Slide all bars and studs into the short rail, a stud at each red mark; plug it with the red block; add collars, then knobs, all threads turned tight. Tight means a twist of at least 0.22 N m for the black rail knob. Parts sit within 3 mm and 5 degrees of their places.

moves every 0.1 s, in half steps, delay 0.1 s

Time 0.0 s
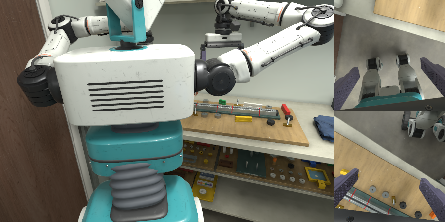C525 R552564459500600500400500493128e604512407 L479573457500600500600500507128e404513460

hold
L492500500
L477500500
L452500500
L423500500
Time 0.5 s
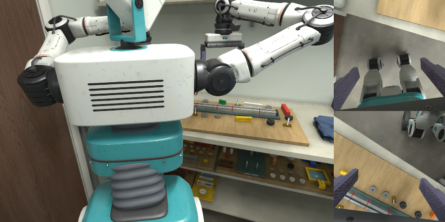C525 R552564459500600500400500493128e604512407 L476573457500600500600500507128e402513459

L400500500
L388500502
L382500501e390518453
L379500500e391520440
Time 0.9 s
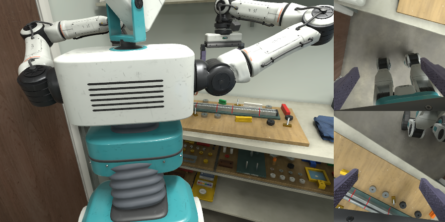C525 R552564459500600500400500493128e604512407 L453573457501600501600499507128e382517454

L379500500e399528434
L381500500e408532427
L379500500e416532419
L379498500e424532412
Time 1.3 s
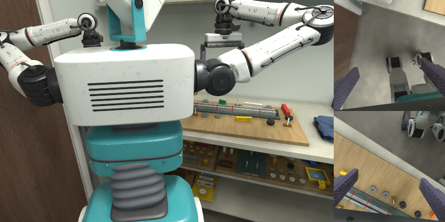C525 R552564459500600500400500493128e604512407 L427573457501600500600499507128e358523439

L380498502e436534410
L380500502e447536411
L386500502e459530416
L396500501e470524426
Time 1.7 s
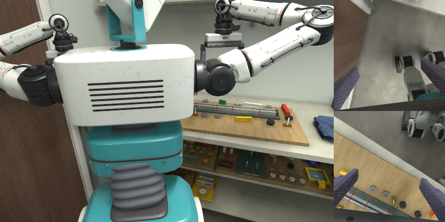C525 R552564459500600500400500493128e604512407 L400573457501600500600499507128e343531419

L419500501e482516445
L446498501
L471498502
hold
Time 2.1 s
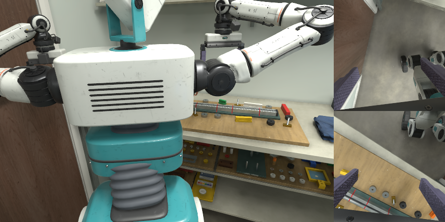C525 R552564459500600500400500493128e604512407 L384573457501600500600499507128e338536405

hold
L501500502
hold
Le500486494
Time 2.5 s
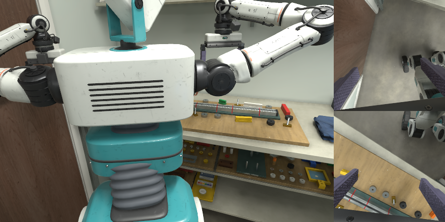C525 R552564459500600500400500493128e604512407 L384573457500600500600500507128e338536405

L500500500e502478491
Le500478487
hold
Le501482489
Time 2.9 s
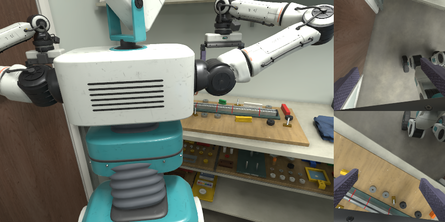C525 R552564459500600500400500493128e604512407 L384573457500600500600500507128e338532403

Le502476487
Le503476489
Le503478491
Le503478489
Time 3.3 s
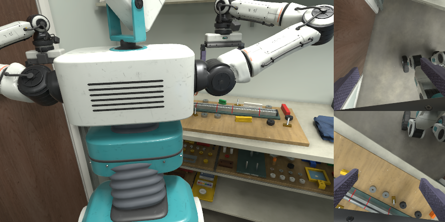C525 R552564459500600500400500493128e604512407 L384573457500600500600500507128e339528401

Le505474488
Le505474488
Le507472488
Le509470487
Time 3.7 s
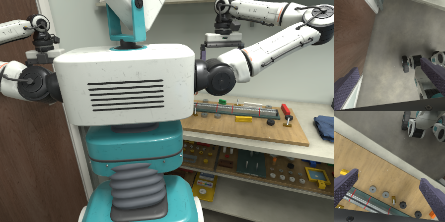C525 R552564459500600500400500493128e604512407 L384573457500600500600500507128e340522399

Le511466486
Le511466486
Le510474491
hold
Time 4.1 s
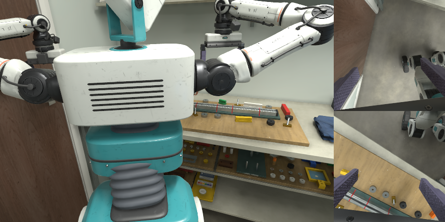C525 R552564459500600500400500493128e604512407 L384573457500600500600500507128e342515396

hold
hold
B502500496
B508500483
B516500465
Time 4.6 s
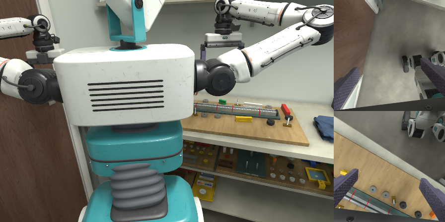C525 R553564458500600500400500494128e605512405 L385573458500600500600500506128e342514399

R502502501 B523499450
L501500504 B527498441
L502500501 B528498438
B526499442
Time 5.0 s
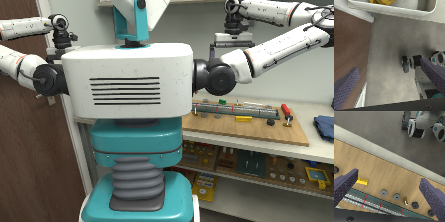C525 R565564455500600500401500510128e607512394 L399573482500600500600500490128e348513433

B522499452
B515499467
B507500485
R498498501 L497498497 B505500505
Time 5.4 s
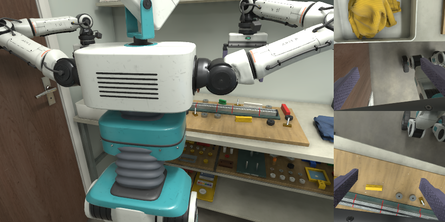C525 R573564452500600500403500522128e608513387 L412573499500600500597500478128e354513452

B512500525
L498502501 B523501542
B531502554
R499502504 B534502559
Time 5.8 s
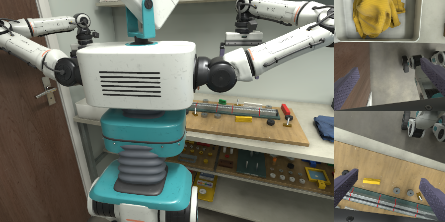C525 R570564467500600500401500514128e610512411 L405573500500600500599500486128e350514447

L498500499 B533501558
B528501549
L500500500 B520501534
B509501516
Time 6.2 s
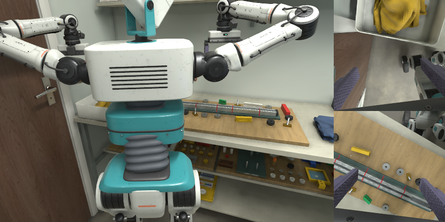C525 R559564496500600500400500498128e609512443 L391573501500600500600500502128e346514440

R501498496 L502498499
hold
hold
hold
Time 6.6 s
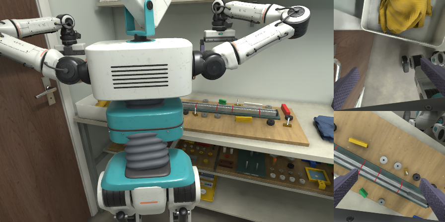C525 R558564497500600500400500496128e608512444 L390573500500600500600500504128e346514440

hold
hold
hold
hold
R502502501501502502500
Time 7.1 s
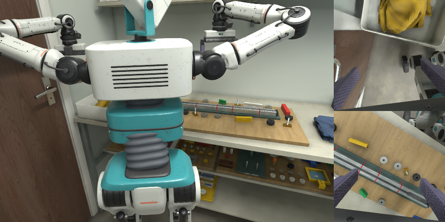C525 R558564497500600500400500496128e608512444 L390573500500600500600500504128e346514440

R506502500501504502500
R511504501501506504500e505512490
R511506503502510506500e508516485
R514508504502512508500e509522487
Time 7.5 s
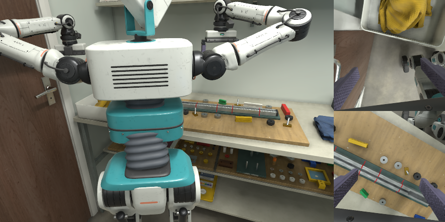C525 R559564498498600500400498499128e609514443 L390573500500600500600500504128e346514440

R514512506501512510500e511530488
R514516506501512510500e513534486
R512518507501512512500e512540490
R509520508500512513500e513544494
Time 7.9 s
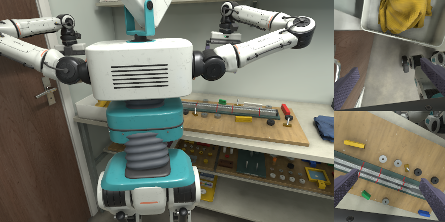C525 R562567499491600502401491508128e612521440 L390573500500600500600500504128e346514440

R503524512500512513500e512548499
R500528513500510515500e507550504
R492528515498508515500e507552510
R485530519498506513500e506552521
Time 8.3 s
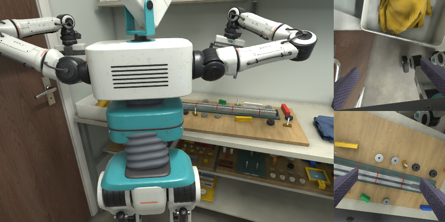C525 R563572501480598503404480517128e615532439 L390573500500600500600500504128e346514440

R479532521498502513500
R471530523497500511500e498550536 Le499500498
R463526523497498509500e497556553
R458524527498494507500e491540555
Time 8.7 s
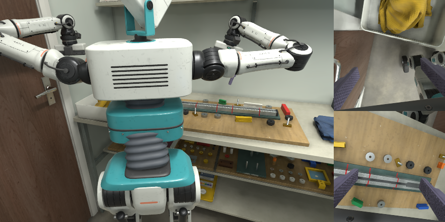C525 R558579505470595501407470520128e615543445 L390573500500600500600500504128e346514440

R455524526497492503500e489524555
R454520526498490499500e485518561
R454516526499490496500e479510564
R455514524500488494500e478500561
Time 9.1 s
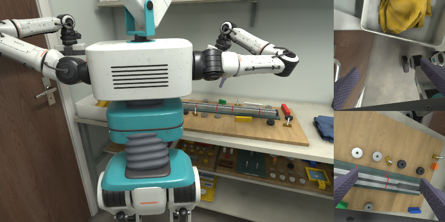C525 R547584512468595497406469514128e611550462 L390573500500600500600500504128e346513440

R459510523502488491500e479490556
R464508521501490489500e478482552
R470506519502490487500e475478551
R476504517504490484500e478474544
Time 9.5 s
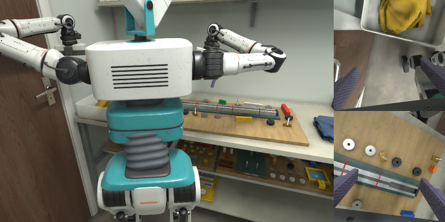C525 R539586516475597494403475507128e607548471 L390573500500600500600500504128e346514440

R480502518506492484500e478472540
R486500517506494484500e479468533 Le500500500
R490500515504494484500e479468529
R494498514504496486500e480472525
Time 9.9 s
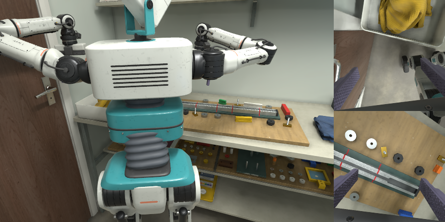C525 R535587521489599497401489499128e600540482 L390573500500600500600500504128e346514440

R497498511505496488500e484474517
R500498508503498491500e487478512
R500498508504498493500e490484509
R500498506503498495500e493490506
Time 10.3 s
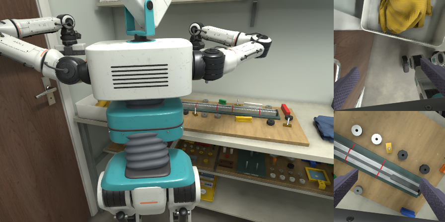C525 R534587523498600499400498497128e598535485 L390573500500600500600500504128e346514440

R501500502501500498500
hold
hold
hold
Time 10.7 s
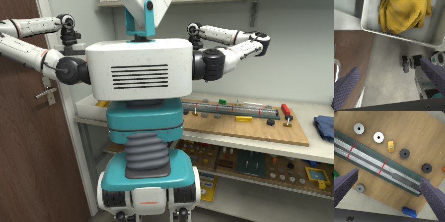C525 R534587524500600500400500496128e597535486 L390573500500600500600500504128e346514440

R494508508500508500500
R489522518500520500500
R479540533498536501500
R470558548498554501460
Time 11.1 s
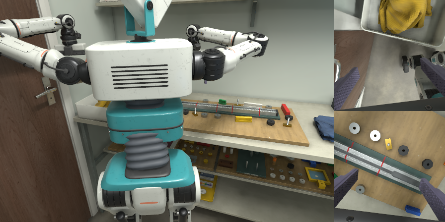C525 R532590527500600500400500507128e596535487 L390573500500600500600500504128e346514440

R462574563500570500460
R456582571502578499460
R453576574502582499500
R452560577502584499460e436518546
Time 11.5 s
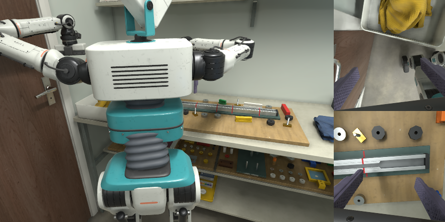C525 R524606541500600499418501558097e587541497 L390573500500600500600500504128e346514440

R452540577502584501460
R454522576504584501464
R454510576502582499500
R455500574502580499500
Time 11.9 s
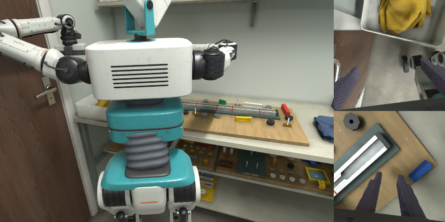C525 R513614557501600499470501595032e571544507 L390573500500600500600500504128e346514440

R460498562502570501500
R469498549502554501500
R480500533502534501500
R489504518502518499500
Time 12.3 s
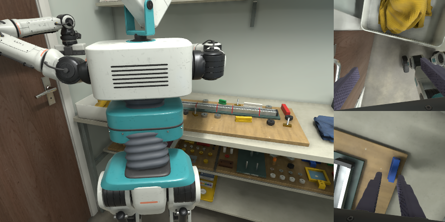C525 R506614570500600499517501599032e554545512 L390573500500600500600500504128e346513440

R496504507502508499500
hold
hold
hold
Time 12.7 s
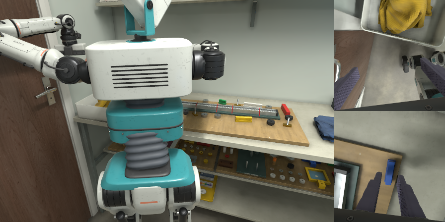C525 R505615571500600499522501597032e551545513 L390573500500600500600500504128e346514440

R499506502
R499516502502502499500
R498532501
R500540500500502500500
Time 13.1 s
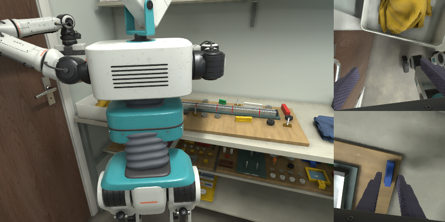C525 R505619571500600500523500597032e551547513 L390573500500600500600500504128e346514440

R498534501
R500522500
R501510502
hold
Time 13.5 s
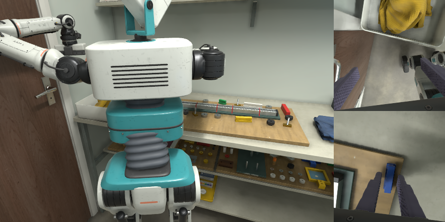C525 R504624571500600500524500597032e551549513 L390573500500600500600500504128e346514440

R500500500
R499500498500500500468
hold
hold
hold
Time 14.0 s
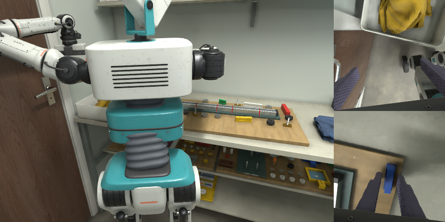C525 R504624571500600500524500597023e551550513 L390573500500600500600500504128e346514440

hold
hold
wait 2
R502486499
R504470493
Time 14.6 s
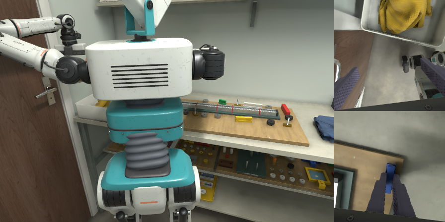C525 R504624571500600500524500597013e551550513 L390573500500600500600500504128e346514440

R510450476
R518440455500502500500
R531448428498506501500
R539468407498508501500
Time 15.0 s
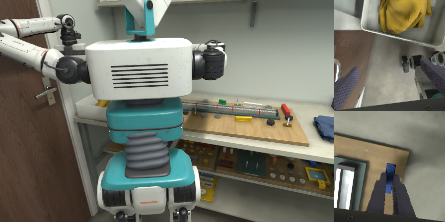C525 R507613564500600501525499597013e558545511 L390573500500600500600500504128e346514440

R543486400498506501500
R543498400498506501500
R536506416496506499500e562498463
R528512438496504499500e542500473
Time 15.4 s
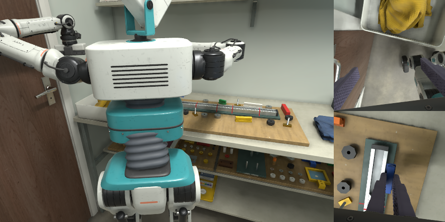C525 R517610543500600502530499595013e579543502 L390573500500600500600500504128e346514440

R514520463e523506485
R506524484e508510493
R503516495
hold
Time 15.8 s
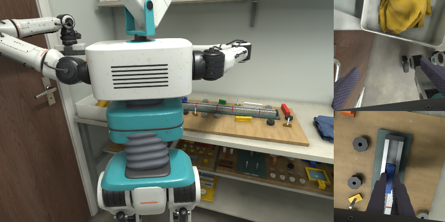C525 R520614536500600500531500595013e585544498 L390573500500600500600500504128e346514440

R500500500
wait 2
R500502500500502500500
R500504500
R500508500
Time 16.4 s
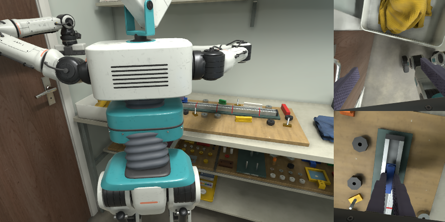C525 R520615536500600500532500595013e585544498 L390573500500600500600500504128e346514440

R501510502
R500510500
R500510500
R500514500
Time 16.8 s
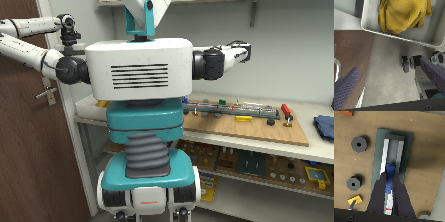C525 R520616536500600500532500595013e585545498 L390573500500600500600500504128e346514440

R500500500
hold
hold
hold
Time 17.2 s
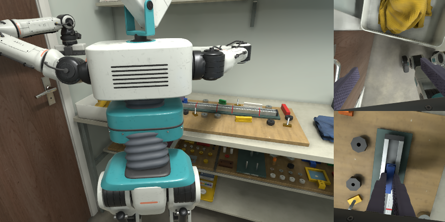C525 R520616536500600500532500595013e585545498 L390573500500600500600500504128e346514440

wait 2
R499502498
R499502496
hold
R499502496
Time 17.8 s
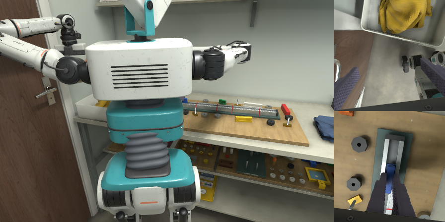C525 R520616536500600500532500595013e585545498 L390573500500600500600500504128e346514440

R499502498
R500502500
R501500502
R501500504
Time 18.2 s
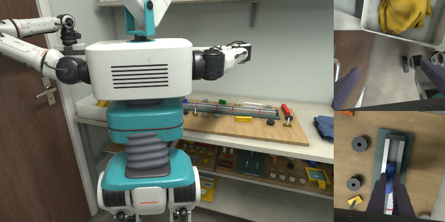C525 R520616536500600500532500595013e585545498 L390573500500600500600500504128e346514440

R501502504
R500506500
R499508498
R499510498
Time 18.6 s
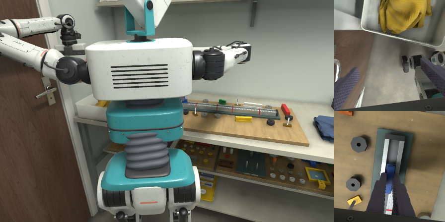C525 R520617536500600500532500595013e585545498 L390573500500600500600500504128e346514440

R500510500
R500510500
R500510500
R500510500
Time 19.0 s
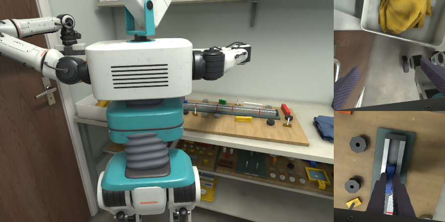C525 R520619536500600500532500595013e585546498 L390573500500600500600500504128e346514440

R500514500
R501500502
hold
hold
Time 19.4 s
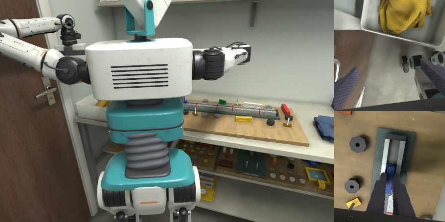C525 R520619536500600500532500595013e585546498 L390573500500600500600500504128e346514440

hold
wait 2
R501500498
R509500495
R519502492
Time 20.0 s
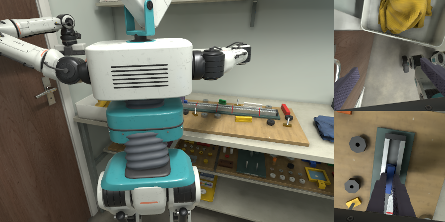C525 R521619536500600500532500595013e585546498 L390573500500600500600500504128e346514440

R534502488
R549502483
R555502482
R553502482
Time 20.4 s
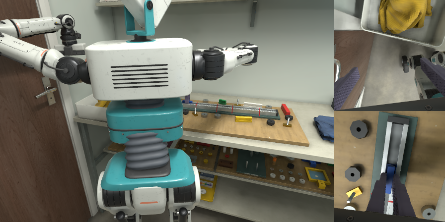C525 R529619533500600500532500595013e591546493 L390573500500600500600500504128e346514440

R542502486
R527502492500500500519
R512502497
hold
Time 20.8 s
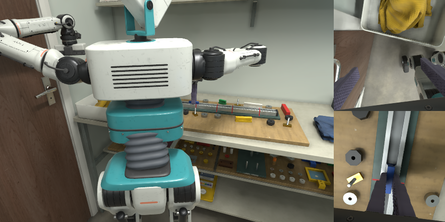C525 R536619530500600500532500595013e597546486 L390573500500600500600500504128e346514440

hold
R500502500
hold
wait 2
R506484500
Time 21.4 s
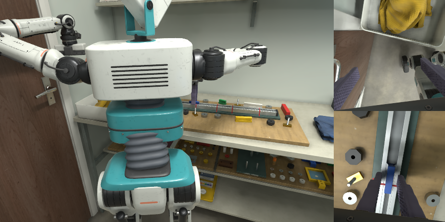C525 R536619530500600500532500595032e597546486 L390573500500600500600500504128e346514440

R517468501500498500500
R545466503
R575472507500496500500
R602486507500494500500
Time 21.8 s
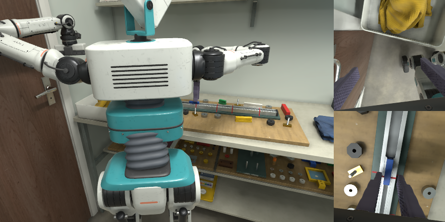C525 R541614531500600500531500595032e600545483 L390573500500600500600500504128e346514440

R619496509500494500500
R628500508499494498500
R628500508499494498500
R628500510500494500500e522494454
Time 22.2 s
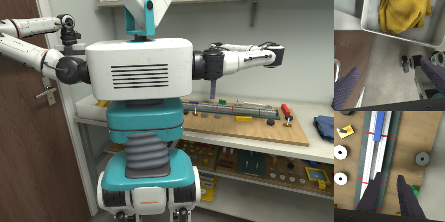C525 R567612533500600500526500596032e608544470 L390573500500600500600500504128e346514440

R626500509500494500500e516494464
R609502508501496498500e510498476
R588504508501496498500e504500486
R556510506
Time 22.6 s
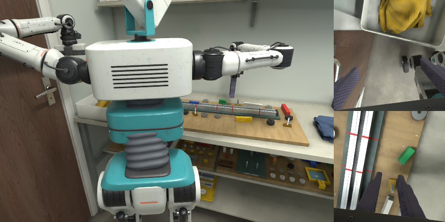C525 R593612534499600500523500597032e611544461 L390573500500600500600500504128e346514440

R526518503
R509514502
hold
hold
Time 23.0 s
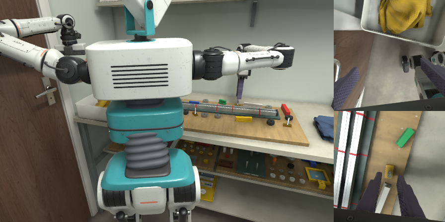C525 R602615535499600500522500598032e612544461 L390573500500600500600500504128e346514440

hold
hold
R498506499500498500500
R498516499500496500500
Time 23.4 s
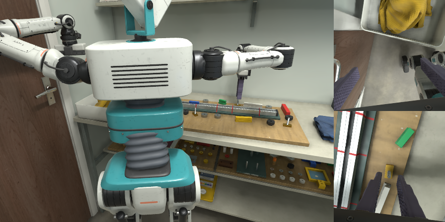C525 R601615535500600500521500598032e612544461 L390573500500600500600500504128e346514440

R500530500
R500538500
R500534500
R500522500
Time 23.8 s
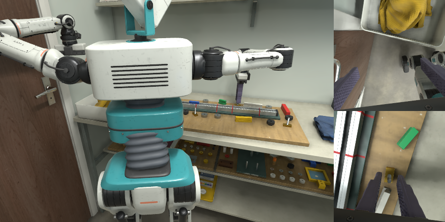C525 R601622535500600500520500598032e611545461 L390573500500600500600500504128e346514440

R500510500
hold
R500500500
R500500500500500500468
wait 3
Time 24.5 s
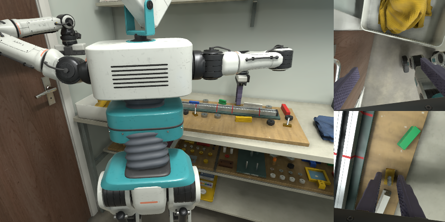C525 R601624535500600500520500598032e611546461 L390573500500600500600500504128e346514440

hold
hold
hold
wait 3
R496484499
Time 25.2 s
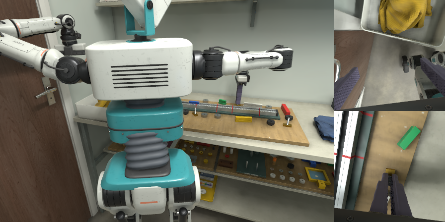C525 R601624535500600500520500598006e611546461 L390573500500600500600500504128e346514440

R489466499
R466446499
R440436501500502500500
R409452502500504500500
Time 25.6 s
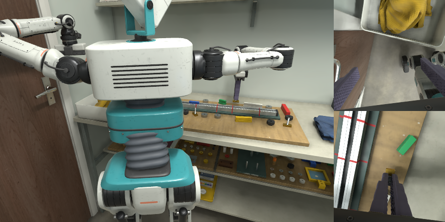C525 R596615535500600501520499598006e611545461 L390573500500600500600500504128e346514440

R387474500498506501500
R379492498498506501500e483494547
R377498501500504500500e477494555
R377500501501504502500e470498561
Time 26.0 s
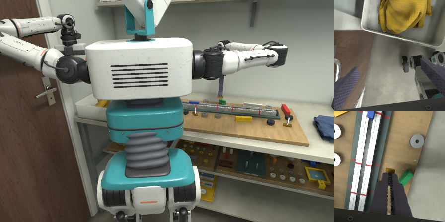C525 R568610535501600500524500597006e607543471 L390573500500600500600500504128e346513440

R375500499501506502500e464500563
R375500499501506502500e456500569
R377500501499506502500e448500572
R387500500499506502500e444498566
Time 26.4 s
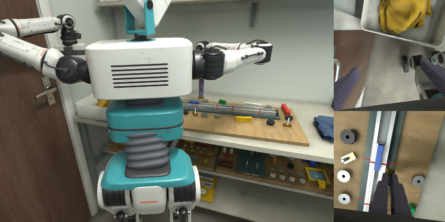C525 R543610535501600500528500596006e600543482 L390573500500600500600500504128e346513440

R399500498e445496554
R429504498501502502500
R458508500500502500500
R482516501
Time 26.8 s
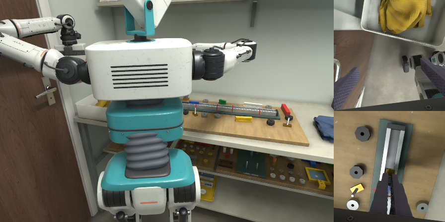C525 R524611535500600500531500595006e588543496 L390573500500600500600500504128e346514440

R496524501
R500516500501500502500
hold
hold
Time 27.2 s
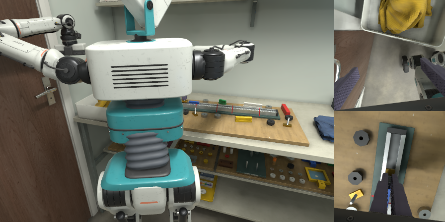C525 R523614535500600500531500595006e587544496 L390573501500600500600500504128e346514440

R502500501
R502502501
R500506500
R500508500
R500508500
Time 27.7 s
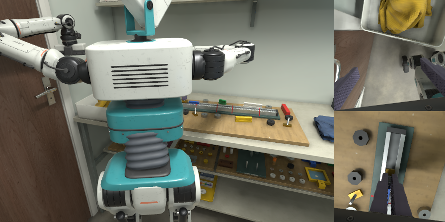C525 R523615535500600500531500595006e587545496 L390573500500600500600500504128e346514440

R500508500
R500510500
R500510500
R500508500
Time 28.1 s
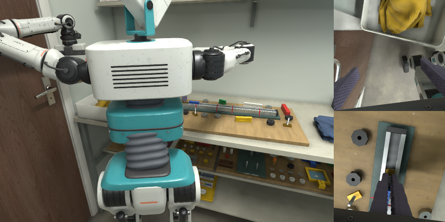C525 R523617535500600500531500595006e587546496 L390573500500600500600500504128e346514440

R500508500
R500508500
R500508500
R500510500
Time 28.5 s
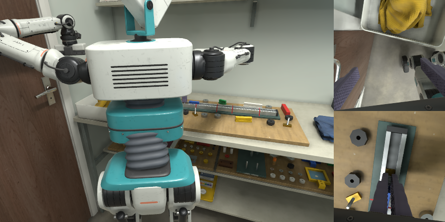C525 R523619535500600500531500595006e587546496 L390573500500600500600500504128e346514440

hold
R500500500
hold
hold
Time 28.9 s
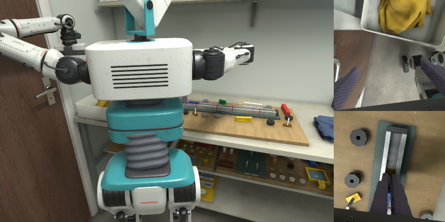C525 R523619535500600500531500595006e587546496 L390573500500600500600500504128e346514440

hold
hold
hold
R510500497
R521500494
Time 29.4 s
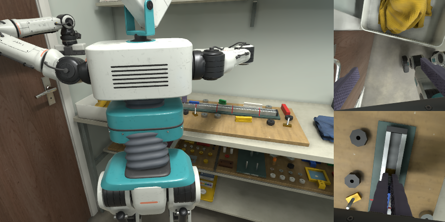C525 R523619535500600500531500595006e587546496 L390573500500600500600500504128e346514440

R536500487
R545502485
R540502486
R526502490499502498526
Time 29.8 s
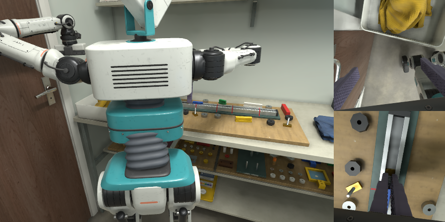C525 R531619532499600500531500595006e593546491 L390573500500600500600500504128e346514440

R513502496
R506502498
hold
hold
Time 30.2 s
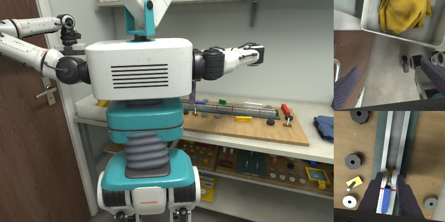C525 R534619531500600500532500595032e595546488 L390573500500600500600500504128e346514440

hold
hold
hold
R502486499
R506474500
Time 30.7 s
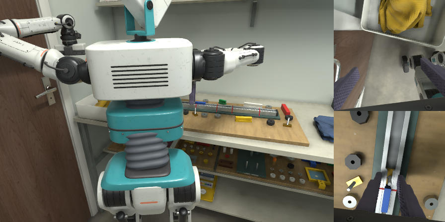C525 R534619531500600500532500595032e595546489 L390573500500600500600500504128e346514440

R527476500
R554484499
R584492496500502500500
R607498496500504500500
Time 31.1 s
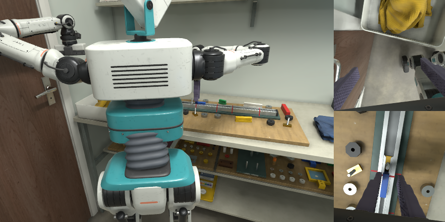C525 R542614531500600500532500595032e599545484 L390573500500600500600500504128e346514440

R620502496500506500500
R622502497
R622500497500504500500
R622498495499504498500
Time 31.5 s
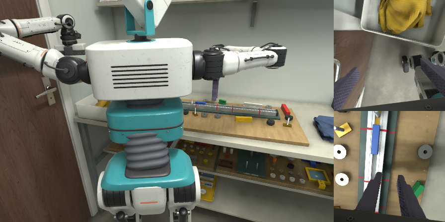C525 R572614530499600500535500594032e610545465 L390573500500600500600500504128e346514440

R624500495499504498500
R624502495499504498500
R622500497499504498500
R620498498500504500500
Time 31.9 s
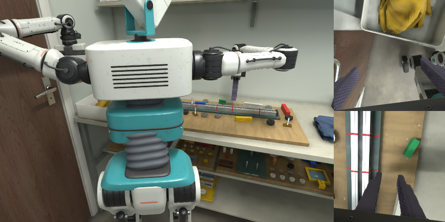C525 R596614529500600500538500593032e613544457 L390573500500600500600500504128e346514440

R607500496502504499500
R591502496501504498500
R560502499
R532504501
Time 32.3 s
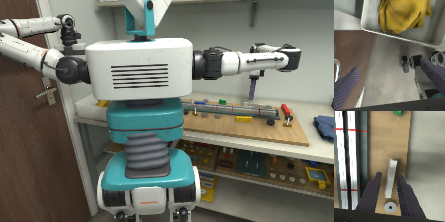C525 R619614529499600500541500591032e614544454 L390573500500600500600500504128e346514440

R513504500
hold
hold
hold
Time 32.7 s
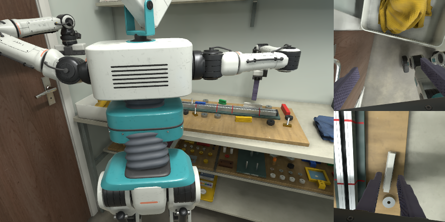C525 R621615529500600500541500591032e614545454 L390573500500600500600500504128e346514440

R498508501500502500500
R498518501
R498532501
R500540500
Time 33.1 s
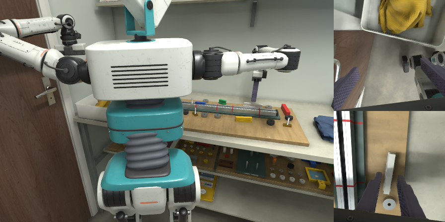C525 R621618529500600500541500591032e614545454 L390573500500600500600500504128e346514440

R500534500e501498504
R499522498
R500508500
R500504500
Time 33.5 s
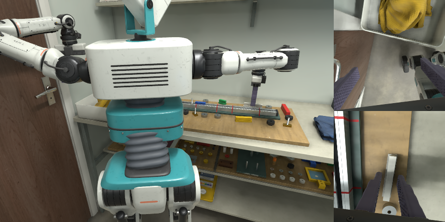C525 R621624529500600500541500591032e613545455 L390573500500600500600500504128e346513440

hold
R500500500500500500468
hold
hold
hold
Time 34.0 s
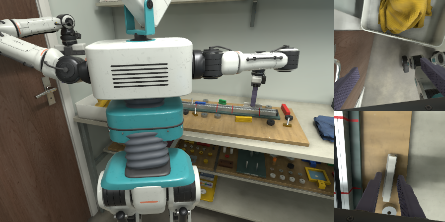C525 R621624529500600500541500591029e613545455 L390573500500600500600500504128e346513440

hold
hold
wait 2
R498484501
R492464500
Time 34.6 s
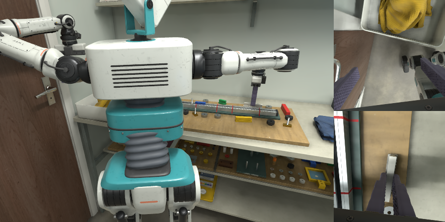C525 R621624529500600500541500591013e613545455 L390573500500600500600500504128e346513440

R470436503
R441416505500498500500
R410424508
R388444510498496501500
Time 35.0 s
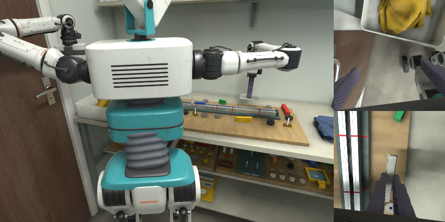C525 R608607530500600501541499591013e613543454 L390573500500600500600500504128e346513440

R378472511
R374490512498496501500e487492541 Le502500499
R372500511499496502500
R372500513501496502500
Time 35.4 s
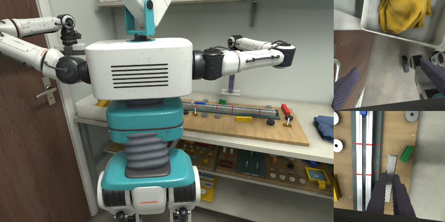C525 R584604532501600500538500592013e612542461 L390573500500600500600500504128e346513440

R374502510501496502500
R374500510501496502500
R372500513501496502500e456494576
R372500513501496502500e448494578
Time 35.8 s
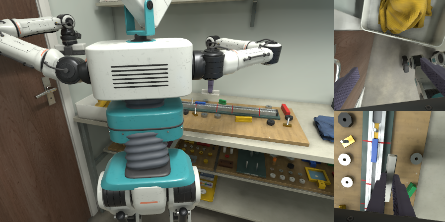C525 R553604534501600500535500594013e603541479 L390573500500600500600500504128e346513440

R374500512501496502500e438492579
R376500510501496502500
R386500511500496500500
R403506510
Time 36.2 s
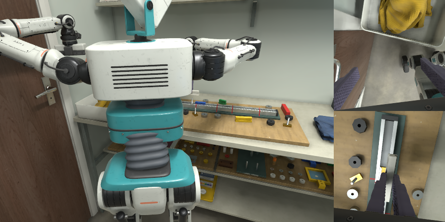C525 R528604536501600500532500595013e592540492 L390573500500600500600500504128e346513440

R433526507501498502500
R463546502
R485548500
R496538501
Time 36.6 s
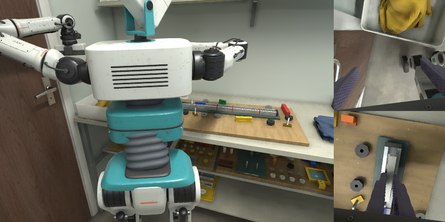C525 R515612537500600500531500595013e581544501 L390573500500600500600500504128e346513440

R500522500
hold
hold
hold
hold
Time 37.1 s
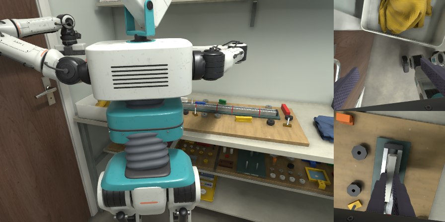C525 R515615537500600500531500595013e581545501 L390573500500600500600500504128e346513440

R500502500
R500506500
R500508500
R500508500
R500510500
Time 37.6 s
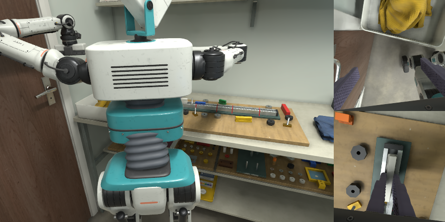C525 R515616537500600500531500595013e581546501 L390573500500600500600500504128e346513440

R500510500
R500508500
R500508500
R500508500
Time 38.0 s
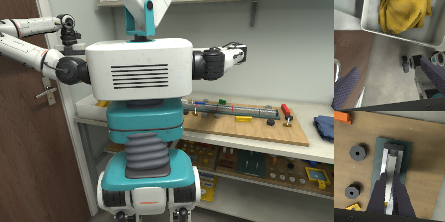C525 R515618537500600500531500595013e581547501 L390573500500600500600500504128e346513440

R500508500
R500508500
R500510500
R500500500
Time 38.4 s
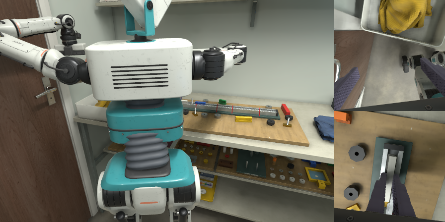C525 R515619538500600500531500595013e581547501 L390573500500600500600500504128e346513440

hold
hold
hold
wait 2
R511500495
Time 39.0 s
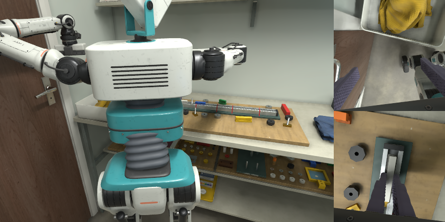C525 R515619538500600500531500595013e581547501 L390573500500600500600500504128e346513440

R524500491
R542500486
R555500482
R561502480
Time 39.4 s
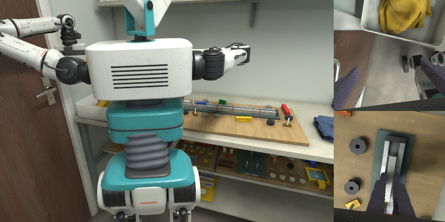C525 R520619536500600500531500595013e585547498 L390573500500600500600500504128e346513440

R563502479
R563502479
R559502481
R545502485
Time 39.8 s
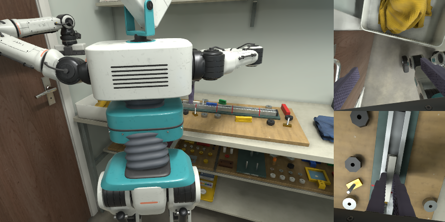C525 R536619531500600500531500595013e598547486 L390573500500600500600500504128e346513440

R530502489500500500519
R515502494
hold
hold
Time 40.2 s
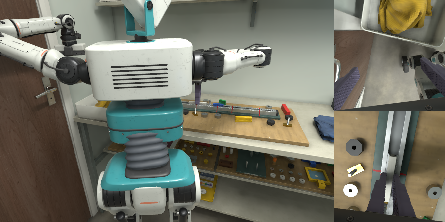C525 R541619529500600500531500595013e600547482 L390573500500600500600500504128e346513440

R499500502
hold
hold
hold
R500484500
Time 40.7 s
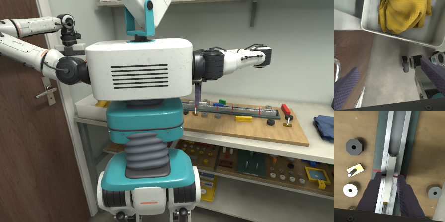C525 R541619529500600500531500595032e600547482 L390573500500600500600500504128e346513440

R499472498500502500500
R497476488500516500500
R493486475500536500500
R487494456500564500500
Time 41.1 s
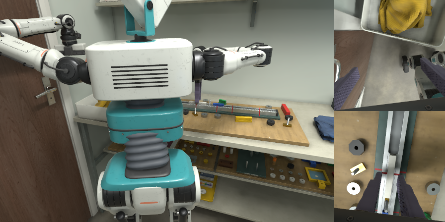C525 R541615528500600500536500593032e601546482 L390573500500600500600500504128e346513440

R482498441500586500500e512494484
R481500435498592501500e512492484
R482500441498586501500
R488504458498560501500
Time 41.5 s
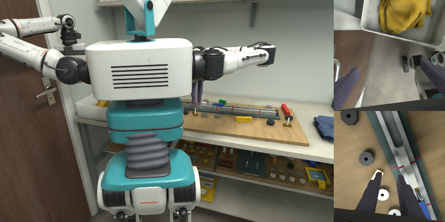C525 R538614516500600501581500558032e603545479 L390573500500600500600500504128e346513440

R493506477500534500500
R497504490500514500500
hold
hold
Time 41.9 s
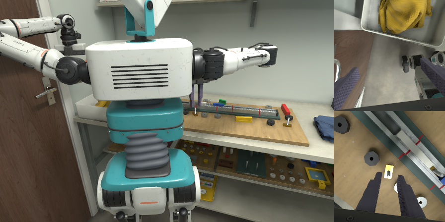C525 R536615510500600500595500530032e604545477 L390573500500600500600500504128e346513440

hold
R498500501500502500500
R498500501500504500500
R498500501
hold
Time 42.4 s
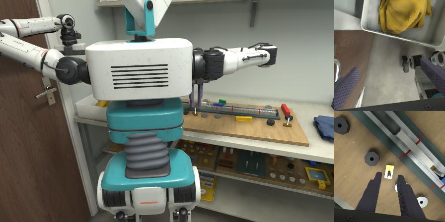C525 R536615510500600500596500529032e604545478 L390573500500600500600500504128e346513440

hold
R500508500
R500518500
R500530500
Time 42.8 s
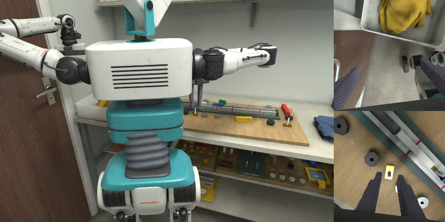C525 R535616510500600500596500529032e603545478 L390573500500600500600500504128e346513440

R500538500
R500532500
R500522500
R500510500
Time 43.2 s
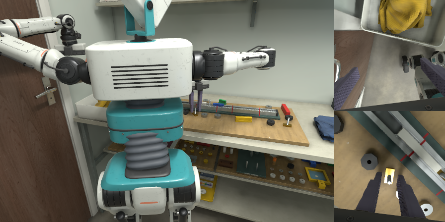C525 R535623510500600500596500529032e603548478 L390573500500600500600500504128e346513440

R500504500500502500500
hold
R500500500500500500468
hold
hold
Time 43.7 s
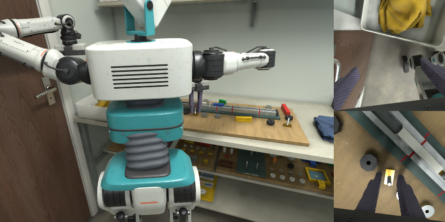C525 R535624510500600500596500528032e603549478 L390573500500600500600500504128e346513440

hold
hold
hold
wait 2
R499486502500498500500
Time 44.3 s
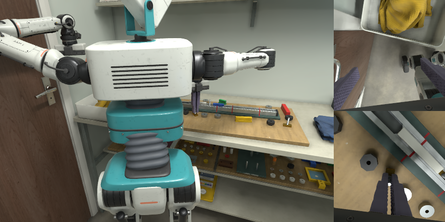C525 R535624510500600500596500528006e603549478 L390573500500600500600500504128e346513440

R496470507500492500500
R488450522500476500500
R481438541500456500500
R471450563498430501500e465476550
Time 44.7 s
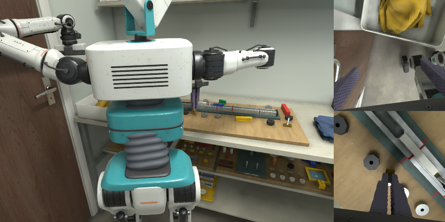C525 R534618512500600500593500537006e602547480 L390573500500600500600500504128e346513440

R461470580500414500500
R461488580500414500500
R466498568502424499500
R477504549502446501500
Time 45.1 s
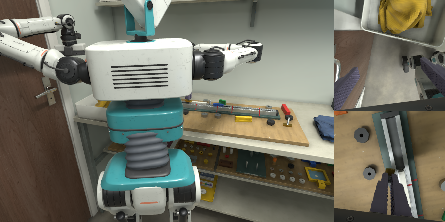C525 R527610528500600499557501582006e592543492 L390573501500600500600500504128e346513440

R488510529502468501500
R495518512502486499500
R499524502500496500500
R500516500
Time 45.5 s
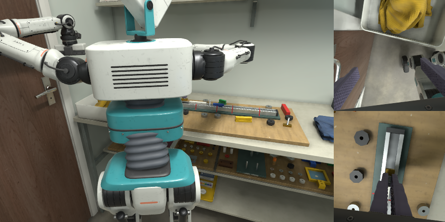C525 R523612535500600500532500595006e587545496 L390573500500600500600500504128e346513440

hold
hold
hold
R500502500
R500504500
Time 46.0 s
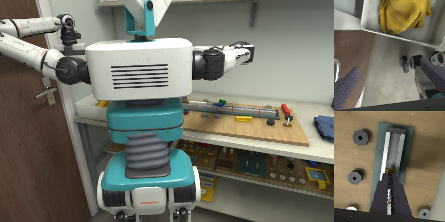C525 R523614535500600499532500595006e587546496 L390573500500600500600500504128e346513440

R500506500
R500506500
R500508500
R500510500
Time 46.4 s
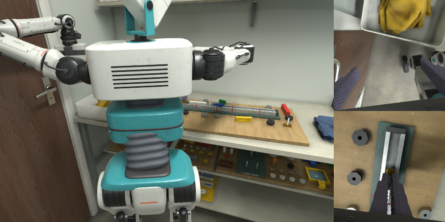C525 R523616535500600499532501595006e587546496 L390573500500600500600500504128e346513440

R500510500
R500508500
R500508500
R500510500
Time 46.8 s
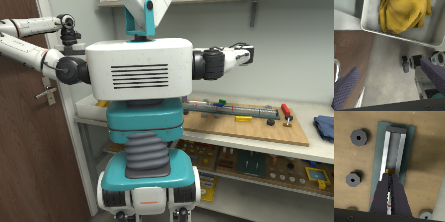C525 R523618535500600499532501595006e587547496 L390573500500600500600500504128e346513440

R500510500
R500508500
R500510500
R500500500
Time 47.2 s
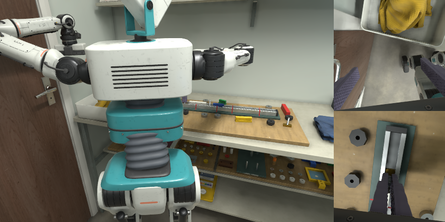C525 R523619535500600500532500595006e587548496 L390573500500600500600500504128e346513440

hold
hold
hold
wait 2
R509500495
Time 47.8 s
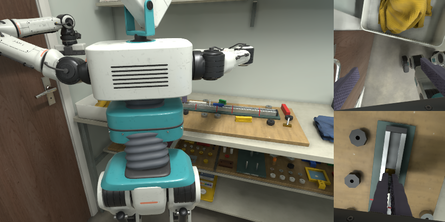C525 R523619535500600500532500595006e587548496 L390573500500600500600500504128e346513440

R521500492
R536500487
R545502485
R540502486
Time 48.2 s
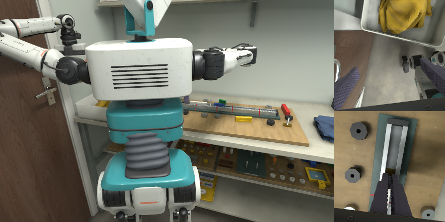C525 R527619533500600500532500595006e591547493 L390573500500600500600500504128e346513440

R526502490500500500526
R512502497
R504502499
hold
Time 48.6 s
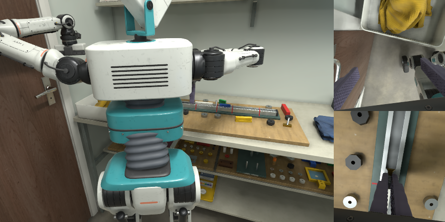C525 R534619531500600500532500595006e595547488 L390573500500600500600500504128e346513440

hold
hold
hold
hold
R500488500
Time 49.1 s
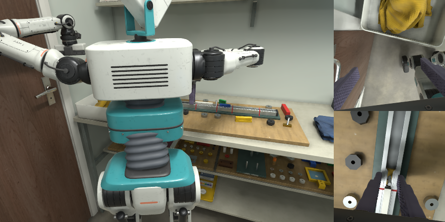C525 R534619531500600500532500595032e595547488 L390573500500600500600500504128e346513440

R502476501
R512476505500504500500
R528484509500508500500
R555492515500514500500
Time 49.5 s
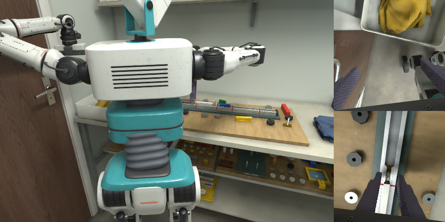C525 R536615532500600500533500594032e596546488 L390573500500600500600500504128e346513440

R578496523500520500500
R596500528500524500500
R607502531500526500500
R612500532499526498500
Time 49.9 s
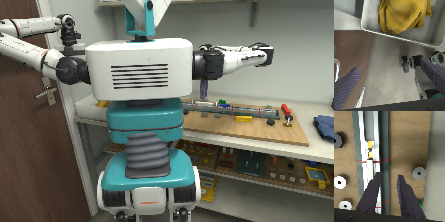C525 R557614538499600500550501587032e603546479 L390573500500600500600500504128e346513440

R609500530499526498500
R595500526502524499500e511494482
R578500523502520499500e507490490
R553502516501514498500e503496495
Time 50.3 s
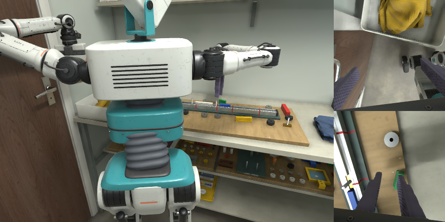C525 R576614544499600500564501577032e605545475 L390573501500600500600500504128e346513440

R528506509
R511504503499502498500
R502500501
hold
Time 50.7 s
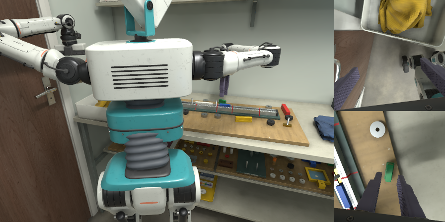C525 R582615545500600499567500574032e606545474 L390573500500600500600500504128e346514440

hold
R498508501
R497518503502502499500
R498532501
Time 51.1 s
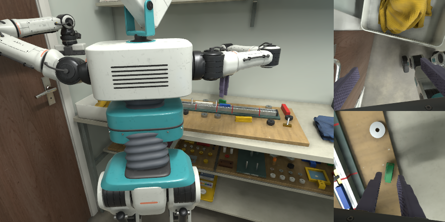C525 R582616546500600500568500574032e605545475 L390573500500600500600500504128e346513440

R500540500
R500534500
R500522500
R500510500
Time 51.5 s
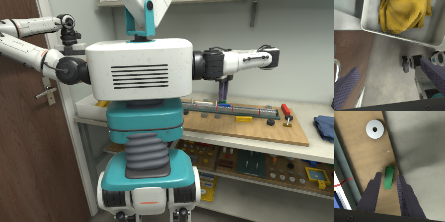C525 R581623546500600500568500573032e605547475 L390573500500600500600500504128e346513440

R500504500
hold
R500500500500500500468
hold
hold
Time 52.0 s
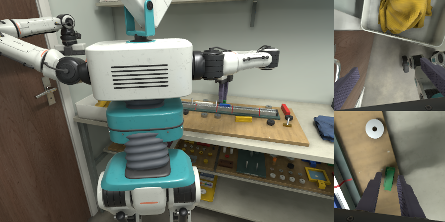C525 R581624546500600500568500573032e605548475 L390573500500600500600500504128e346513440

hold
hold
hold
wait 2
R498484499
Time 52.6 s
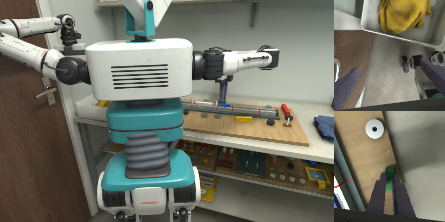C525 R581624546500600500568500573013e605548475 L390573500500600500600500504128e346513440

R493466498500498500500
R474442495500494500500
R447426491498490501500
R417432487498484501500
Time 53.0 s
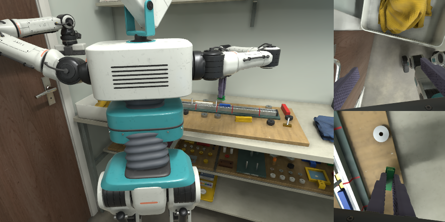C525 R577615545500600501566499575013e605546475 L390573500500600500600500504128e346513440

R397452482498478501500
R386474479500476500500e475490536
R381492479500476500500e469488543
R379500479499476502500e464498548
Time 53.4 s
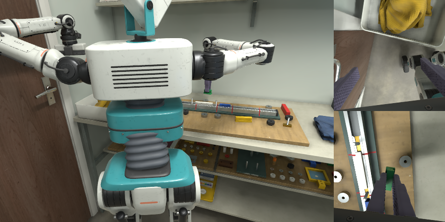C525 R551606540501600501550499586013e600542484 L390573500500600500600500504128e346513440

R382500481499476502500e455504553
R392502482500478500500e451500552
R408506485500480500500e453496545
R435520490501486502500e469508530
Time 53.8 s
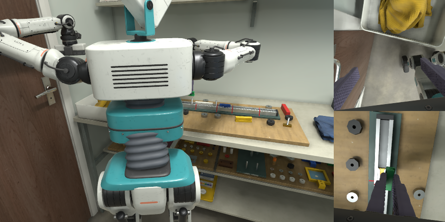C525 R529606536501600500536499593013e592542492 L390573500500600500600500504128e346513440

R463534494499492502500e482516516
R485538498
R496534499
R500520500
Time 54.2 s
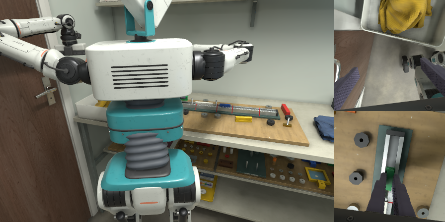C525 R522613535500600499531501595013e586545497 L390573500500600500600500504128e346513440

hold
hold
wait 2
R500502500
R500504500
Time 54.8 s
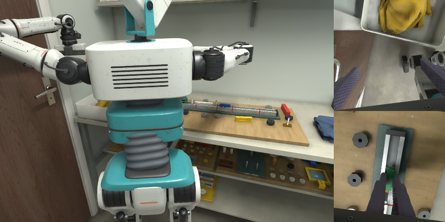C525 R522615535500600500531500595013e586546497 L390573500500600500600500504128e346513440

R500508500
R500508500
R500508500502498499500
R500510500
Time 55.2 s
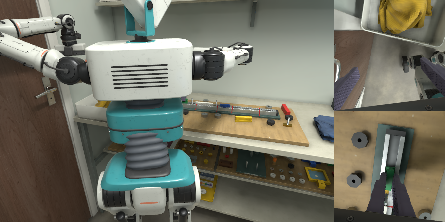C525 R522616535500600500531500595013e586546497 L390573500500600500600500504128e346513440

R500510500
R500510500
R500510500
R500508500
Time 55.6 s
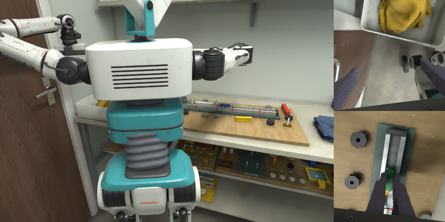C525 R522618535500600500531499595013e586547497 L390573500500600500600500504128e346513440

R500508500
R500508500
R500500500
hold
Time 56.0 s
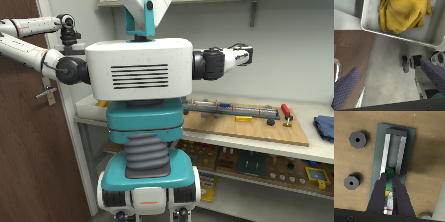C525 R522619535500600501531499595013e586548497 L390573500500600500600500504128e346513440

hold
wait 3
R502500499
R512500497
R524500491
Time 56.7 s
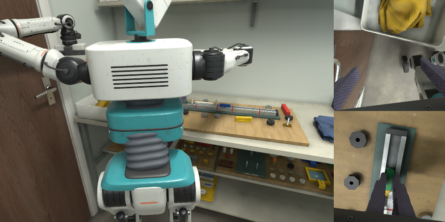C525 R522619535500600500531499595013e586548497 L390573500500600500600500504128e346513440

R542502486
R555502482
R547502484
R532502488498502501519
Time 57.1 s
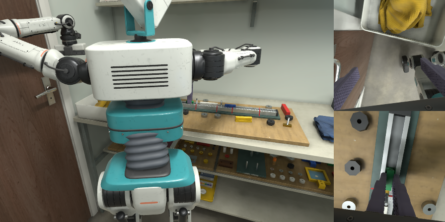C525 R532619532500600501531499595013e593548491 L390573500500600500600500504128e346513440

R515502495
R506502498500500500500
hold
hold
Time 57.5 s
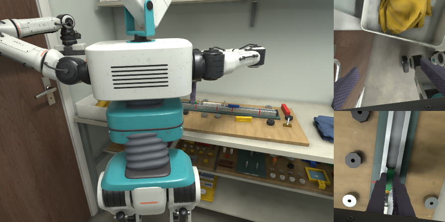C525 R535619531500600500531500595021e596548487 L390573500500600500600500504128e346513440

hold
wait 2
R504486499
R511470495
R528458483
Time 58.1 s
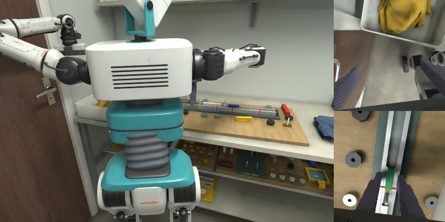C525 R535617531500600500531500595032e597547486 L390573501500600500600500504128e346513440

R552456470
R577472457500502500500
R593488448
R601498441498504499500
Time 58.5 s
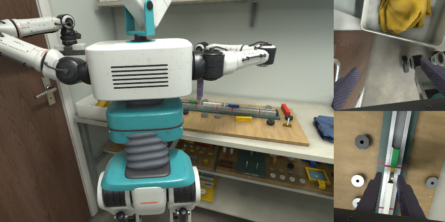C525 R546610525500600501532499595032e604544476 L390573500500600500600500504128e346513440

R603500440
R604500442
R604500442500502500500
R603502440500504500500
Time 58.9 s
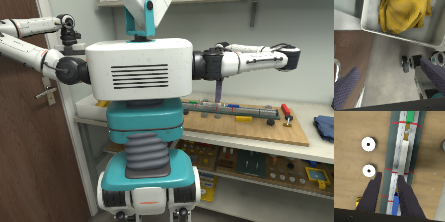C525 R569610512500600500533500594032e614544451 L390573500500600500600500504128e346514440

R603502440499504498500
R604500442498504499500e495500406
R604500442e489504414
R604500442499502498500e486504419
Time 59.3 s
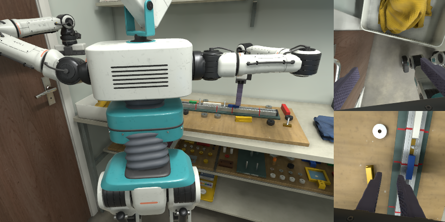C525 R592610499499600501536500593032e615543427 L390573500500600500600500504128e346514440

R604500442499504498500e484502430
R604502442
R604502442499502498500
R602500443499502498500
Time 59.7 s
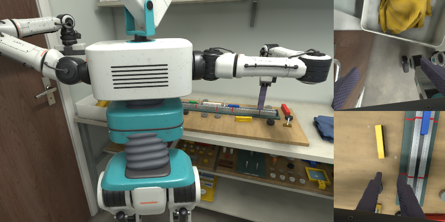C525 R615610486499600500538500592032e611543411 L390573500500600500600500504128e346513440

R598500444499502498500e490504472
R580506453499502498500
R559514466
R534522482
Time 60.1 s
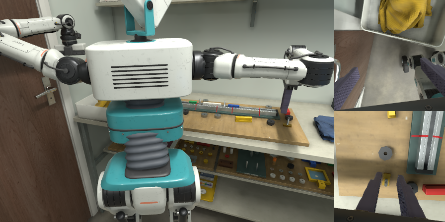C525 R636611474499600501540500592032e608543404 L390573500500600500600500504128e346513440

R515526494499502498500
R506518498
hold
hold
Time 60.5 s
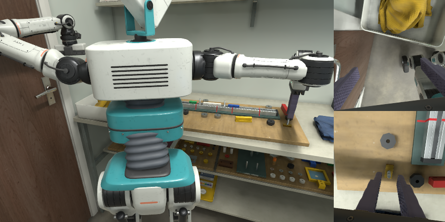C525 R641615472500600500540500591032e608543404 L390573500500600500600500504128e346513440

hold
R498508501
R496518499
R498530501
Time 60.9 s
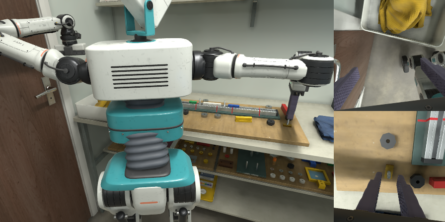C525 R641616471500600500540500591032e608543404 L390573500500600500600500504128e346513440

R500536500
R500532500
R500522500e502506501
R500510500e499510502
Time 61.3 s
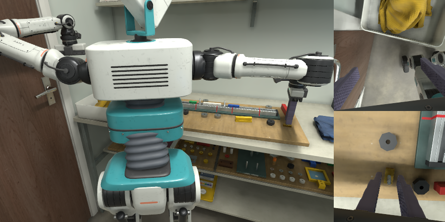C525 R641623471500600500540500591032e609543404 L390573500500600500600500504128e346513440

hold
hold
R499500498500500500468
hold
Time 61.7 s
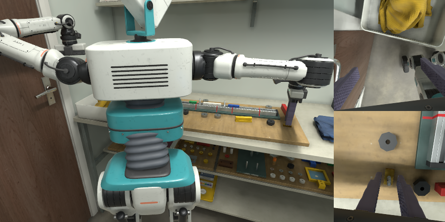C525 R641624471500600500540500591032e609544404 L390573500500600500600500504128e346513440

hold
hold
hold
hold
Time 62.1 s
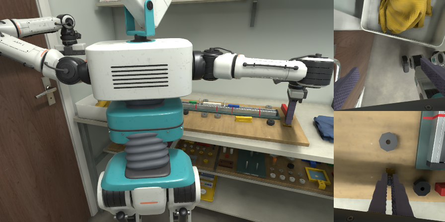C525 R641624471500600500540500591007e609544404 L390573500500600500600500504128e346513440

hold
hold
R499486502
R493468504
R475442514500498500500
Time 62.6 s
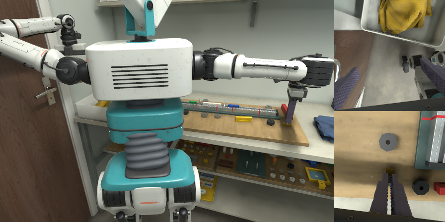C525 R640621472500600500540500592006e608544404 L390573500500600500600500504128e346513440

R453424524
R428432538e506498513
R408452550499498502500e510504526
R398474557e515502537
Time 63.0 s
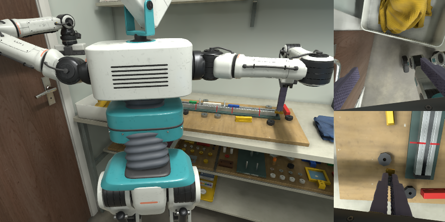C525 R628608478501600500539499592006e609543405 L390573500500600500600500504128e346513440

R394492558501498502500e517502543
R392500559500496500500e518500555
R392500559e520500567
R392500559501498502500e517500578
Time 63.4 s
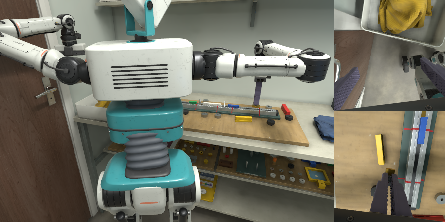C525 R604606491501600500537500593006e612543415 L390573500500600500600500504128e346513440

R392500559e513502588
R394500558501498502500
R394500558501496502500
R394500558
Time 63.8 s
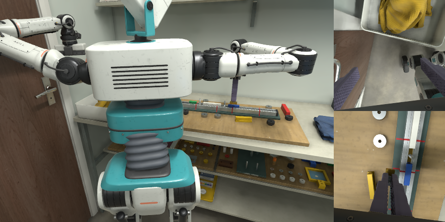C525 R581606504501600500536500593006e616543435 L390573500500600500600500504128e346514440

R394500558502498501500
R394498558502498501500
R392498559501498502500e462498618
R392500559501498502500e450496615
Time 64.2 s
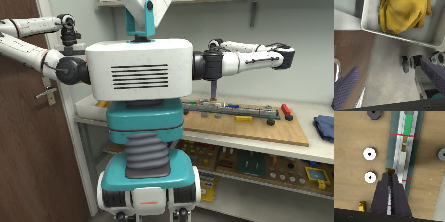C525 R557605517500600500534500594006e611544461 L390573500500600500600500504128e346513440

R394500558502496499500e442498607
R397500555e433498599
R403502552501498502500
R421518542501498502500
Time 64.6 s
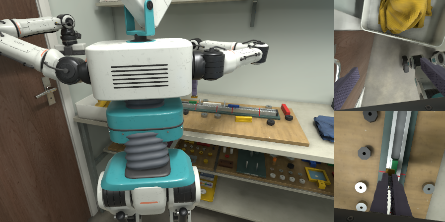C525 R533606529501600500532500595006e598543486 L390573501500600500600500504128e346513440

R444536531
R470540517
R490534507
R499518502
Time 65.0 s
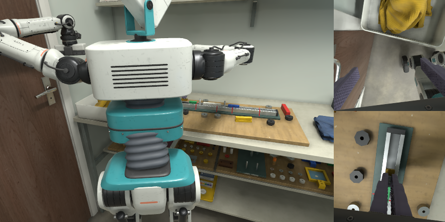C525 R523613535500600500532500595006e587546496 L390573501500600500600500504128e346513440

hold
hold
R502500499
R500502500
R500504500500498500500
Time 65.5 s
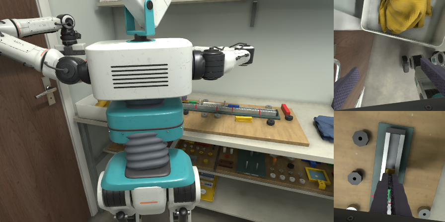C525 R523614535500600500532500595006e587547496 L390573500500600500600500504128e346513440

R500506500
R500508500
R500510500
R500510500
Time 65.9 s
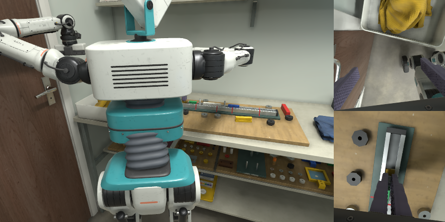C525 R523616535500600500531500595006e587548496 L390573500500600500600500504128e346513440

R500500500
hold
hold
hold
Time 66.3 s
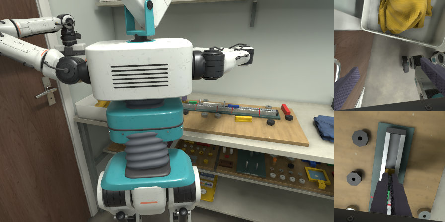C525 R523616535500600500531500595006e587548496 L390573500500600500600500504128e346513440

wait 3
R499502498
hold
R499502496
R499500496
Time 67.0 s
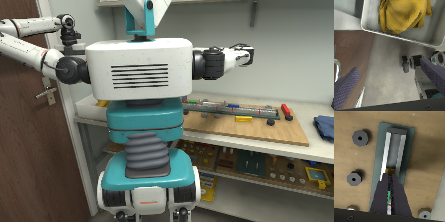C525 R523616535500600500531500595006e587548496 L390573500500600500600500504128e346513440

R499500498
R501500502
R501500504
R501500504
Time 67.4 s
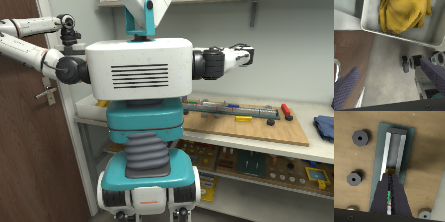C525 R523616535500600500531500595006e587548496 L390573500500600500600500504128e346513440

R501504502
R500508500
R499510498
R499510498
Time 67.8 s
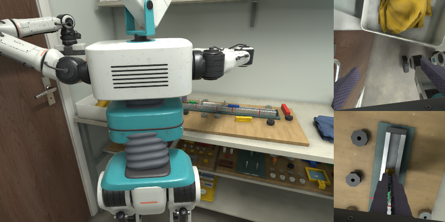C525 R523617535500600500531500595006e587548496 L390573500500600500600500504128e346513440

R500508500
R500508500
R500510500
R500512500
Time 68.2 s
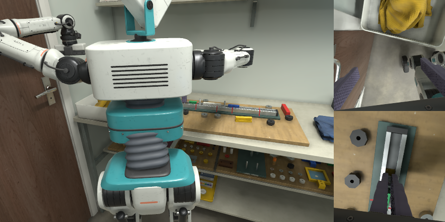C525 R523619535500600500531500595006e587549496 L390573500500600500600500504128e346513440

hold
R501500502
R500500500
hold
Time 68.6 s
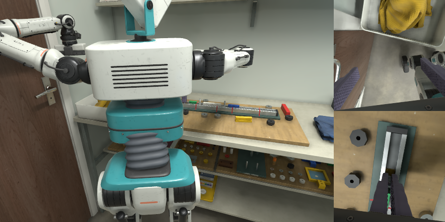C525 R523619535500600500531500595006e587549496 L390573501500600500600500504128e346513440

hold
hold
hold
R510500497
R521502494
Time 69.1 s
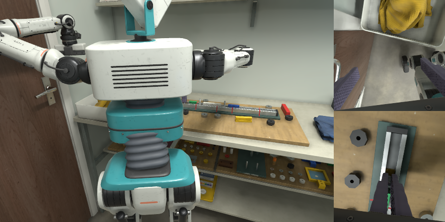C525 R523619535500600500531500595006e587549496 L390573500500600500600500504128e346513440

R536502487
R545502485
R542502486
R528502490500500500526
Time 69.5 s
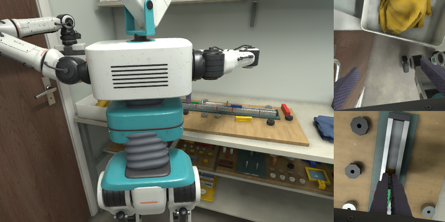C525 R531619532500600500531500595006e594549489 L390573500500600500600500504128e346513440

R513502496
hold
hold
hold
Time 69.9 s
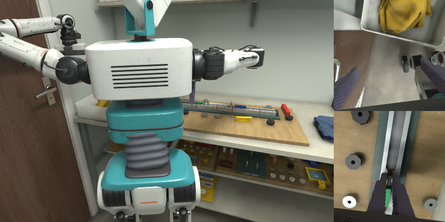C525 R534619531500600500531500595023e595549488 L390573500500600500600500504128e346513440

hold
R500500500
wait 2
R503484497
R510466491
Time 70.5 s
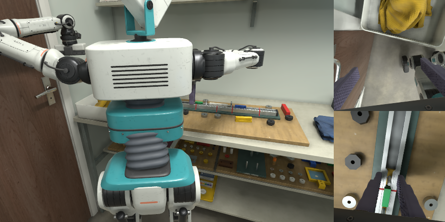C525 R534619531500600500531500595032e595549488 L390573500500600500600500504128e346513440

R531452476500498500500
R557448458500496500500
R579464443500494500500
R594486431498492501500
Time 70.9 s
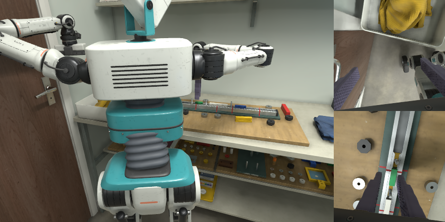C525 R543609525500600501529499596032e601546481 L390573500500600500600500504128e346513440

R603498424498492499500
R604500421499492498500
R602500422500492500500
R603500424498492501500
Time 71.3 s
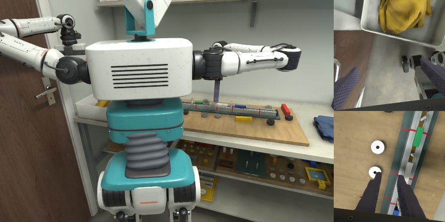C525 R565608508500600501523499597032e613544454 L390573500500600500600500504128e346513440

R603502424498492499500
R597504428498492499500e492496379
R580512439498494499500
R560524455499496498500
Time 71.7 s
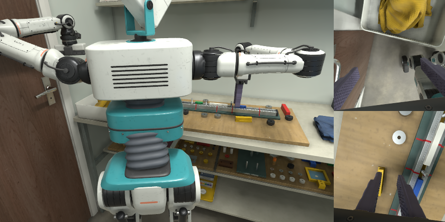C525 R587608492499600501517500599032e614542424 L390573500500600500600500504128e346513440

R536532473
R516532489499498498500
R506522498
hold
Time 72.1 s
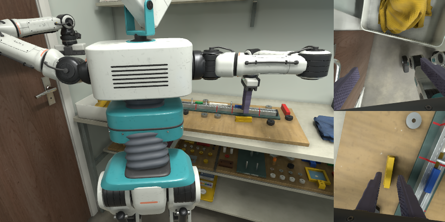C525 R594615487500600500515500599032e612541414 L390573500500600500600500504128e346513440

hold
hold
R498506499500502500500
R496516499
R496530499
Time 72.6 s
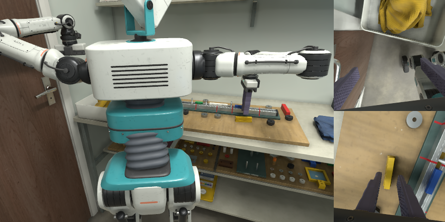C525 R594616487500600500516500599032e612540414 L390573500500600500600500504128e346513440

R498540501
R500534500
R500522500
R500510500
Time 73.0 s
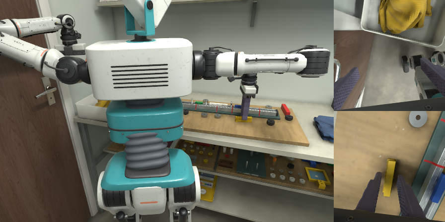C525 R593623487500600500516500599032e613540416 L390573500500600500600500504128e346513440

hold
R500500500
R500500500500500500468
hold
hold
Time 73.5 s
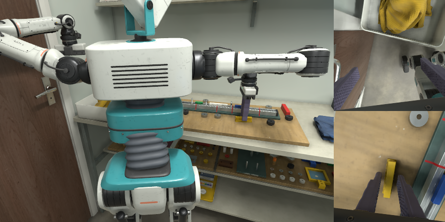C525 R593624487500600500516500599029e613540416 L390573500500600500600500504128e346513440

hold
hold
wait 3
R498484501e499508498
R493464504500502500500
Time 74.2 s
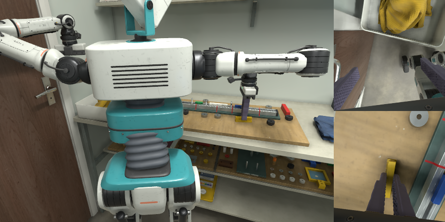C525 R593623487500600500516500599013e613540416 L390573501500600500600500504128e346513440

R476438517
R453418533500502500500
R427426549498504501500
R407446561498506501500
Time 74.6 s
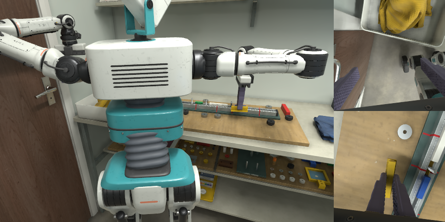C525 R586609492500600501517499598013e614541420 L390573500500600500600500504128e346513440

R399470569500506500500
R396490570501506502500
R394500571501506502500
R394500571501506502500
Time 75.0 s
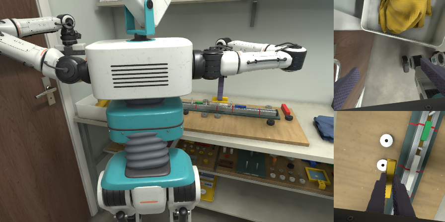C525 R563604507500600499522501598013e615543448 L390573500500600500600500504128e346513440

R396500570502506501500e452502629
R396500570502506501500e439498620
R394500571502506501500e429498613
R395500568501506502500
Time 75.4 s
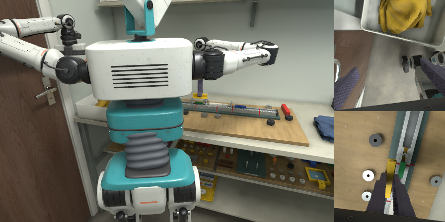C525 R540604522500600499527501596013e604543477 L390573500500600500600500504128e346513440

R406500563502506501500
R420506555502504501500
R446526537502502501500
R471546521502502499500
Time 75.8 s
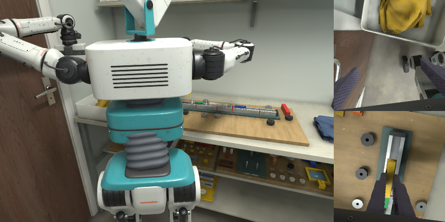C525 R519606536500600500531500595013e584545499 L390573501500600500600500504128e346513440

R488548510
R499538502501500502500
R500522500
hold
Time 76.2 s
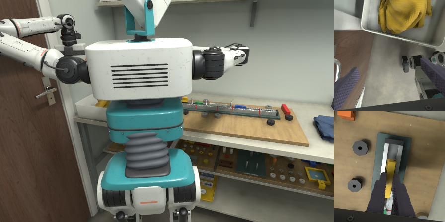C525 R518614537500600500531500595013e583548499 L390573500500600500600500504128e346513440

hold
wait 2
R501502498
R499506498
R500510500
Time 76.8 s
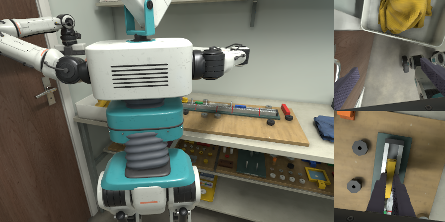C525 R518615536500600500531500595013e583548499 L390573500500600500600500504128e346513440

R500510500
R500508500
R500508500
R500510500
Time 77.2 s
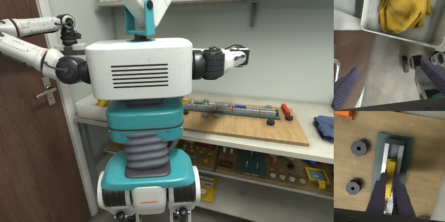C525 R518617536500600500531500595013e583549499 L390573500500600500600500504128e346513440

R500510500
R500508500
R500508500
R500508500
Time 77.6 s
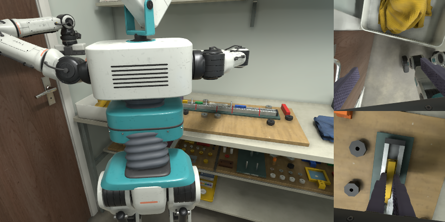C525 R518619537500600500531500595013e583550499 L390573500500600500600500504128e346513440

R500508500
R500500500
hold
hold
hold
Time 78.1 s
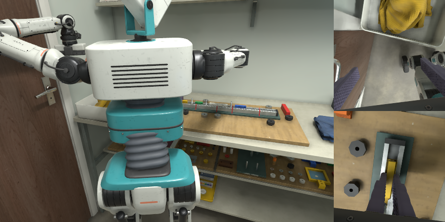C525 R518619537500600500531500595013e583550499 L390573500500600500600500504128e346513440

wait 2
R508500498
R519500492
R534500488
R545502485
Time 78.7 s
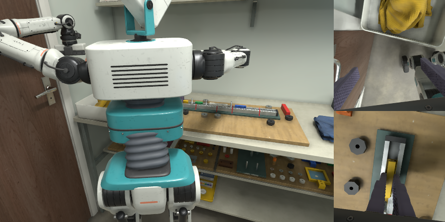C525 R520619536500600500531500595013e585550498 L390573500500600500600500504128e346513440

R551502483
R553502482
R553502482
R549502483
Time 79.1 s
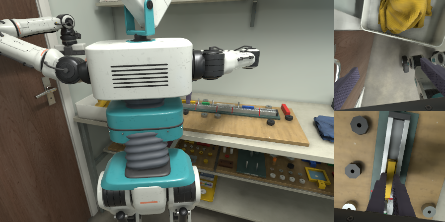C525 R530619532500600500531500595013e593550490 L390573500500600500600500504128e346513440

R538502489
R525502493499500498519
hold
hold
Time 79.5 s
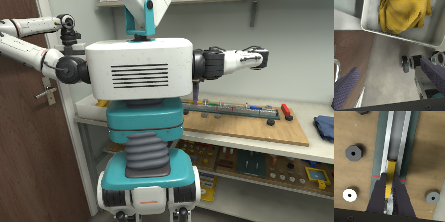C525 R539619530500600500531500595013e599549484 L390573500500600500600500504128e346513440

hold
R500500500
hold
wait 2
R500486500
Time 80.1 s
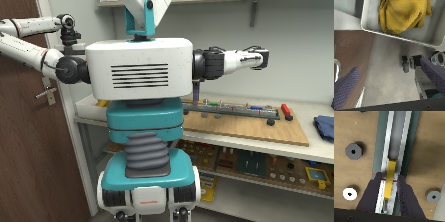C525 R539619529500600500531500595032e599549484 L390573500500600500600500504128e346513440

R498474501
R493474498
R484482494
R459492487500502500500
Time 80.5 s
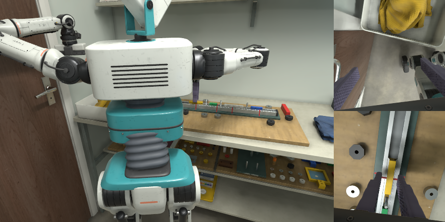C525 R538615529500600500531500595032e599548484 L390573500500600500600500504128e346513440

R433498478500504500492
R407500469e456498548
R391500463500502500500
R384500461500504500500
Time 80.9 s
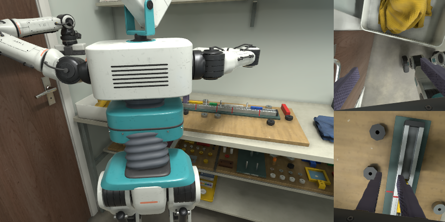C525 R521614524501600500533499594032e592548492 L390573500500600500600500504128e346513440

R384502461499504502500
R384502461499504502500
R387500462
R398500465501504502500
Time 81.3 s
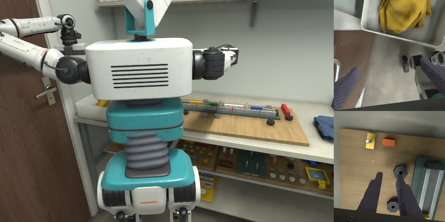C525 R496614515501600500536500593024e573550505 L390573500500600500600500504128e346513440

R414500471
R442502482
R470504490
R489504497
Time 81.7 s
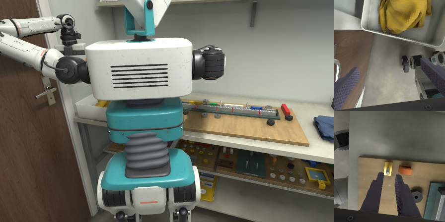C525 R479615509500600500537500593024e555551512 L390573500500600500600500504128e346513440

hold
hold
hold
R498508499500502500500
R496518499
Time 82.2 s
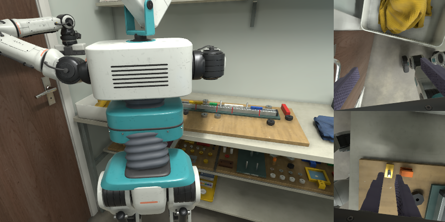C525 R478616509500600500538500593024e554551512 L390573500500600500600500504128e346513440

R496530501
R498538501
R500532500
R501520502
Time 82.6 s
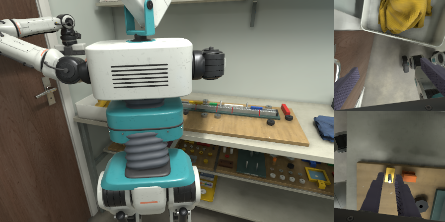C525 R478622509500600500538500593024e553554512 L390573500500600500600500504128e346513440

R500510500
R500504500
hold
R500500500500500500476
hold
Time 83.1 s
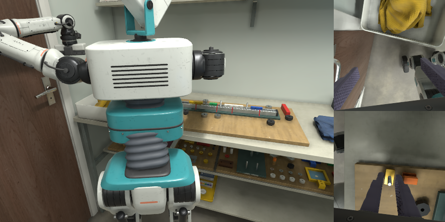C525 R478624509500600500538500593024e553556511 L390573500500600500600500504128e346513440

hold
hold
hold
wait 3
R502486501
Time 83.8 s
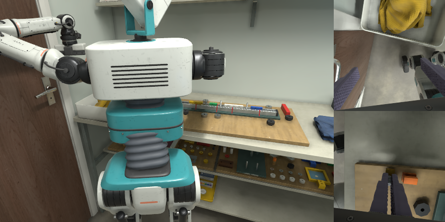C525 R478624509500600500538500593006e553556511 L390573500500600500600500504128e346513440

R507470504
R523450514
R543440525500498500500
R570450538500496500500
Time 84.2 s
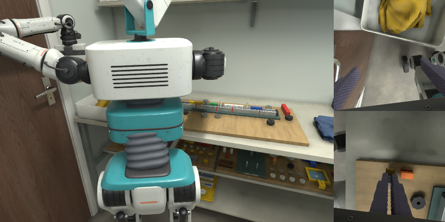C525 R482616511500600500538500593006e559550511 L390573500500600500600500504128e346513440

R587470549499496498500
R597486555499496498500
R600496556499496498500
R600500556500496500500
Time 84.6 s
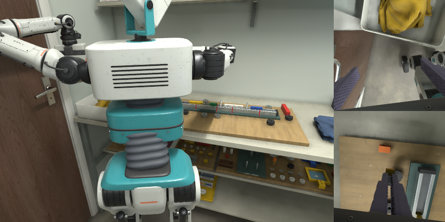C525 R498610521500600500535500594006e572548506 L390573500500600500600500504128e346513440

R595502553500496500500
R578504544500496500500e545494468
R557510531e525496480
R533518520501498498500e512502490
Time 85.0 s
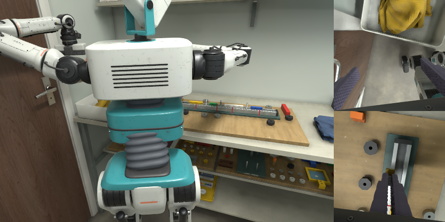C525 R518610532499600499532501595006e585547498 L390573501500600500600500504128e346513440

R515522508
R505514503
hold
hold
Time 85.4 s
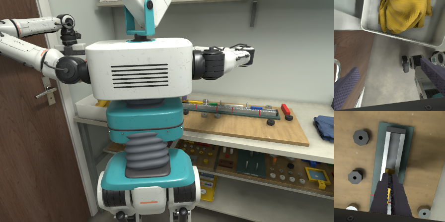C525 R523614535500600500531500595006e587548496 L390573500500600500600500504128e346513440

hold
R500502500
R499506498
R499508498
R500508500
R500508500
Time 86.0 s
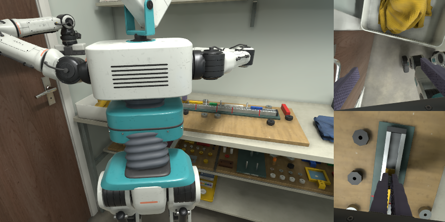C525 R523615535500600500531500595006e587549496 L390573500500600500600500504128e346513440

R500512500
R500500500
hold
hold
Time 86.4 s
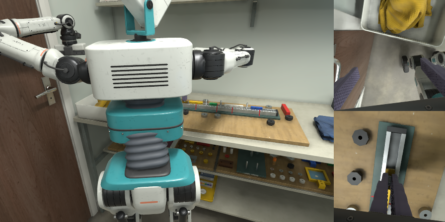C525 R523615535500600500531500595006e587549496 L390573500500600500600500504128e346513440

hold
hold
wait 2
R501502504
R502502506
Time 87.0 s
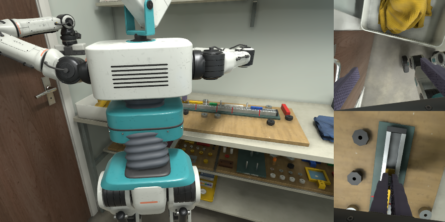C525 R523616535500600500531500595006e587549496 L390573500500600500600500504128e346513440

hold
hold
R501500502
R498500499
R497500497
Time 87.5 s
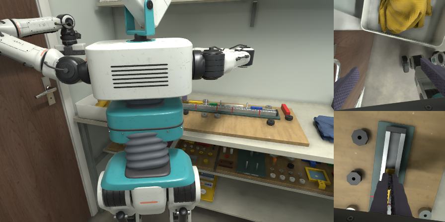C525 R523616535500600499531501595006e587549496 L390573500500600500600500504128e346513440

R499502496
R500506500
R501510502
R501510502
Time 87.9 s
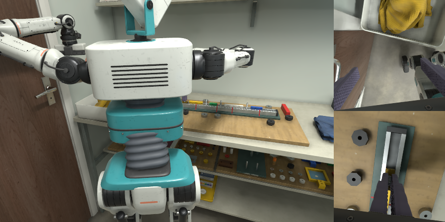C525 R523616535500600500531500595006e587549496 L390573500500600500600500504128e346513440

R501508502
R500508500
R500510500
R500510500
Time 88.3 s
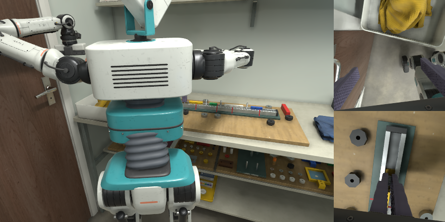C525 R523619535500600500531500595007e587550496 L390573500500600500600500504128e346513440

R500512500
hold
R501500502
hold
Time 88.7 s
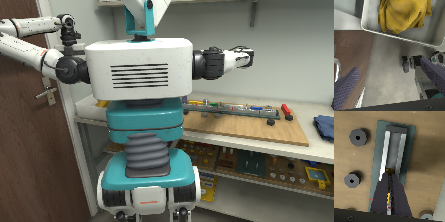C525 R523619535500600500531500595006e587550496 L390573500500600500600500504128e346513440

R500500500
hold
hold
hold
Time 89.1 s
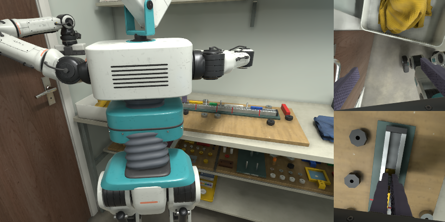C525 R523619535500600500531500595006e587551496 L390573500500600500600500504128e346513440

R510500497
R521502494
R538502487
R547502484
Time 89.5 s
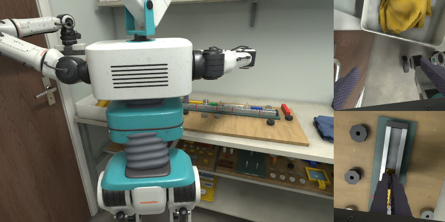C525 R526619534500600500531500595006e589550494 L390573500500600500600500504128e346513440

R542502486
R527502492500500500526
R513502496
hold
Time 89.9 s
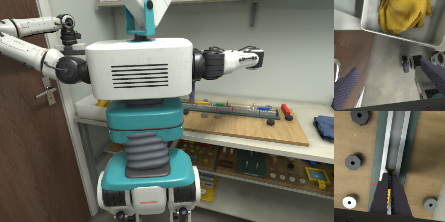C525 R534619531499600500531500595006e595550488 L390573500500600500600500504128e346513440

hold
hold
hold
hold
hold
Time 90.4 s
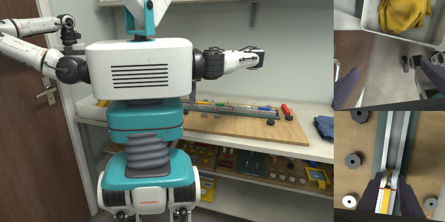C525 R534619531500600500531500595032e596550488 L390573500500600500600500504128e346513440

R491486498500494500500
R480474495500484500500
R453476489500460500500
R424486483500436500500
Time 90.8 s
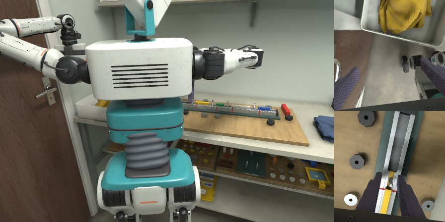C525 R531615531500600500522500598032e595549489 L390573500500600500600500504128e346513440

R398494478499414498500
R381498472499400498500
R377500472500394500500e411498560
R379500471501396502500e407492552
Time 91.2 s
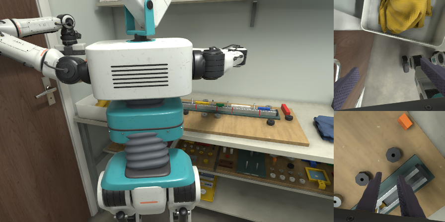C525 R504614524501600500446500584032e576549504 L390573500500600500600500504128e346513440

R388500475499406502500e409494544
R404500478498418501500e413504532
R435502486500444500500e443502519
R464506492501470502500e473500508
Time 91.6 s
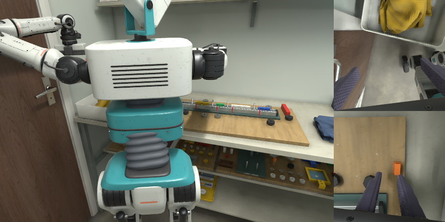C525 R484614520501600500409501541032e560549510 L390573501500600500600500504128e346513440

R486504496501488502500e492502502
Re502500499
hold
hold
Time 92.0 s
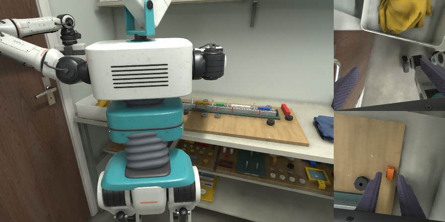C525 R481615519500600500406500533032e556549512 L390573500500600500600500504128e346513440

R499510502500502500500
R497520503
R499532502500502500500
R500540500
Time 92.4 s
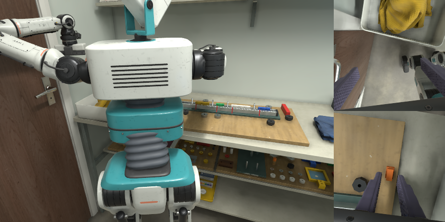C525 R481619519500600500406500534032e556551511 L390573500500600500600500504128e346513440

R500534500
R500522500
R500510500
hold
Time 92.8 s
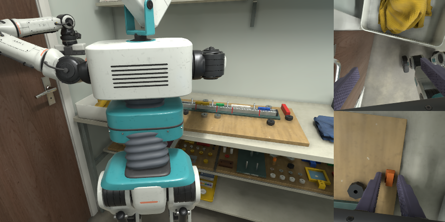C525 R481624519500600500406500535032e556553511 L390573500500600500600500504128e346513440

hold
R500500500500500500468
hold
hold
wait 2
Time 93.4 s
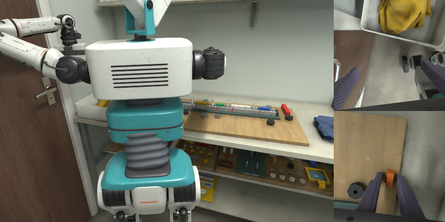C525 R481624519500600500406500535013e556554511 L390573500500600500600500504128e346513440

hold
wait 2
R501486502500502500500
R505470503500508500500
R523452508500524500500
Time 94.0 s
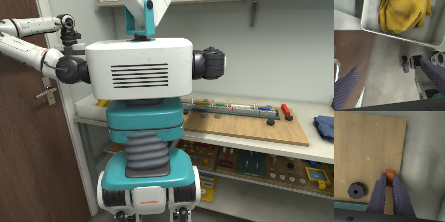C525 R481623520500600500406500535013e556553511 L390573500500600500600500504128e346513440

R543442512498542501500
R565450523500566500500
R582470530499584498500
R591486534498594501500
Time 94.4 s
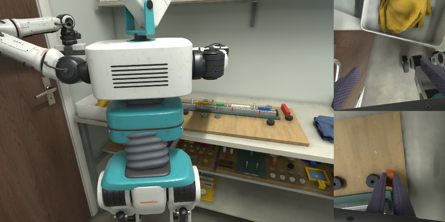C525 R493612523500600500428500570013e568547508 L390573500500600500600500504128e346513440

R595496532500596500500
R594500531499596498500
R591502532499592498500
R574506526499576498500
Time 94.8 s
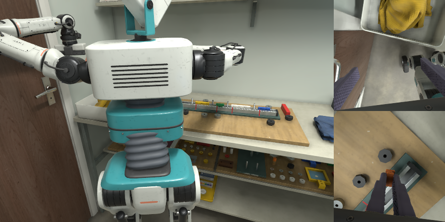C525 R511610530500600500485500599013e580548501 L390573500500600500600500504128e346513440

R556510519500558500500
R531518512502534499500
R512522507501514498500
R505516503
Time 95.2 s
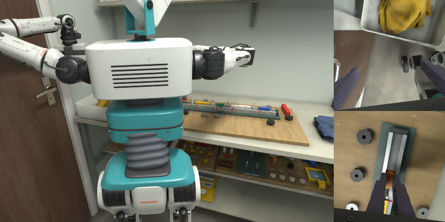C525 R524614534500600500530500595013e588549496 L390573500500600500600500504128e346513440

R500506500500500500500
hold
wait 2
R500502500
R499504498
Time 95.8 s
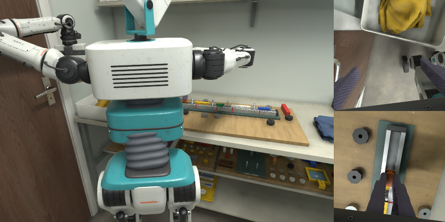C525 R524615535500600500531500595013e588549495 L390573500500600500600500504128e346513440

R499506498
R500508500
R500510500
R500510500
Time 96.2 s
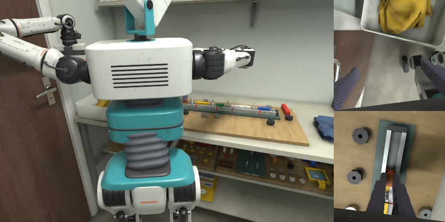C525 R524616534500600500531500595013e588550495 L390573500500600500600500504128e346513440

R500508500
R500508500
R500510500
R500510500
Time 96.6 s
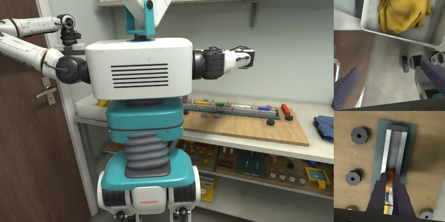C525 R524618534500600500531500595013e588551495 L390573500500600500600500504128e346513440

R500508500
R500510500
hold
R500500500
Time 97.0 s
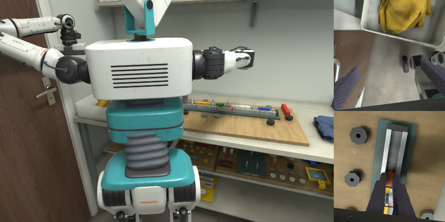C525 R524619534500600500531500595013e588551495 L390573500500600500600500504128e346513440

hold
hold
hold
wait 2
R508500498
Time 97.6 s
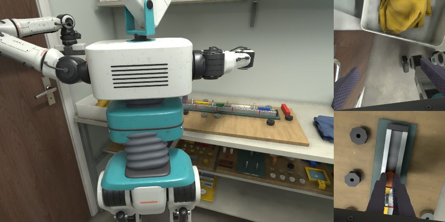C525 R524619534500600500531500595013e588551495 L390573500500600500600500504128e346513440

R517500495
R530500489
R538502487
R534502488
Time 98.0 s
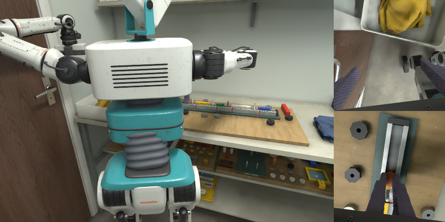C525 R527619533500600500531500595013e591551493 L390573500500600500600500504128e346513440

R522502491
R512502497
hold
hold
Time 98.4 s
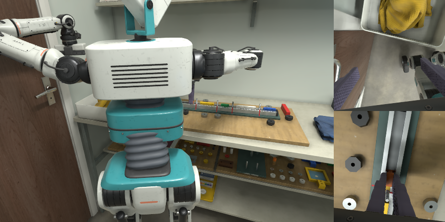C525 R532619532500600500531500595013e594551489 L390573500500600500600500504128e346513440

R502502499500500500519
hold
hold
hold
hold
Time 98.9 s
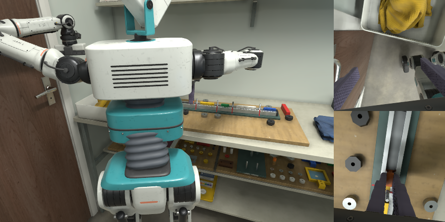C525 R533619531500600500531500595021e595551489 L390573500500600500600500504128e346513440

hold
hold
hold
R504484499500502500500
R512468499500506500500
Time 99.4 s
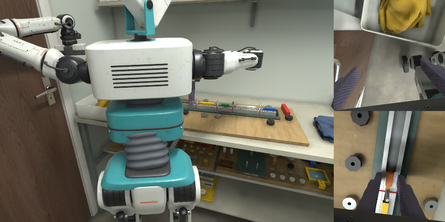C525 R533618531500600500531500595032e595550489 L390573501500600500600500504128e346513440

R536458494500512500500
R563456488500522500500
R591470484500532500500
R611490480500538500506
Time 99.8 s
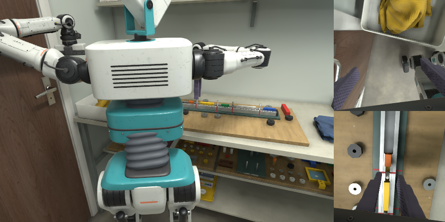C525 R543610530500600501543500590032e600548483 L390573500500600500600500504128e346513440

R620500477498540501500
R620500477498542501500
R620500477499542498500
R620500477499542498500
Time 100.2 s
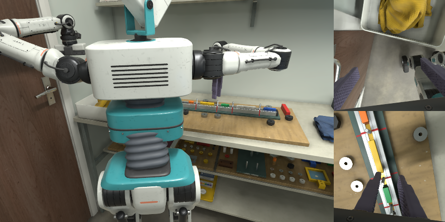C525 R570610525499600500569501572038e610546464 L390573500500600500600500504128e346513440

R621500479500542500500
R621500479500542500500
R620500477499542498500
R620502477499542498500
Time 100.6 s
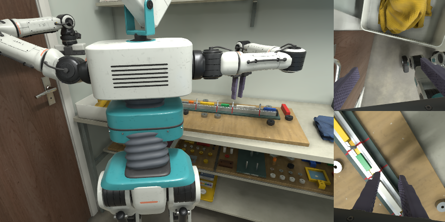C525 R597610520499600500589501546038e615544448 L390573500500600500600500504128e346513440

R621502479499542498500
R621500479499542498500
R621500479499542498500
R621500479501542498500
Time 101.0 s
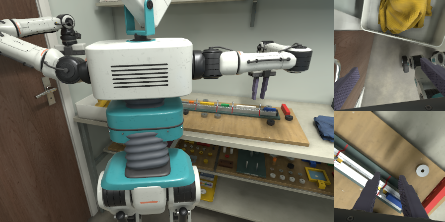C525 R624610515499600500599501515038e615542441 L390573500500600500600500504128e346513440

R619500478501540498500
R615502479499538498500
R595506484499534498500
R572514489499526498500
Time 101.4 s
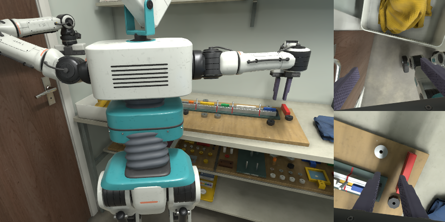C525 R649610510499600500599501484038e615543443 L390573500500600500600500504128e346513440

R544522493499514498500
R518528499
R504518501499502498500
hold
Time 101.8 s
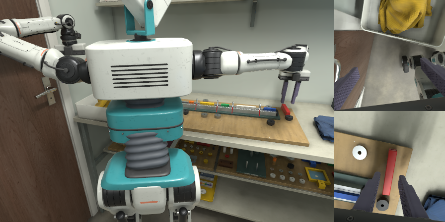C525 R658615509499600500597501475038e615544448 L390573500500600500600500504128e346513440

R500500500
hold
R500502500
R498508501
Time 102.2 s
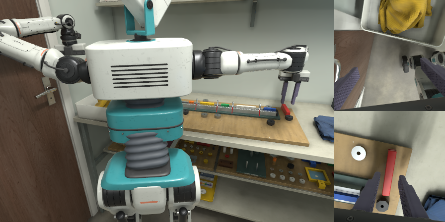C525 R658615509499600500597500474038e615544448 L390573500500600500600500504128e346513440

R498516501
R500530500
R500538500
R500532500
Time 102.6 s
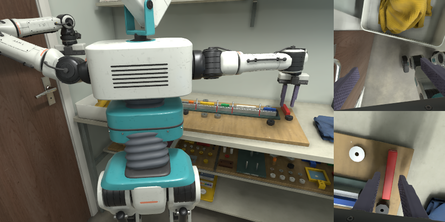C525 R658621509500600499597500474038e615545448 L390573500500600500600500504128e346513440

R500522500
R500510500
hold
hold
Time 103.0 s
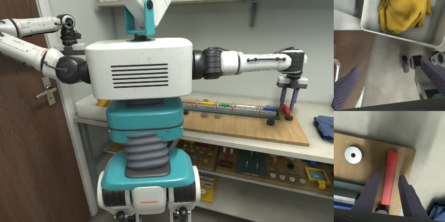C525 R658624509499600500597500474038e615546449 L390573500500600500600500504128e346513440

R500500500501500498462
hold
R500500500500500500500
hold
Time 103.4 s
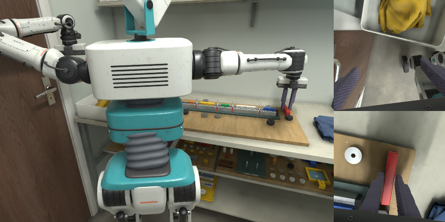C525 R657624509501600500597500474018e615545448 L390573500500600500600500504128e346513440

hold
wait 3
R498486501500498500500
R492466500500496500500
R472440504500492500500
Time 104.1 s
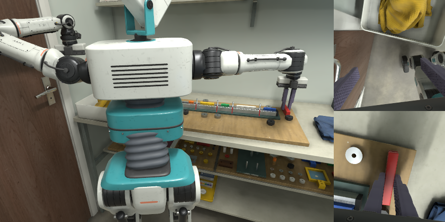C525 R657623509500600500597500475018e615545448 L390573500500600500600500504128e346513440

R445422510500484500500
R415430517498474501500
R394452521499468502500
R382478524499464502500
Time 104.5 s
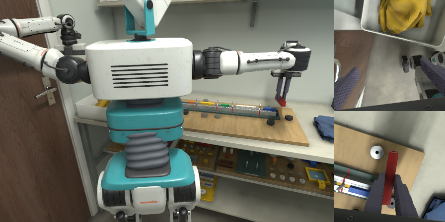C525 R643607512501600500600499490018e615542441 L390573500500600500600500504128e346513440

R378494525499464502500
R376502526501464502500
R376502524501462502500
R376502524499462502500
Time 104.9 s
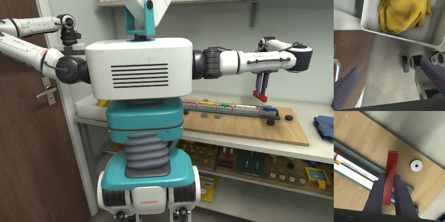C525 R619605517501600500599499515018e615542441 L390573500500600500600500504128e346513440

R376502526499464502500
R378500525499464502500
R378500525499462502500e491512561
R378500525501462502500
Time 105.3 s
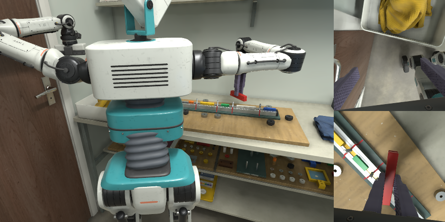C525 R592606522501600500591499542018e614545451 L390573500500600500600500504128e346513440

R378500525501464502500
R378500525501464502500
R378500525500464500500
R378500524500464500500e455510586
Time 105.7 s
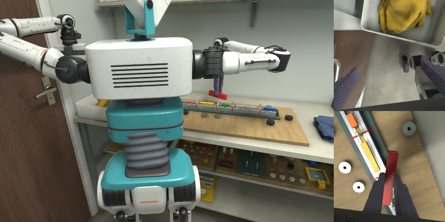C525 R565606527500600500575500566018e609548467 L390573500500600500600500504128e346513440

R380500525501464502500
R380498525501462502500
R380500525500464500500
R388500523500466500500
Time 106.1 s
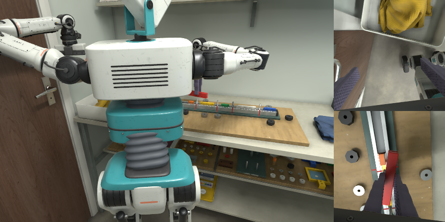C525 R538606533500600500553500585018e596551487 L390573500500600500600500504128e346513440

R403502518501470502500
R431518514501480502500
R459532510501488502500
R482538503501494502500
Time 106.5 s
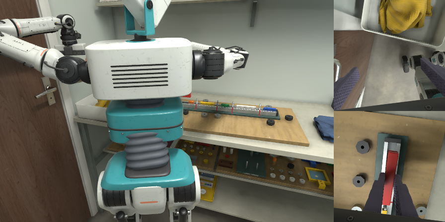C525 R517607537501600500534500594018e581552500 L390573500500600500600500504128e346513440

R496534501
R500520500
hold
hold
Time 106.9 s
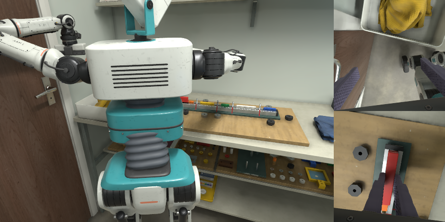C525 R515614537500600500531500595018e579555501 L390573500500600500600500504128e346513440

hold
R502500499
R502502499
R502506501
R502508501
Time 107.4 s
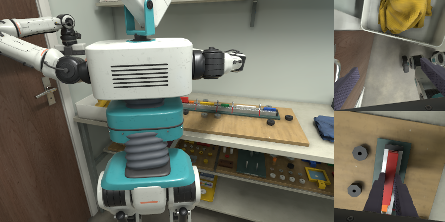C525 R515615537500600500531500595018e580556500 L390573500500600500600500504128e346513440

R500508500
R500510500
R500510500
R500508500
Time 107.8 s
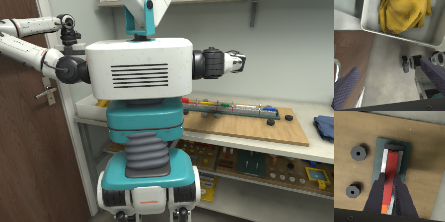C525 R515617537500600500531500595018e580557500 L390573500500600500600500504128e346513440

R500508500
R500510500
R500510500
R500510500
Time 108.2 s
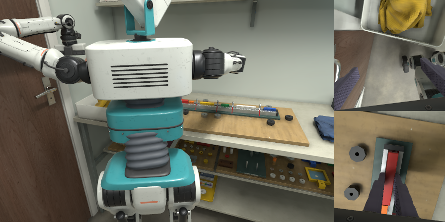C525 R515619538500600500531500595018e580557500 L390573500500600500600500504128e346513440

R500510500
R500500500
hold
hold
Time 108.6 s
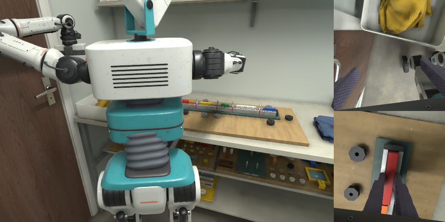C525 R515619538500600500531500595018e580558500 L390573500500600500600500504128e346513440

hold
hold
hold
R500500500500500500520
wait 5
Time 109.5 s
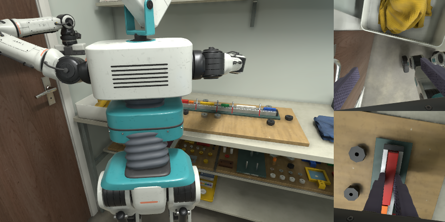C525 R515619538500600500531500595028e580558500 L390573500500600500600500504128e346513440

hold
hold
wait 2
R499488498
R502476499
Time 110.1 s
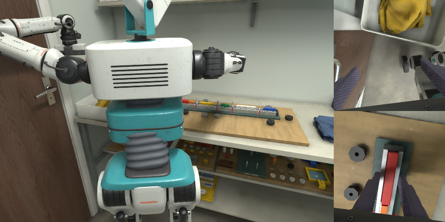C525 R515618537500600500531500595038e580557500 L390573500500600500600500504128e346513440

R509470503
R521474508
R544486516
R566496526500500500512
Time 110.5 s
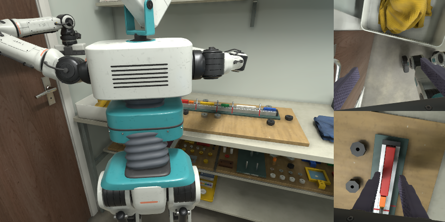C525 R518613539500600500531500595038e581555500 L390573500500600500600500504128e346513440

R587500535
R601500539
R606500540
R603500538
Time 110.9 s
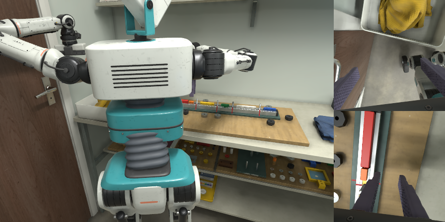C525 R539613547500600500531500595044e589553494 L390573500500600500600500504128e346513440

R587500533
R568502526
R542510515
R519514507
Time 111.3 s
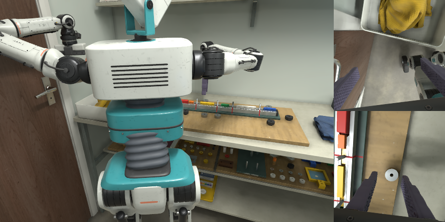C525 R556613553499600500531500595050e594552489 L390573500500600500600500504128e346513440

R507510502
R502504501
hold
hold
R498512501
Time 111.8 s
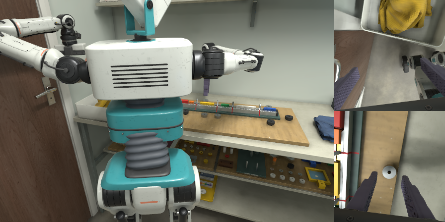C525 R558615554500600500531500595050e595553488 L390573500500600500600500504128e346513440

R498524501
R500540500
R500552500
R498546501
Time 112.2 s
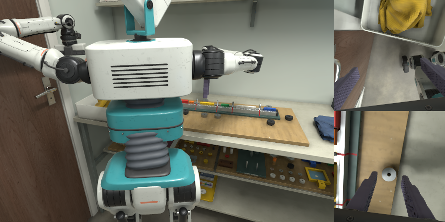C525 R558620554500600500531500595050e594555488 L390573500500600500600500504128e346513440

R500530500
R500514500
hold
hold
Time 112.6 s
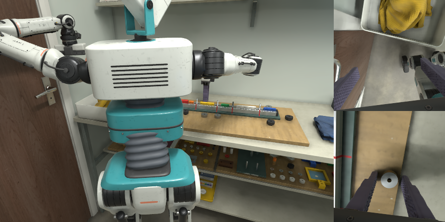C525 R558627554500600500531500595050e594557488 L390573500500600500600500504128e346513440

R499500498500500500460
R499500498500500500460
R500500500500500500460
hold
R500500500500500500460
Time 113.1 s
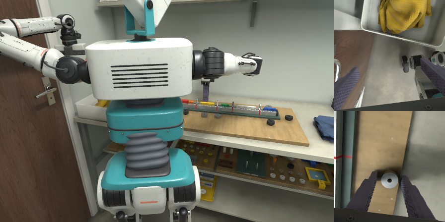C525 R557627554500600500531500595043e594557488 L390573500500600500600500504128e346513440

R500500500500500500490
R500500500500500500490
R500500500500500500490
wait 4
R499486498
R496468495
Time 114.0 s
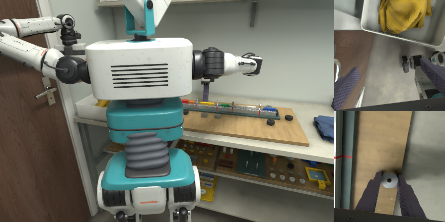C525 R557627554500600500531500595033e594557488 L390573500500600500600500504128e346513440

R489442478
R481422456
R469428430
R459446412
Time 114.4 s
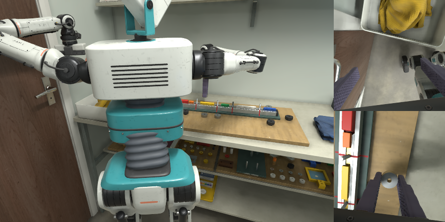C525 R554614547500600501531499595033e597554486 L390573500500600500600500504128e346513440

R461470411
R467490424
R477504450
R489510476
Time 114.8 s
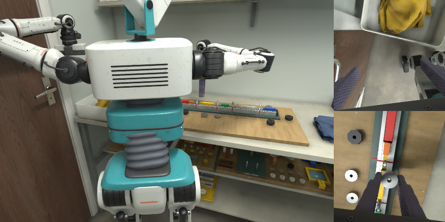C525 R546608528500600501531499595033e602551479 L390573500500600500600500504128e346513440

R495508491
Re500496500
hold
R500500500
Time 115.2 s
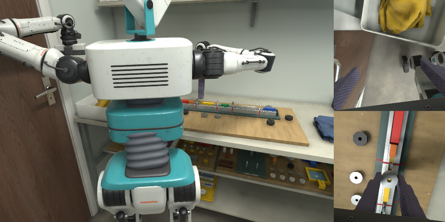C525 R546609527500600500531500595033e602551479 L390573500500600500600500504128e346513440

hold
hold
R488502503
R479502508
R478502509
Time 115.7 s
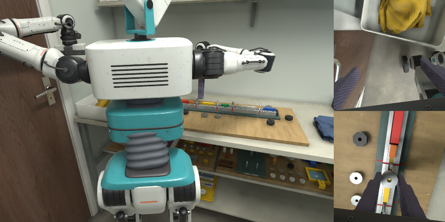C525 R545610527500600500531500595033e602551480 L390573500500600500600500504128e346513440

R481502508
R487502504
R494502502
R498504501
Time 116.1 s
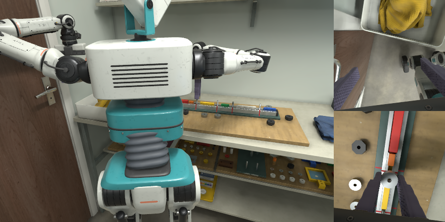C525 R541610529500600500531500595033e599552483 L390573500500600500600500504128e346513440

R500506500
R500508500
R500508500
hold
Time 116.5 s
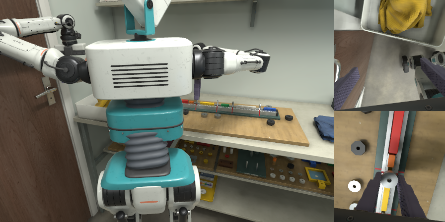C525 R540612529500600500531500595033e599553483 L390573500500600500600500504128e346513440

hold
hold
R500512500
R500524500
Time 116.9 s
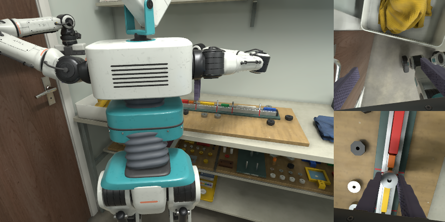C525 R540613529500600500531500595033e599553483 L390573500500600500600500504128e346513440

R500528500
R500524500
R500516500
R500510500500500500513
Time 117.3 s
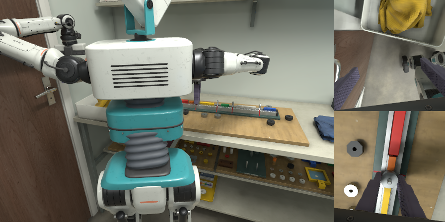C525 R540618529500600500531500595033e599555482 L390573500500600500600500504128e346513440

hold
hold
hold
hold
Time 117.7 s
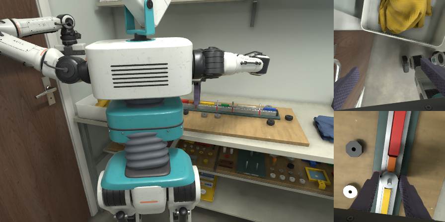C525 R540619529500600500531500595046e599555482 L390573500500600500600500504128e346513440

hold
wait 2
R500484500
R501466498
R505450482
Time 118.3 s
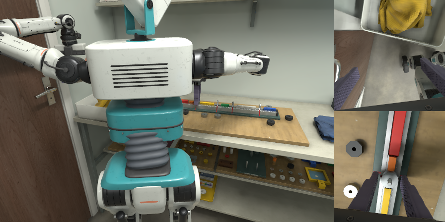C525 R540618529500600500531500595046e599555482 L390573500500600500600500504128e346513440

R512446461500500500504
R520464432
R525488407
R525510409
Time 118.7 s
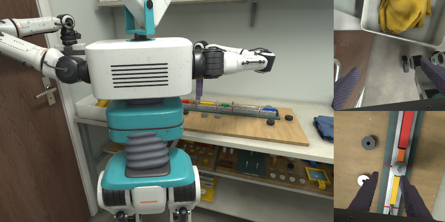C525 R544608518500600501531499595048e606550473 L390573501500600500600500504128e346513440

R520524427
R512534457
R505534482
R500522494
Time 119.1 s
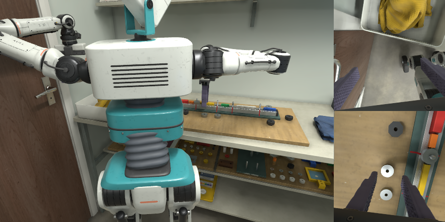C525 R547612505500600501531499595050e610550464 L390573500500600500600500504128e346513440

hold
hold
hold
R498510501
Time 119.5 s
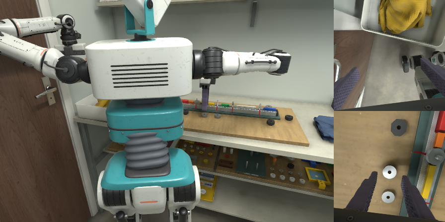C525 R547615504500600500531500595050e610550463 L390573500500600500600500504128e346513440

R496524501
R498542501
R500552500
R500544500e499502502
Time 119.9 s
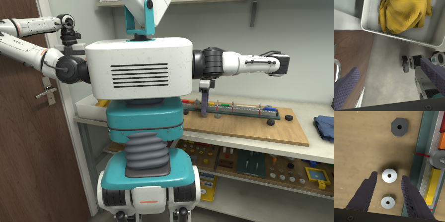C525 R547623504500600500531500595050e610553463 L390573500500600500600500504128e346513440

R500530500e499500502
R501512502
hold
R500500500
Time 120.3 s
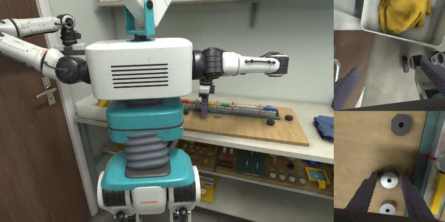C525 R547627504500600500531500595050e610553464 L390573500500600500600500504128e346513440

R500500500500500500460
R500500500500500500460
R500500500500500500460
hold
R500500500500500500460
R500500500500500500490
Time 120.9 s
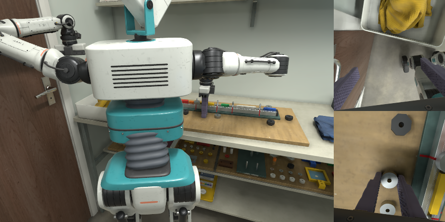C525 R547627504500600500531500595033e610553464 L390573500500600500600500504128e346513440

R500500500500500500490
R500500500500500500490
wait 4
R502486501
R506468505
R522442512
R544424522
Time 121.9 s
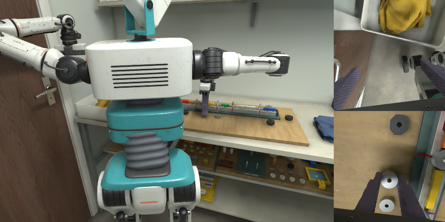C525 R549620505500600500531500595033e611550462 L390573500500600500600500504128e346513440

R569428536
R587446547
R586470545
R574490539
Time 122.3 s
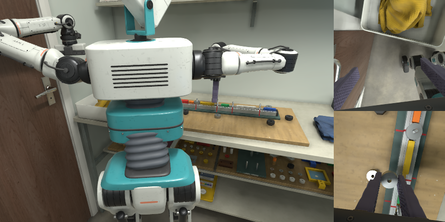C525 R564608513499600500531500595033e613547457 L390573500500600500600500504128e346513440

R547504526
R525512514
hold
hold
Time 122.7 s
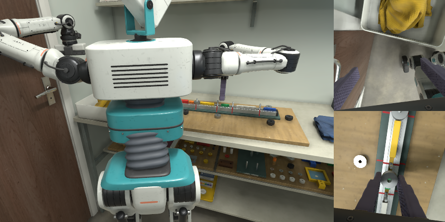C525 R573609518500600500531500595033e613546455 L390573500500600500600500504128e346513440

R500500500
hold
R498500501
R488500503
R477500507
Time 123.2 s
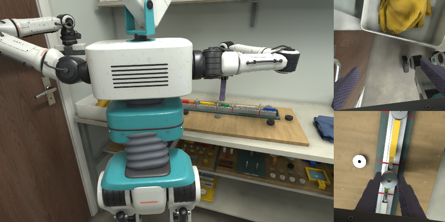C525 R573610518500600500531500595033e613546455 L390573500500600500600500504128e346513440

R478502509
R481502508
R488502503
R492502502
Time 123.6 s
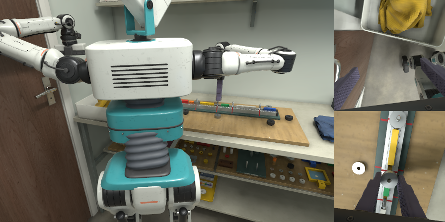C525 R568610520500600500531500595033e612547459 L390573500500600500600500504128e346513440

R496504501
R500506500
R502508499
R502508499
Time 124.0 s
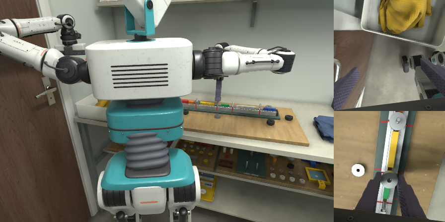C525 R568611520500600500531500595033e612548459 L390573500500600500600500504128e346513440

R500506500
hold
hold
hold
R500512500
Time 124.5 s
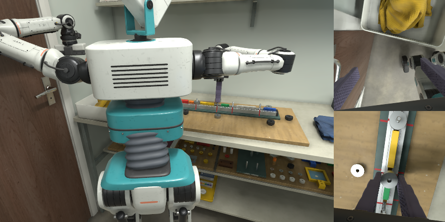C525 R568612520500600500531500595033e612548459 L390573500500600500600500504128e346513440

R500524500
R500526500
R500522500
R500516500
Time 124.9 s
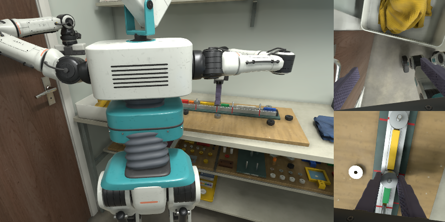C525 R568616520500600500531500595033e612549459 L390573500500600500600500504128e346513440

R500510500500500500513
hold
hold
hold
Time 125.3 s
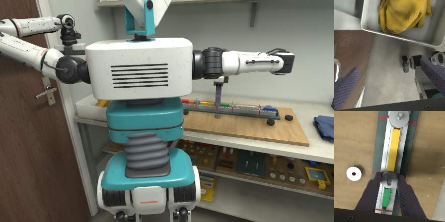C525 R568619520500600500531500595039e612549459 L390573500500600500600500504128e346513440

hold
hold
R500484500
R499466496500498500500
R497452484500484500500
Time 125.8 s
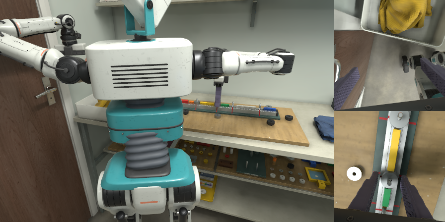C525 R568618520500600500531500595046e612549459 L390573500500600500600500504128e346513440

R495448470500466500504
R491464447500438500500
R487488427500416500500
R487510427500420500500
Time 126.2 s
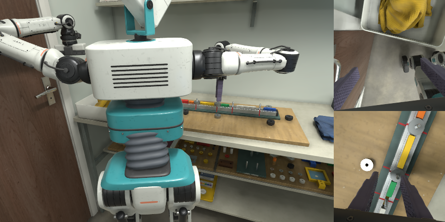C525 R567608513500600501504499600050e613546454 L390573501500600500600500504128e346513440

R489522443498436499500
R492532467498460499500
R496534487498484501500
R501522496
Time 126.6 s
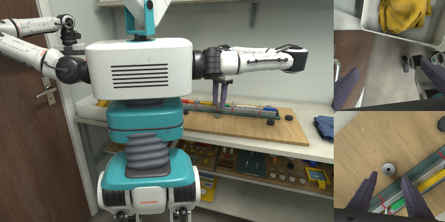C525 R564612501501600500457500590050e615544446 L390573500500600500600500504128e346513440

R500508500500500500500
R500500500
hold
hold
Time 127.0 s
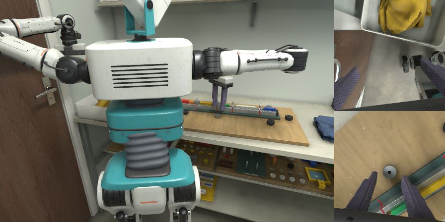C525 R564615500500600500455500589050e615544445 L390573500500600500600500504128e346513440

hold
R498512501
R498524501
R498540501
R500552500
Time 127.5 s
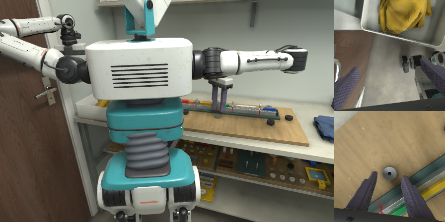C525 R564619500500600500455500590050e615545446 L390573500500600500600500504128e346513440

R500546500
R500530500
R500514500
hold
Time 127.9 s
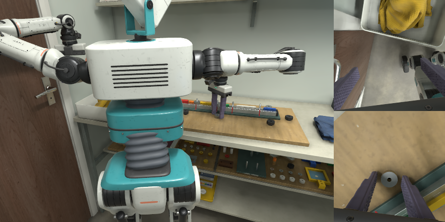C525 R564627500500600500455500590050e615546447 L390573500500600500600500504128e346513440

hold
R500500500500500500460
R500500500500500500460
R500500500500500500460
hold
R500498500500500500466
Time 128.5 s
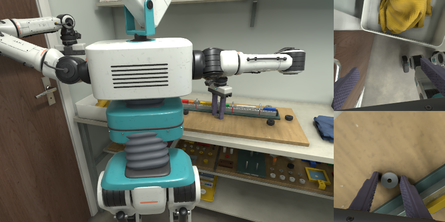C525 R564627500500600500456500590033e615546447 L390573500500600500600500504128e346513440

hold
hold
hold
R501486502
R507466504500504500500
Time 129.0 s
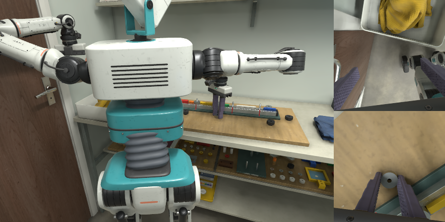C525 R564627500500600500456500590033e615546447 L390573500500600500600500504128e346513440

R526440511500514500500
R548422521500524500500
R577428534500538500500
R596448543498550501500
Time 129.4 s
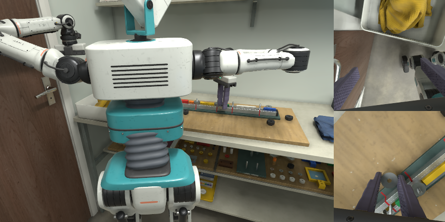C525 R572613504500600500468500595033e615543443 L390573500500600500600500504128e346513440

R593474541500548500500
R579494535501540498500
R553506524501528498500
R527510513500514500500
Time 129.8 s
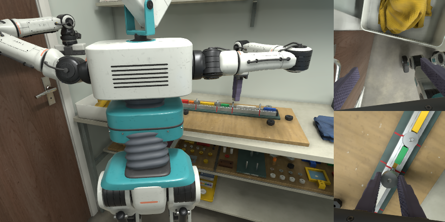C525 R591608512500600500502500600033e615542441 L390573500500600500600500504128e346513440

R510508505
hold
R500500500501500498500
hold
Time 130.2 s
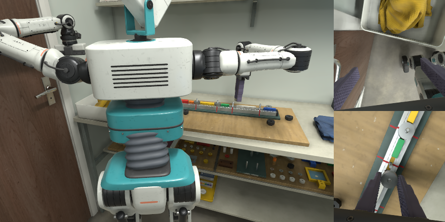C525 R593610513500600500505500600033e615542442 L390573500500600500600500504128e346513440

hold
R487500500
R475502501
R475502501
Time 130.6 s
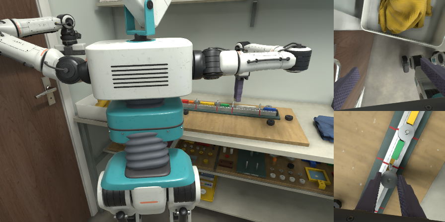C525 R591610513500600500506500600033e615542442 L390573500500600500600500504128e346513440

R479502500499500502500
R487502500
R494502500
R496504501
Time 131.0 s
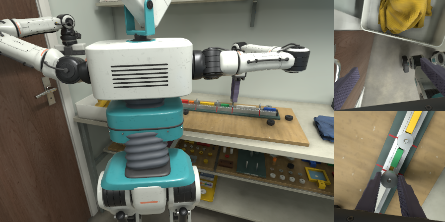C525 R587610514500600500506500600033e615543444 L390573500500600500600500504128e346513440

R498506501
R500508500
R500508500
hold
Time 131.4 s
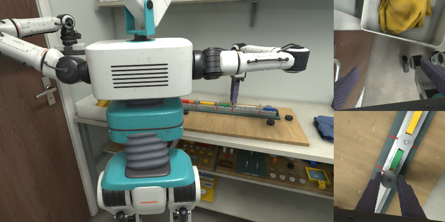C525 R587612514500600500506500600033e615543444 L390573500500600500600500504128e346513440

R500502500
R500500500
hold
R500500500
R500512500
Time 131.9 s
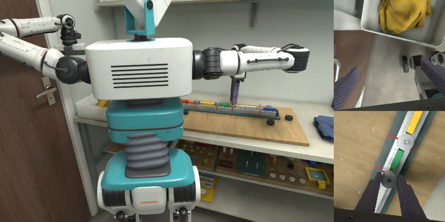C525 R587612514499600500506500600033e615543444 L390573500500600500600500504128e346513440

R500524500
R500528500
R500524500
R500516500
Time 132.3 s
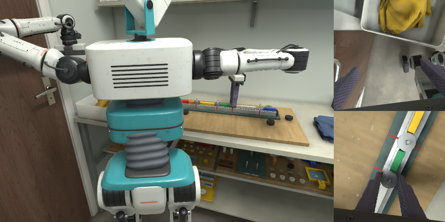C525 R587617514500600500506501600033e615543444 L390573500500600500600500504128e346513440

R500508500502500499513
R500504500
hold
hold
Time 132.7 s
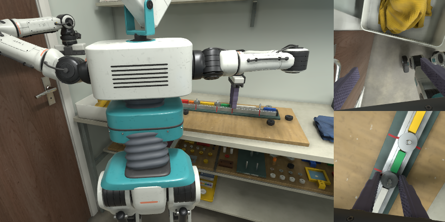C525 R587619514500600500506500600046e615543444 L390573500500600500600500504128e346513440

hold
hold
R500484500
R502472499
R509476502
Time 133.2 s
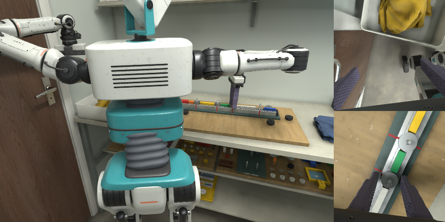C525 R587618514500600500506500600046e615543444 L390573500500600500600500504128e346513440

R522486504
R552494508
R583498513500500500504
R608500518
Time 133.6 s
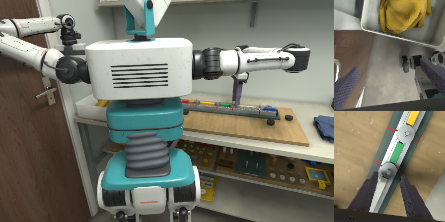C525 R593614515500600500506500600046e615542443 L390573500500600500600500504128e346513440

R621500521
R625500522
R625500522499500498500
R614502521
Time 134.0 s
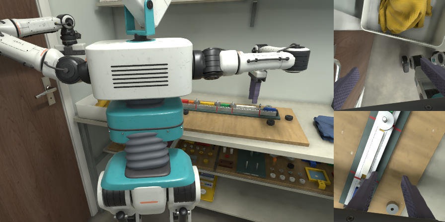C525 R618614519499600500506500600050e615543444 L390573500500600500600500504128e346513440

R597502517
R568502511
R538504508
R516504504
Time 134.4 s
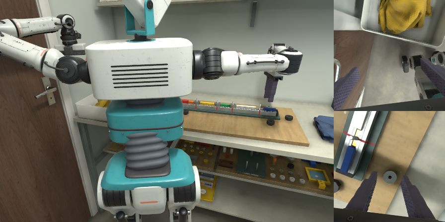C525 R639614522499600500506500600050e614547452 L390573501500600500600500504128e346513440

hold
hold
R500512500
R500524500
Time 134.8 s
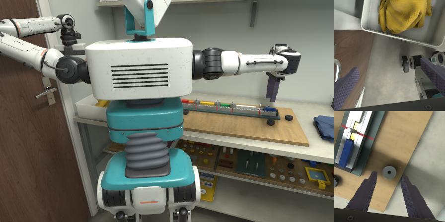C525 R641615523500600500506500600050e614547453 L390573500500600500600500504128e346513440

R498540501
R499552502
R500546500
R502530499
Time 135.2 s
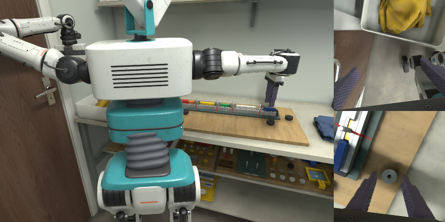C525 R641623523500600500506500600050e613549454 L390573500500600500600500504128e346513440

R500514500
hold
hold
R502498499500502500460
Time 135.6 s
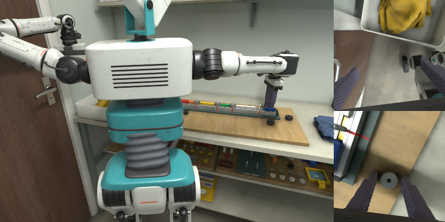C525 R641627523500600500506500600050e613550454 L390573500500600500600500504128e346513440

R502498499500502500460
R500500500500500500460
hold
R500500500500500500467
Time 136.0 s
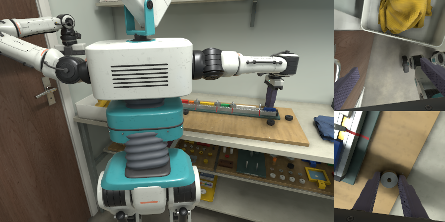C525 R641627523500600500506500600033e613550454 L390573500500600500600500504128e346513440

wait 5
R498490501
R497474497
R489452484
R477434471
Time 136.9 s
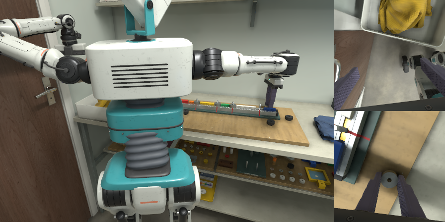C525 R641625523500600500506500600033e613549453 L390573501500600500600500504128e346513440

R461434453
R448446438
R445468435e503462424
R451486441e498474436
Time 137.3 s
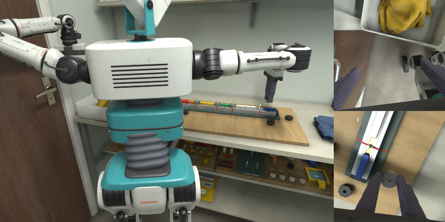C525 R633612513501600500506500600033e615540440 L390573500500600500600500504128e346513440

R465496458
R478500475
R490500488
hold
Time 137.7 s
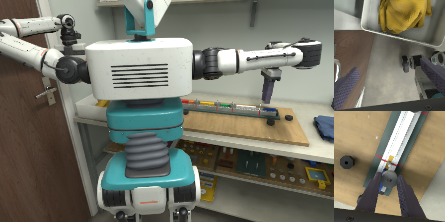C525 R625610503500600500506500600033e615536429 L390573500500600500600500504128e346513440

hold
hold
R488502501
R478502502
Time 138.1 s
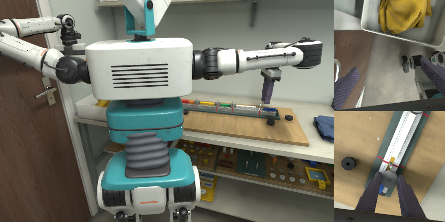C525 R624610503500600500506500600033e615536429 L390573500500600500600500504128e346513440

R477502500
R482502501
R488502501
R494502502
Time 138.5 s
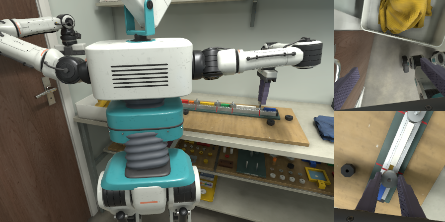C525 R620610503500600500506500600033e615536429 L390573500500600500600500504128e346513440

R498504501
R498506499
R500508500
R500508500
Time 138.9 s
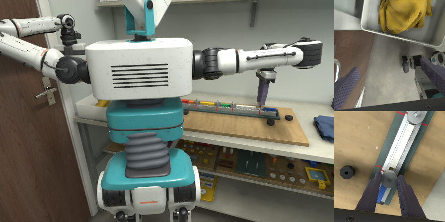C525 R620612503500600500506500600033e615536429 L390573500500600500600500504128e346513440

R500504500
hold
hold
R500512500
R500526500
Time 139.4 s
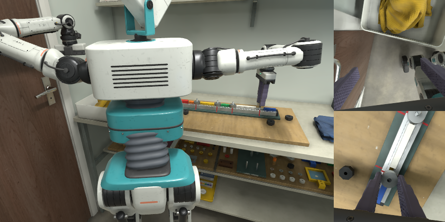C525 R620612503500600500506500600033e615536429 L390573500500600500600500504128e346513440

R500528500
R500522500
R500516500
R500510500500498500513
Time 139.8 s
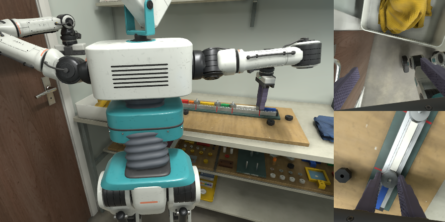C525 R620618503500600500506500600033e615536430 L390573500500600500600500504128e346513440

hold
hold
hold
hold
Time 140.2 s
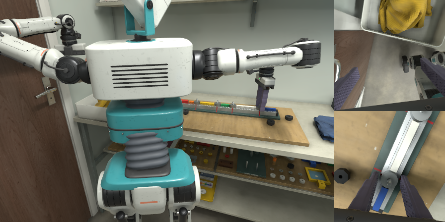C525 R620619503500600500505500600046e615536430 L390573500500600500600500504128e346513440

hold
R500488500
R504476499
R514468492500492500500
R531468485500484500504
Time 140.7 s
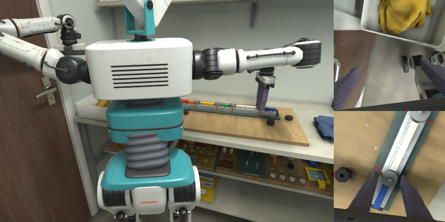C525 R620616503500600500505500600046e615535429 L390573500500600500600500504128e346513440

R554480472500472500500
R576494461500460500500
R588500453500452500500e495494476
R590502453500450500500e497500482
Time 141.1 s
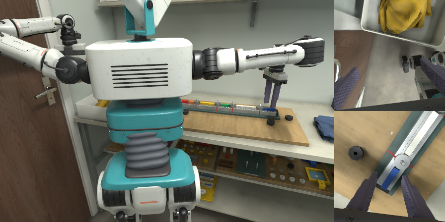C525 R631612497500600500485500599050e614533425 L390573500500600500600500504128e346513440

R579502458499458498500e499504490
R561504467499468498500e498500494
R536510481499480498500
R516516491499490498500
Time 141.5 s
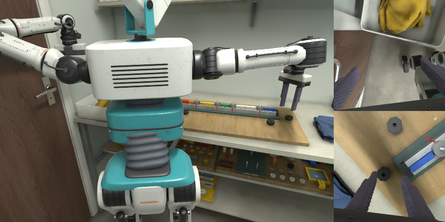C525 R648613488499600500455500589050e614534423 L390573500500600500600500504128e346513440

R506512498
hold
hold
R498512501
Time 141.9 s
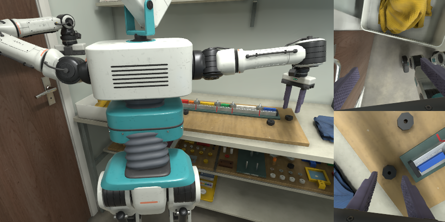C525 R651615487500600500451500587050e614534423 L390573500500600500600500504128e346513440

R498524499
R499540498
R500550500
R500544500
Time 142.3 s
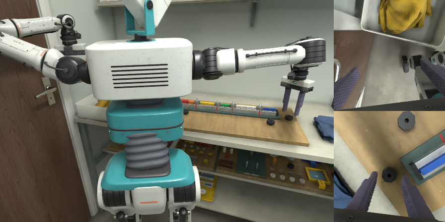C525 R650622487500600500451500587050e614534425 L390573500500600500600500504128e346513440

R500530500
R500514500
hold
hold
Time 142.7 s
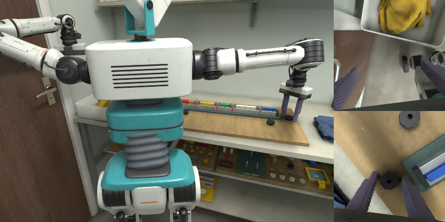C525 R650627487500600500451500587050e614535426 L390573500500600500600500504128e346513440

R500500500500500500460
R500500500500500500460
R500500500500500500460
hold
R500500500500500500467
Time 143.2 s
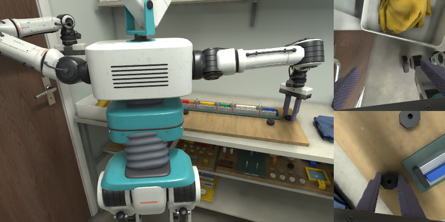C525 R650627487500600500451500587033e614535426 L390573500500600500600500504128e346513440

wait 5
R500488500
R497472503500498500500
R484450511500490500500
R467432522500480500500
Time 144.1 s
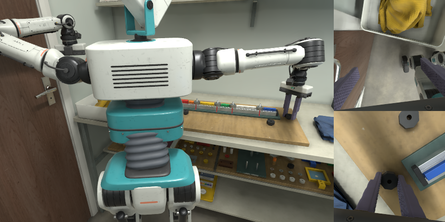C525 R650623487500600500449500586033e614534424 L390573500500600500600500504128e346513440

R447432539500466500500
R432442551500454500500e503510512
R419464559499448502500
R418484560499448502500
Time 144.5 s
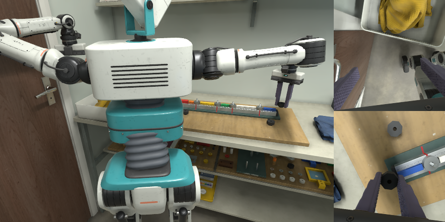C525 R637609497501600500427500568033e614535426 L390573500500600500600500504128e346513440

R430496552500454500500
R445500541500464500500
R466506527501478502500
R483512513501490502500
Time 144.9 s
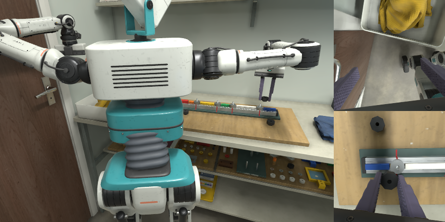C525 R624608506501600500410501544033e615537432 L390573500500600500600500504128e346513440

R493508504
R496502501500498500500
hold
hold
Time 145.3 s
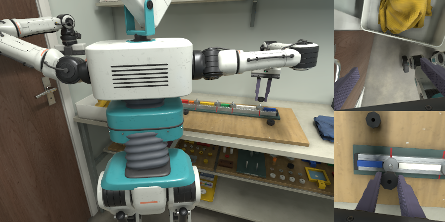C525 R621609508500600500408500539033e615538433 L390573500500600500600500504128e346513440

R497502488
R492502479
R491502478
R493502483
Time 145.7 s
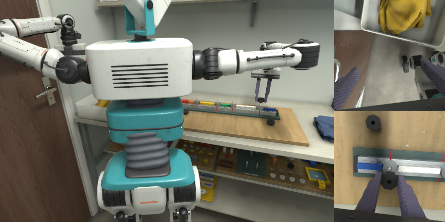C525 R620610506500600500408500539033e615537431 L390573500500600500600500504128e346513440

R497502490
R498504494
R499506496
R499506498
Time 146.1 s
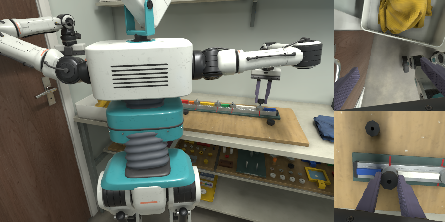C525 R619610503500600500408500539033e615536429 L390573500500600500600500504128e346513440

R500508500
R500508500
hold
hold
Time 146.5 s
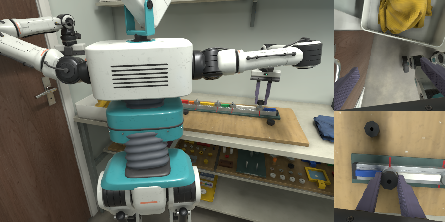C525 R619612503500600500408500539033e615536429 L390573500500600500600500504128e346513440

hold
R501510502
R500518500500508500500
R500514500500550500500
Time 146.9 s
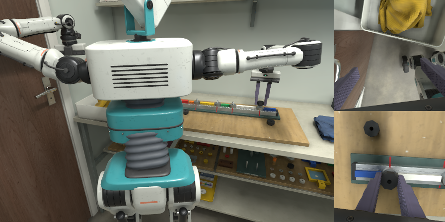C525 R619614503500600500409500541033e615536429 L390573500500600500600500504128e346513440

R500504500502594499500
R500504500500612500500e501504496
R500504500500616500500
R500504500500616500500
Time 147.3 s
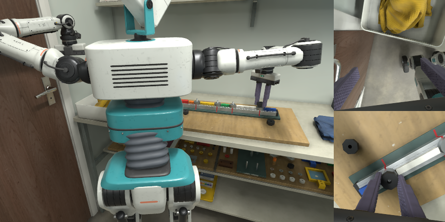C525 R619614503500600500464500593033e615536429 L390573500500600500600500504128e346513440

R500504500500616500500
R500504500500618500500
R499504502500618500500
R499504502502616499500e500504500
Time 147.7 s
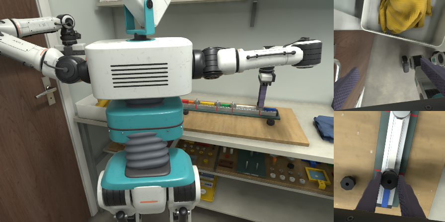C525 R619614503500600500540500592033e615535429 L390573500500600500600500504128e346513440

R499504502502616499500
R501504502502618501500
R501504502501618502500
R501504502500616500500
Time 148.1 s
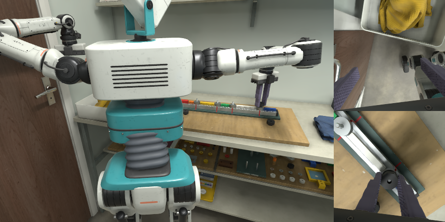C525 R619614503500600500596500527033e615536429 L390573500500600500600500504128e346513440

R499504502502616499500
R501504502502618499500e500502500
R501504502500618500500
R501504502500618500500
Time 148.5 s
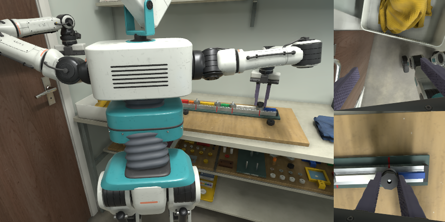C525 R619614503500600500575500434033e615535429 L390573500500600500600500504128e346513440

R501504502502616499500
R501504502502616499500
R501504502500618500500e501504502
R501504502500618500500
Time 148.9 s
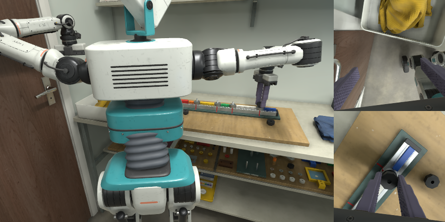C525 R619614503500600500507500400033e615535429 L390573500500600500600500504128e346513440

R501504502500616500500
R501504502500616500500
R501504502500614500500
R500504500500592500500e501506496
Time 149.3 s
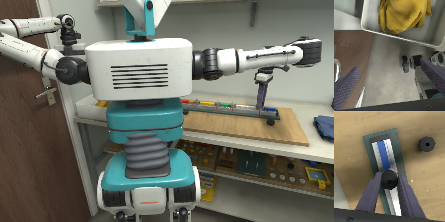C525 R619614503500600500428500431033e615535429 L390573500500600500600500504128e346513440

R500504500500564500510
R501504502500540500500
R500504500500514500500
R500502500500460500500
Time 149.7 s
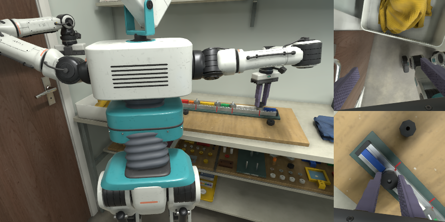C525 R619614503500600500406500467033e615535429 L390573500500600500600500504128e346513440

R500500500500410500500
R500500500500388500500
R500498500500384500500
R500500500500384500500
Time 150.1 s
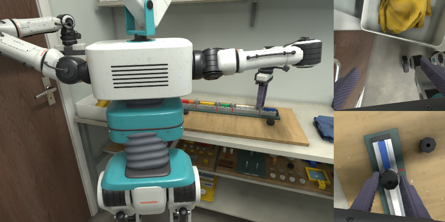C525 R619614503500600500456500410043e615535429 L390573500500600500600500504128e346513440

R500502500500384500500
R500500500500384500500e501506496
R500498500502384499500
R501500502502384499500
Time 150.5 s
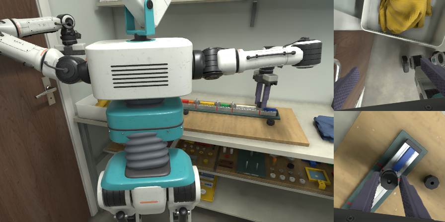C525 R619614503500600500541500409043e615535429 L390573500500600500600500504128e346513440

R500500500500384500500
R500500500500384500500
R500500500499384498500
R500500500499384498500
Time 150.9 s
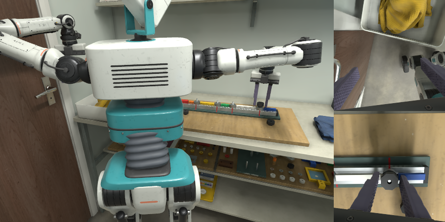C525 R619615503500600500593500464043e615535429 L390573500500600500600500504128e346513440

R500500500500384500500e501506502
R500500500500384500500
R500500500500384500500
R500500500500384500500
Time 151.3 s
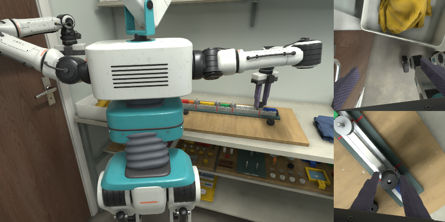C525 R619614503500600500587499550043e615536429 L390573500500600500600500504128e346513440

R500500500500384500500
R500500500498384501500
R500500500500384500500e501508504
R500500500500384500500
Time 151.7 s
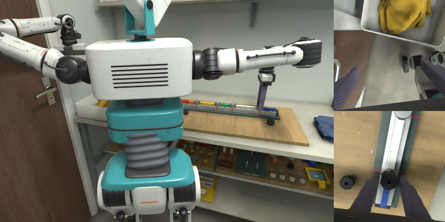C525 R619614503500600500516500599043e615535429 L390573500500600500600500504128e346513440

R500500500500384500500
R500500500499384498500
R500500500500390500479
R500500500500414500500
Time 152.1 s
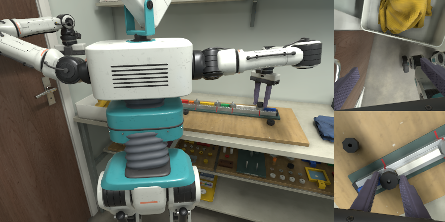C525 R619614503500600500434500575043e615536429 L390573500500600500600500504128e346513440

R500500500500444500500
R500500500500472500500
hold
hold
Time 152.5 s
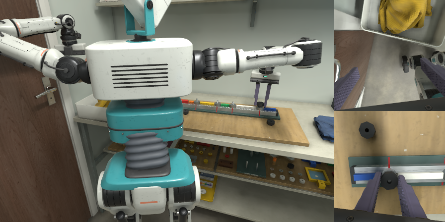C525 R619614503500600500412500547035e615535429 L390573500500600500600500504128e346513440

R500502500500500500500
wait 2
R500502500500548500500
R500502500500598500500e501504502
R500502500500616500500
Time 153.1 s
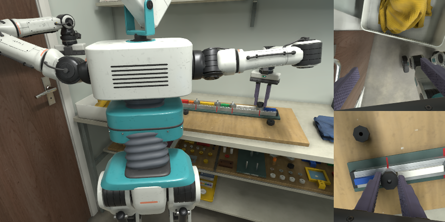C525 R619614503500600500426500567035e615535429 L390573500500600500600500504128e346513440

R500502500500616500500
R500502500500616500500
R500502500500616500500
R500502500501616502500e501504502
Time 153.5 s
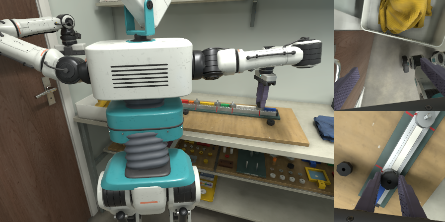C525 R619614503501600500505500600035e615535429 L390573500500600500600500504128e346513440

R500502500501616502500
R500502500500616500500
R501502502500616500500
R501502502500616500500
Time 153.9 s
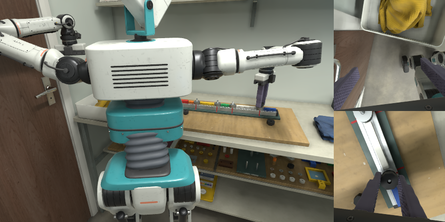C525 R619614503500600500581500559035e615535429 L390573500500600500600500504128e346513440

R501502502502616499500e500502500
R501502502502616499500
R501502502502616499500
R501502502502616499500
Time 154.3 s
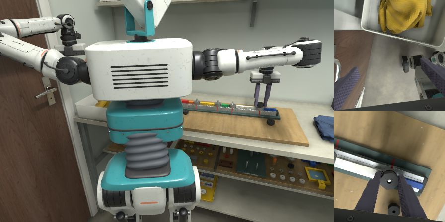C525 R619615503500600499593499464035e615535429 L390573500500600500600500504128e346513440

R501502502502616499500e501506496
R501502502502616499500
R501502502502616499500
R501502502502616499500
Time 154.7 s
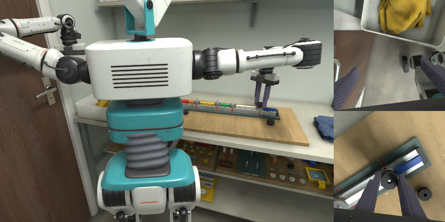C525 R619615503500600500542500409035e615536429 L390573500500600500600500504128e346513440

R501502502500616500500
R501502502500616500500
R501502502502616499500
R501502502502616499500
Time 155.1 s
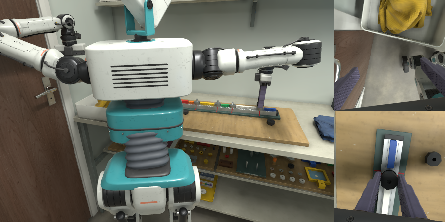C525 R619615503500600500446500416035e615535429 L390573500500600500600500504128e346513440

R502502501500610500500e501502502
R502502501500582500500
R501502502500550500510
R500502500500528500508
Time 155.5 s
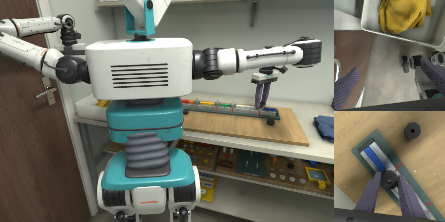C525 R619615503500600500408500460035e615535429 L390573500500600500600500504128e346513440

R500502500501508498500
R500502500501458498500
R500502500500408500500
R502500501500388500500e501504502
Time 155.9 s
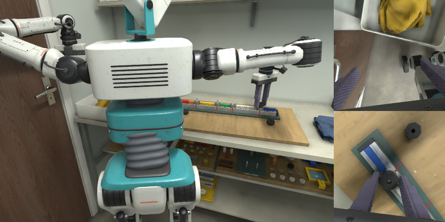C525 R619615503500600500415500447043e615535429 L390573500500600500600500504128e346513440

R500498500500384500500
R500498500500384500500
R500500500500384500500
R500500500500384500500e501504502
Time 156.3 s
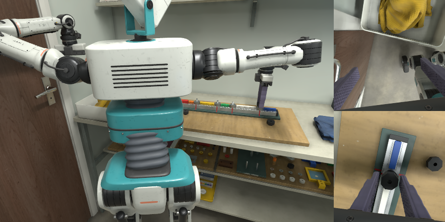C525 R619615503500600500499500400043e615535429 L390573500500600500600500504128e346513440

R500500500500384500500
R500500500500384500500
R500500500500384500500
R500500500500384500500
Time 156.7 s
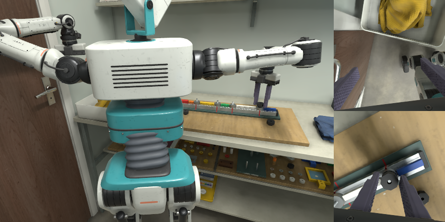C525 R619615503500600500569500428043e615535429 L390573500500600500600500504128e346513440

R500500500500384500500e501508496
R500500500500384500500
R500500500500384500500
R500502500500384500500
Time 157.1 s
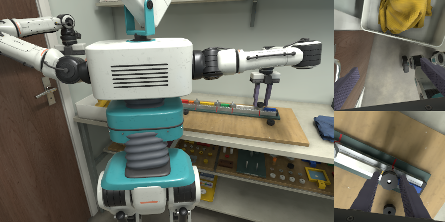C525 R619615503500600500600500508043e615536429 L390573500500600500600500504128e346513440

R500500500500384500500
R500500500500386500500
R500500500500386500500
R500500500500384500500
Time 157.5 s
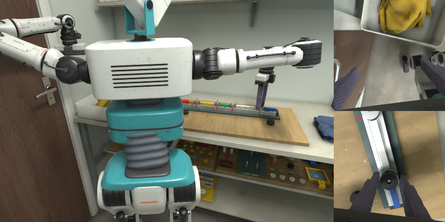C525 R619615503500600500557500582043e615535429 L390573500500600500600500504128e346513440

R500500500500384500500e501506496
R500500500500384500500
R500500500500384500500
R500500500500384500500
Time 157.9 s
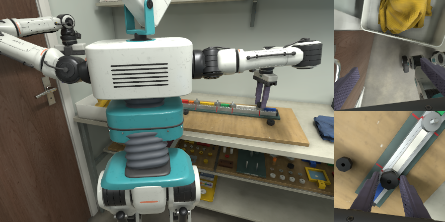C525 R619615503500600500472500596043e615536429 L390573500500600500600500504128e346513440

R500500500500388500479
R500500500499414498500
R500500500499444498500
R500500500500472500500
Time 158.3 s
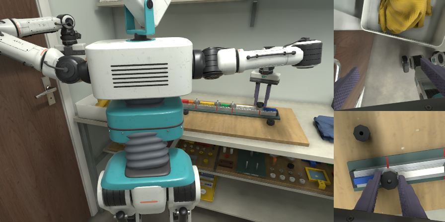C525 R619615503500600500415500553035e615535429 L390573500500600500600500504128e346513440

hold
R500500500500498500500
hold
hold
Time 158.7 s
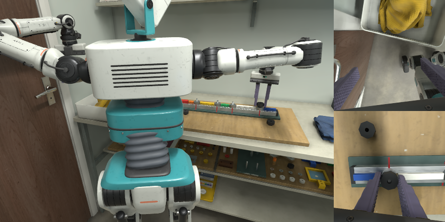C525 R619615503500600500411500546035e615535429 L390573500500600500600500504128e346513440

hold
R500500500500550500500
R500500500500600500500e501506502
R500500500500614500500
R500500500500614500500
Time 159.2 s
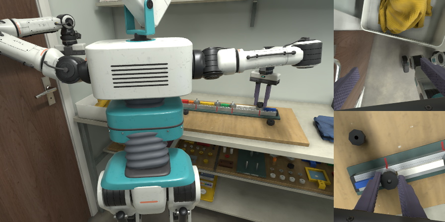C525 R619615503500600500443500582035e615536429 L390573500500600500600500504128e346513440

R500500500501616502500
R500500500501616502500
R500500500500616500500
R500500500500616500500e501504502
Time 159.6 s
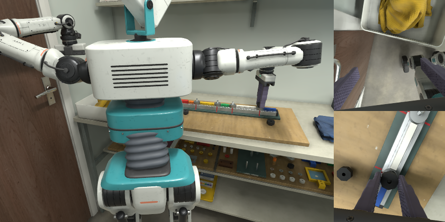C525 R619615503500600500527500596035e615535429 L390573500500600500600500504128e346513440

R500500500500616500500
R501500502502616499500
R501500502502616499500
R501500502502616499500
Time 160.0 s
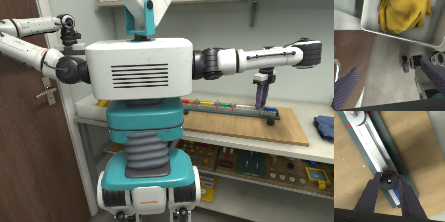C525 R619615503500600500592500540035e615535429 L390573500500600500600500504128e346513440

R501500502500618500500e500502500
R501500502500616500500
R501500502502616499500
R501500502502616499500
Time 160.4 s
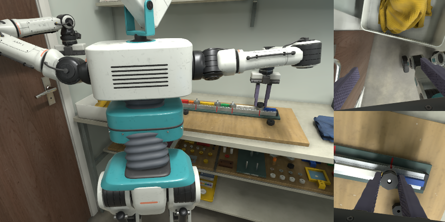C525 R619615503500600499593500464035e615536430 L390573500500600500600500504128e346513440

R501500502502616499500e501506496
R501500502500616500500
R501500502500616500500
R500500500500616500500
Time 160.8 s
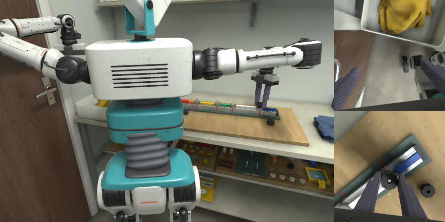C525 R619615503500600500531500405035e615536429 L390573500500600500600500504128e346513440

R500500500502616499500
R500500500499616498500
R501500502500616500500
R501500502500610500500
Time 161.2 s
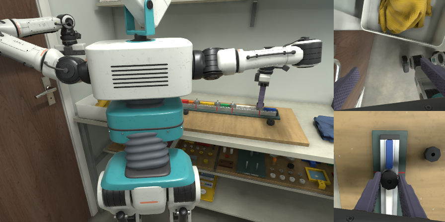C525 R619615503500600500446500416035e615535429 L390573500500600500600500504128e346513440

R500500500500582500500
R500500500500550500510
R500500500500528500508
R500500500500508500500e501508496
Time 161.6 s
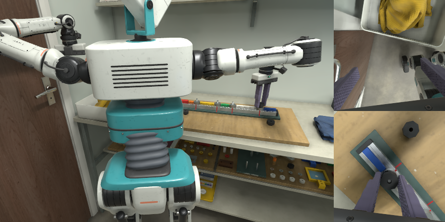C525 R619615503500600500407500463035e615534429 L390573500500600500600500504128e346513440

R500500500500458500500
R500500500500408500500
R500502500500388500500
R500500500500386500500
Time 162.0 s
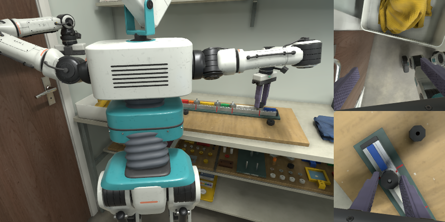C525 R619615503500600500422500438043e615535429 L390573500500600500600500504128e346513440

R500500500500384500500
R500500500500384500500
R500500500500384500500
R500500500500384500500e500506494
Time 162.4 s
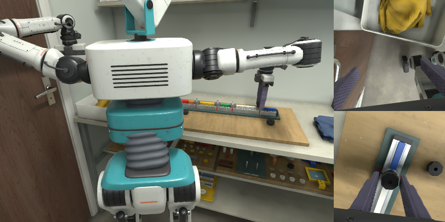C525 R619615503500600500509500400043e615535430 L390573500500600500600500504128e346513440

R500500500502384499500
R500500500500384500500
R501500498500384500500
R500500500500384500500
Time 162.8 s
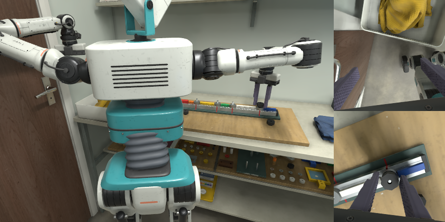C525 R619615503500600500576500435043e615535429 L390573500500600500600500504128e346513440

R500500500500384500500
R500500500500384500500
R500500500500384500500e501506496
R500500500500384500500
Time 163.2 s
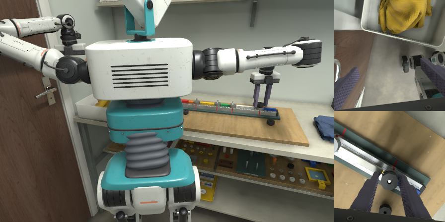C525 R619615503500600500598500519043e615535429 L390573500500600500600500504128e346513440

R501500502500384500500
R500500500500384500500
R500500500500384500500
R500500500500384500500
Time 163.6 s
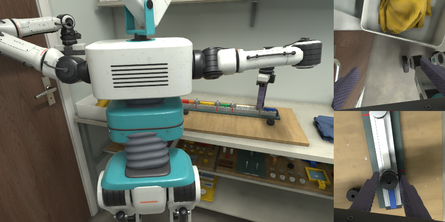C525 R619615503500600500548500588043e615536429 L390573500500600500600500504128e346513440

R500500500500384500500
R500500500500386500500e501506502
R500500500499386498500
R500500500499388498479
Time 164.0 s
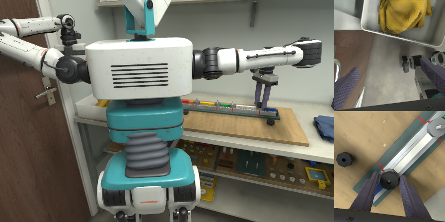C525 R619615503500600500462500593043e615536429 L390573500500600500600500504128e346513440

R500500500500412500500
R500500500500444500500
R500500500500472500500
R500500500
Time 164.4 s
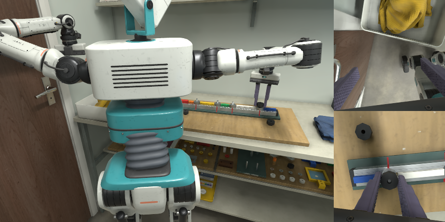C525 R619615503500600500413500550035e615536429 L390573500500600500600500504128e346513440

hold
hold
hold
hold
R500500500500548500500
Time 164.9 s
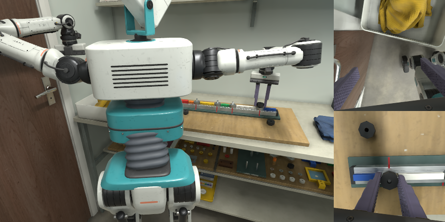C525 R619615503500600500412500547034e615536429 L390573500500600500600500504128e346513440

R500500500500598500500e501504502
R500500500500614500500
R500500500500616500500
R500500500500616500500
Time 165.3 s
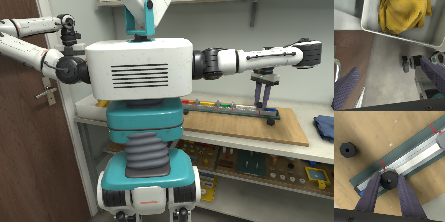C525 R619615503500600500462500592035e615536429 L390573500500600500600500504128e346513440

R500500500500616500500
R500500500500616500500e501504496
R500500500502616499500
R501500502502616499500
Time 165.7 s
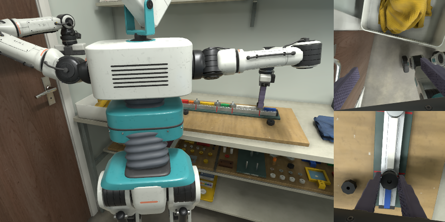C525 R619615503500600500548500588035e615536429 L390573501500600500600500504128e346513440

R501500502501616502500
R501500502500616500500
R501500502502616499500
R501500502502616499500e499500498
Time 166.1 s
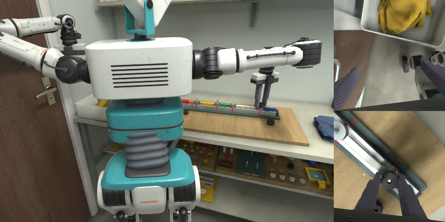C525 R619615503500600499600500508035e615535429 L390573500500600500600500504128e346513440

R501500502502616499500
R501500502502616499500
R501500502502616499500
R501500502500616500500e501502502
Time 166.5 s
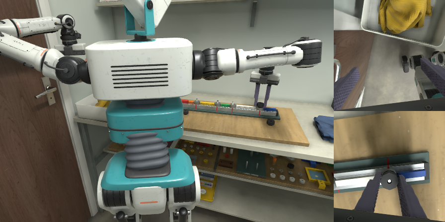C525 R619615503500600500569500428034e615535429 L390573500500600500600500504128e346513440

R501500502500616500500
R501500502500616500500
R500500500500616500500
R500500500502616499500e500502500
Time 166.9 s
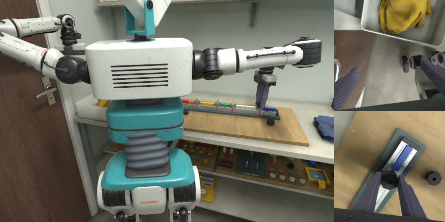C525 R619615503500600500499500400034e615535429 L390573500500600500600500504128e346513440

R501500502501616498500
R501500502500618500500
R500500500500612500500
R500500500500580500500
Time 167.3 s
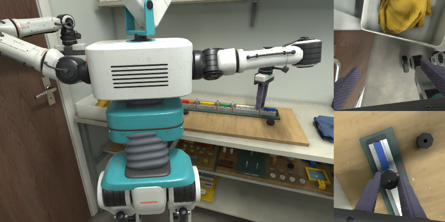C525 R619615503500600500422500438034e615535429 L390573500500600500600500504128e346513440

R500500500500546500510
R500500500500526500509
R500500500500508500500
R500500500500460500500e501508496
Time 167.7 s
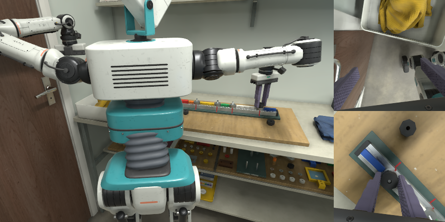C525 R619615503500600500406500467036e615535429 L390573500500600500600500504128e346513440

R500500500500410500500
R500500500500388500500
R500500500500384500500
R500500500500384500500
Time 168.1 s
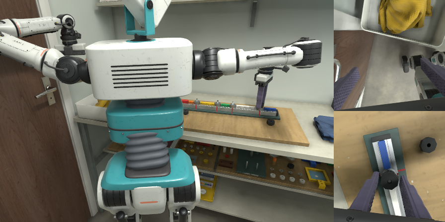C525 R619615503500600500456500410043e615535429 L390573500500600500600500504128e346513440

R502500499500384500500
R500500500500384500500
R500500500500384500500
R500500500500384500500e501506496
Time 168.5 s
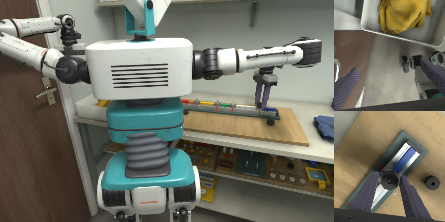C525 R619615503500600500531500405043e615535429 L390573500500600500600500504128e346513440

R500500500500384500500
R500500500500384500500
R500500500500384500500
R500500500500384500500
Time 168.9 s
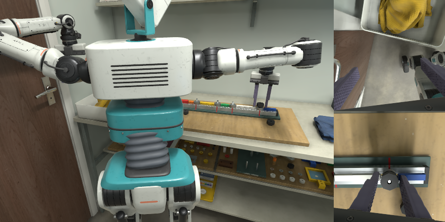C525 R619615503500600500597500475043e615535429 L390573500500600500600500504128e346513440

R500500500500384500500
R500500500500384500500e500504500
R500500500500384500500
R500500500500384500500
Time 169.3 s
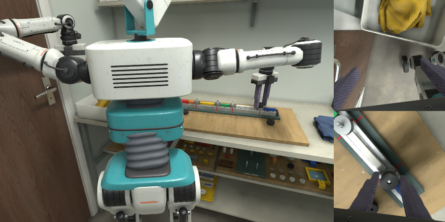C525 R619615503500600500587500550043e615535429 L390573500500600500600500504128e346513440

R500500500500384500500
R500500500500386500500
R500500500500386500500e501506496
R500500500500384500500
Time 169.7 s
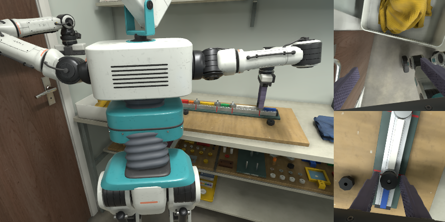C525 R619615503500600500517500599043e615535429 L390573500500600500600500504128e346513440

R500500500500384500500
R500500500500384500500
R500500500499388498460
R500500500499414498460
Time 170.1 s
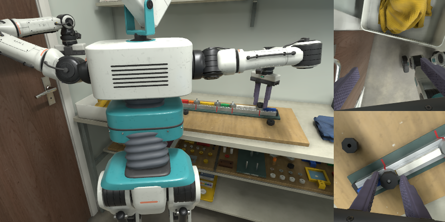C525 R619615503500600500427500568043e615536429 L390573500500600500600500504128e346513440

R500500500500444500460
R500500500500472500500
R500500500500490500460
R500500500
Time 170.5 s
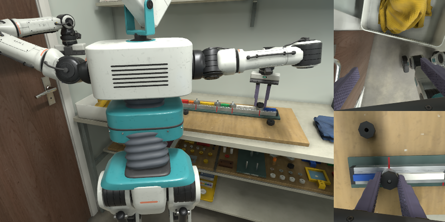C525 R619615503500600500411500546034e615535429 L390573500500600500600500504128e346513440

hold
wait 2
R500500500500546500500
R500500500500592500500e501504502
R500500500500606500500
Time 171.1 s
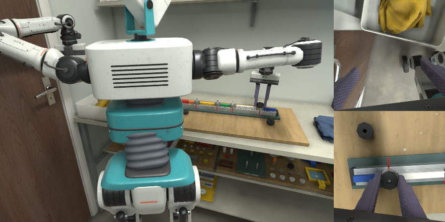C525 R619615503500600500425500566034e615536429 L390573500500600500600500504128e346513440

R500500500500606500500
R500500500500608500500
R500500500501608502500
R500500500501608502500e500502500
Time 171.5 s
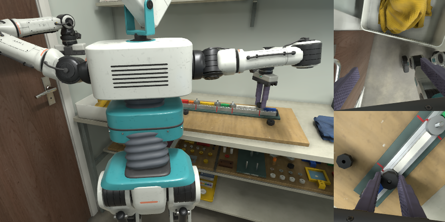C525 R619615503500600500497500600034e615535429 L390573500500600500600500504128e346513440

R500500500500608500500
R501500502500606500500
R501500502502606499500
R501500502502608499500e501506496
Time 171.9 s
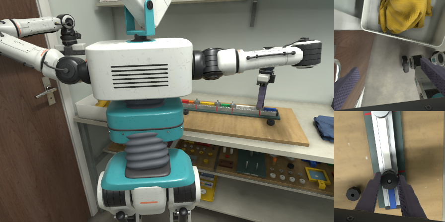C525 R619615503500600499563501578034e615535429 L390573500500600500600500504128e346513440

R501500502502608499500
R501500502500608500500
R500500500500606500500
R501500502502606499500
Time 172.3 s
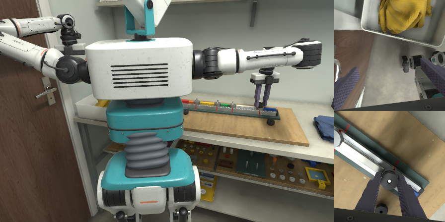C525 R619615503500600500600500506034e615536429 L390573500500600500600500504128e346513440

R501500502502604499500
R501500502500586500500
R501500502500566500500
R501500502500556500500
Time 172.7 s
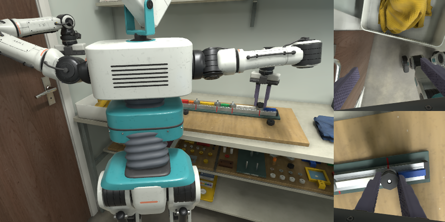C525 R619615503500600500578500437034e615535429 L390573500500600500600500504128e346513440

R501500502500552500500
R501500502500550500500
R501500502500550500500
R500500500500550500500
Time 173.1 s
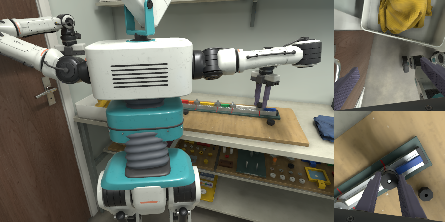C525 R619615503500600500542500409034e615535429 L390573500500600500600500504128e346513440

R498500501500550500500e500504500
R498500501500552500500
R498500501500550500500
R498500501500538500500
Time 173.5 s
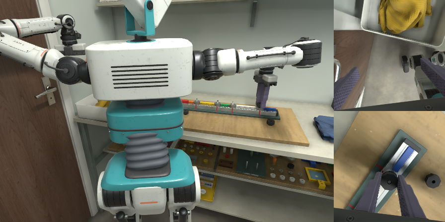C525 R620615503500600500506500400033e615535429 L390573500500600500600500504128e346513440

R498500501500526500500
R500500500500494500500
hold
hold
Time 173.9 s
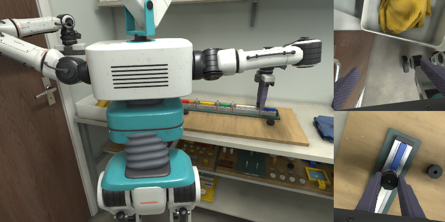C525 R619615503500600500495500400033e615535429 L390573500500600500600500504128e346513440

hold
hold
R500500500500508500500
R500500500500518500500
R500500500500518500500
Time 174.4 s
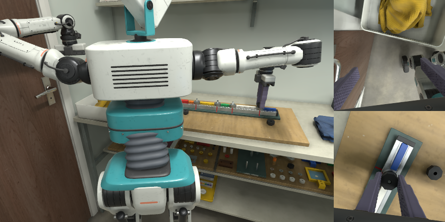C525 R619615503500600500494500400033e615535429 L390573500500600500600500504128e346513440

hold
hold
R500500500500504500514
hold
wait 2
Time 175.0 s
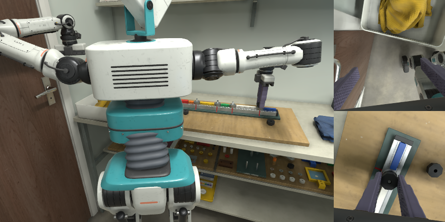C525 R619615503500600500490500400033e615535429 L390573500500600500600500504128e346513440

hold
hold
hold
hold
R500484500
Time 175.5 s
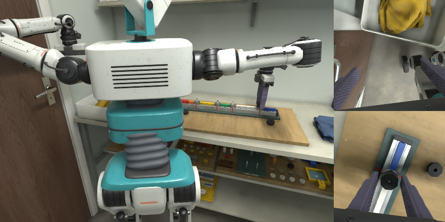C525 R619615503500600500488500401047e615535429 L390573500500600500600500504128e346513440

R500470500
R501468496500498500500
R501472489501490502503
R504484470500470500500
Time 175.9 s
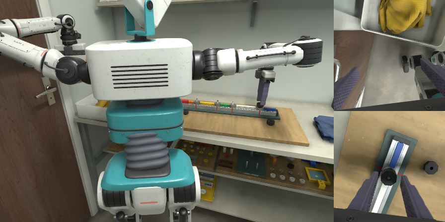C525 R620609502500600500490500401047e615534428 L390573500500600500600500504128e346513440

R507494446500446500500
R509500418500422500500e480474425
R512502405500408500500
R510512414500418500500
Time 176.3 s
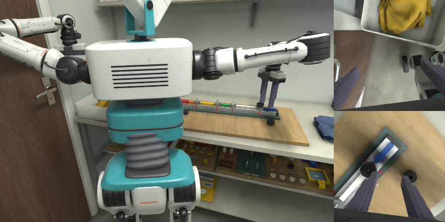C525 R622608486500600500545500411050e610528412 L390573500500600500600500504128e346513440

R508522435500436500500
R506530463498462501500
R504530484498484501500
R501520496
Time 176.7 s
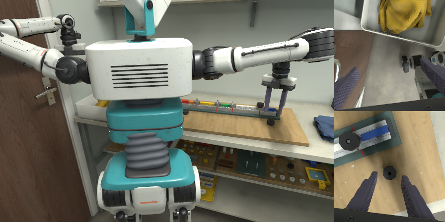C525 R623613476500600500570500429050e607525406 L390573500500600500600500504128e346513440

hold
R498500501500500500500
hold
R500502500
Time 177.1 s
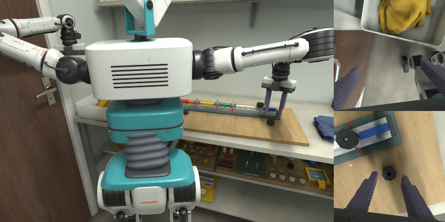C525 R623615476500600500571500430050e607526406 L390573500500600500600500504128e346513440

R500510500
R498522499
R498540499
R498550501e508514512
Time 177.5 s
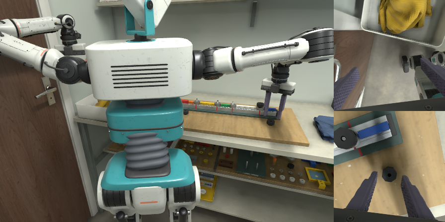C525 R622619476500600500571500430050e607526406 L390573500500600500600500504128e346513440

R500544500
R500528500
R499514498
hold
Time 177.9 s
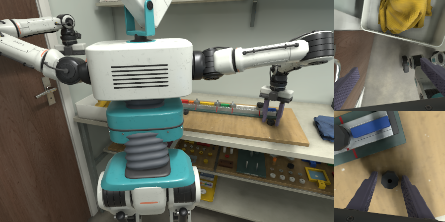C525 R622627476500600500571500430050e609528409 L390573500500600500600500504128e346513440

hold
R502500499500500500460
R500500500500500500460
R500500500500502500460
R500500500500500500460
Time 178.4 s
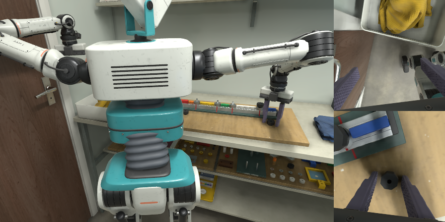C525 R622627476500600500571500430042e609528409 L390573500500600500600500504128e346513440

R500498500500500500490
R500498500500500500490
R500500500500500500490
hold
hold
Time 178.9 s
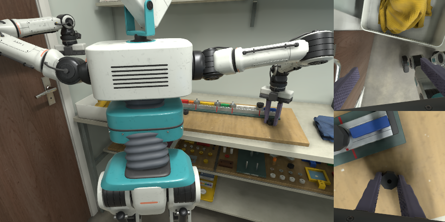C525 R622627476500600500571500429033e609528409 L390573500500600500600500504128e346513440

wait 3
R500484500500498500500
R497464503500492500500
R491438511500474500500
R485420519500450500500
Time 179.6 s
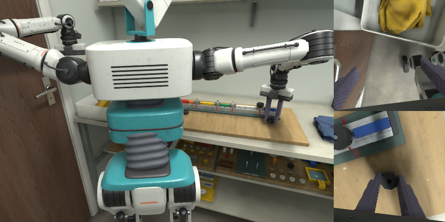C525 R622623476500600500572500431033e608527408 L390573500500600500600500504128e346513440

R477430530500424500500e503508503
R469452536500404500500e511520516
R466476541500394500500
R467494543500392500500
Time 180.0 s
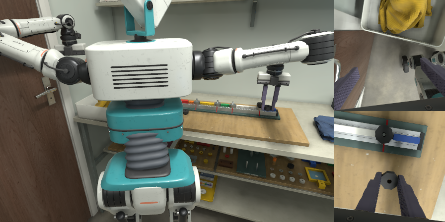C525 R617609482500600500598500479033e609528408 L390573500500600500600500504128e346513440

R466500541498390501500
R466500541500390500500
R466500541501390502500e514522540
R466500541500390500500e514528540
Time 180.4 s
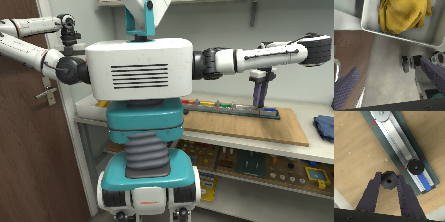C525 R609608492500600500574500567033e613532419 L390573500500600500600500504128e346513440

R467500543502392499500
R466502541500392500500
R466502541500390500500
R466500541500390500500
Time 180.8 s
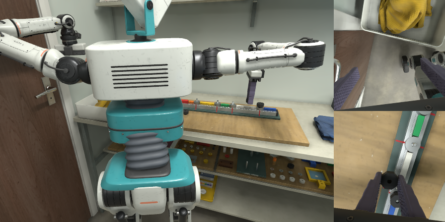C525 R601608502500600500500500600033e615537429 L390573500500600500600500504128e346513440

R466500541500390500500
R466500541500390500500
R466500541502390499500
R468498541502392499500
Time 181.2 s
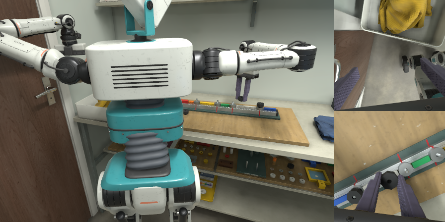C525 R595608510500600500432500574033e615540438 L390573500500600500600500504128e346513440

R471498538500404500500
R476502530500420500500
R483506520502446499500
R490510509502472499500
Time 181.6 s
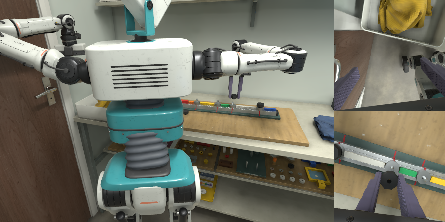C525 R588608518499600500400500510033e615545448 L390573501500600500600500504128e346513440

R497508503500490500500
hold
R500500500500500500500
hold
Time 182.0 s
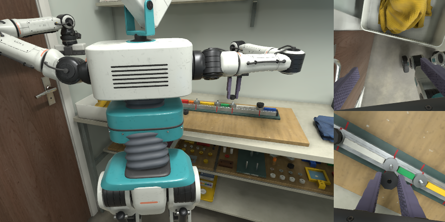C525 R587609519500600500400500497033e614545449 L390573500500600500600500504128e346513440

hold
R501500489
R500502479
R500502477
R499502482
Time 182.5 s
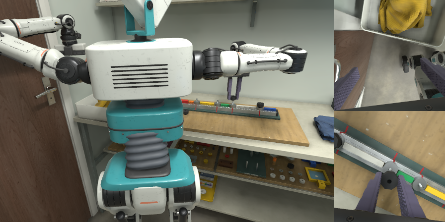C525 R587610516500600500400500497033e615544447 L390573500500600500600500504128e346513440

R499502490
R501504496
R499506498
R499506498
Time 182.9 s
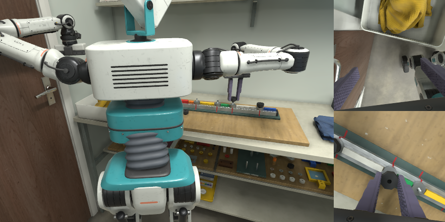C525 R587610514500600500400500497033e615543444 L390573500500600500600500504128e346513440

R499508498
R500508500
hold
R500502500
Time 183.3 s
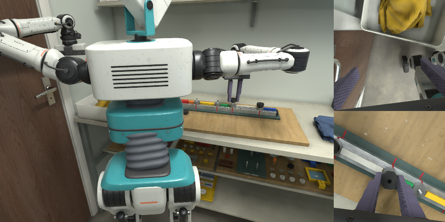C525 R587612514500600500400500497033e615543444 L390573500500600500600500504128e346513440

hold
hold
R500508500
R500518500500508500500
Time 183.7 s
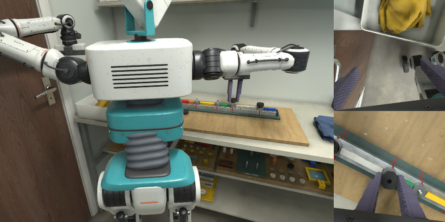C525 R587612514500600500400500497033e615543444 L390573500500600500600500504128e346513440

R501514502500548500500
R501504502500592500500
R500502500500612500500
R500502500500616500500
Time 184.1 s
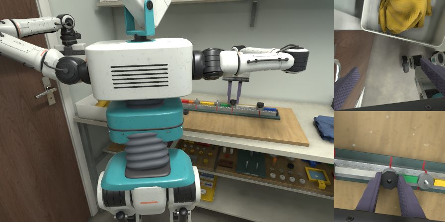C525 R587614514500600500409500542033e615544444 L390573500500600500600500504128e346513440

R500502500500618500500
R500502500500618500500
R500502500500616500500
R500502500500616500500
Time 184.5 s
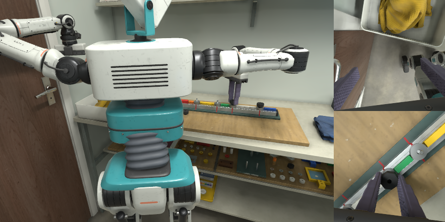C525 R587614514500600500486500599033e615544444 L390573500500600500600500504128e346513440

R500502500502618499500
R500502500502618499500
R500502500501618502500
R500502500501618502500
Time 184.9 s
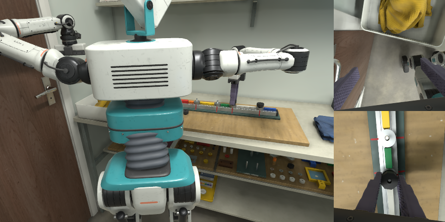C525 R587614514500600500560500580033e615543444 L390573500500600500600500504128e346513440

R498502501500616500500
R498502501500616500500
R500502500500616500500
R500502500500616500500
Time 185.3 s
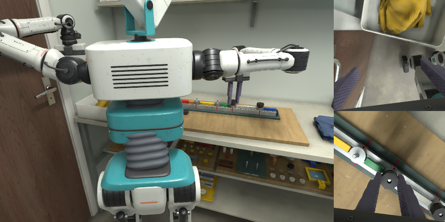C525 R587614514500600500600500493033e615543444 L390573500500600500600500504128e346513440

R501502502500616500500
R501502502500616500500
R501502502500616500500
R501502502500618500500
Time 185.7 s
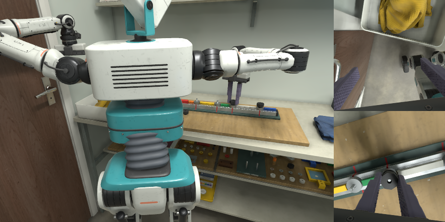C525 R587614514500600500567500426033e615543444 L390573500500600500600500504128e346513440

R501502502500618500500
R501502502500616500500
R501502502500616500500
R501502502500612500500
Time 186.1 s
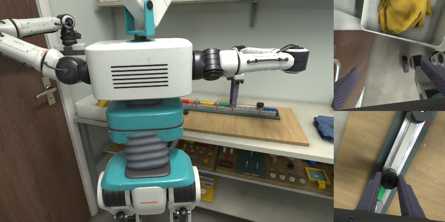C525 R587614514500600500484500401033e615544444 L390573500500600500600500504128e346513440

R501502502500588500500
R500502500500560500510
R500502500500538500500
R500502500500512500500
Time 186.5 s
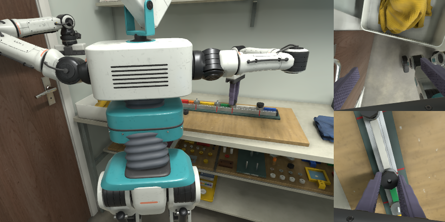C525 R587614514500600500431500427033e615544444 L390573500500600500600500504128e346513440

R500500500500460500500
R500498500500410500500
R500498500500388500500
R500500500500384500500
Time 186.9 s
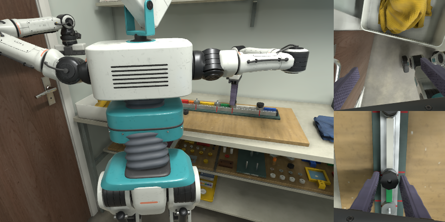C525 R587614514500600500466500406043e615544444 L390573500500600500600500504128e346513440

R500500500500384500500
R500500500502384499500
R500500500500384500500
R500500500500384500500
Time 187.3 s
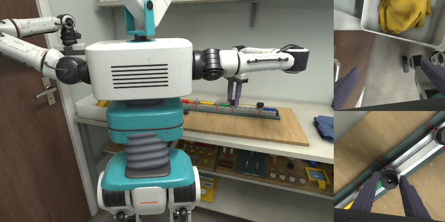C525 R587614514500600500552500414043e615543444 L390573500500600500600500504128e346513440

R500500500500384500500
R500500500500384500500
R500500500500384500500
R500500500500384500500
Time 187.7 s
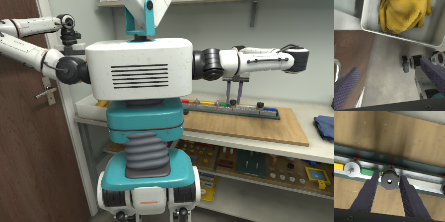C525 R587614514500600500599500486043e615544444 L390573500500600500600500504128e346513440

R500500500500384500500
R500500500500384500500
R500500500500384500500
R500500500500384500500
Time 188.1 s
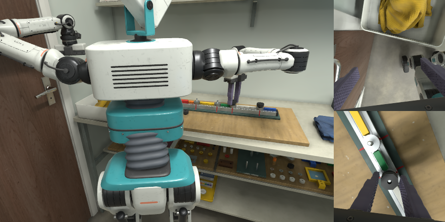C525 R587614514500600500573500568043e615543444 L390573500500600500600500504128e346513440

R500500500500384500500
R500500500500384500500
R500500500500384500500
R500500500500384500500
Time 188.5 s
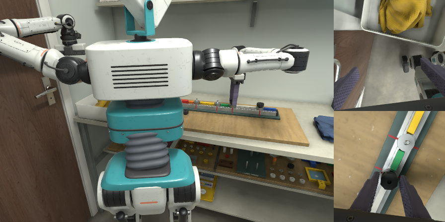C525 R587614514500600500483500598043e615543444 L390573500500600500600500504128e346513440

R500500500500384500500
R502500499500384500500
R502500499500386500500
R500500500500390500479
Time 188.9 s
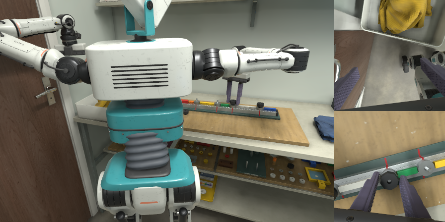C525 R587614514500600500413499549043e615543444 L390573500500600500600500504128e346513440

R500500500499414498500
R500500500499442498500
R500500500500470500500
hold
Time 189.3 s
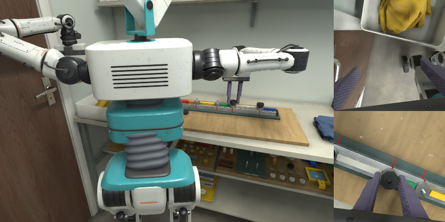C525 R587614514500600500400500505033e615543444 L390573500500600500600500504128e346513440

hold
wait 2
R500500500500550500500
R500500500500598500500
R500500500500614500500
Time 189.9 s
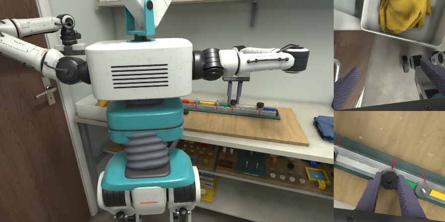C525 R587614514500600500402500519033e615543444 L390573500500600500600500504128e346513440

R500500500500616500500
R500500500500616500500
R500500500500616500500
R500500500500616500500
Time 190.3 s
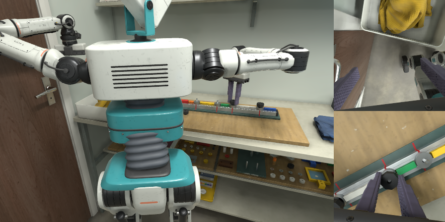C525 R587614514500600500452500587033e615543444 L390573500500600500600500504128e346513440

R500500500500616500500
R500500500500616500500
R500500500500616500500
R500500500502616499500
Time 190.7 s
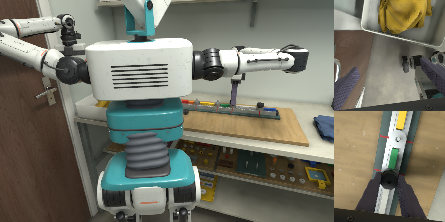C525 R587614514500600500537500593033e615544444 L390573500500600500600500504128e346513440

R500500500502616499500
R501500502500616500500
R501500502500616500500
R501500502500616500500
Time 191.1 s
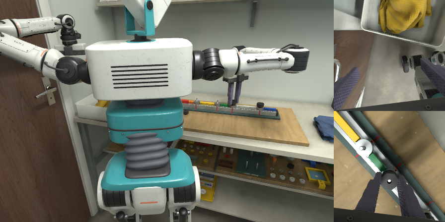C525 R587614514500600500595500530033e615543444 L390573500500600500600500504128e346513440

R500500500502616499500
R500500500502616499500
R500500500500616500500
R501500502500616500500
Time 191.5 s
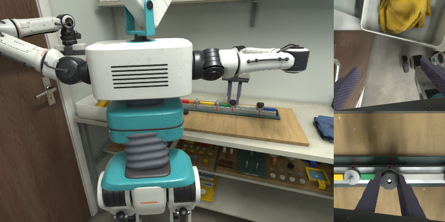C525 R587615514500600500577500436033e615543444 L390573500500600500600500504128e346513440

R501500502500616500500
R500500500500616500500
R500500500500616500500
R500500500500616500500
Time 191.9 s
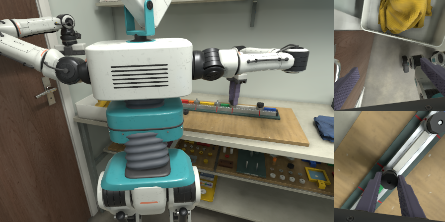C525 R587615514500600500510500401033e615543444 L390573500500600500600500504128e346513440

R500500500500612500500
R500500500500582500500
R500500500500548500510
R500500500500528500500
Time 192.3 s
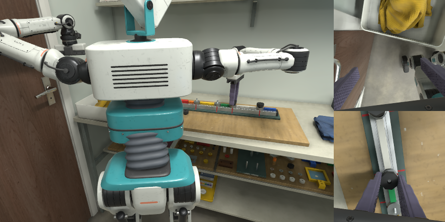C525 R587615514500600500438500422033e615543444 L390573500500600500600500504128e346513440

R500500500500510500500
R500500500500458500500
R500500500500408500500
R500500500500388500500
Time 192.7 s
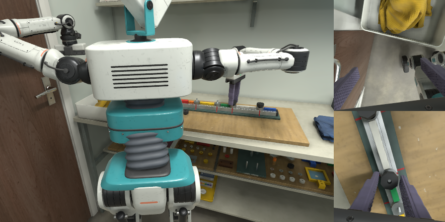C525 R587615514500600500438500421043e615543444 L390573500500600500600500504128e346513440

R500500500500386500500
R500500500500384500500
R500500500500384500500
R500500500500384500500
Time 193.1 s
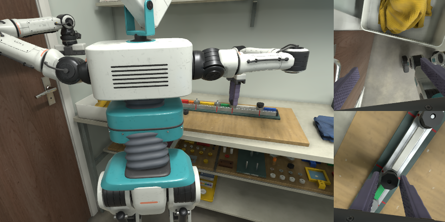C525 R587615514500600500520500402043e615543444 L390573500500600500600500504128e346513440

R500500500500384500500
R500500500500384500500
R500500500502384499500
R500500500502384499500
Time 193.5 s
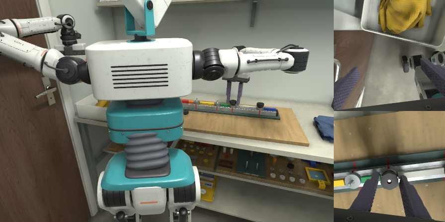C525 R587615514500600500589500454043e615544444 L390573500500600500600500504128e346513440

R500500500500384500500
R500500500500384500500
R500500500500384500500
R500500500500384500500
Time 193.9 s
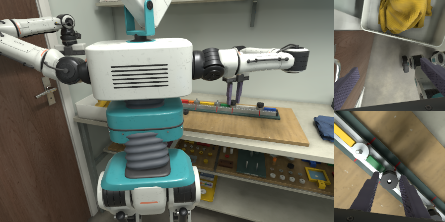C525 R587615514500600500592500540043e615543444 L390573500500600500600500504128e346513440

R500500500500384500500
R500500500500384500500
R500500500500384500500
R500500500500384500500
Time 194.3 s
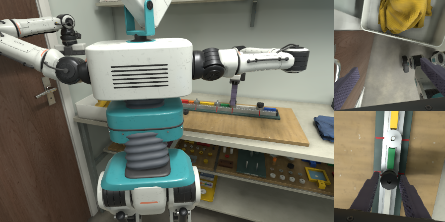C525 R587615514500600500527500596043e615543444 L390573500500600500600500504128e346513440

R500500500500384500500
R500500500500386500500
R500500500500386500500
R500500500500384500500
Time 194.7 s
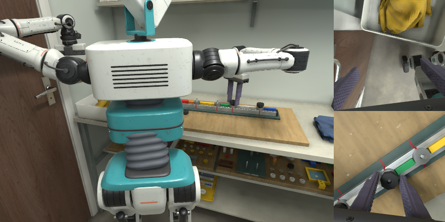C525 R587615514500600500443500582043e615543444 L390573500500600500600500504128e346513440

R500500500500388500479
R500500500502414499500
R500500500502444499500
R500500500499470498500
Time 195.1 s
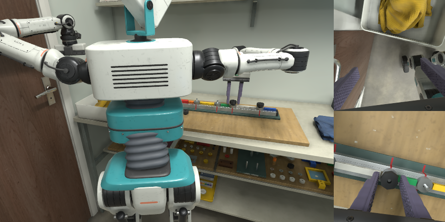C525 R587615514499600501401499512035e615543444 L390573500500600500600500504128e346513440

hold
hold
hold
hold
R500500500500550500500
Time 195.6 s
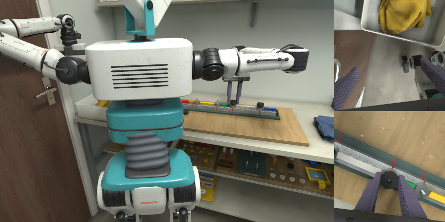C525 R587615514500600500400500504034e615543444 L390573500500600500600500504128e346513440

R500502500500598500500
R500502500500614500500
R500502500500616500500
R500502500501616502500
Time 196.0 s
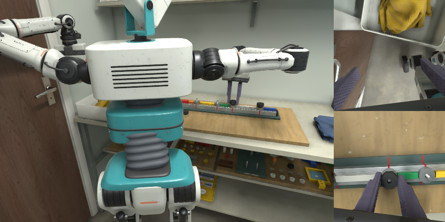C525 R587615514500600500419500559034e615543444 L390573500500600500600500504128e346513440

R500502500501616502500
R500500500500616500500
R498500501500616500500
R498500501501616502500
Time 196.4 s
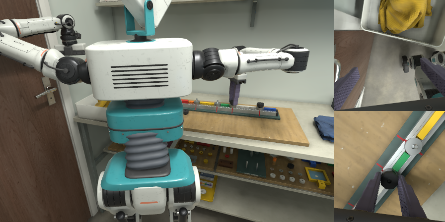C525 R587615514500600500494500600034e615543444 L390573500500600500600500504128e346513440

R498500501501616502500
R498500501501616502500
R498500501500616500500
R499500502500616500500
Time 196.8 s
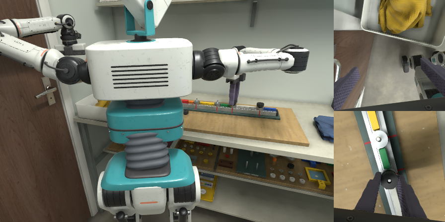C525 R587615514500600500574500568034e615543444 L390573500500600500600500504128e346513440

R499500502501616502500
R501500502502616501500
R501500502502616499500
R501502502502616499500
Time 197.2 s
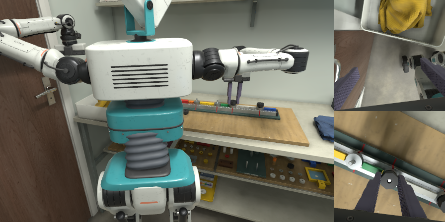C525 R587615514500600500599500486034e615543444 L390573500500600500600500504128e346513440

R501502502500616500500
R501500502500616500500
R501500502502616499500
R501502502502616499500
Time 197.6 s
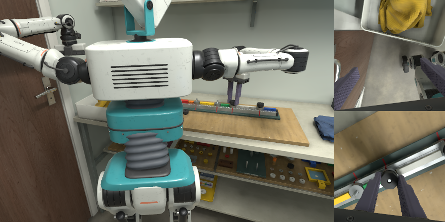C525 R587615514500600499542500409034e615543444 L390573500500600500600500504128e346513440

R501502502500616500500
R501502502500618500500
R501500502500612500500
R502500499500580500500
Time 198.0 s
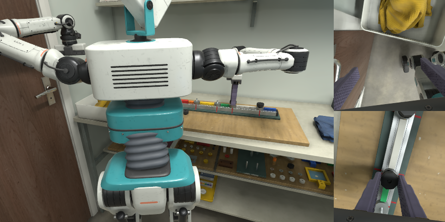C525 R587615514500600500466500406034e615544444 L390573500500600500600500504128e346513440

R502500499500548500510
R500500500499528498509
R500500500499508498500
R500500500502458499500
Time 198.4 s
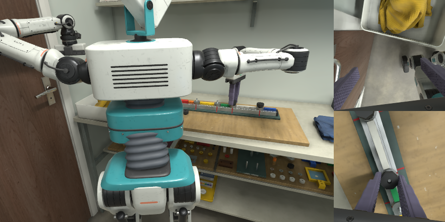C525 R587615514500600500429500430034e615544444 L390573500500600500600500504128e346513440

R500500500502408499500
R500500500500388500500
R500500500500384500500
R500502500500384500500
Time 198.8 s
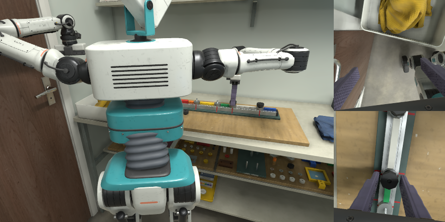C525 R587615514500600500487500401043e615543444 L390573500500600500600500504128e346513440

R500500500500384500500
R500500500500384500500
R500500500500384500500
R500500500500384500500
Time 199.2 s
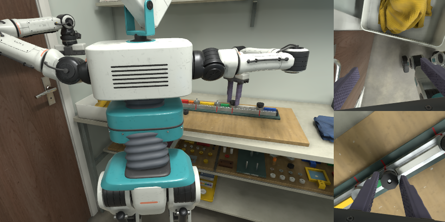C525 R587615514500600500561500420043e615543444 L390573500500600500600500504128e346513440

R500500500502384499500
R500500500502384499500
R500500500500384500500
R500500500500384500500
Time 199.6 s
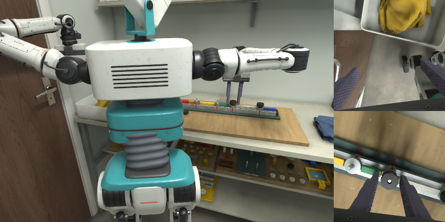C525 R587615514500600500600500497043e615543444 L390573500500600500600500504128e346513440

R500500500500384500500
R500500500500384500500
R500500500500386500500
R500500500500386500500
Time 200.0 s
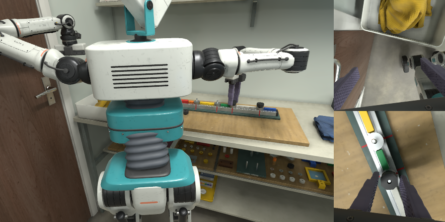C525 R587615514500600500565500576043e615543444 L390573500500600500600500504128e346513440

R500500500500384500500
R500500500500384500500
R500500500500384500500
R500500500500384500500
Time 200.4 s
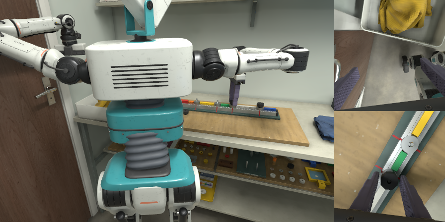C525 R587615514500600500473500596043e615543444 L390573500500600500600500504128e346513440

R500500500502384499500
R500500500502384499500
R500500500499388498479
R500500500499414498500
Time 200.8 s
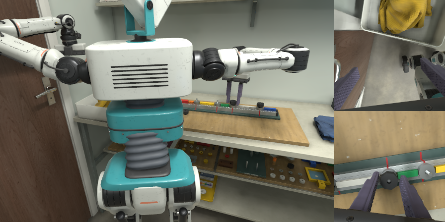C525 R587615514500600501413499549043e615543444 L390573500500600500600500504128e346513440

R500500500500444500500
R500500500500472500500
R502500499500490500500
hold
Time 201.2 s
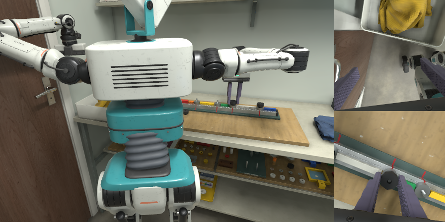C525 R587615514500600500400500504035e615543444 L390573500500600500600500504128e346513440

R500500500
hold
hold
R500500500500550500500
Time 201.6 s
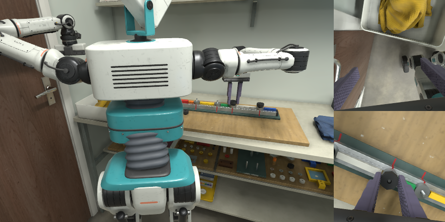C525 R587615514500600500400500503035e615543444 L390573500500600500600500504128e346513440

R500500500500600500500
R500500500500614500500
R500500500500616500500
R500500500500616500500
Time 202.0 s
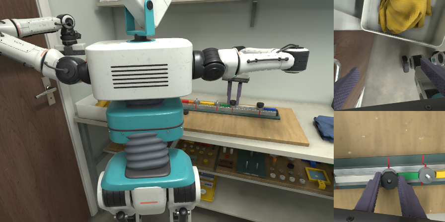C525 R587615514500600500426500567035e615543444 L390573500500600500600500504128e346513440

R500500500500616500500
R500500500501616502500
R500500500501616502500
R500500500500616500500
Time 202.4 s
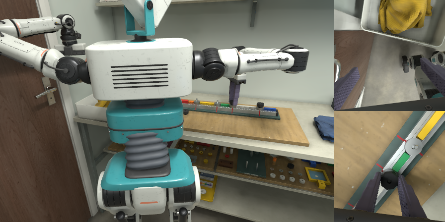C525 R587615514500600500494500600035e615543444 L390573500500600500600500504128e346513440

R500500500500616500500
R500500500500616500500
R500500500500616500500
R500500500500616500500
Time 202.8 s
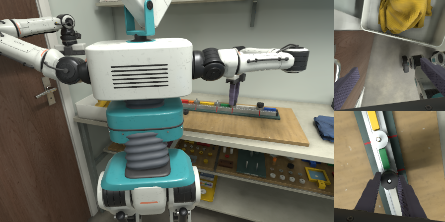C525 R587615514500600500581500559035e615543444 L390573500500600500600500504128e346513440

R500500500500616500500
R500500500500616500500
R501500502500616500500
R501500502500616500500
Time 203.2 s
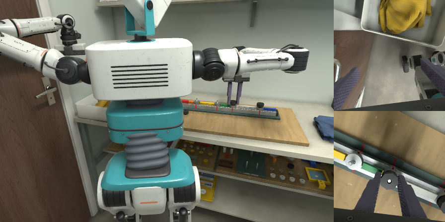C525 R587615514500600500599500486035e615543444 L390573500500600500600500504128e346513440

R501500502502616499500
R501500502502616499500
R500500500500616500500
R501500502500616500500
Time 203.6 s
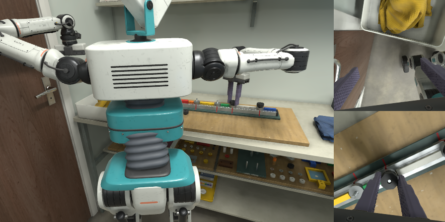C525 R587615514500600500552500414035e615543444 L390573500500600500600500504128e346513440

R501500502500616500500
R501500502500616500500
R500500500500612500500
R500500500500582500500
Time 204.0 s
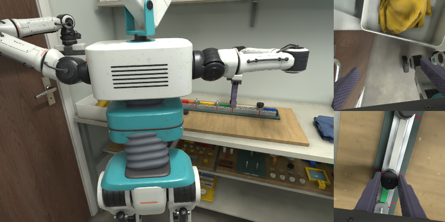C525 R587615514499600500466500406035e615543444 L390573500500600500600500504128e346513440

R500500500500548500510
R500500500499528498508
R500500500499508498500
R500500500500458500500
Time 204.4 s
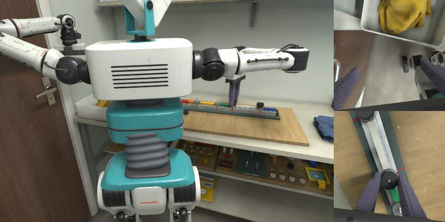C525 R587615514500600500429500430040e615543444 L390573500500600500600500504128e346513440

R500500500500410500500
R500500500500388500500
R500500500500384500500
R500500500500384500500
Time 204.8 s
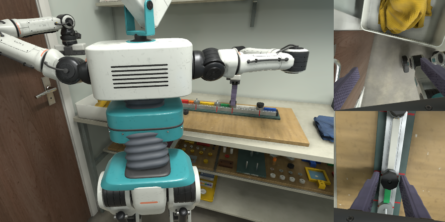C525 R587615514500600500476500403043e615544444 L390573500500600500600500504128e346513440

R500500500500384500500
R500500500500384500500
R500500500500384500500
R500500500500384500500
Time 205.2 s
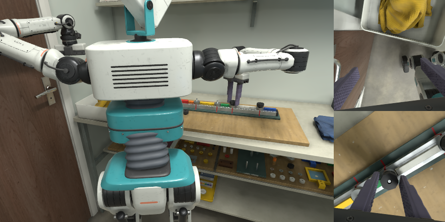C525 R587615514500600500560500420043e615544444 L390573500500600500600500504128e346513440

R500500500500384500500
R500500500500384500500
R500500500500384500500
R498500501500384500500
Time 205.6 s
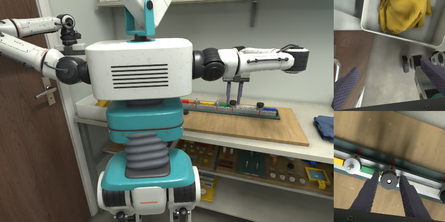C525 R587615514500600500600500496043e615543444 L390573500500600500600500504128e346513440

R498500501500384500500
R500500500500384500500
R500500500500384500500
R500500500500384500500
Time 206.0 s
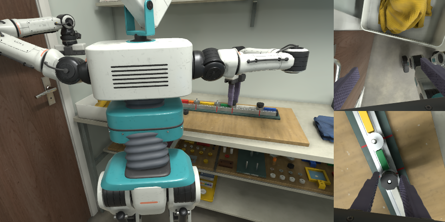C525 R587615514500600500566500575043e615543444 L390573500500600500600500504128e346513440

R500500500500386500500
R502500499500386500500
R502500499500384500500
R500500500500384500500
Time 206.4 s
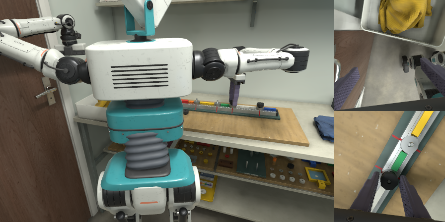C525 R587615514500600501484499599043e615543444 L390573500500600500600500504128e346513440

R500500500499384498500
R500500500499384498500
R500500500500388500460
R500500500500414500460
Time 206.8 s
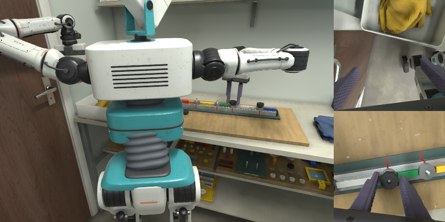C525 R587615514500600500408500540043e615543444 L390573500500600500600500504128e346513440

R500500500500444500460
R500500500500472500500
R500500500500490500490
R500500500499498498490
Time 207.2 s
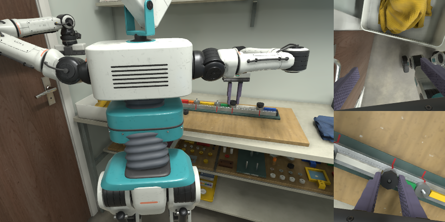C525 R587615514500600500400500505035e615543444 L390573500500600500600500504128e346513440

R500500500500500500490
hold
R500500500500502500500
hold
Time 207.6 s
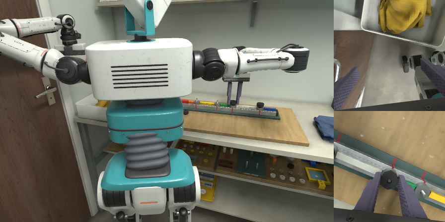C525 R587615514500600500400500504035e615543444 L390573500500600500600500504128e346513440

hold
hold
R500500500500544500500
R500500500500590500500
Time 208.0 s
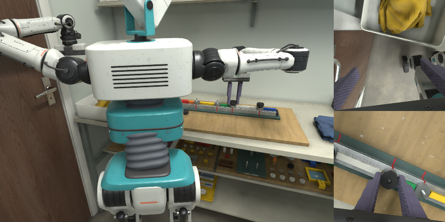C525 R587615514500600500400500509035e615543444 L390573500500600500600500504128e346513440

R500500500500606500500
R500500500500608500500
R500500500501608502500
R500500500501606502500
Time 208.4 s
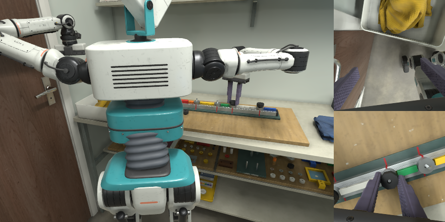C525 R587615514500600500446500584035e615543444 L390573500500600500600500504128e346513440

R500500500500606500500
R500500500500608500500
R498500501501608502500
R498500501501608502500
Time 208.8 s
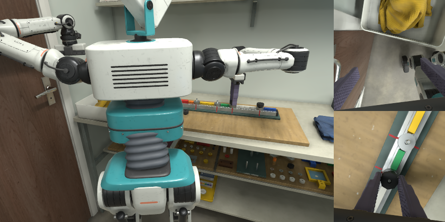C525 R587615514500600500514500599035e615543444 L390573500500600500600500504128e346513440

R498500501500608500500
R500500500500606500500
R501500502501606502500
R501500502501608502500
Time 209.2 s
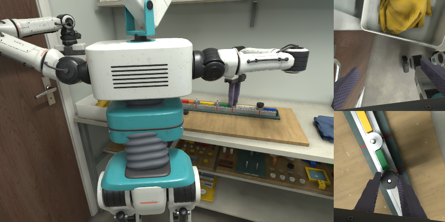C525 R587615514500600500587500549035e615543444 L390573500500600500600500504128e346513440

R501500502500608500500
R501500502500604500500
R501500502502586499500
R501500502502568499500
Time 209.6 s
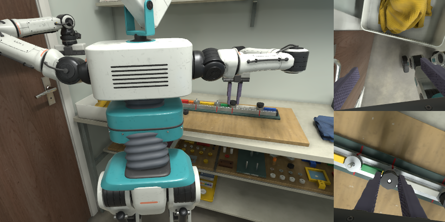C525 R587615514500600500598500482035e615544444 L390573500500600500600500504128e346513440

R501500502500556500500
R501500502500552500500
R501500502500552500500
R501500502500548500500
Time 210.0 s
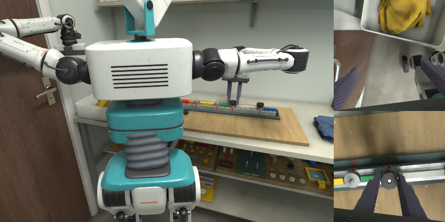C525 R587615514500600500582500443035e615544444 L390573500500600500600500504128e346513440

R501500502500536500500
R499500498500526500500
R499500498500520500500
R500500500500518500500
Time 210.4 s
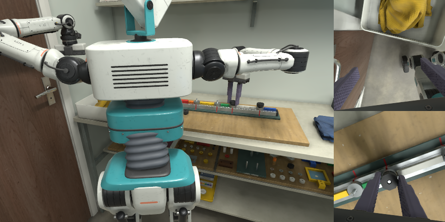C525 R587615514500600500566500425035e615544444 L390573500500600500600500504128e346513440

R500500500500518500500
R500500500500518500500
R500500500500516500500
R500500500500516500500
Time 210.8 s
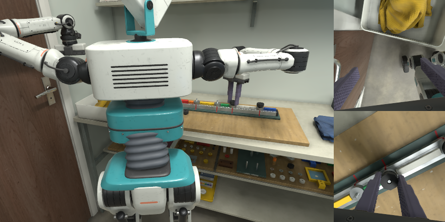C525 R587615514500600500556500417034e615544444 L390573500500600500600500504128e346513440

R500500500500518500500
R500500500500518500500
R500500500500518500500
R500500500500498500490
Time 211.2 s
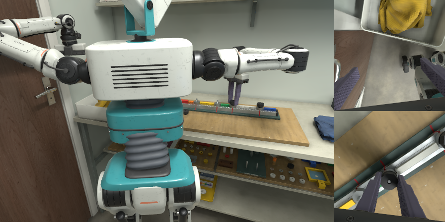C525 R587615514500600500544500410033e615544444 L390573500500600500600500504128e346513440

hold
hold
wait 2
R500500500500508500500
R500500500500518500500
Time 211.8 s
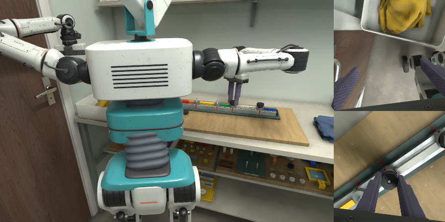C525 R587615514500600500546500411033e615543444 L390573500500600500600500504128e346513440

R500500500500518500500
hold
hold
R500500500500518500500
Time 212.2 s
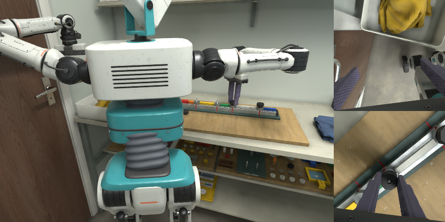C525 R587615514500600500539500408033e615543444 L390573500500600500600500504128e346513440

R500500500500528500500
R500500500500520500500
R500500500500510500500
hold
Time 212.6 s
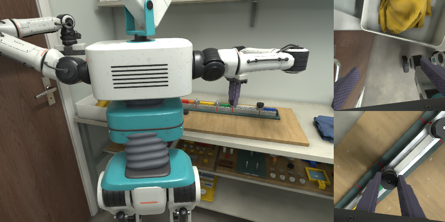C525 R587615514500600500529500404033e615543444 L390573500500600500600500504128e346513440

hold
R500500500500504500514
hold
hold
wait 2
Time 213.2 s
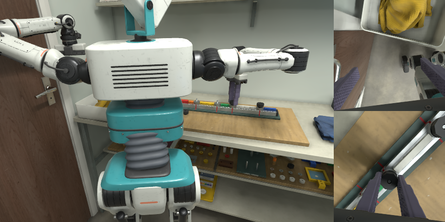C525 R587615514500600500528500404034e615543444 L390573500500600500600500504128e346513440

hold
hold
hold
R498484501500496500500
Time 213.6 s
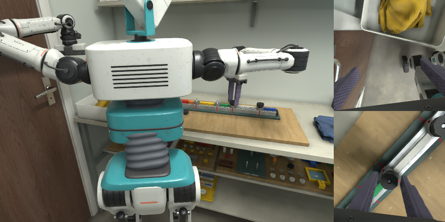C525 R587615514500600500527500404047e615543444 L390573500500600500600500504128e346513440

R492468500500488500500
R477460500500466500500
R460462499500442500500
R448476499500418500500
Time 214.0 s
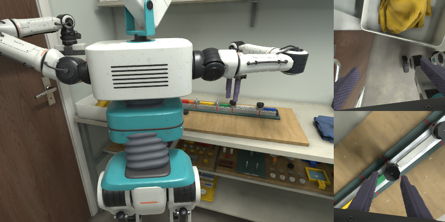C525 R582607514500600500551500414047e615547447 L390573500500600500600500504128e346513440

R437492500500400500503
R431500499500392500500
R429502500500392500500e481540549
R429500500500392500500e483518549
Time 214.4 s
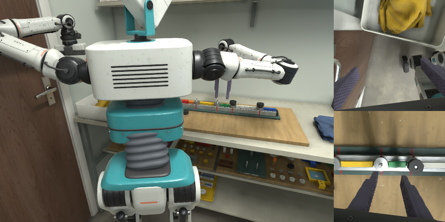C525 R569606514500600500594500466047e612557453 L390573500500600500600500504128e346513440

R430500502500392500500e482508551
R429500500500392500500e483502549
R429500500500392500500e481502549
R429500500499392502500e476498553
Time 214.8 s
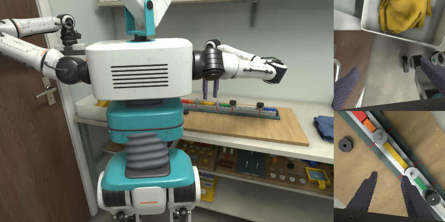C525 R553606514501600501588499547050e608559465 L390573500500600500600500504128e346513440

R431500499499392502500e475492551
R431500499500392500500e474484554
R429500500500392500500e470488555
R431500499500392500500e464488554
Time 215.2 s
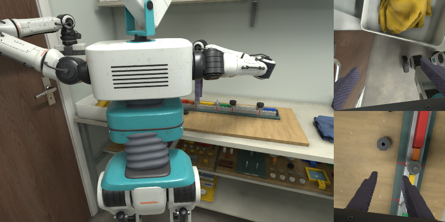C525 R538606514501600500524499597050e602558477 L390573500500600500600500504128e346513440

R435504500501398502500e460494549
R448518501499418502500
R462534499498440501500
R479540498500466500500
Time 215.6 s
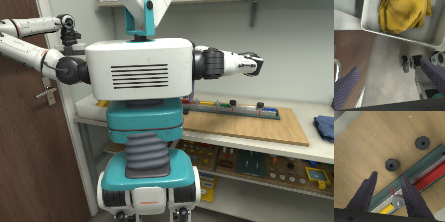C525 R525609514500600500456500590050e594557488 L390573500500600500600500504128e346513440

R492534500501488502500
R498520501
hold
hold
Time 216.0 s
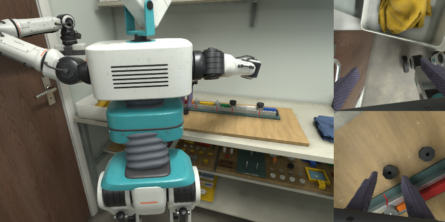C525 R523615514500600500447500585050e593561488 L390573500500600500600500504128e346513440

hold
R498510501
R498524499
R498540499
R498550501502500499500
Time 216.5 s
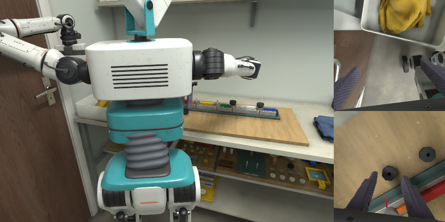C525 R523617513500600500448500585050e593562488 L390573500500600500600500504128e346513440

R500544500
R500530500
R500514500
hold
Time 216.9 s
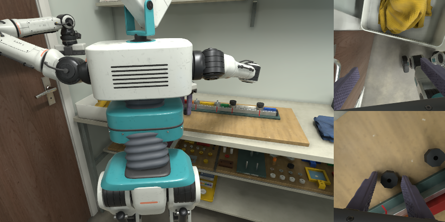C525 R523626513500600500448500585050e593566487 L390573500500600500600500504128e346513440

R500500500
R500500500500500500460
R500500500500500500460
R500500500500500500460
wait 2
R500500500500500500467
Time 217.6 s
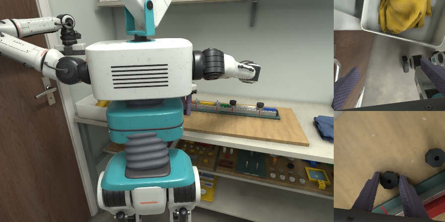C525 R523627513500600501448500585033e593566487 L390573500500600500600500504128e346513440

hold
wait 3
R500486500500498500500
R501470502500494500500
R507446510500480500500
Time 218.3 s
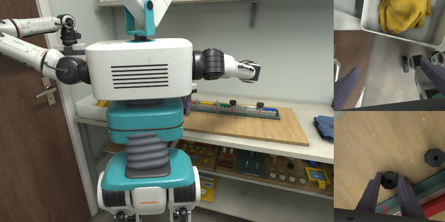C525 R523624514500600501446499584033e593565487 L390573500500600500600500504128e346513440

R513426517500462500500
R521428527499438498500
R528444538499418498500
R531468543498406499500
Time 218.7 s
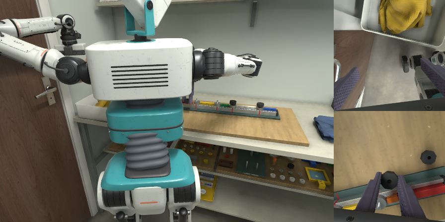C525 R526610518500600501419500559033e593559488 L390573500500600500600500504128e346513440

R531488543500402500500
R532498545502400499500
R532500545502402499500
R528500538502414499500
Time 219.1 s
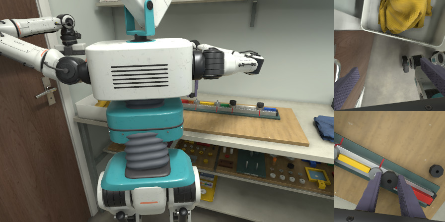C525 R534608529500600500402500480033e595555488 L390573500500600500600500504128e346513440

R521502529502432499500
R514506519501456498500
R507510508499478498500
R501508504500490500500
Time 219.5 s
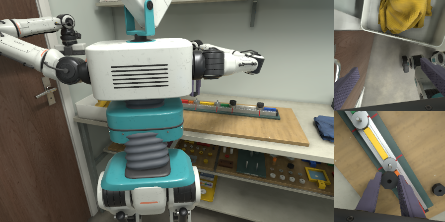C525 R537608534500600500415500447033e595555488 L390573500500600500600500504128e346513440

hold
hold
hold
R507500490
R511502480
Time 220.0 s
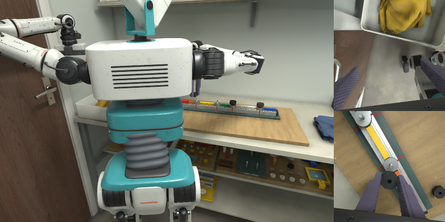C525 R537609534500600500416500445033e595555488 L390573500500600500600500504128e346513440

R511502480
R510502485
R505502490
R503502495
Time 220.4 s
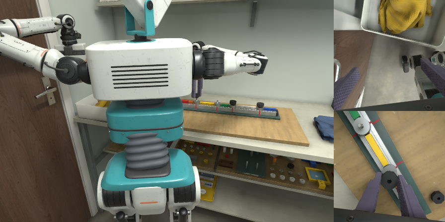C525 R540610530500600500416500445033e598555484 L390573500500600500600500504128e346513440

R501504498
R500508500
R500508500
R500508500
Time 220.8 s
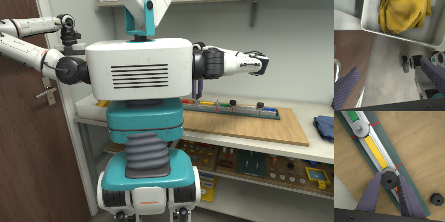C525 R540611529500600500416500445033e598556484 L390573500500600500600500504128e346513440

hold
R500502500
hold
hold
R500510500
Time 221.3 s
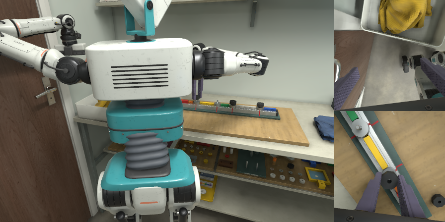C525 R540612529500600500416500445033e598556483 L390573500500600500600500504128e346513440

R500518500500508500500
R500512500500550500500
R500504500500594500500
R502502499500612500500e503498497
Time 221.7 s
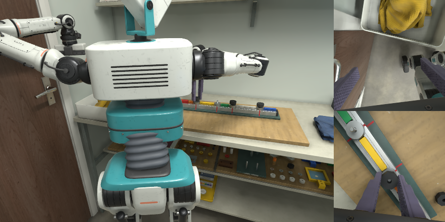C525 R540614529500600500409500460033e598557483 L390573500500600500600500504128e346513440

R502502499500614500500
R502502499500616500500
R502502499500616500500
R502502499500616500500
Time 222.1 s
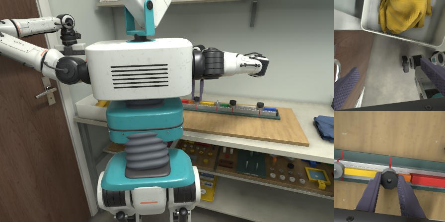C525 R540614529500600501410500544033e598557483 L390573500500600500600500504128e346513440

R502502499498616501500
R500502500498616501500
R500502500500616500500
R499502498500616500500
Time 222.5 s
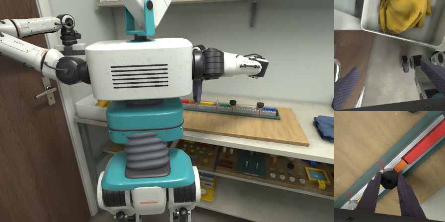C525 R540614529500600500488500599033e598559483 L390573500500600500600500504128e346513440

R500502500500616500500
R500502500500616500500
R500502500500616500500e500500500
R500502500500616500500
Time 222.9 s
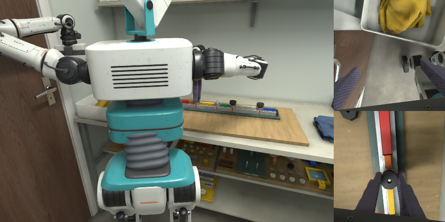C525 R540614529500600500561500579033e598560483 L390573500500600500600500504128e346513440

R500502500501616502500
R500502500501616502500
R500502500500616500500
R500502500500616500500
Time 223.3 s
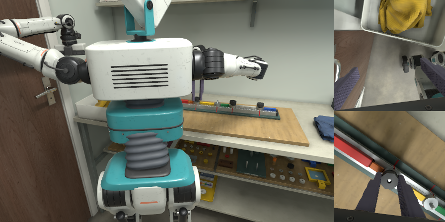C525 R540614529499600500600501503033e598561483 L390573500500600500600500504128e346513440

R500502500500616500500
R500502500500616500500
R501502502500616500500
R501502502500616500500
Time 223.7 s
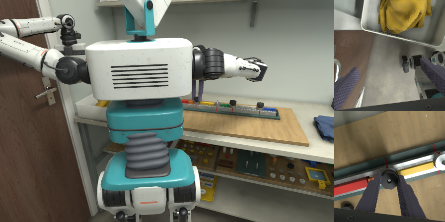C525 R540614529500600500566500425033e597563483 L390573500500600500600500504128e346513440

R501502502500614500500
R501502502500592500500
R501502502500568500510
R502502499500542500500
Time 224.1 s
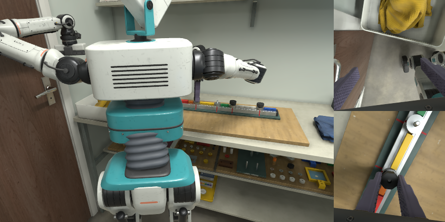C525 R540614529500600500485500401033e596565483 L390573500500600500600500504128e346513440

R502502499500514500500
R502502499499460498500
R502500499501408498500e504486501
R499496502502386499500
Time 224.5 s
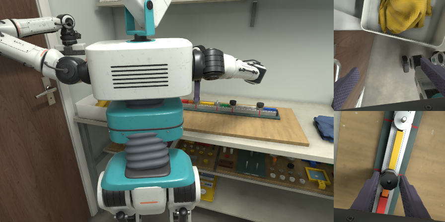C525 R540615529500600500485500401043e596565483 L390573500500600500600500504128e346513440

R500498500500384500500
R500500500500384500500
R500500500500384500500
R500500500500384500500
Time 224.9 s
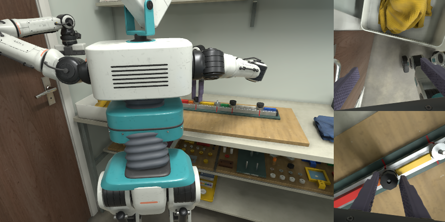C525 R540614529500600500574500433043e597562483 L390573500500600500600500504128e346513440

R500500500500384500500
R500500500500384500500
R500500500500384500500
R500500500500384500500
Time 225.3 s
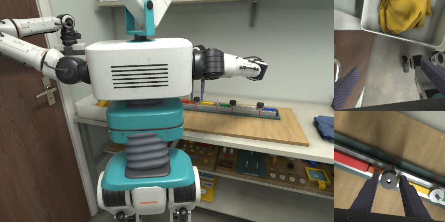C525 R540614529500600500600500504043e597561483 L390573500500600500600500504128e346513440

R500500500500386500500
R500500500500386500500
R500500500500384500500
R500500500500384500500
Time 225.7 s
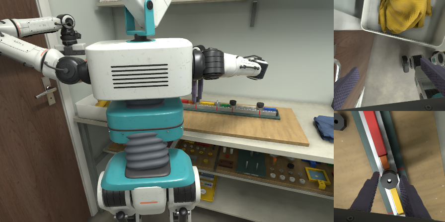C525 R540614529500600500551500586043e598560483 L390573500500600500600500504128e346513440

R500500500500384500500
R500500500500384500500
R500500500500384500500
R500500500500384500500e501490502
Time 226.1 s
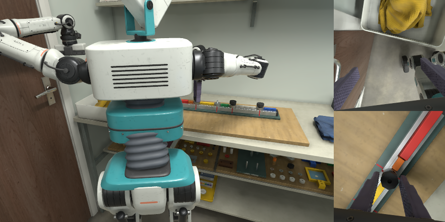C525 R540614529500600500465500594043e598559483 L390573500500600500600500504128e346513440

R500500500500384500500
R500500500500384500500
R501500502499384498500
R501500502501384498500
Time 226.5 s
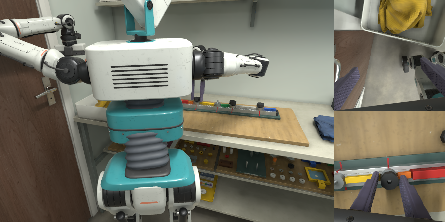C525 R540614529500600500410500543043e598558483 L390573500500600500600500504128e346513440

R500500500500390500479
R499500498500414500500
R500500500500442500500
R500500500500472500500
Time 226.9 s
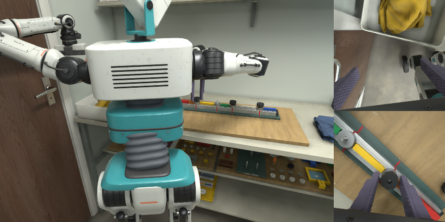C525 R540614529500600500406500466043e598557483 L390573500500600500600500504128e346513440

R500500500500492500500
hold
hold
hold
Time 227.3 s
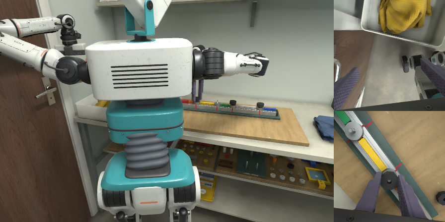C525 R540614529500600500411500454033e598557483 L390573500500600500600500504128e346513440

hold
R500500500500550500500
R500500500500598500500
R500500500500614500500e500500500
R500500500500616500500
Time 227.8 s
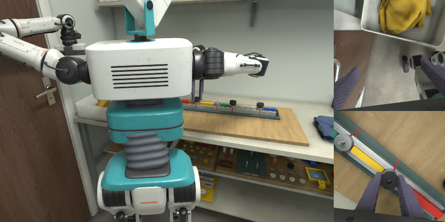C525 R540614529500600500401500489033e598557483 L390573500500600500600500504128e346513440

R500500500500616500500
R500500500500616500500
R500500500501616502500
R502500499501616502500
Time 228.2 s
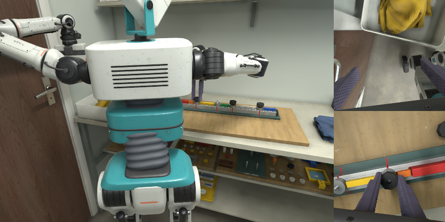C525 R540614529500600500428500570033e598558483 L390573500500600500600500504128e346513440

R500500500500616500500
R500500500500616500500
R500500500500616500500e502496499
R500500500500616500500
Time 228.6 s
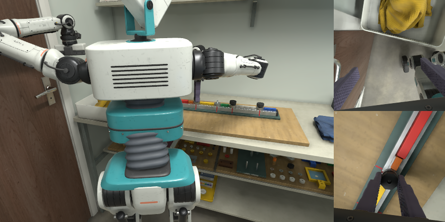C525 R540614529500600500509500600033e598560483 L390573500500600500600500504128e346513440

R500500500500616500500
R500500500500616500500
R500500500500616500500
R500500500500616500500
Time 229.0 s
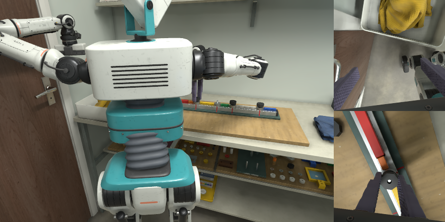C525 R540614529500600500583500556033e598560483 L390573500500600500600500504128e346513440

R500500500500616500500
R500500500500616500500
R500500500500616500500
R500500500500616500500
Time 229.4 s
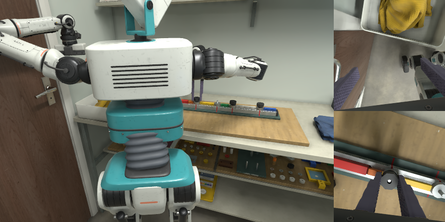C525 R540614529500600500592500461033e597562483 L390573500500600500600500504128e346513440

R500500500500616500500
R500500500500616500500
R500500500500616500500
R500500500500610500500
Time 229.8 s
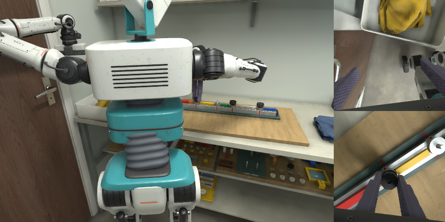C525 R540615529500600500538500408033e597563483 L390573500500600500600500504128e346513440

R500500500500582500500
R500500500500548500510
R500500500500526500500
R500500500500508500500
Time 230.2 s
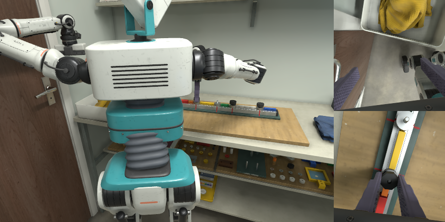C525 R540615529500600500477500403033e596565483 L390573500500600500600500504128e346513440

R500500500500460500500
R500500500500410500500
R500500500500388500500
R500500500500384500500
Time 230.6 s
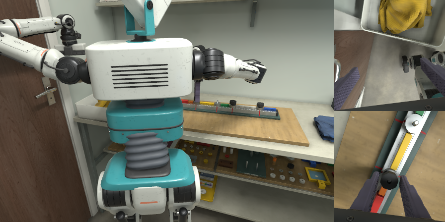C525 R540615529500600500506500400043e597564483 L390573500500600500600500504128e346513440

R502500499500384500500e504486501
R500500500502384499500
R500500500502384499500
R500500500500384500500
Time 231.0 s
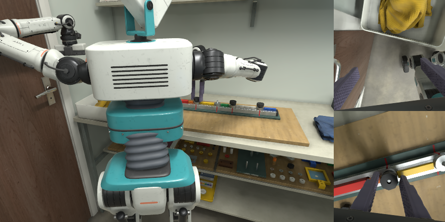C525 R540615529500600500581500441043e597562483 L390573500500600500600500504128e346513440

R500500500500384500500
R500500500500384500500
R500500500500384500500
R501500502500384500500
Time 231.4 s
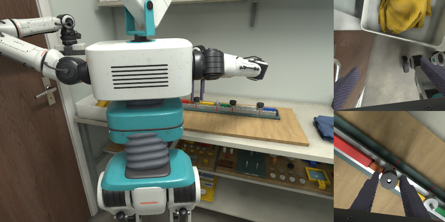C525 R540615529500600500597500526043e598561483 L390573500500600500600500504128e346513440

R500500500500384500500
R500500500500384500500
R500500500500384500500
R500500500500384500500
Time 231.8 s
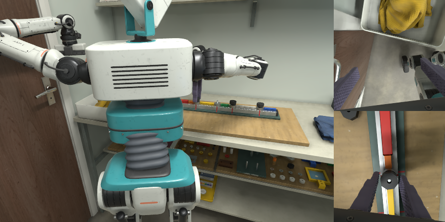C525 R540615529500600500541500591043e598560483 L390573500500600500600500504128e346513440

R500500500500384500500e501488502
R500500500500384500500
R500498500502386499500
R500500500500384500500
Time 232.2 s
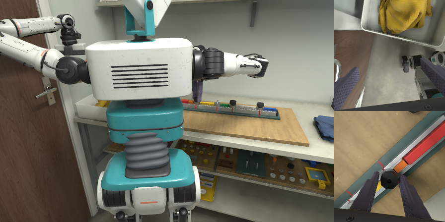C525 R540615529500600500445500584043e598558483 L390573500500600500600500504128e346513440

R500500500500384500500
R500500500500384500500
R500500500500384500500
R500500500500390500479
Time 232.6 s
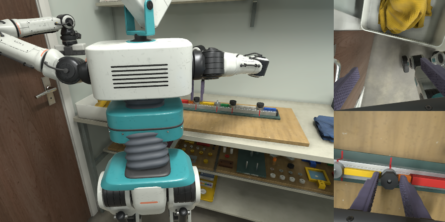C525 R540615529500600500402500521043e599557483 L390573500500600500600500504128e346513440

R500500500502414499500
R500500500502442499500
R500500500499472498500
R500500500499492498500
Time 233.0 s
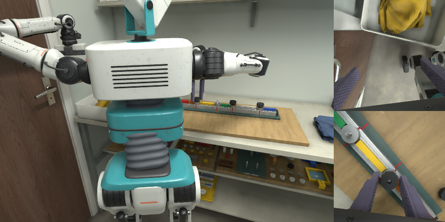C525 R540614529500600501410500457040e599557483 L390573500500600500600500504128e346513440

hold
hold
hold
hold
R500500500500550500500
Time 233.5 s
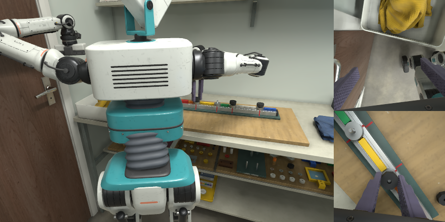C525 R540614529500600500411500454033e598557483 L390573500500600500600500504128e346513440

R500500500500598500500
R500500500501614502500e500496500
R500500500501616502500
R500500500500616500500
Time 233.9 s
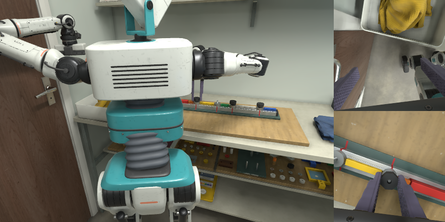C525 R540615529500600501402500522033e598557483 L390573500500600500600500504128e346513440

R500500500500616500500
R500500500501616502500
R500500500501616502500
R500500500500616500500
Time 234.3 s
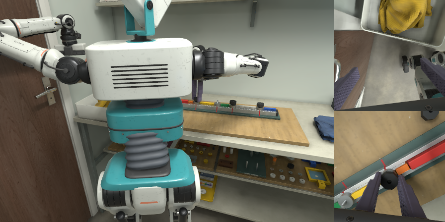C525 R540615529500600501455500589033e598558483 L390573500500600500600500504128e346513440

R500500500500616500500
R500500500501616502500
R500500500501616502500
R500500500500616500500
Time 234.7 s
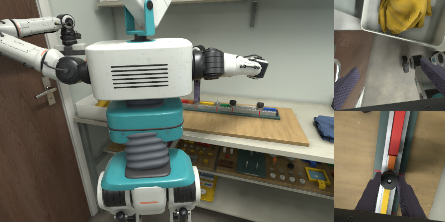C525 R540615529500600500541500591033e598559483 L390573500500600500600500504128e346513440

R500500500500616500500
R500500500500616500500
R500500500500616500500
R500500500500616500500e500500500
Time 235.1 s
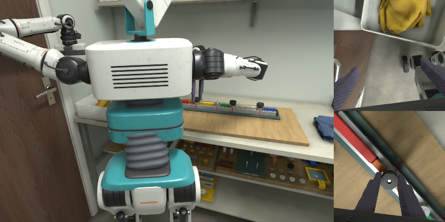C525 R540615529500600500597500526033e598561483 L390573500500600500600500504128e346513440

R500500500500616500500
R500500500500616500500
R500500500500616500500
R500500500500616500500
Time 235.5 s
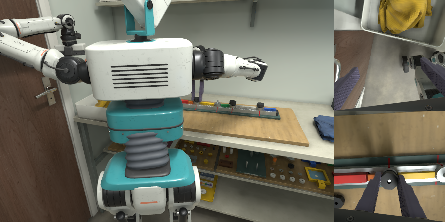C525 R540615529500600500581500442033e597562483 L390573500500600500600500504128e346513440

R500500500500616500500
R500500500500616500500
R500500500500610500500
R500500500500580500500
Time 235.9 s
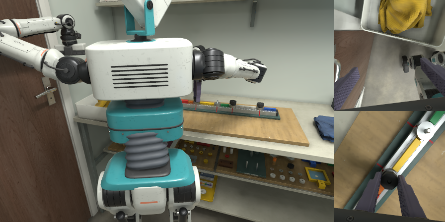C525 R540615529500600500507500400033e597564483 L390573500500600500600500504128e346513440

R500500500500548500510
R500500500500528500500
R500500500500508500500
R500500500500458500500
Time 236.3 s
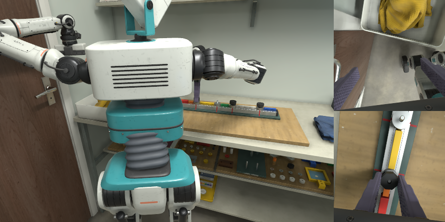C525 R540615529500600501473501404044e596565483 L390573500500600500600500504128e346513440

R500500500500408500500
R502500499500388500500
R500500500500386500500
R500500500499384498500
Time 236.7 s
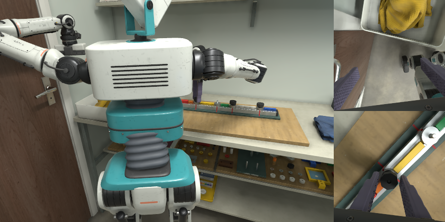C525 R540615529500600500548500412043e597564483 L390573500500600500600500504128e346513440

R500500500500384500500e504486501
R501500502500384500500
R502500499500384500500
R500500500500384500500
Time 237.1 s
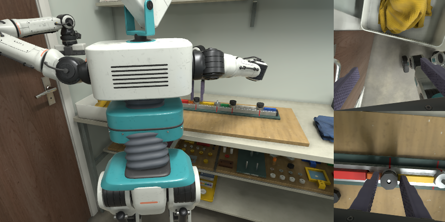C525 R540615529500600500596500472043e597562483 L390573500500600500600500504128e346513440

R500500500500384500500
R498500501500384500500
R500500500500384500500
R500500500500384500500
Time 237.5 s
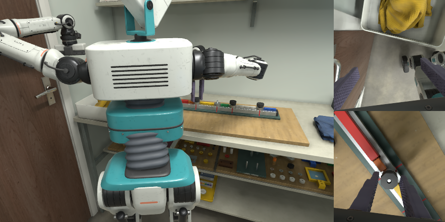C525 R540615529500600500583500556043e598560483 L390573500500600500600500504128e346513440

R500500500500384500500
R500500500500384500500
R500500500500384500500
R500500500500384500500
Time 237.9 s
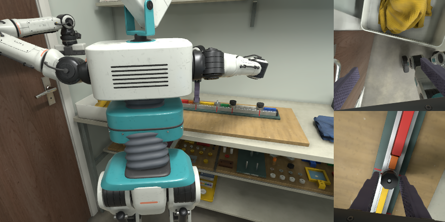C525 R540615529500600500508500600043e598559483 L390573500500600500600500504128e346513440

R500500500500384500500
R500500500500384500500
R500500500500386500500
R500500500500386500500e501488502
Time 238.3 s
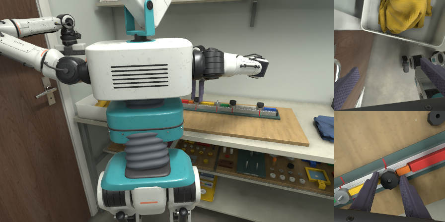C525 R540615529500600501428500569043e598559483 L390573500500600500600500504128e346513440

R500500500499384498500
R500500500500384500500
R500500500500388500479
R502500499500414500500
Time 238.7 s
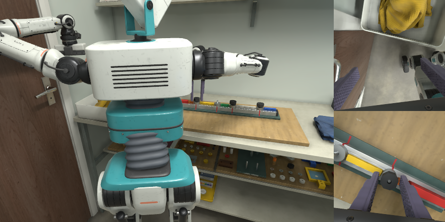C525 R540615529500600500402500479043e599557483 L390573500500600500600500504128e346513440

R500500500500444500500
R500500500500472500500
R500500500500490500500
hold
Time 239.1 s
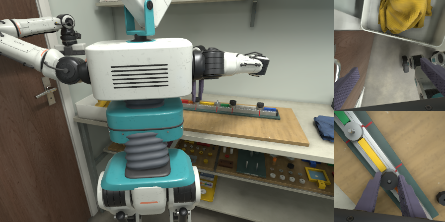C525 R540615529499600500411500454034e599556483 L390573500500600500600500504128e346513440

hold
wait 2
R500500500500550500500
R500500500500598500500
R500500500500614500500
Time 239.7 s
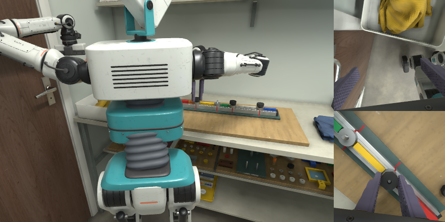C525 R540615529500600500402500478034e599557483 L390573500500600500600500504128e346513440

R500500500500616500500
R501500502500616500500
R501500502500616500500
R501500502500616500500e502496499
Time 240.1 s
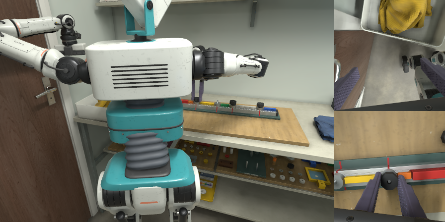C525 R540615529500600500428500569034e598558483 L390573500500600500600500504128e346513440

R500500500500616500500
R502500499500616500500
R502500499500616500500
R502500499500616500500
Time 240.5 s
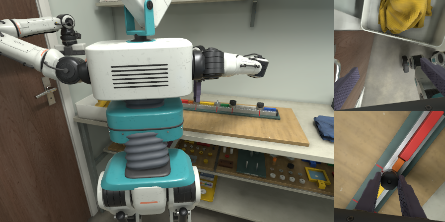C525 R540615529500600500497500600034e598558483 L390573500500600500600500504128e346513440

R502500499500616500500
R500500500499616498500
R500500500499618498500
R500500500500616500500
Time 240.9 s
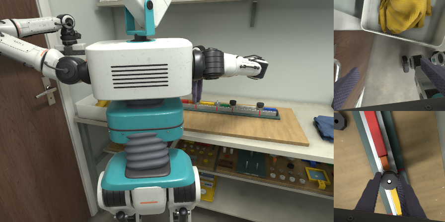C525 R540615529500600500576500565034e598560483 L390573500500600500600500504128e346513440

R502500499500616500500
R502500499500616500500
R500500500499616498500
R500500500499616498500
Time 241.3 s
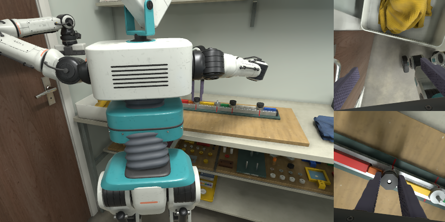C525 R540615529499600500598501483034e598561482 L390573500500600500600500504128e346513440

R500500500500616500500
R500500500500616500500
R500500500500616500500
R500500500500616500500e500500500
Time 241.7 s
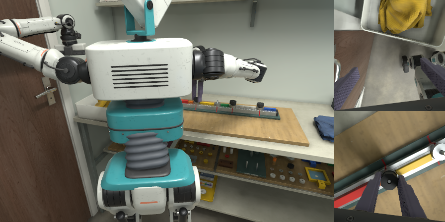C525 R540615529500600500539500408034e597564483 L390573500500600500600500504128e346513440

R500500500500610500500
R500500500500582500500
R500500500500550500510
R500500500500530500509
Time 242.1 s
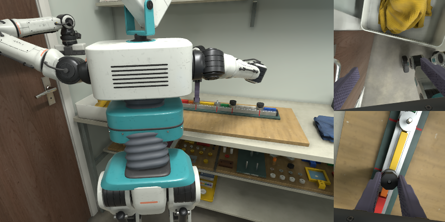C525 R540615529500600500477500403034e597564483 L390573500500600500600500504128e346513440

R500500500500510500500
R500500500500458500500
R500500500500408500500
R500500500500388500500
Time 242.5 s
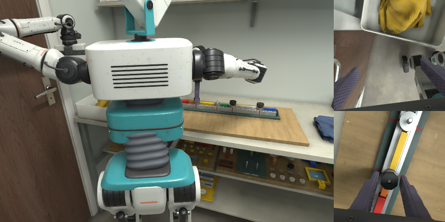C525 R540615529500600500495500400043e597564483 L390573500500600500600500504128e346513440

R500500500500384500500
R500500500500384500500
R500500500502384499500
R500500500502384499500
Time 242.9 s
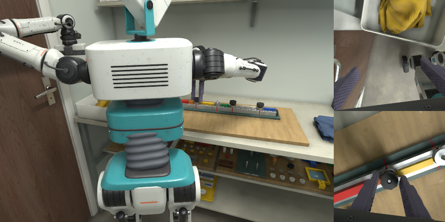C525 R540615529500600500574500433043e597563483 L390573500500600500600500504128e346513440

R500500500500384500500
R500500500500384500500
R500500500500384500500
R500500500500384500500
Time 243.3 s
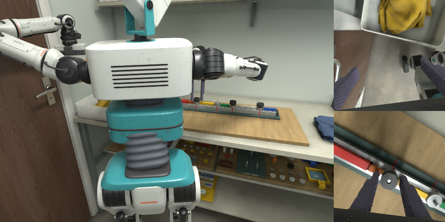C525 R540615529500600500597500526043e598561483 L390573500500600500600500504128e346513440

R500500500500386500500
R500500500500386500500
R500500500500384500500
R500498500500384500500
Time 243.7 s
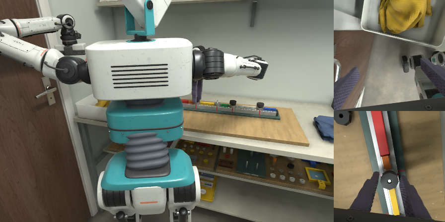C525 R540615529500600500552500586043e598560483 L390573500500600500600500504128e346513440

R500498500500384500500e502488501
R500500500500384500500
R500500500500384500500
R500502500500384500500
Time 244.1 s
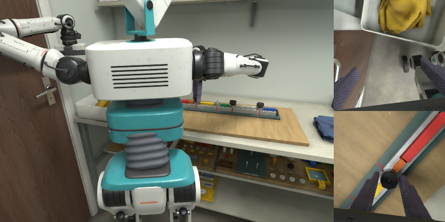C525 R540615529500600500466500594043e598558483 L390573500500600500600500504128e346513440

R500500500500384500500
R500500500500384500500
R500500500502384499500
R500500500502384499500
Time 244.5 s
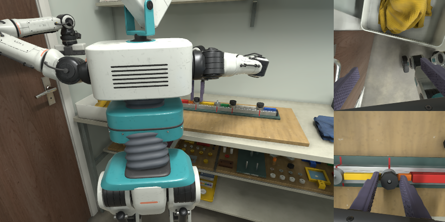C525 R540615529500600500406500533043e598558483 L390573500500600500600500504128e346513440

R500500500499390498460
R500500500499414498460
R500500500500442500460
R500500500500472500464
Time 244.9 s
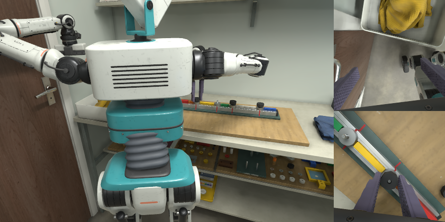C525 R540615529500600500408500461035e598557483 L390573501500600500600500504128e346513440

R500500500500492500500
hold
hold
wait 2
R500500500500546500500
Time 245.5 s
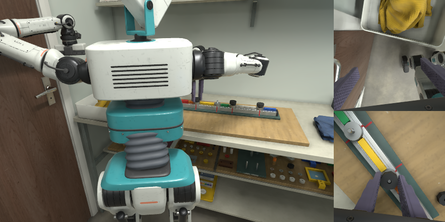C525 R540615529500600500411500454035e598557483 L390573500500600500600500504128e346513440

R500500500500592500500
R500500500500606500500e502496499
R500500500500606500500
R500500500501606502500
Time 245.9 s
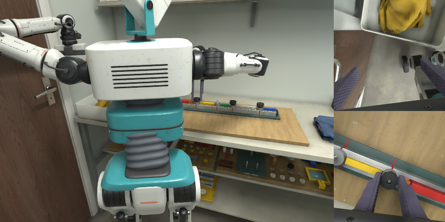C525 R540615529500600500402500517035e598557483 L390573500500600500600500504128e346513440

R500500500501608502500
R500500500500608500500
R500500500500608500500
R500500500500608500500
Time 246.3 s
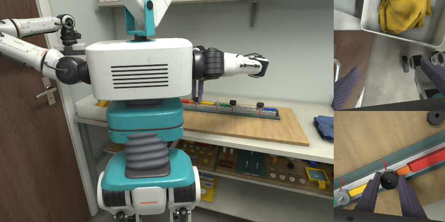C525 R540615529500600500445500584035e598558483 L390573500500600500600500504128e346513440

R502500499500606500500
R502500499500606500500
R500500500500608500500
R500500500500608500500
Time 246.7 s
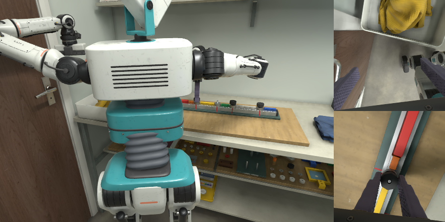C525 R540615529500600500524500597035e598559483 L390573500500600500600500504128e346513440

R500500500500608500500
R500500500500608500500
R502500499500602500500
R500500500500582500500
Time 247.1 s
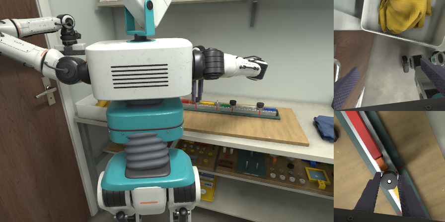C525 R540615529500600500591500541035e597561483 L390573501500600500600500504128e346513440

R500500500502562499500e502496499
R500500500502552499500
R500500500500550500500
R500500500500552500500
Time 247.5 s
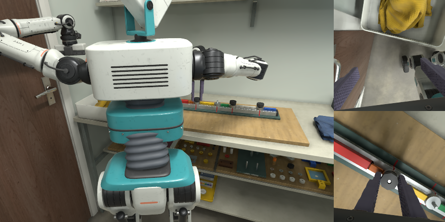C525 R540615529500600501600500504035e598561483 L390573500500600500600500504128e346513440

R500500500500550500500
R500500500500538500500
R500500500500526500500
R500500500500520500500
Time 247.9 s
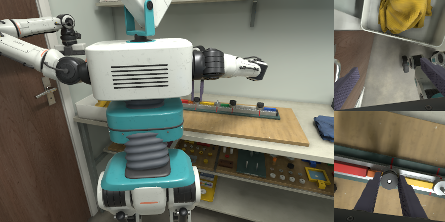C525 R540615529500600500596500473036e597561483 L390573500500600500600500504128e346513440

R500500500500518500500
R500500500500518500500
R500500500500520500500
R500500500500530500500
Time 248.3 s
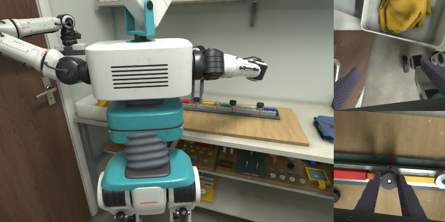C525 R540615529500600500591500458034e597562483 L390573500500600500600500504128e346513440

R500500500500544500500
R500500500500550500500
R500500500500552500500
R500500500500490500500
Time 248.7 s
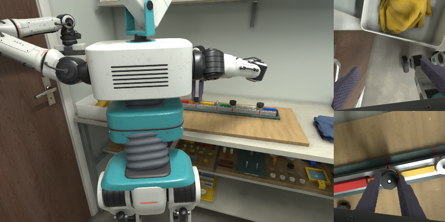C525 R540615529500600500575500434033e597562483 L390573500500600500600500504128e346513440

hold
hold
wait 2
R500500500500508500500
R500500500500518500500
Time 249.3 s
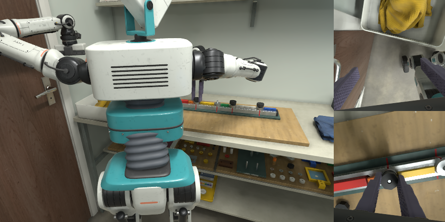C525 R540615529500600500580500440033e597562483 L390573500500600500600500504128e346513440

R500500500500518500500
hold
hold
R500500500500504500514
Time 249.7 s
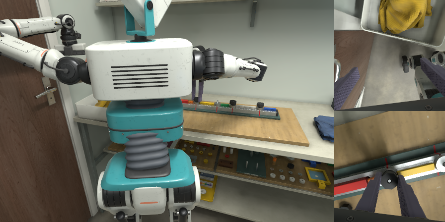C525 R540615529500600500575500434033e597563483 L390573500500600500600500504128e346513440

hold
hold
hold
hold
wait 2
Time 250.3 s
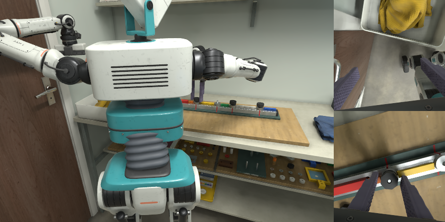C525 R540615529500600500574500433047e597563483 L390573500500600500600500504128e346513440

hold
R500488500498500501500
R500474500
R492468500501496502500e498480509
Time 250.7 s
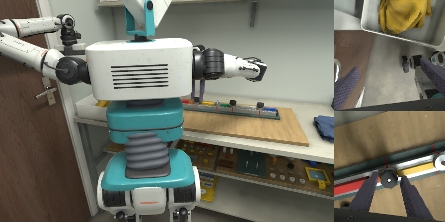C525 R540613529500600500574500433047e597562483 L390573500500600500600500504128e346513440

R482470497500490500500e498474513
R460482493500476500500e481486527
R435494490500462500503e471494536
R413500486500450500500e458486548
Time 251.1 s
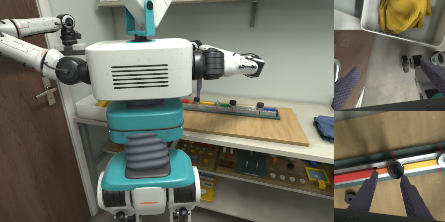C525 R531608528500600500585500447047e593558489 L390573500500600500600500504128e346513440

R397500484500440500500e440482559
R393500484500438500500e433492557
R399502484499440502500e430486552
R421512486499452502500e448486536
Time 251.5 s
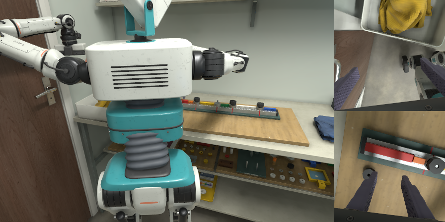C525 R511608525500600500599500485050e582556499 L390573501500600500600500504128e346513440

R445524491501468502500e461500522
R469530494501482502500e480508510
R487530498e492510502
R498516501e499510498
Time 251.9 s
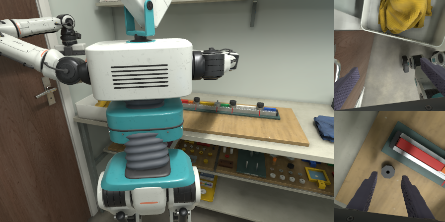C525 R501614523500600499600500507050e573555505 L390574500500600500600500504128e346513440

R500504500
hold
hold
R498510501
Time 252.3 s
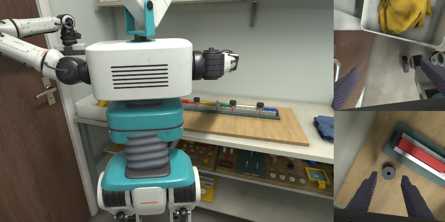C525 R500615523499600499600501507050e573556504 L390573500500600500600500504128e346513440

R498524499
R498542499
R498552501502498499500
R500544500
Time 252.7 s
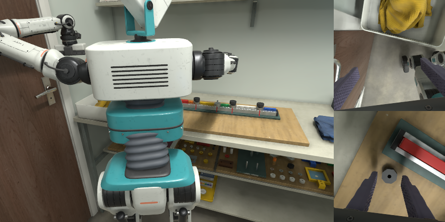C525 R500622523500600499600500507050e573559504 L390573500500600500600500504128e346513440

R500528500500500500500
R500514500
hold
hold
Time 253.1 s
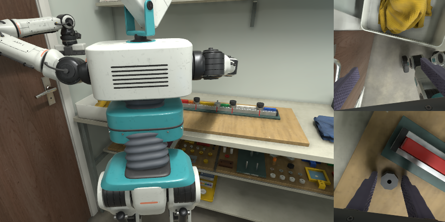C525 R500627523500600500600500507050e573562503 L390573500500600500600500504128e346513440

R500498500500500500460
R500498500500500500460
R500500500500500500460
hold
R500500500500500500467
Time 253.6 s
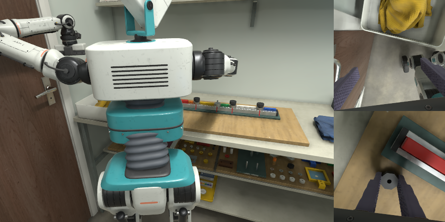C525 R500627523500600500600500507033e573562503 L390573500500600500600500504128e346513440

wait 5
R502486499500498500500
R504468501500494500500
R517440501500476500500
R532420501500456500500
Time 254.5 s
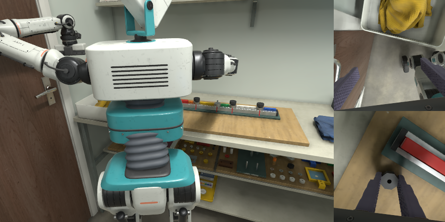C525 R500624523500600500600500509033e573560504 L390573500500600500600500504128e346513440

R549428502500430500500
R561448503500410500500
R570472502499400498500
R571492502499396498500
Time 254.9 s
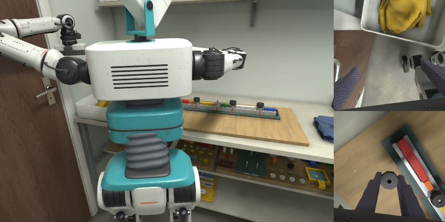C525 R510609523499600500583500556033e582552500 L390573500500600500600500504128e346513440

R571500502499394498500
R571500502500394500500
R572500504500392500500
R572500504499392498500
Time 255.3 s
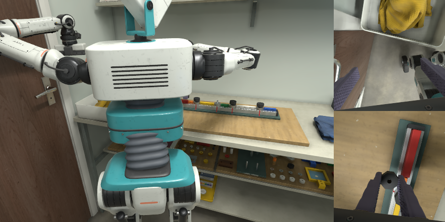C525 R526607524499600500517500599033e593551490 L390573500500600500600500504128e346514440

R571500502499394498500e538488453
R571500502500394500500e536484452
R571500502500394500500
R571500502499394498500
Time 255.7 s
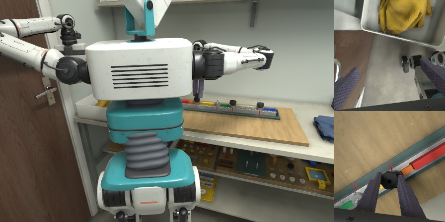C525 R542607524499600500440500580033e602548479 L390573500500600500600500504128e346514440

R572500504499394498500
R572500504500396500500
R563500502500406500500
R550502500502424499500
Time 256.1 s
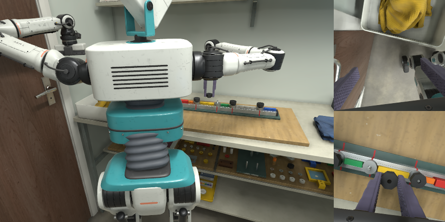C525 R558607525499600499401499513033e608548469 L390573500500600500600500504128e346514440

R532506501501450498500
R517510501499474498500
R506508500499490498500
hold
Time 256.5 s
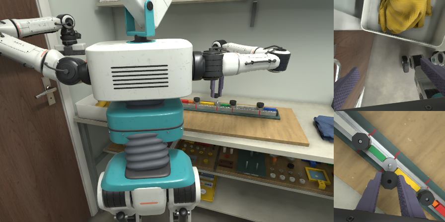C525 R566609525500600499404500472033e610548465 L390573500500600500600500504128e346514440

hold
R501500489501500502500
R505502480
R506502479
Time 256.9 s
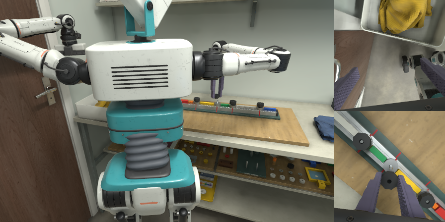C525 R566609524500600500404500471033e610547464 L390573501500600500600500504128e346514440

R503502482
R501502489
R501502496
R501504498
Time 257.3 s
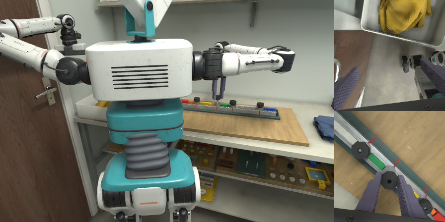C525 R567610521500600500404500471033e612547460 L390573500500600500600500504128e346514440

R502508499
R502508499
R500508500
hold
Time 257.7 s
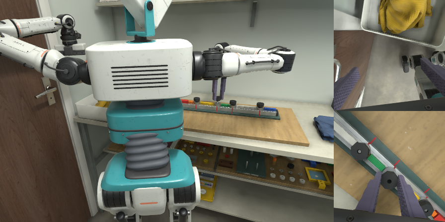C525 R568611520500600500404500471033e612547459 L390573500500600500600500504128e346514440

hold
hold
R500510500
R500518500500508500500
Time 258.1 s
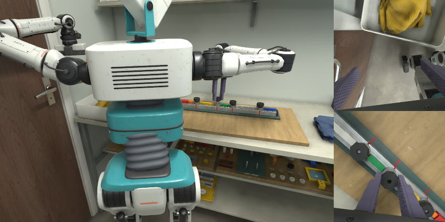C525 R568612520500600500404500471033e612547460 L390573500500600500600500504128e346514440

R500514500500548500500
R500504500500592500500
R500502500500612500500e500496500
R500502500500616500500
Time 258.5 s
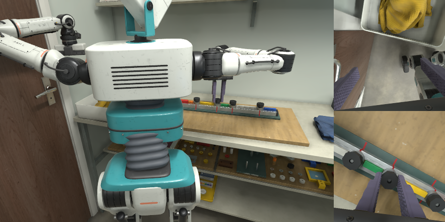C525 R568614520500600500400500507033e612548459 L390573500500600500600500504128e346514440

R500502500500616500500
R500502500501616502500
R500502500501616502500
R500502500500616500500
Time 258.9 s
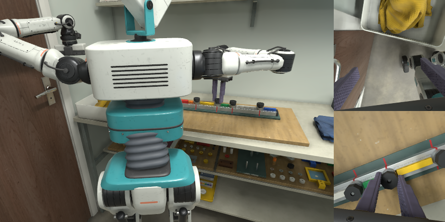C525 R568614520500600500452500588033e612548459 L390573500500600500600500504128e346513440

R498502501500616500500
R498502501501616502500e502492499
R498502501501616502500
R500502500500616500500
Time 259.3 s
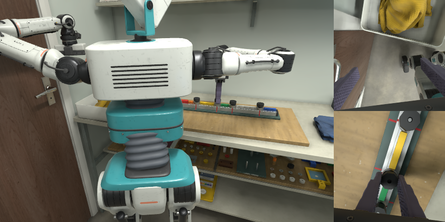C525 R568614520500600500537500593033e612547460 L390573500500600500600500504128e346514440

R500502500500616500500
R500502500501616502500
R500502500500616500500
R498502501500616500500
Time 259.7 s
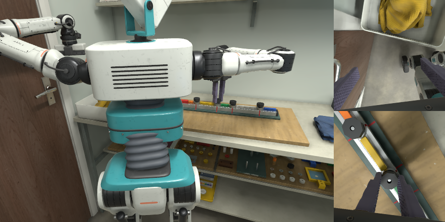C525 R568614520500600500592500540033e612547459 L390573500500600500600500504128e346513440

R500502500500616500500
R500502500500616500500
R501502502500618500500
R501502502500618500500
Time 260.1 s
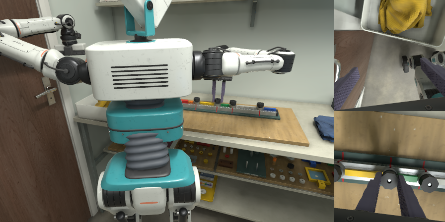C525 R568614520500600500589500455033e612548460 L390573500500600500600500504128e346513440

R500502500500616500500e502492499
R500502500500616500500
R500502500500616500500
R500502500500612500500
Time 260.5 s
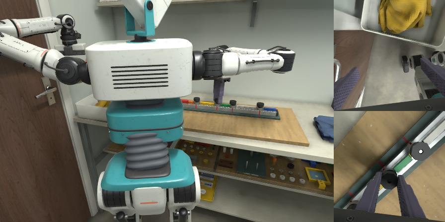C525 R568614520500600500510500400033e612547459 L390573500500600500600500504128e346513440

R500502500500590500500
R500502500498564501510
R500502500498540501500
R500502500500514500500
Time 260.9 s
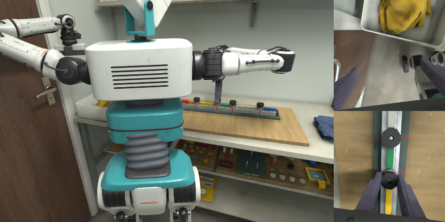C525 R568614520500600500454500411033e612548460 L390573500500600500600500504128e346513440

R500500500502460499500
R500498500500408500500
R500498500500386500500
R501498502500384500500
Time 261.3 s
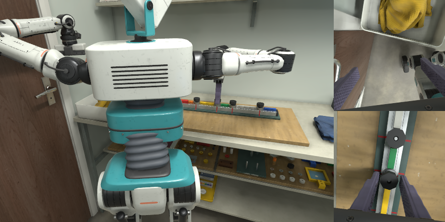C525 R567614520500600500479500402043e612548460 L390573500500600500600500504128e346513440

R500500500500384500500
R500500500500384500500
R500500500500384500500
R500500500500384500500e503492497
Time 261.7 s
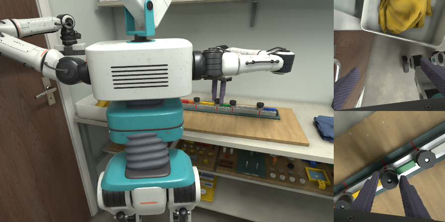C525 R567614520500600500563500422043e612548460 L390573500500600500600500504128e346513440

R500500500501384502500
R500500500501384502500
R500500500502386499500
R500500500502386499500
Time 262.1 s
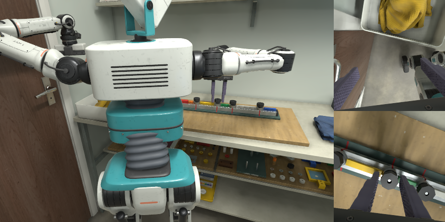C525 R567614520499600500600501500043e612547460 L390573500500600500600500504128e346513440

R500500500500384500500
R500500500500384500500
R500500500500384500500
R500500500500384500500
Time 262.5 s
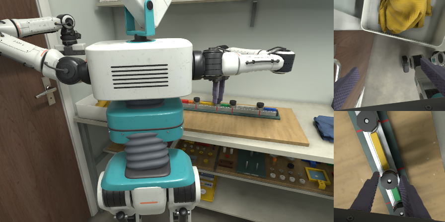C525 R567614520500600500564500577043e612548459 L390573500500600500600500504128e346513440

R500500500500384500500
R500500500500384500500e502494499
R500500500500384500500
R500500500500384500500
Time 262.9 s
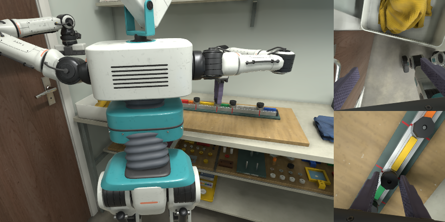C525 R567614520500600500481500598043e612547459 L390573500500600500600500504128e346513440

R500500500500384500500
R501500502500384500500
R500500500500384500500
R500500500500390500479
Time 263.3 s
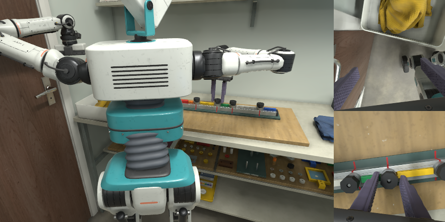C525 R567614520500600500412500547043e612548460 L390573500500600500600500504128e346513440

R500500500500414500500
R500500500500442500500
R500500500500472500500
R500500500500492500500
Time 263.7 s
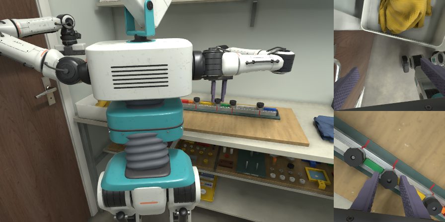C525 R567614520500600500401499483043e612548460 L390573500500600500600500504128e346513440

hold
hold
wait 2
R500500500500548500500
R500500500500598500500e503492497
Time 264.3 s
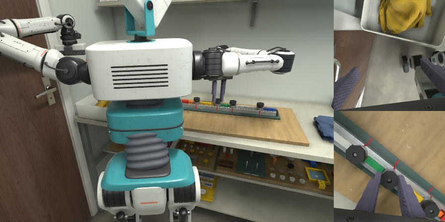C525 R567614520500600500401500484033e612548460 L390573500500600500600500504128e346513440

R500500500500614500500
R500500500500616500500
R500500500500616500500
R500500500500616500500
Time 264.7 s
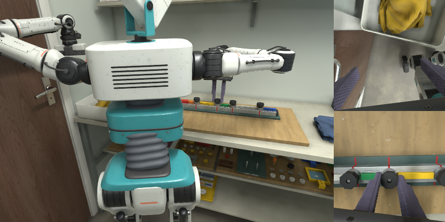C525 R568614520500600500424500565033e612547460 L390573500500600500600500504128e346514440

R500500500500616500500
R498500501500616500500
R498500501500616500500
R498500501501616502500
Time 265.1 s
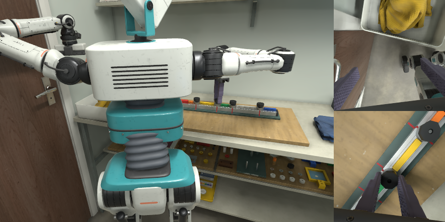C525 R568614520500600500491500600033e612548460 L390573500500600500600500504128e346514440

R498502501501616502500
R498502501500616500500e502494499
R498500501500616500500
R498500501501616502500
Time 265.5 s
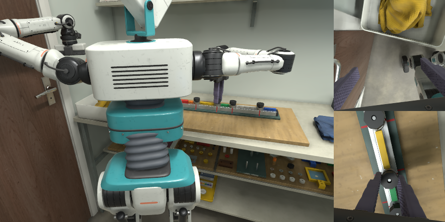C525 R568614520500600500572500570033e612548460 L390573500500600500600500504128e346513440

R500502500501616502500
R499500502500616500500
R499500502500616500500
R501502502500616500500
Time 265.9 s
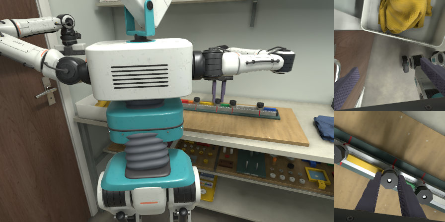C525 R568614520500600499599500489033e612548460 L390573500500600500600500504128e346513440

R501502502502616499500
R501502502502618499500
R501502502500618500500
R501502502501616502500e501494498
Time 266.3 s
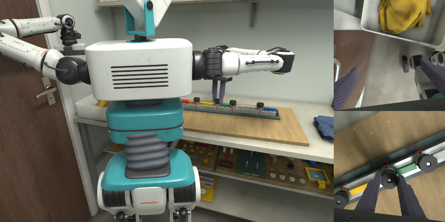C525 R567614520500600500544500410033e612548460 L390573500500600500600500504128e346513440

R501502502502616499500
R501500502502610499500
R501500502500580500500
R500500500500548500510
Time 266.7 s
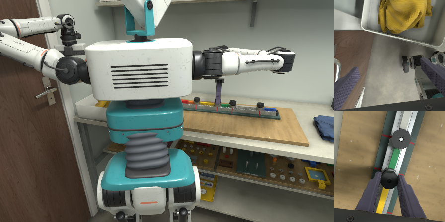C525 R567614520500600500463500407033e612548460 L390573500500600500600500504128e346513440

R500500500500528500500
R500500500500510500500
R500500500500460500500
R500500500500408500500
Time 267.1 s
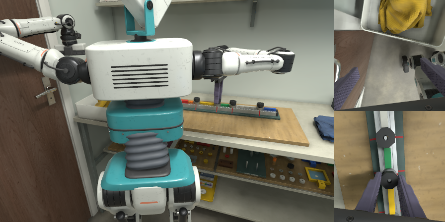C525 R567614520500600500452500412040e612548460 L390573500500600500600500504128e346513440

R500500500500388500500
R500500500502384499500
R500500500502384499500
R502500499500384500500e501490502
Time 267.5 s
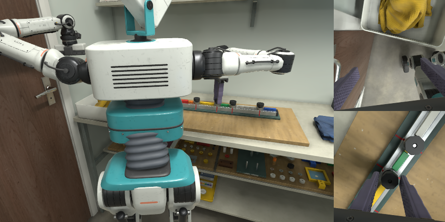C525 R567614520500600500534500406043e612548460 L390573500500600500600500504128e346513440

R502502499500384500500
R500500500500384500500
R500500500500384500500
R501500502500384500500
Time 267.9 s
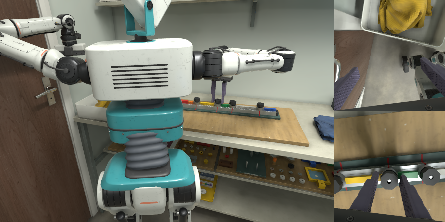C525 R567614520500600500594500467043e612547460 L390573500500600500600500504128e346513440

R500500500500384500500
R500500500500384500500
R500500500501384502500
R500500500501384502500
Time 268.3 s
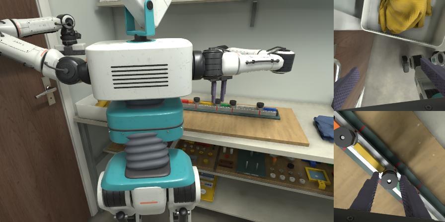C525 R568614520500600500591500542043e612548460 L390573500500600500600500504128e346513440

R500500500500386500500
R500500500500384500500
R500500500500384500500
R500500500500384500500e501494502
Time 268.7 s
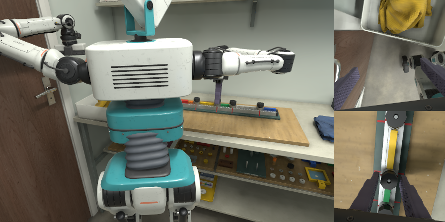C525 R568614520500600500525500597043e612548460 L390573500500600500600500504128e346513440

R500500500500384500500
R500500500502384499500
R500500500500384500500
R500500500500384500500
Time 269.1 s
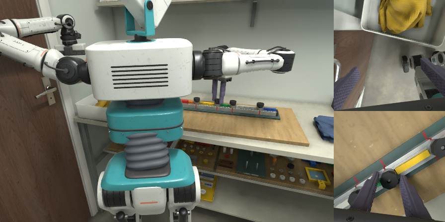C525 R568614520500600500441500580043e612547459 L390573500500600500600500504128e346513440

R500500500500384500500
R500500500500390500479
R500500500500414500500
R500500500500444500500
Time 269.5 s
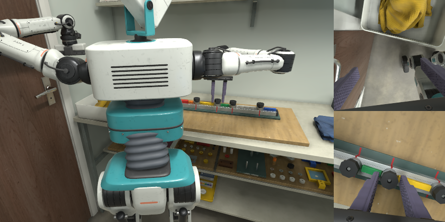C525 R568614520500600500400500506043e612548460 L390573500500600500600500504128e346513440

R500500500500472500500
hold
hold
R500500500500500500500
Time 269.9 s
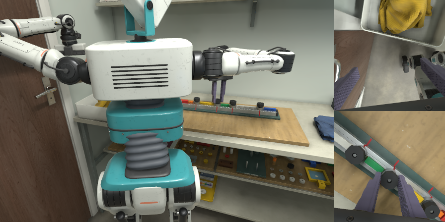C525 R567614520499600500402499480034e612548460 L390573500500600500600500504128e346513440

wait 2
R500500500500548500500
R500500500500598500500e502492499
R500500500500614500500
R500500500500616500500
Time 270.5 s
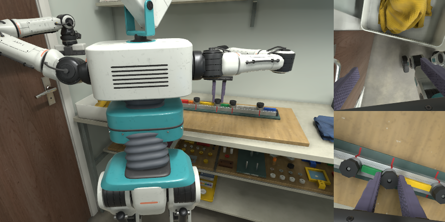C525 R568614520500600500404500527034e612547460 L390573500500600500600500504128e346513440

R500500500500616500500
R500500500500616500500
R500500500500616500500
R498500501500616500500
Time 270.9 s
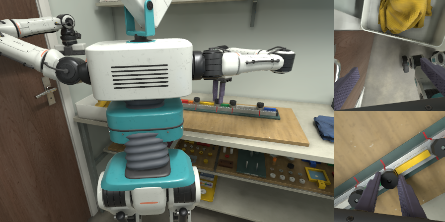C525 R568614520500600500470500595034e612548459 L390573500500600500600500504128e346513440

R498500501500616500500
R498500501501616502500
R498500501501616502500
R498500501501616502500
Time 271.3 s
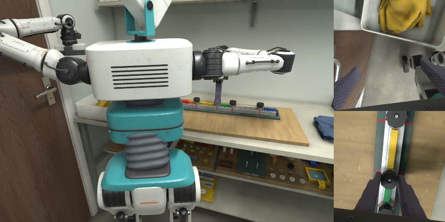C525 R568614520500600500555500583034e612548460 L390573500500600500600500504128e346513440

R498500501500616500500e501492502
R498500501500616500500
R499500502501616502500
R501500502501616502500
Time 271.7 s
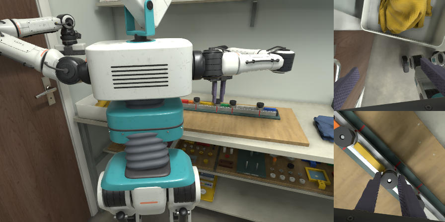C525 R568615520500600499598500521034e612547460 L390573500500600500600500504128e346513440

R501500502500616500500
R501500502502616499500
R501500502502616499500
R501500502500618500500
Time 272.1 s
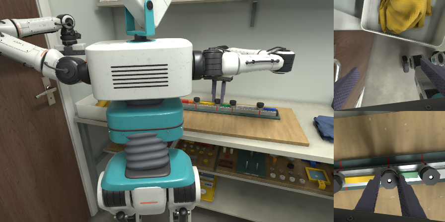C525 R567615520500600500578500438034e612548460 L390573500500600500600500504128e346513440

R501500502500618500500
R501500502500616500500
R501500502500616500500
R501500502499610498500e501496502
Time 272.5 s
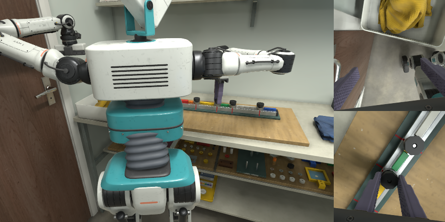C525 R567615520499600500501500400034e612548459 L390573500500600500600500504128e346513440

R500500500499580498500
R500500500502548499510
R500500500502528499509
R500500500500508500500
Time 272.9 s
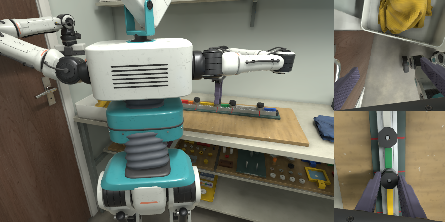C525 R567615520500600500450500414034e612548459 L390573500500600500600500504128e346513440

R500500500500458500500
R500500500500410500500
R500500500500388500500
R500500500500384500500
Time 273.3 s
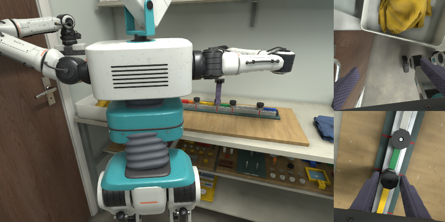C525 R567615520500600500490500401043e612548459 L390573500500600500600500504128e346513440

R500500500500384500500
R500500500500384500500
R500500500500384500500e502494499
R500500500500384500500
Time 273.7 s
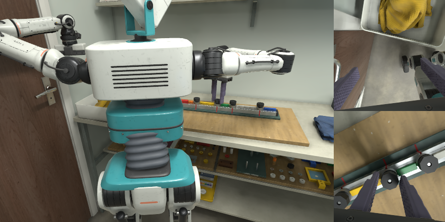C525 R567615520500600500571500429043e612548460 L390573500500600500600500504128e346513440

R500500500502384499500
R500502500500384500500
R500500500500384500500
R500500500501384502500
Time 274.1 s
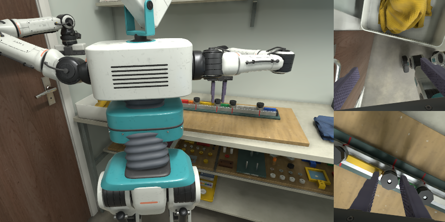C525 R567615520500600500599500510043e612548460 L390573500500600500600500504128e346513440

R500500500501384502500
R500500500500384500500
R500500500500384500500
R500500500500384500500e502494499
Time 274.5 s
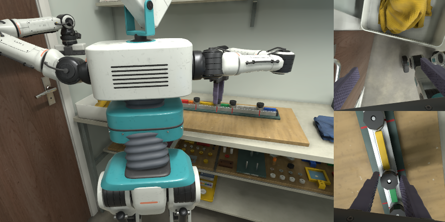C525 R567615520500600500545500589043e612548460 L390573500500600500600500504128e346513440

R500500500500386500500
R500498500502386499500
R500500500500384500500
R502500499500384500500
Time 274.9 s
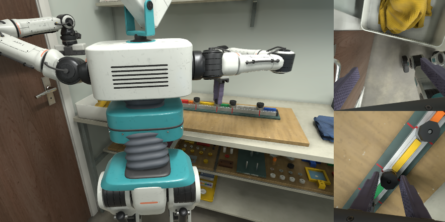C525 R567615520500600500471500596043e612548459 L390573500500600500600500504128e346513440

R500500500500384500500
R500500500500384500500
R500500500500384500500
R500500500500388500479e502494499
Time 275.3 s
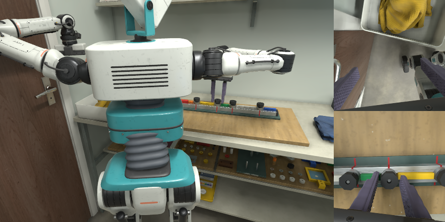C525 R567615520500600500404500527043e612548459 L390573500500600500600500504128e346513440

R500500500500414500500
R500500500500444500500
R500502500500472500500
R500502500500490500500
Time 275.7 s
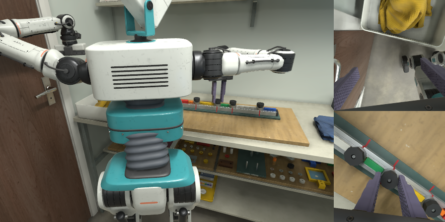C525 R567615520499600500402499481035e612547460 L390573500500600500600500504128e346513440

hold
hold
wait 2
R500502500500550500500
R500502500500600500500
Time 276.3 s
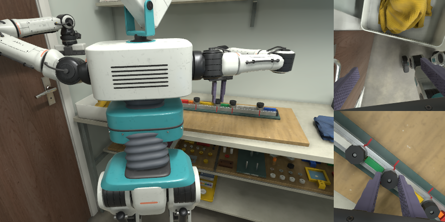C525 R567615520500600500401499484035e612547460 L390573500500600500600500504128e346513440

R500502500500616500500
R500502500500616500500
R500502500500616500500
R500502500500618500500
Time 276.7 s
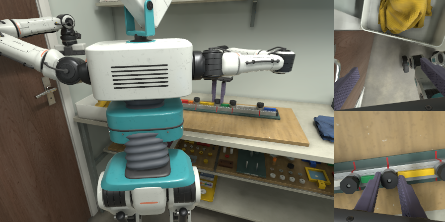C525 R568615520500600500432500573035e612548459 L390573500500600500600500504128e346513440

R500502500498618501500
R500502500498616501500e501494502
R500500500500616500500
R498500501500616500500
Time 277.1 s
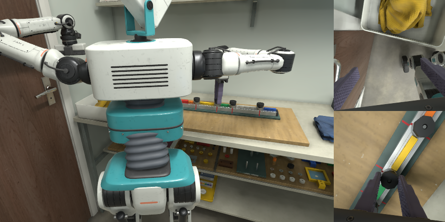C525 R568615520500600500503500600035e612548460 L390573500500600500600500504128e346513440

R498500501500616500500
R498500501500616500500
R498500501500616500500
R498500501500616500500
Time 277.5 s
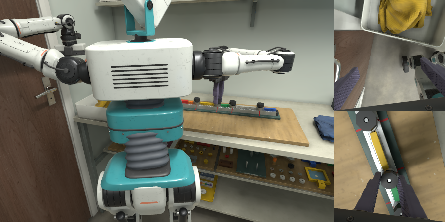C525 R568615520500600499579500561035e612548460 L390573500500600500600500504128e346513440

R499500502501616502500
R501500502502616501500
R501500502502616499500
R501500502500616500500e501492502
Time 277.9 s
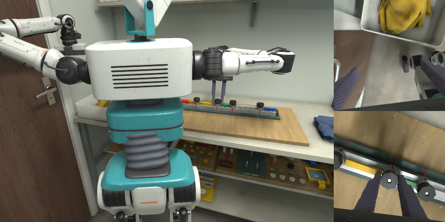C525 R568615520500600500597500477035e612548459 L390573500500600500600500504128e346513440

R501500502500616500500
R501500502502616499500
R501500502502616499500
R501500502500616500500
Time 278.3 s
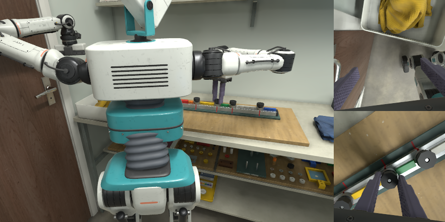C525 R567615520500600500544500410035e612547460 L390573500500600500600500504128e346513440

R501500502500616500500
R500500500500612500500
R500500500500582500500
R500500500500548500510
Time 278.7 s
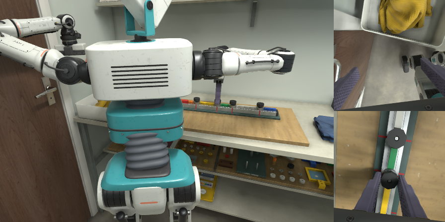C525 R567615520500600500463500407035e612548459 L390573500500600500600500504128e346513440

R500500500500528500508
R500500500500510500500
R500500500500458500500
R500502500500408500500
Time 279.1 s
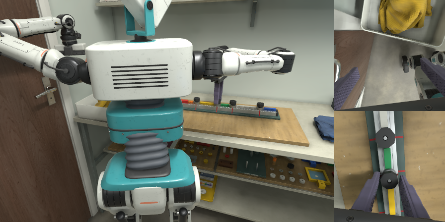C525 R567615520499600500459500409044e612548459 L390573500500600500600500504128e346513440

R500502500500388500500
R500500500502386499500e500496500
R500500500502384499500
R500500500500384500500
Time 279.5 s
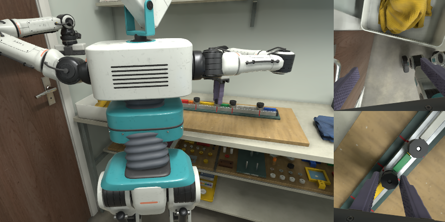C525 R567615520500600500533500405043e612548459 L390573500500600500600500504128e346513440

R500500500500384500500
R500500500500384500500
R500500500500384500500
R500500500500384500500e502494499
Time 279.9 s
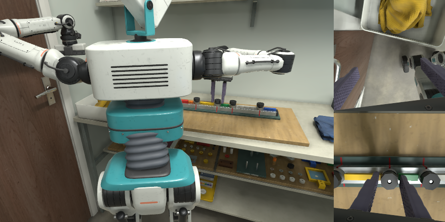C525 R567615520500600500594500466043e612548460 L390573500500600500600500504128e346513440

R500500500500384500500
R500498500500384500500
R500500500500384500500
R500500500501384502500
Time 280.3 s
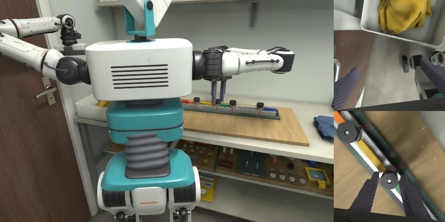C525 R568615520500600500586500551043e612548460 L390573500500600500600500504128e346513440

R500500500501384502500
R500500500500384500500
R500500500500384500500
R500500500500384500500
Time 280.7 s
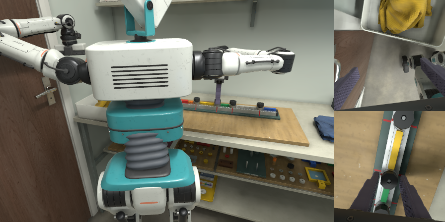C525 R567615520500600500503500600043e612548460 L390573500500600500600500504128e346513440

R500500500500386500500e501492502
R500500500500384500500
R500500500502384499500
R502502499500384500500
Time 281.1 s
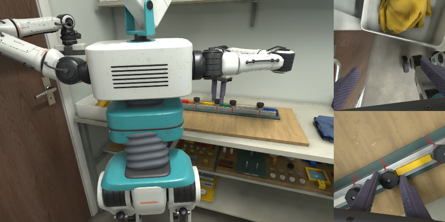C525 R567615520500600500432500574043e612547460 L390573500500600500600500504128e346513440

R502500499500384500500
R500500500500390500460
R500500500500414500460
R500500500500442500460
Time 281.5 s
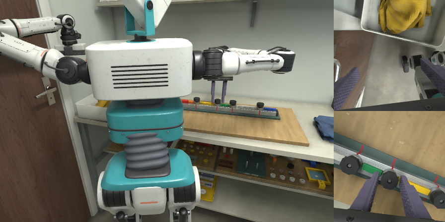C525 R568615520500600500400500499043e612548459 L390573500500600500600500504128e346513440

R500500500500472500462
R500500500500492500500
hold
hold
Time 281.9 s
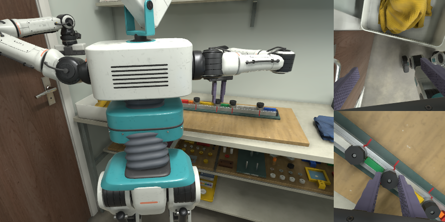C525 R568615520499600500402499480035e612548459 L390573500500600500600500504128e346513440

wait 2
R500500500500546500500
R500500500500590500500
R500500500500606500500
R500500500500608500500
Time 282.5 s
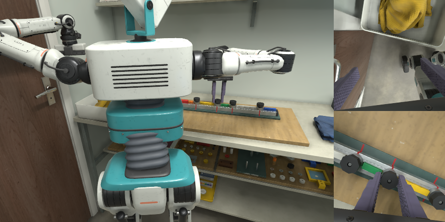C525 R568615520500600500403500524035e612548459 L390573500500600500600500504128e346513440

R500500500500608500500e501494502
R500500500500606500500
R500500500500606500500
R500500500500608500500
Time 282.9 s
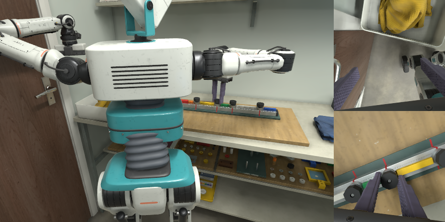C525 R568615520500600500451500587035e612547460 L390573500500600500600500504128e346514440

R500500500500608500500
R500500500500608500500
R498500501500608500500
R498500501500606500500
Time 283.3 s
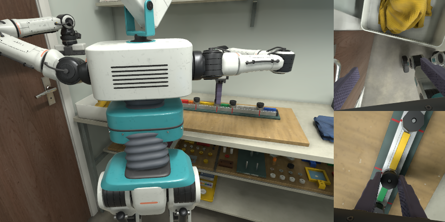C525 R568615520500600500521500598035e612548460 L390573500500600500600500504128e346513440

R500500500501606502500
R500500500501608502500
R498500501500608500500e501492502
R499500502500604500500
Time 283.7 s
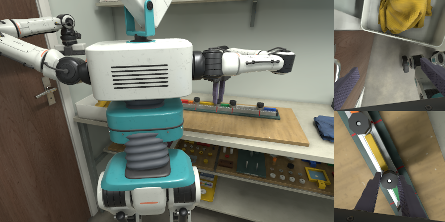C525 R568615520500600500591500542035e612548460 L390573500500600500600500504128e346513440

R501500502500584500500
R501500502500564500500
R501500502500554500500
R501500502500550500500
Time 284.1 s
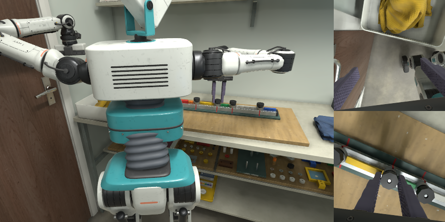C525 R568615520500600500599500489035e612547460 L390573500500600500600500504128e346513440

R501500502500550500500
R501500502500550500500
R501500502500552500500
R500500500500550500500
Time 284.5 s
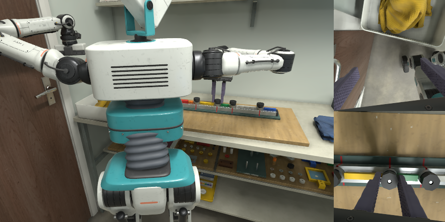C525 R568615520500600500586500449035e612548460 L390573500500600500600500504128e346513440

R500500500500536500500
R498500499500522500500
R498500501500520500500
R498500501500520500500
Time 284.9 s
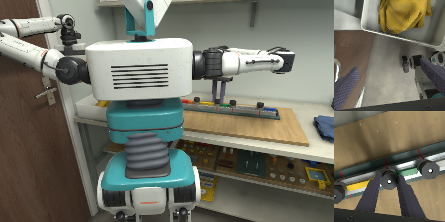C525 R568615520500600500571500430033e612548460 L390573500500600500600500504128e346513440

R498500501500518500500
R498500501500518500500
R498500501500520500500
R500500500500494500500
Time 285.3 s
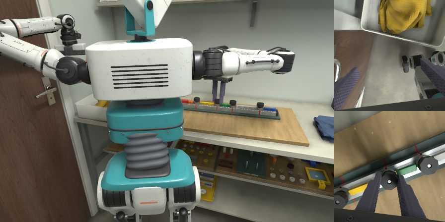C525 R568615520500600500562500422033e612548460 L390573500500600500600500504128e346513440

hold
hold
hold
hold
R500500500500508500500
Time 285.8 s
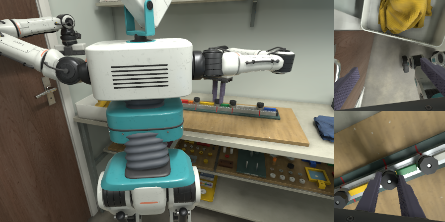C525 R568615520500600500564500423033e612548460 L390573500500600500600500504128e346513440

R500500500500518500500
R500500500500518500500
hold
hold
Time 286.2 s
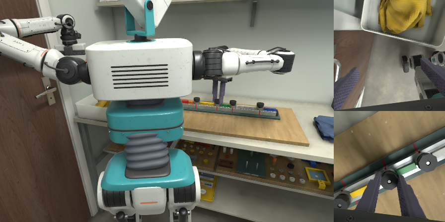C525 R568615520500600500558500419033e612548460 L390573500500600500600500504128e346513440

R500500500500504500514
hold
hold
hold
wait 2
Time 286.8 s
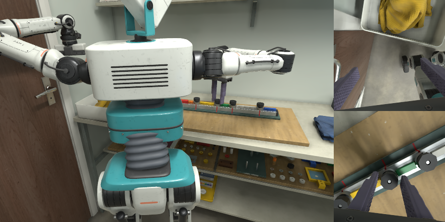C525 R568615520500600500557500418047e612548460 L390573500500600500600500504128e346513440

hold
hold
R500482500
R498462494
R492438479
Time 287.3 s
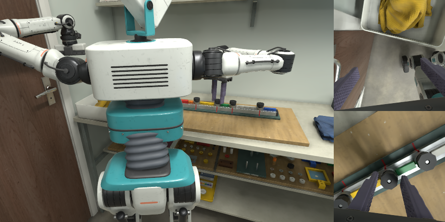C525 R568612520500600500557500418047e612547459 L390573500500600500600500504128e346513440

R485418465
R480416445500500500500
R477428436
R483448449
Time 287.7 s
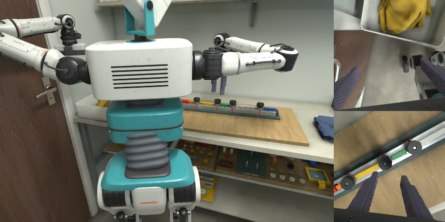C525 R565597513500600501557501418047e613545456 L390573500500600500600500504128e346513440

R488468468
R495486485
R498496494
hold
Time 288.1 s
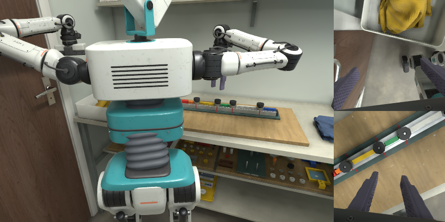C525 R562589505500600500557500418047e614543454 L390573500500600500600500504128e346513440

hold
hold
hold
hold
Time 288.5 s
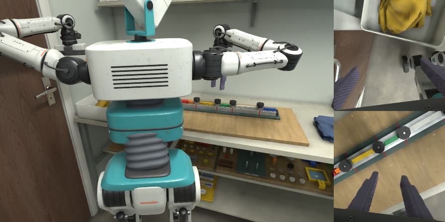C525 R562589505500600500557500418047e613543454 L390573500500600500600500504128e346513440

hold
hold
hold
hold
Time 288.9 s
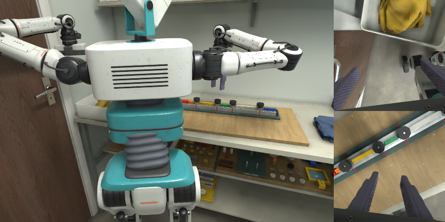C525 R562589505500600500557500418047e613543454 L390573500500600500600500504128e346513440

done
